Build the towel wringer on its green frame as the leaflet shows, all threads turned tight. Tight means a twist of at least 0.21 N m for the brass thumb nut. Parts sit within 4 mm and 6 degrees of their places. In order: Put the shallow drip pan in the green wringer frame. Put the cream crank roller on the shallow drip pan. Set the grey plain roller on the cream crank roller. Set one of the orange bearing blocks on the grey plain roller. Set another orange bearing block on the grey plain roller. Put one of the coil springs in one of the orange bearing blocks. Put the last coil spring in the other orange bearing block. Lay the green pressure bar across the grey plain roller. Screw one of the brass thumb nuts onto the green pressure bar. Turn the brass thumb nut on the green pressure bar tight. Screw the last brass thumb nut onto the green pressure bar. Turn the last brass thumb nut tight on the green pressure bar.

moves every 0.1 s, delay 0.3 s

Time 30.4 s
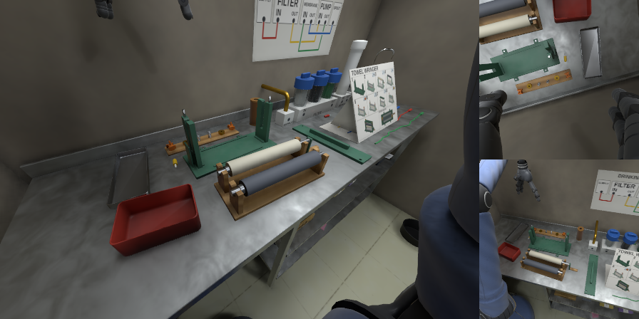C537 R447486379500600501403500476152t500408677i515590678m485590678e517428291

R499499498
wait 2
Re503499507
Re506497510
R500500499e507496512
Re508496512
Re510495513
Re512493514
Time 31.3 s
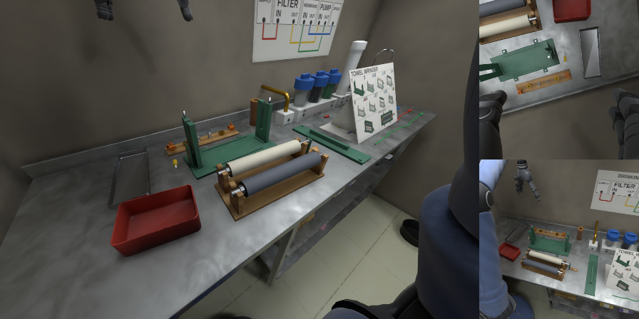C537 R447487379500600501403500476152t500408677i515590678m485590678e518428292

Re513492515
R499499498e514492517
Re515492519
Re515492519
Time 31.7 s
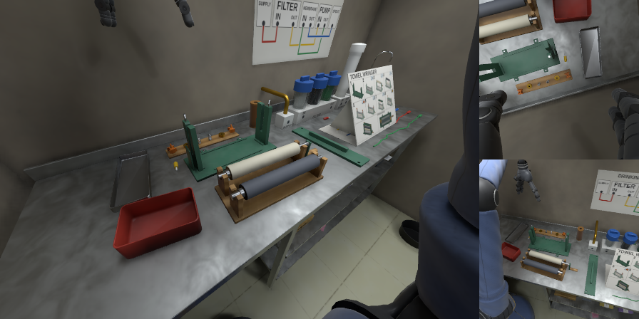C537 R447490379500600501403500476152t500408677i515590678m485590678e523427297

Re515491519
Re515490519
R500499498e515490520
Re515490520
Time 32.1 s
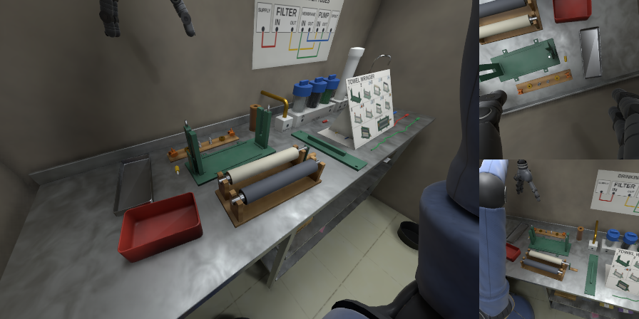C537 R447495379500600501403500476152t500408677i515590678m485590678e530429304

Re514490519
Re512489519
Re512489519
Re511489519
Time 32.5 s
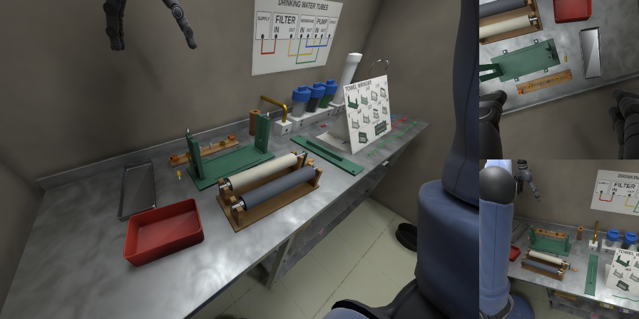C537 R447501379500600501403500476152t500408677i515590678m485590678e536430311

Re511489518
Re510489518
R499498498e509489517
Re508489517
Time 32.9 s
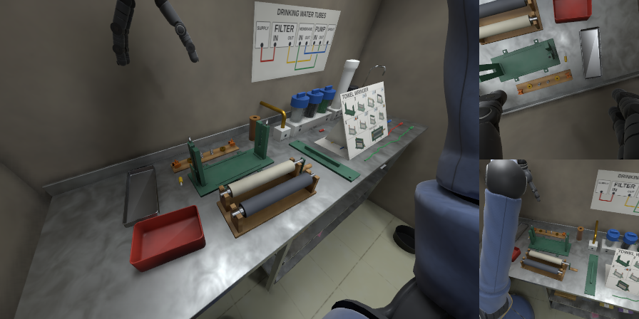C537 R446511379500600501403500476152t500408677i515590678m485590678e541434318

Re508489517
Re507489517
Re507489516
Re506489515
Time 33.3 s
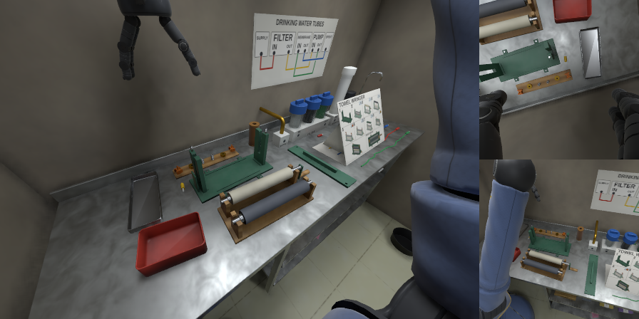C537 R446519379500600501403500476152t500408677i515590678m485590678e545438324

R500499498e505490515
Re505490515
Re504489515
Re504489515
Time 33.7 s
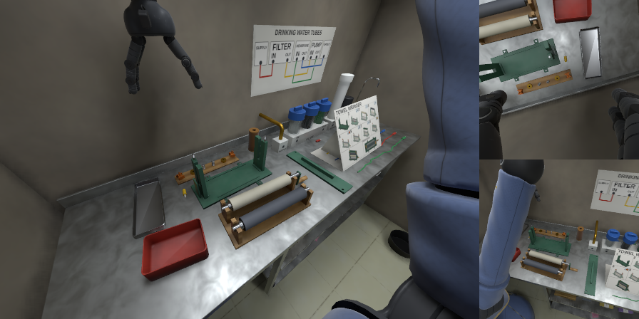C537 R446527379500600501403500476152t500408677i515590678m485590678e548440330

Re503490514
Re502490513
R499498498e502490513
Re502490513
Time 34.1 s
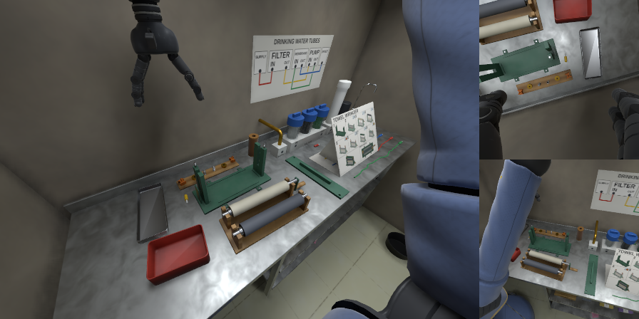C537 R446538379500600500403500476152t500408677i515590678m485590678e550445335

Re502490513
Re501490513
Re501490513
R499498499501500500500e501490513
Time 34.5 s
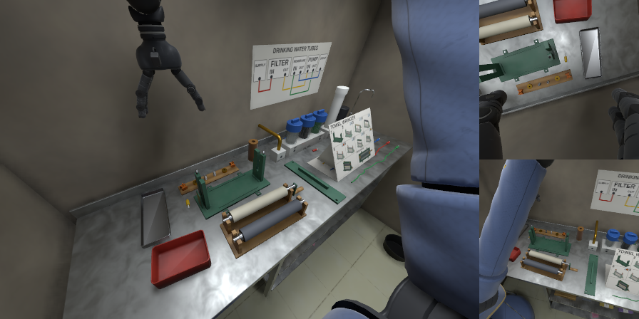C537 R446547379500600501403500476152t500408677i515590678m485590678e552449340

Re500490512
R499499498e500490511
Re500491511
Re500491511
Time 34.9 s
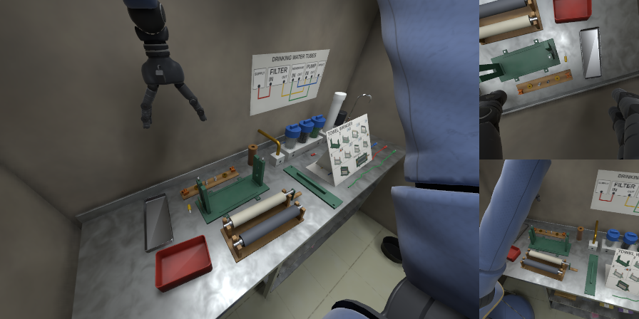C537 R446556379500600501403500476152t500408677i515590678m485590678e552454344

Re500491511
R499498498e499491511
Re499491511
Re499490510
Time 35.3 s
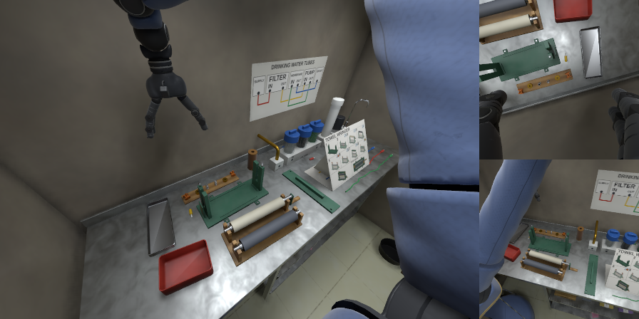C537 R446565379500600501403500476152t500408677i515590678m485590678e552458348

Re499492510
Re499494509
Re499495507
Re499495506
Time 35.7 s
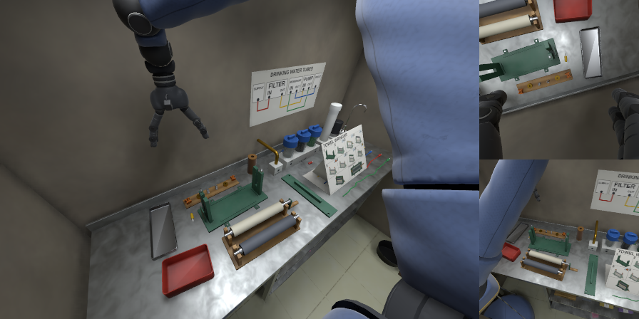C537 R446574378500600501403500476152t500408677i515590678m485590678e552462352

Re499496506
Re499497506
Re499498505
R499497499e499498504
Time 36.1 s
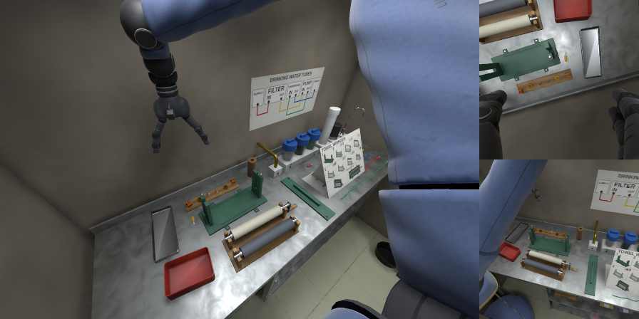C537 R446580378500600501403500476152t500408677i515590678m485590678e551465355

Re499498504
hold
Re499499503
hold
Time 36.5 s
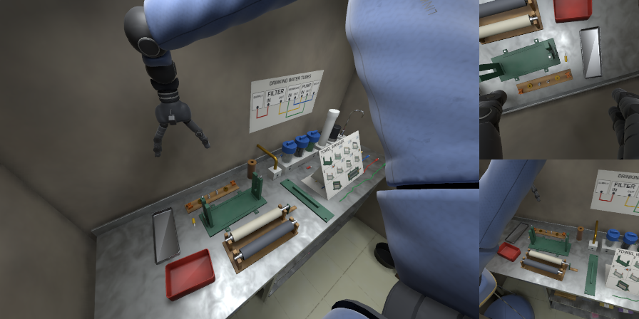C537 R446584378500600501403500476152t500408677i515590678m485590678e551467356

hold
hold
hold
hold
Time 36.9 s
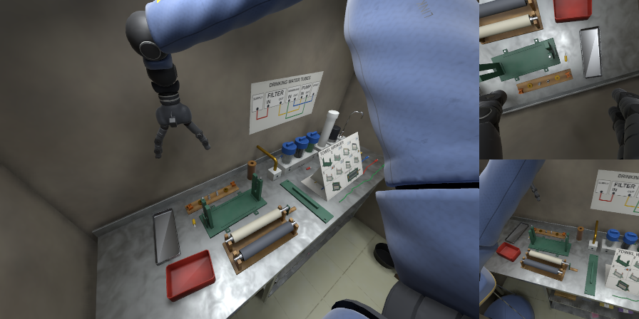C537 R446586378500600501403500476152t500408677i515590678m485590678e551468357

R499499498
Re499500504
hold
Re498498505
Re498497506
Re498495507
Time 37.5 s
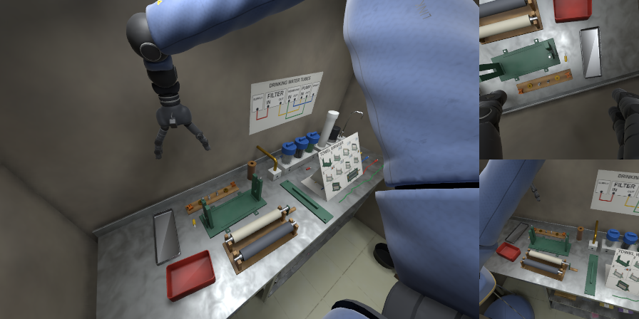C537 R446586378500600501403500476152t500408677i515590678m485590678e551468357

Re498495508
Re497494509
Re497493509
Re497493509
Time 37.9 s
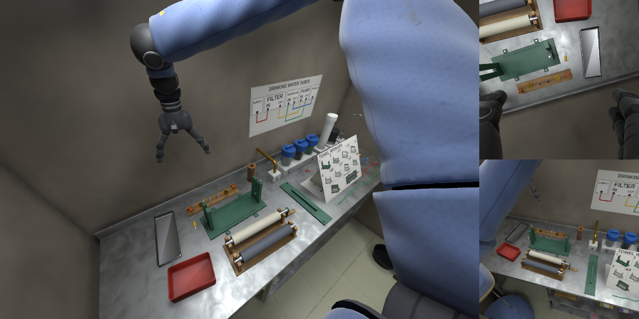C537 R446592378500600501403500476152t500408677i515590678m485590678e550471359

Re497493509
Re497493509
R499500498e496493509
Re496493509
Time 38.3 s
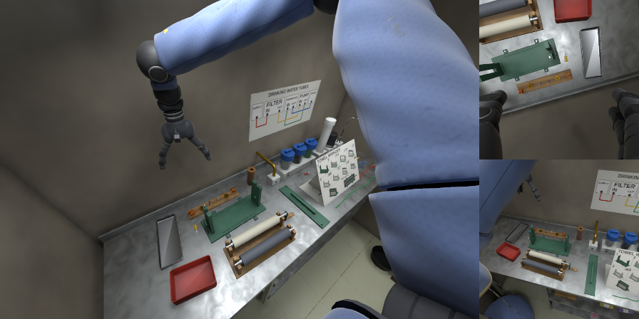C537 R446600378500600501403500476152t500408677i515590678m485590678e549476362

Re496492509
Re496493509
R499498498e496493508
Re497494507
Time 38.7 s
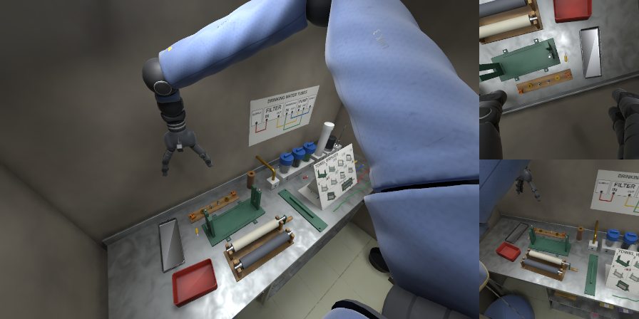C537 R446608378500600501403500476152t500408677i515590678m485590678e547480365

Re497494507
Re497495506
Re498496505
Re499499505
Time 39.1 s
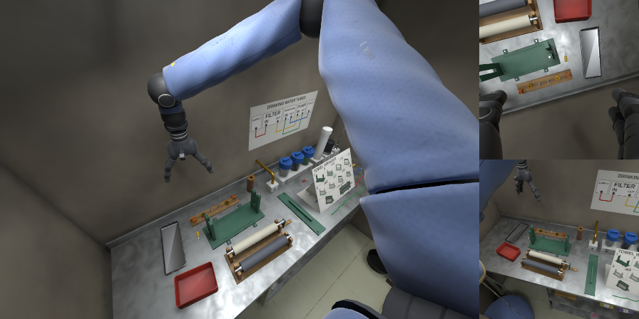C537 R446618378500600501403500476152t500408677i515590678m485590678e546486368

hold
R500497499e499499502
hold
hold
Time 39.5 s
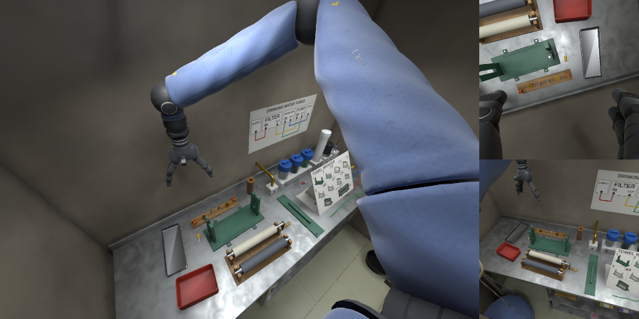C537 R446624378500600501403500476152t500408677i515590678m485590678e545489370

hold
hold
hold
R495510492500499500500t500505500i500495500m500495500
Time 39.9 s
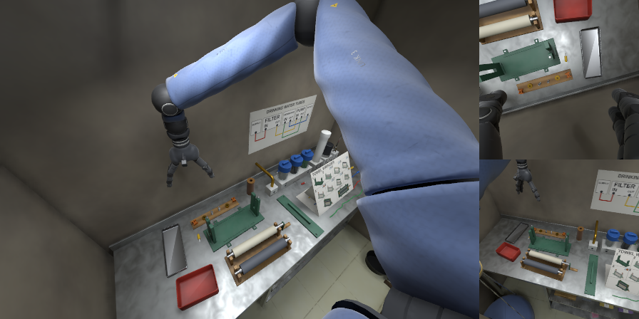C537 R446624378500600501403500476152t500408677i515590678m485590678e544489370

R491522485500498500500t500512500i500488500m500488500
R487534479500497500500
R485539476500497500500t500510499i500490499m500490499e477525509
R485543474500497500500t500507499i500491499m500491499e474527508
R485543473500497500500t500506500i500496500m500496500e474529508
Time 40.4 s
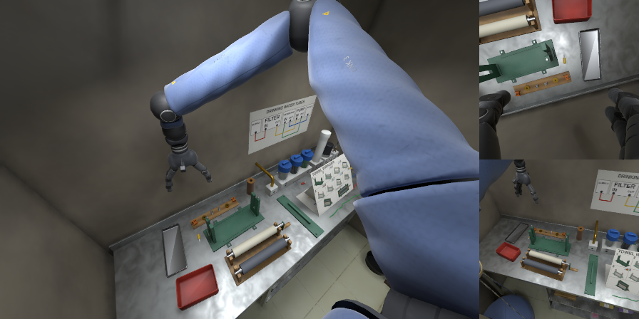C537 R445629375500600501403500475148t500414677i515584679m485584679e542492371

R486543472500496500500t500502500e475532508
R486542473500496501500t500503502i500493501m500493501e475532506
R486543474500497501500t500499500i500497500m500497500e475534505
R485543474500497500500t500503500i500497500m500497500e472534503
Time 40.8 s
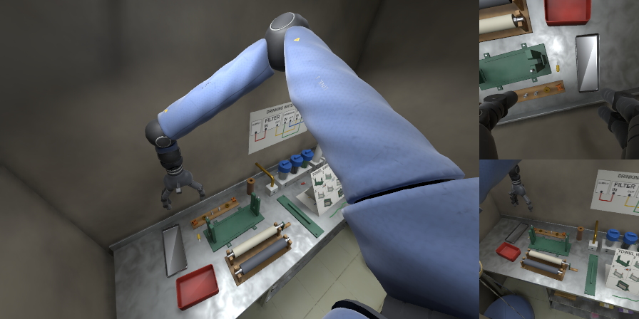C537 R438650364501600500405501470125t500426677i515573678m485573678e531504374

R485542474500496500500t500515501i500490501m500490501e473535502
R485543473500496500500t500502500i500499500m500499500e472535500
R485543474500497501500t500498499i500503499m500503499e473537499
R485543473500497501500e474537498
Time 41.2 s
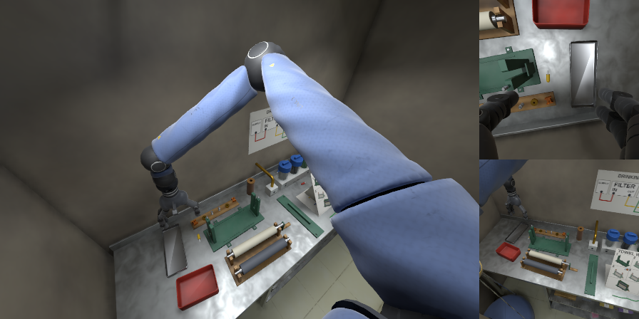C537 R433669353501600500406501465119t500428677i515569678m485569678e519517376

R486543474500497501500e472538495
R486543474500497500500i500502500m500502500e475539495
R486538476500497500500e486550499
R488533480501497501500e498558503
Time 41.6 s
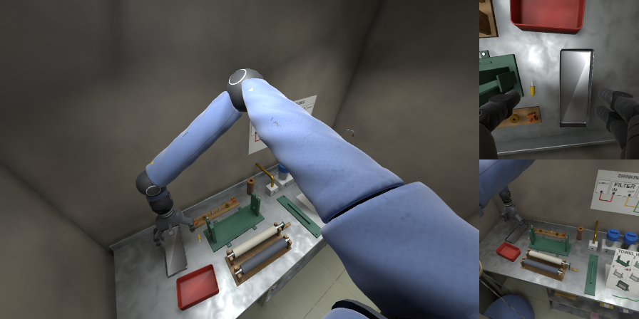C537 R427688342500600500408500460118t500429677i515569678m485569678e507532375

R492526485501498501500e505552503
R495518489500498500500e501533500
R497508493500499500500
hold
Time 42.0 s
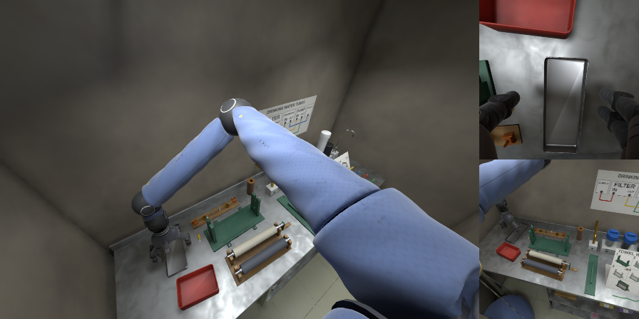C537 R422704333500600500410500456120t500428676i515571678m485571678e500552374

R500500498
hold
hold
hold
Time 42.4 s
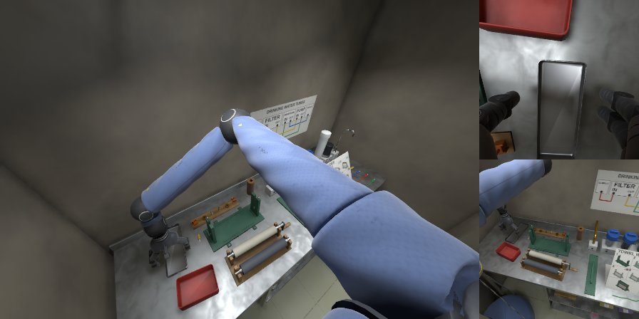C537 R421708331500600500411500455120t500428676i515571678m485571678e499560373

R500498499
hold
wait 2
R492499512
R484500526
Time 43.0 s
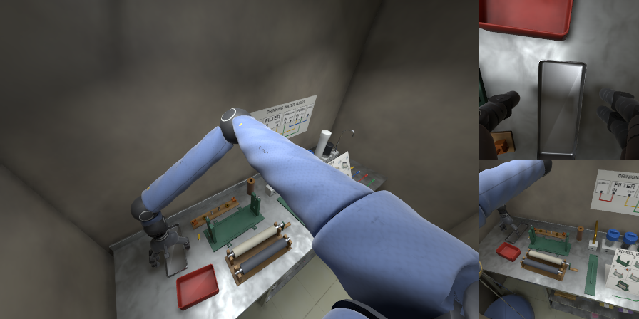C537 R421708331500600500411500455120t500428676i515571678m485571678e499560373

R480501534
R481503533
R486511523e498516498
R493520511e504529499
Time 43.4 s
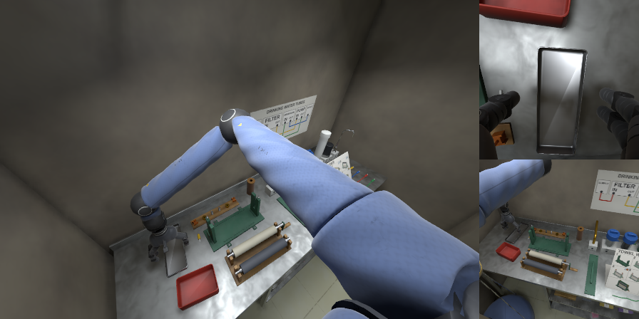C537 R417708339500600500411500455120t500428676i515571678m485571678e499560373

R498526502e503532498
R500527500e501526497
R500525498e503529497
R500519498e508532498
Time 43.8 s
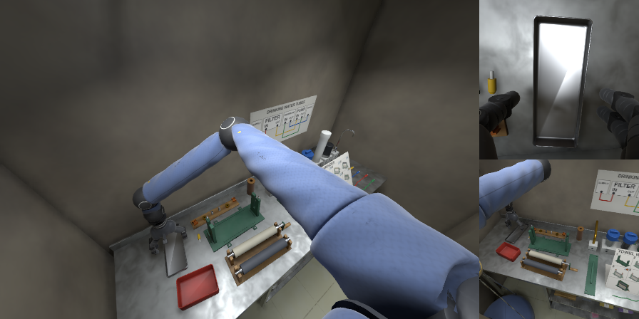C537 R412714347500600499411500455120t500428676i515571678m485571678e499567372

R500510499e507521499
hold
hold
R500499498
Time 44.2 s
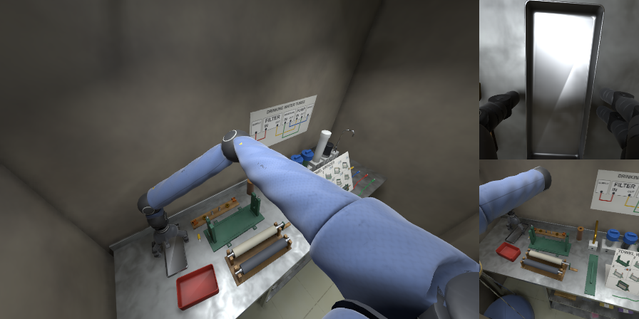C537 R412724347500600499411500455120t500428676i515571678m485571678e500579371

hold
hold
hold
hold
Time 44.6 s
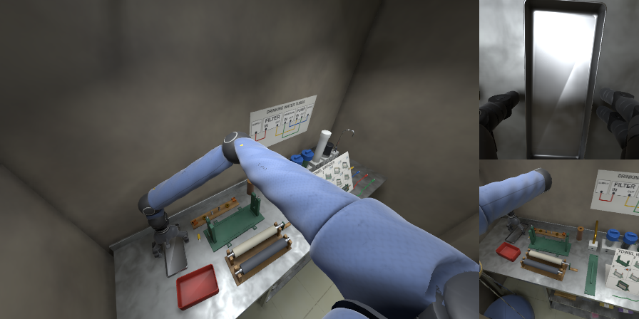C537 R412724347500600500411500455120t500428676i515571678m485571678e500581371

hold
Rt500506500i500495500m500495500
hold
Ri500495500m500495500
Ri500495500m500495500
Ri500495500m500495500
Rt500501500i500495500m500495500
Rt500503500i500494500m500494500
Rt500504500i500494500m500494500
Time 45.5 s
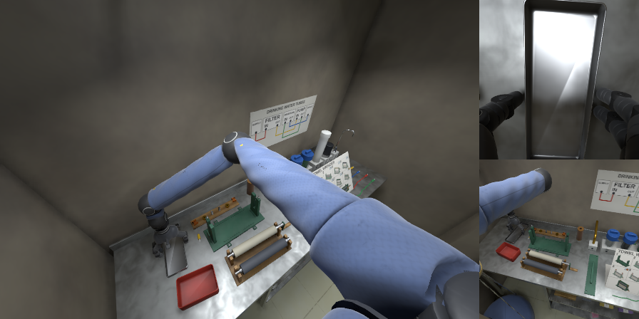C537 R412724347500600500411500455109t500434676i515565678m485565678e500581371

Rt500504500i500495500m500495500
Rt500504500i500499500m500499500
Rt500501500i500498500m500498500
Rt500505500i500495500m500495500
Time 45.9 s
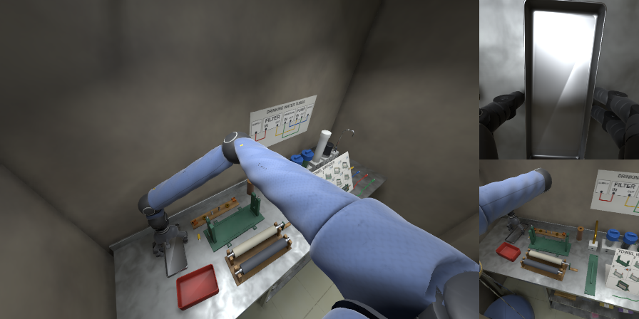C537 R412724347500600500411500455100t500436676i515559678m485559678e500581371

Rt500510500i500491500m500491500
Rt500512500i500490500m500490500
R500493499t500514500i500488500m500488500
R500482499
R505468501500503500500
R513456504500507500500
R522451508500511500500e527471515
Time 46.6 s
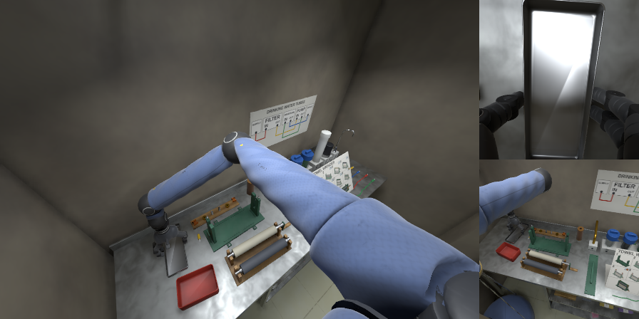C537 R412724347500600500411500455095t500438676i515556678m485556678e500580371

R526450510500513500500e531470515
R527451511500513499500e534470514
R527451511500513499500e533472512
R527451511500513499500e533472511
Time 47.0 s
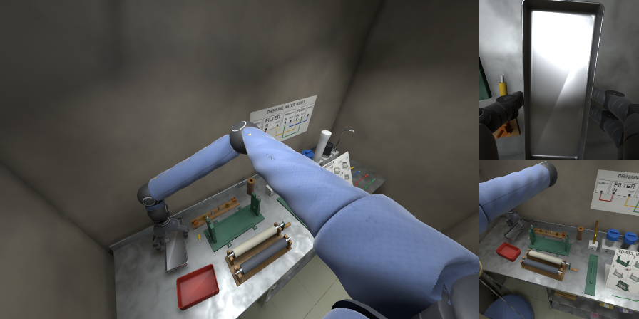C537 R416710348500600500408500461095t500438676i515555678m485555678e509571376

R526451511500513499500e533471509
R527451511499514499500e536470508
R527450511499515499500
R534462512500517499500e537467504
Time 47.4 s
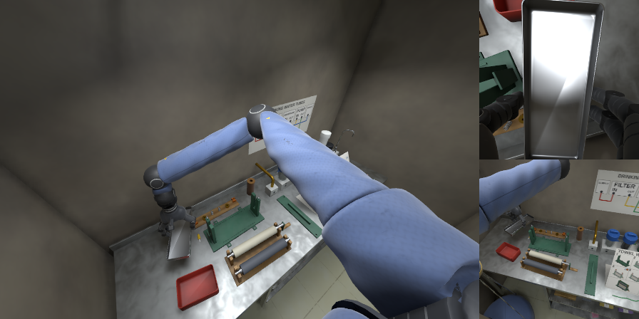C537 R428687354499600501402499482095t500438676i515555678m485555678e523558382

R541474516500520499500e541468503
R547487519500523499500e548483503
R550494520500525499500e552495502
R551499520499526499500e556502501
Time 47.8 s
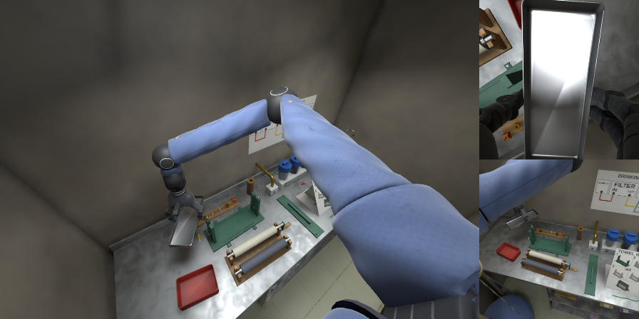C537 R441669359499600500400499505095t500438676i515555678m485555678e538544385

R550499520499526500500e555504498
R551498520500525499500e554504496
R550498518500524499500e554505494
R549499519500525499500e552504492
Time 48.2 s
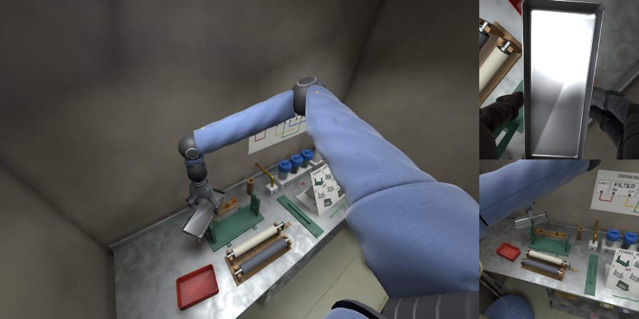C537 R459666367500600501406500535095t500438676i515555678m485555678e560540386

R549504519500525499500e551507490
R538516515500519499500e538514493
R520533507500510499500e517524498
R505543501
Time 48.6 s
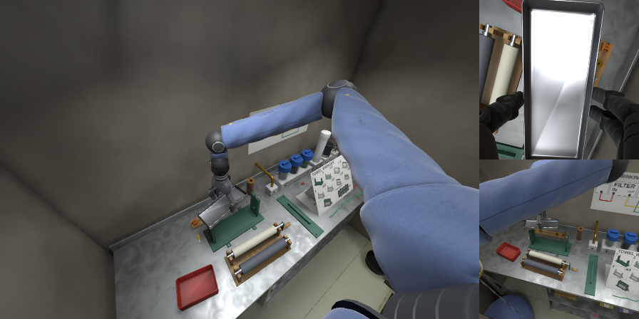C537 R483666377500600500429500570095t500438676i515555678m485555678e583541384

R499546498
R498541499501500500500
R499544497
R500547498
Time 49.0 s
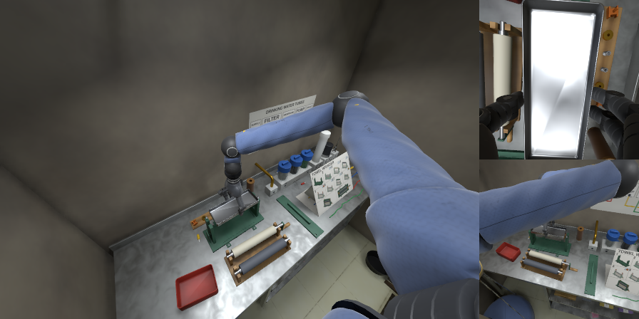C537 R493679382500600499443501582095t500438676i515555678m485555678e591550383

R499546498
R499542498
R499533498
R499522499
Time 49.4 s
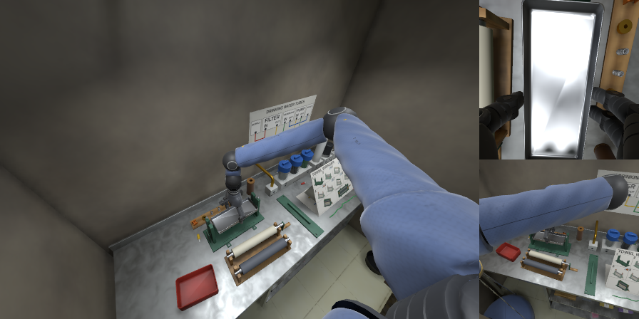C537 R494699382501600499443501582095t500438676i515555678m485555678e589564383

R499510498
hold
hold
hold
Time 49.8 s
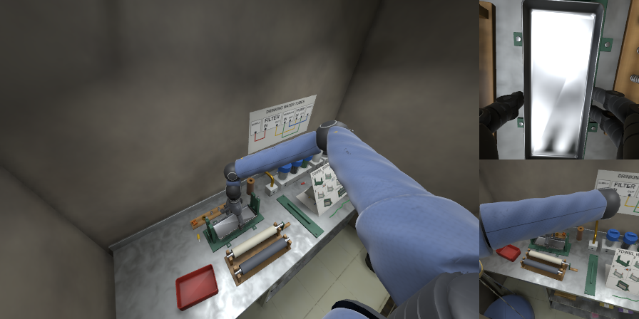C537 R494714382501600499443501582095t500438676i515555678m485555678e587575382

hold
hold
R499497500
hold
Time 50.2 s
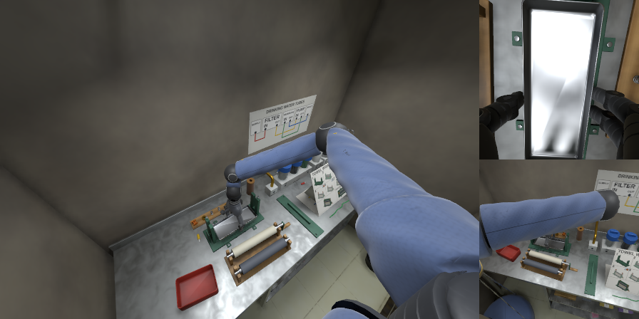C537 R494715382500600500443500582095t500438676i515555678m485555678e587576382

hold
R499497499
Re500499500
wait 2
R497504499499500502500
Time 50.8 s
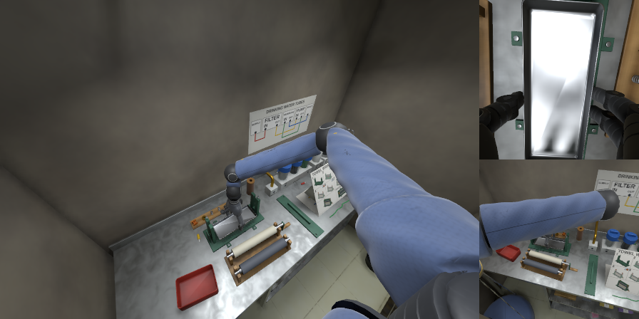C537 R493715382500600500443500582095t500438676i515555678m485555678e587576382

R496509499498500504500
R498510498
R499506498e501505499
R499502499e500501500
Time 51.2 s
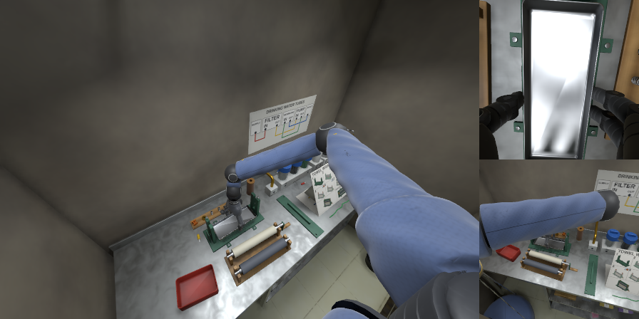C537 R493717382499600499443500582095t500438676i515555678m485555678e587576382

R500499500e501499500
R501498500
R502498500
R501500500501500499500
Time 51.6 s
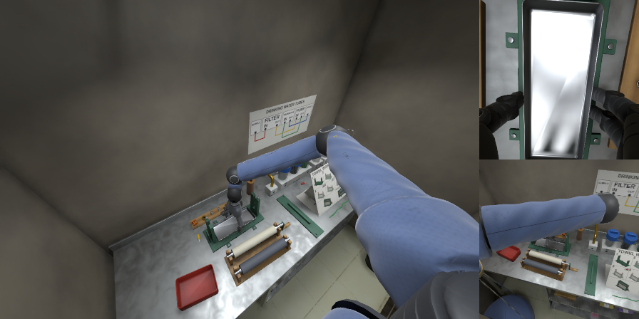C537 R492720382497600498443500582095t500438676i515555678m485555678e588579381

R499501499502500497500
hold
R498498498
hold
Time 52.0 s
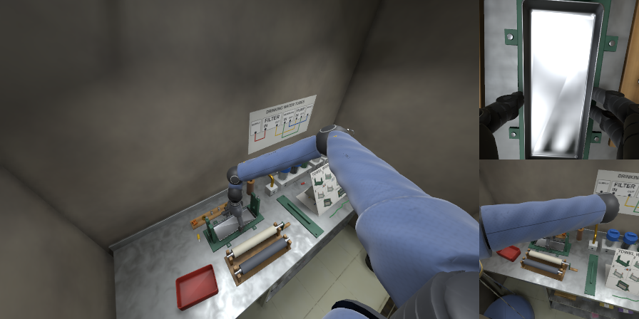C537 R493721383498600499443500582095t500438676i515555678m485555678e588579381

hold
hold
R499498499
R499499499t500507500i500495500m500495500
Rt500499500i500499500m500499500
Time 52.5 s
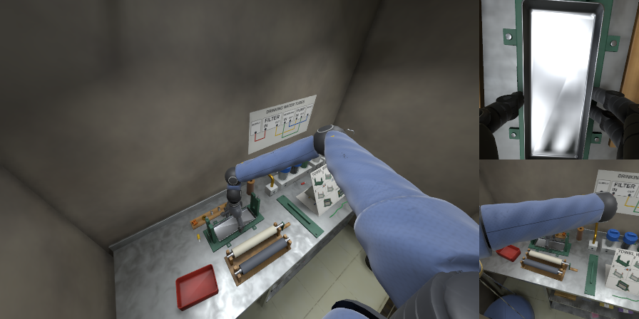C537 R493721382499600500443500582095t500438676i515555678m485555678e586579381

Rt500498500i500502500m500502500
Rt500497500i500503500m500503500
Rt500497500i500504500m500504500
Rt500494500i500509500m500509500
Ri500510500m500510500
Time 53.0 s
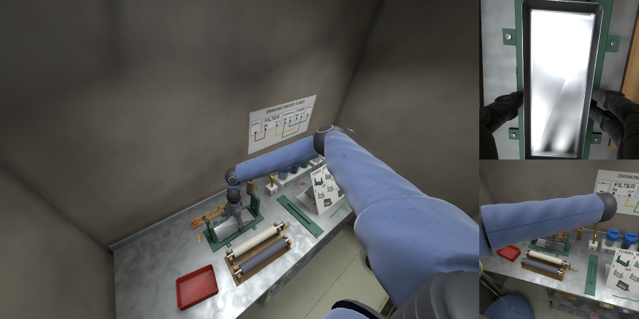C537 R493721382499600500443500582098t500436676i515556678m485556678e586579381

Ri500508500m500508500
Rt500499500
hold
hold
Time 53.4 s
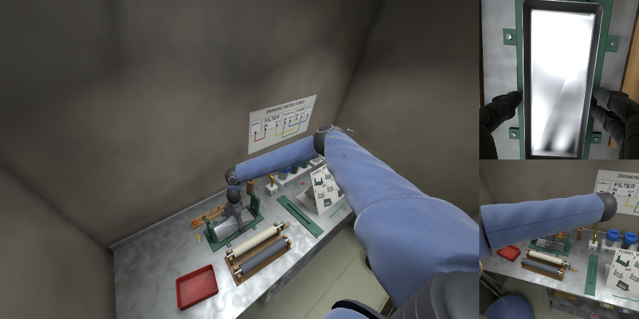C537 R493721382499600500443500582108t500432676i515562678m485562678e586579382

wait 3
R499487499t500511500i500492500m500492500
R500475498t500515500i500489500m500489500
R503463491500501500500i500489500m500489500e510478501
R509459482t500506500i500489500m500488500
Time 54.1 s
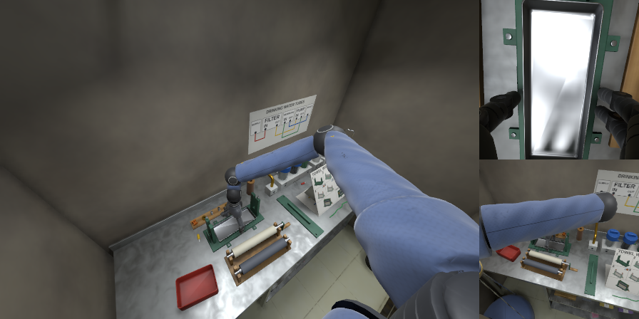C537 R493721382499600500443500582116t500430676i515568678m485568678e586579382

R514459473500501499500t500502500i500488500m500488500
R518463464500502499500t500502500i500488500m500488500
R521474456500503499500t500506500i500488500m500488500e523486495
R523483453500503499500t500508500i500489500m500489500
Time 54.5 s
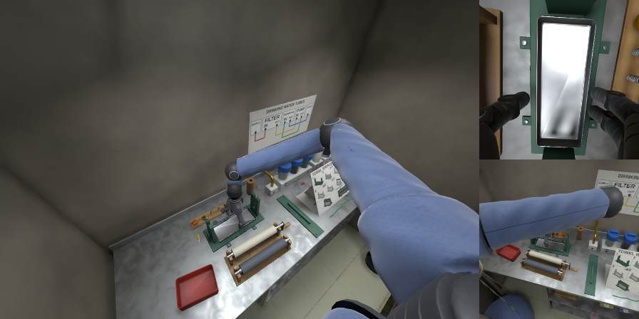C537 R495708379499600500444499583090t500444676i515556678m485556678e591571382

R523492452499502499500t500512500i500495500m500495500
R522498456499502499500t500512500i500496500m500496500
R518500463t500502500i500497500m500497500e514504495
R512499473500502499500t500504499i500493499m500493499
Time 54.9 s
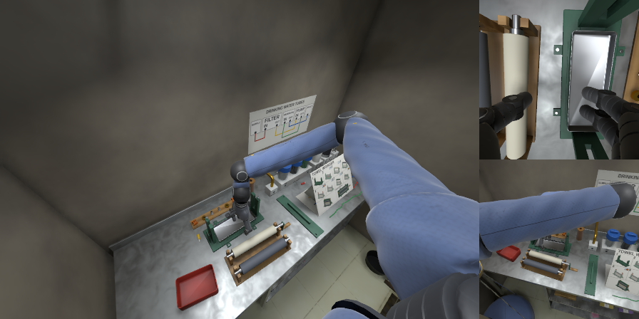C537 R504696362499600501447499585070t500449677i515542678m485542678e600565380

R506498485t500501500i500499500m500499500
R502499494499500500500t500507499i500497499m500497499
Rt500502500i500502500m500503500
Rm500502500
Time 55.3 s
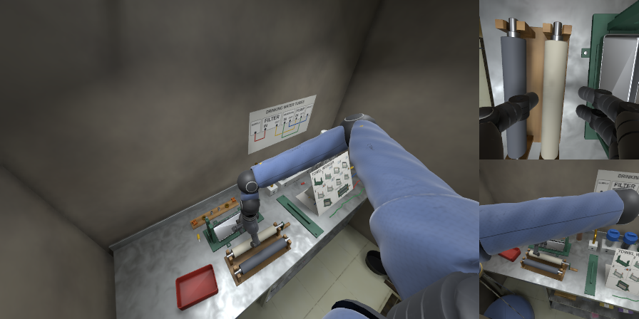C537 R511696348500600501449499586058t500457677i515538678m485538678e604567378

R501499500t500499501
R510499505
R521500511
R527502514e534495485
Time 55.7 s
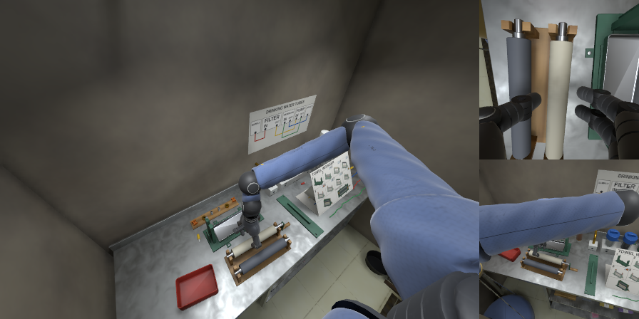C537 R513696346500600500449500586053t500461676i515536678m485536678e606567378

R527505513
R516512508500501499500
R505520502
R499524499
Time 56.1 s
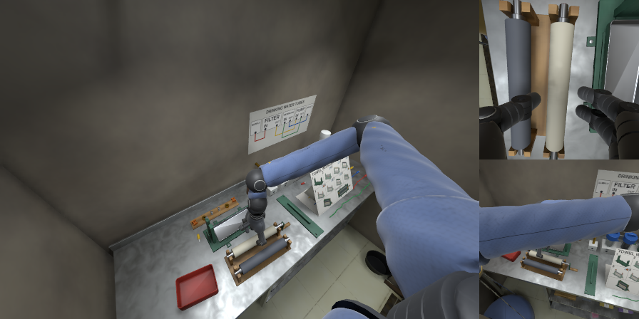C537 R519696350500600500449500586054t500461677i515537678m485537678e615566374

R499523499
R500520499
R500516498e501510498
R500509498e501504499
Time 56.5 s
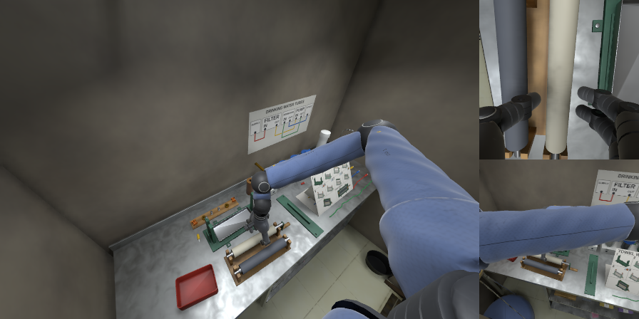C537 R524704353501600500450501587054t500461677i515537678m485537678e618570372

hold
hold
hold
Rt500505500i500496500m500496500
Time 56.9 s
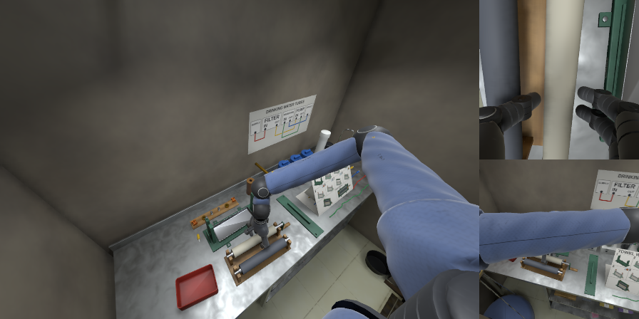C537 R525712353501600500450501587054t500461677i515537678m485537678e617575372

Rm500495500
Rt500505500i500495500
Rt500506500i500496500m500495500
Rt500506500i500496500m500496500
Rt500506500i500496500m500496500
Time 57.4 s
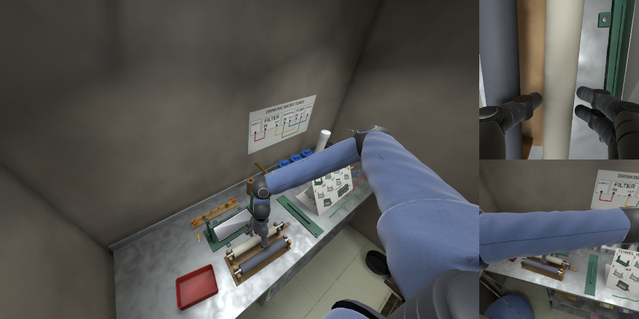C537 R525712353501600500450500587050t500463677i515535678m485536678e617574372

Rt500501499i500500501m500499500
Rt500511496i500493498m500492498
Rt500521492i500485495m500484495
Rt500528489i500479493m500478493
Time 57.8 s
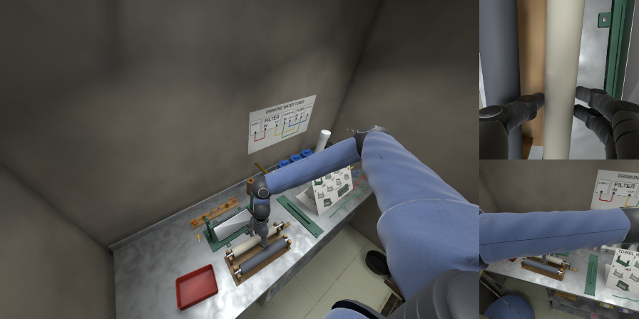C537 R525712353501600500450500587040t500469677i515531678m485531678e617574372

R499496499
R499486499i500480494
R499473500t500526490
R498460501
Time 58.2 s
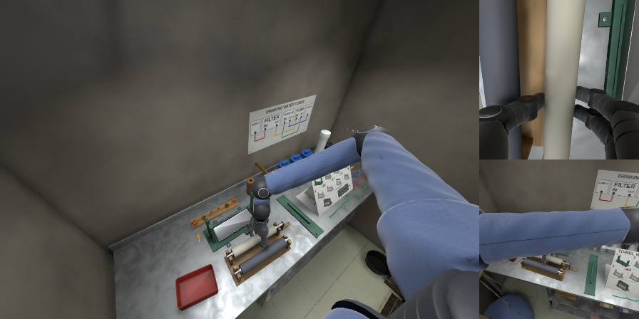C537 R525712353501600500450500587037t500470676i515530677m485530678e617575372

R496448502e508467500
R491443507500499500500e503462502
R485445514500498500500
R479450521
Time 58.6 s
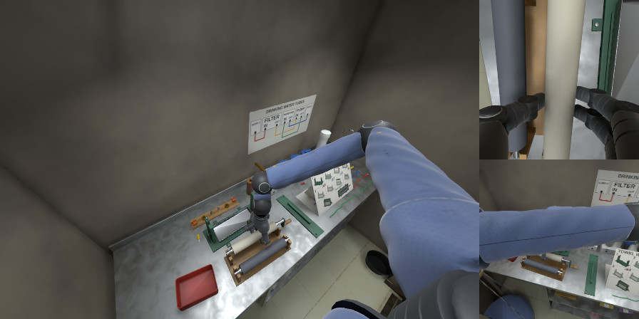C537 R525701353500600500450500587037t500471676i515530678m485530678e618570372

R474453527500498499500
R470458531500498499500e479472509
R469463534500498500500e478473508
R466473536500497500500
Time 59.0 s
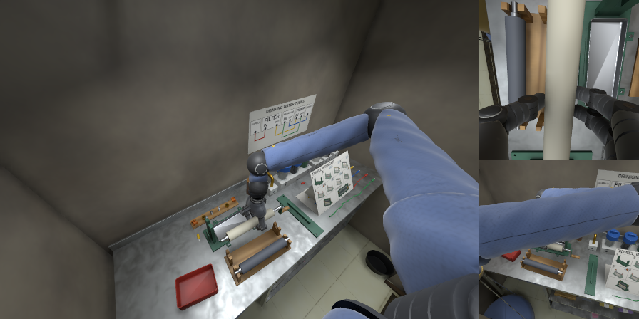C537 R519682359500600500448500586037t500471676i515530678m485530678e617555374

R465485537500497500500
R469505532500498500500
R477519525501498501500
R488526512
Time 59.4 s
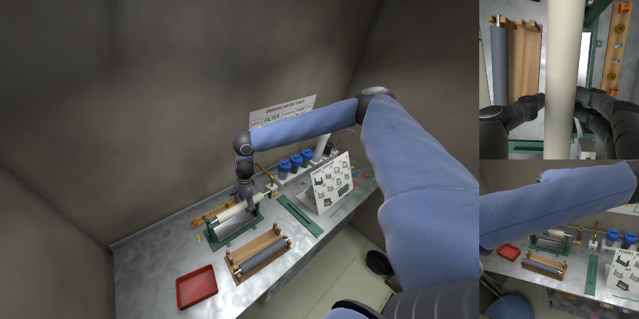C537 R506668373501600500445500584037t500471676i515530678m485530678e606545378

R496524502e495513502
R500512497
R501502497
R499496498
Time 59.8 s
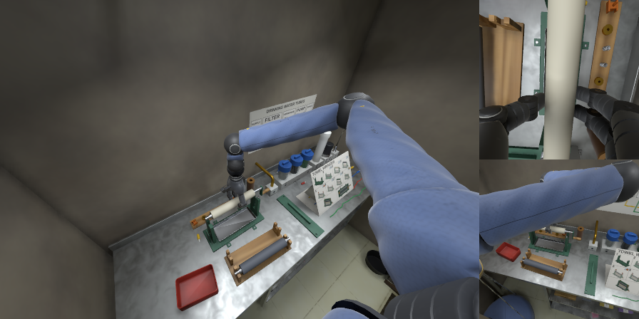C537 R497675384501600499443501582037t500471676i515530678m485530678e596550381

hold
R499496499
R500500498498501502500
R500504498497501504500
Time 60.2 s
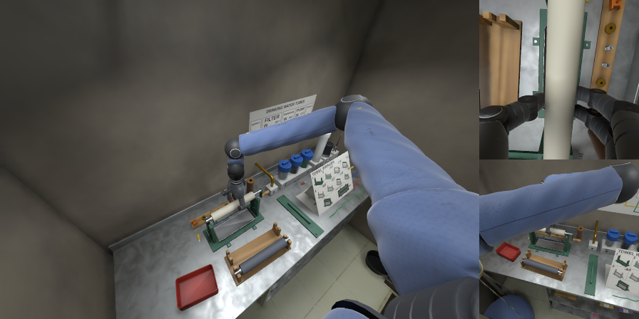C537 R496680384500600500443500582037t500471676i515530678m485530678e595552381

R500506499498500504500
R500506499499500503500
R500503499
R501500500500500500500
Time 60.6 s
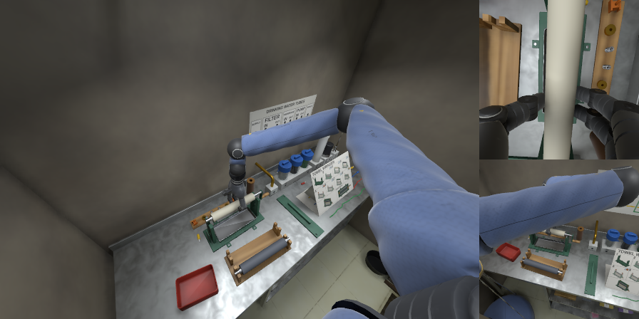C537 R497682384497600498444500583037t500471676i515530678m485530678e598554381

R500502500501500498500
R500508499502500497500t500525491i500479493
R499520498502500497500e488514503
R499531498502500498500e489520502
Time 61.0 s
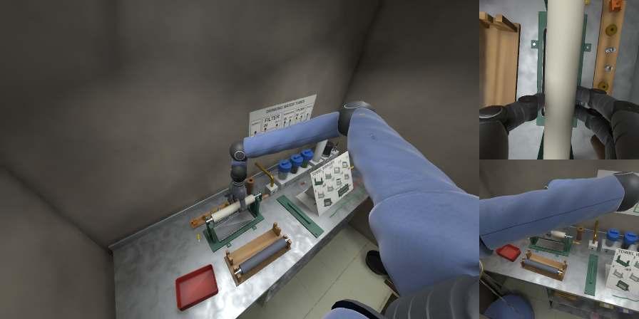C537 R497685384496600497444500583037t500471676i515530678m485530678e599557380

R499536498e491523501
R499534498e493523500
R499525498e497520499
R499516499e498513499
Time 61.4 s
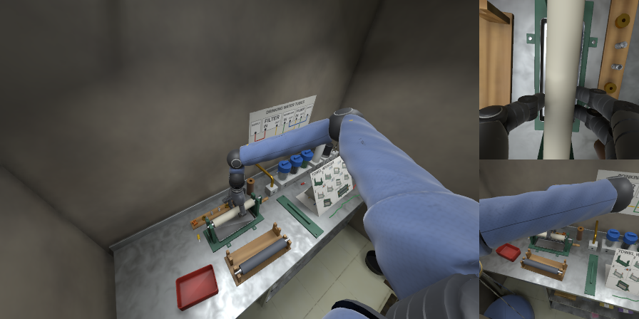C537 R497698384500600499444500583037t500471676i515530678m485530678e594563381

R500511498e498510499
R499508498e499508499
R499502499e500505499
R499498499e500500500
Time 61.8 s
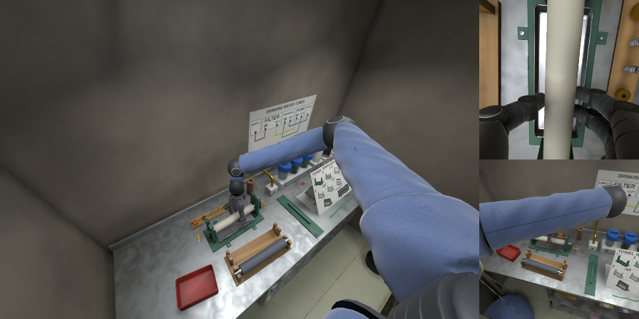C537 R497709384500600500444500583037t500471676i515530678m485530678e592570381

hold
hold
hold
hold
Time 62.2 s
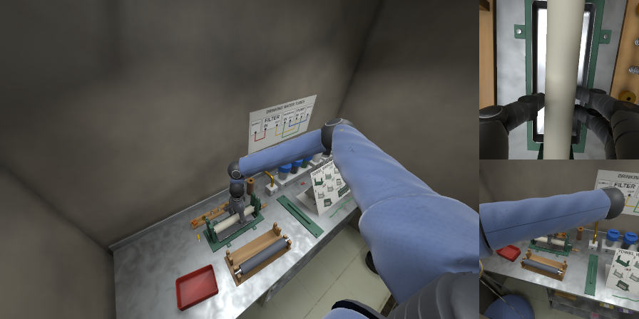C537 R497712384499600500444500583037t500471676i515530678m485530678e591572381

R499498499t500513496i500489497m500489497
Rt500501500i500499500m500499500
R500497499t500498500i500502500m500502500
Rt500498500i500503500m500503500
Rt500497500i500504500m500504500
Rt500494500i500506500m500506500
Rt500494500i500504500m500504500
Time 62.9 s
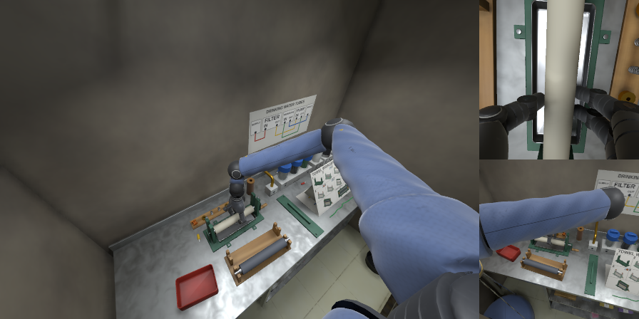C537 R497712384499600500444500583040t500468677i515531678m485531678e591572381

Ri500503500
Rm500501500
hold
R499492498
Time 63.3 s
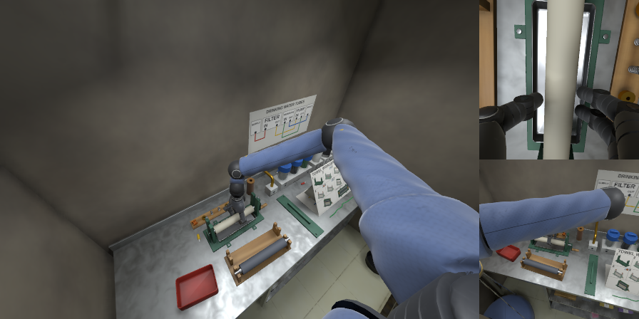C537 R497712384499600500444500583051t500463677i515536678m485537678e591572381

R499482499
R500470497
R501461494e508476500
R504464481
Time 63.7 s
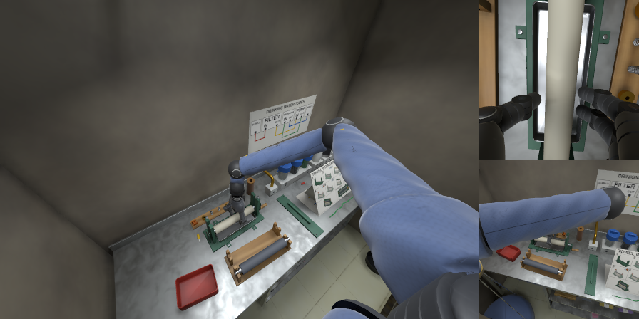C537 R497710384499600500444500583054t500461677i515537678m485537678e591571381

R509477464500501499500
R513491451500502499500
R514497446e512504496
R514499446499502500500e511504496
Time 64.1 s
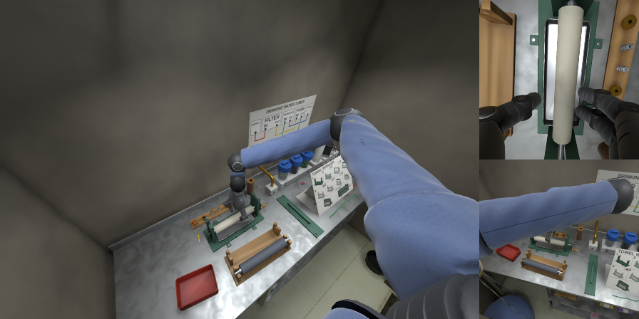C537 R498696379499600500444499583054t500461677i515537678m485537678e595563381

R513500447499502499500e507508497
R514500447499502499500e506509497
R514500447e503510497
R513500448500501500500e502510498
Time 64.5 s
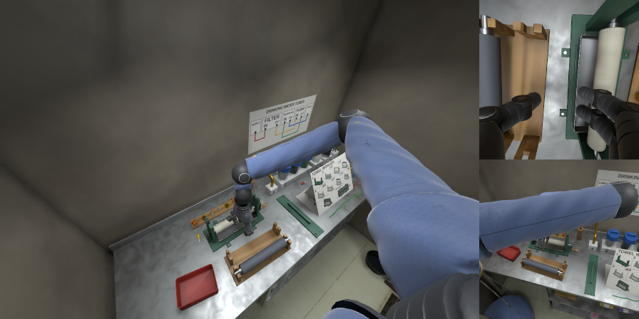C537 R505695357499600500447499584054t500461677i515537678m485537678e600564380

R512500451500502499500
R510499459
R507499470
R505499480
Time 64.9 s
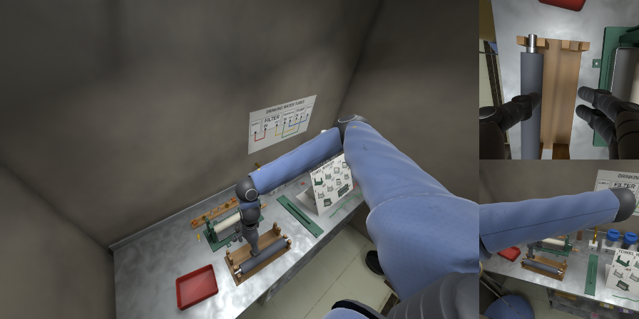C537 R511696335499600501448499586054t500461677i515537678m485537678e600568380

hold
R500499497
hold
hold
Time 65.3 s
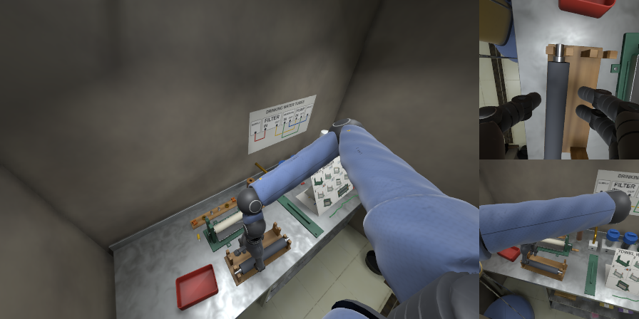C537 R515696325500600501449499586054t500461677i515537678m485537678e598572380

hold
R512499506500501500500t500497500i500503500m500503500
R526500513e548493484
R535500517e560491478
R535502517e557493476
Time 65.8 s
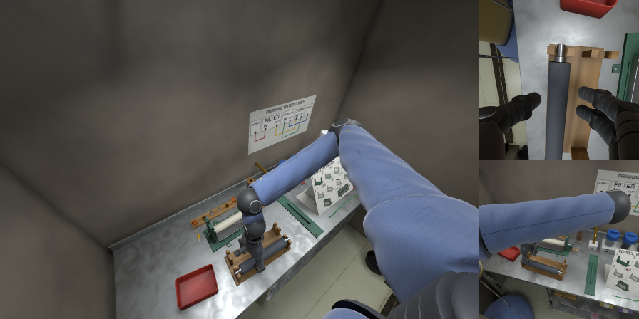C537 R515696325500600500449500586054t500461677i515537678m485537678e597572380

R524510512e540502481
R512519506500500500500e522510487
R503525501e510515493
R499525500
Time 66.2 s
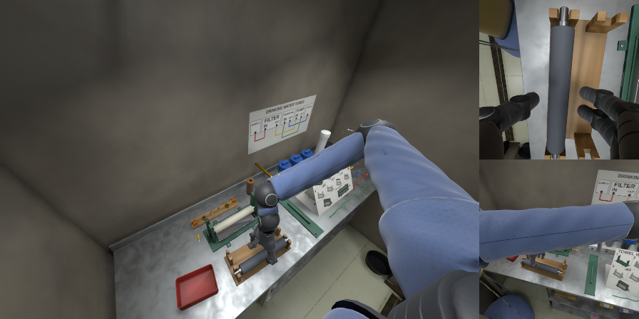C537 R529697332500600500450500587059t500458677i515540678m485540678e617569373

R499523499
R500519499
R500510498
hold
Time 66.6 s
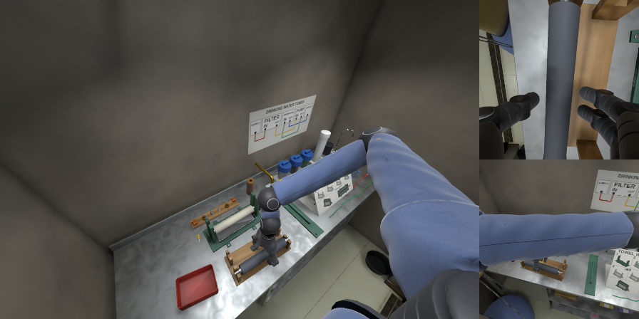C537 R531708334500600500450500587059t500458677i515540678m485540678e621575370

hold
hold
hold
Rt500505500i500495500m500495500
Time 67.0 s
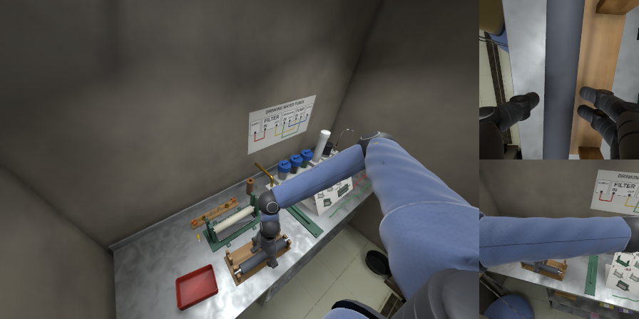C537 R531712334500600500450500587059t500458677i515540678m485540678e621579369

hold
Rt500505500i500495500m500495500
Rt500505500i500495500m500495500
Rt500505500i500495500m500495500
Rt500505500i500495500m500495500
Rt500505500i500495500m500495500
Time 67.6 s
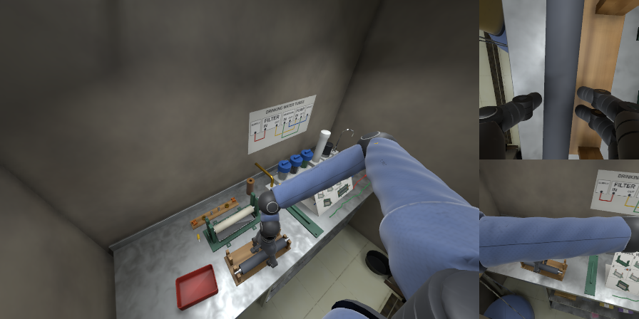C537 R531712334500600500450500587052t500462677i515536678m485536678e621579369

Rt500501500i500495500m500495500
Rt500505499i500497499m500497499
Rt500515495i500489497m500490497
Rt500526490i500482494m500483494
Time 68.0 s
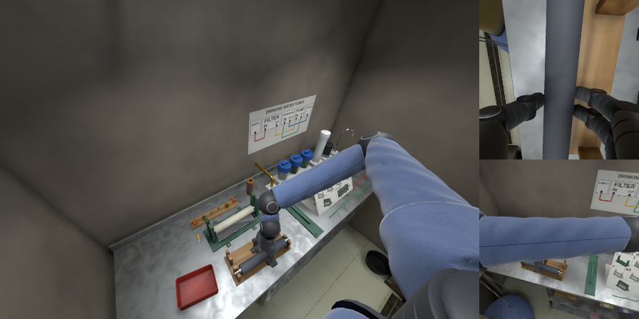C537 R531712334500600500450500587040t500467677i515530678m485530678e621579369

Rt500528489i500480493m500480493
R499493499i500479493m500479493
R499483499
R499470499
R499456500e507470501
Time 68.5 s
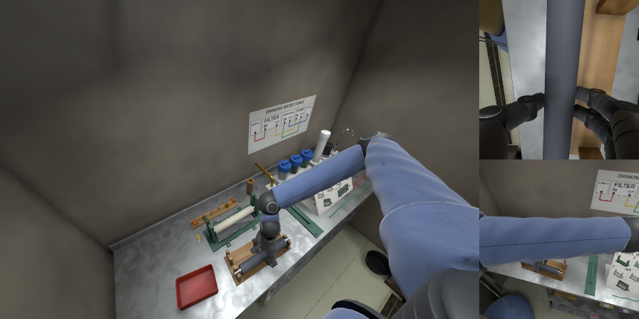C537 R531712334500600500450500587037t500470676i515529678m485529678e621579369

R493453506e501465504
R485456517500499500500
R477461526
R474465532500498499500e485470510
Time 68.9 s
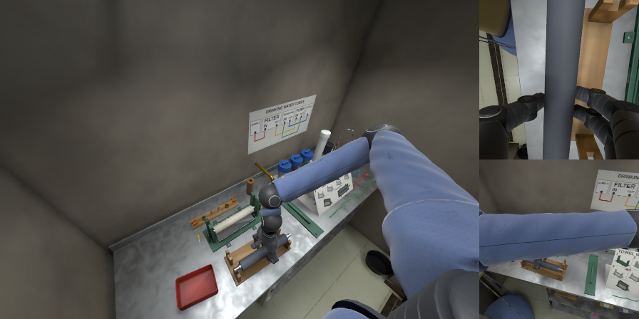C537 R531702333500600500450500587037t500470676i515529678m485529678e622572369

R472468534
R472469534
R472468533500499500500
R473469532500498500500e485476506
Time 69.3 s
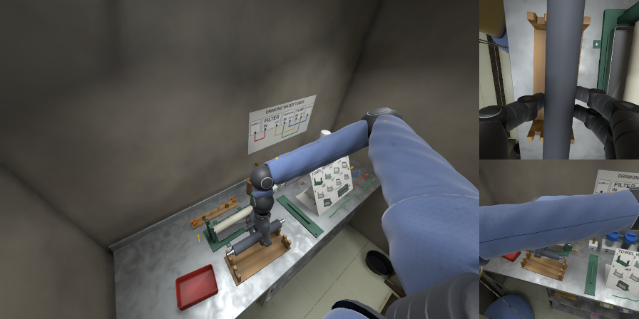C537 R521685346500600500448500585037t500470676i515529678m485529678e617559373

R472471534501498500500
R471474536501498500500
R470481537
R468489538501498500500e476494508
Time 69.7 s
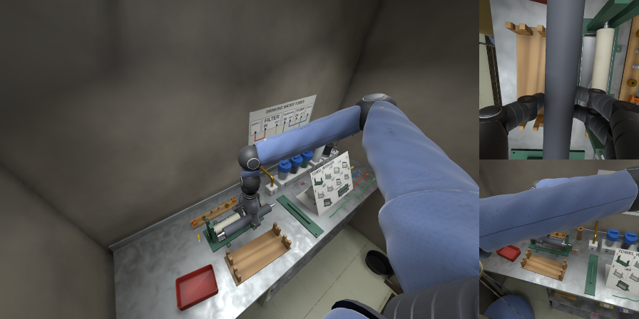C537 R510673360500600499446501584036t500470676i515529678m485529678e609550377

R472502533e476499508
R479517525
R488525513501499501500
R495526503
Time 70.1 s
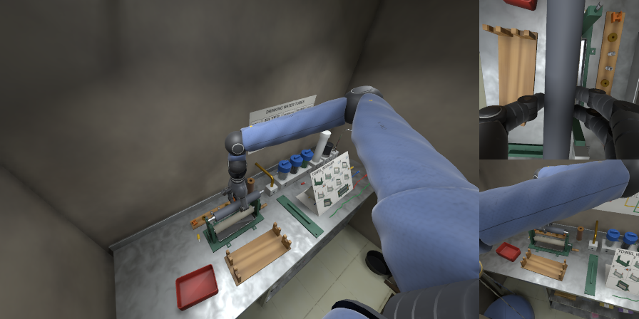C537 R499668374500600500444500583036t500470676i515529678m485529678e598545380

R500517499
hold
R500498498
hold
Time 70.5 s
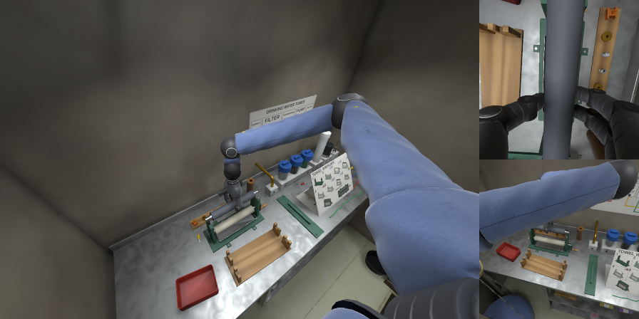C537 R493679381500600500443500582036t500470676i515529678m485529678e592551382

hold
hold
R499502499499501501500
R499507499498501502500e506506499
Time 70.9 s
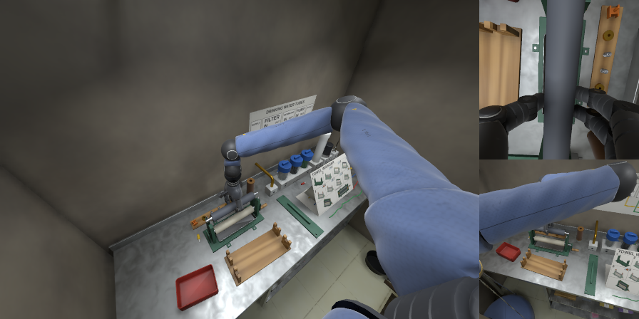C537 R493680381500600500443499582036t500470676i515529678m485529678e592553382

R500509498
R499506498499500501500
R500503499
R501500501
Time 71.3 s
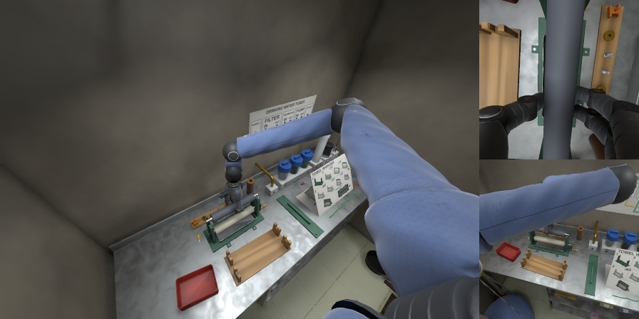C537 R493684381498600498444500583036t500470676i515529678m485529678e593554382

R501503500501500499500
R500508499502500497500
R499517498502500497500
R498523498502500498500
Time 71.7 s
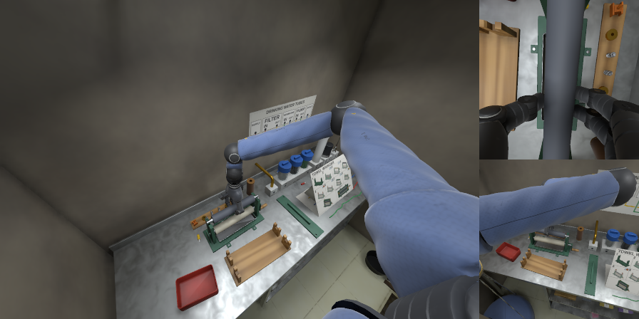C537 R493687382497600498444500583036t500470676i515529678m485529678e594557382

R499522498e493514501
R499516499e496512500
R499510499e499511499
R499507498e498506500
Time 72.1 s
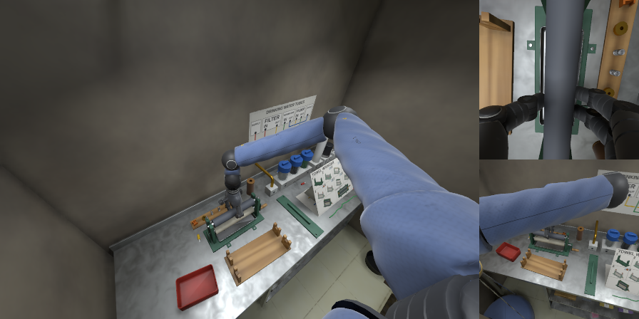C537 R493696382501600500444500583036t500470676i515529678m485529678e589561383

R499503498
hold
hold
hold
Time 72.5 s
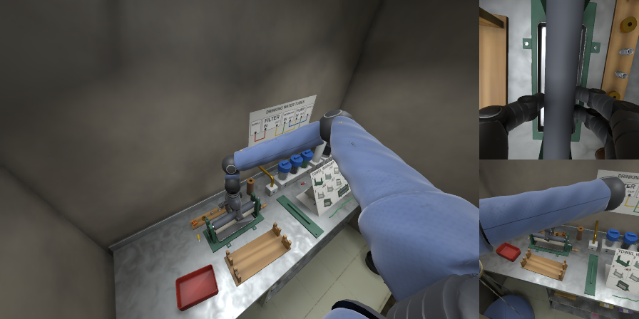C537 R493701381501600500444500583036t500470676i515529678m485529678e587564383

R500499499t500520494i500484495m500484495
Rt500507499i500494499m500494499
Rt500499500i500501500m500501500
Rt500498500i500502500m500502500
R499499499t500497499i500503500m500503500
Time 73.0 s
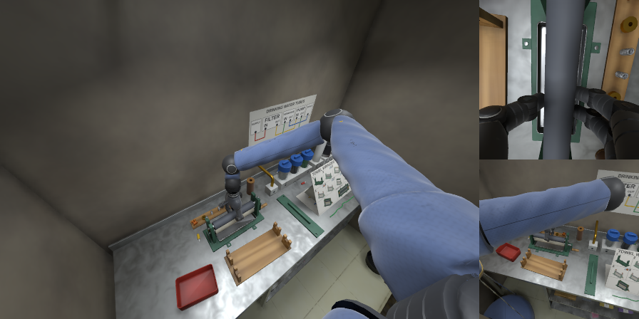C537 R493701382501600501444500583037t500470676i515529678m485529678e588564383

Rt500497500i500504500m500504500
Rt500494500i500506500m500506500
hold
hold
hold
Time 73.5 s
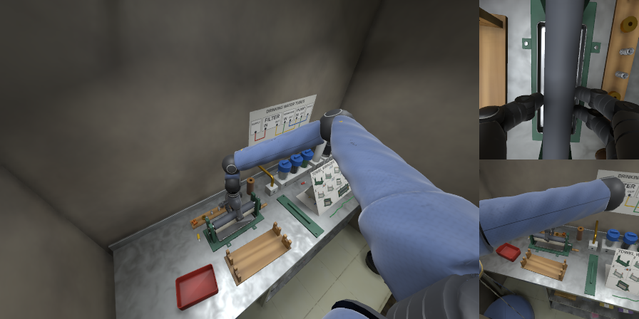C537 R493701382501600501444500583044t500466676i515532678m485532678e587564383

R499496499i500501500
R500487499
R500475499
R499463503
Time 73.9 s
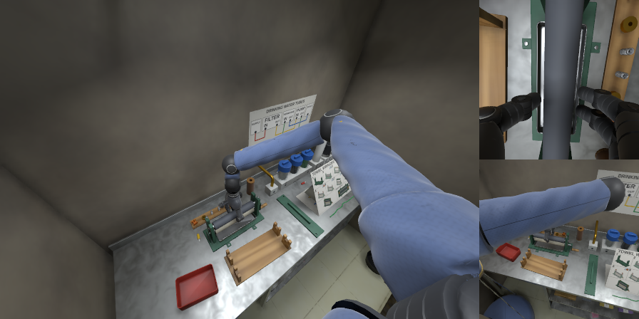C537 R493701382501600501444500583053t500461676i515537678m485537678e587564383

R498459510500501500500e504474500
R496470528500503500500e500480501
R495487544501505500500e496492502
R494505552501506501500e493505502
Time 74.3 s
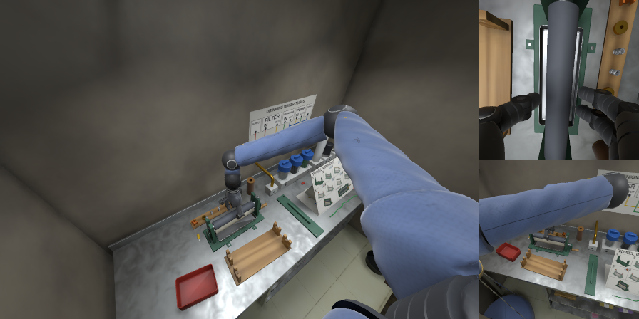C537 R493692382501600501444500583054t500461676i515537678m485537678e590559383

R494516551501506501500
R496527546501505501500
R496534540502504501500e486524502
R496538534502504501500e483525502
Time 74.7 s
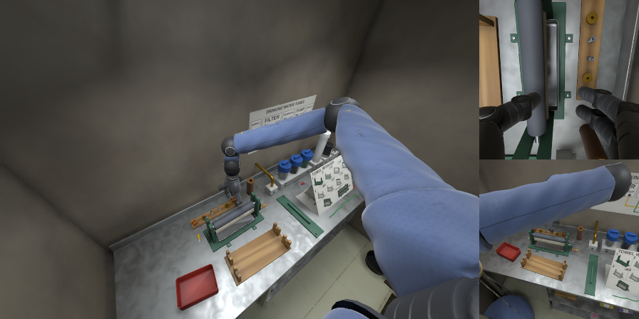C537 R491685396500600501448499586054t500461676i515537678m485537678e588555384

R497537530502504501500e484525501
R498531523502503501500
R498522517
R499511508502501500500
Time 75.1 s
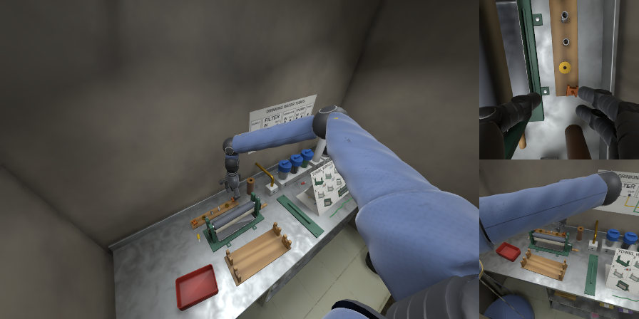C537 R489699417499600502455498589054t500461676i515537678m485537678e581563384

hold
hold
hold
R500508499501501500500t500504500i500496500m500496500
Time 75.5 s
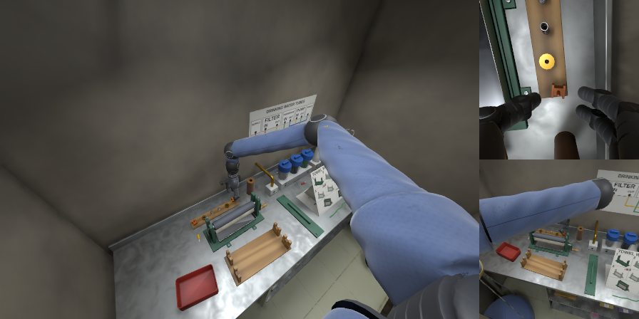C537 R489709425498600503458497591054t500461676i515537678m485537678e577570384

R502517500i500495500m500495500
R502522500500501500500t500504500
R501519500t500504500i500495500m500495500e496513498
R500516498t500504500i500495500m500495500e494511499
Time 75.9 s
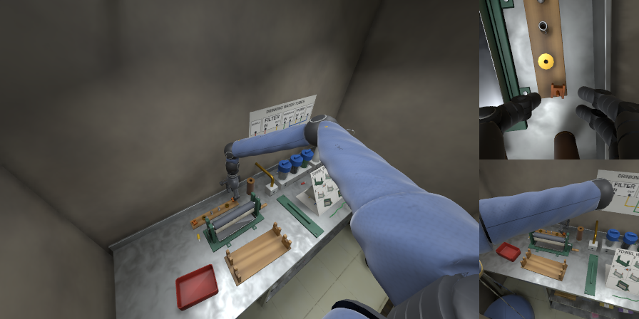C537 R489710426498600504458496591054t500461676i515537678m485537678e577571384

R499512498t500504500e494510499
R499506498i500498500m500498500e496508499
Re499504499
Rt500503500i500497500m500498500
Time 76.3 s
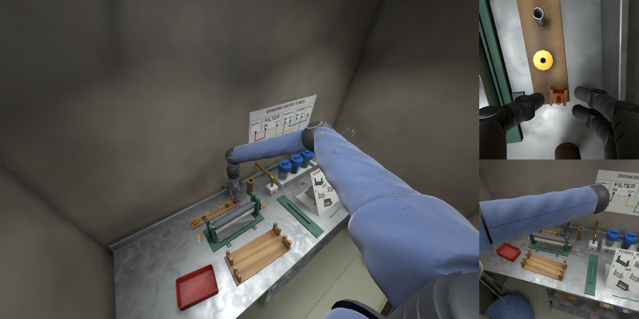C537 R489720426498600504459496591041t500467676i515531678m485531678e575576383

Rt500499500i500501500m500501500
Rt500503500i500498500m500498500
Rt500504500i500496500m500496500
hold
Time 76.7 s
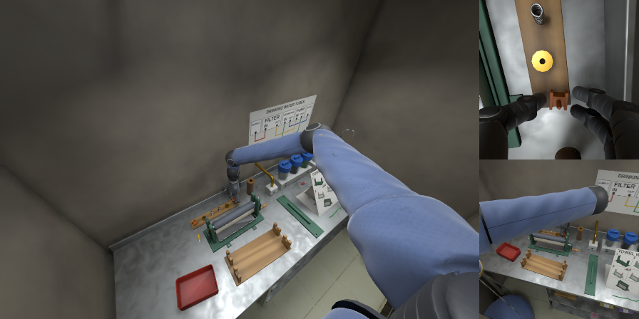C537 R489722426498600504459496591035t500470676i515528678m485528678e575578383

Rt500504500i500495500m500496500
Rt500504500i500495500m500496500
Rt500504500m500496500
Rt500499500i500501500m500496500
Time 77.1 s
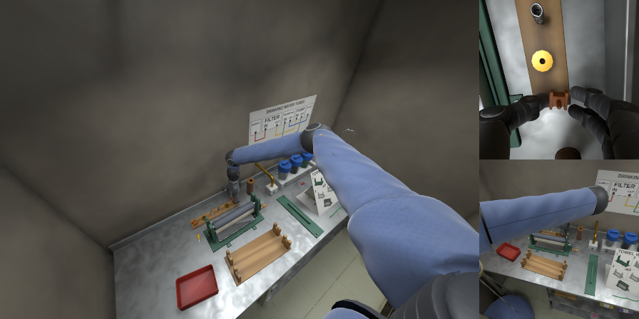C537 R489722426498600504459496591029t500474676i515525678m485525678e575578383

Rt500502499i500498499m500498499
Rt500507497i500494498m500496498
Rt500513496i500491497m500493497
R500497499
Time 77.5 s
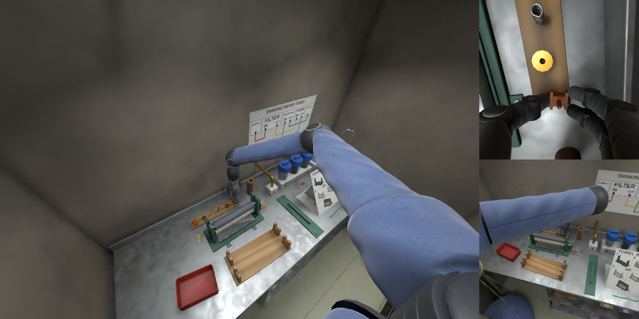C537 R489722426498600504459496591025t500475677i515523678m485522678e575578383

R500487499
R500476499t500510497m500492498
R502463497500497500500e509478502
R504456495500492500500e514470501
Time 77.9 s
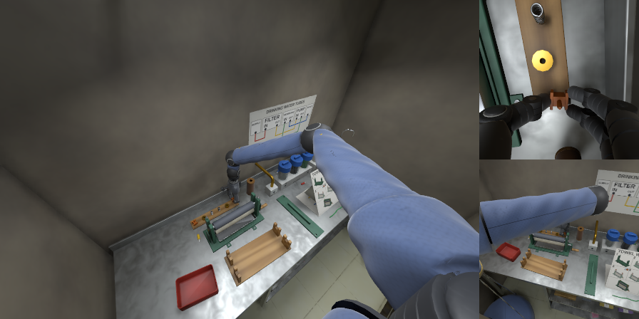C537 R490721426498600504459496591022t500477676i515522678m485522677e575578383

R508450492500485500500e518465500
R513449490500480500500e522463498
R515448488500477500500
R517448487499475500500
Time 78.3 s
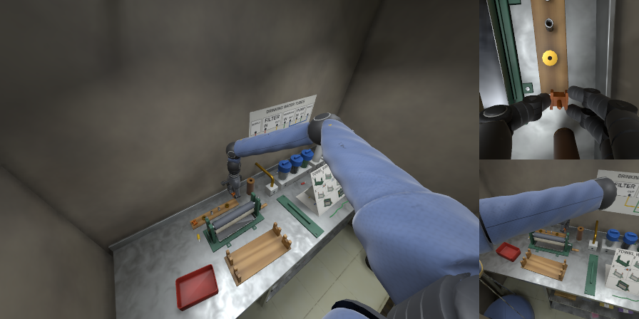C537 R491708425498600504455495589022t500477676i515522678m485522678e580568384

R519450486499471499500e524462493
R521451485499468499500e525461491
R522455483499465499500e526463489
R525462481499462500500e527467487
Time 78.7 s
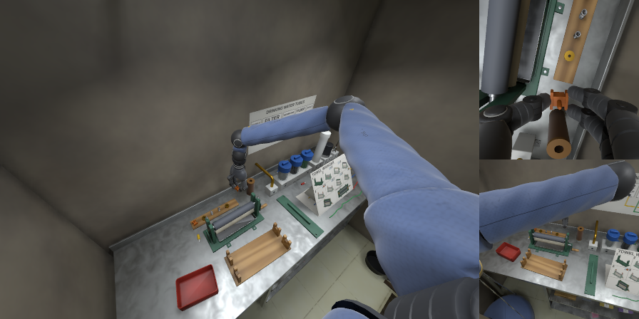C537 R497687421496600504429494570022t500477676i515522678m485522678e591553382

R525475480499460500500
R526487480499460499500
R526495481500460499500e520488490
R525500481500460500500e519490490
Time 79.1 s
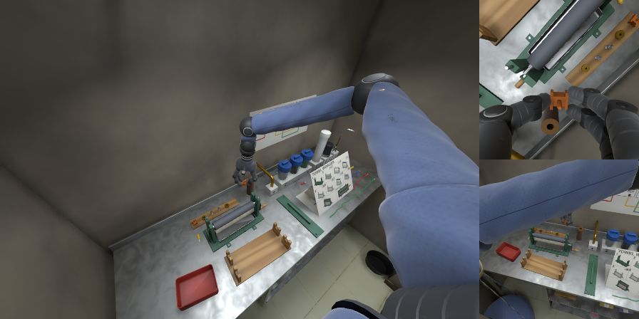C537 R509667413495600501402495519022t500477676i515522678m485522678e603535378

R523509482499465500500e515497493
R518517485499472500500
R510522491500484499500
R503523496500494499500e502522503
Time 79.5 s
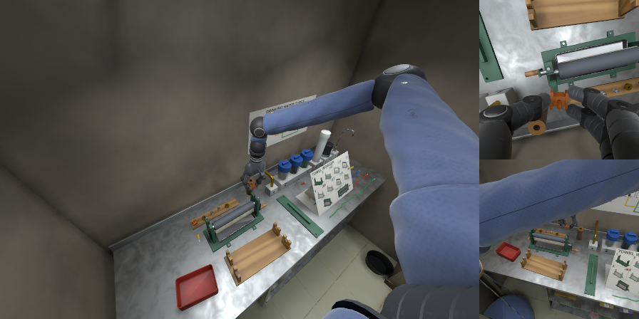C537 R519666406495600499406495467022t500477676i515522678m485522678e612529373

R499514499500499500500
R499505499
hold
R499498497
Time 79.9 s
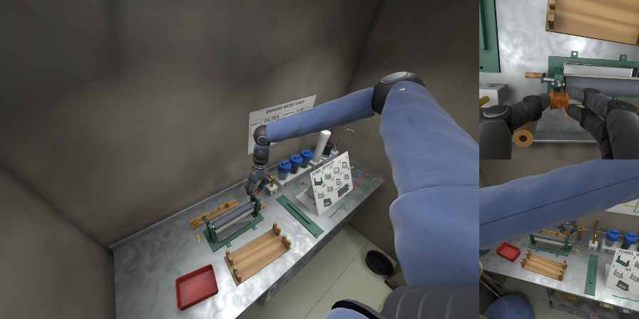C537 R524675403496600497418496443022t500477676i515522678m485522678e614534373

hold
hold
R498502500500500499500
R498505500499501498500
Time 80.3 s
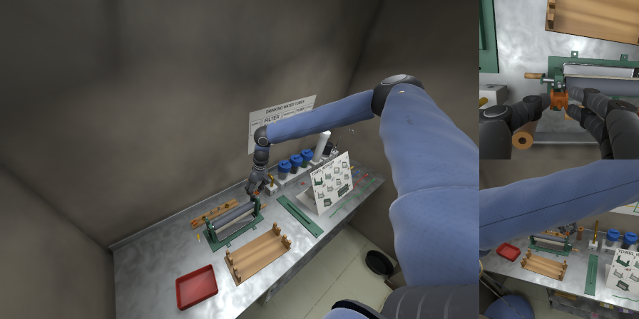C537 R524676403496600497418495443022t500477676i515522678m485522678e615535373

R498507500499501498500
R499508500
R499508499
R500509498501500499500
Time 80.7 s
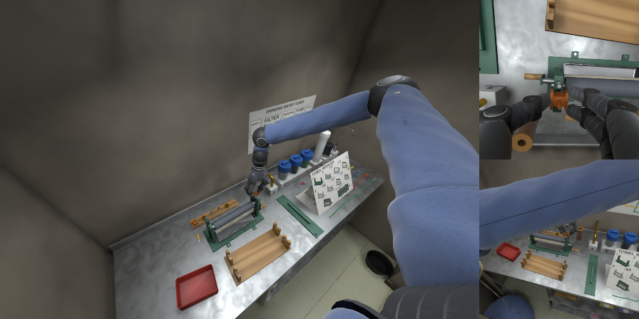C537 R523678403497600497417496444022t500477676i515522678m485522678e613536374

R500512498
R499515499501500499500
R499516499501500498500
R499516499e494516504
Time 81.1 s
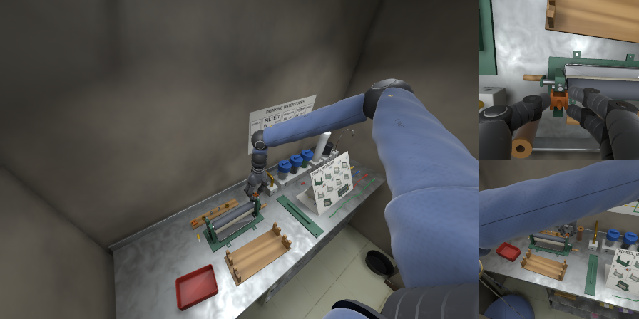C537 R523682403499600497417497444022t500477676i515522678m485522678e611539375

R499513499501500499500e502520501
R500509498e505519499
R500507498501500499500e503513500
R500505499
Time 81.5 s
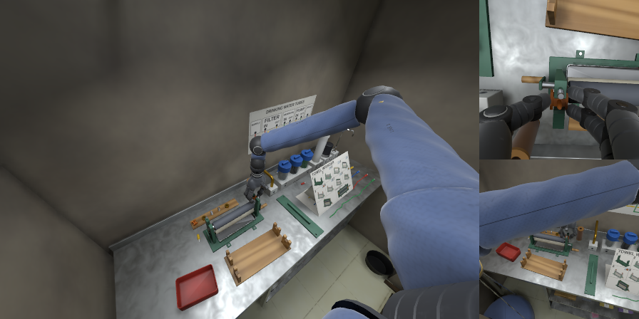C537 R524690403501600498417499444022t500477676i515522678m485522678e609544376

R499504499
hold
R500503499
hold
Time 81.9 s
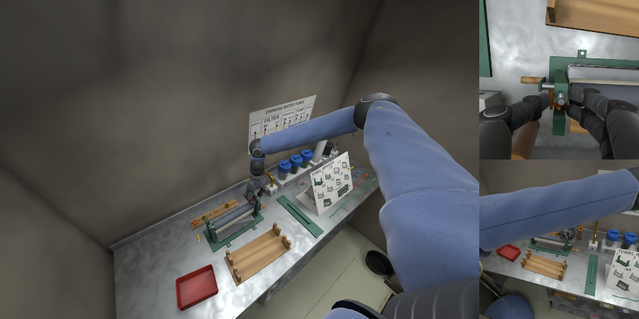C537 R523693403501600498417500444022t500477676i515521677m485521677e609549377

hold
hold
hold
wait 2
R500500498t500506498i500496499m500496499
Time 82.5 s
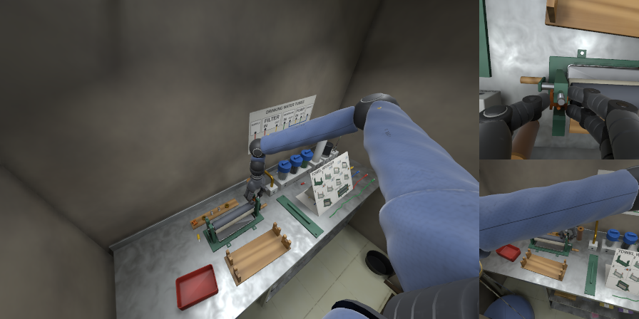C537 R523693404501600498417500444022t500477676i515521677m485521677e610549377

R500498498t500501500i500499500m500499500
Rt500499500i500501500m500501500
Rt500497500i500502500m500503500
R499498498t500496500i500504500m500504500
Rt500494500i500506500m500506500
Ri500508501m500507501
R499499499i500508501m500508501
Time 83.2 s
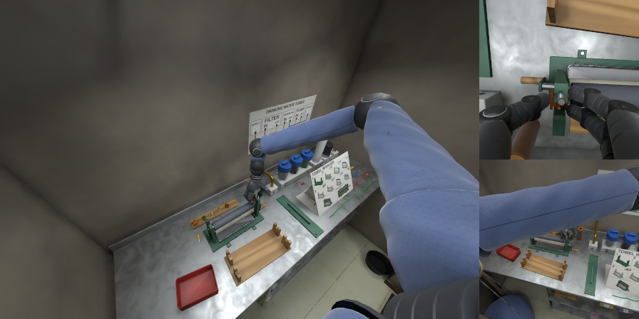C537 R524692403501600498417500444024t500475677i515522677m485522677e610549376

Ri500508502m500508502
hold
Ri500505501m500505501
Rm500504501
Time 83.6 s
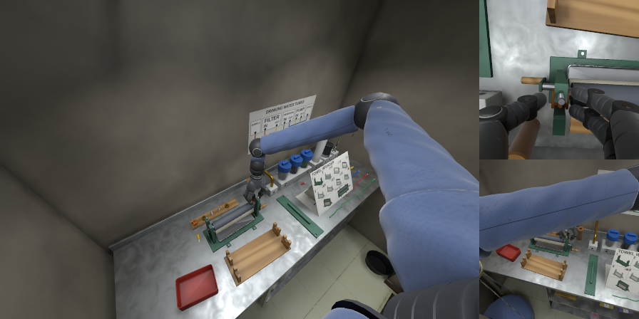C537 R524692403502600499417501444036t500469677i515528677m485527677e610549377

Ri500504501
hold
Ri500502501m500502501
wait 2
Rm500501501
Ri500501501
hold
Rm500501501
Ri500501501
hold
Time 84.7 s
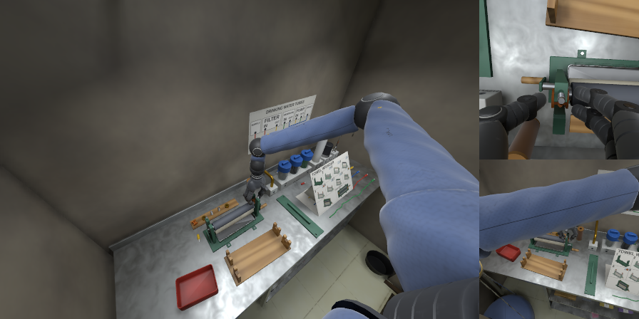C537 R524692403501600498417500444039t500469677i515531678m485531678e610549377

Ri500500501m500501500
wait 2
Rm500501500
Rm500500501
Rm500500501
hold
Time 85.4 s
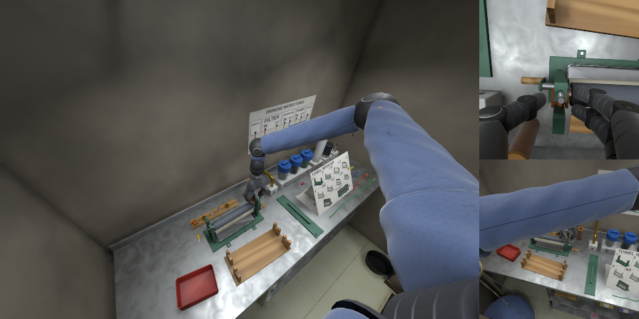C537 R523692403501600498417500444039t500469677i515531679m485530678e610549377

Rm500500499
Ri500500499m500500499
hold
hold
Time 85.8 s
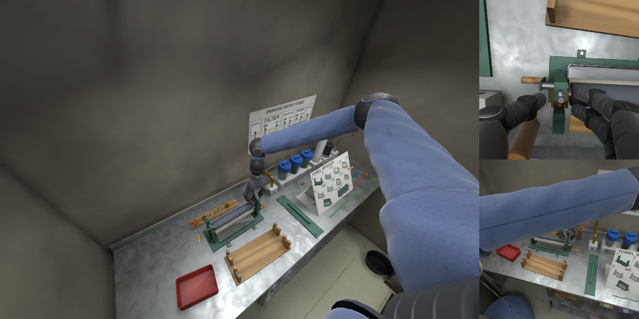C537 R523692403501600498417500444039t500469677i515530679m485530679e610548377

Rm500500501
hold
R500499498t500501500i500498501m500499501
R500490498t500503499i500498500m500499500
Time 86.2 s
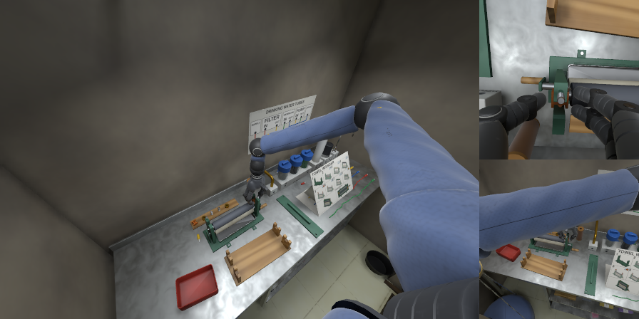C537 R523692403501600498417500444039t500469677i515531678m485530678e610549377

R500479499t500507498i500496499m500496499
R498467499t500501500i500499500m500499500
R497459498500499500500t500498501e504477496
R488457497500494500500e495473499
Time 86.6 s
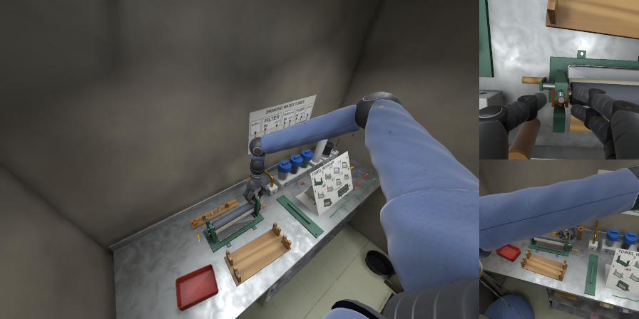C537 R524690403501600498417500444036t500471676i515529678m485529678e610548376

R477459495499488500500
R462475492499481499500
R451493490499475499500
R447505488499472500500e449501517
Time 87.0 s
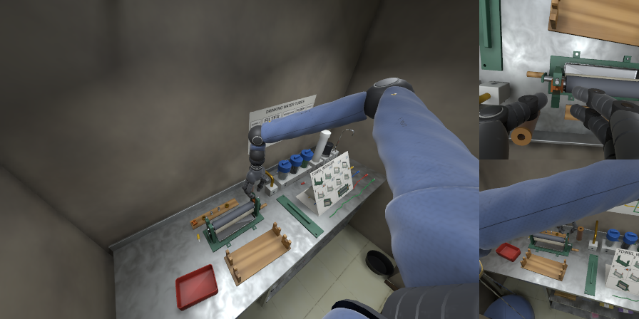C537 R522675403501600499419500441035t500471677i515529678m485528678e611538375

R448508488499473500500e452500514
R449509488499473501500e451502512
R449510488499472501500
R448509488499472501500
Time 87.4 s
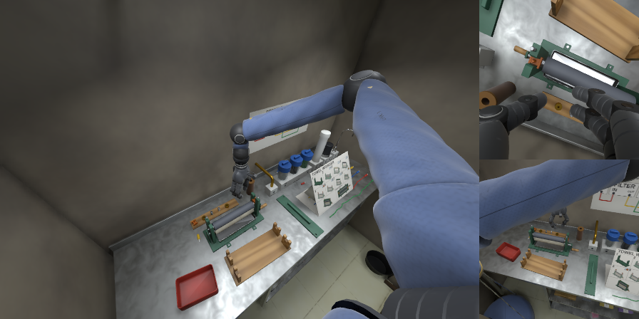C537 R501671398503600498448499415036t500470677i515529678m485528678e595534380

R448510488499473501500
R448510488500473501500e448506505
R448511488500473501500e446505503
R448510488499473501500e445504500
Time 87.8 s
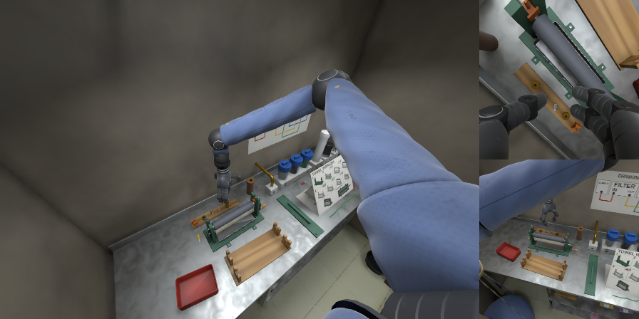C537 R482674394503600497481498402036t500470677i515529678m485528678e572534384

R449511488499473501500e448507498
R449514488500473501500e448509496
R452518489500475501500e447511494
R462529490499480501500e455518494
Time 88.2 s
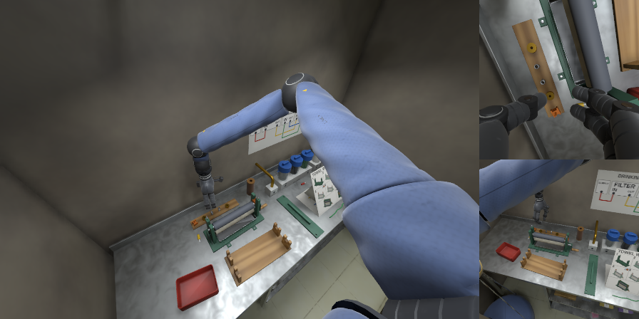C537 R461680389504600497521496402036t500470677i515529678m485528678e549537385

R470539492499484502500e464528495
R478544495500488501500
R482543495501490501500
R486535495501493501500
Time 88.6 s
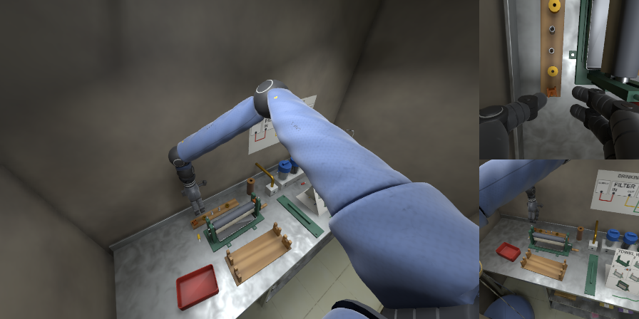C537 R440691385505600496557494418036t500470677i515529678m485528678e527541382

R489525496500495501500
R494513498500497501500
hold
hold
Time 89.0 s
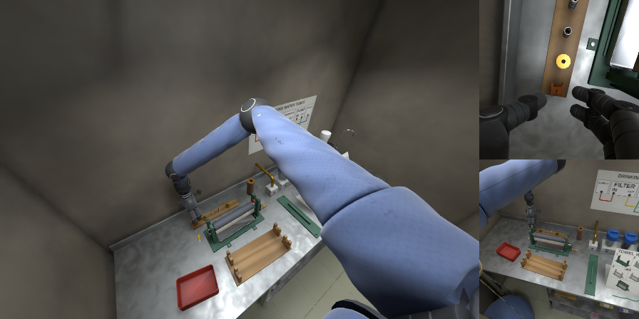C537 R433708383504600497568495427036t500470677i515529678m485528678e516554380

hold
R500508497501500500500
R501517496
R501521497
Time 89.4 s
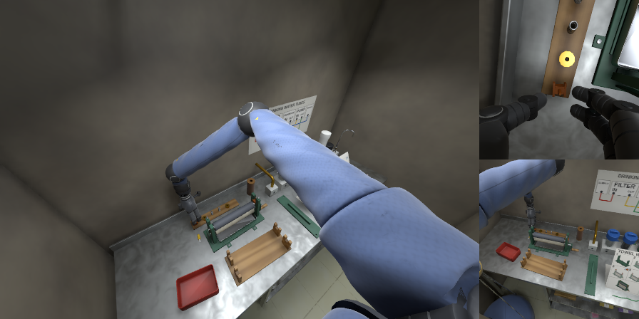C537 R432711383504600497569495428036t500470677i515529678m485528678e514557379

R500519499
R500516499
R500512498e501517499
R500506498e502514500
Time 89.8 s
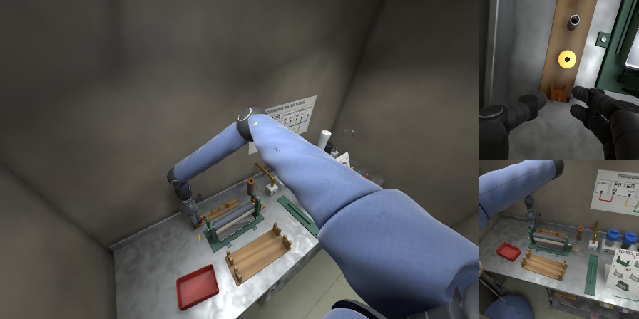C537 R432717382504600497569496428036t500470677i515529678m485528678e514561379

hold
hold
R499499499
hold
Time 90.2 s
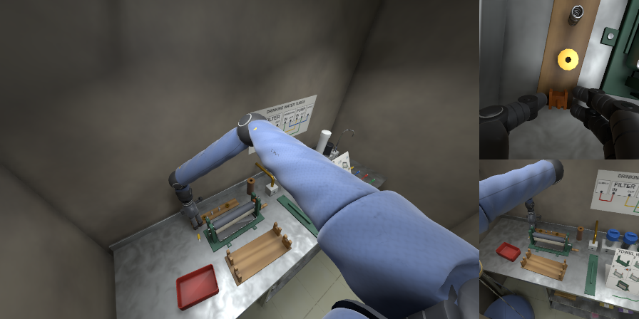C537 R433722382504600497569496428036t500470677i515529678m485528678e514566379

hold
Rt500505500i500495500m500495500
hold
Rt500505500i500495500m500495500
Rt500505500i500495500m500494500
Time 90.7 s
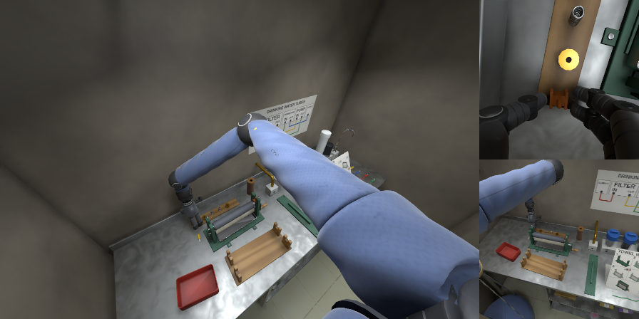C537 R433722382503600497569496428036t500470677i515529678m485528678e514566379

Rt500505500i500495500m500495500
Rt500501500i500498500m500499500
Rt500505498i500497498m500497498
Rt500509496i500494497m500493497
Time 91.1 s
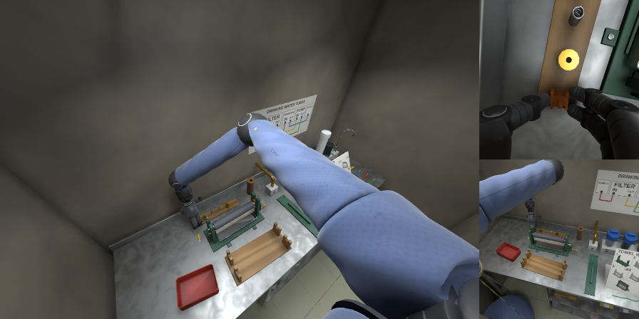C537 R433722382503600497569496428025t500476677i515523678m485523678e514566379

Rt500513495i500491497m500490497
hold
R499493499t500511496
R499483499m500491497
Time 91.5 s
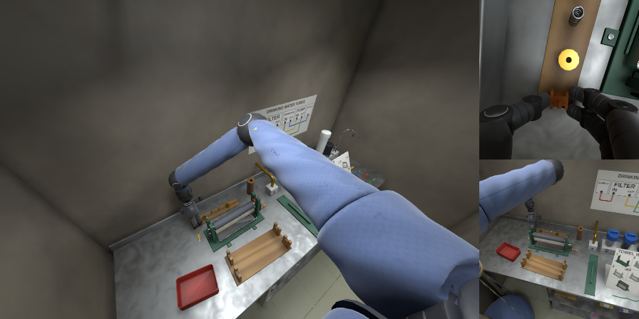C537 R433722382503600497569496428023t500477677i515522678m485522678e514566379

R500471499500498500500
R502461497500497500500
R504454496500494500500
R507450493500490500500e509459502
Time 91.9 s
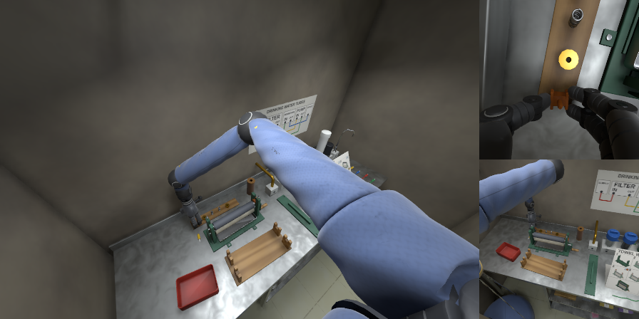C537 R432719382503600498569496428022t500477676i515522678m485522678e514564379

R509449492500487499500e507455500
R509449491499486499500e509456499
R510449490499485499500
R513451489499482500500
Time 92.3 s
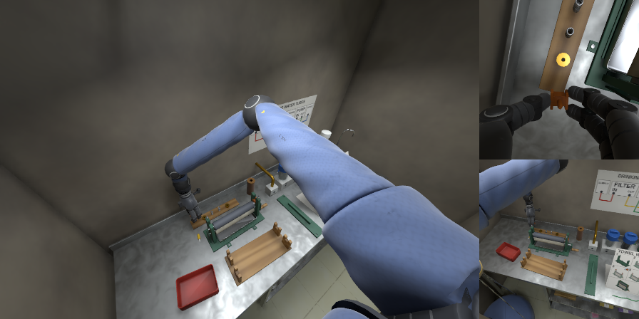C537 R434703381503600498574496433022t500477676i515522678m485522678e519549381

R516454486499477500500
R521458483499470499500
R524468479499465499500e512460492
R526480477499462499500e511467493
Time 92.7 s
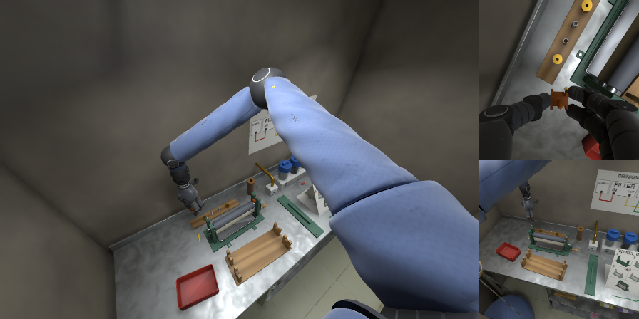C537 R439680377504600499589496454022t500477676i515522678m485522678e525530380

R528491477499462499500e510474494
R527497478499462500500
R525504479499465500500e514497501
R521514482500471500500e517519509
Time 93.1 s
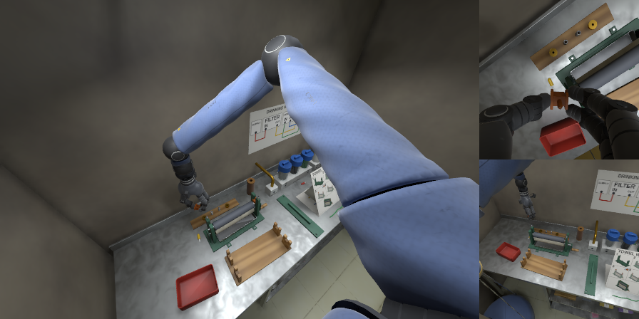C537 R450666369504600501600496501022t500477676i515522678m485522678e531512377

R514522488500480499500e511526511
R506524494499491499500e499523507
R500519497
R498508498500500500500
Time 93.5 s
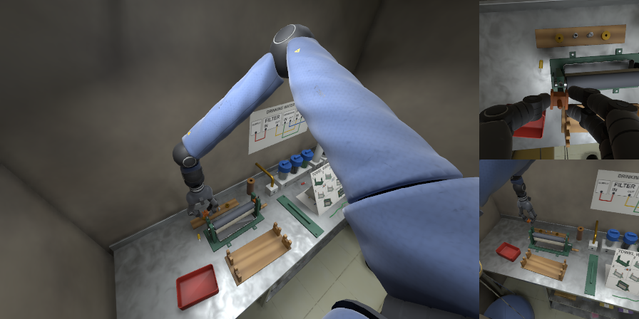C537 R461668362504600503587496550022t500477676i515522678m485522678e536510378

R499501498
R500499498501500500500
hold
hold
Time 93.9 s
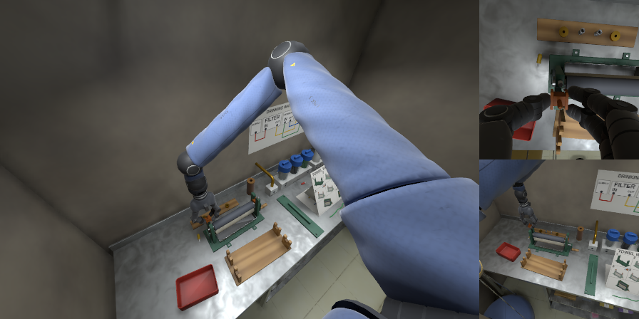C537 R462676360504600502582495557022t500477676i515522678m485522678e536517379

R500502500500501500500
R500505500501501500500
R500508500e502514504
R499509499e503518505
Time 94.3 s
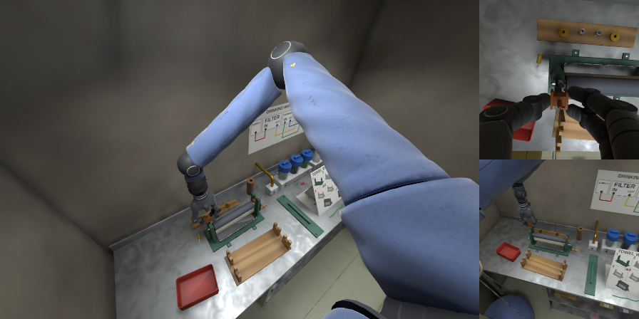C537 R462676360504600503582495557022t500477676i515522678m485522678e535517380

R499509499e507521506
R499510498500501500500e510523507
R500512499500501501500e515530508
R499515499e518535509
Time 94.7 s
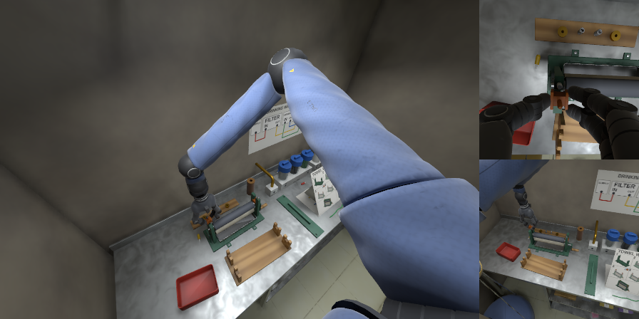C537 R463680361504600503583495556022t500477676i515522678m485522678e536521381

R499516499499500501500
R498516499499500501500
R499512499500500501500
R499509499
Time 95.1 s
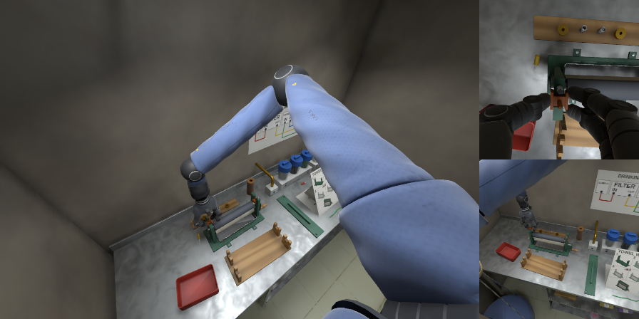C537 R463684361503600503583496555022t500477676i515522678m485522678e541533384

R499507499500500501500
R499506499
R499504499
hold
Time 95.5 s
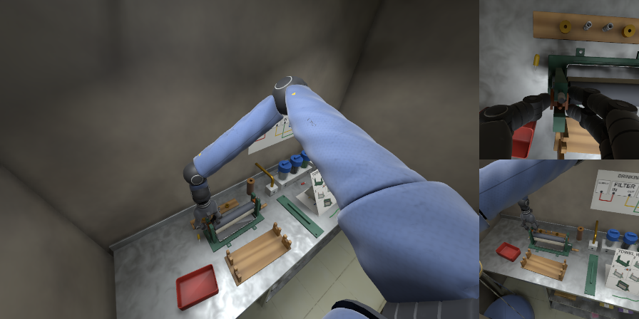C537 R463691360502600502583497555022t500477676i515522678m485522678e542539385

hold
hold
hold
hold
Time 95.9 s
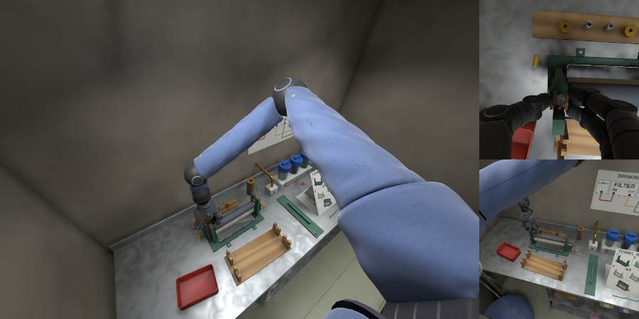C537 R462692361502600502583497555022t500477676i515521677m485521677e541540385

hold
R499499499t500510496i500493498m500492498
R499497499t500505498i500497499m500497499
Rt500499500i500501500m500500499
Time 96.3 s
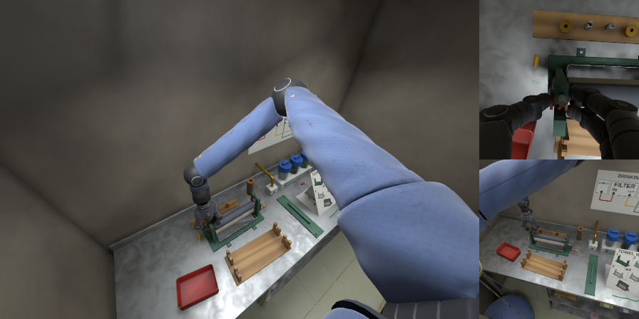C537 R462693361502600502583497555022t500477676i515521677m485521677e541540385

Rt500498500i500502500m500502500
Rt500497500i500503500m500503500
R499498499t500497500i500504500m500504500
Rt500495500i500506500m500506500
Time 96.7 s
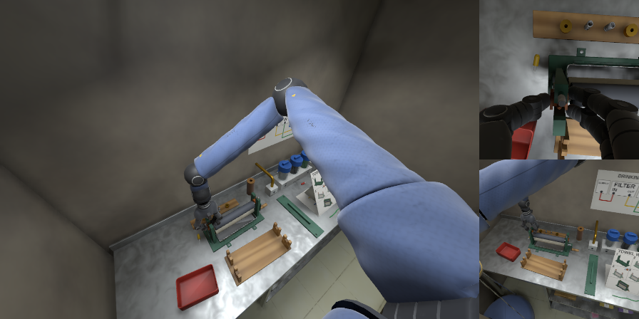C537 R462692360502600502583498555023t500477676i515522677m485522678e542540385

Ri500506501m500507501
Rt500497500i500503501m500504501
hold
Ri500501500
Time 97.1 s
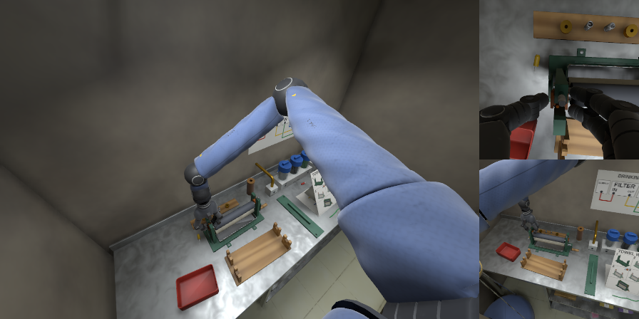C537 R462692360501600502583498555031t500472677i515526677m485526677e542540385

hold
Ri500502500m500501500
Ri500501500
hold
hold
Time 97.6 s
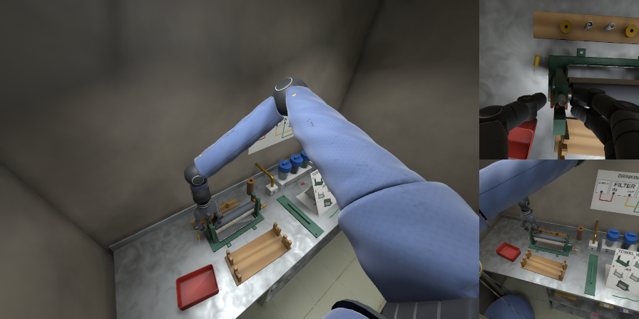C537 R462692360501600502583498555037t500469677i515529678m485529678e542540385

hold
hold
hold
hold
Ri500501501m500501501
hold
hold
hold
hold
Ri500501500m500501500
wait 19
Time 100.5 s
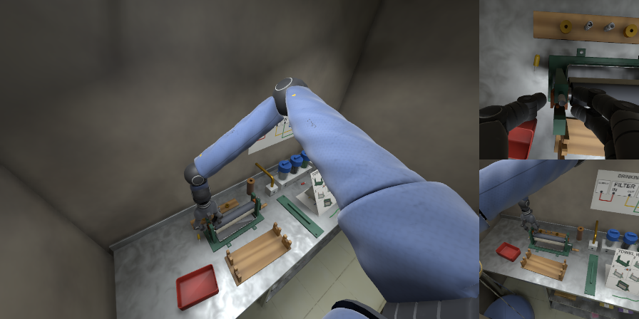C537 R462692360501600502583498555038t500469677i515529678m485530678e542540385

hold
hold
hold
Ri500502500
hold
hold
Ri500501500
hold
hold
hold
Ri500499500
hold
hold
Rm500502500
hold
hold
Rm500501500
hold
hold
hold
Rm500499500
Ri500499501
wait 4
Ri500501500
hold
hold
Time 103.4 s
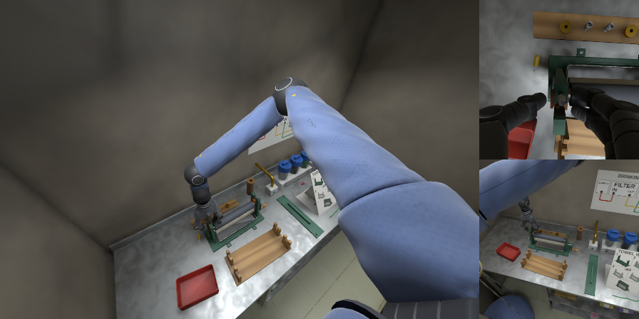C537 R462692360501600502583498555037t500469677i515528678m485530678e542540385

Ri500502500
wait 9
Rm500499501
hold
hold
hold
hold
Rm500501500
hold
hold
hold
Rm500502500
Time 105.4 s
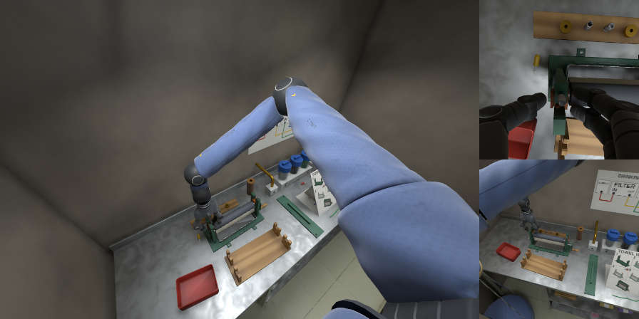C537 R462692360501600502583498555037t500469677i515530678m485528678e542539385

hold
hold
hold
hold
hold
Ri500499500
hold
hold
hold
hold
hold
hold
Ri500501500
hold
hold
hold
Rm500499500
Rm500499500
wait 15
Ri500500501
hold
R499499498501500498500
R499500498502500497500
R498500498503499496500
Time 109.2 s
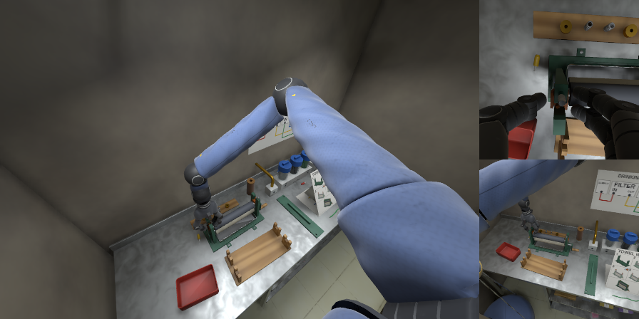C537 R462692360501600502583498555038t500469677i515530678m485530678e542540385

R498500498503499496500
R498500498502500497500i500501500
R499500498502500497500i500500499
R500500498503500496500
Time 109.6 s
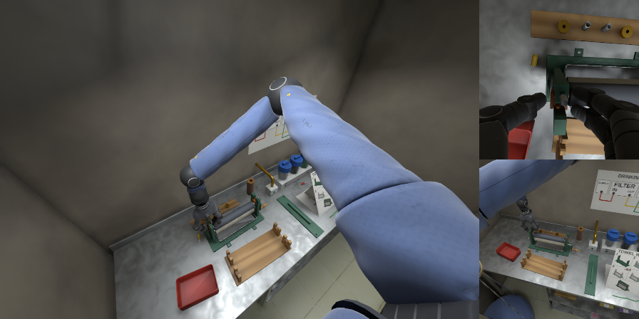C537 R462692360505600504583494556037t500469677i515529679m485529678e538539384

R499499498503500496500
R498499498502500497500
R498500498502499497500
R499500498502499496500
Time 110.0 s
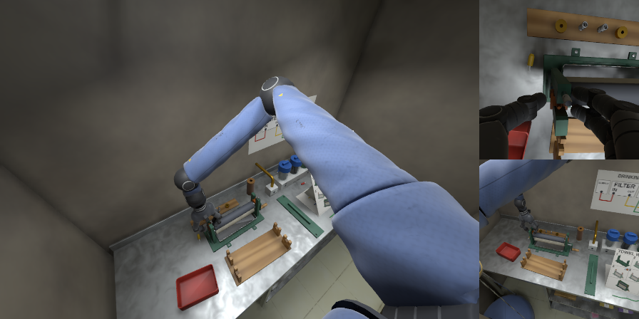C537 R462693360510599508582487556037t500469677i515529678m485529678e531538383

R499499498502500497500
R499499498502500498500
hold
hold
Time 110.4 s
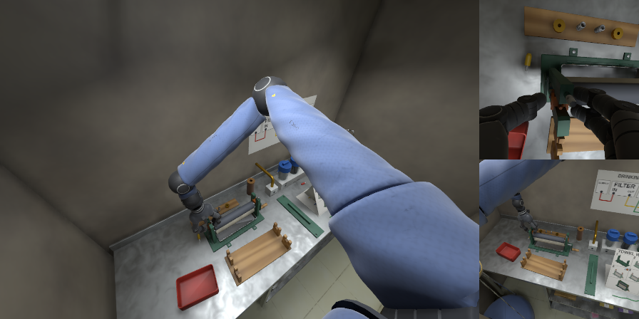C537 R462693360515598511581481556037t500469677i515529678m485529678e526538382

hold
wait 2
R499500498
hold
hold
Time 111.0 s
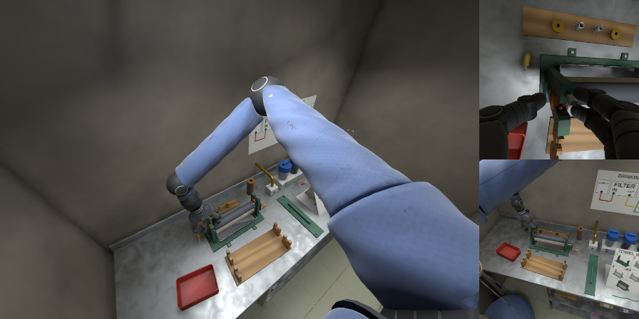C537 R462693360516598512581480556037t500469677i515529678m485529678e523538381

hold
Rt500505500i500496500m500495500
hold
Rt500505500i500496500m500495500
Rt500505500i500496500m500495500
Rt500505500i500496500m500495500
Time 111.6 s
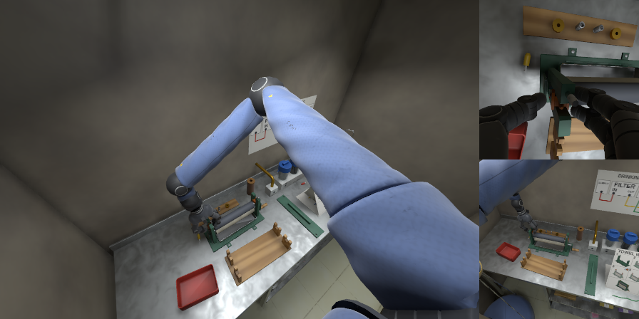C537 R462693360516598512581480556036t500470677i515529678m485528678e523538381

Rt500505500i500495500m500500499
Rt500501500i500499500m500498500
Rt500505498i500497499m500495499
Rt500508497i500494498m500492498
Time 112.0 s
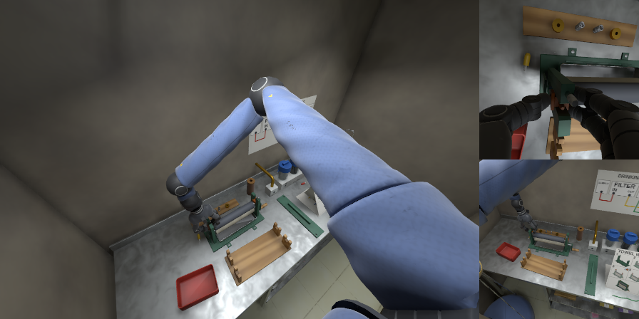C537 R462693360516598512581480556025t500476677i515524678m485524678e523538381

hold
Rt500509497i500493498m500491497
hold
Ri500493498
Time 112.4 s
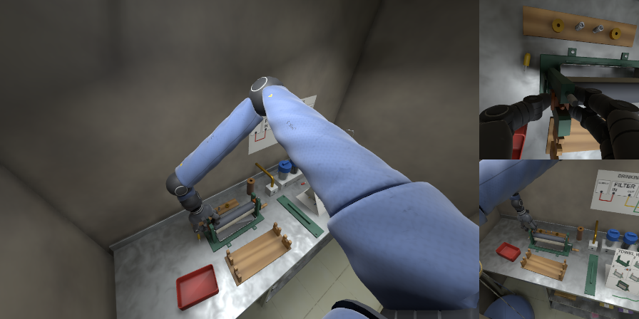C537 R462693360516598513581480556024t500477677i515524678m485523679e523538381

hold
Rt500509497
Ri500492498
R500499499499500502500t500510497
R500498499498500503500t500510496m500491497
R500498499498500503500t500511496i500491497m500490497
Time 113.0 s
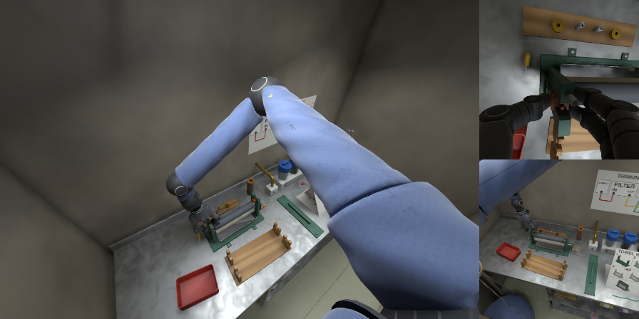C537 R462693360516598512581480556023t500478677i515523678m485523678e523538381

R499498499498500503500
R499498499498500503500
R499498499498500503500
R499498499498500503500
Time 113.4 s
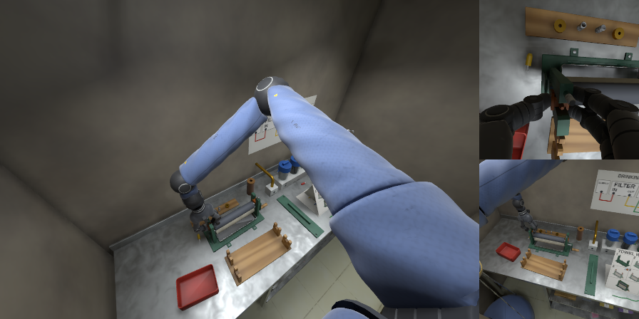C537 R462693360512599510581484556022t500478676i515523678m485523678e527538382

hold
R499499499499500502500
R499500499499500502500
R499502498
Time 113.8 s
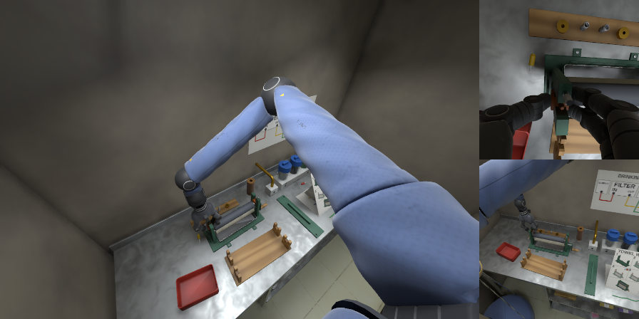C537 R462692360509599507582489556022t500478676i515523678m485523678e533539383

R499503498
R498503498
hold
R498503498499500501500
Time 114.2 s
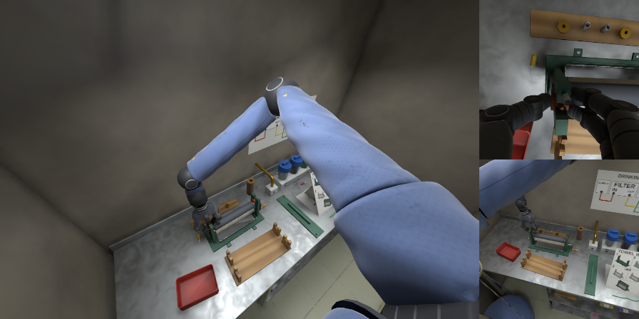C537 R462693360507600506582491556022t500478676i515523677m485523678e535539384

hold
R499503498
hold
hold
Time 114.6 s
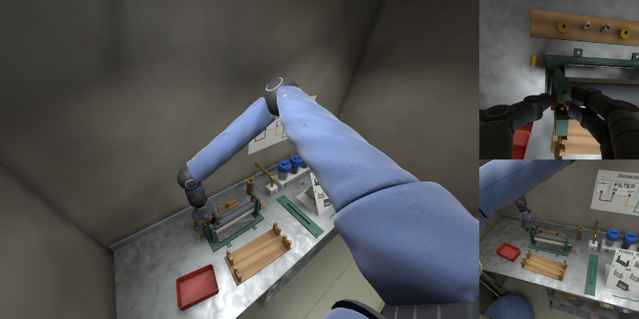C537 R462693360507600506582491556022t500478676i515523677m485523678e535539384

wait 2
R499499498
R499496498
R500496499498500503500
R501496499497500505500
R502498500497500506500
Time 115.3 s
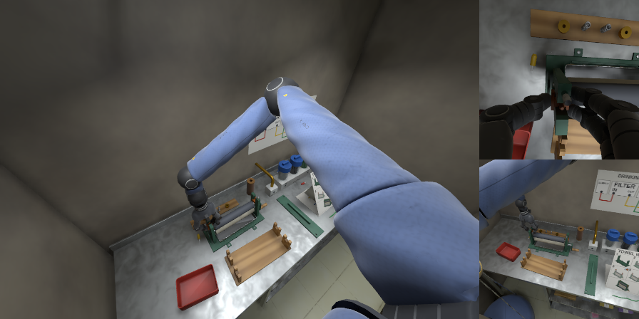C537 R462692360507600506582491556022t500478676i515523677m485523678e535539384

R502499500497500505500
R501499499498500503500
R500499499499500501500
hold
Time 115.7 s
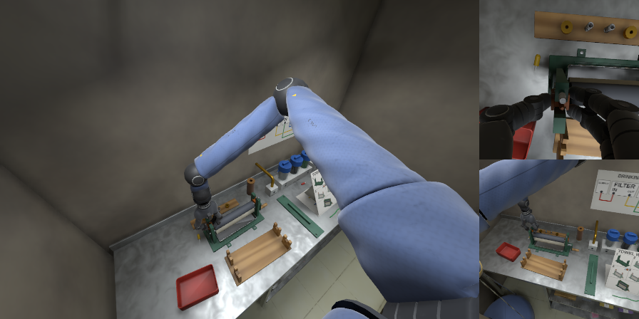C537 R463692360500600502582499557022t500478676i515523677m485522678e543540385

hold
Rt500506498i500496499m500495499
Rt500499500i500499500m500499500
Rt500499500i500502500m500502500
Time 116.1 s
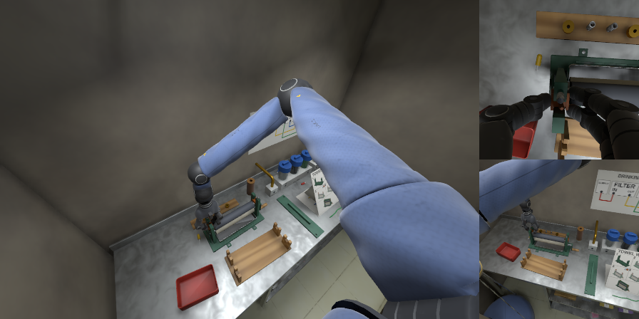C537 R463692360498600500582501557022t500478676i515523677m485522678e546540385

Rt500498500i500503500m500503500
Rt500497500i500504500m500504500
Rt500493500i500506500m500506500
Ri500504501
Rm500503500
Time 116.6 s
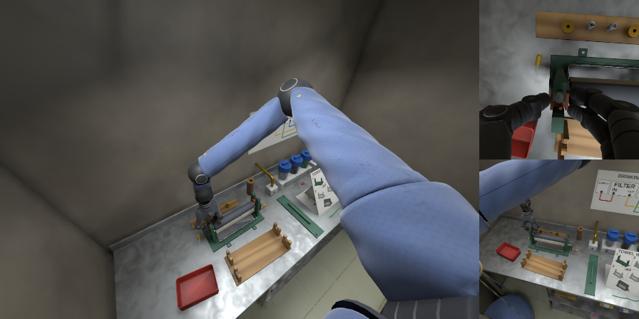C537 R463692360498600500582501557027t500475677i515525678m485524678e547540385

hold
Ri500502500
hold
hold
R499489499t500493500i500510500m500507500
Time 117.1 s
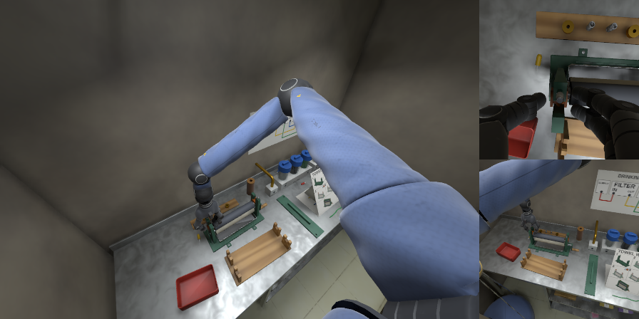C537 R463692360498600500582501557038t500469677i515529678m485529678e547540385

R499477499i500511500e504483498
R498466501500503500500i500507500e507475497
R497462504500507500500i500501500e510476497
R493465515500519500500i500498500e511483498
R490477526499532500500e510497500
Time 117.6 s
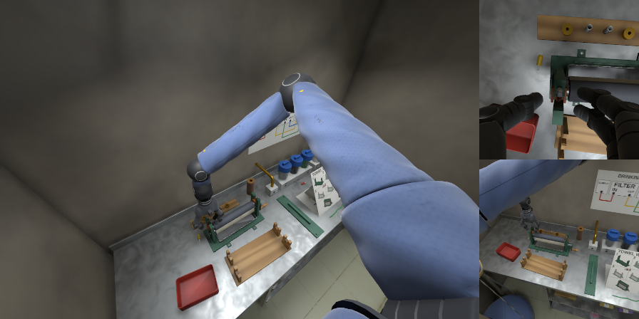C537 R463685360498600500583501556051t500463677i515538678m485535678e547536385

R492497533499540500500e507512502
R495515535499542500500
R498528535500543500500
R500533534500543500500
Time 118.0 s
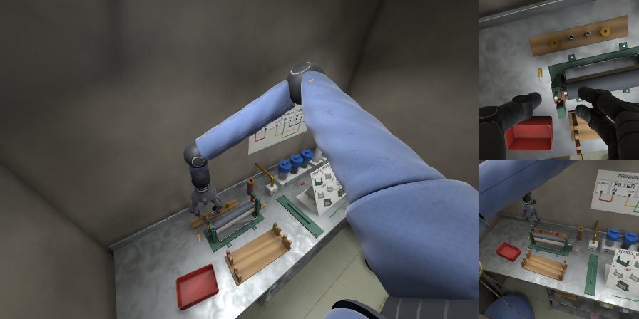C537 R460674369498600500597502525052t500462677i515537678m485536678e551529385

R501536534500544500500
R501536534501543500500
R503537533501542499500e501540500
R506538532501542500500e502540500
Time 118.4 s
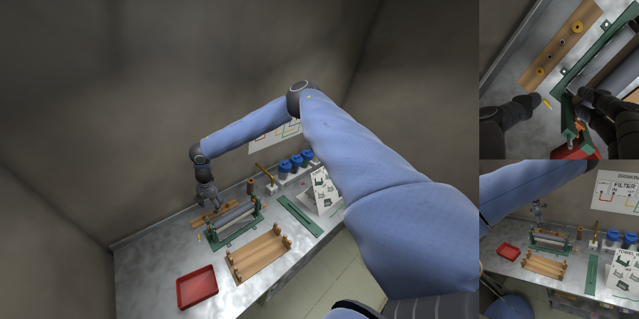C537 R459684382498600500595502470052t500462677i515537678m485536678e554542386

R508537530501539500500
R510535525501534500500
R508525521501527500500
R507520514501519500500
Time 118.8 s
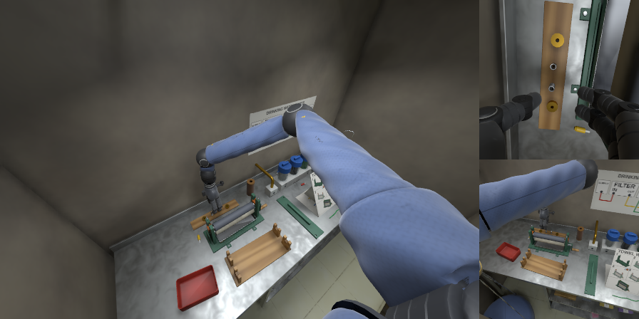C537 R461703399499600501553501415052t500462677i515537678m485536678e555559386

R503510507501510500500
R500502501501504500500
hold
hold
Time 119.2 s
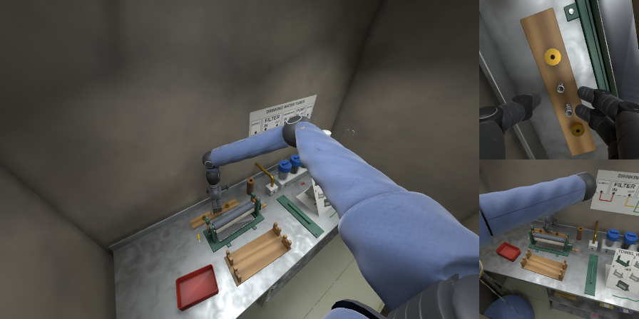C537 R464713407499600501519501402052t500462677i515537678m485536678e556572385

R489499492
R479500485
R473502481500499500500
R475504482
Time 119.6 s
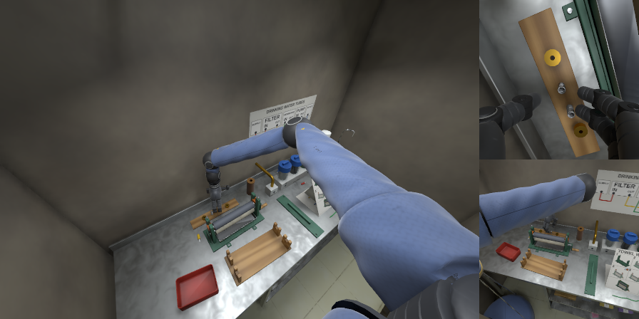C537 R464713407499600501518502402052t500462677i515537678m485536678e557573385

R484511488e481508498
R494519494e489513497
R499520498
R500516498
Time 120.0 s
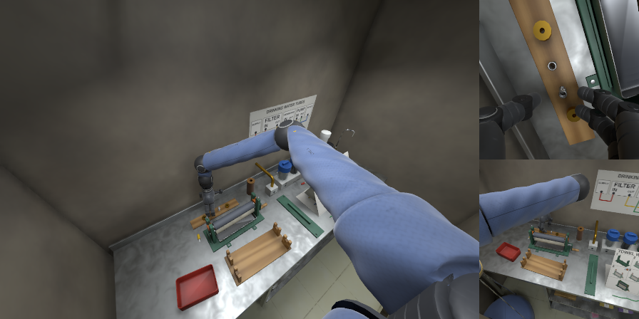C537 R454715400499600501518501402052t500462677i515537678m485536678e549575385

R499507499
R499502498
hold
hold
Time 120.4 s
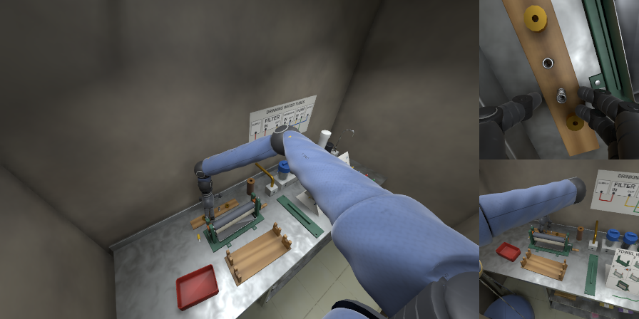C537 R454723399499600501518501402052t500462677i515537678m485536678e546580383

Rt500504502i500496502
Rt500511498i500491498
Rt500512498i500491498
Rt500513497i500491498
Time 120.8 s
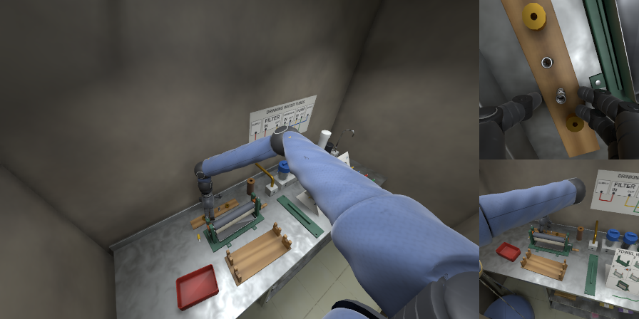C537 R453723399499600501518502402052t500462677i515537678m485536678e546581383

Rt500510498i500491498
Rt500509499i500491498
Rt500509498i500491497
Rt500509498i500491497
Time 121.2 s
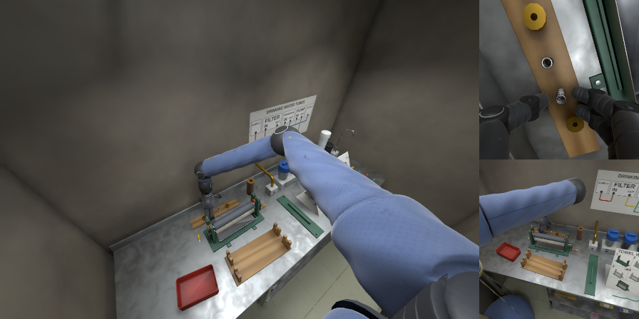C537 R453723399499600501518502402036t500474676i515528677m485536678e546581383

Rt500509498i500492497
Rt500508498i500492497
Rt500508499i500492497
hold
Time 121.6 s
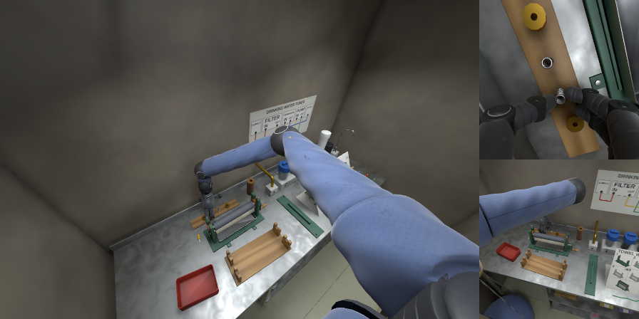C537 R453723399499600501518502402020t500485674i515517674m485536678e546581383

R500497499t500508498
R500488499t500509497
R500476499500499500500
R502464495500495500500i500491496
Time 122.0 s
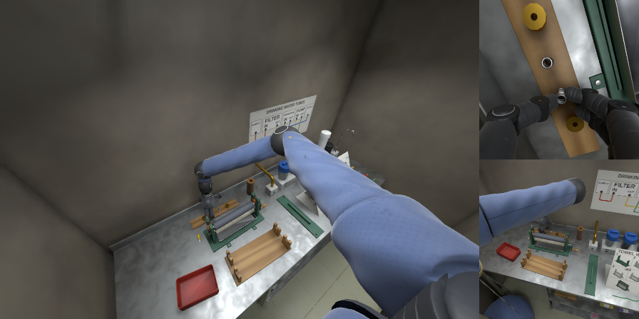C537 R453723399499600501518502402015t500489674i515517674m485536678e546581383

R505457490500490499500
R509454484500482499500e511463505
R512453478500475500500e515458504
R512453473500470500500
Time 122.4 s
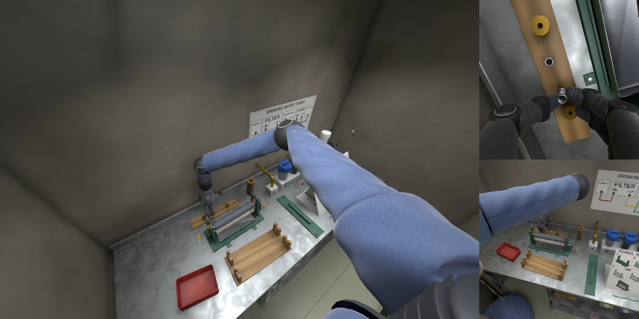C537 R454715399499600501521502402014t500490674i515518674m485536678e549575384

R510453471500469499500
R507455469499467499500
R505455469499466499500
R505457467500464499500
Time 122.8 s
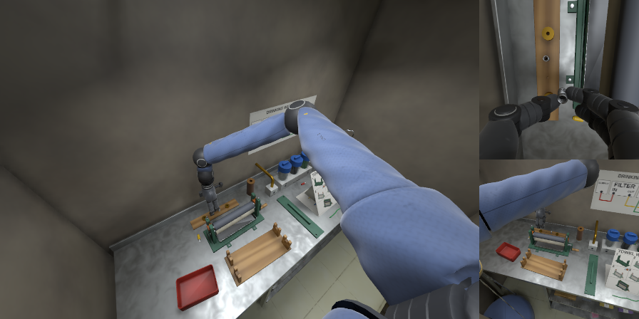C537 R460693389498600502557503418014t500490674i515518674m485536678e555558386

R504461464500462499500e500464496
R501471461499460499500e495469496
R498482461499461499500e488478496
R496498465499465499500
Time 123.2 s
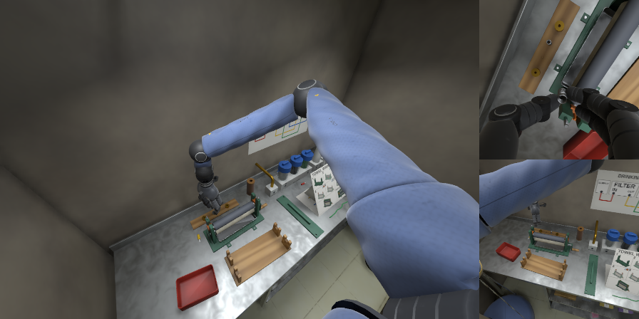C537 R462677378498600502587503450014t500490674i515518674m485536678e559541386

R495513471499471499500
R496522483500483499500
R498523494500494500500
R500515498
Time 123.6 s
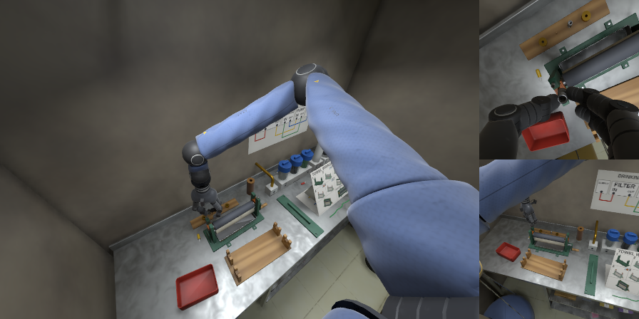C537 R462670361499600501600501509014t500490674i515518674m485536678e555530385

hold
hold
hold
hold
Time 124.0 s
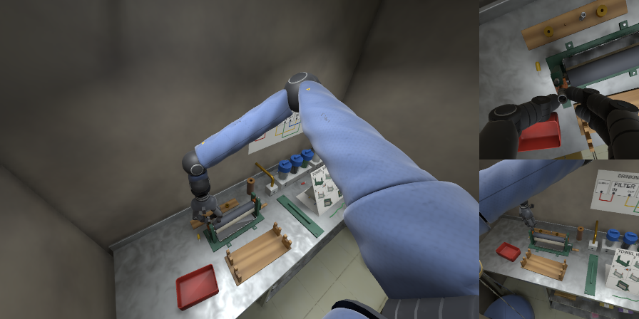C537 R462678358499600501598501519014t500490674i515518674m485536678e551536385

hold
R499502498
R499505497500500499500
R499508497
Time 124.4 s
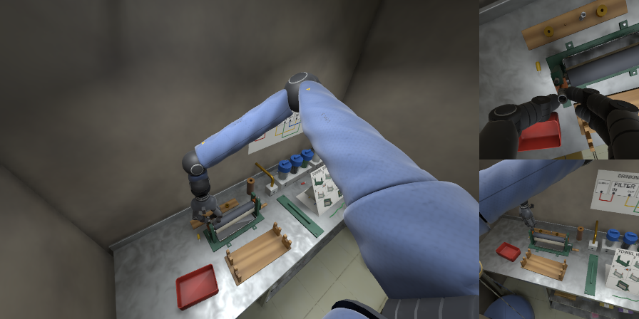C537 R462677358499600501598501519014t500490674i515518674m485536678e551536385

R498509497
R499509498500501500500
R499509499
R499510499
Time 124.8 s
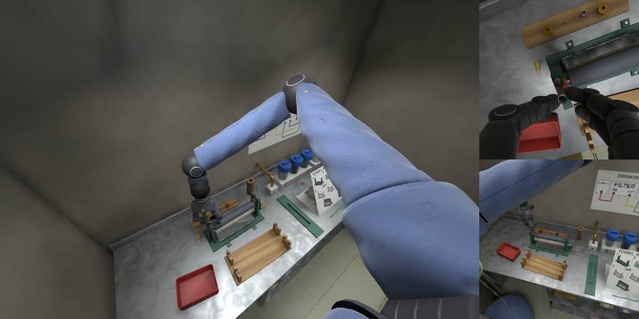C537 R462680358500600501598500519014t500490674i515518674m485536678e550538385

R499511499e498506501
R500510499e497507500
R499509499
hold
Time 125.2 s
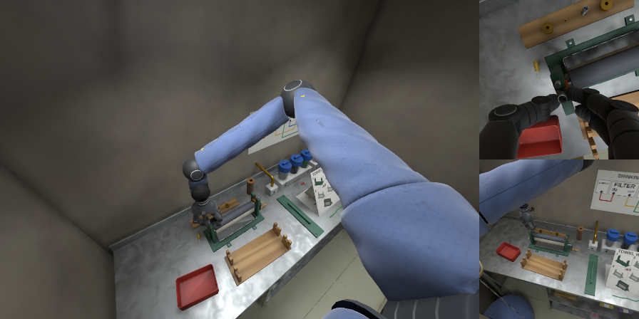C537 R462685358500600500598500518014t500490674i515518674m485537678e549542386

R499500499
hold
hold
hold
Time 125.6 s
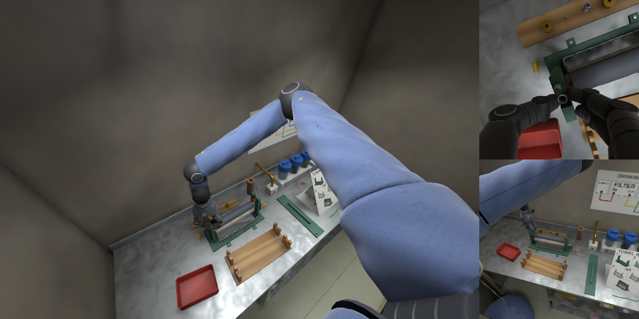C537 R462688358500600501598500518014t500490674i515518674m485537678e548543386

Rt500505498i500492497
Rt500502499i500497499
Rt500499500i500501500m500501500
Rt500498500i500502500m500503500
Rt500497500i500503500m500504500
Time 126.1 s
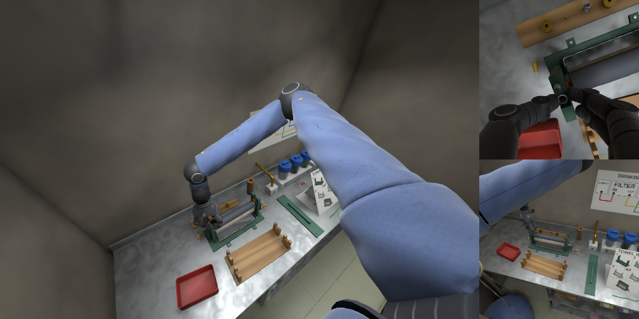C537 R462688358500600501598500518014t500490674i515518674m485537678e548544386

Rt500496500i500504500m500505500
Rt500479501i500513502m500508500
Rt500479502i500512503m500505500
Ri500508503m500501500
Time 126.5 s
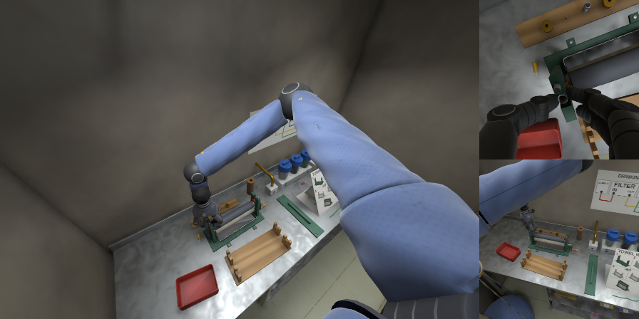C537 R462688358500600501598500518019t500488675i515521674m485539678e548544386

Rm500496500
Rt500497500m500494500
Rm500493500
Rm500493500
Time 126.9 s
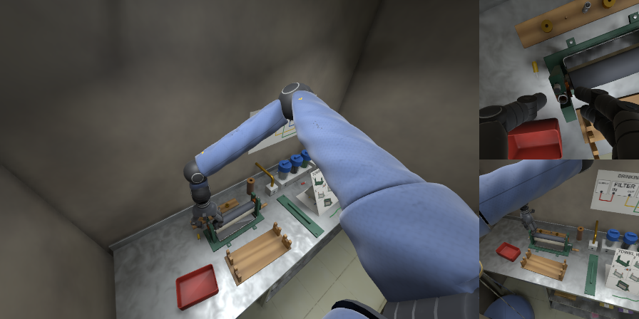C537 R462688358500600501598500518048t500468676i515532677m485544678e548544386

Ri500501500m500494500
hold
R499497499t500497500i500504500m500501499
R499488499
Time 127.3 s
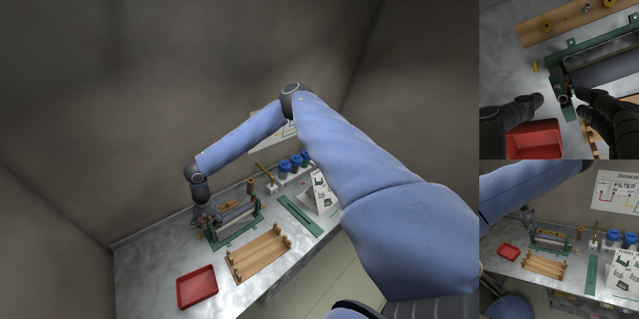C537 R462688358500600501598500518047t500465676i515533678m485537678e548544386

R499477499
R500466500
R502461503500504499500
R503465515500516500500
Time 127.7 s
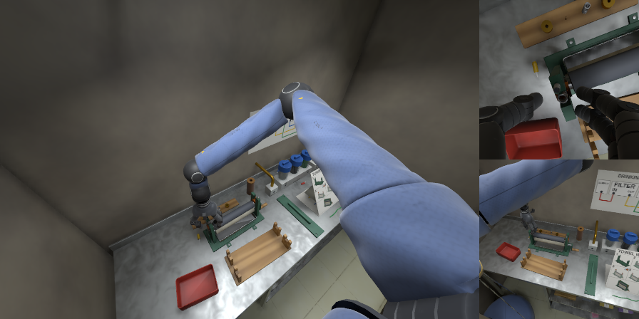C537 R462687358500600501598500518049t500464676i515535678m485536678e548542386

R504477527500529500500e519491499
R502497536499538500500e514506501
R498514539500541500500
R495528538500542500500
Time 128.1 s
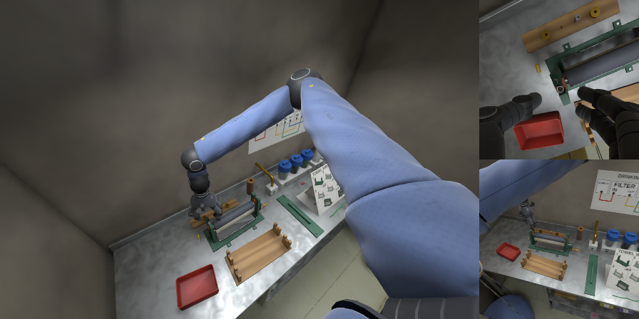C537 R462672361500600501600500508052t500462676i515537678m485537677e553533385

R493533537500541500500
R492537534501539500500
R491538531501536500500
R490540527501533500500
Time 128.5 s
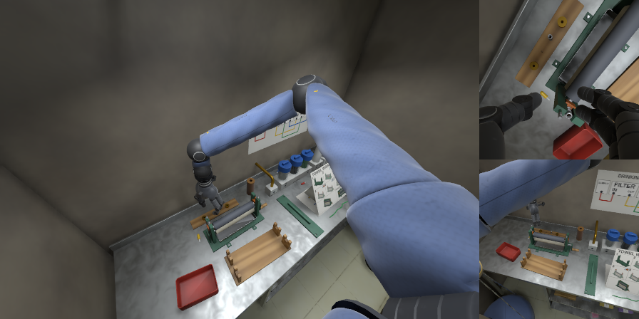C537 R462676377499600500588501452052t500462676i515537678m485537677e557540386

R490542524501530500500e486539499
R489543519502524500500
R489540515502519500500
R491533510501514500500
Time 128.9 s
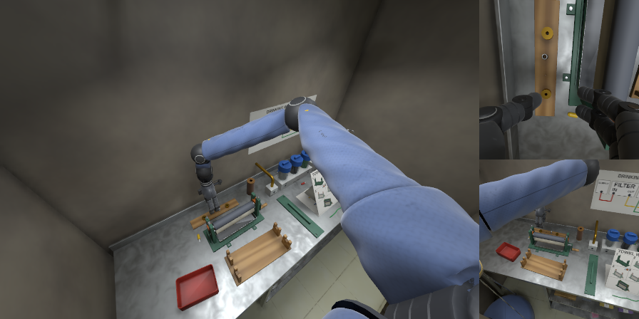C537 R459691389500600499555500417052t500462676i515537678m485537677e554557386

R493523507501510500500
R496512503
hold
R499499498501500501500
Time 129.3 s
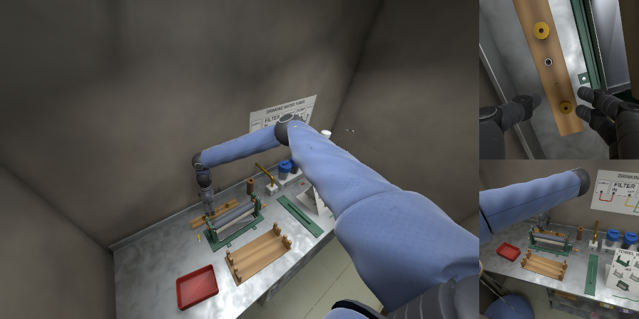C537 R455708398500600500524500403052t500462676i515537678m485537677e548571385

hold
R501499500
R510499506
R520499512
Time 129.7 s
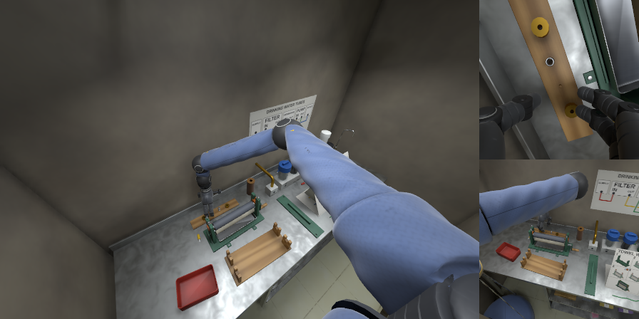C537 R454713399500600501518501402052t500462676i515537678m485537677e547574385

R525501515
R523504514e516501500
R515512509e507507499
R505519503e498513498
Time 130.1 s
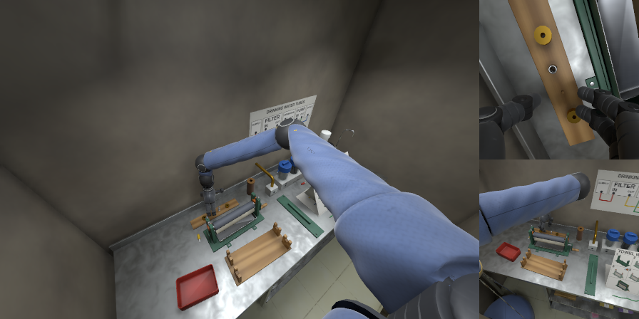C537 R457713401500600501518501402052t500462676i515537678m485537677e551574385

R499520499e492514498
R498516498501500500500
R499508498
hold
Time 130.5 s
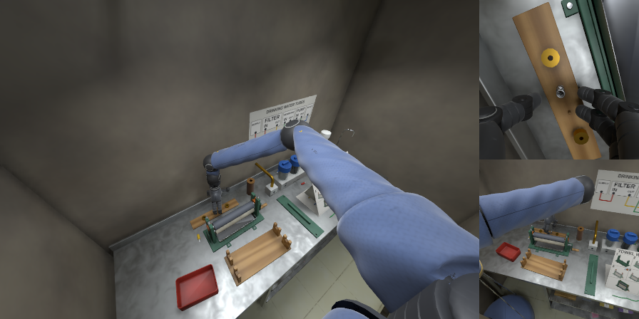C537 R464717407499600500518501402052t500462676i515537678m485537677e555576385

hold
R500498499
hold
hold
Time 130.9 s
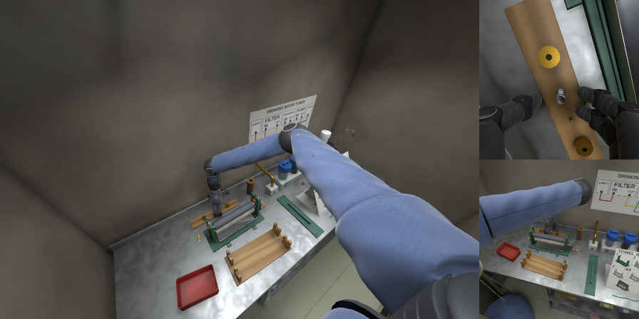C537 R464723407499600501518501402052t500462676i515537678m485537677e554578384

Rt500504502i500496501
Rt500510499i500491498m500500501
Rt500511498i500491498
Rt500512497i500491498
Rt500510498i500491498
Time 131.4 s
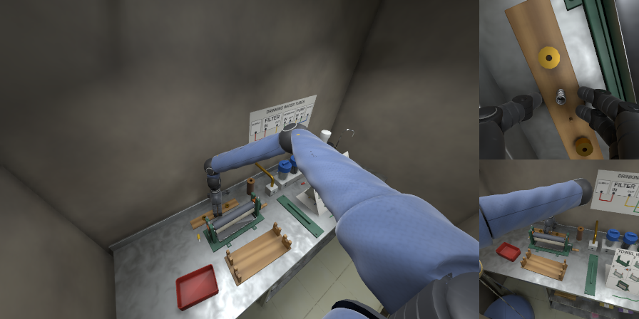C537 R464723407499600501518501402051t500463677i515536678m485537677e554578384

Rt500508499i500491498
Rt500508499i500491497
Rt500508499i500491497
Rt500508499i500492497
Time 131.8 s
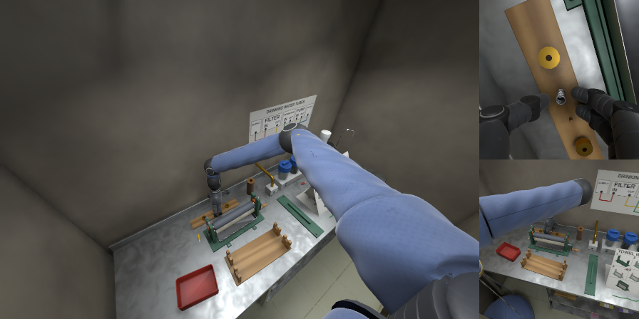C537 R464723407499600501518501402032t500477675i515525676m485537678e554578384

Rt500508498i500492497
Rt500508498i500492497
Rt500509498
R499497499
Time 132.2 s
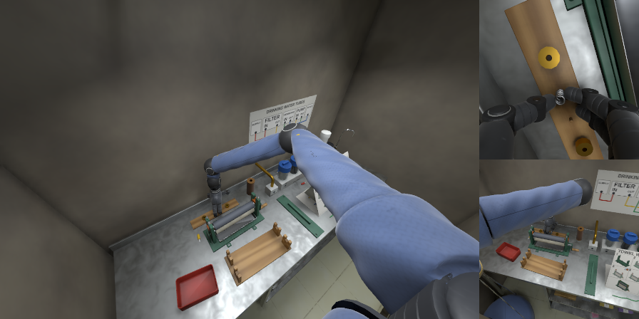C537 R464723407499600501518501402020t500485674i515516673m485537678e554578384

R499488499
R500477499i500491496
R504466499500503500500
R509460498500507500500
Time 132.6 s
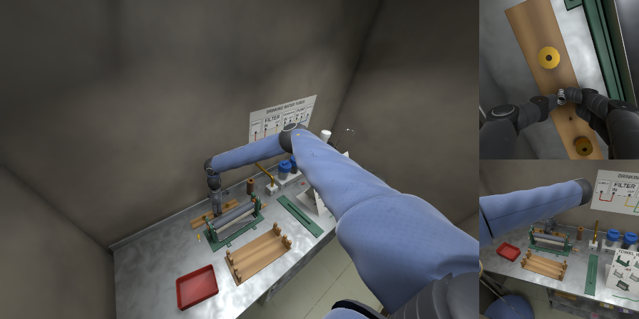C537 R464723407499600501518501402016t500488674i515516673m485537678e554578384

R519458498500515500500
R529459498500522499500e534480500
R535461498499527499500
R537463497499528500500
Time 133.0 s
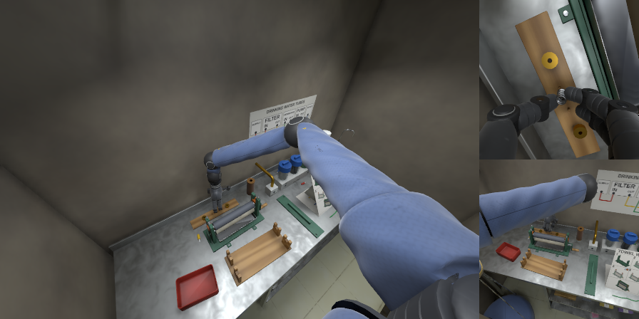C537 R466710406499600502513502401016t500489675i515516673m485537678e560571385

R538464497499529500500
R538463497500529499500
R537464497500529499500e538485492
R537465497499529500500e539482491
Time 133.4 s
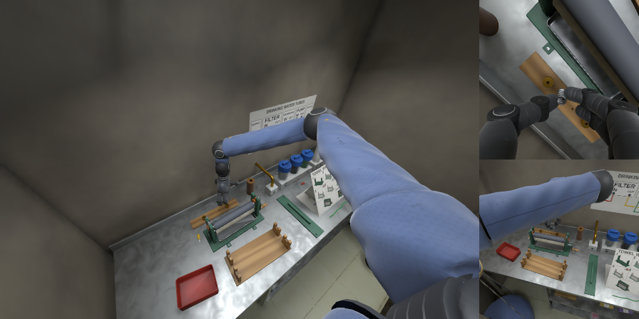C537 R480694406499600502477502403016t500489675i515516673m485537678e577563385

R539465497499530500500
R540468496499531499500e536473488
R543474497499533499500e533467487
R544482497499534499500e534473485
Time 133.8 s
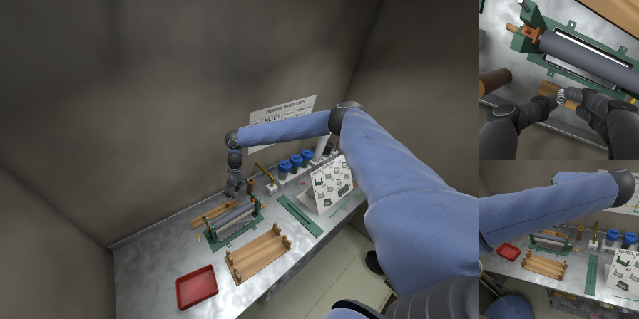C537 R496679406499600502438501421016t500489675i515516673m485537678e596556381

R541499496499531500500e533493485
R532514496500524500500
R518521498500514499500
R505522499
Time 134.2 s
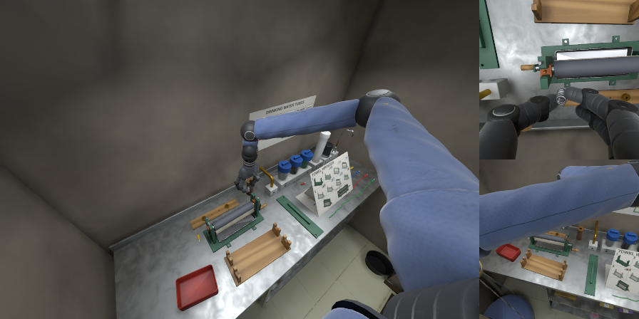C537 R515669405500600502409501459016t500489675i515516673m485537678e611545376

R499514499500501499500
R498504499500500500500
hold
hold
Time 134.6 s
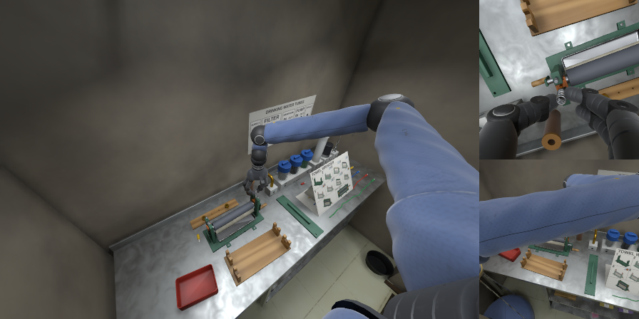C537 R523677405500600501402501481016t500489675i515516673m485537678e617549373

hold
hold
R499502500
R500506500
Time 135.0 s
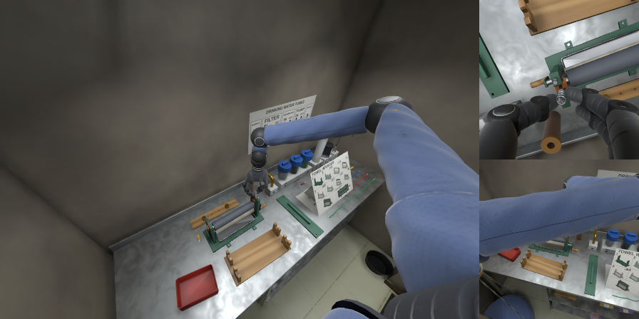C537 R524678404500600501402501481016t500489675i515516673m485537678e618550373

R500510499
R500512499
R499512499
R499512499
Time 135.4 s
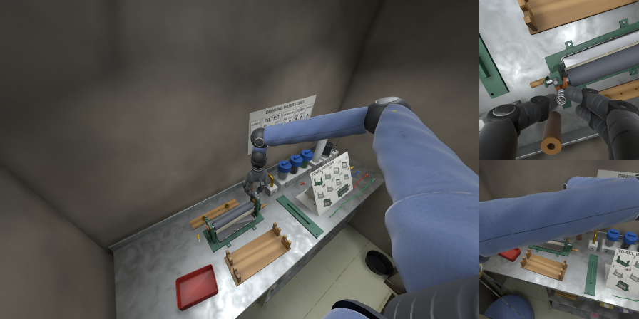C537 R523679405500600501402501481016t500489675i515516673m485537678e617551373

R499512499e497506502
R500511498
R499505498
hold
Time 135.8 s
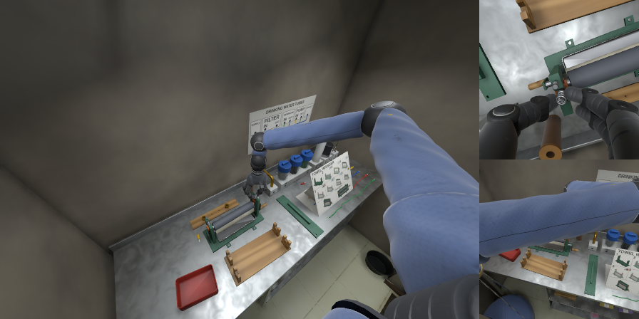C537 R524685405501600501402501481016t500489675i515516673m485537678e616555374

R499498499
hold
hold
hold
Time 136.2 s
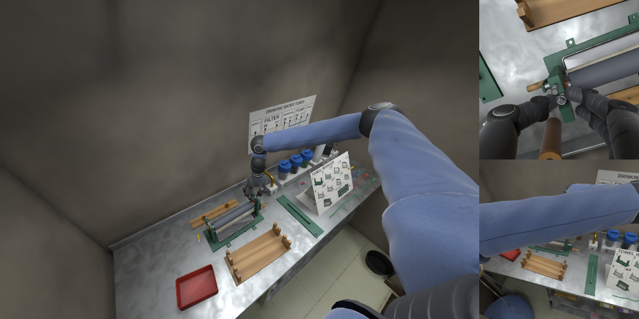C537 R524688405501600501402501481016t500489675i515516673m485537678e616555374

Rt500503499i500495498
Rt500501500i500499500
Rt500499500i500501500m500502500
Rt500497500i500503500m500503500
Rt500496500i500503500m500505500
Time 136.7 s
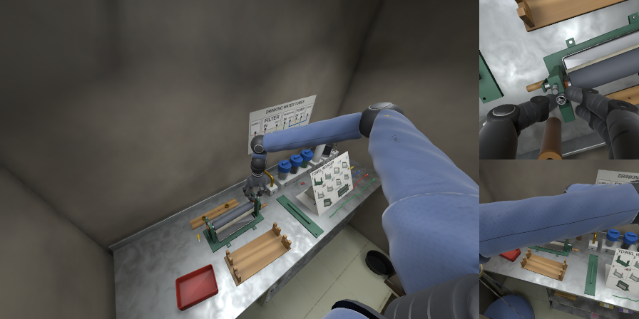C537 R524688405500600501402501481016t500488675i515517673m485537678e616555374

Rt500486501i500510502m500508500
Rt500481501i500513503m500506500
Ri500511503m500502500
Rt500490501m500497500
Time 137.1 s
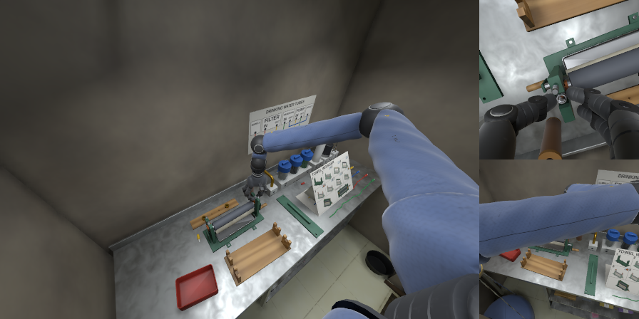C537 R524688405500600501402501481022t500485675i515520673m485539678e616555374

Ri500503502m500494500
Rt500498500m500493499
Rm500493500
Rm500494500
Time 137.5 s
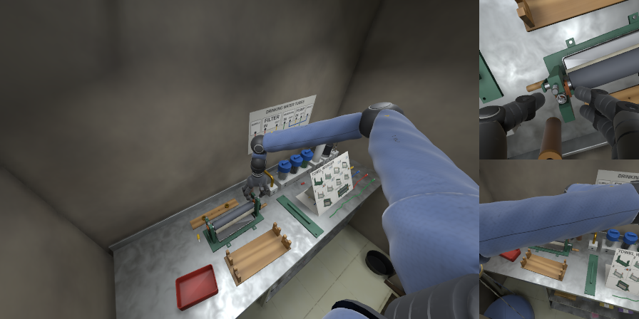C537 R524688405500600501402501481049t500466677i515532677m485543678e616555374

hold
hold
R499487499t500504500i500495500m500495500
R500474499m500495500
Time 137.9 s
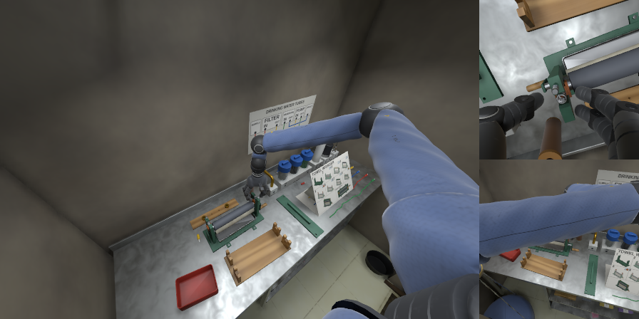C537 R524688405500600501402501481047t500465676i515533678m485536678e616555374

R502461498t500504500i500495500m500495500
R508457496500499500500t500501500i500499500m500499500e514478492
R523465492499497500500t500503499i500497499m500497499e524480486
R539479489499495500500t500503500i500498500m500497500
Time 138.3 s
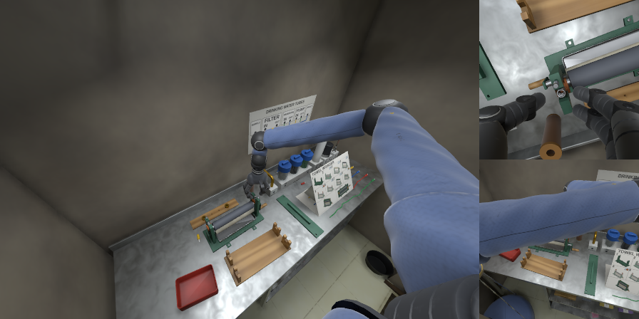C537 R524682405500600501402501481039t500468676i515529678m485531678e617553373

R549497486499493499500t500503499i500497499m500496499
R551510485500492499500t500507499i500494499m500494499
R548519486500493500500t500501500i500499500m500499500e539509473
R546523487500493500500t500504499i500497499m500497499
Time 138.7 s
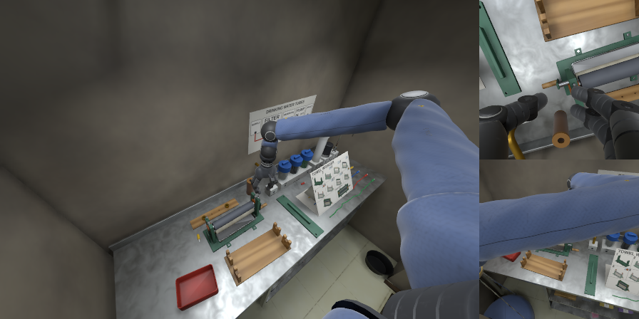C537 R534670403500600501403500477034t500471676i515527678m485528678e628545367

R545525487500493499500t500497501i500503501m500502501
R546526486500494499500
R545525486500494500500e530511472
R546526486500493500500
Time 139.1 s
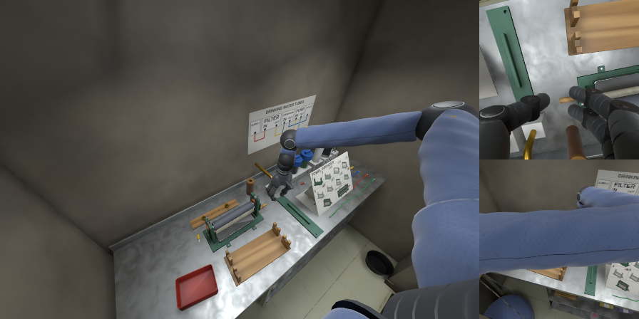C537 R554677398500600501406500467027t500475675i515524677m485525677e644548356

R545526487501493500500
R545526487501494500500
R545525487500494500500
R544525487500494500500e520508474
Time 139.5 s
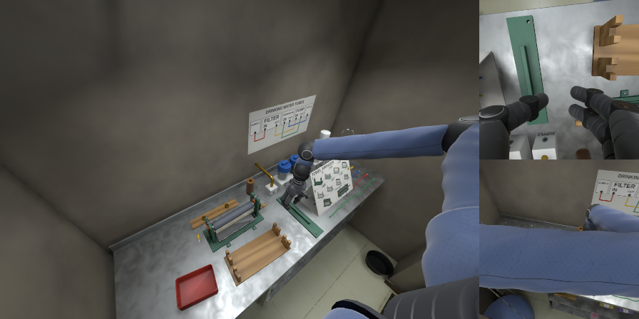C537 R577691392500600500410500456031t500472676i515526678m485526678e657553345

R542524487500494499500
R538521489501494499500
R528516491501496500500
R520510493501497500500e511512482
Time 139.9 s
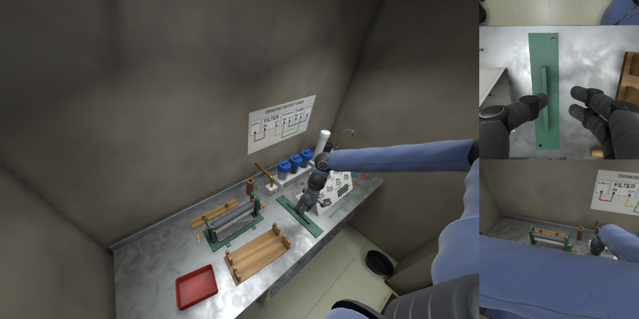C537 R593701388500600500414500449031t500472676i515526678m485526678e667558333

R510504496
R503501498500500500500
hold
R498498499
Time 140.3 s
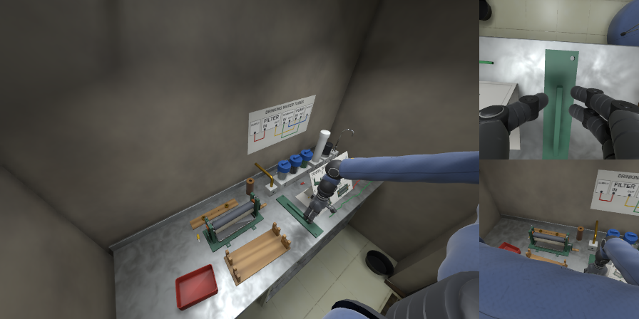C537 R607709385500600501418501443031t500472676i515526678m485526678e673561325

hold
hold
hold
R499497499
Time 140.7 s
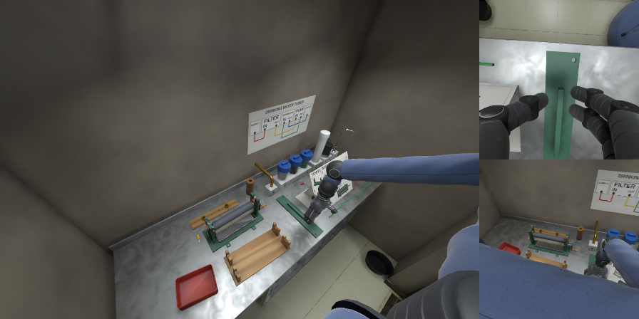C537 R608710385500600501418500443031t500472676i515526678m485526678e674562324

hold
hold
hold
R490499511
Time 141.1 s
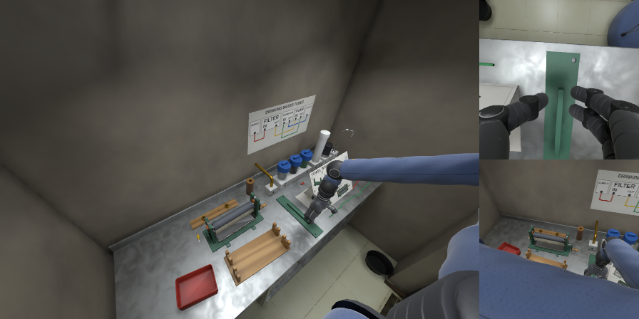C537 R608709385500600501418500443031t500472676i515526678m485526678e674562324

R480499524
R473499533
R473501534e473501536
R478506527e475503531
R485511519
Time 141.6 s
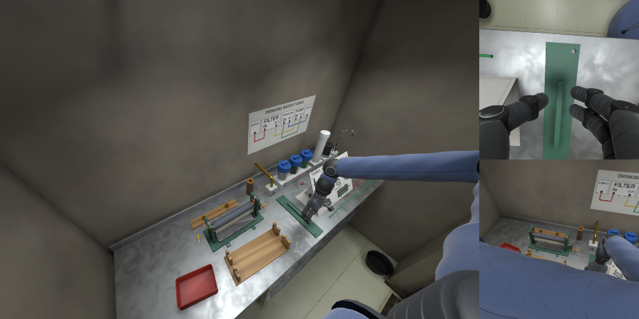C537 R603709390500600501418500443031t500472676i515526678m485526678e670563329

R493519508
R497524501
R499524499
R499520499
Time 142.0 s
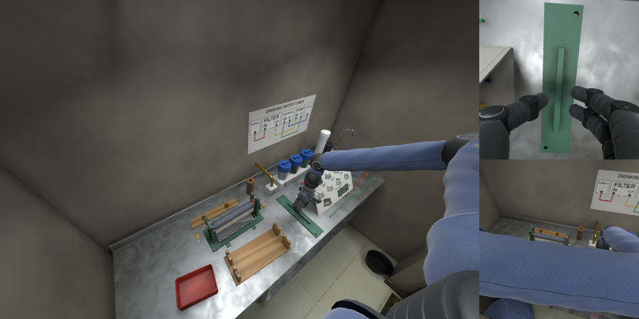C537 R595712401500600500418500443031t500472676i515526678m485526678e661563340

R499510499
R499502498
hold
hold
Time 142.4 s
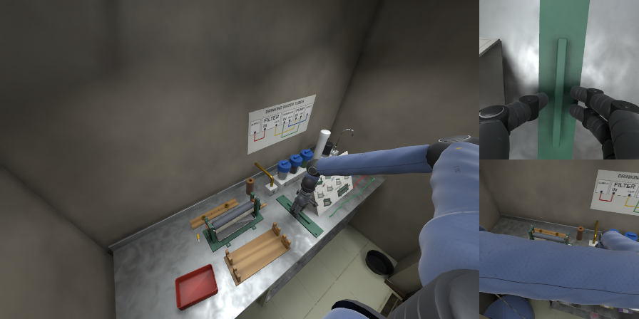C537 R594722403500600500418500443031t500472676i515526678m485526678e657568344

Rt500504500i500495500m500495500
hold
Rt500504500m500495500
Rt500504500i500495500m500495500
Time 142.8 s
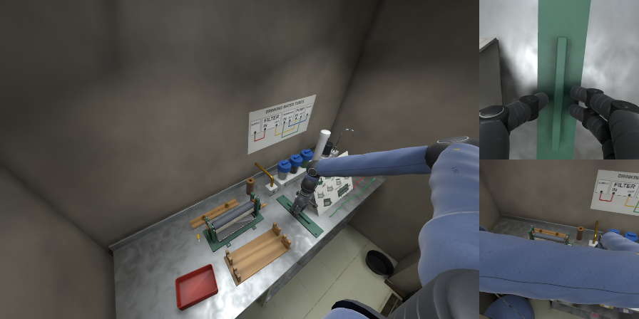C537 R594723402500600501418500443031t500472676i515526678m485526678e657569344

Rt500504500i500495500m500495500
Rt500504500m500495500
Rt500504500i500495500m500495500
Rt500504500i500495500m500495500
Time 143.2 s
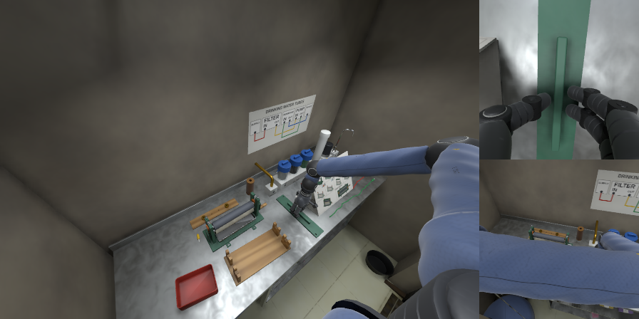C537 R594723402500600501418500443022t500477676i515521678m485521678e657569344

Rt500504500m500495500
Rt500499500i500499500m500499500
Rt500509496i500493497m500493497
Rt500519491i500486493m500486493
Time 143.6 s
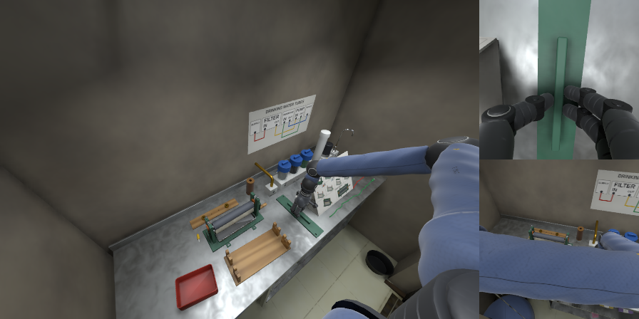C537 R594723402500600501418500443012t500481676i515516678m485516678e657569344

Rt500526487i500480491m500480491
Ri500481492
R499492499
R499481499
R494467498500498500500
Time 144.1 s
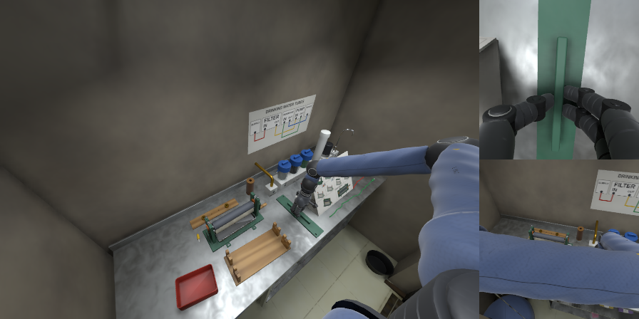C537 R594723402500600501418500443008t500483675i515514677m485514677e657569344

R485454496500494500500e503480499
R478448494500490499500
R474447493500488499500
R473449492499488500500
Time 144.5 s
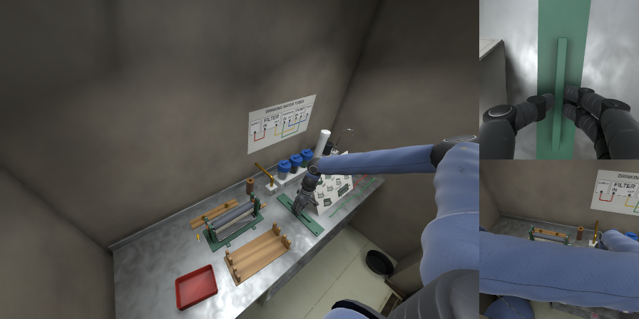C537 R593717402500600501418500442008t500483675i515514678m485514678e659566342

R472449493499488500500
R472449493499487500500e494480505
R472449492499487500500e493478507
R469450491500487500500
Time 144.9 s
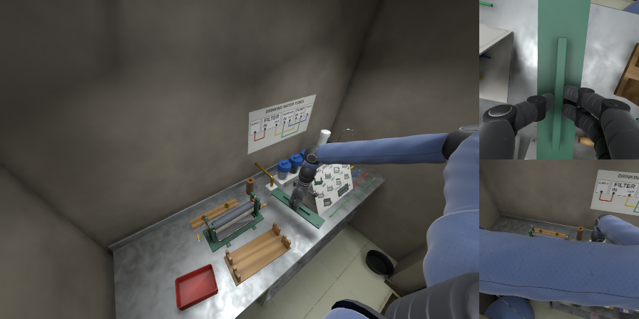C537 R584696399500600501428501430008t500483675i515514678m485514678e660558342

R466454490500485500500
R460461489499482500500
R454471488499479500500e474487523
R449482487500478499500e470488527
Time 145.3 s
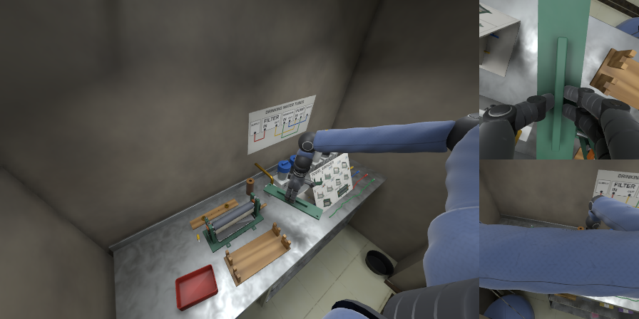C537 R572677396500600501443501418008t500483675i515514678m485514678e657550344

R446491486500476500500e465492529
R445495485499475500500e462495530
R447498484499476500500e462498528
R447498485500476500500e460499527
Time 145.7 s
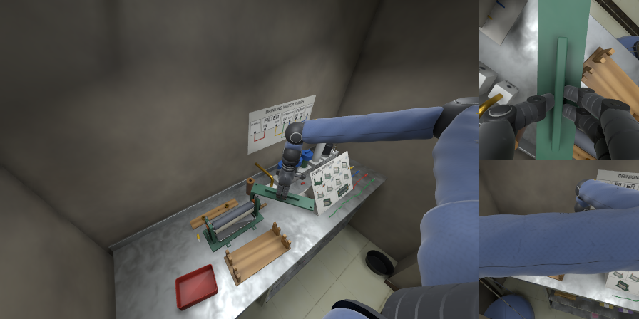C537 R554666391500600501468501405008t500483675i515514678m485514678e647544353

R447497485500476501500e459499525
R446497485500476501500e457498524
R446498484500476500500e452499524
R446498485500476500500e452499522
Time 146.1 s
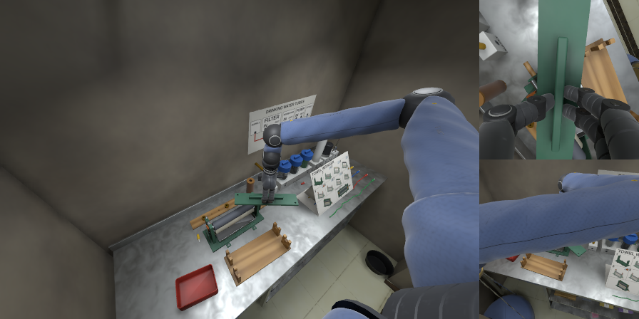C537 R532666385501600501504501400008t500483675i515514678m485514678e630542366

R449497486500477500500e454499519
R459501488500481501500e464502513
R473507492500488501500e477507508
R488509495500494501500e491510503
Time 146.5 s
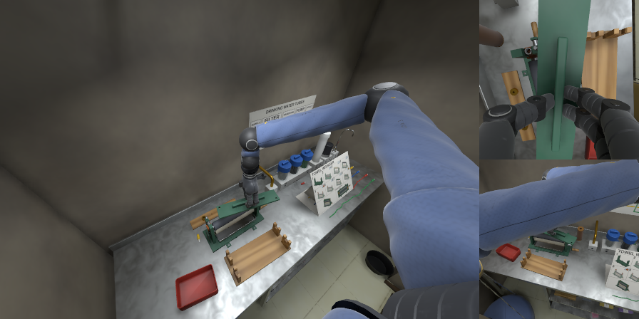C537 R512666379501600501535500406008t500483675i515514678m485514678e608541376

R497503498e500505500
R500499498500500500500e502502500
Re501500500
hold
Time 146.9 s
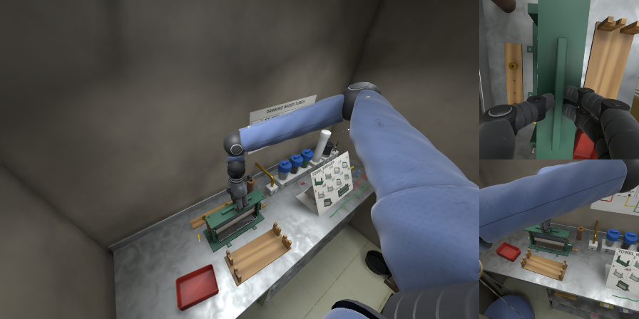C537 R498669375501600500556500417008t500483675i515514678m485514678e596542381

R495497503
R490498510
R488499513
R490500511
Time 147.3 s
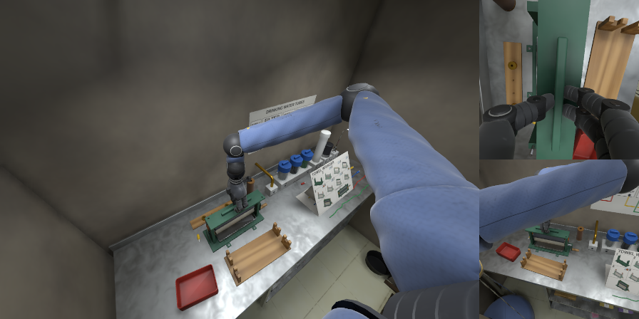C537 R497670375500600500557500418008t500483675i515514678m485514678e595543381

R494500507
R497501501500500500500
R499502499
R499503498
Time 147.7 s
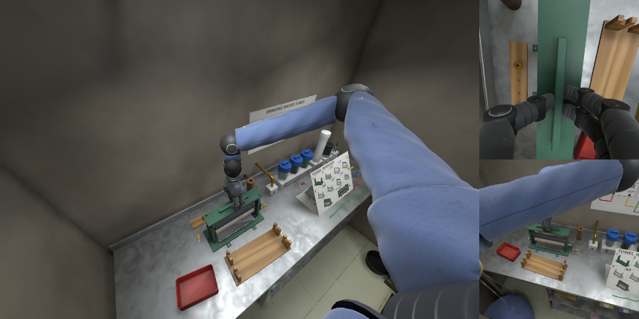C537 R493671380501600500557500418008t500483675i515514678m485514678e592544382

R499504499t500523489i500481491m500480491
R499505499
R499507498
R499508498
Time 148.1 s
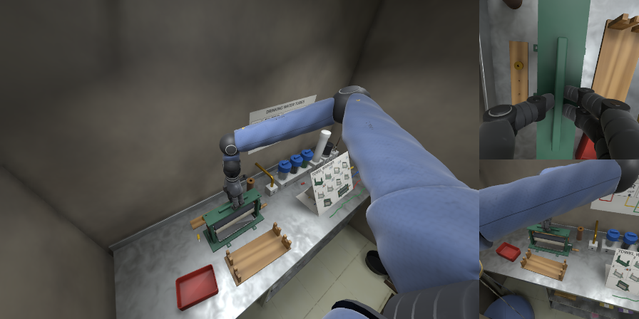C537 R493673381501600500557499418008t500483675i515514678m485514678e591545382

R500506498e499504500
Re499500500
hold
hold
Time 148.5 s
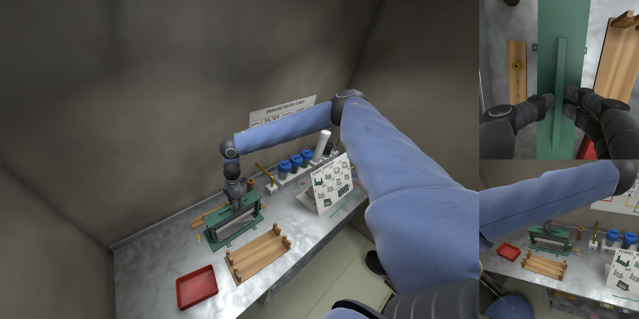C537 R493677381501600500557499418008t500483675i515514678m485514678e590548382

R499499499t500518492i500485493m500485493
Rt500506498i500495498m500495498
Rt500499500i500501500m500501500
Rt500498500i500502500m500502500
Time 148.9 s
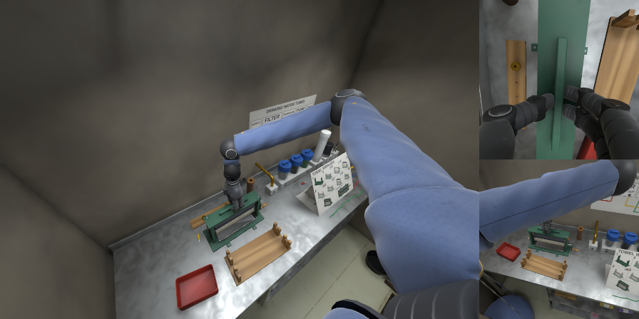C537 R493678381501600500557499418008t500483676i515514677m485514678e590548383

Rt500497500i500503500m500503500
Rt500496500i500504500m500504500
Rt500488500i500512500m500512500
Rt500486500
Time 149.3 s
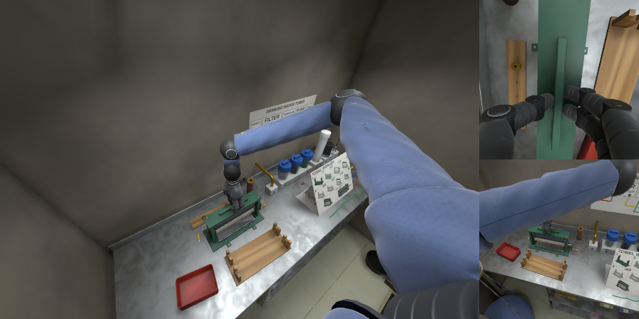C537 R493678381501600500557500418013t500481676i515516678m485516678e590548383

Rt500486500
Rt500492500m500504500
R499497498t500500501
R499487498t500505500
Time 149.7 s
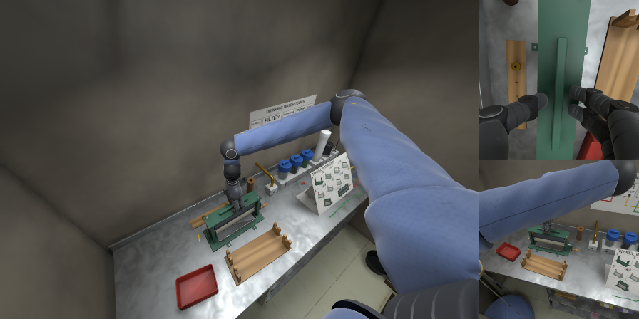C537 R493678381501600500557500418035t500469676i515526678m485526678e590548383

R498477501500499500500t500506500
R493472511500492500500
R488474523500483500500
R482484537500474500500e481483503
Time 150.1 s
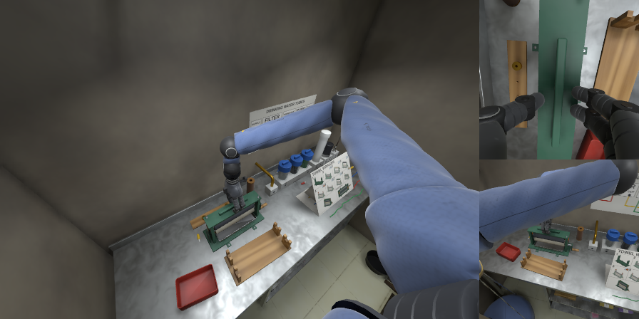C537 R493675381500600500557500418038t500467676i515528678m485528678e590547382

R479498544500469500500
R479513545500469500500
R481526539500472500500
R486538529501479501500
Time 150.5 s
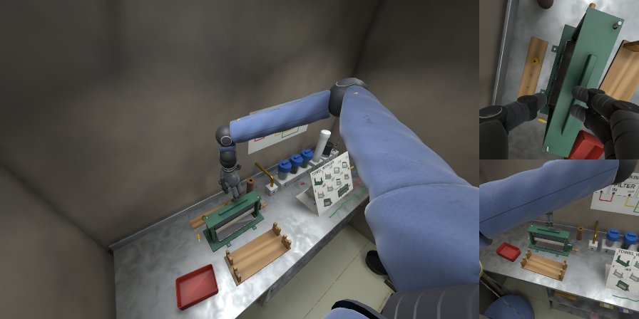C537 R487668393500600500578500437036t500470676i515528678m485528678e586540383

R490546519502486501500
R495551512501490501500e481531503
R495553507501493501500
R497551505501495500500
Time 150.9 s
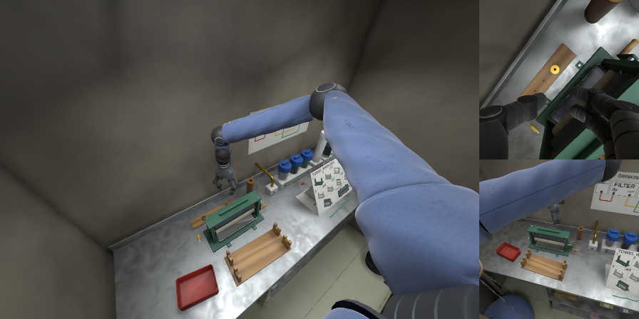C537 R480681408501600499595499469036t500470676i515528678m485528678e575544385

R497546504501496500500
R498539502
R498527501501499501500
R499514499
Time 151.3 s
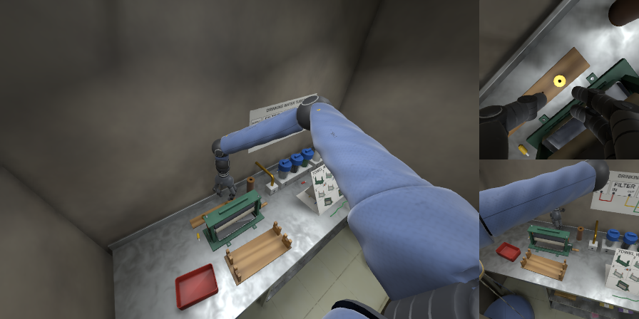C537 R478697412500600499598499479036t500470676i515528678m485528678e566554386

hold
R500499498501500500500
hold
R499501499
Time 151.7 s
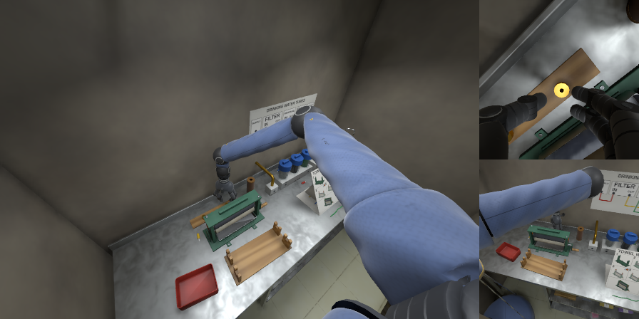C537 R478710413500600499598500482036t500470676i515528678m485528678e563563386

R501511500
R503522500501501500500e496515498
R502526499
R500521500
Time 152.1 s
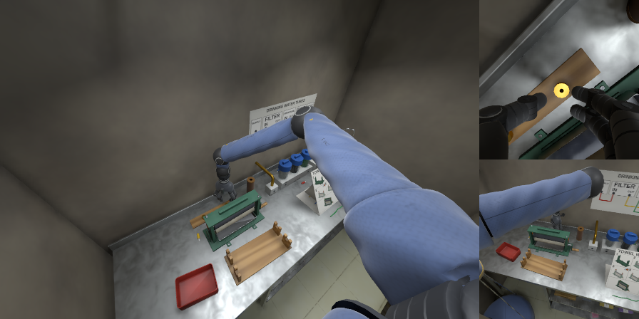C537 R478711414500600500598500482036t500470676i515528678m485528678e563563386

R500513497
hold
hold
R499500499
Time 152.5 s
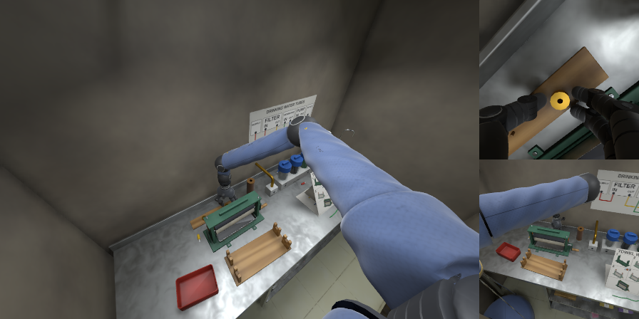C537 R479723414500600500598500481036t500470676i515528678m485528678e561571385

Rt500503501i500497501m500497501
Rt500504500i500496500m500496500
Rt500504500
Rt500505500i500495500m500495500
Ri500495500m500495500
R500500498t500505500
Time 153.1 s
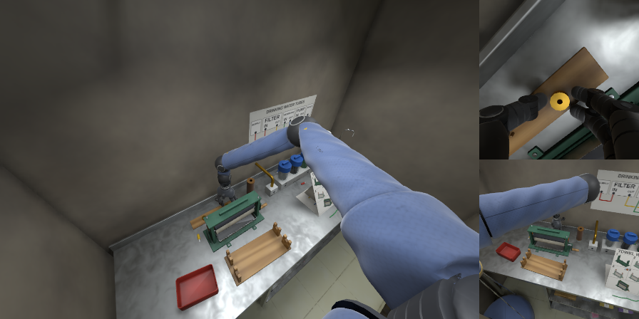C537 R479723414500600501598500481034t500471677i515527678m485528678e561572386

Rt500505500i500495500m500495500
Rt500505500i500495500m500495500
Rt500505500i500495500m500495500
Rt500502500i500499500m500499500
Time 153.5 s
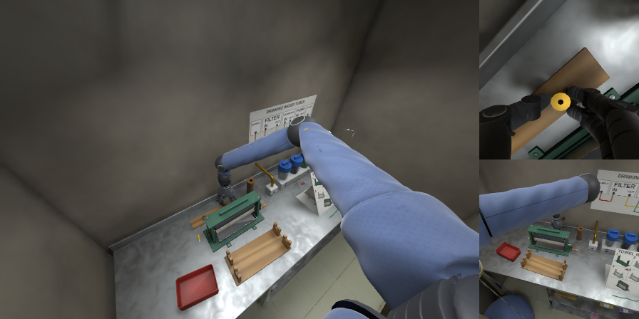C537 R479723414500600501598500481024t500476677i515521678m485522678e561572385

Rt500506497i500497498m500497498
Rt500511496i500494497m500494497
R500499498t500513495i500491497m500492497
R500488498
R499475497500498500500i500491497m500492497
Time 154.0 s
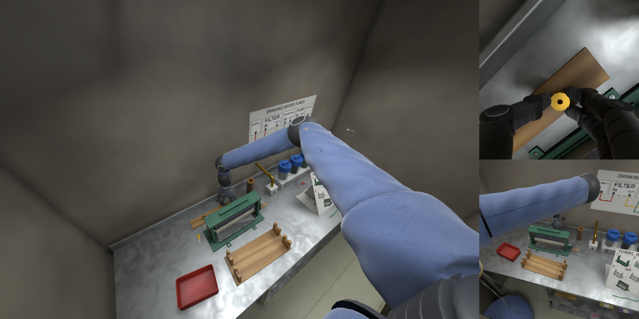C537 R478723414499600501598501481019t500477677i515519678m485519678e562572386

R497460492500493500500m500491497
R495452485500486499500
R492448480500481499500
R490449477499478499500e498459501
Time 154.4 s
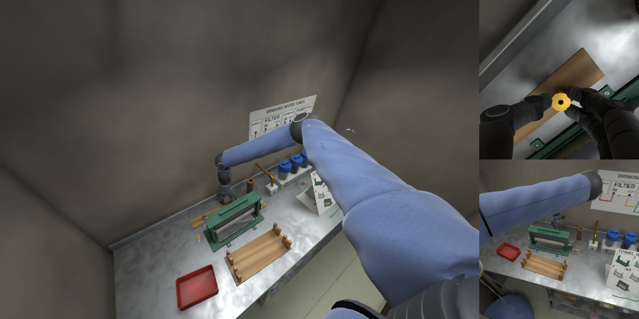C537 R479719413499600501598501482017t500479676i515519678m485519678e563568385

R488451474499475500500e494459499
R486452472499472500500
R484454468499469499500
R482455466499466499500
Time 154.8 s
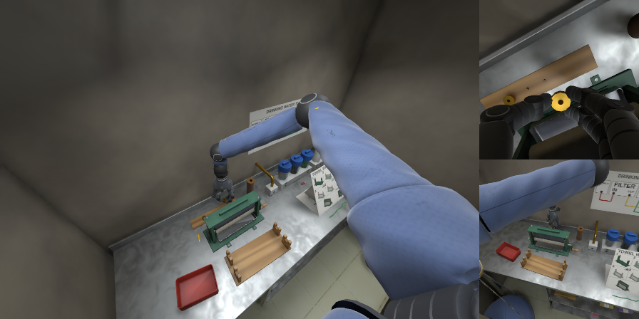C537 R476696405500600501599500512017t500479676i515518678m485519678e565552386

R481459464499464500500
R482462463499462500500
R482469459500460500500
R485478457500459499500e477471494
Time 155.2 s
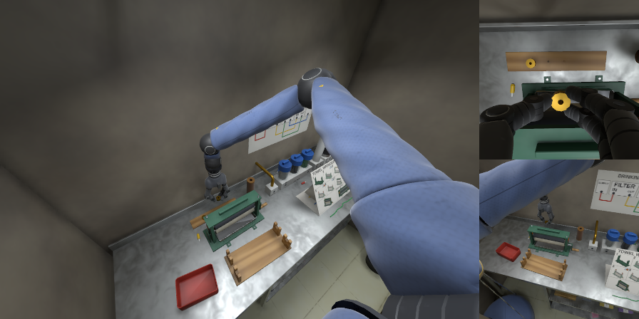C537 R469676392500600501583500555017t500479676i515518678m485519678e561533385

R491489455499459499500
R497499457499461500500
R502513470499475500500
R502519485499488500500
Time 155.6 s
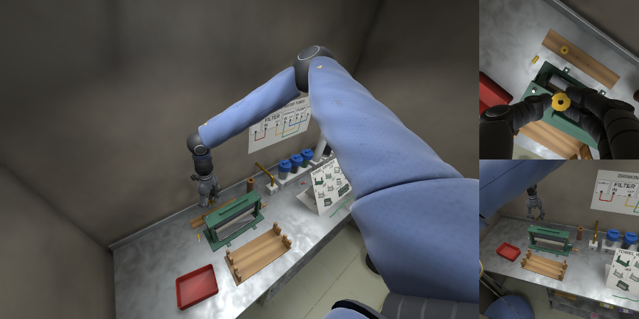C537 R464666377500600501545499589017t500479676i515518678m485519678e554519382

R501514495
hold
hold
hold
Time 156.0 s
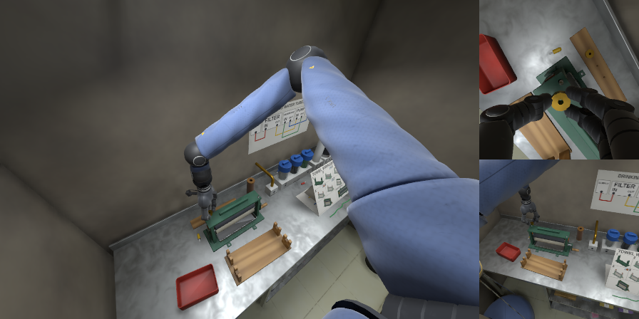C537 R464671364500600500506500600017t500479676i515518678m485519678e549519382

R492501498
R486503499
R486503500
R490502500
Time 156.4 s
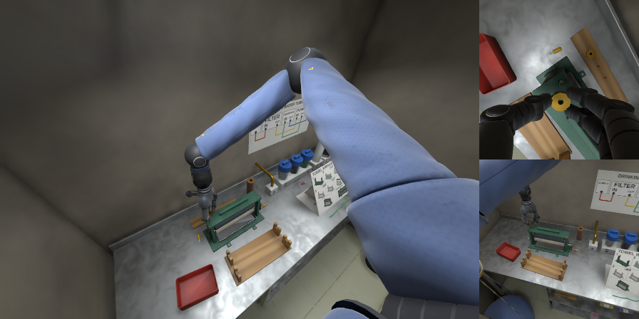C537 R464672364500600500507500600017t500479676i515518678m485519678e549520382

R494503499501499500500
R498504498
R499504498
R500504499
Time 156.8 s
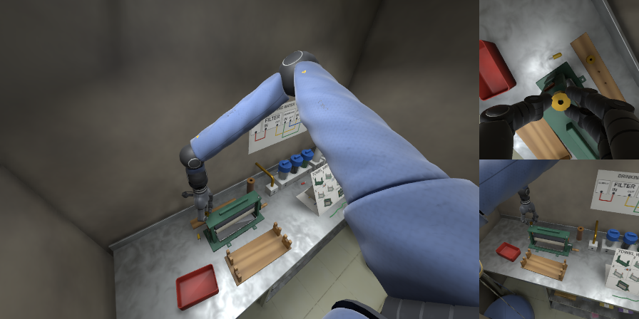C537 R459674364500600500507500600017t500479676i515518678m485519678e544522382

hold
R499502499
hold
hold
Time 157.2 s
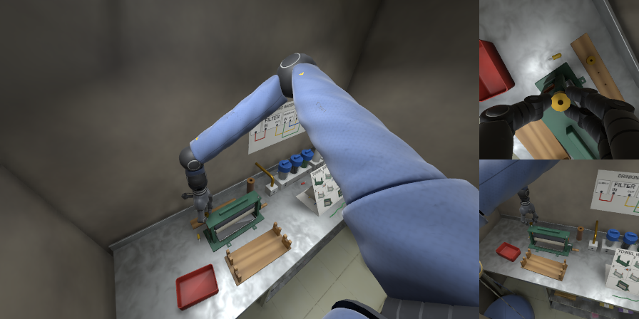C537 R459675364500600501506499600017t500479676i515518678m485518677e543524382

R500500499
R500498499
R500498500
hold
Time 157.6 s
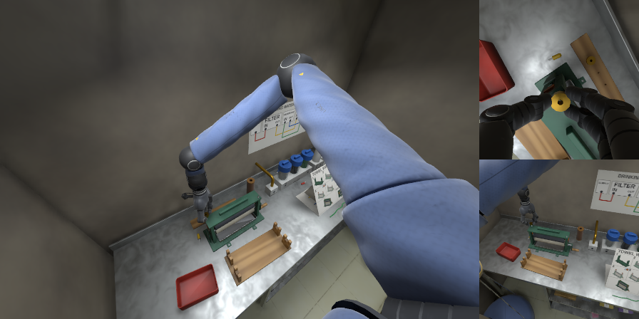C537 R459675365500600501506499600017t500479676i515518677m485518677e543524383

R500500499
R500501498
R500501498
R499501498
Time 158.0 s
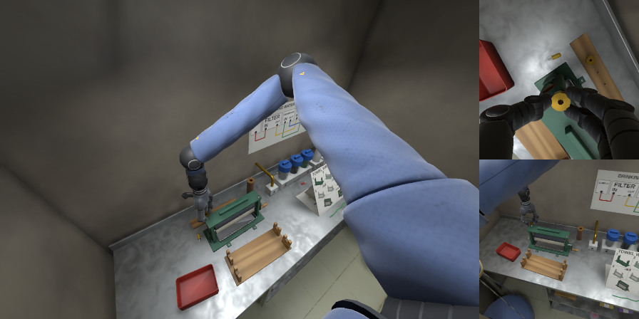C537 R459675365500600501506499600017t500479676i515518678m485519677e543523382

hold
R499500499
hold
hold
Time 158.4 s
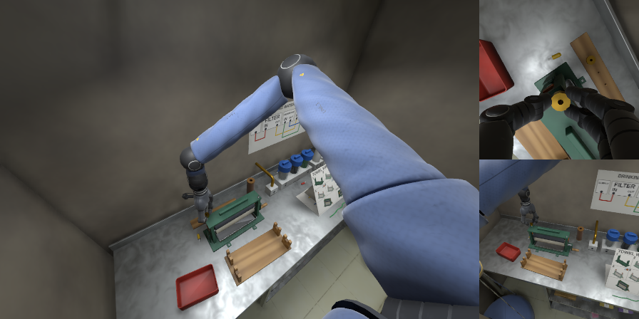C537 R459676365500600501506499600017t500479676i515518678m485519677e543524382

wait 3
R499499498
hold
hold
R500499499
hold
R499501499
R499504498
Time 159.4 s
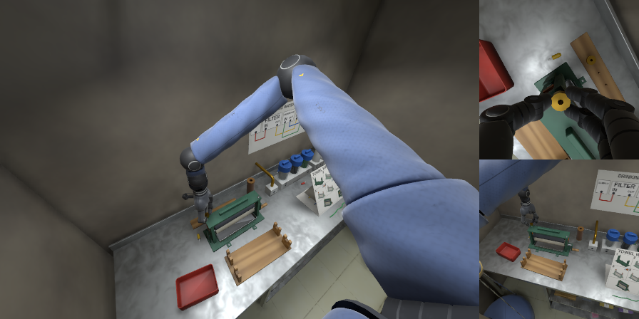C537 R459676365500600501506499600017t500479676i515518678m485519677e543524383

R499504498500503500500
R499502499500508500500
R499501499500517500500e503508502
R499501499500529500500
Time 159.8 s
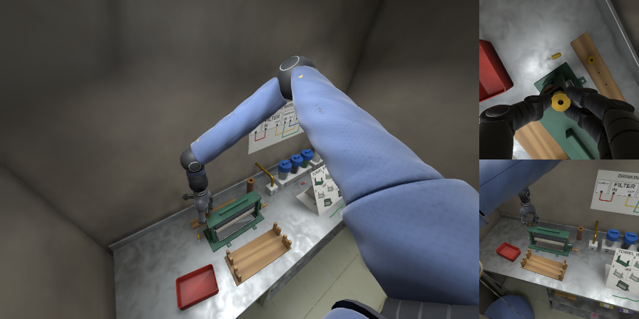C537 R459677365500600501506499600017t500479676i515518678m485519677e543525383

R499501499500540500500
R499501499500547500500e510519504
R500501500500550500500
R500501500500551499500
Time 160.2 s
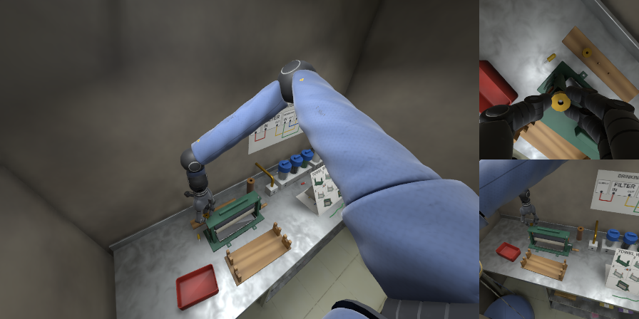C537 R459678365500600501537500593017t500479676i515518677m485519677e544528384

R500501499500552499500e508519503
R500501499500552500500
R500501499500552500500
R501501499500551500500
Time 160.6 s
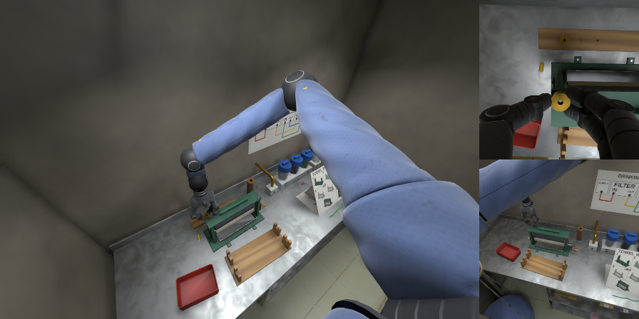C537 R459678365500600500585500553017t500479676i515518677m485518677e548535385

R501501499501550499500e507517502
R501501499500551499500
R501501499500552499500
R501501499500551500500e509516501
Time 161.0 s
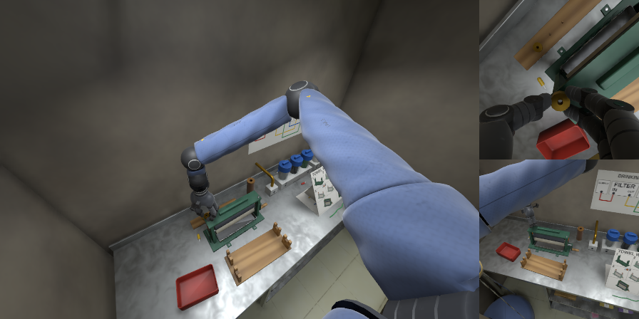C537 R459678365500600500596500473017t500479676i515518677m485518677e553542386

R501501498501551500500
R501501498500551499500
R501500498500551499500
R501500498500550500500
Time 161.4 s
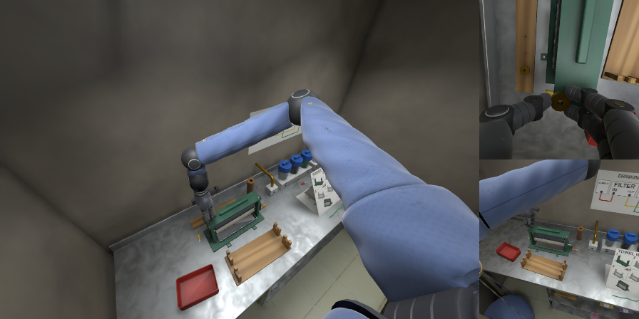C537 R459678365500600500560500420017t500479676i515518677m485518677e555549387

R501500498500550500500e506514500
R501500498500549500500
R501500498500548499500
R500500498500549499500
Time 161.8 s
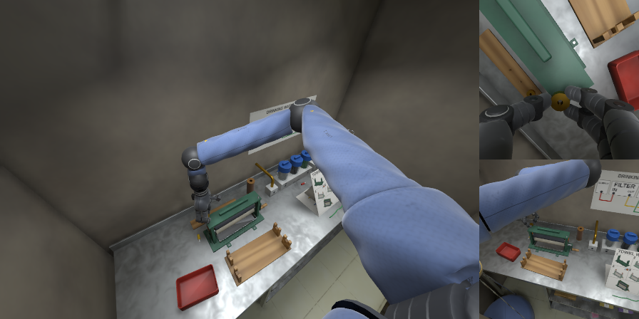C537 R459679365500600500490500401017t500479676i515517677m485518677e558556387

R500500498500549499500e502514499
R500500497500549500500
R500500498501549500500e503513499
R500500498501549500500
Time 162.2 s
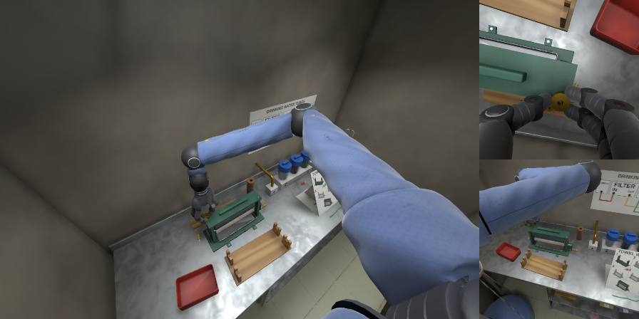C537 R460678365500600500427500432017t500479676i515518677m485518677e559561387

R500500498500548500500e502504500
R499500498500548500500e499490501
R499500498500546499500
R499500498500545500500e497493500
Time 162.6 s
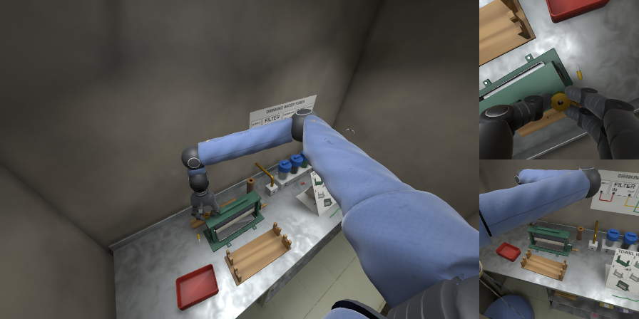C537 R460678365500600501400500506017t500479676i515518677m485518677e561566386

R499500498500544500500e494474501
R499500499500535500500e493472501
R499500499500518500500
hold
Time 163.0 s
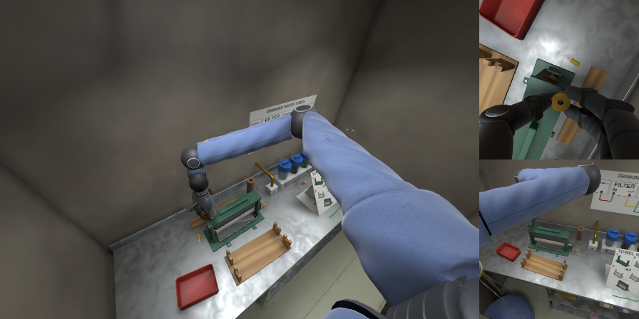C537 R459678365500600501426500567017t500479676i515518677m485518677e559563386

hold
Rt500509497i500494498m500494498
R499499499500498500500t500503499i500498499m500498499
R499499499500494500500t500499500i500501500m500501500
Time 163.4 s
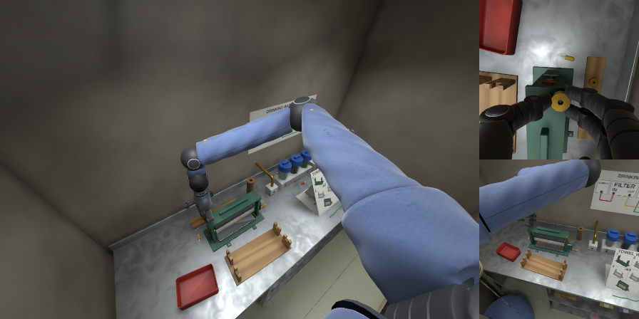C537 R459678365500600501444499583017t500479676i515518677m485518677e557555387

R500500499500489500500t500498500i500502500m500502500
R500500499500479500500t500497500i500503500m500503500
R500499499500467500500t500496500i500504500m500504500e496490499
R499498499500458500500t500495500i500506500m500506500
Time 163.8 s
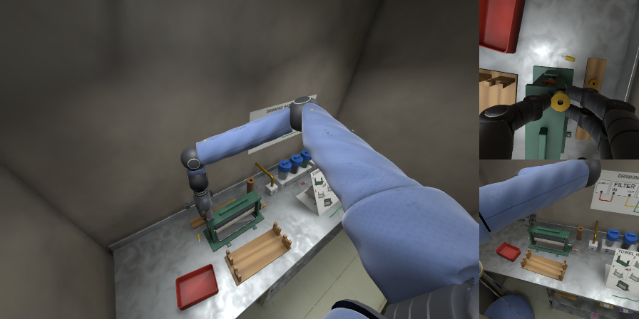C537 R459678365500600500440500580019t500478676i515519677m485519677e557555387

R499498499500454500500t500497500m500506500
R499498499500452500500m500504500e497486500
R500499499500451500500
R499499499500451500500
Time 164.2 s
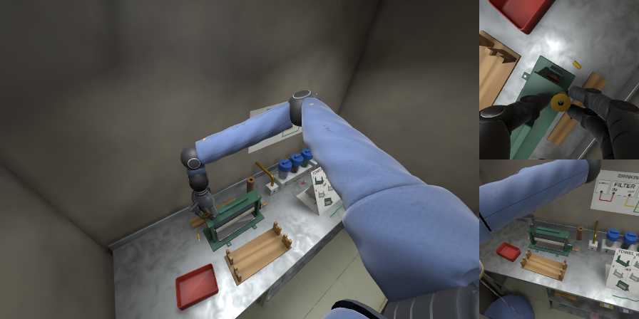C537 R460677365500600500412500548027t500474676i515523678m485523677e556550386

R500500499500452500500e495486499
R499498500500451500500
R499498499500451500500
R499499499500450500500e492486498
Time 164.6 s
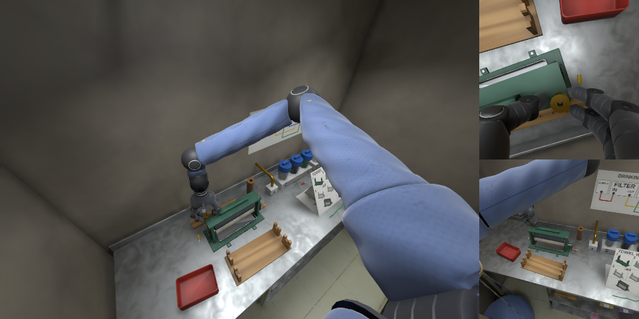C537 R460678365500600500405500470032t500472676i515526678m485527678e554546386

R500499499500450500500
R498499499500449500500e493483498
R499499499500449500500
R499499499500449500500e491484497
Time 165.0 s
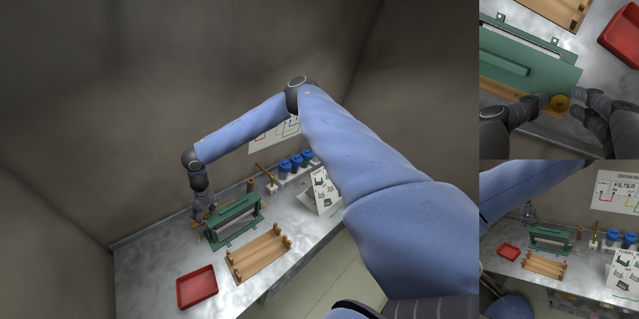C537 R460678365500600500441500419032t500472676i515527678m485527678e551539386

R498499498500449500500
R499499498500449500500e489483496
R499498499500450500500
R499498499500450501500
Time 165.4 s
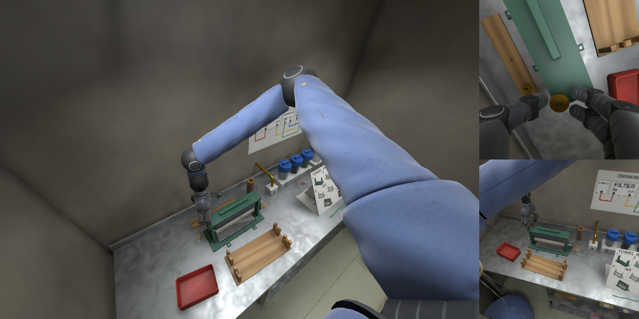C537 R460678365500600500521500402032t500472676i515527678m485527678e547531384

R498499498500449500500e490485496
R499499498500449500500
R498499498500450500500e486483494
R499499498500450500500
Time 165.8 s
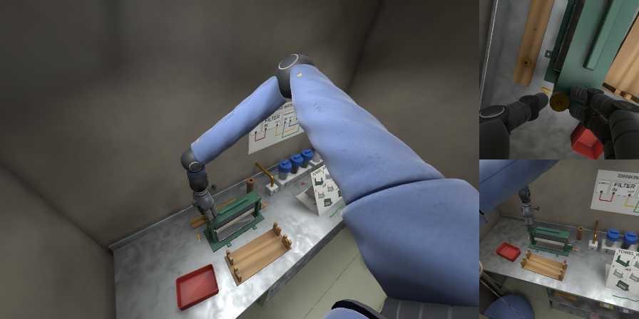C537 R460678365500600500582500443032t500472676i515527678m485527678e542524382

R499499498500449500500e486483493
R500499498500449500500
R499498498500450500500
R499498498500449500500e484484492
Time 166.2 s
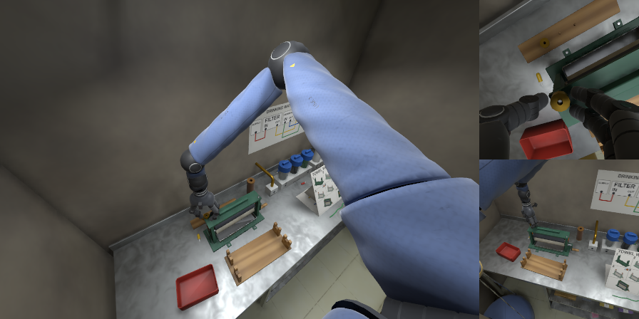C537 R459678365500600501599500514032t500472676i515527678m485527678e536517380

R499499498500449500500
R499499498500451500500e492493496
R500499498499454500500e511512506
R501498500499463500500e517517509
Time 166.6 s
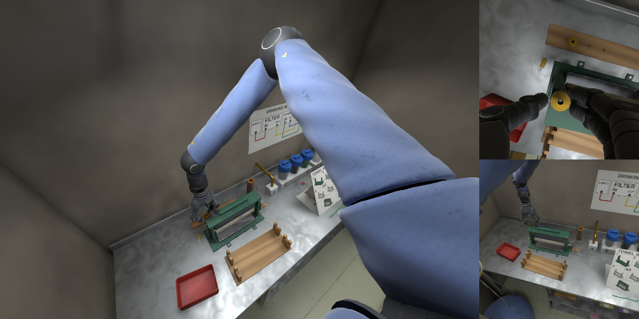C537 R459678365500600501563499578032t500472676i515527678m485527678e529509376

R501499500500480500500
hold
hold
hold
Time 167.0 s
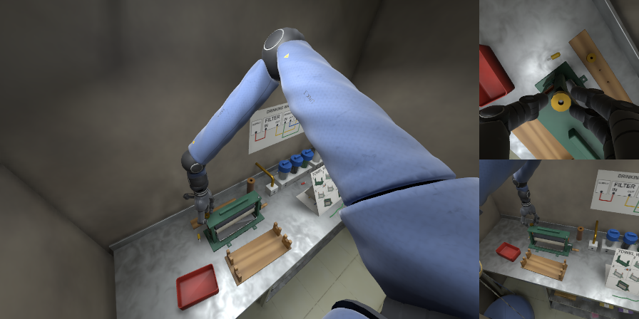C537 R460678365500600500508500600032t500472676i515527678m485527678e531510376

R498499498500500500500
Rt500505500i500496500m500496500
R500499499500501500500
R500499499500503500500i500496500e505506503
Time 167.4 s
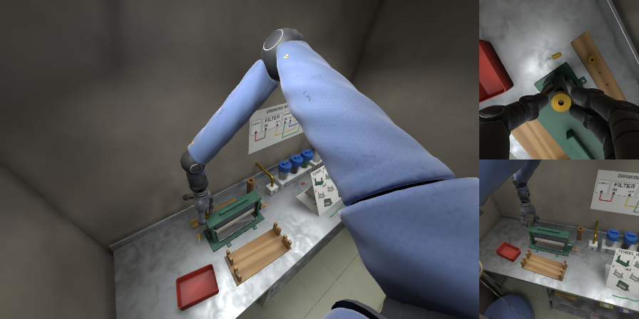C537 R459678365500600501506499600032t500472676i515527678m485527678e530510376

R499499499500506500500t500505500i500496500m500496500e508511505
R499499499500512500500t500505500i500496500e516520509
R499499499500524500500t500501500i500496500m500496500e521525511
R499499499500536500500t500499500i500501501m500496501
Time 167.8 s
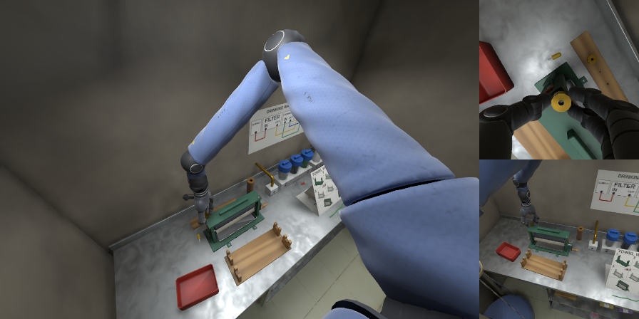C537 R459678365500600500509500600024t500477676i515523678m485523678e531511377

R499499499501544500500t500505498i500498499m500499499
R499499499501548499500t500511496i500495498m500496498
R499500499500550499500t500516494i500491497m500493497e512519506
R500499500500551500500i500491497m500492497
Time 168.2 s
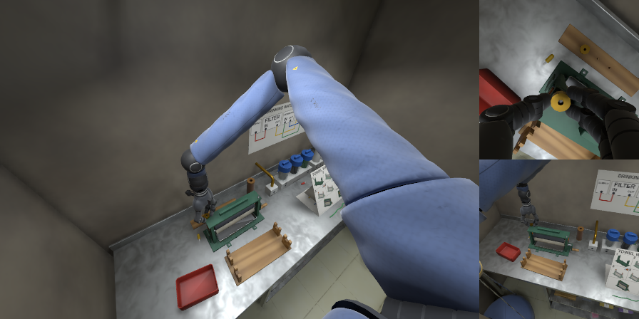C537 R459678365500600500540500591020t500478677i515520678m485521678e538519381

R501499500500551500500
R501499500500550500500i500491497e511517504
R501499500501551499500m500493498
R501498499501551499500
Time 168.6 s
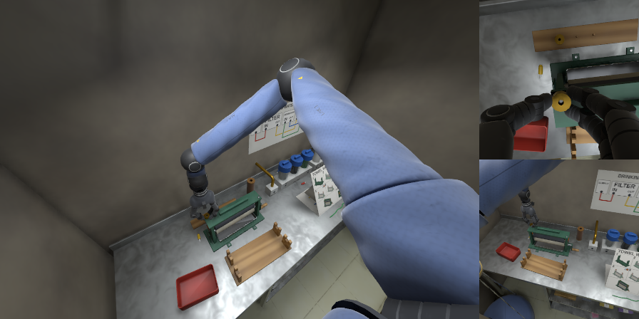C537 R459678365500600500594500533017t500480676i515520678m485519677e544527383

R501498499500550500500
R502499499500551500500e512518503
R502498498500551500500
R502498498500551499500
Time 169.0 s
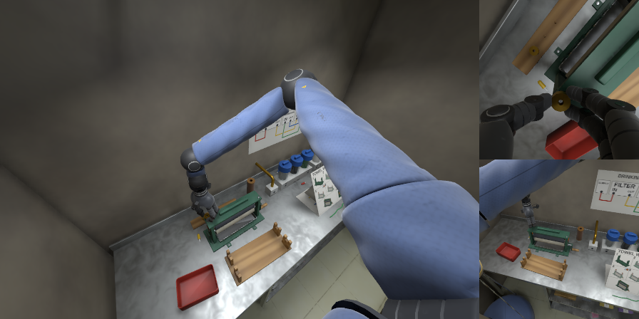C537 R459678365500600501592500460017t500479676i515519678m485519677e548534385

R502498498500550499500e508516502
R502499497500551499500
R501498497500548500500e508513501
R501498497500545500500e503505500
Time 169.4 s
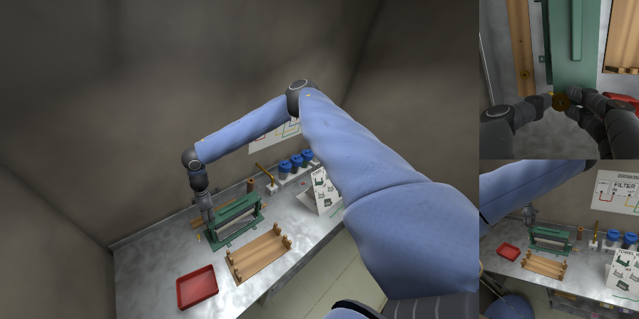C537 R459678365500600500540500408017t500479676i515519677m485519677e552541386

R501498497500544499500
R500498497500546499500e504509501
R500498497500547500500
R500498496500547500500
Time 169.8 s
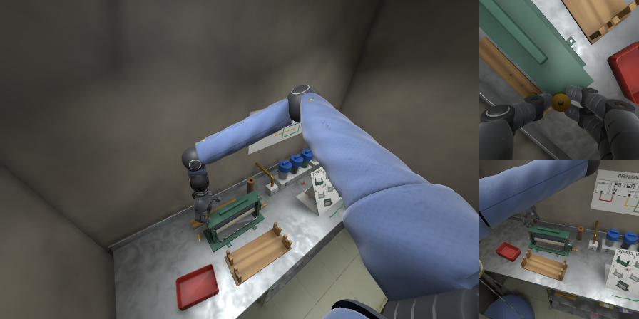C537 R460678365500600501472500404017t500479676i515519677m485519677e555546386

R500498496500548500500
R499498497500548500500e504513501
R499498497500549499500
R498498497500549499500e502513500
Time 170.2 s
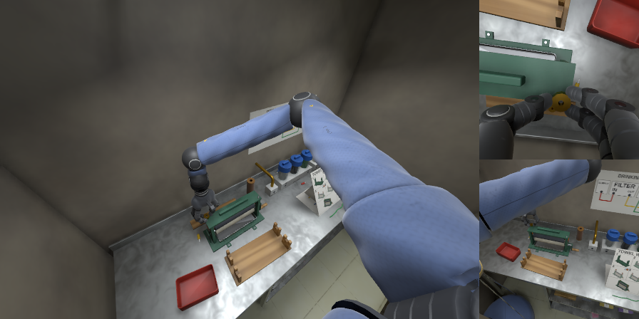C537 R460679365500600500417500445017t500480676i515519677m485519677e557551386

R498498497500549500500
R498498498500548500500e505512499
R498498498500548500500e501504500
R498498498501546500500e493484501
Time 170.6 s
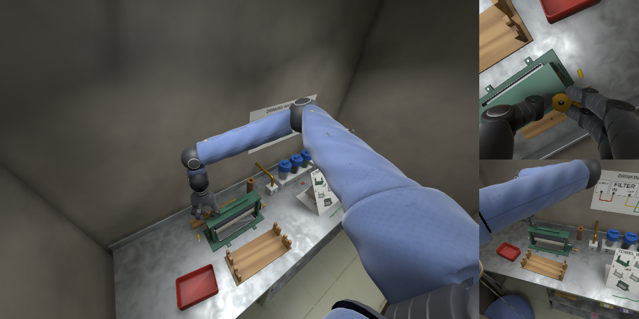C537 R460677365500600500401500513017t500480676i515519677m485519677e558555387

R498498499501540500500e495483501
R498498500500524500500
hold
R499498500
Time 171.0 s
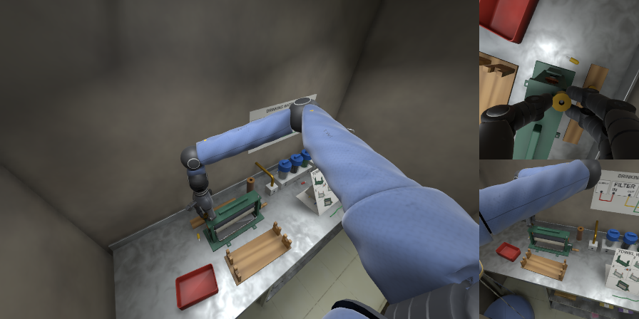C537 R459678364500600501431500573017t500480676i515520678m485520678e557557387

hold
Rt500510497i500494498m500495498
Rt500503499i500498499m500498499
R499498500500498500500t500499500i500501500m500501500
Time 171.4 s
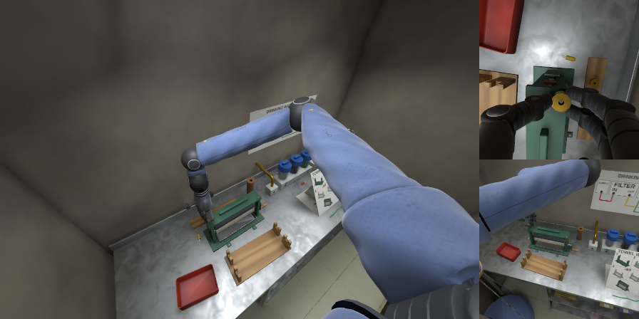C537 R460679364500600500442500582017t500480676i515519677m485519677e557555387

R499499499500495500500t500498500i500502500m500502500
R499499499500489500500t500497499i500504500m500504500
R499499499500477500500t500496499i500505500m500505500e498492500
R499499499500466500500t500494499i500505500m500506500
R500498499501458500500t500496500m500503500
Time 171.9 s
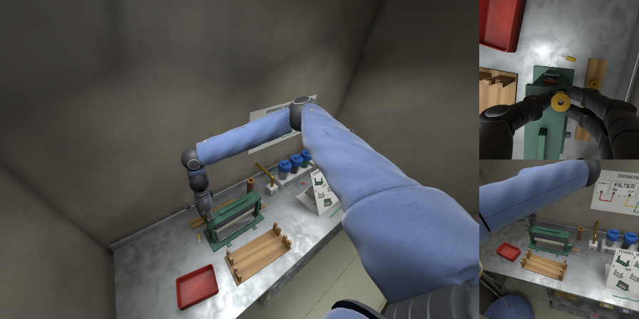C537 R459678365500600500438500579021t500477677i515521678m485521677e557555387

R499498499500454500500e498489500
R499499499500452500500m500500501
R500499499500451500500e495486499
R499499498500451500500
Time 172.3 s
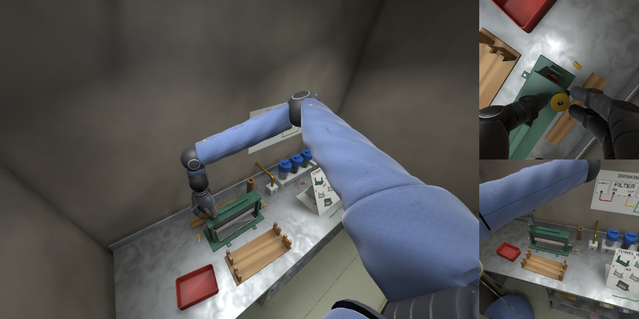C537 R460678365500600501407500538031t500472676i515526678m485526677e556550386

R499498499500450500500e495484499
R499499498500450500500
R500499499500450500500e493484498
R500499499500449500500
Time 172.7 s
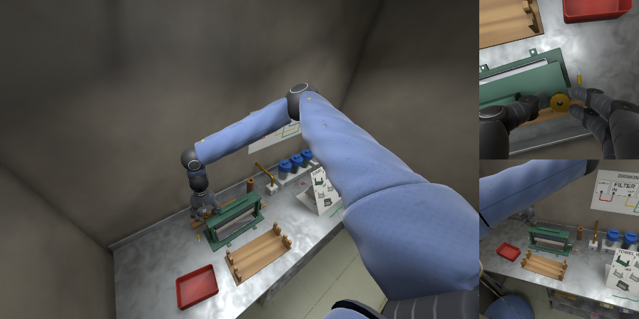C537 R459678365500600501406500467032t500472676i515526678m485526678e553544386

R499498499500449500500
R499499499500450500500e493486498
R499499499500449500500
R499499499500450500500e491483497
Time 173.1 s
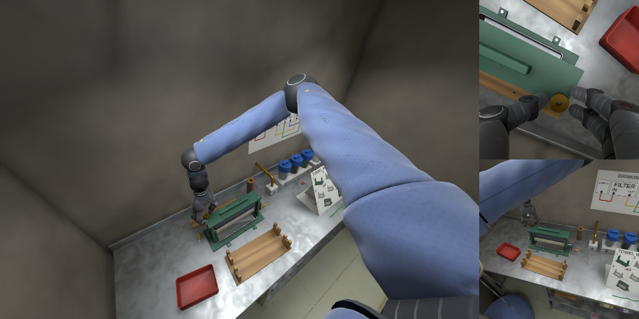C537 R460678365500600501454501411032t500472676i515526678m485526678e550537385

R499499498500449500500
R499498499500450500500e490483496
R500499499500450500500
R499499499500449500500m500501500e488483495
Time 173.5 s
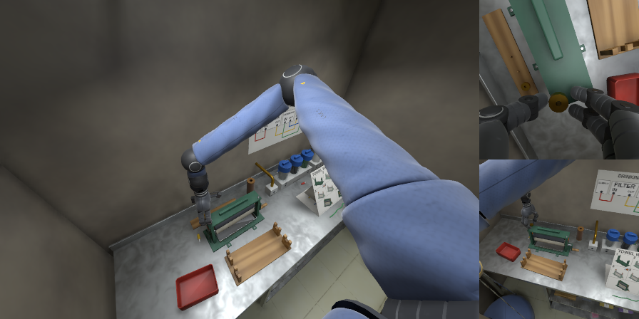C537 R459679365500600500526500404032t500472676i515526677m485526678e546531384

R499499498500449500500
R499499498500449500500
R499499498500449500500e487484494
R499499499500450500500
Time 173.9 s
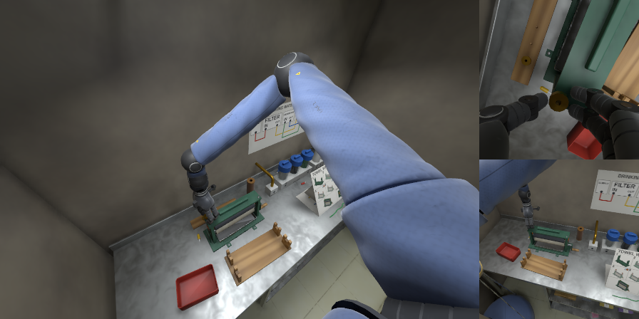C537 R459678365500600500580500440032t500472676i515526677m485526678e541523382

R499499499500450500500e485484493
R499499498500449500500
R499499499500449500500e485484492
R499499498500450500500
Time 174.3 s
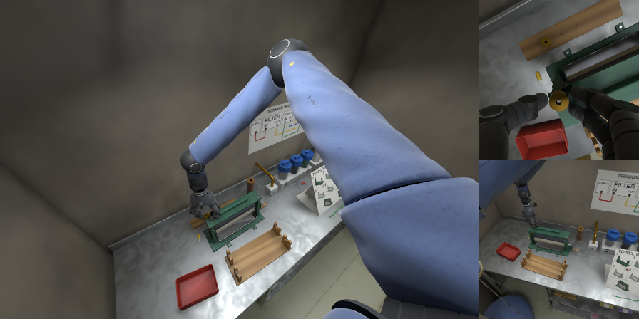C537 R459678365500600500598500519032t500472676i515526677m485526678e535515379

R499499499500450500500e483485491
R499499498499451500500e495496498
R499499499499454500500e517517510
R500500499500466501500e525525514
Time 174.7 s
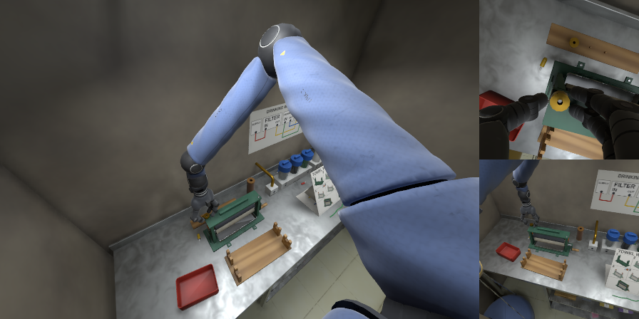C537 R460678365501600501559499581032t500472676i515526677m485526678e528508375

R501499500500484501500
R499499499500496500500
hold
hold
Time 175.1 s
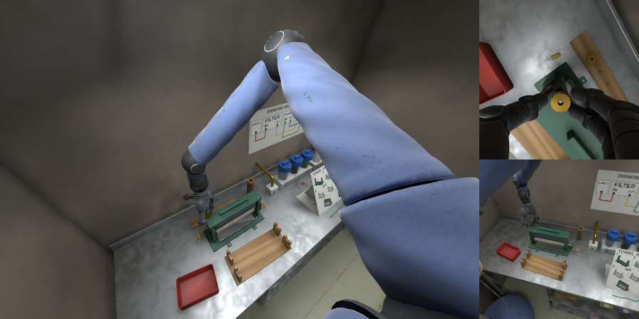C537 R460678365500600500509500600032t500472676i515526677m485526678e531511377

Rt500504500i500496500m500495500
R500499499500501500500i500496501
R501499499500505500500m500495500
R500499499500510500500t500504500i500496500m500495500e509511505
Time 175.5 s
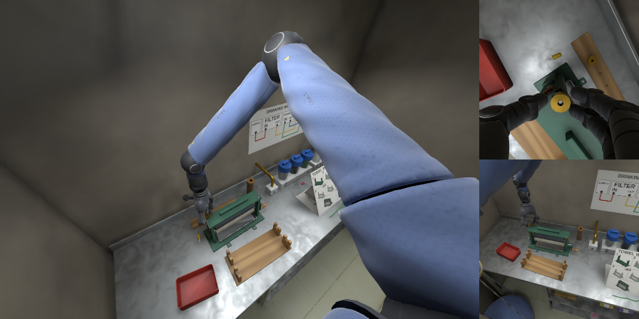C537 R459679365500600500505500600032t500472676i515526677m485526678e531511377

R499499499500521500500i500495500m500495500e521526511
R499499499500532500500t500504501i500494500m500495500e524531512
R500499500500542500500t500499500i500499500m500499500
R499499499501548500500t500505498i500497498m500497498
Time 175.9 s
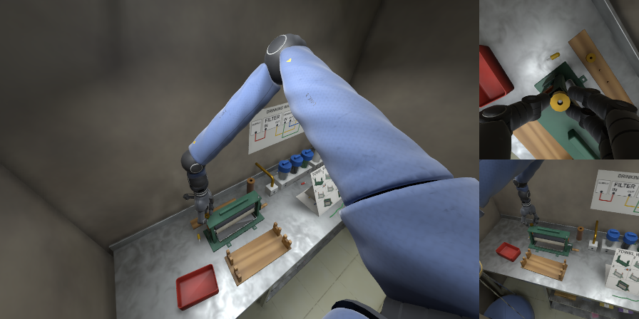C537 R460678365500600500516500599022t500477676i515521678m485520678e533513378

R499500498501550499500t500511496i500494497m500493497
R499499499500551499500t500515494i500491496m500490496
R500499499500551500500e513519505
R500499499501551500500t500513495i500491497
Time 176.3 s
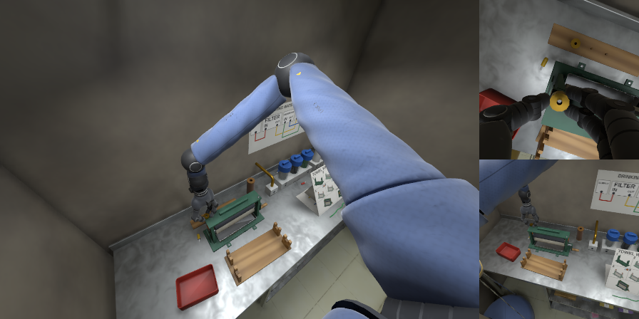C537 R459678365500600501571500570020t500476676i515519678m485518678e541523382

R501499499501550500500
R501498499500550500500e511517503
R501498499500550500500
R501499499500551499500
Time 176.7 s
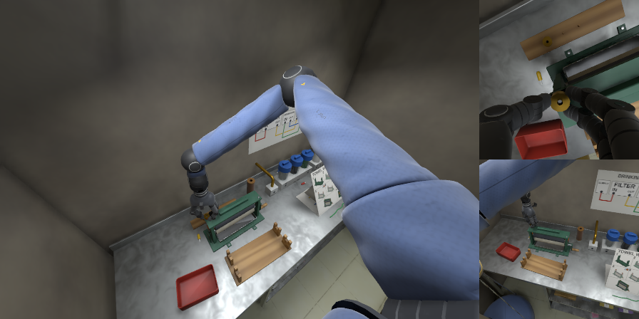C537 R459679365500600501600500502017t500478676i515518677m485517677e546531384

R501498499500552499500e507517502
R501498498500551499500
R501499498500549500500
R501498498500549500500e508516501
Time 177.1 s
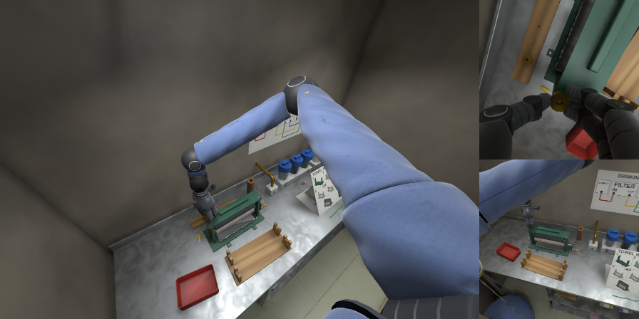C537 R459679365500600500575500434017t500477676i515517677m485517677e551539385

R501498498500548500500e503508500
R500498498500546499500e500505500
R500498498500544499500
R500498497500545500500e504512500
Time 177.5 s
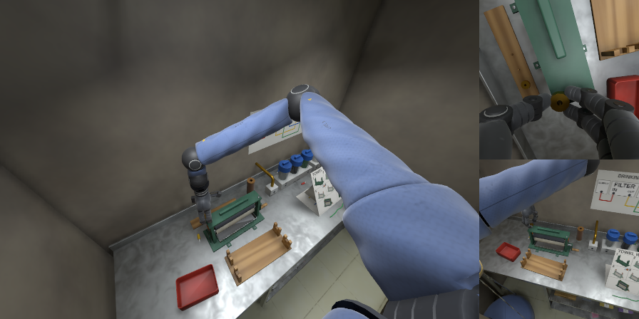C537 R459678365500600500512500401017t500478676i515517677m485517677e554545386

R501498498501548500500
R500498497500548500500
R500498497500548500500
R500498498500549499500e503512501
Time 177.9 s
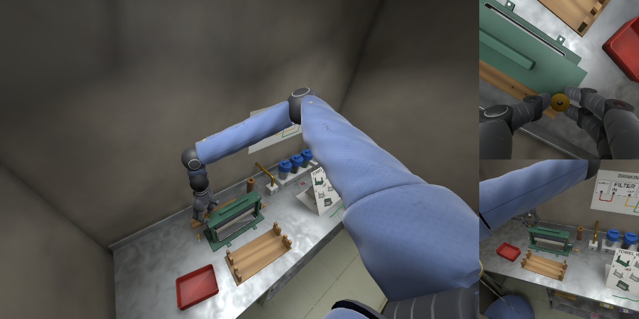C537 R460678365500600500447500415017t500478676i515517677m485517678e555548386

R499498498500548499500
R499498497500548500500
R499498498500549500500e506513499
R499498498500549500500
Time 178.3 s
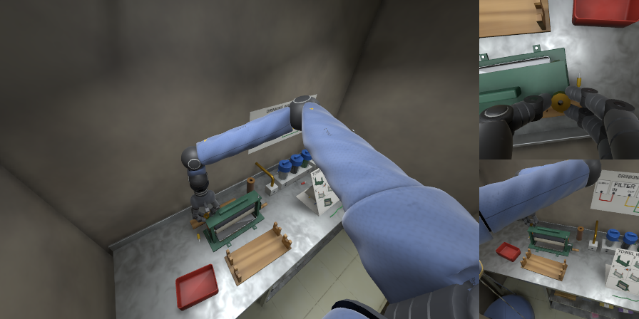C537 R460678365500600500404500470017t500479676i515518678m485518678e557554386

R498498498501549500500e502511500
R498498498501547500500e496492501
R498498499500544500500e494480501
R498498499500531500500
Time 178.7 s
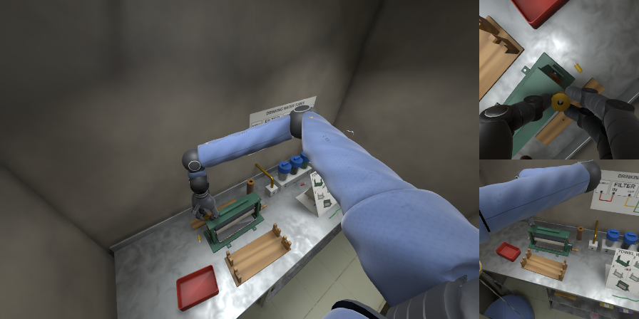C537 R460681365500600500408500540017t500479676i515519678m485518678e559562386

R499498499500514500500
hold
hold
Rt500509497i500495498m500494498
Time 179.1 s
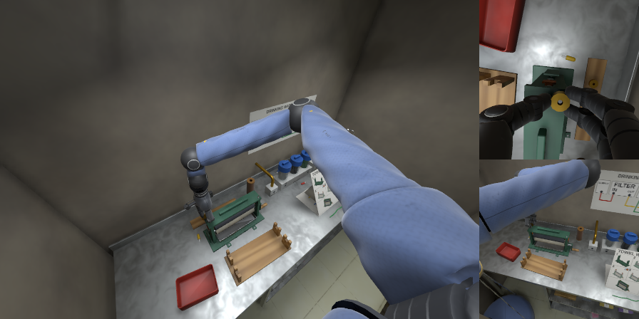C537 R459679365500600501442500581017t500479676i515518677m485518678e557556387

R499498499500498500500t500502500i500499500m500499500
R499498499500495500500t500499500i500501500m500501500
R499499499500490500500t500498500i500502500m500502500
R499499499500479500500t500497500i500504500m500504500e499492501
R500499499500468500500t500496500i500506500m500507500
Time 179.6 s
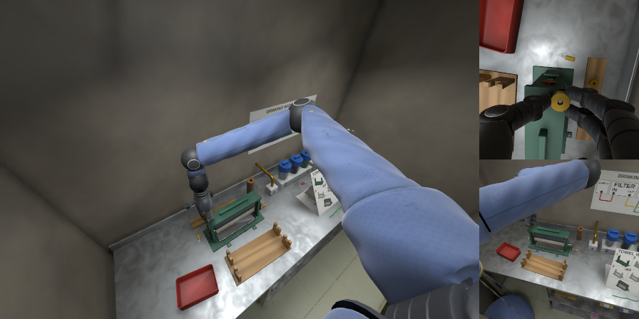C537 R459679365500600500442500581017t500478676i515518677m485518678e557556387

R499499499500459500500t500495500m500507500
R500499498500454500500i500504500e497487500
R499499498500452500500t500498500m500502500
R499499499500451500500
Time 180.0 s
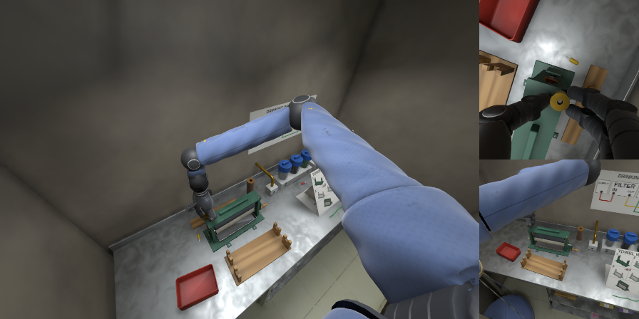C537 R459679365500600500420500561025t500475676i515522678m485522678e556553387

R499500498500451500500t500501500e495489499
R499499499500451501500
R500498499500452500500e497485499
R500499500500451500500
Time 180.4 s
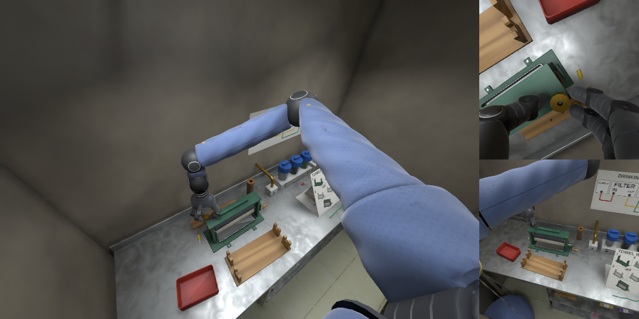C537 R460680365501600500400501496032t500472676i515526678m485527678e554550387

R499499499500450500500e492484498
R499499498500450500500
R499499499500449500500e493485498
R500499499500449500500
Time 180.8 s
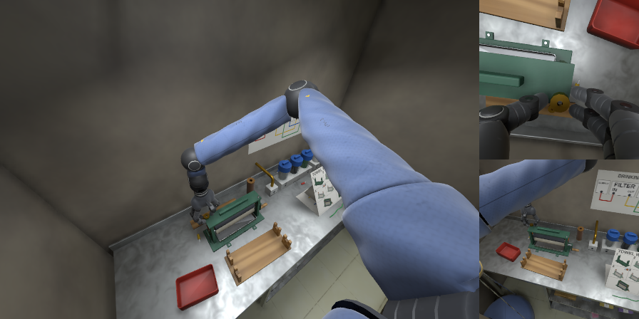C537 R460679365500600501428501430032t500472676i515526678m485527678e552541386

R499499499500449500500e491483497
R499499499500449500500
R499499499500449500500
R499499499500449500500e490483496
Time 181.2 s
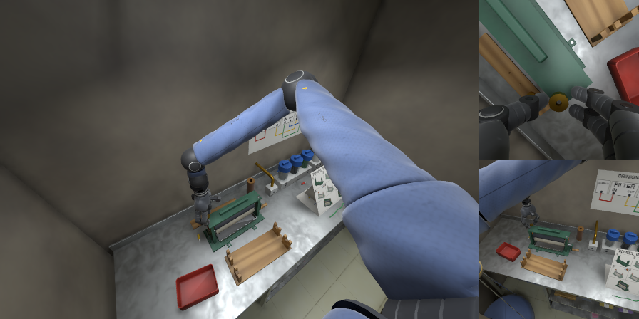C537 R460679365500600501495501400032t500472676i515527678m485527678e548535385

R499499499500449500500
R499499498500449500500
R499499498500450500500e488484495
R499499499500449500500
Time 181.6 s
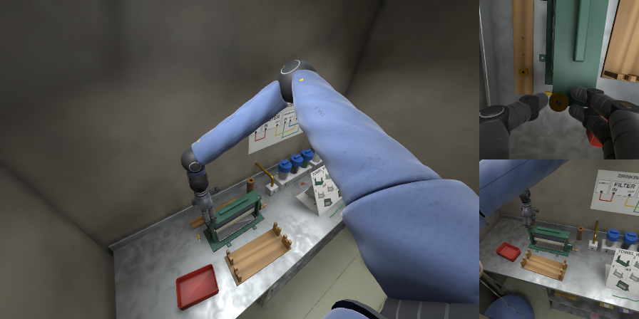C537 R460678365500600500557500418032t500472676i515526678m485526678e543527383

R498499499500449500500
R499499498500450500500e488485494
R499499498499450500500
R499499498499450500500e486484493
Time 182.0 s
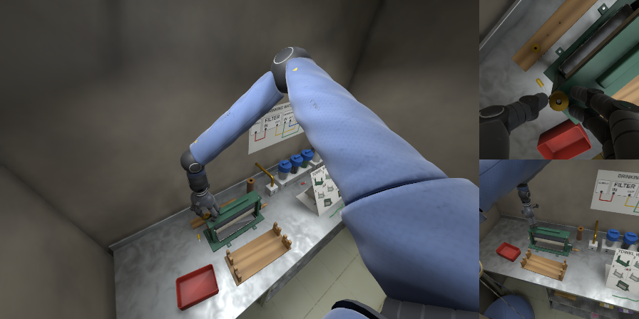C537 R459679365501600501599500488031t500472676i515526678m485526678e537519380

R499499499500449501500
R499499498500449501500e484484491
R499499498500451500500e491493495
R499499498500453500500e510512506
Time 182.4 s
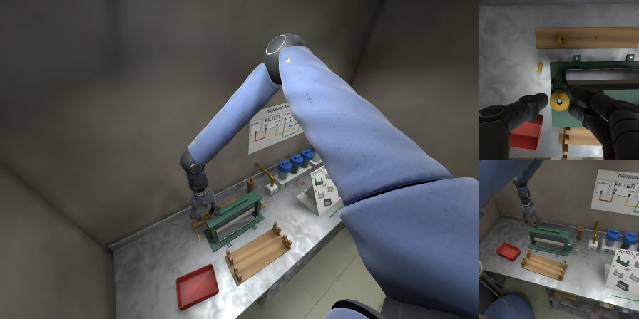C537 R459678365501600500586499550031t500472676i515526678m485526678e531512377

R500499500500463500500e518518510
R501500500500481500500
R499499499500494500500
hold
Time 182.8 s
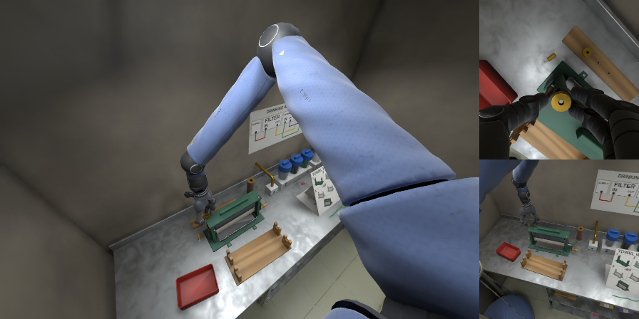C537 R459678365501600501530499595031t500472676i515526678m485526678e529509376

Rm500502501
Rt500505500i500496500m500496500
R500499499500501500500
R500500499500503500500i500496500
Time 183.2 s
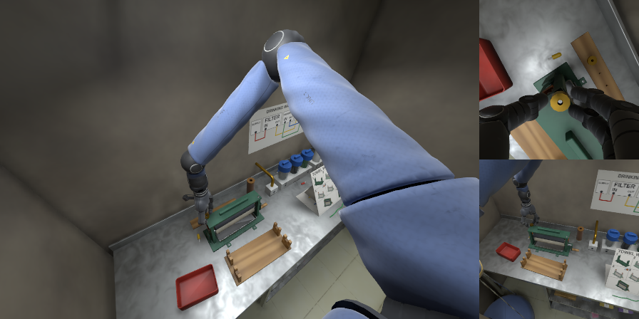C537 R459678365500600501504499600032t500472676i515526678m485526678e530511377

R500500499500506500500t500504500i500496500m500496500e508511505
R499500499500512500500t500504500i500496500m500496500e517521510
R499500499500524500500t500499500i500496500e520526511
R499500500501536500500t500499500i500501500m500496500
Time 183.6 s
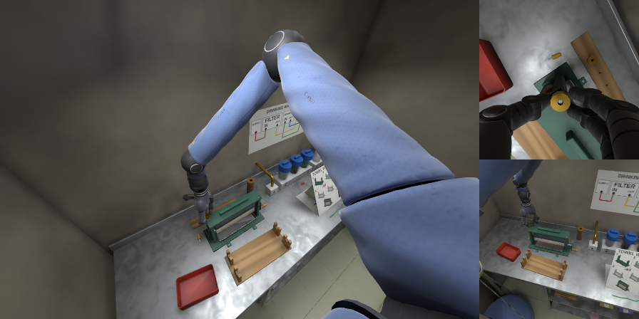C537 R459678365500600500506500600024t500476676i515523678m485522678e531511377

R499500499501545500500t500505498i500499499m500498499
R499499498500549500500t500512496i500496498m500496498
R499499498500551500500t500517494i500490497m500493497
R500499499500551499500e511518505
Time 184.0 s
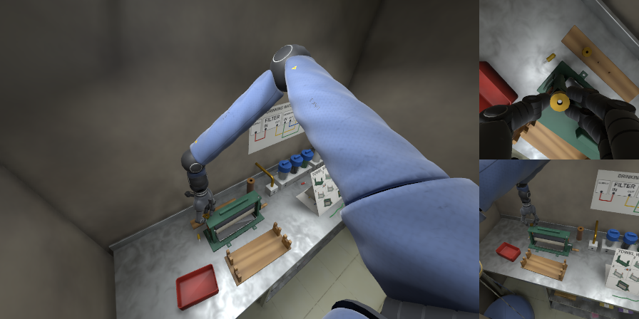C537 R459679365500600500539500592021t500476677i515520678m485519678e538519381

R500499500500550499500t500514495
R500499500500550500500m500493498
R501499499501551500500e513518504
R501498499501551500500
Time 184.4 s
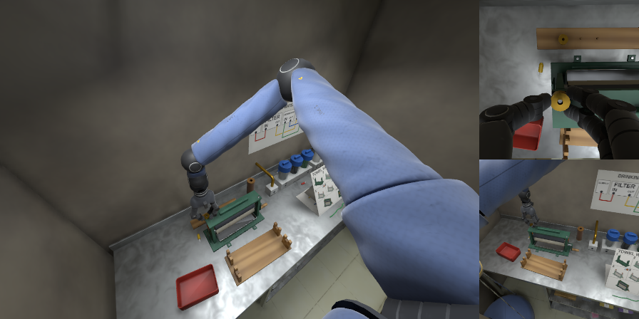C537 R459679365500600500591500542018t500478676i515519677m485518677e544527383

R501499499500551499500
R501499499500551499500e509518503
R501498498500551500500
R501498498500551500500e510516502
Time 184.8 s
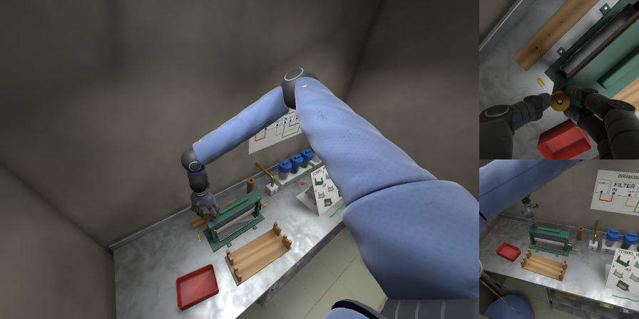C537 R459678365500600501595501470018t500478676i515519677m485518677e548534385

R501499498500551500500
R501499498500551499500
R501498497500549499500e505511501
R501498497500545499500e500503500
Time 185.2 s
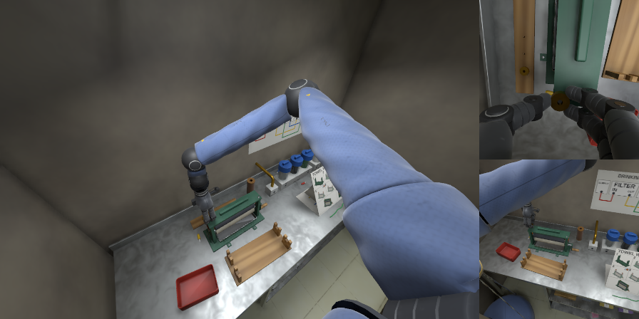C537 R459679365499600500549500413018t500478676i515518677m485518677e553542386

R500498497500544500500
R500498497500545500500e507510501
R502499496500548499500
R504499494499550498500
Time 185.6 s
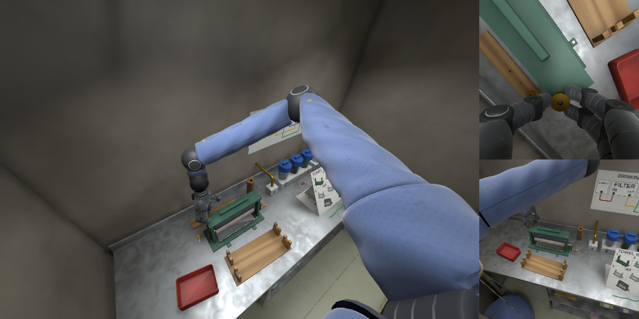C537 R460679365500600500480500402017t500478676i515518677m485518677e554546386

R507499491499551498500
R509499487498551499500t500516494i500487496m500498499e506515501
R509499482497551499500i500487496m500497499
R504498486498551499500
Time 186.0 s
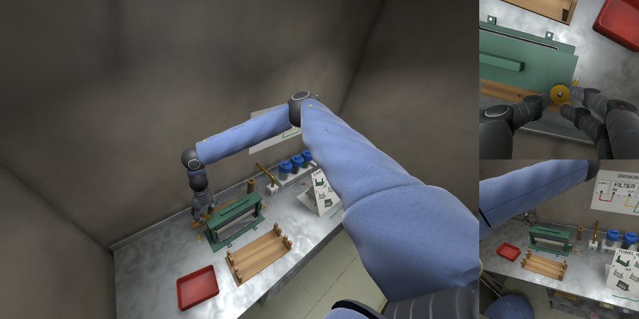C537 R458679366499600502430500429017t500477677i515522678m485512675e557551386

R499500490498550499500i500484495
R496500493498550499500e499516499
R495500494499548499500e499505500
R495500494500546500500e492485501
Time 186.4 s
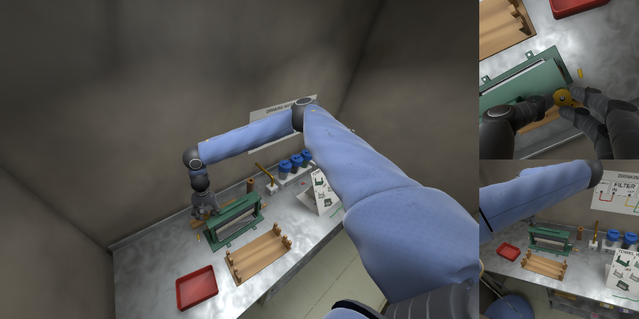C537 R460678365499600502400499503013t500482676i515525679m485511675e559557386

R495499495500540500500
R494499496499523500500e497494500
R494499497499508501500e500496500
Re500497500
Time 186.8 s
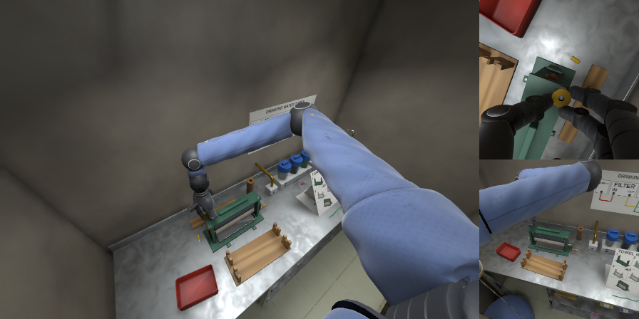C537 R460678365501600501427500568013t500481676i515523679m485509674e558557386

hold
Rt500509497i500490497
Rt500503499i500497499
R494499497500497500500t500499500i500501500m500501500
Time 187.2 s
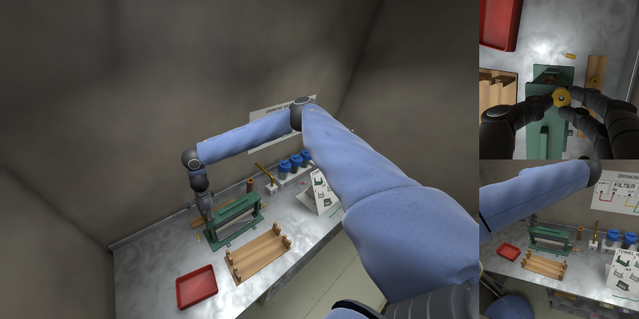C537 R460679365501600501443500582013t500481676i515523679m485509674e557555387

R494499497500494500500t500498500i500503500m500503500
R494499497500489501500t500497500i500504500m500505501
R495499496500477501500t500496500i500505500m500508501
R495499496500465501500t500494500i500502500m500516503
R496499496500457500500t500494500i500500499m500518503e495487500
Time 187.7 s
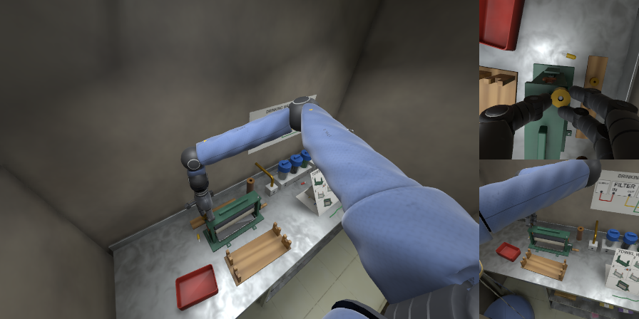C537 R460679365501600501440500580016t500478676i515524679m485509674e556555386

R498499497500453500500m500517503e496484500
R499499498500451500500m500508502
R500499499500451500500t500500501m500500501
R500499499500451500500t500501500m500496500e496488499
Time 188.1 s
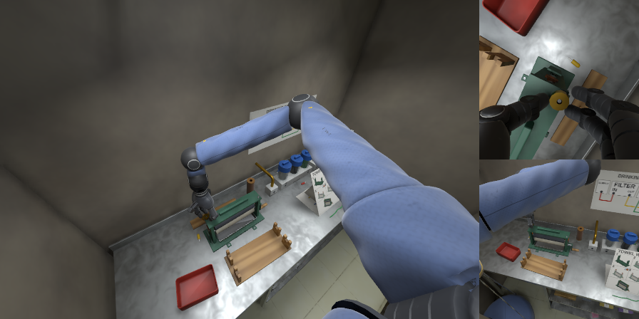C537 R459679365500600501411500546030t500473676i515528679m485522676e555551386

R500499499500450500500
R499499499500449500500t500501500e496484499
R499499499500449500500
R499499499500450500500e493484498
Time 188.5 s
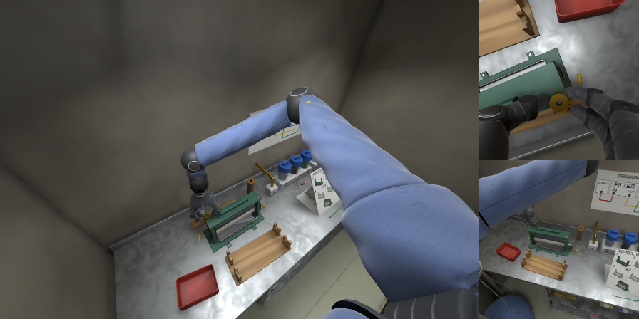C537 R459679365500600501401500485035t500471676i515527678m485529678e553546386

R500499498500449500500
R499499499500449500500e494485498
R500499500500450500500i500495499
R502499500500449499500i500489498e491483497
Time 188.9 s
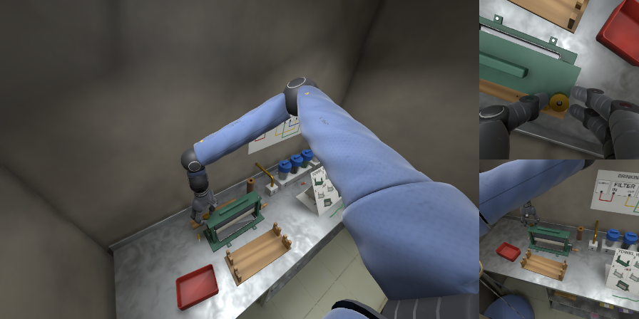C537 R460679365500600501445501416032t500473676i515527678m485527678e550538385

R506500501500448499500i500483496
R512501502501446498500i500478495e491481496
R518501507502445497500i500475494e489479495
R522501512503444497500i500472493e487477494
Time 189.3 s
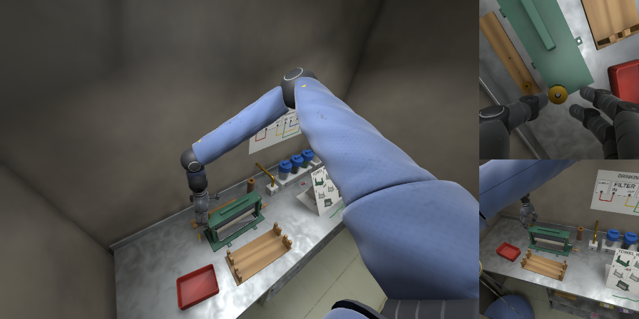C537 R457678364498600500514500401040t500472677i515542681m485527678e547532385

R505500504500506500500t500498500i500474492m500502500e500504501 B500500500
Ri500484495e501509502
Ri500498499
Ri500502501
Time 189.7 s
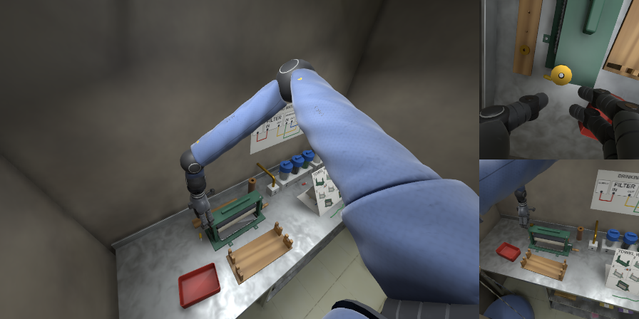C537 R457678362497600497575501433035t500472677i515532679m485527678e546526386

Ri500503501
R495497494t500497500i500506501m500503500
R500495498i500507502
R502495500t500497500i500507502
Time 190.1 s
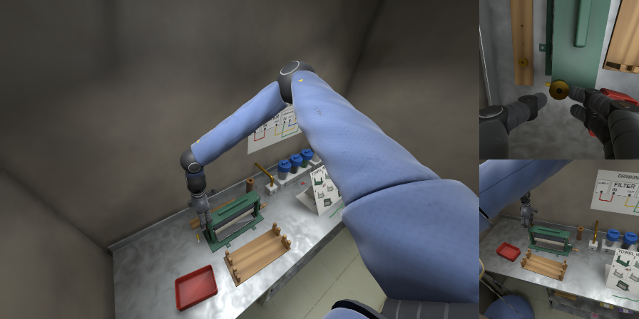C537 R454679361495600497557500418033t500470677i515522676m485529678e542528382

R502495500i500505501
R500495499500499500500
R498496499500497500500
R498498499501495500500
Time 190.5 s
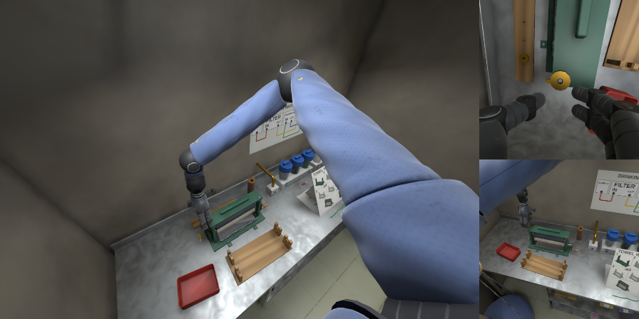C537 R455677361496600498558501419040t500468677i515529678m485531678e544527384

R499499499501494499500
R500499499501493499500
R501499500500493500500
R501499500500494500500
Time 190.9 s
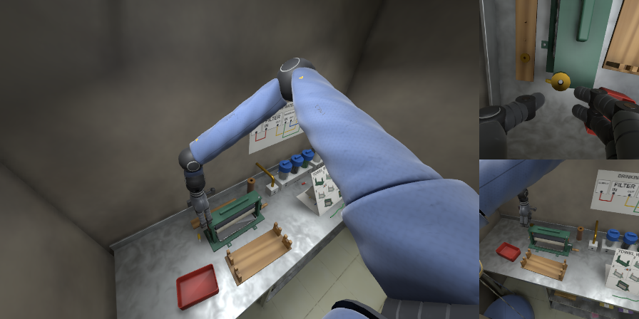C537 R454676361496600498561501421042t500467677i515532678m485531678e543526383

R500499500501494500500
R499499499501494500500
R500499499500494499500
R500499499500494499500
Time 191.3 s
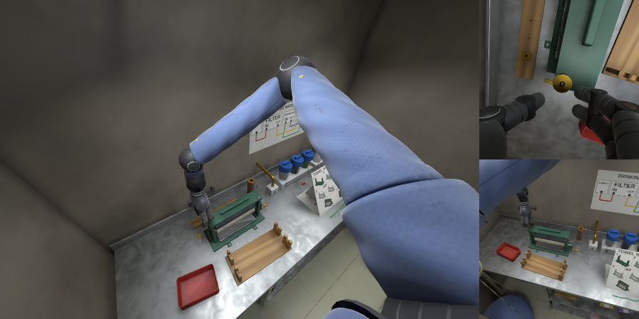C537 R455676362496600498569501428042t500467677i515532678m485531678e543525383

R500499499501494500500
R500499499501494500500
R501499500501494499500
R500499500500494499500e496496499
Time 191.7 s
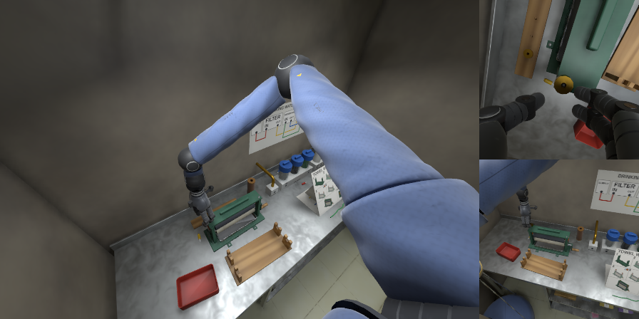C537 R455676362497600498575501434042t500467677i515532678m485531678e541524382

R500499499500494500500
R500499499501494500500
R500499499501493500500
R500498500501493500500
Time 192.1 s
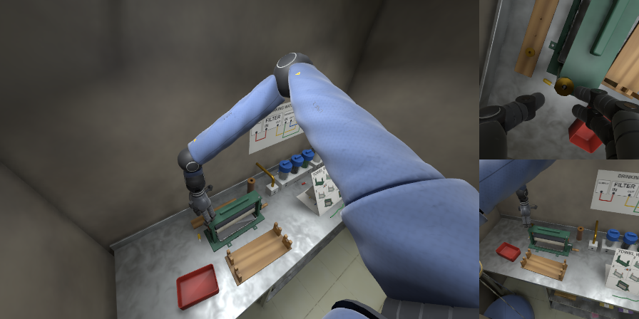C537 R456676362498600499581501441042t500467677i515532678m485531678e540523382

R500498500501494499500
R500499499500494499500
R500499499500494500500
R500499500501494500500i500499500
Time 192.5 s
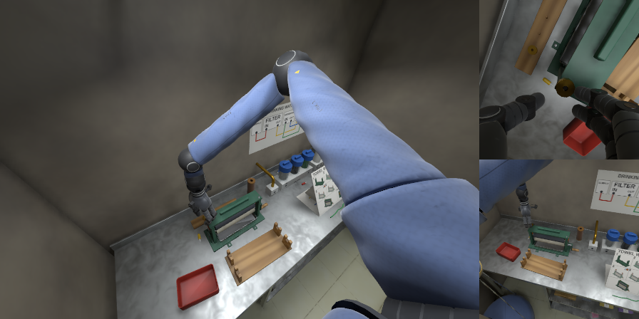C537 R456677363498600499586501449042t500467677i515532678m485531678e540522381

R500499500501494500500
R500500499500494499500
R500499499500494499500
R500499499501494500500
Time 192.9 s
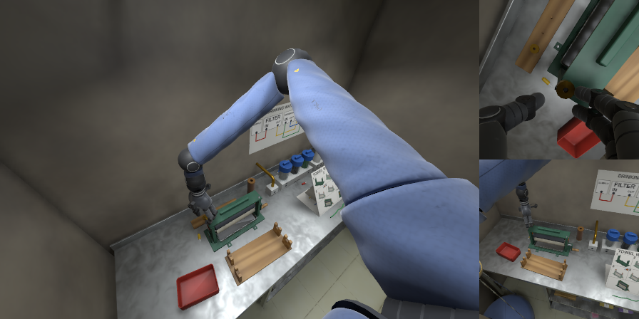C537 R456676363499600500590501457043t500467677i515532678m485531678e539521381

R500499499501494500500
R500499500501493500500i500498500
R500499500500493500500i500499500
R500499500500494499500
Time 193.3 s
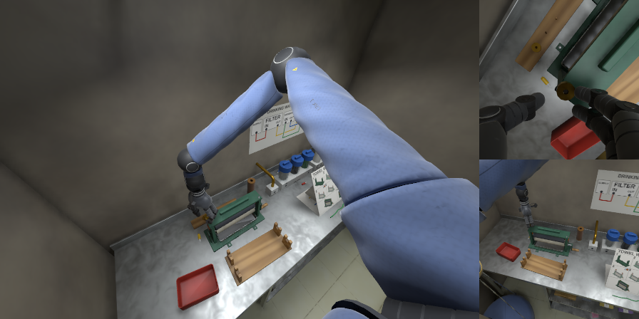C537 R457677363499600500594501466042t500467677i515532678m485531678e538520381

R500499500501494499500e495496498
R499499499501494500500
R500498499501494500500e505505502
R500498500500495500500i500498500
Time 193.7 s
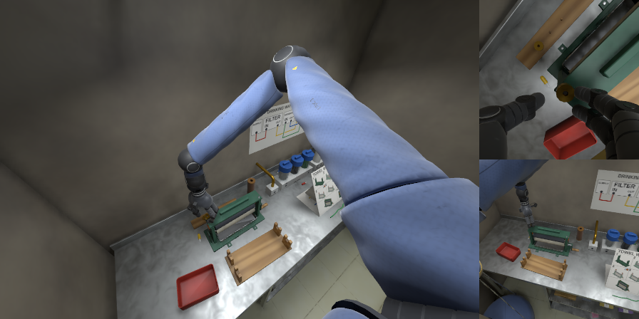C537 R457677364500600501597500475042t500467677i515532678m485531678e537519380

hold
R499499499i500499500
hold
hold
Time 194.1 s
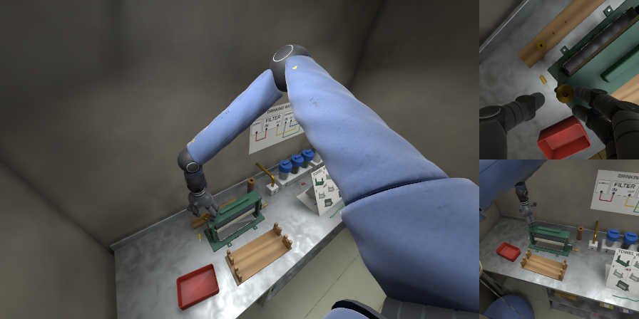C537 R458676364500600502599500483042t500467677i515532678m485531678e537519381

R502500500t500501500i500499500
R505502502t500504499i500496499m500497499
R505504502t500506499i500495499m500496499
R502505501t500506499i500495499m500495499
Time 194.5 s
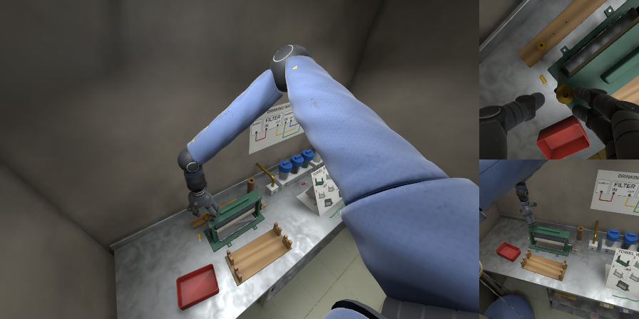C537 R457676364500600501599500484042t500467677i515531678m485531678e537519380

R500503499t500501501i500499501m500498501
R499501498500500499500t500502500i500498500m500499500
Rt500498501i500501501m500500501
Ri500501500
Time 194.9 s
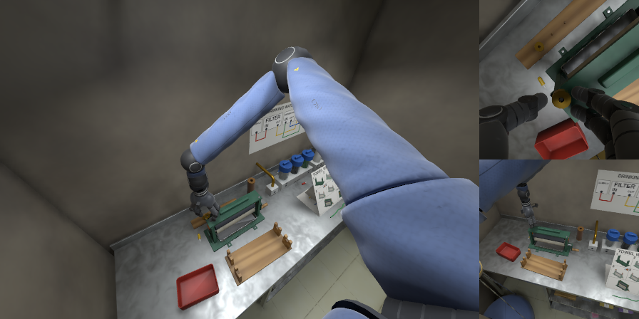C537 R459678365500600501599501484033t500472676i515527677m485528677e539520381

R500498499t500503500i500496500m500497500
Rt500505500i500495500m500495500
R501499499t500505500i500495500m500495500
Rt500505500i500495500m500495500
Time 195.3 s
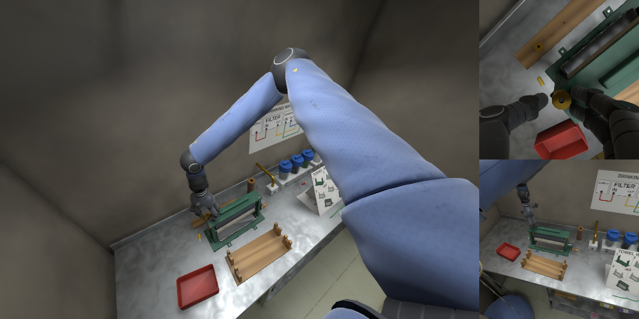C537 R459679365500600501599500484033t500472677i515527678m485527678e538520381

Rt500505500i500495500m500495500
Rt500499500i500495500m500495500
Rt500499500i500499500m500495500
Rm500495500
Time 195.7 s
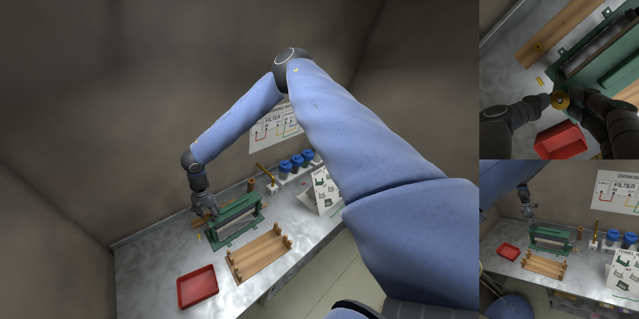C537 R460678365500600501599500484023t500476677i515522678m485522678e539520381

Rt500502499i500498499m500500499
Rt500510496i500491497m500494497
R498499499500502500500t500517494i500486496m500490496
R499498499500505500500t500518493i500485494m500487495
R499498498500510500500
R499498498500516500500
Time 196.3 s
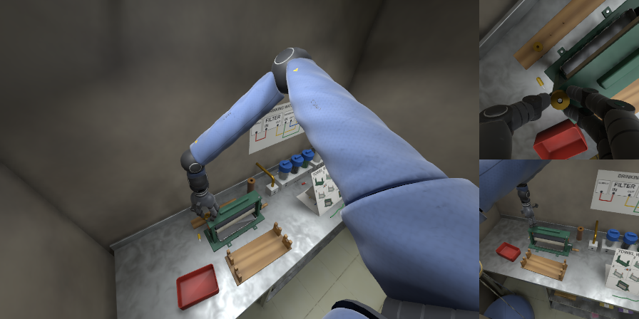C537 R460678365500600501599500484019t500477676i515519678m485518678e538520381

R499498499500519500500i500486495
R499498499500519500500t500519492i500484494m500486495
R499498498500517500500t500520492i500483494
R499498498500514500500
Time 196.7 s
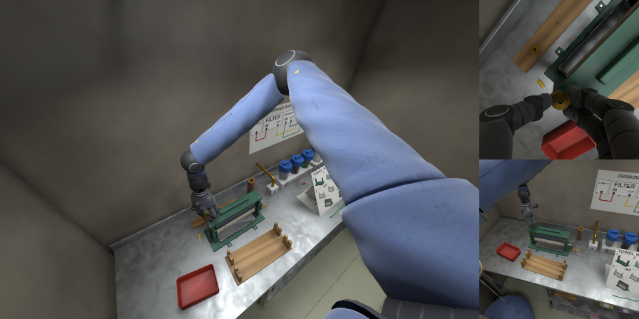C537 R460678365501600501595500470016t500479676i515518678m485517677e540522381

R499498498500508500500t500521491i500482493m500485494
Rt500523490i500480492m500483493
hold
hold
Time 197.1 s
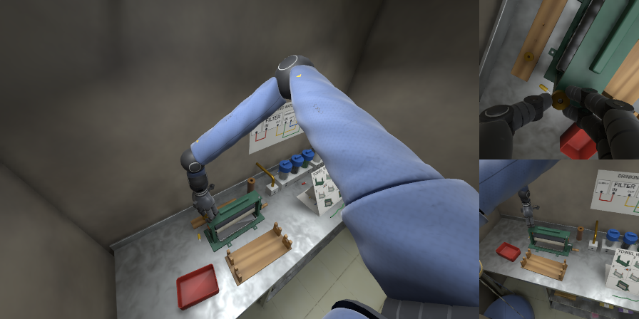C537 R459679365501600501585500447016t500479676i515518678m485516677e542525382

R499498498501508500500
R500498499501516500500
R500498499500519500500e506507502
R500498499500518500500
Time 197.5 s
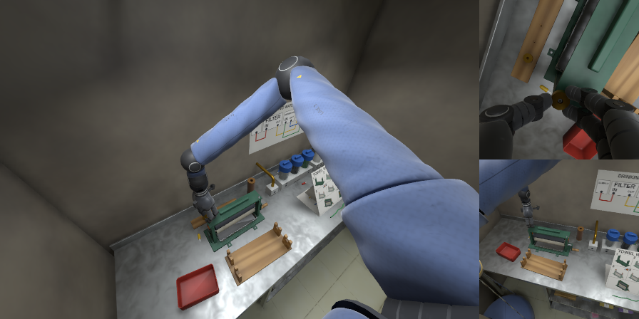C537 R460679365501600501583500444015t500479676i515518678m485516677e542525382

R499498498500517500500t500521491i500483493m500485494
R499498498500514500500t500523490i500481492m500483493
R500498498500509500500
hold
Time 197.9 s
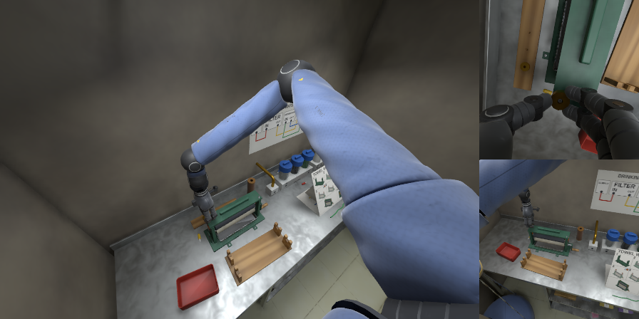C537 R460679365501600501565500424015t500479676i515518678m485516677e544528383

hold
R500498498500507500500
R500498499500515500500e504504501
R500498499500518500500
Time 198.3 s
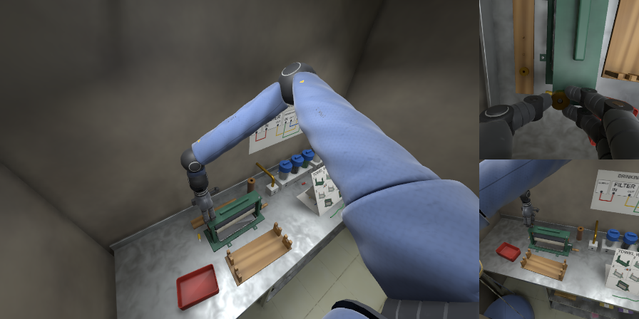C537 R460679365501600501556500417015t500479676i515518678m485516677e545529383

R500498498501519500500
R500498498501517500500
R500498498500514500500
R500498498500508500500
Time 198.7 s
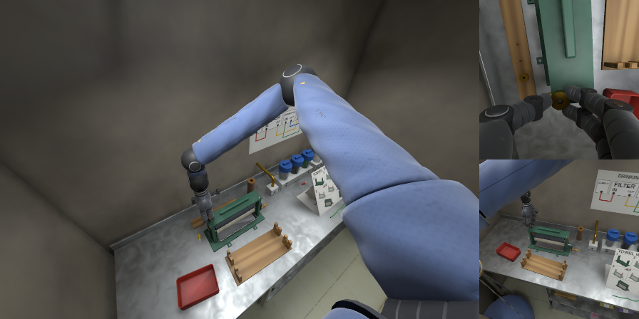C537 R460679365500600500541500409015t500479676i515518678m485516677e546531384

R500498498500503499500
hold
R500498498500500500500
R500498498500501500500
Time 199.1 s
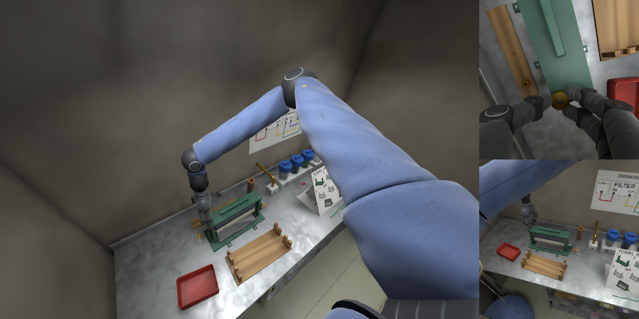C537 R460679365500600501522501402015t500479676i515517678m485516677e548533384

R500498498500508500500
R500498498500515500500
R500498498500518500500e504505501
R500498498500518500500
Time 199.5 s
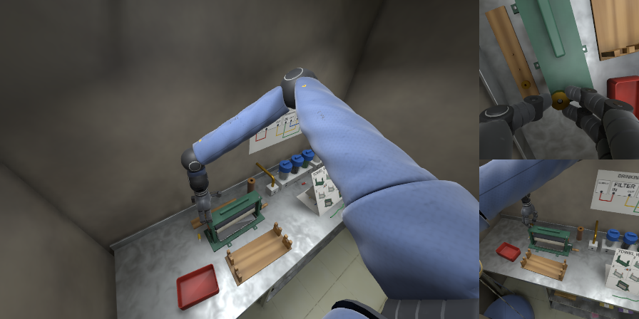C537 R460679365501600501520500402015t500479676i515518678m485516677e548533384

R500498498500517500500
R500498498500514500500
R500498498500508499500
hold
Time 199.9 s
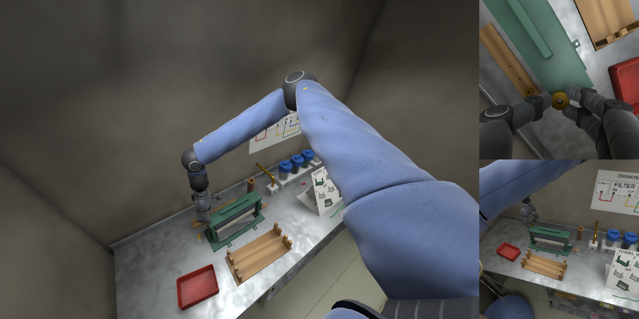C537 R460679365500600500494500400015t500479676i515517678m485516677e549535385

hold
R500498498501508500500
R500498498501516500500
R500498498500519500500
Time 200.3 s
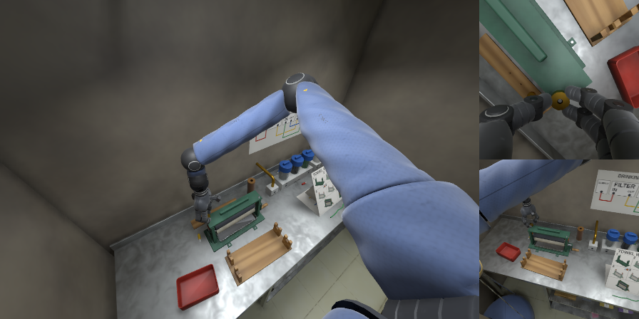C537 R460679365501600500484500401015t500479676i515517678m485516677e549537385

R500498498500519500500e505505501
R500498498500517500500
R500497498500514500500
R500497498500508500500
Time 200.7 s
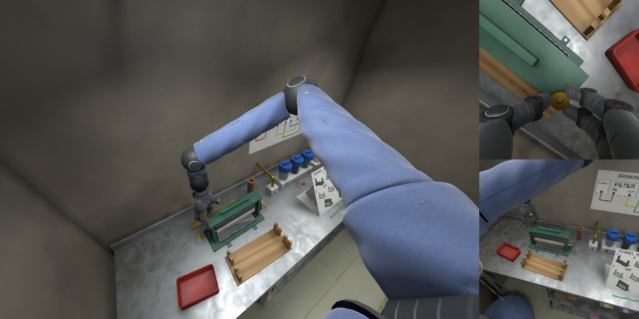C537 R460679365501600500466501406015t500479676i515517678m485516677e550539385

hold
hold
R500498497500508500500
R500498497500515500500
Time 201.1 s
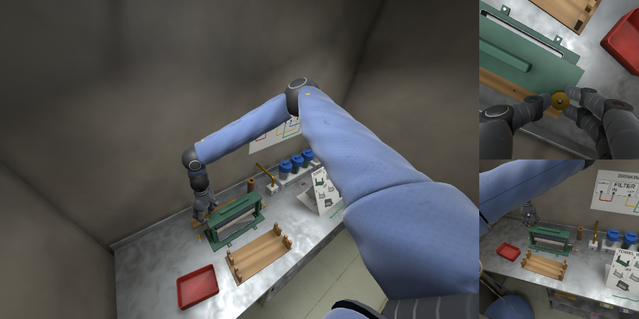C537 R460679365500600500448500415015t500479676i515518678m485516677e552540385

R500498497500518499500
R500498497500519499500
R500497497500517500500e503504500
R500497497500514500500
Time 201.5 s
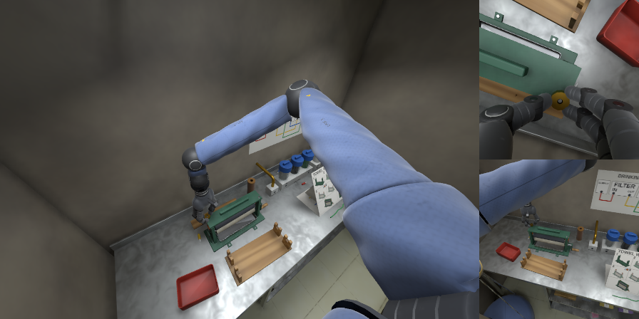C537 R460679365500600500439500421015t500479676i515517678m485516677e553542386

R500498497500508500500
R500498497500503500500
hold
hold
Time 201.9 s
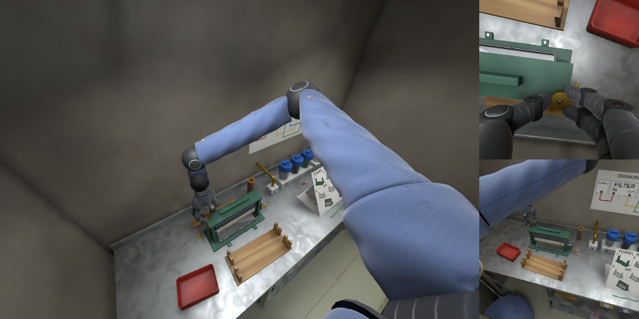C537 R460678365500600500421500438015t500479676i515517678m485516677e553543386

R500497497500507499500
R500497497500515499500
R500498497500519500500
R500498497500519500500
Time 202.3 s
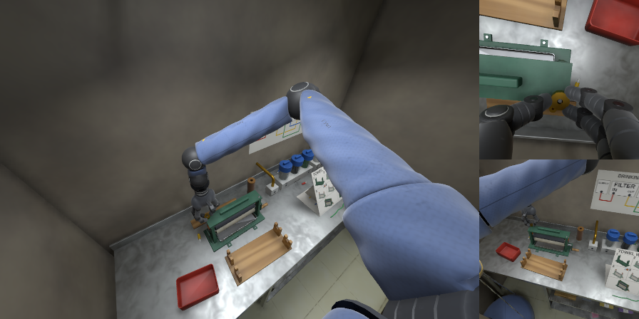C537 R460678365500600500419500441015t500479676i515517678m485516677e554543386

R500497497500517500500
R500497497500514500500e502503500
R499498497500508500500
hold
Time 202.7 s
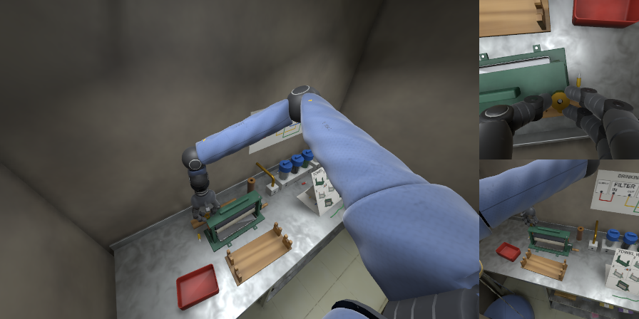C537 R460678365500600500407500462015t500479676i515517678m485516677e555546386

hold
hold
R500497497500508499500
R500497497500515499500
R499498497500518500500
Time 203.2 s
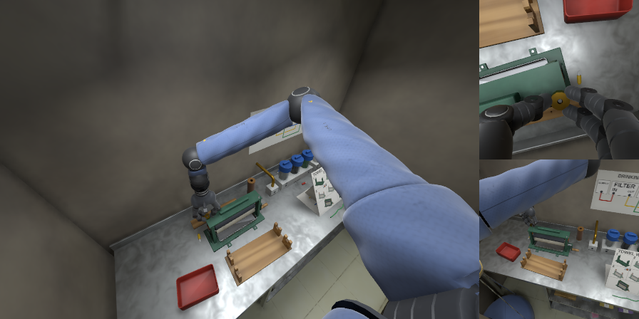C537 R460679365500600500403500475015t500479676i515517678m485516677e555547386

R499497497500519500500
R499497497500517500500
R499498497500514500500e502503500
R499497497500508500500
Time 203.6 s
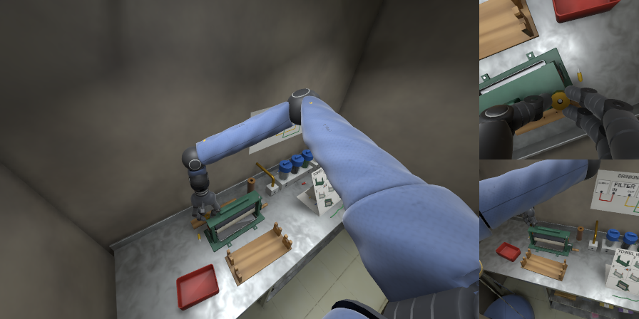C537 R460679365500600500400500492015t500479676i515517678m485516677e556549386

hold
hold
R499497497500508500500
R499497497500516500500
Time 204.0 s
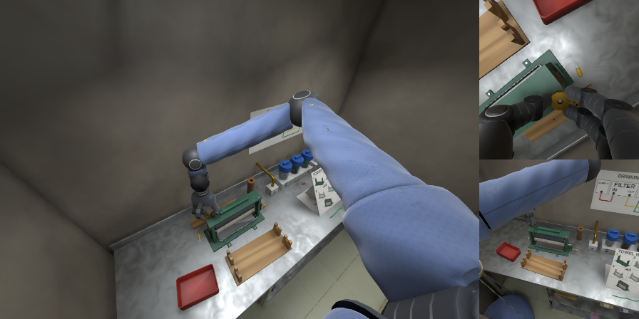C537 R460679365500600500401500512015t500479676i515517678m485516677e556550386

R499497497500518500500
R499497497500518500500
R499497497500517500500
R499498497500514499500e500502501
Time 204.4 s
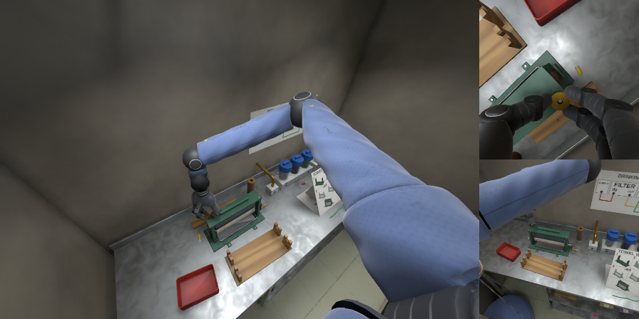C537 R460679365500600500402500521015t500479676i515517678m485516677e557551386

R499497497500508499500
R499497497500503500500
hold
R499497497500500500500
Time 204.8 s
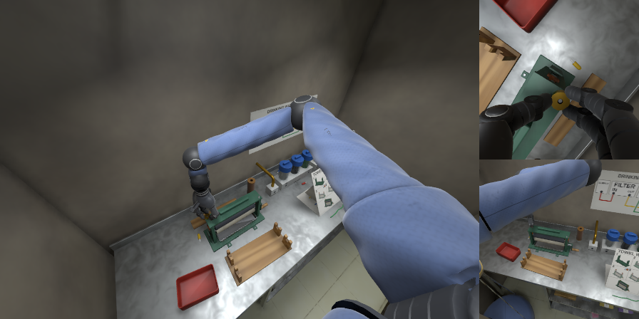C537 R460679365500600500411500545015t500479676i515518678m485516677e558553386

hold
R499497497500501500500
R499497497500507500500
R499497497500514500500
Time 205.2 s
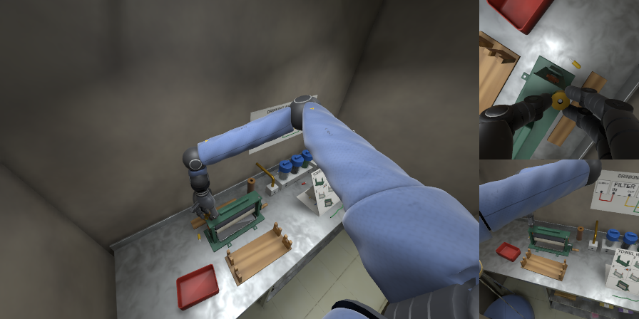C537 R460679365500600500413500549015t500479676i515518678m485516677e558554386

R499497497500518500500
R498497497500519500500
R498497498500517500500
R499498498500515500500
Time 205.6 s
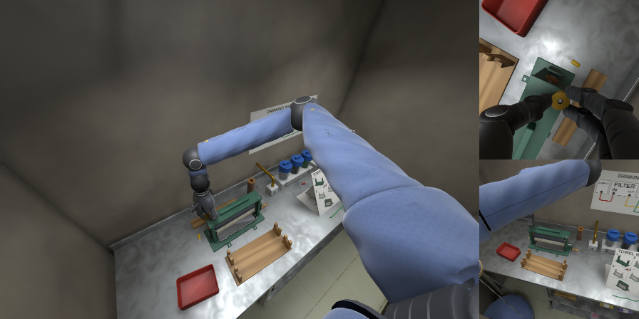C537 R460679365500600500419499558015t500479676i515518678m485516678e558555386

Rm500480492e501501500
R499498499500504499500
hold
hold
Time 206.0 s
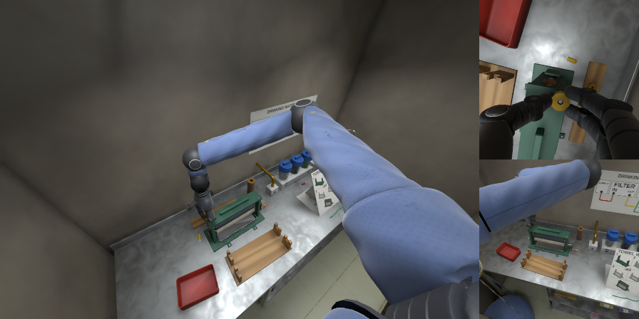C537 R460679365499600500433499574016t500479676i515517678m485518678e559558386

hold
hold
R499497499
hold
hold
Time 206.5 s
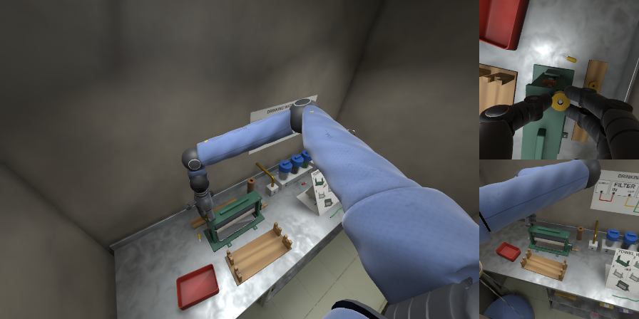C537 R460679365500600500436500577016t500479676i515517678m485518678e558557387

R499496499500504500500
R499496499500506500500i500483493m500479491
R499496499500507500500
R499496499500508500500
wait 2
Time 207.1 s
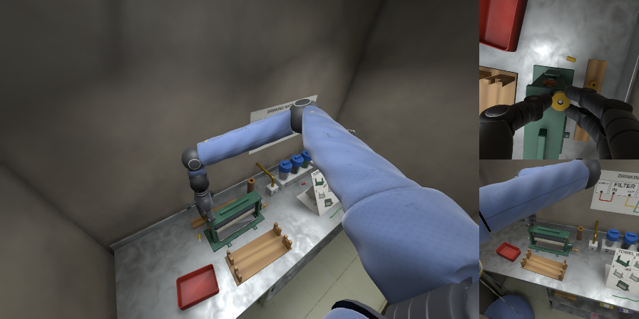C537 R460679365500600500440500580016t500479676i515517678m485518678e558557386

hold
Rt500512496i500491497m500489496
Rt500501500i500499500m500499500
Rt500499500i500502500m500501500
Rt500498500i500503500m500502500
Rt500497499i500504499m500503499
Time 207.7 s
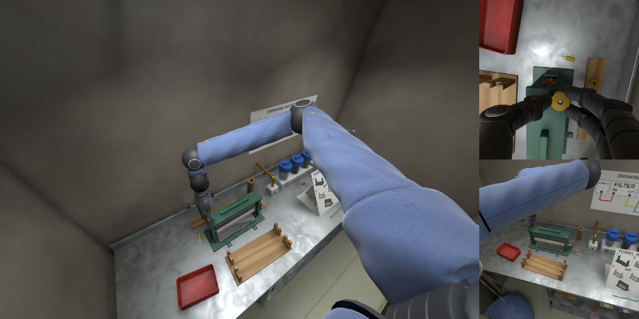C537 R460679365500600500443500582017t500478676i515517678m485519678e559557386

R500498499t500493499i500510499m500509499
Rt500491499i500512499
Rt500495500i500509500
Ri500503500
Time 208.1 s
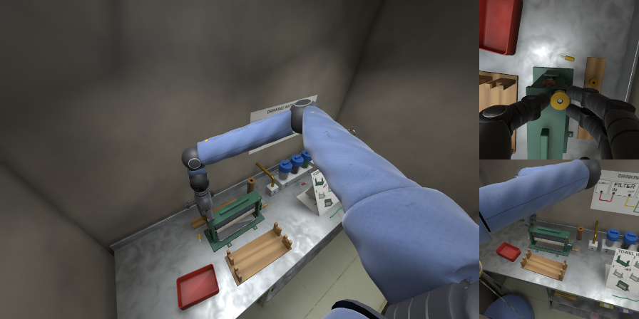C537 R460678365500600500444500583024t500475677i515521678m485522678e559557387

hold
R499493498e500491501
R499482499e498472500
R498474502500492500500e497463499
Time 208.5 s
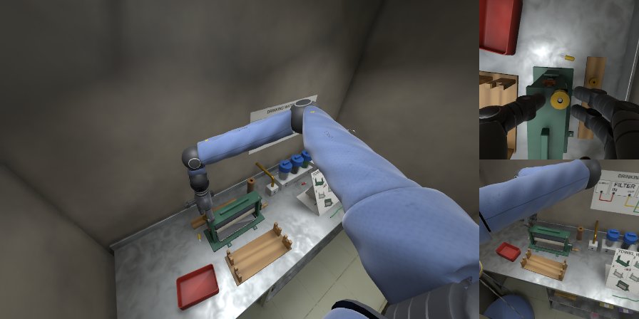C537 R460678365500600500444500583039t500468676i515530678m485529678e559557387

R495474506500479500500e499468499
R493481510500467500500e496478498
R492490514500459500500e495485499
R491498515500456500500e492490499
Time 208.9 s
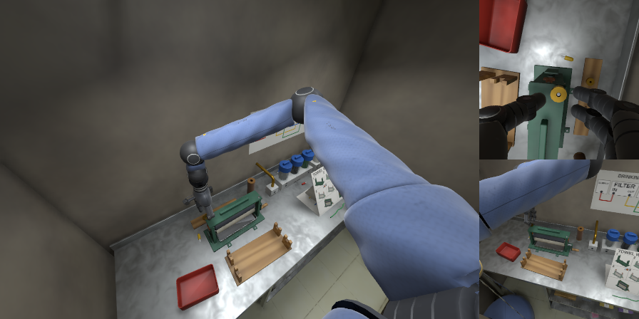C537 R460672365500600500441500581039t500468676i515530678m485529678e557547386

R490502515500455500500e489490499
R491508514500456500500e485493498
R491511514500458500500e490502500
R491517513500458500500e490511501
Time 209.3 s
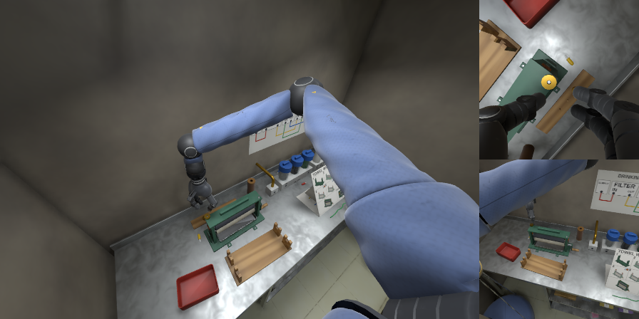C537 R456668372500600500404500529039t500468676i515530678m485529678e554539386

R491524513500457500500e487512501
R491530514501455500500e482509500
R490534514501455501500e479508499
R490537514500455501500e478511499
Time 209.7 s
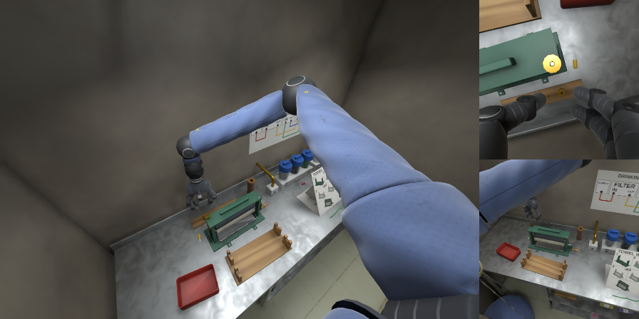C537 R452674378501600499406500467039t500468676i515530678m485529678e549539385

R491540514500455500500e474514498
R492542513501457501500e473516497
R492544512501461501500
R493541510501467501500
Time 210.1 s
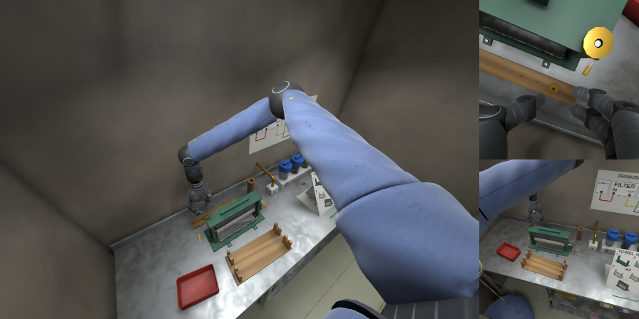C537 R449690385501600499446500416039t500469676i515530678m485529678e540543385

R495534507501476501500e495536500
R497523504501484501500e505535501
R501511501e506522501
hold
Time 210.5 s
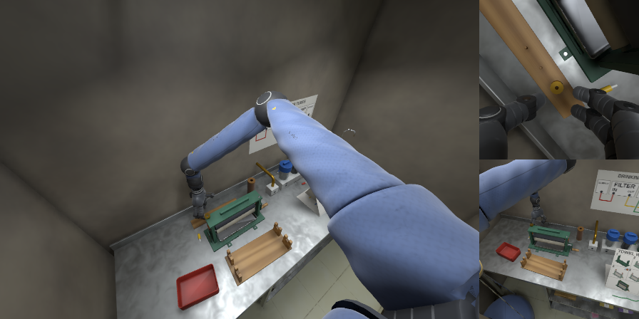C537 R446707390501600500497500400039t500469676i515530678m485529678e529549383

hold
R498498498
hold
hold
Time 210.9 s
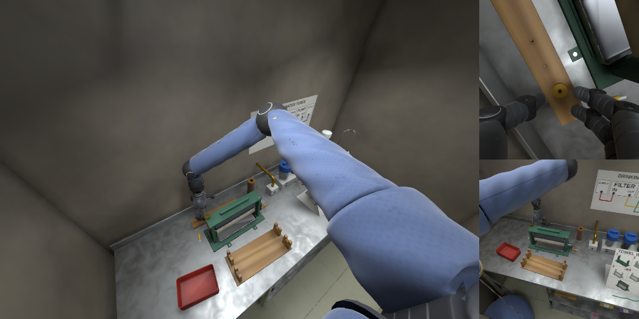C537 R445712391500600500507500400039t500469676i515530678m485529678e530558383

hold
R499500499
hold
R499499498
hold
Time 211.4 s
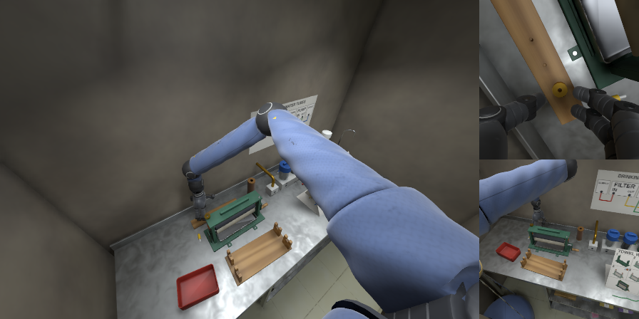C537 R445712391500600501506501400039t500469676i515530678m485529678e530559384

R500499499t500501500i500499500m500499500
R501509499500499500500t500502500
R502521499t500501500
R501526499t500503500i500498500m500498500
R500522500t500500501i500500501m500500501
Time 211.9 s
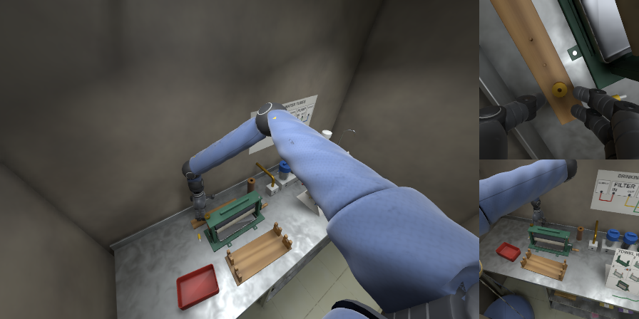C537 R445713391500600501506501400038t500469676i515530678m485529678e530559384

R500514499
Rt500499500m500501500
hold
Rt500499500
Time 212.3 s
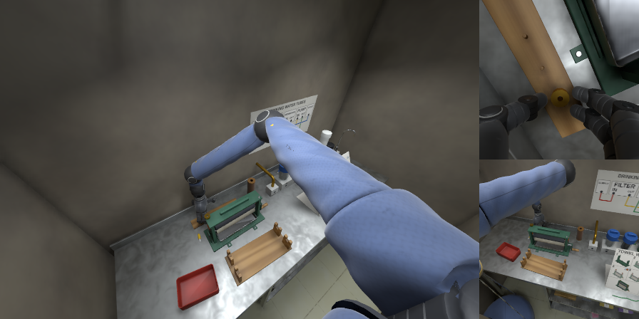C537 R446722392500600500507500400035t500471676i515528678m485528678e529566383

Rt500502500i500497500m500498500
Rt500504500i500495500m500495500
hold
Rt500505500i500495500m500495500
Rt500505500i500495500m500495500
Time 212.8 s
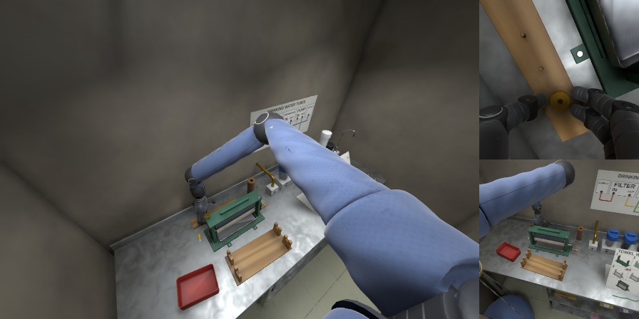C537 R446723392500600500507500400035t500471676i515528678m485528678e529567383

Ri500495500m500495500
Rt500505500i500495500m500495500
Rt500505500i500495500m500495500
Rt500505500i500495500m500495500
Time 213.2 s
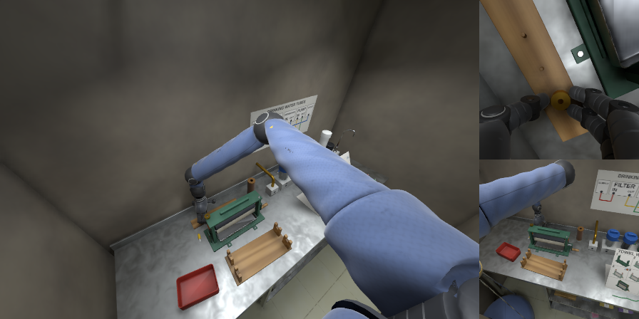C537 R446723392500600501507501400026t500475677i515523678m485522678e529567383

Rt500502499i500499499m500499499
Rt500506497i500496498m500496498
Rt500511496i500493497m500493497
R500500498t500513496i500491497m500492497
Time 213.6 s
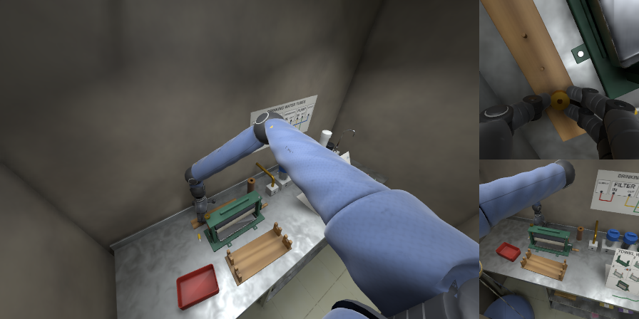C537 R446723392500600501507501400019t500477677i515519679m485518679e529567383

R500491498
R500479498t500511496m500492497
R506465502500494500500t500510496e508471503
R513455506500488500500
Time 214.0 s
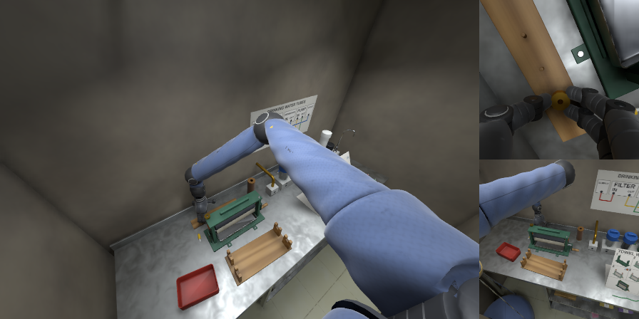C537 R446723392500600501507501400017t500479676i515519678m485518678e529567383

R518450509500484500500
R522451509499482499500e526463503
R523450510499480499500e531470502
R525450510500479500500
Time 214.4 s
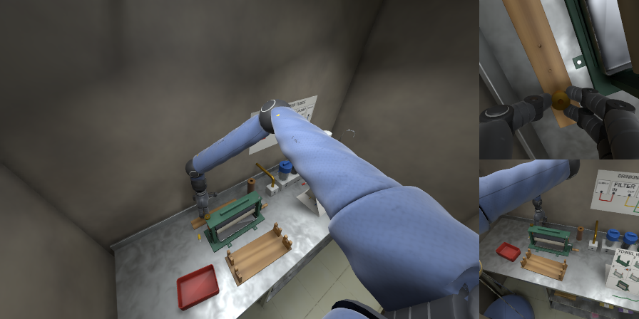C537 R450709393500600501519501402017t500479676i515519678m485518678e533556384

R527452508500477500500
R530455505499474499500
R535459501499470499500e537472496
R539463499500466499500e543476495
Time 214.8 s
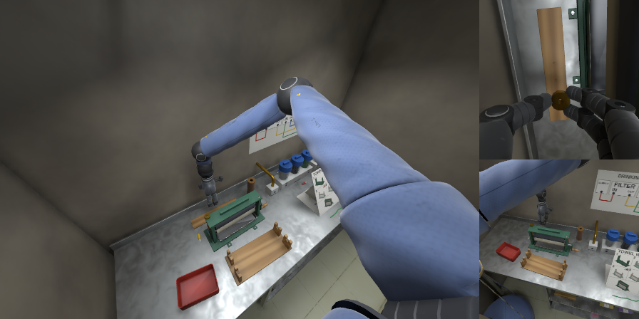C537 R459690397500600501543501410017t500479676i515519678m485518678e546539385

R546470497500462499500e542473492
R548478494499460499500e537471490
R550486492499459499500e536474489
R550490492500457500500e536477488
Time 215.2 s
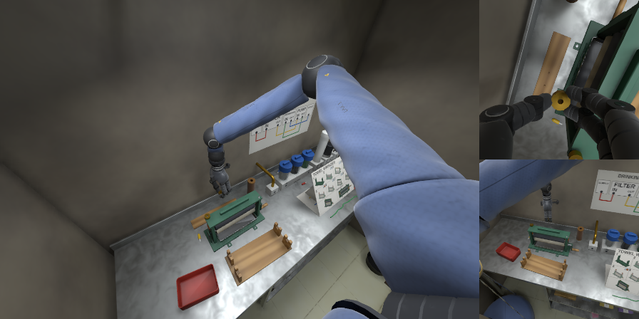C537 R476671399500600501582501442017t500479676i515519678m485518678e563525383

R550494491500457500500e536480487
R550496492499457500500
R551498494499457499500
R550498496500458499500
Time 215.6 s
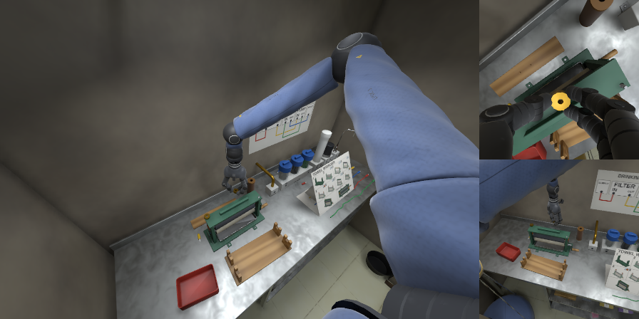C537 R497666397500600501600500500017t500479676i515519678m485518678e579512378

R548500496500459499500e545505488
R546503497500461500500e556522488
R534511497500471500500e546532493
R518518499500484499500e526534500
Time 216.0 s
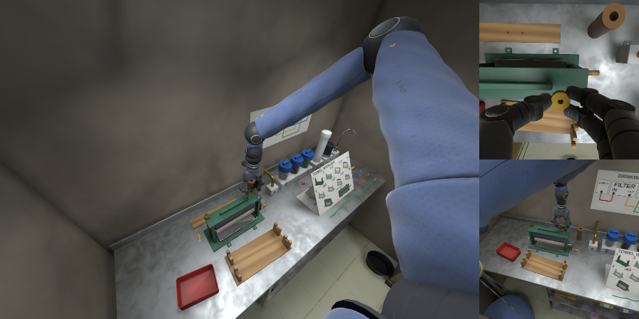C537 R519665395500600501581500559017t500479676i515519678m485518678e594505373

R506516499500493499500e512527503
R499506499
hold
hold
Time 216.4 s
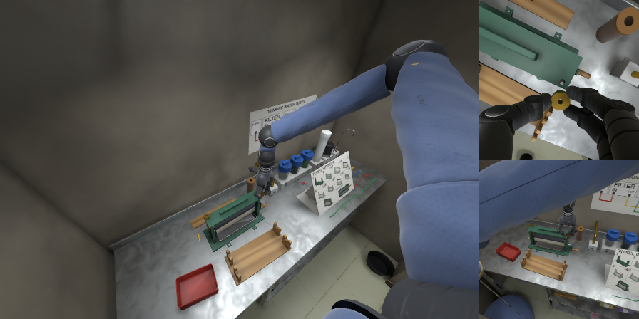C537 R531671395500600500555500583017t500479676i515519678m485518678e611516370

hold
hold
hold
R500498500
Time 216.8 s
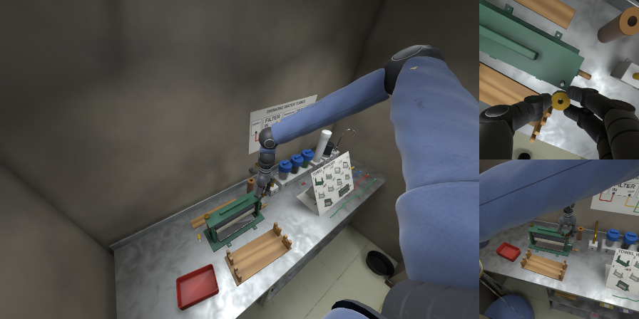C537 R531672395500600501554500584017t500479676i515519678m485518678e613518370

hold
hold
R493500502500499499500e499512504
R488502506e498523507
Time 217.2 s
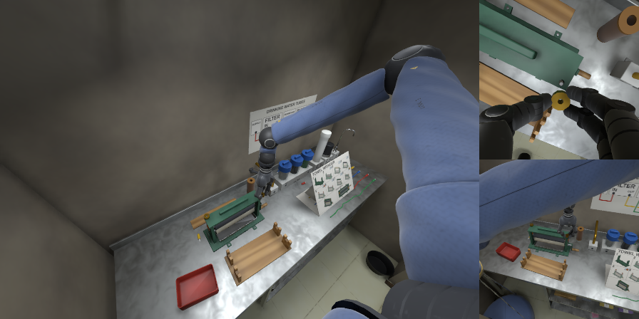C537 R531672395500600501555500584017t500479676i515519678m485518678e613518370

R488505506500499500500e499523506
R492504504500499500500e500517504
R496501501
hold
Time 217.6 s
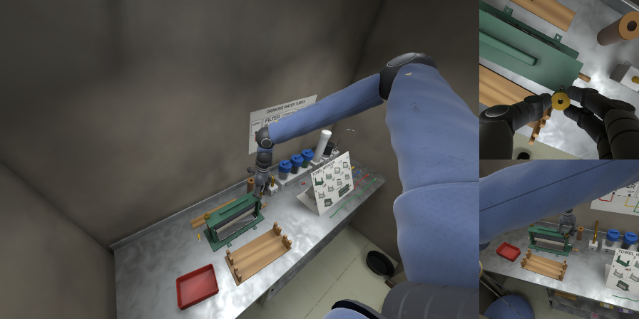C537 R529673397501600500554499584017t500479676i515519678m485518678e612523372

hold
hold
hold
R499499499e504508500
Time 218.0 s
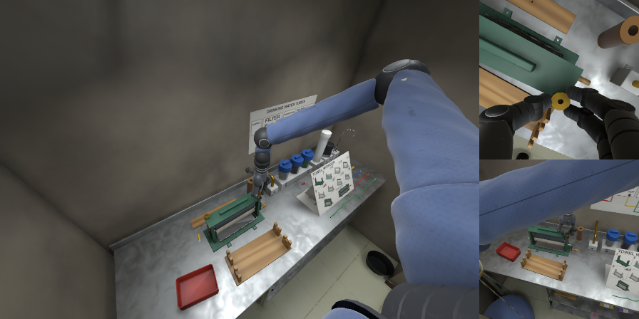C537 R527674398501600500553500585017t500479676i515519678m485518678e612526372

R499500499e506513500
R499501499e506514500
R499502499e506514500
R499502498
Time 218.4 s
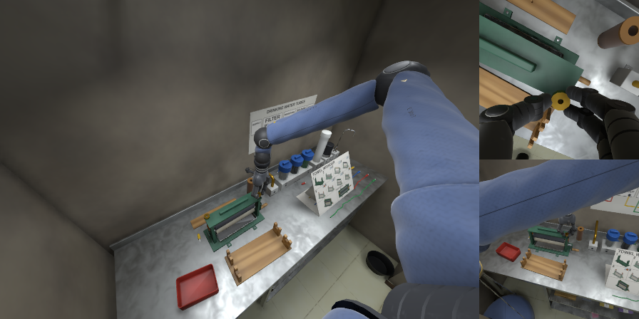C537 R527674398501600500553500585017t500479676i515519678m485518678e613527372

R499502499
R499502498
R500502498
hold
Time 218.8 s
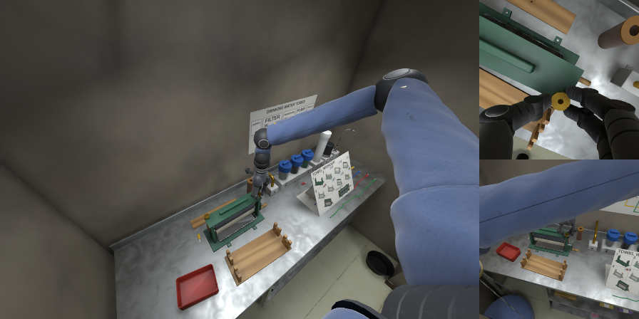C537 R527675398500600500553500585017t500479676i515519678m485517677e614532372

hold
R500499498
R501497498
hold
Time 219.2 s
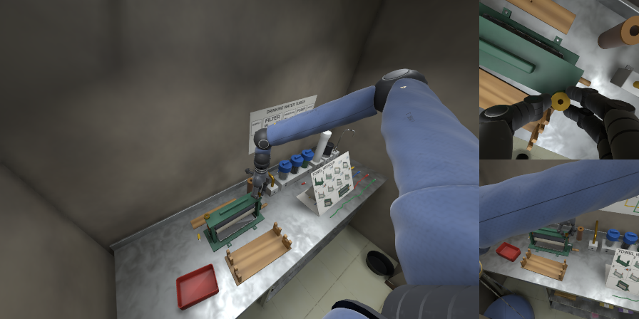C537 R527676398500600500553499585017t500479676i515519678m485517677e615532373

R500498498
R499499498
R499500498
R499501498
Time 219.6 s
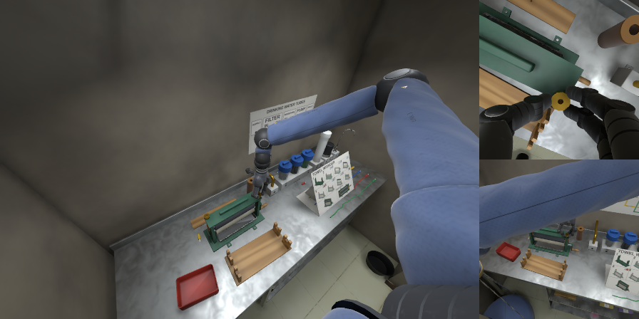C537 R527675398500600500553500585017t500479676i515519678m485517677e615532372

R499501499
hold
hold
R500499498
hold
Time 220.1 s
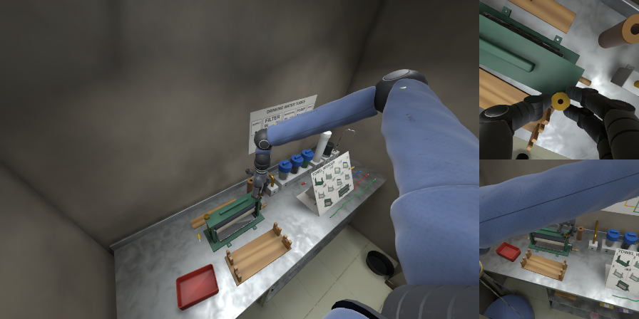C537 R527676398501600500553500585017t500479676i515519678m485517677e615532373

hold
hold
R499501499
R499504499
R499503499500504500500
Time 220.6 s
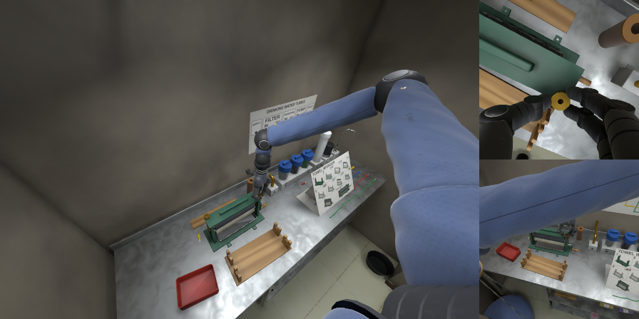C537 R528677398500600500553500585017t500479676i515519678m485517677e615532372

R499500499500511500500
R499500499500523500500
R499500499501534500500e510520498
R500500499501541500500e515527496
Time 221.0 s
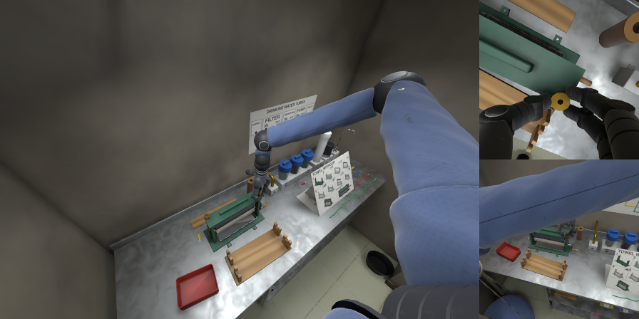C537 R527678398501600500553500585017t500479676i515519677m485517677e615533373

R500500499500543500500
R500500499500543500500
R500500499500546500500
R500500499500550500500
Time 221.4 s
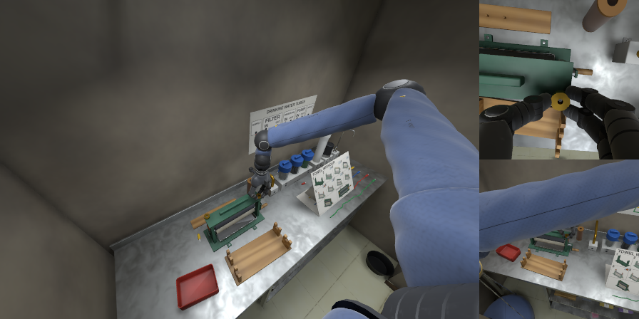C537 R527678398500600501581499559017t500479676i515519677m485517677e618540372

R501500499500551499500e504511499
R501500499500549499500
R501499499500549500500e502504499
R501499499500547500500
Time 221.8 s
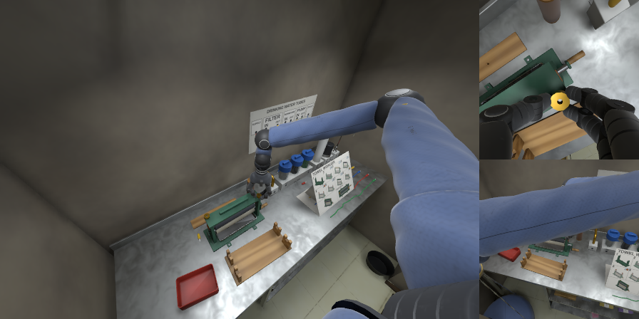C537 R527677398500600500599500488017t500478676i515518677m485517677e621545371

R501500498500546500500e502504499
R501500498500547500500
R501499498500548499500
R501499498500548499500
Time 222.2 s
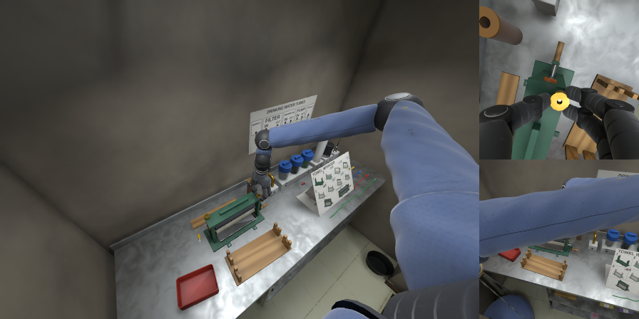C537 R527678398500600500568500426017t500478676i515518677m485516677e622548371

R501500498500549500500
R501499497500549500500
R501499497500550500500
R501500497500549499500e501506500
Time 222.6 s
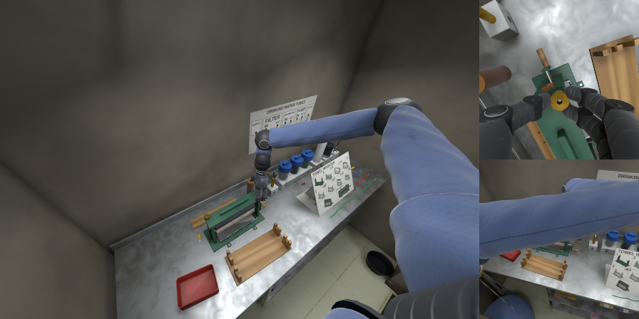C537 R527678398500600500505500400017t500478676i515518677m485516677e623551370

R501499497500549499500
R500499497500549500500
R501499497500549500500
R501499497500549500500e501508499
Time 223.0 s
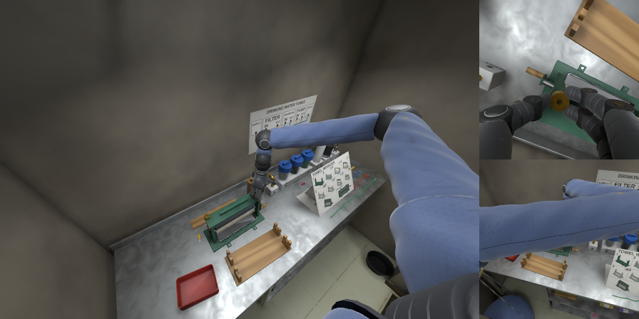C537 R527678398500600501438500422017t500478676i515518677m485516677e625555369

R500499497500549500500
R499499497500549500500e501508499
R499499497500549500500
R499499497500549500500e501509499
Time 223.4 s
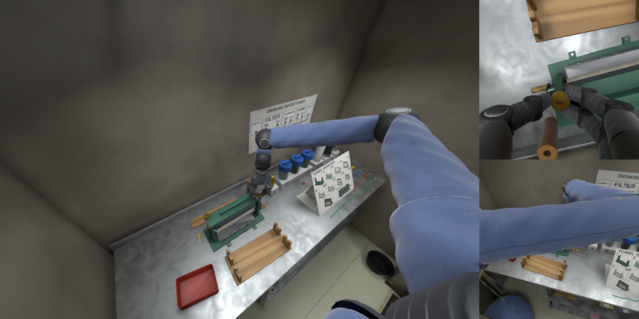C537 R528678398500600501402500482017t500478676i515518677m485517677e626558369

R499499497500549500500
R499499498500549500500e501507499
R499499498500549500500e499504500
R498499498500547500500e496486503
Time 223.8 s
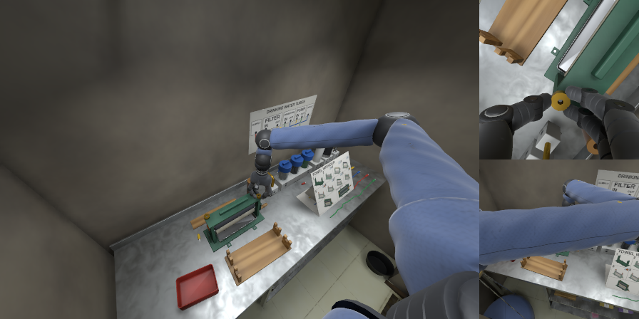C537 R528678398500600501414500550017t500479676i515518678m485517677e626561369

R499499498500541500500e496485503
R499498499500525500500
R499499499500509500500
hold
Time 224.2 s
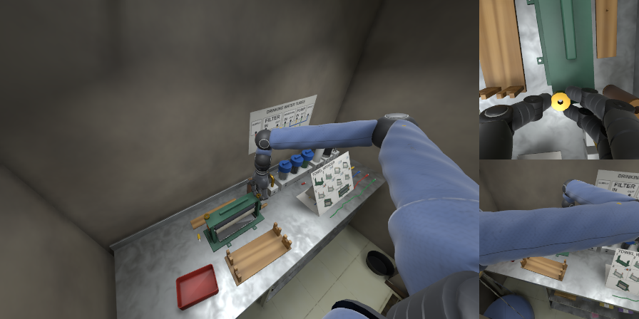C537 R527678398500600501467499595017t500479676i515518678m485517677e625560369

hold
R499497499t500508498i500494498m500494499
R499496499500498500500t500503499i500498499m500498499
R499496499500495500500t500499500i500501500m500501500
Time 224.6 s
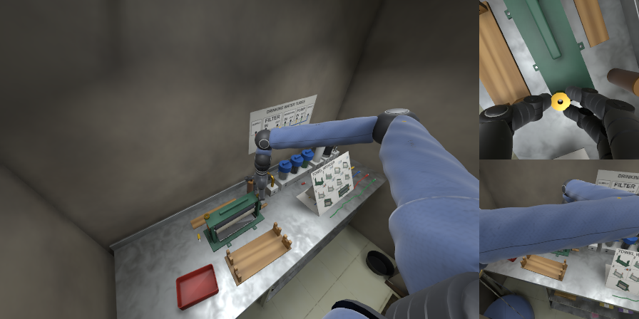C537 R527678398500600501489499599017t500479676i515519678m485517677e625558369

R499497499500490500500t500498500i500502500m500502500
R499497499500479500500t500497500i500503500m500503500e500496500
R499497498500468500500t500496500i500504500m500504500
R499498498500459500500t500495500i500506500m500508500e499493501
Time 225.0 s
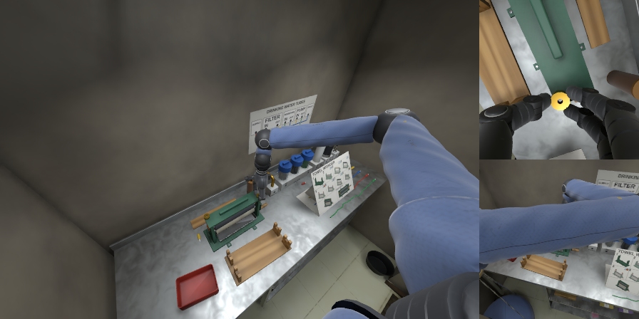C537 R527678398500600501484500599020t500477676i515520678m485518678e625558369

R499499498500454500500m500508500
R500499499500451500500t500499500
R500499499500451500500m500502500e500493501
R500499499500452500500
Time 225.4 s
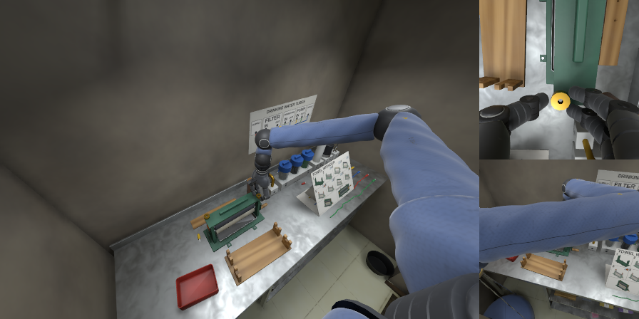C537 R527677398500600501446500584028t500473677i515524678m485523678e625556370

R499498499500452500500m500499500e498491501
R499499498500451500500
R499498499500451500500
R499498499500451500500e498492501
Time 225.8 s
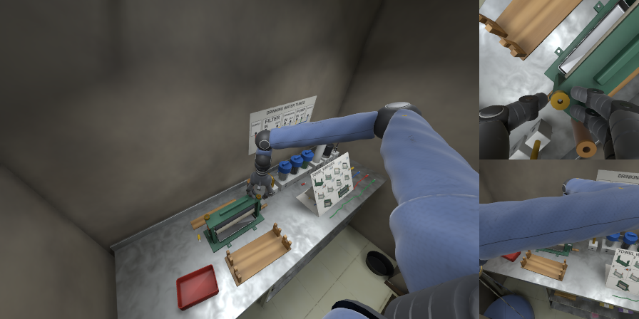C537 R528679398500600500402500520033t500472677i515527678m485528678e624554370

R499499499500452500500
R499498499501451500500e497490501
R499499499501451500500
R499498499500451500500
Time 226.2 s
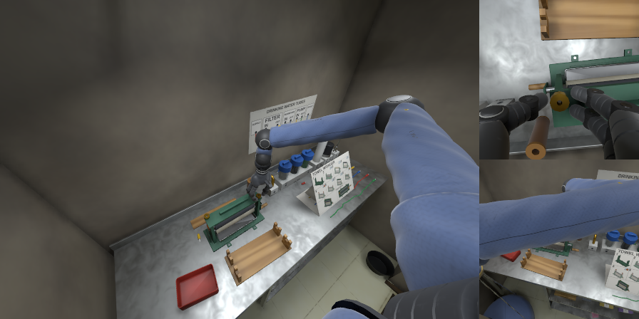C537 R528677398500600500413500450033t500472677i515527678m485527678e623549370

R499498498500451499500e495492502
R499498499500451500500
R499498499500452500500e496489501
R499499499500452500500
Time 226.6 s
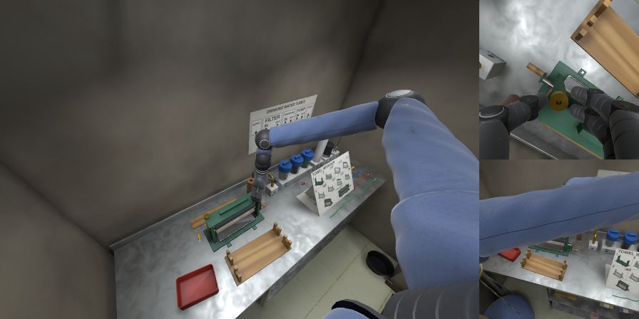C537 R528677398500600500468500405033t500472677i515527678m485527678e621545371

R498499498500451500500
R499498499500451500500e496491501
R499498499500451500500
R499498499500452500500
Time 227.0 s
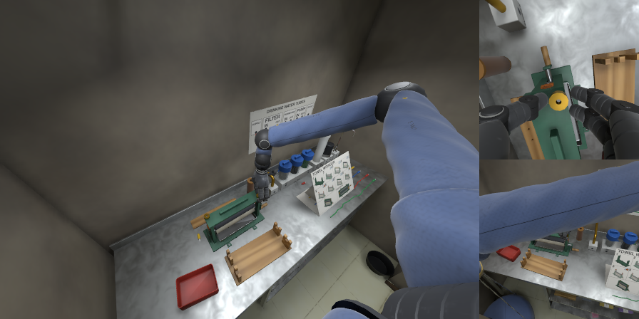C537 R528677398500600500530500405033t500472677i515527678m485527678e619540372

R499499498500451500500e496491501
R499499498500451500500
R498499498500450500500e492488502
R499498498500449500500
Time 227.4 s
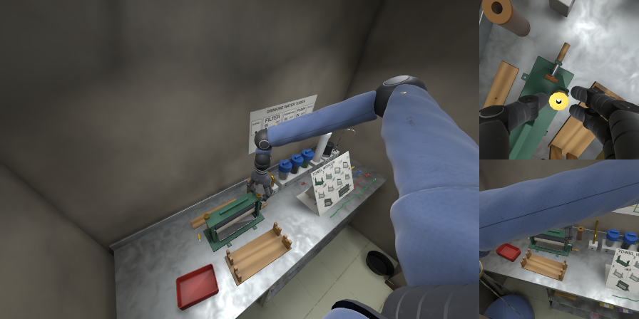C537 R528677398500600500585500448033t500472677i515527678m485527678e617536372

R499498498500449500500
R499498498500449500500e493490501
R498498499500451500500e502504500
R500499498500456500500e513522498
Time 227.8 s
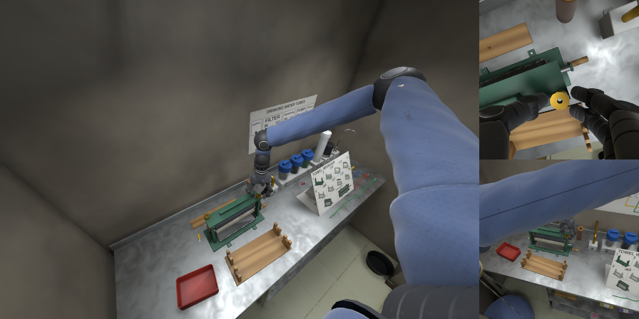C537 R528677398501600500596499528033t500472677i515527678m485527678e613531373

R501499498500470500500
R500498499500487500500e506509499
hold
hold
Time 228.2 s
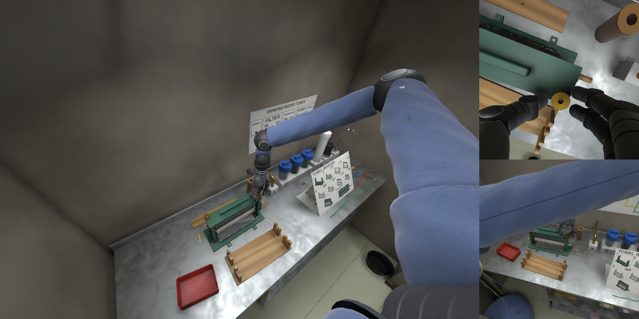C537 R528677398501600500562499578033t500472677i515527678m485527678e614532373

hold
hold
R500499498t500505500i500495500m500496500
R500500498500502500500
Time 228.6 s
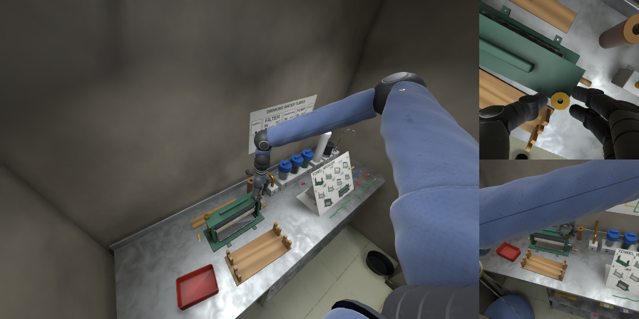C537 R527677398500600500553499585033t500472677i515527678m485527678e615534373

R500500498500505500500t500505500m500496500
R499499499500509500500t500505500i500495500m500496500
R499498499500520500500t500505500i500495500m500496500
R499498499500532500500t500499500m500496500
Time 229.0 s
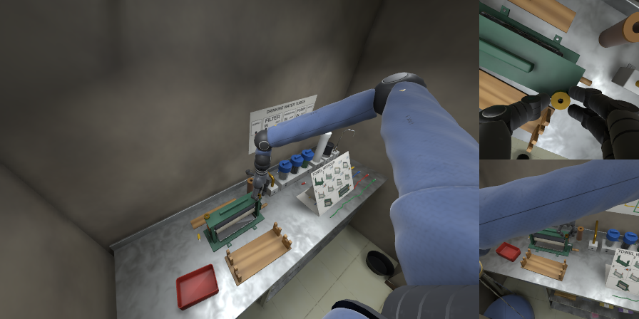C537 R527678398500600500555500584025t500476677i515523678m485524678e615534373

R499499499500542500500t500499500i500501500m500496501e505511499
R499499499501546500500m500496500
R500499499501548500500m500495500
R500499499500549500500t500505499i500495499m500498499e504511499
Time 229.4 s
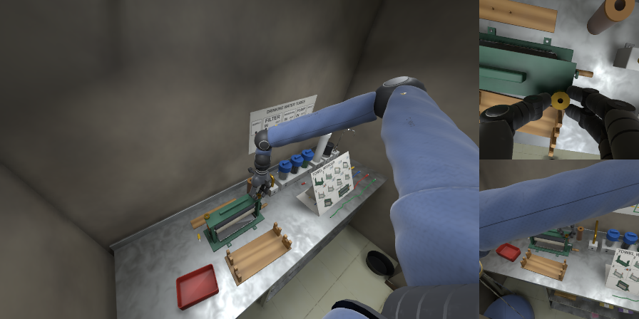C537 R527678398500600500576500566020t500477677i515521679m485520678e617537372

R500499499500550500500t500511497i500491498m500495498
R499498499500549500500t500516494i500488496m500492496
R500499499500549500500t500516493
R500499500500549499500t500516494i500489496m500491497e504510499
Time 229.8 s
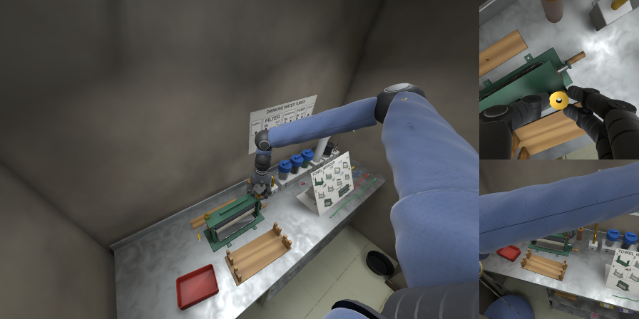C537 R527678398500600500600500502021t500476677i515521678m485517678e619541372

R501498499500549499500m500492497
R501498499500548500500
R502498499500549500500e507510497
R502498499500549499500
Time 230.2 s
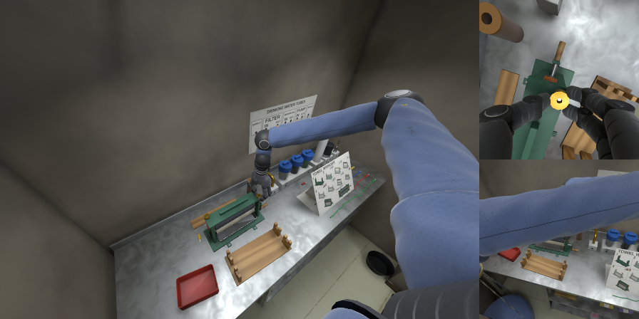C537 R527678398500600500570500429018t500477677i515519678m485516677e621545371

R501498498500549499500
R502498498500549500500
R502498498500549500500
R502498497500549499500e502505499
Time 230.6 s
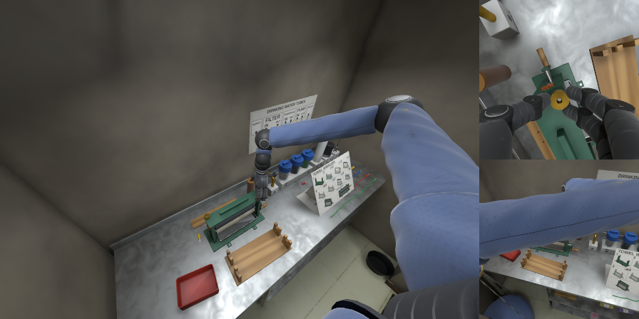C537 R527677398500600500506500400018t500477677i515519678m485516677e623549370

R502498497500549499500
R501498496500548499500
R501498496500549500500e504509498
R501498496500549500500
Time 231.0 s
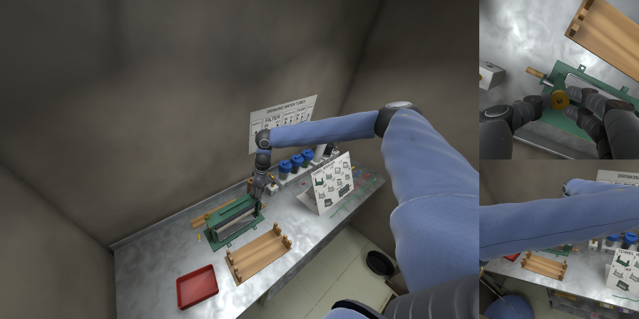C537 R527678398500600501438500421018t500478677i515519678m485517678e624554369

R501498496500548500500
R500498496500548500500e501509499
R499498496500549499500e500505500
R499498496500549499500
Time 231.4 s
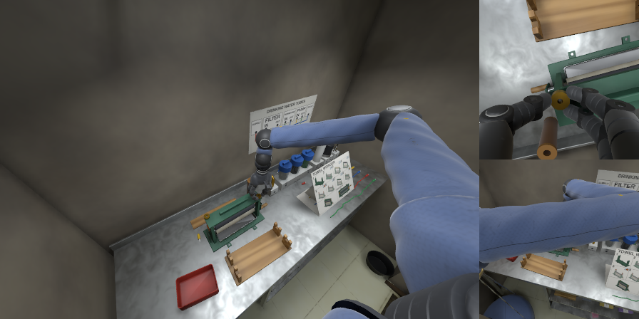C537 R528678398500600501402500482018t500478677i515520678m485517678e625556369

R499498496500549500500
R499498497500548500500i500487496m500490497
R499498497500549500500e501507499
R498498497500547500500e497492502
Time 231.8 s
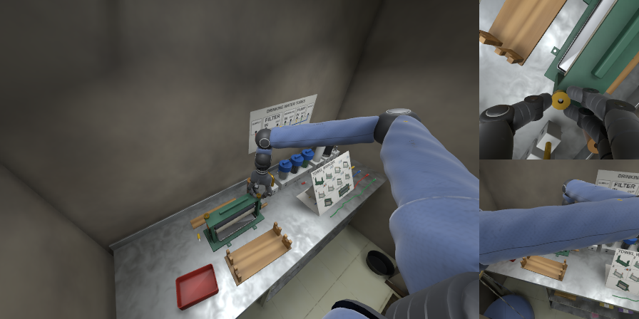C537 R528677398500600501414500551018t500479677i515521678m485518678e626558369

R498498498500545500500e493476505
R498498498499534500500
R498497498499517500500e498492502
hold
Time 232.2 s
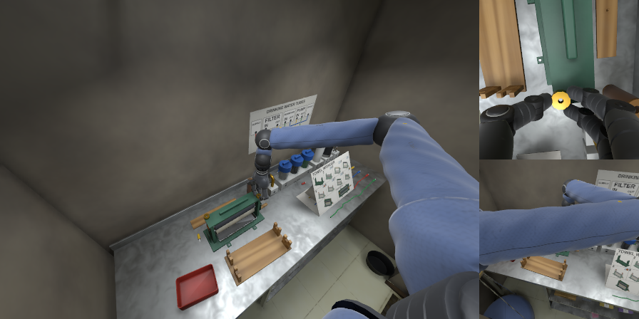C537 R528678398500600501459499591018t500479677i515521678m485518678e626560369

hold
R499498498
R499498498500499500500t500507498i500493498m500495499
Rt500499500i500499500m500499500
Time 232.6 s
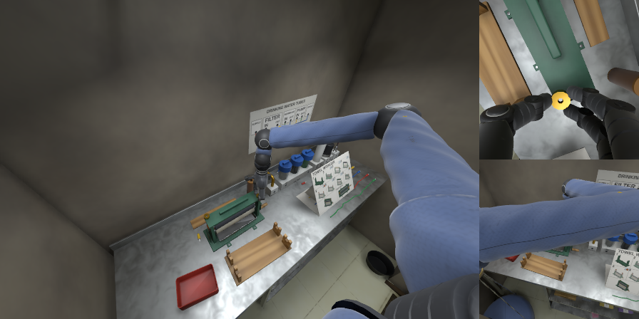C537 R528677398500600500490500599018t500479677i515520678m485518678e624554370

R499498498500497500500t500498500i500501500m500501500
R499498498500493500500t500497500i500503500m500503500
R499498498500485500500t500497500i500504500m500504500
R499499499500473500500t500495499i500506499m500508499e500496501
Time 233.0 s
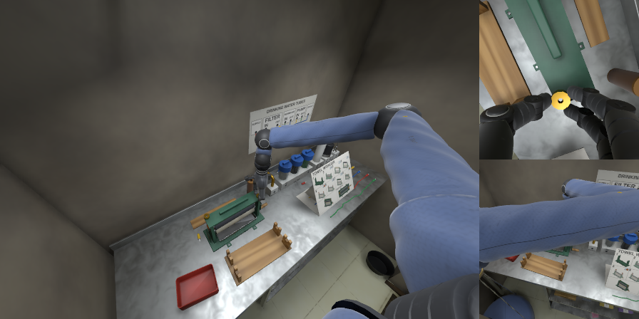C537 R528677398500600501489499599020t500477677i515521679m485518678e624554370

R499499499500462500500i500504499m500508499
R499499499500456500500t500497500m500505500
R500499499500453500500t500499500e499495500
R500498499500452500500
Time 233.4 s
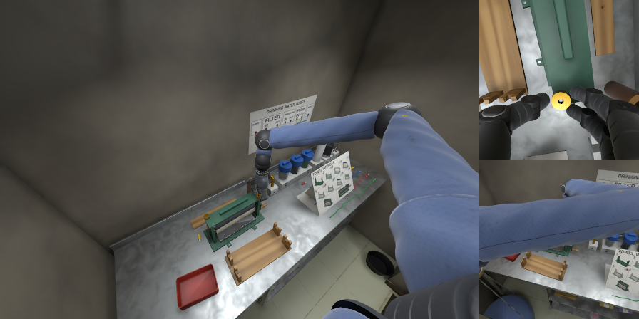C537 R527678398500600501460499592030t500473677i515526678m485524678e624555370

R500498499500451500500i500499500e497490501
R499497499500452500500
R499498499500451500500
R499499498500452500500e497493501
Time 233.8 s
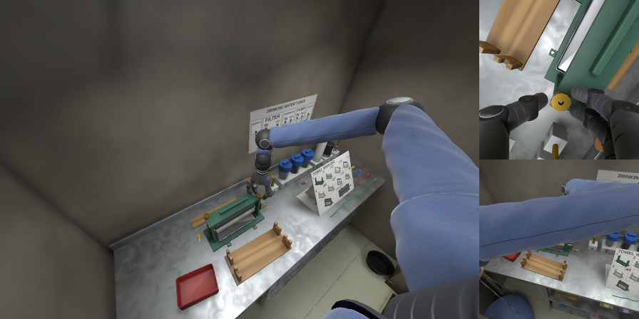C537 R528677398500600501415500552034t500471676i515528678m485528678e623550370

R499499499500451500500
R499498500500451500500
R499499499500451500500e497492501
R499498499501452500500
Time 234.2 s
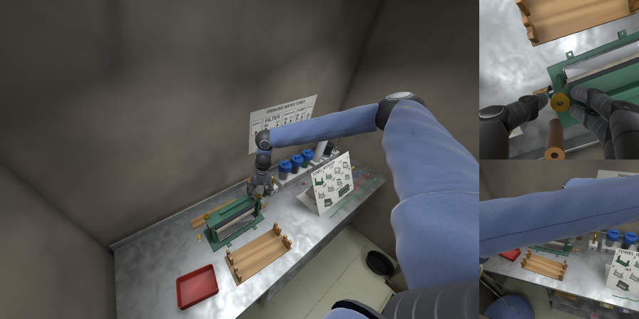C537 R528678398500600500401500483033t500472676i515527678m485528678e622547371

R499498499501451500500e496490501
R499498499500451500500
R498498498500451500500e493491502
R498498498500452500500
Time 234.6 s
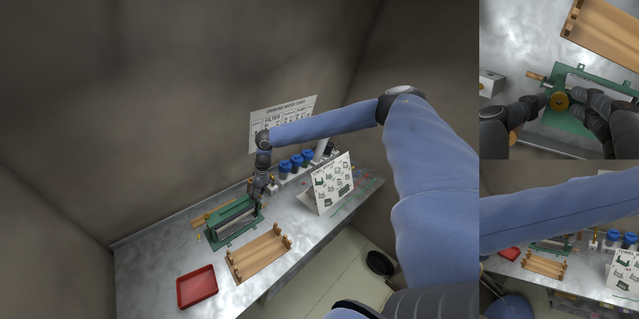C537 R528677398500600501444500417033t500472676i515527678m485528678e620542371

R499499499500452500500e496491501
R500499499500451500500
R499498499500450500500e493491502
R498499498500450500500
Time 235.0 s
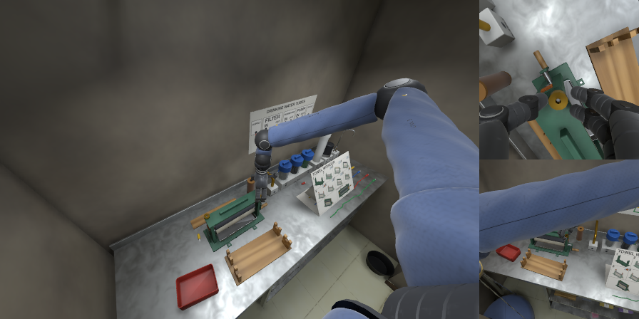C537 R527677398500600500512500401033t500472676i515527678m485528678e618538372

R498498498500450500500e491487502
R499498498500450500500
R499498498500449500500
R499499498500449500500e494490501
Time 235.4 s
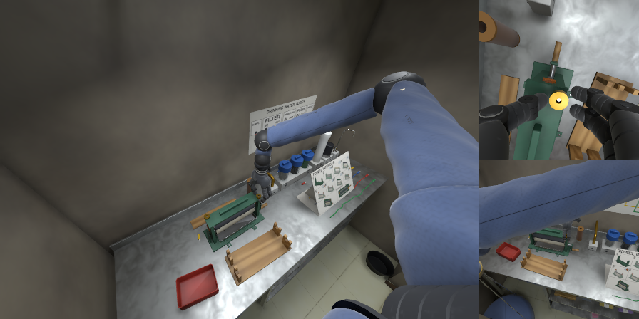C537 R527678398500600500576500435033t500472676i515527678m485528678e615534373

R499499498500449500500
R499498498500449500500e492488501
R499498498500450500500
R499498498500451500500e499498500
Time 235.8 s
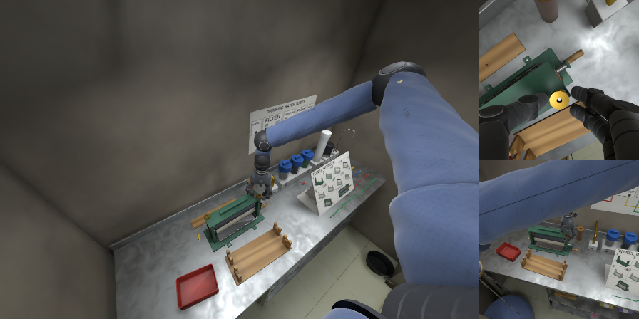C537 R527678398501600500600499504033t500472676i515527678m485528678e611528373

R499499499500454500500e513519499
R500499499500465500500e522527497
R501499499500482500500
hold
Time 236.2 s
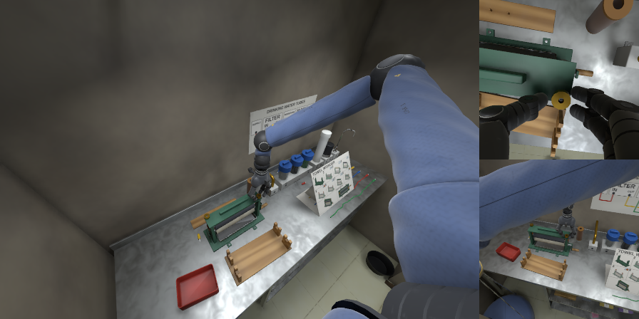C537 R527677398501600500577499564033t500472676i515527678m485528678e608523374

hold
hold
hold
Rt500503500i500497500m500496500
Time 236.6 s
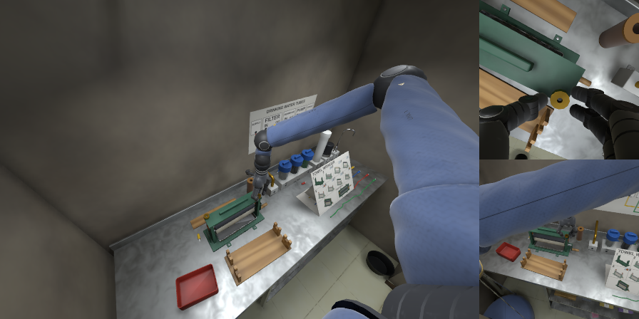C537 R527677398500600501552499585033t500472676i515527678m485528678e612530373

R500500498500502500500t500504500i500496500m500495500
R499500498500505500500t500504500i500496500m500495500e505511500
R499499499500510500500t500504500i500496500m500495500e512517498
R499499499500521500500t500504500i500495500m500495500e512523498
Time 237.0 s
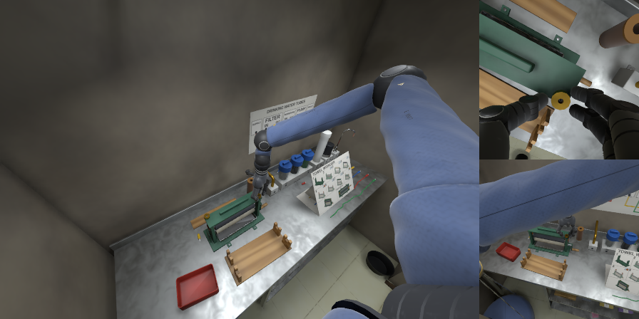C537 R528677398501600501553499585032t500472676i515526678m485527678e613530373

R500499499500532500500t500504500m500495500
R499498499500541500500t500499500i500501500m500495500
R499499499500546500500t500503499i500498499m500498499
R499499499501549500500t500509497i500494498m500495498e507512498
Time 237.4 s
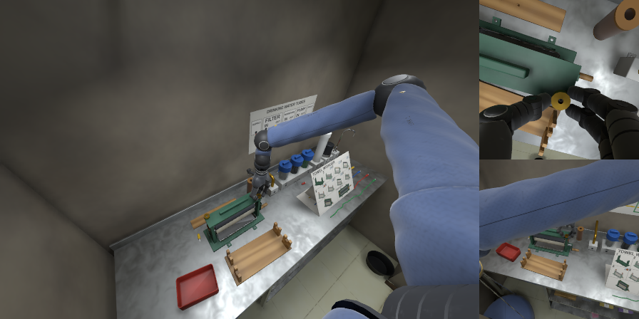C537 R527678398500600500566500575022t500477676i515522678m485521678e616535372

R500499499501549499500t500514495i500490497m500492496
R500498499500549499500t500514495i500490497m500491497
R500498499500549500500t500515495i500490497e506510498
R500498499500549500500
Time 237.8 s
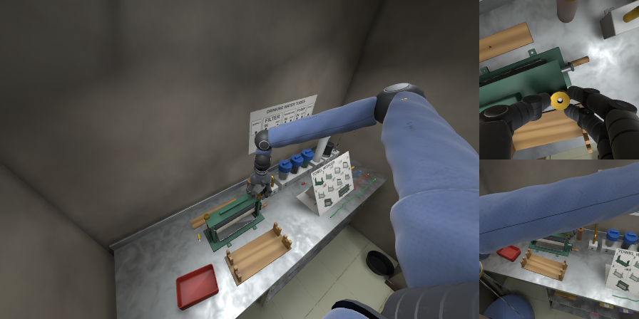C537 R527678398500600501599500510020t500477677i515521678m485518678e619541372

R501498499500548500500
R501498499500546500500
R501498498500545499500e503505499
R501498498500546499500e501498500
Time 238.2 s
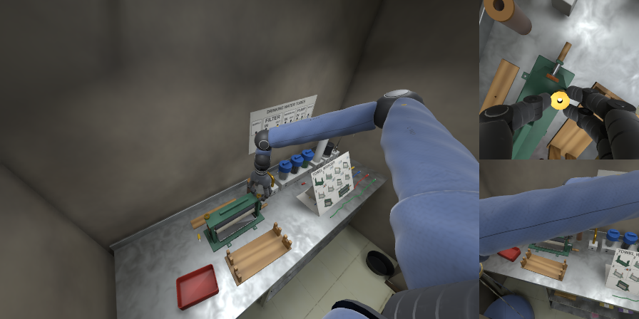C537 R527678398500600500586500450018t500478677i515520678m485517678e621545371

R501498498500548499500
R502498498500549500500
R502498497500549500500e506510497
R502498497500549500500
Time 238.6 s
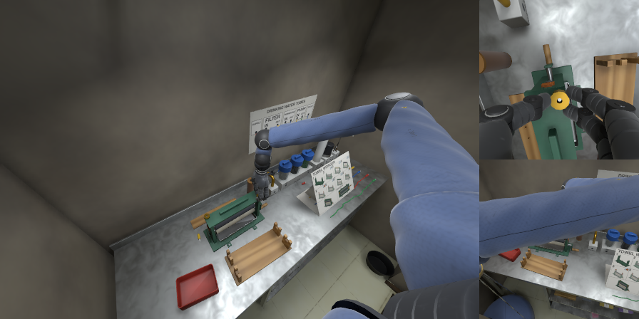C537 R527678398500600500527500404019t500477677i515520678m485517678e622547371

R501498497500549499500
R501498497500549499500e502508499
R501498496500549500500
R501498496500548500500
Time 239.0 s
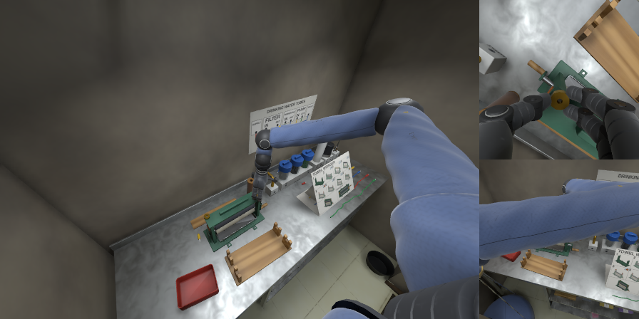C537 R527678398499600501457500410018t500478677i515519678m485517678e624551370

R501498496500549500500e503508499
R500498496499549500500e501506500
R500498496499549500500
R499498496500548500500
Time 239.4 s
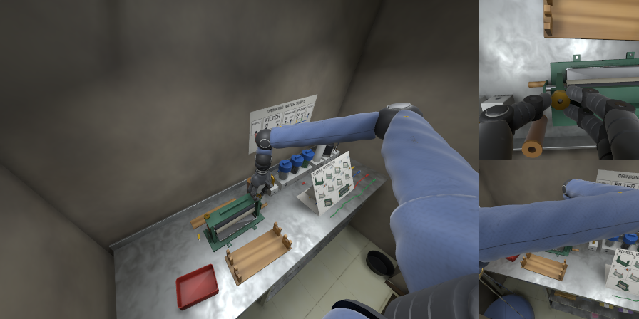C537 R528678398500600501408500461018t500478677i515520678m485518678e625554369

R499498496500549500500
R499498496500549500500e501508499
R498498497500549499500e500504500
R498498497500548500500
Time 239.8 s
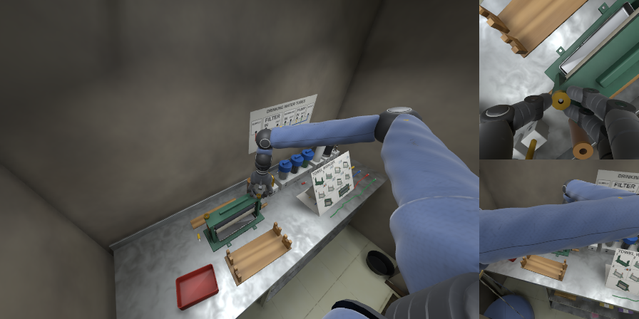C537 R528677398500600501405499531018t500479677i515521678m485518678e626557369

R498498497500547500500e500501500
R498498498500545500500
R498498498500537500500
R498498498500520500500
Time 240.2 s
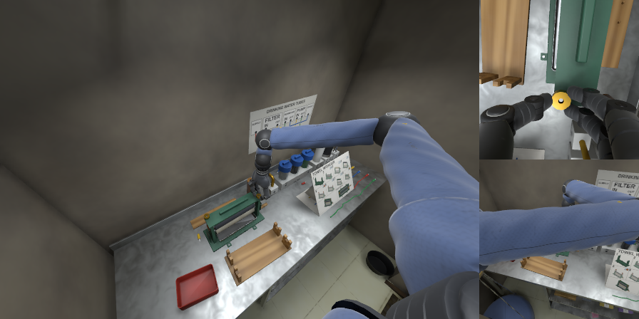C537 R528678398500600501442499581018t500479677i515521678m485519678e626560368

R499498499500506500500e496482503
Rt500511495
Rt500510496i500490497m500493497
Rm500492497
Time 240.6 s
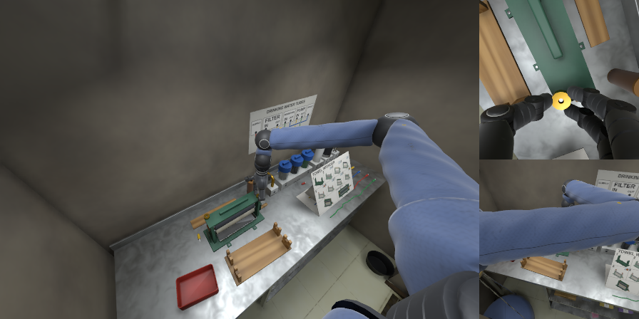C537 R527678397500600501489499599018t500480676i515521678m485519678e626561369

Rt500507497i500494498m500495498
Rt500501500i500499500m500499500
R499497498500498500500t500499500i500501500m500501500
R499498498500494500500t500498500i500503500m500503500
R499498499500487500500t500497500i500504500m500504500
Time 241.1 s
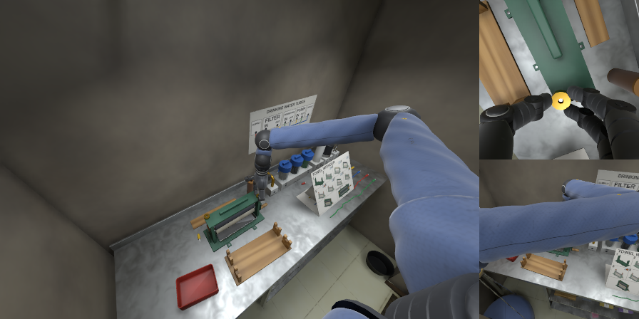C537 R528678397500600501489499599018t500479676i515521678m485518678e625556369

R499498499500476500500t500494500i500506500m500507500
R499498499500465500500t500495500i500504500m500507500e500494501
R500499499500457499500i500501500m500504500
R500498499500453500500
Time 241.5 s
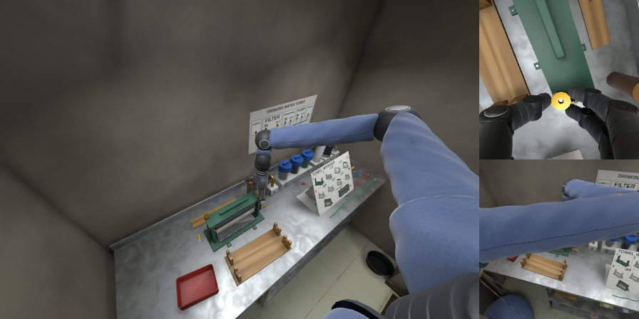C537 R527678397500600501480499598024t500476677i515524678m485521678e625556369

R500499498500451500500e499493500
R499498499500451500500
R499498499500452500500
R499499499500451500500e497493501
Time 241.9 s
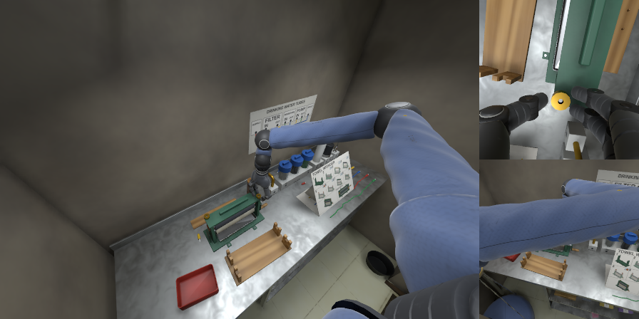C537 R528678398500600501428499569033t500472677i515527678m485527678e624553370

R499499499500452500500
R499498499500451499500e496491502
R499498499500451500500
R499498499500451500500e497491501
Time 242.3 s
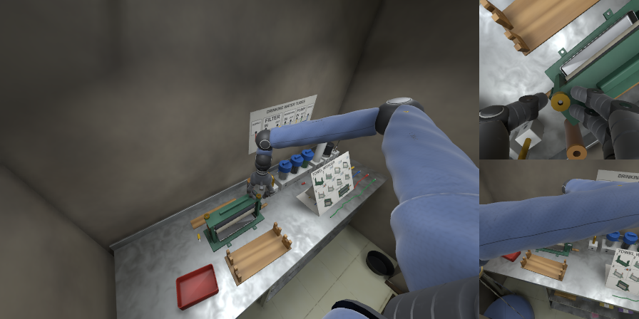C537 R528678398500600501401500514033t500471677i515527678m485527678e623550370

R499498499500452500500
R499499499500451500500e495491502
R499499499500452500500
R499498499501451500500
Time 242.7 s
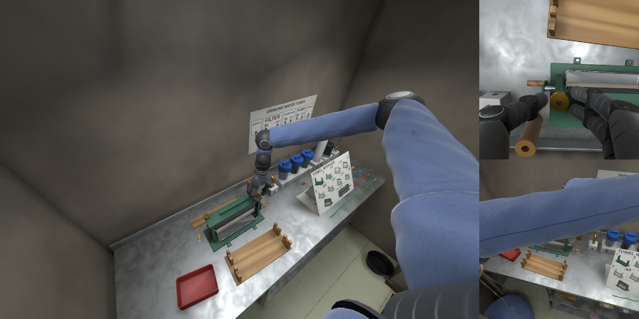C537 R528678398500600500422500438033t500471677i515527678m485527678e622545371

R498499498501451500500e496491501
R499498498500451500500
R499498499500452500500
R498498499500451500500e493491502
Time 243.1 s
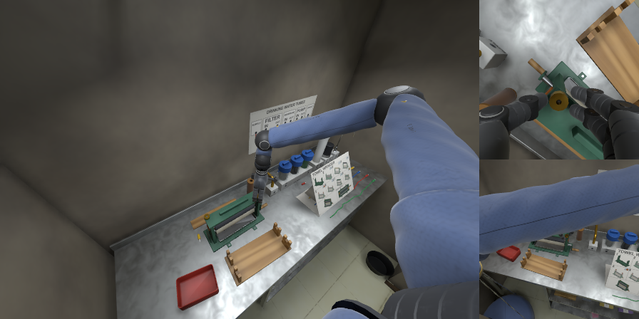C537 R528678398500600500473500404033t500471677i515527678m485527678e620542372

R499499498500451500500
R499498498500451500500e494488501
R499499498500451500500
R498498499500450500500
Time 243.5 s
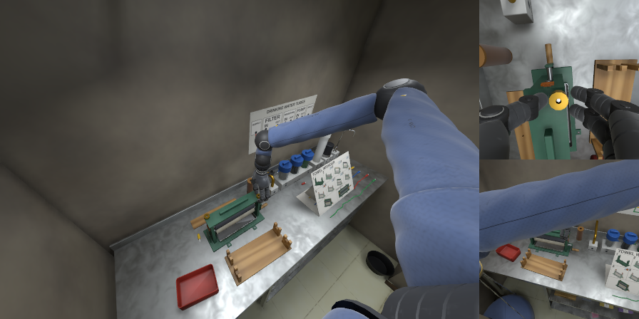C537 R527678398500600500552500414033t500471677i515527678m485527678e617537372

R499498498500450500500e494489501
R499499498500449500500
R499498498500449500500
R499499498500449500500e492487501
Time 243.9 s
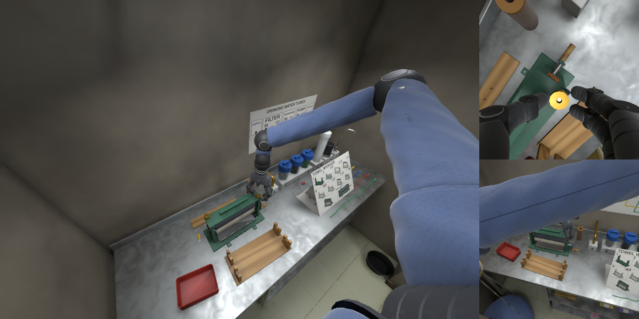C537 R527678398500600500596500470033t500471677i515527678m485527678e614532373

R499498498500450500500e494492501
R500498498500452500500e508512499
R500499498500460500500e516523498
R501499499500477500500
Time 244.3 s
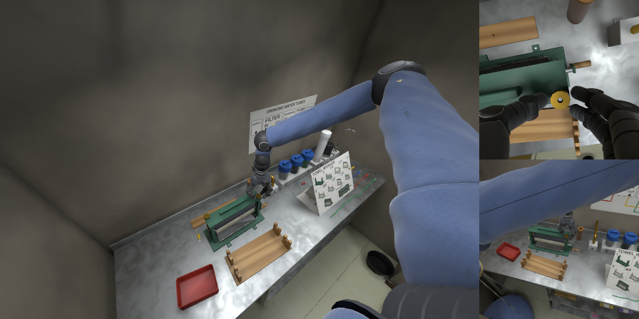C537 R527678398500600500590500543033t500471677i515527678m485527678e610526373

hold
hold
hold
hold
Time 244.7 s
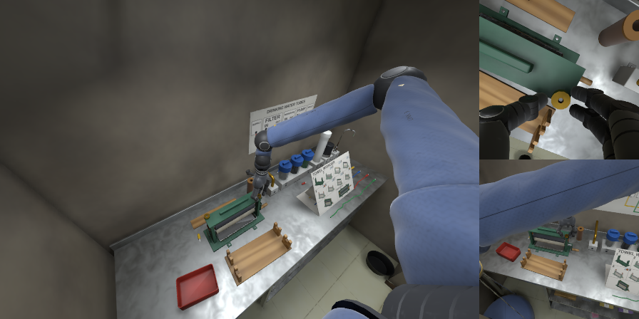C537 R528678398500600500555500583033t500471677i515527678m485527678e613530373

hold
R499498498
hold
hold
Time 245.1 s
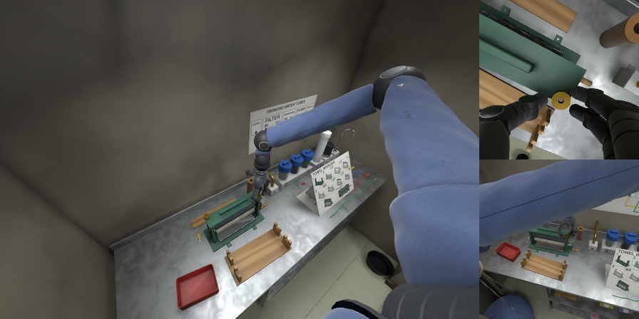C537 R527678398500600500553500585033t500471677i515527678m485527678e613530373

Rt500501500i500498500m500499500
R499500499t500505500i500494500m500494500
R499500500500501500500
R499500499500504500500t500505500i500494500m500494500e504510500
R499499499500510500500t500505500i500494500m500494500e511516498
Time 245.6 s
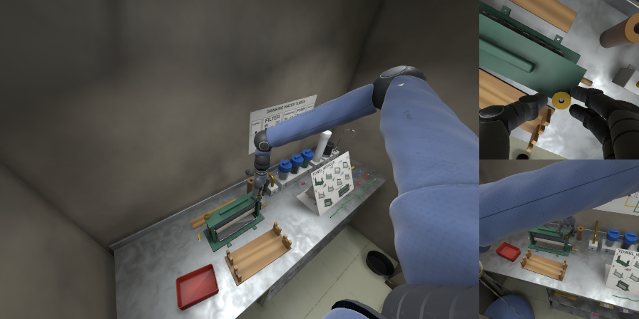C537 R527678397500600500553500585032t500472677i515526678m485527678e613530373

R500499499500521500500t500505500i500498500m500494500e514522497
R500499498500532500500t500501499i500498499m500498499
R500499498500541499500t500506498i500495498m500496498
R499499499501547499500t500510496i500491497m500493497
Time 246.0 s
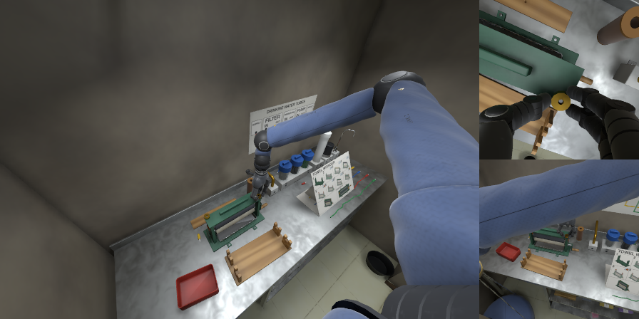C537 R527678398500600500559500581021t500477677i515521679m485521679e615533373

R500499499501549500500t500514494i500488495m500490496
R500498498500549500500i500488496e507511498
R500498498500549500500t500514495
R500498498500549500500
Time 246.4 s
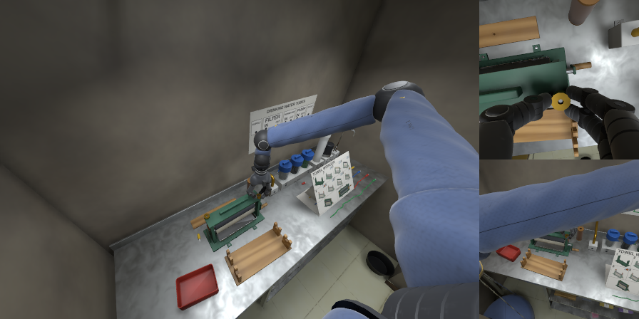C537 R527678398500600501596499528018t500479676i515520678m485519678e618540372

R500497498500549500500e505509498
R500498498500548500500
R500498498500547499500
R500498497500545499500e503507499
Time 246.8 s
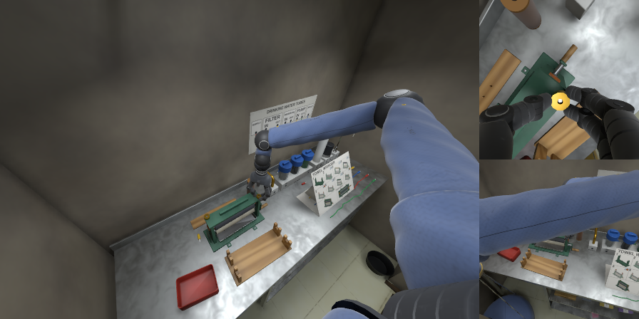C537 R527679398500600500594500466017t500478676i515519678m485518677e621545371

R500498497500546500500e502501499
R500497497500548500500
R500498497500549500500
R500498497500548500500e504510498
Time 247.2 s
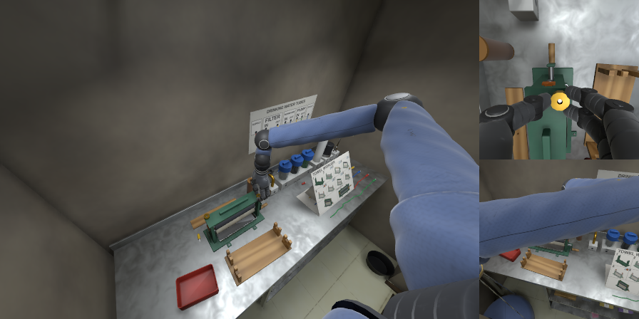C537 R527678398500600501551500414017t500478677i515518678m485518677e622547371

R500498497500549500500
R500498497499549500500
R499498497499549500500e503508499
R499498497500549500500
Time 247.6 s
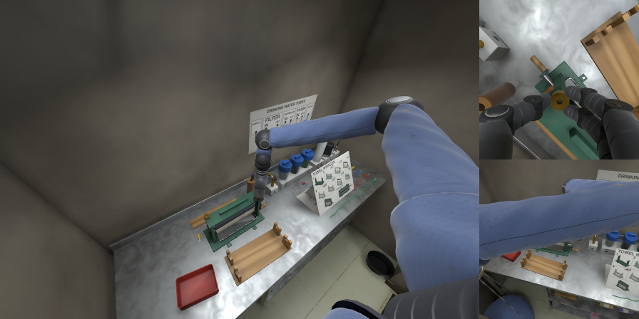C537 R527678398500600501483501401017t500478677i515518678m485517677e623549370

R499498497500548499500
R499497497500548500500e503509499
R499498497500548500500
R499497497500549500500
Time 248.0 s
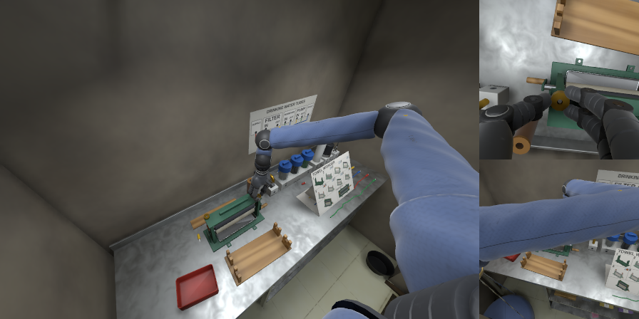C537 R527678398500600501422500438017t500478677i515517678m485517677e624553369

R499497497500549500500e503509498
R498498497500549500500
R498498497500549500500e501507499
R498497498500548500500
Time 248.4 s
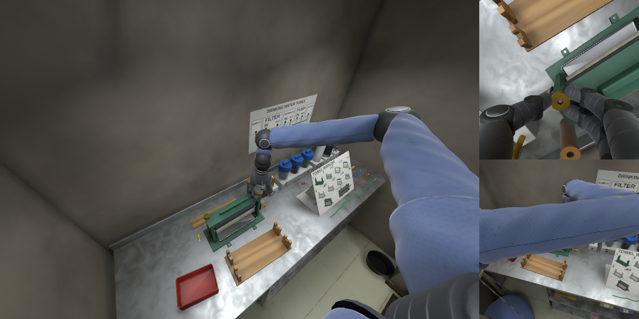C537 R528678398500600501401500514017t500479677i515518678m485518677e625557369

R498497498500548500500
R498497498500548500500e500500500
R498498498500545500500
R498497499501537500500e496484503
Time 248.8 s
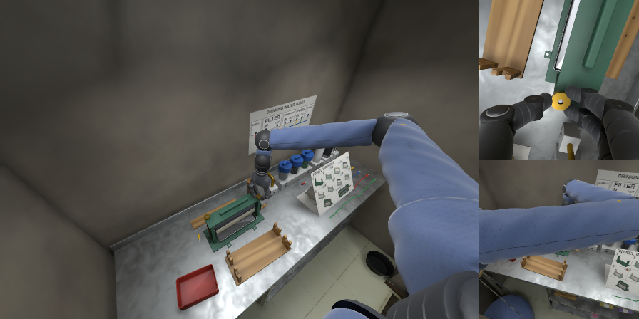C537 R527679398500600501428500569017t500479677i515518678m485518678e625561369

R499497499501521500500
R499497499500506500500
hold
Rt500511495i500492497m500494498
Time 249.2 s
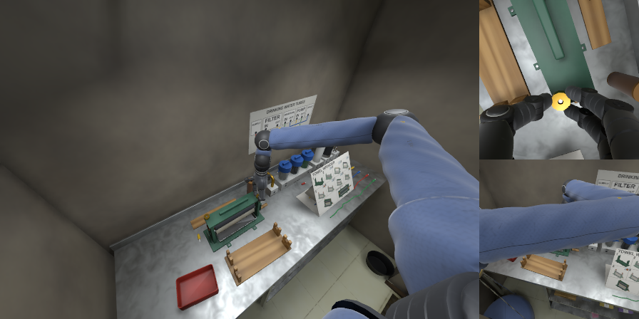C537 R527679397500600501487499599017t500479677i515518678m485518678e625559369

Rt500510496i500493498m500495499
Rt500509497i500494498m500496499
Rt500504499i500497499m500498500
R499497499500499500500t500499500i500500499m500500499
R499497499500496500500t500498500i500502500m500502500
R499497499500492500500t500497500i500503500m500503500
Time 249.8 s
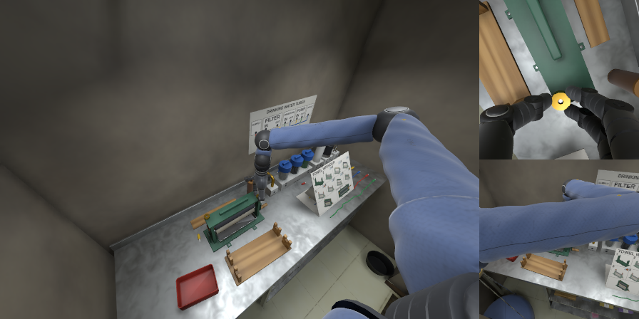C537 R527679398500600501489500599018t500479677i515519678m485519678e624557370

R499498498500482500500t500497500i500504500m500504500
R500498498500470500500t500495500i500507500m500506500e500495501
R500499498500460500500i500505500
R500498499500454500500
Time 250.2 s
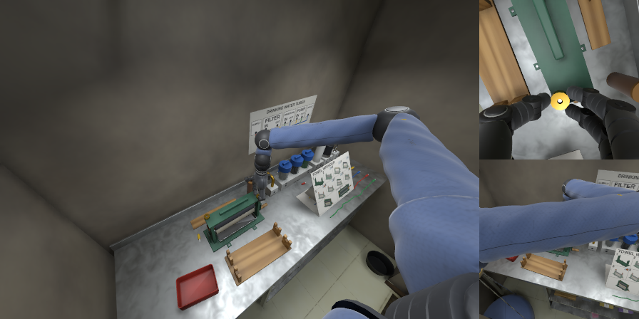C537 R527678398500600500483500599022t500476677i515521678m485521678e624557370

R499498499500452500500e498492501
R499499499500451500500t500500499m500501500
R499499499501451500500e497491501
R500499498501452500500
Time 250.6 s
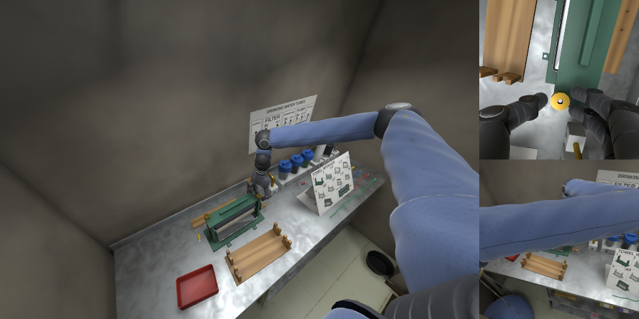C537 R527678398500600500428500569033t500471677i515527678m485526678e624554370

R499498499500452500500
R500498499500451499500e496492502
R499498499500451500500
R498498499500451500500e497491501
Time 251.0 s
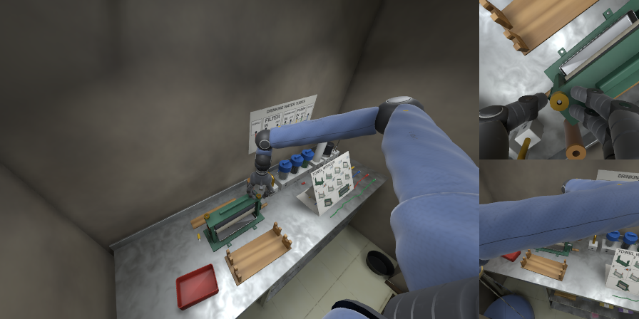C537 R527678398500600501401499514033t500471676i515527678m485527678e623550370

R499499499500452500500
R499498499500452500500e497492501
R499498499500451500500
R499498499500451500500e494490502
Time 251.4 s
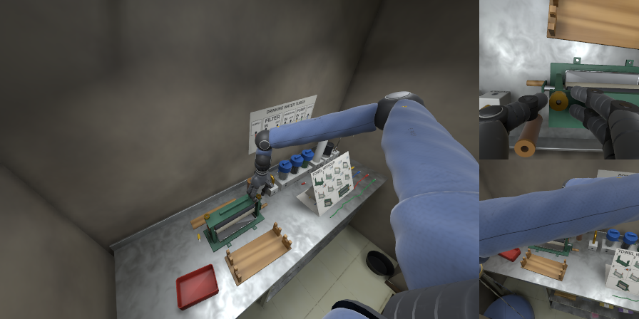C537 R527678398500600500422500438033t500471676i515527678m485527678e621546371

R499498499500452500500
R499498499501451500500
R499499498501451500500e496491501
R499499498500452500500
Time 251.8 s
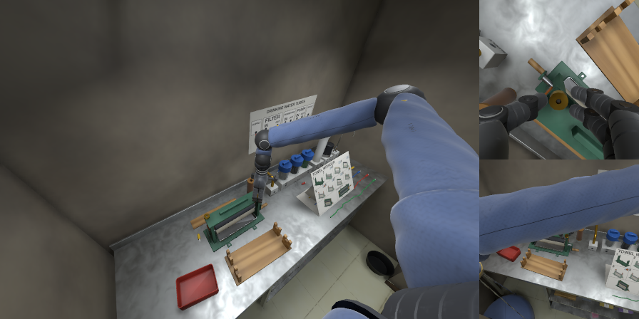C537 R527678398500600500473500404033t500471676i515527678m485527678e619542372

R498498498500451500500e492489502
R499498499500452500500
R498498499500451500500
R499499498500449500500e492491502
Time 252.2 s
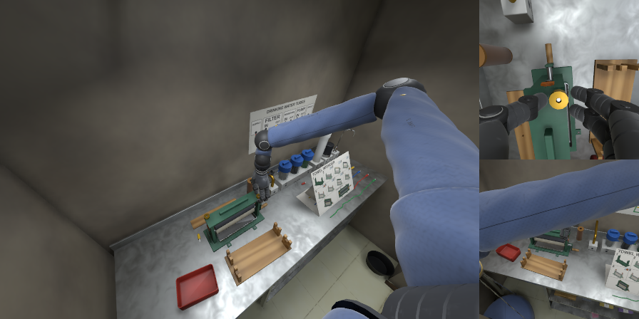C537 R527678398500600500551500414033t500471676i515527678m485527678e617537372

R499498498500449500500
R499498498500450500500
R499499498500449500500e493488501
R499498498500449500500
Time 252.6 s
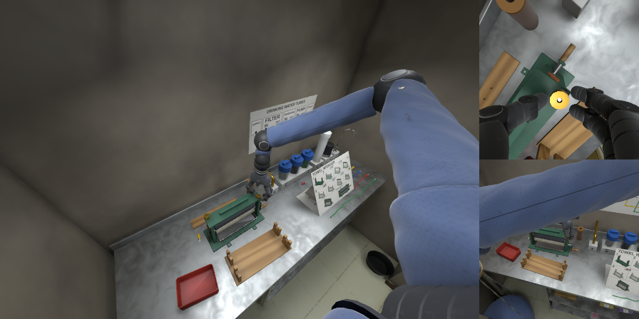C537 R527678398500600500596500471033t500471676i515527678m485527678e614532373

R499498498500449500500
R499499498500451500500e502503500
R499499499500455500500e512520499
R501499499500468500500e514520498
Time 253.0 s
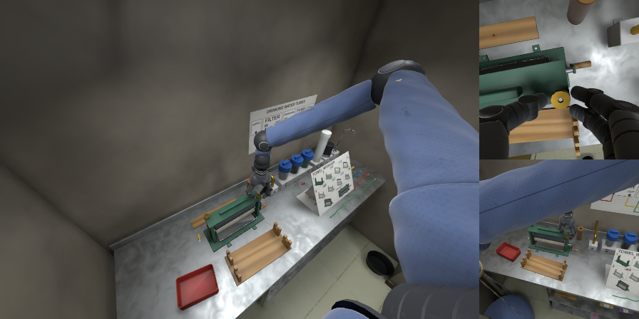C537 R527678398500600500590499544033t500471676i515527678m485527678e610527373

R501499499500485500500
hold
hold
hold
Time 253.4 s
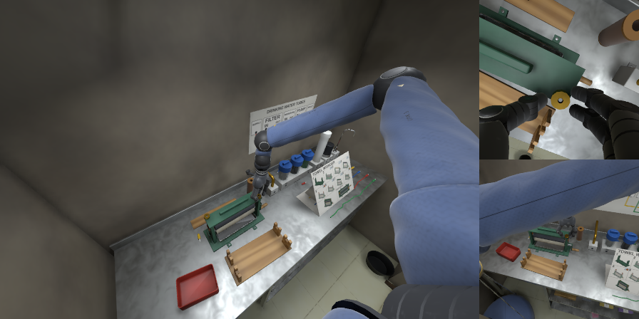C537 R528678398500600500553500585033t500471676i515527678m485527678e613531373

hold
R500499498500501500500t500504500i500494499m500495500e505508499
R500499498500502500500e507514499
R500499498500505500500i500494500m500495500e507515499
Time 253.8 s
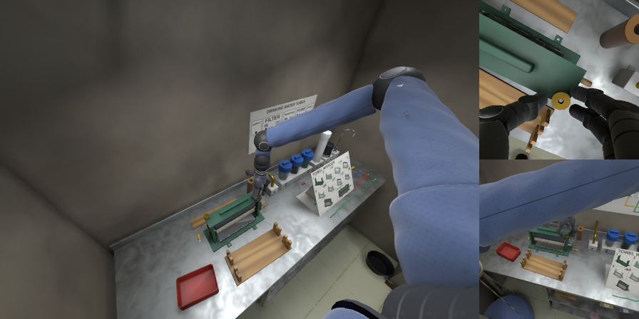C537 R527678398501600500552499585033t500471676i515527678m485527678e613531373

R499499499500510500500t500504500i500495500m500495500e507515499
R499499499500521500500t500504500i500501500m500495500
R499499499500532500500m500495500
R499499498501541500500t500499500m500499500
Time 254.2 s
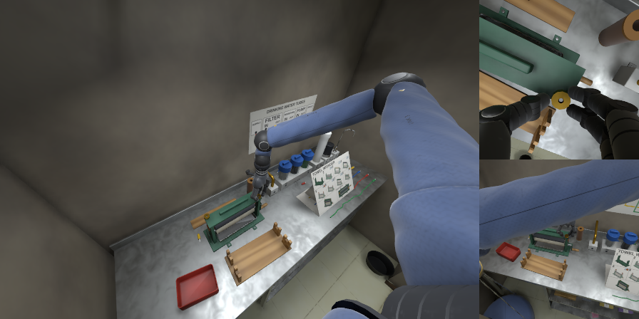C537 R527678398500600500557500582025t500475676i515522678m485522678e615534373

R500499498501547500500t500507497i500491497m500494497e506511498
R499499499500550500500t500517493i500484495m500487494
R499498500500551500500t500525489i500479492m500482492
R500498500500550500500i500481493m500485494e506511498
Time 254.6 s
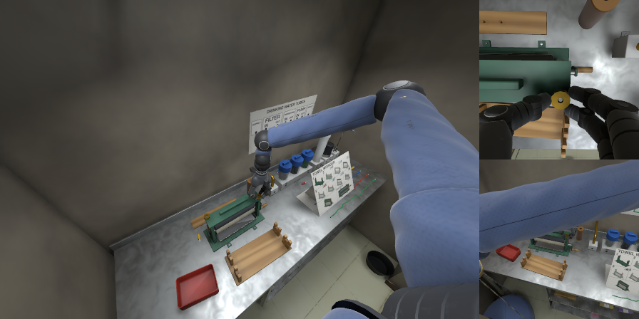C537 R527678398500600500585500552022t500477676i515523678m485519679e618539372

R500498500500550500500m500488495
R501498500500550499500m500490496
R501498500500549499500i500481493
R502498500500549500500e504508498
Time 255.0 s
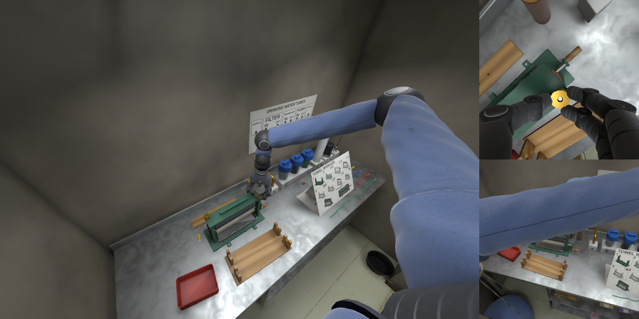C537 R527678397500600500598500481016t500478676i515520677m485514676e620543372

R502498499501548500500e504501498
R502498498500548499500
R503497498500548499500e502507499
R503498498500549500500
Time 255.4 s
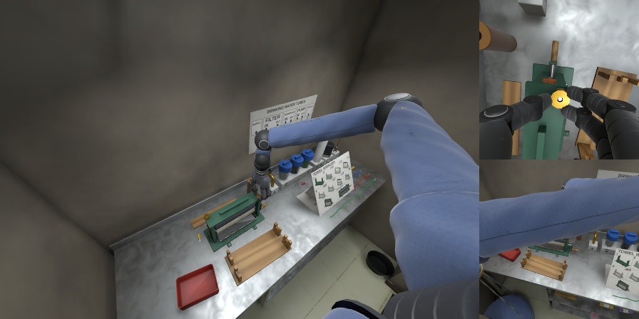C537 R527678398500600500561500421016t500478676i515520677m485514676e622548371

R503498497500549500500
R503497496500550499500
R503498496500550499500e503506499
R502498495500550500500
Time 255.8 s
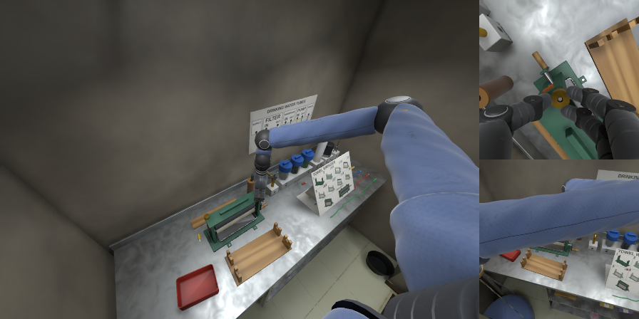C537 R527678398500600501494501400016t500478676i515520677m485514676e623549370

R502498495500550500500
R502498494499551500500e503509499
R501498494499549500500e502507499
R500498494500547499500e500506500
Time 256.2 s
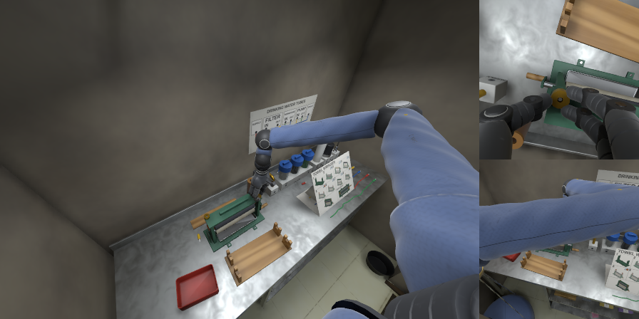C537 R527678398500600501429501430016t500478676i515520677m485514676e624553369

R499497494500543499500e500502500
R499498494499539500500e499500501
R498498494499534500500
R498497495500529500500e499501501
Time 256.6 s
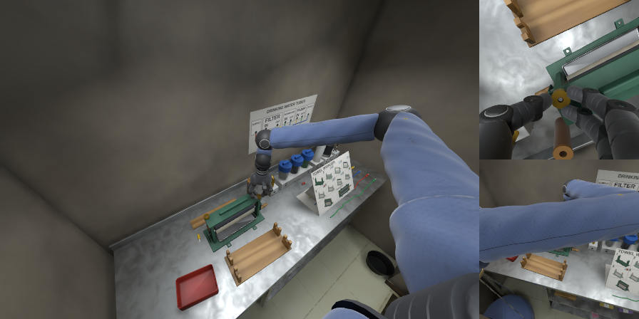C537 R528678398500600501400500503016t500479676i515520678m485515676e625556369

R498498495500524500500
R497497495500514500500
R497497496
hold
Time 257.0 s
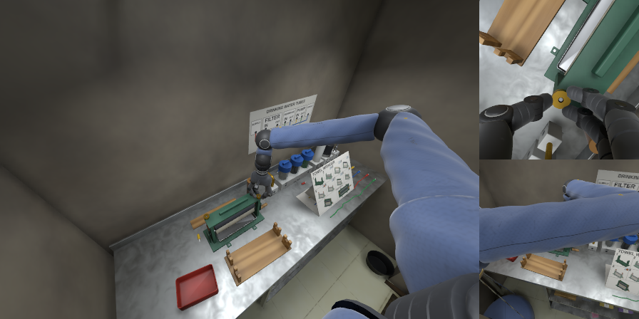C537 R528679398500600501413500549016t500479676i515520678m485516676e625556369

hold
R497498497500508500500
R497498497500516500500
R498498497500518500500
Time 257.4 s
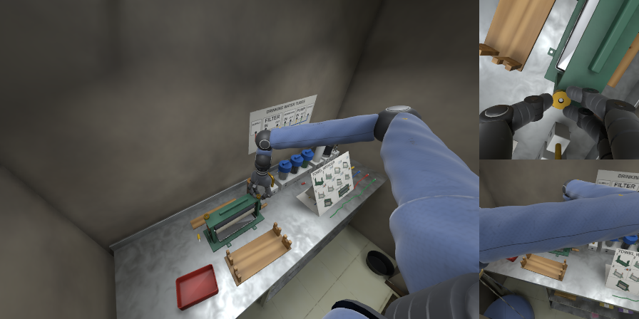C537 R528679398500600501417499556016t500479675i515520678m485517677e625556369

R498498498500518500500m500485495
R498498498500517500500e497490503
R498498499500514500500
R498498499500509500500m500482494
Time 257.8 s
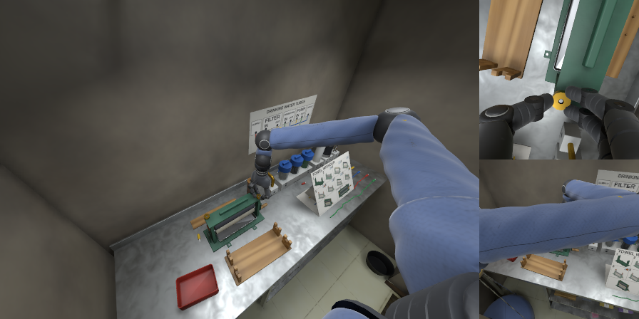C537 R528679397500600501428499570015t500480675i515518677m485518677e625558369

R499498499
hold
hold
R499498499500506500500
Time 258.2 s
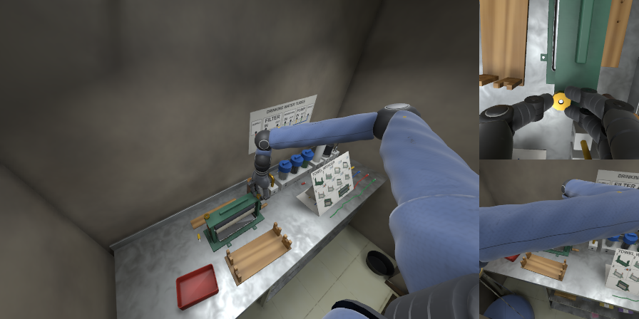C537 R527678397501600501444499583015t500480675i515517677m485519678e624555370

R499498499500512500500
R499498499500515500500
R499498499500514500500
R499498499500510500500
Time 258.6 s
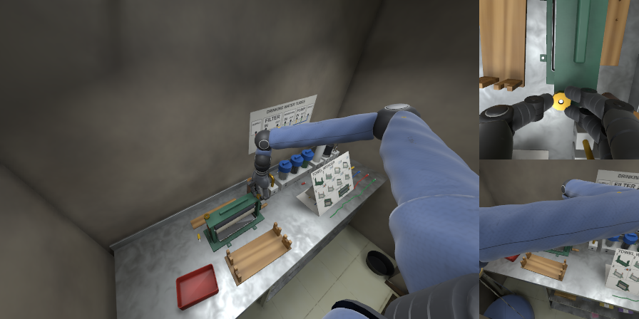C537 R527678397501600501448500585015t500480675i515517677m485519678e624555370

hold
hold
R500498500500507501500
R500498500500513501500e503500499
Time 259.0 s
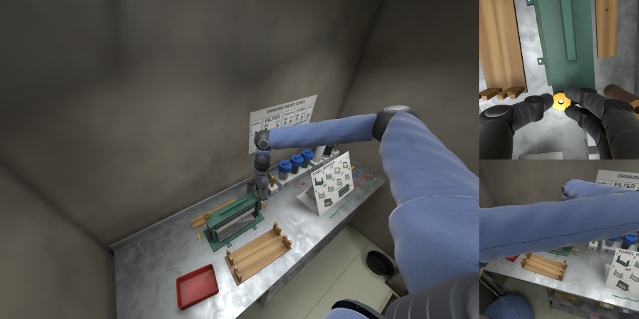C537 R527678397501600501461500592015t500480675i515517677m485519678e624556370

R500499499500515500500
R500498499500514500500
R500498500500510500500i500485493m500480492
hold
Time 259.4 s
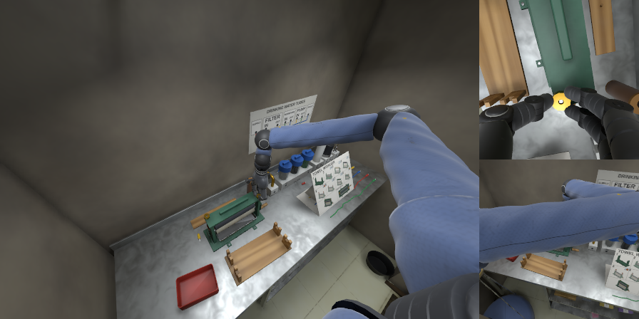C537 R527678398500600500472500596015t500480675i515517677m485520678e624556370

R500499499501502500500
hold
hold
Rt500516493i500488495m500485494
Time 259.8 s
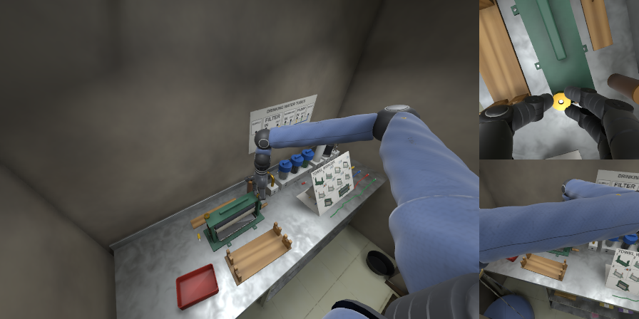C537 R527677397501600500481500598015t500480675i515517677m485520678e624556370

Rt500505498i500496498m500495498
Rt500499500i500501500m500501500
Rt500498500i500502500m500502500
Rt500498500i500504500m500503500
Rt500497500i500505500m500504500
Rt500487500i500516500m500513500
Rt500483501i500520500
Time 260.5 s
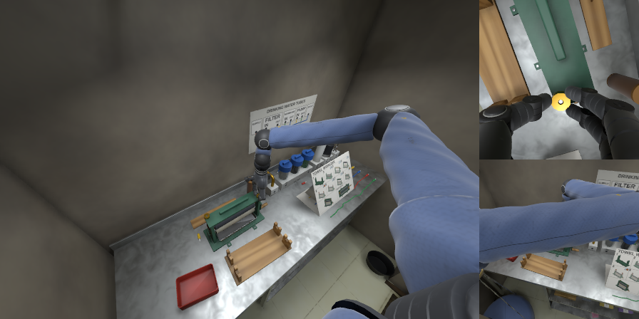C537 R527677398500600501482499598020t500478675i515518677m485522678e624556370

Rt500489501i500515500
Rt500496501i500505501m500504500
R499496499
R499488499t500501500i500498500
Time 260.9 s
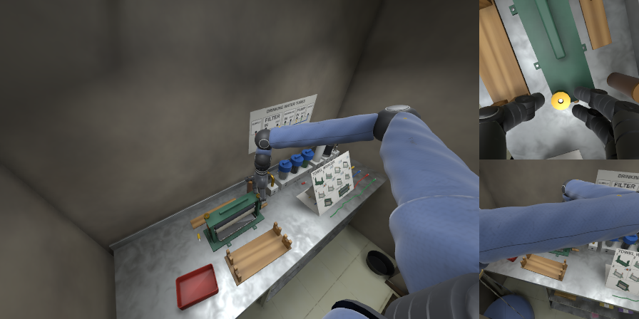C537 R527678398500600501482499598042t500467676i515531678m485531678e625556370

R499479498e502482499
R500469497e500468499
R500462493e505470496
R503462482e511479492
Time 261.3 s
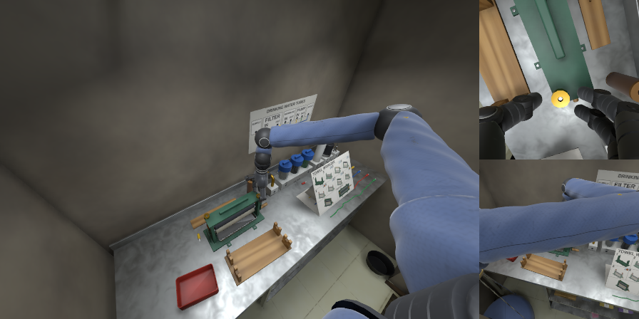C537 R527676398500600501482499598051t500463677i515537678m485535678e625555369

R506467471e516483489
R507470465e513474489
R507476465e510466489
R505480471e505468491
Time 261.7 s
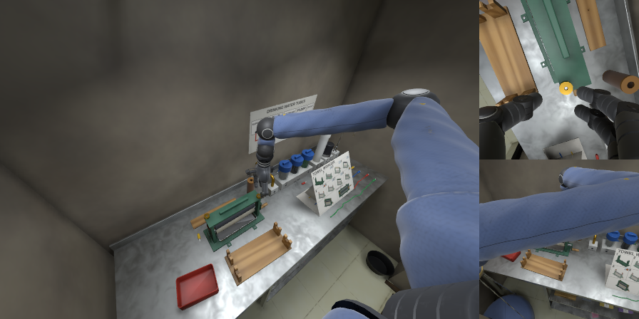C537 R529661393500600501482499598050t500463677i515536678m485535678e627544368

R503485478e505481493
R501492488e504493496
hold
hold
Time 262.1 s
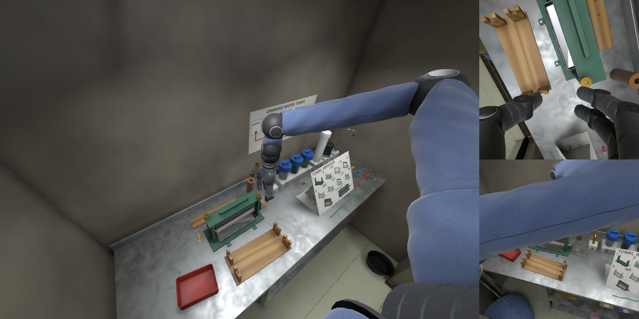C537 R532651380500600502482499598050t500463677i515536678m485535678e631531364

hold
hold
hold
hold
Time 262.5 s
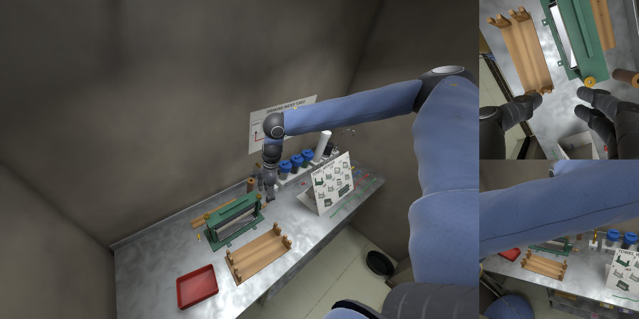C537 R532651379500600501482499598050t500463677i515536678m485535678e632529363

hold
hold
hold
hold
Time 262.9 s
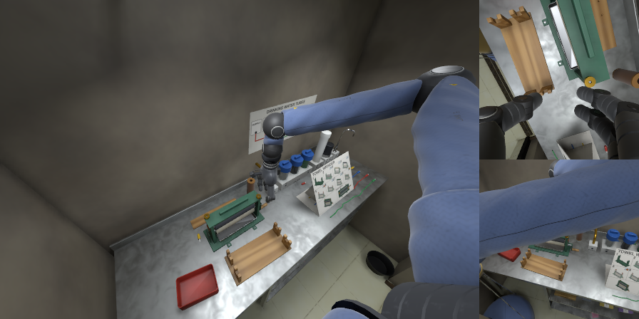C537 R532651378500600501482499598050t500463677i515536678m485535678e632529363

hold
hold
hold
hold
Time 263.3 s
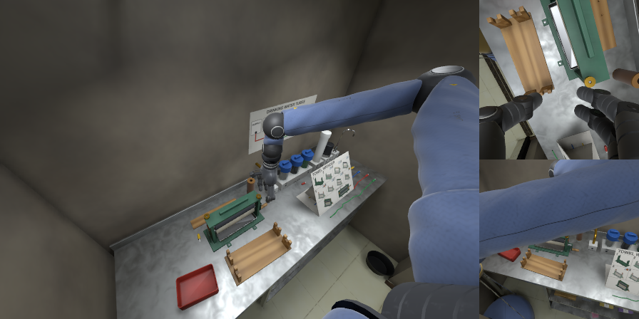C537 R532651378500600501482499598050t500463677i515536678m485535678e632529363

done
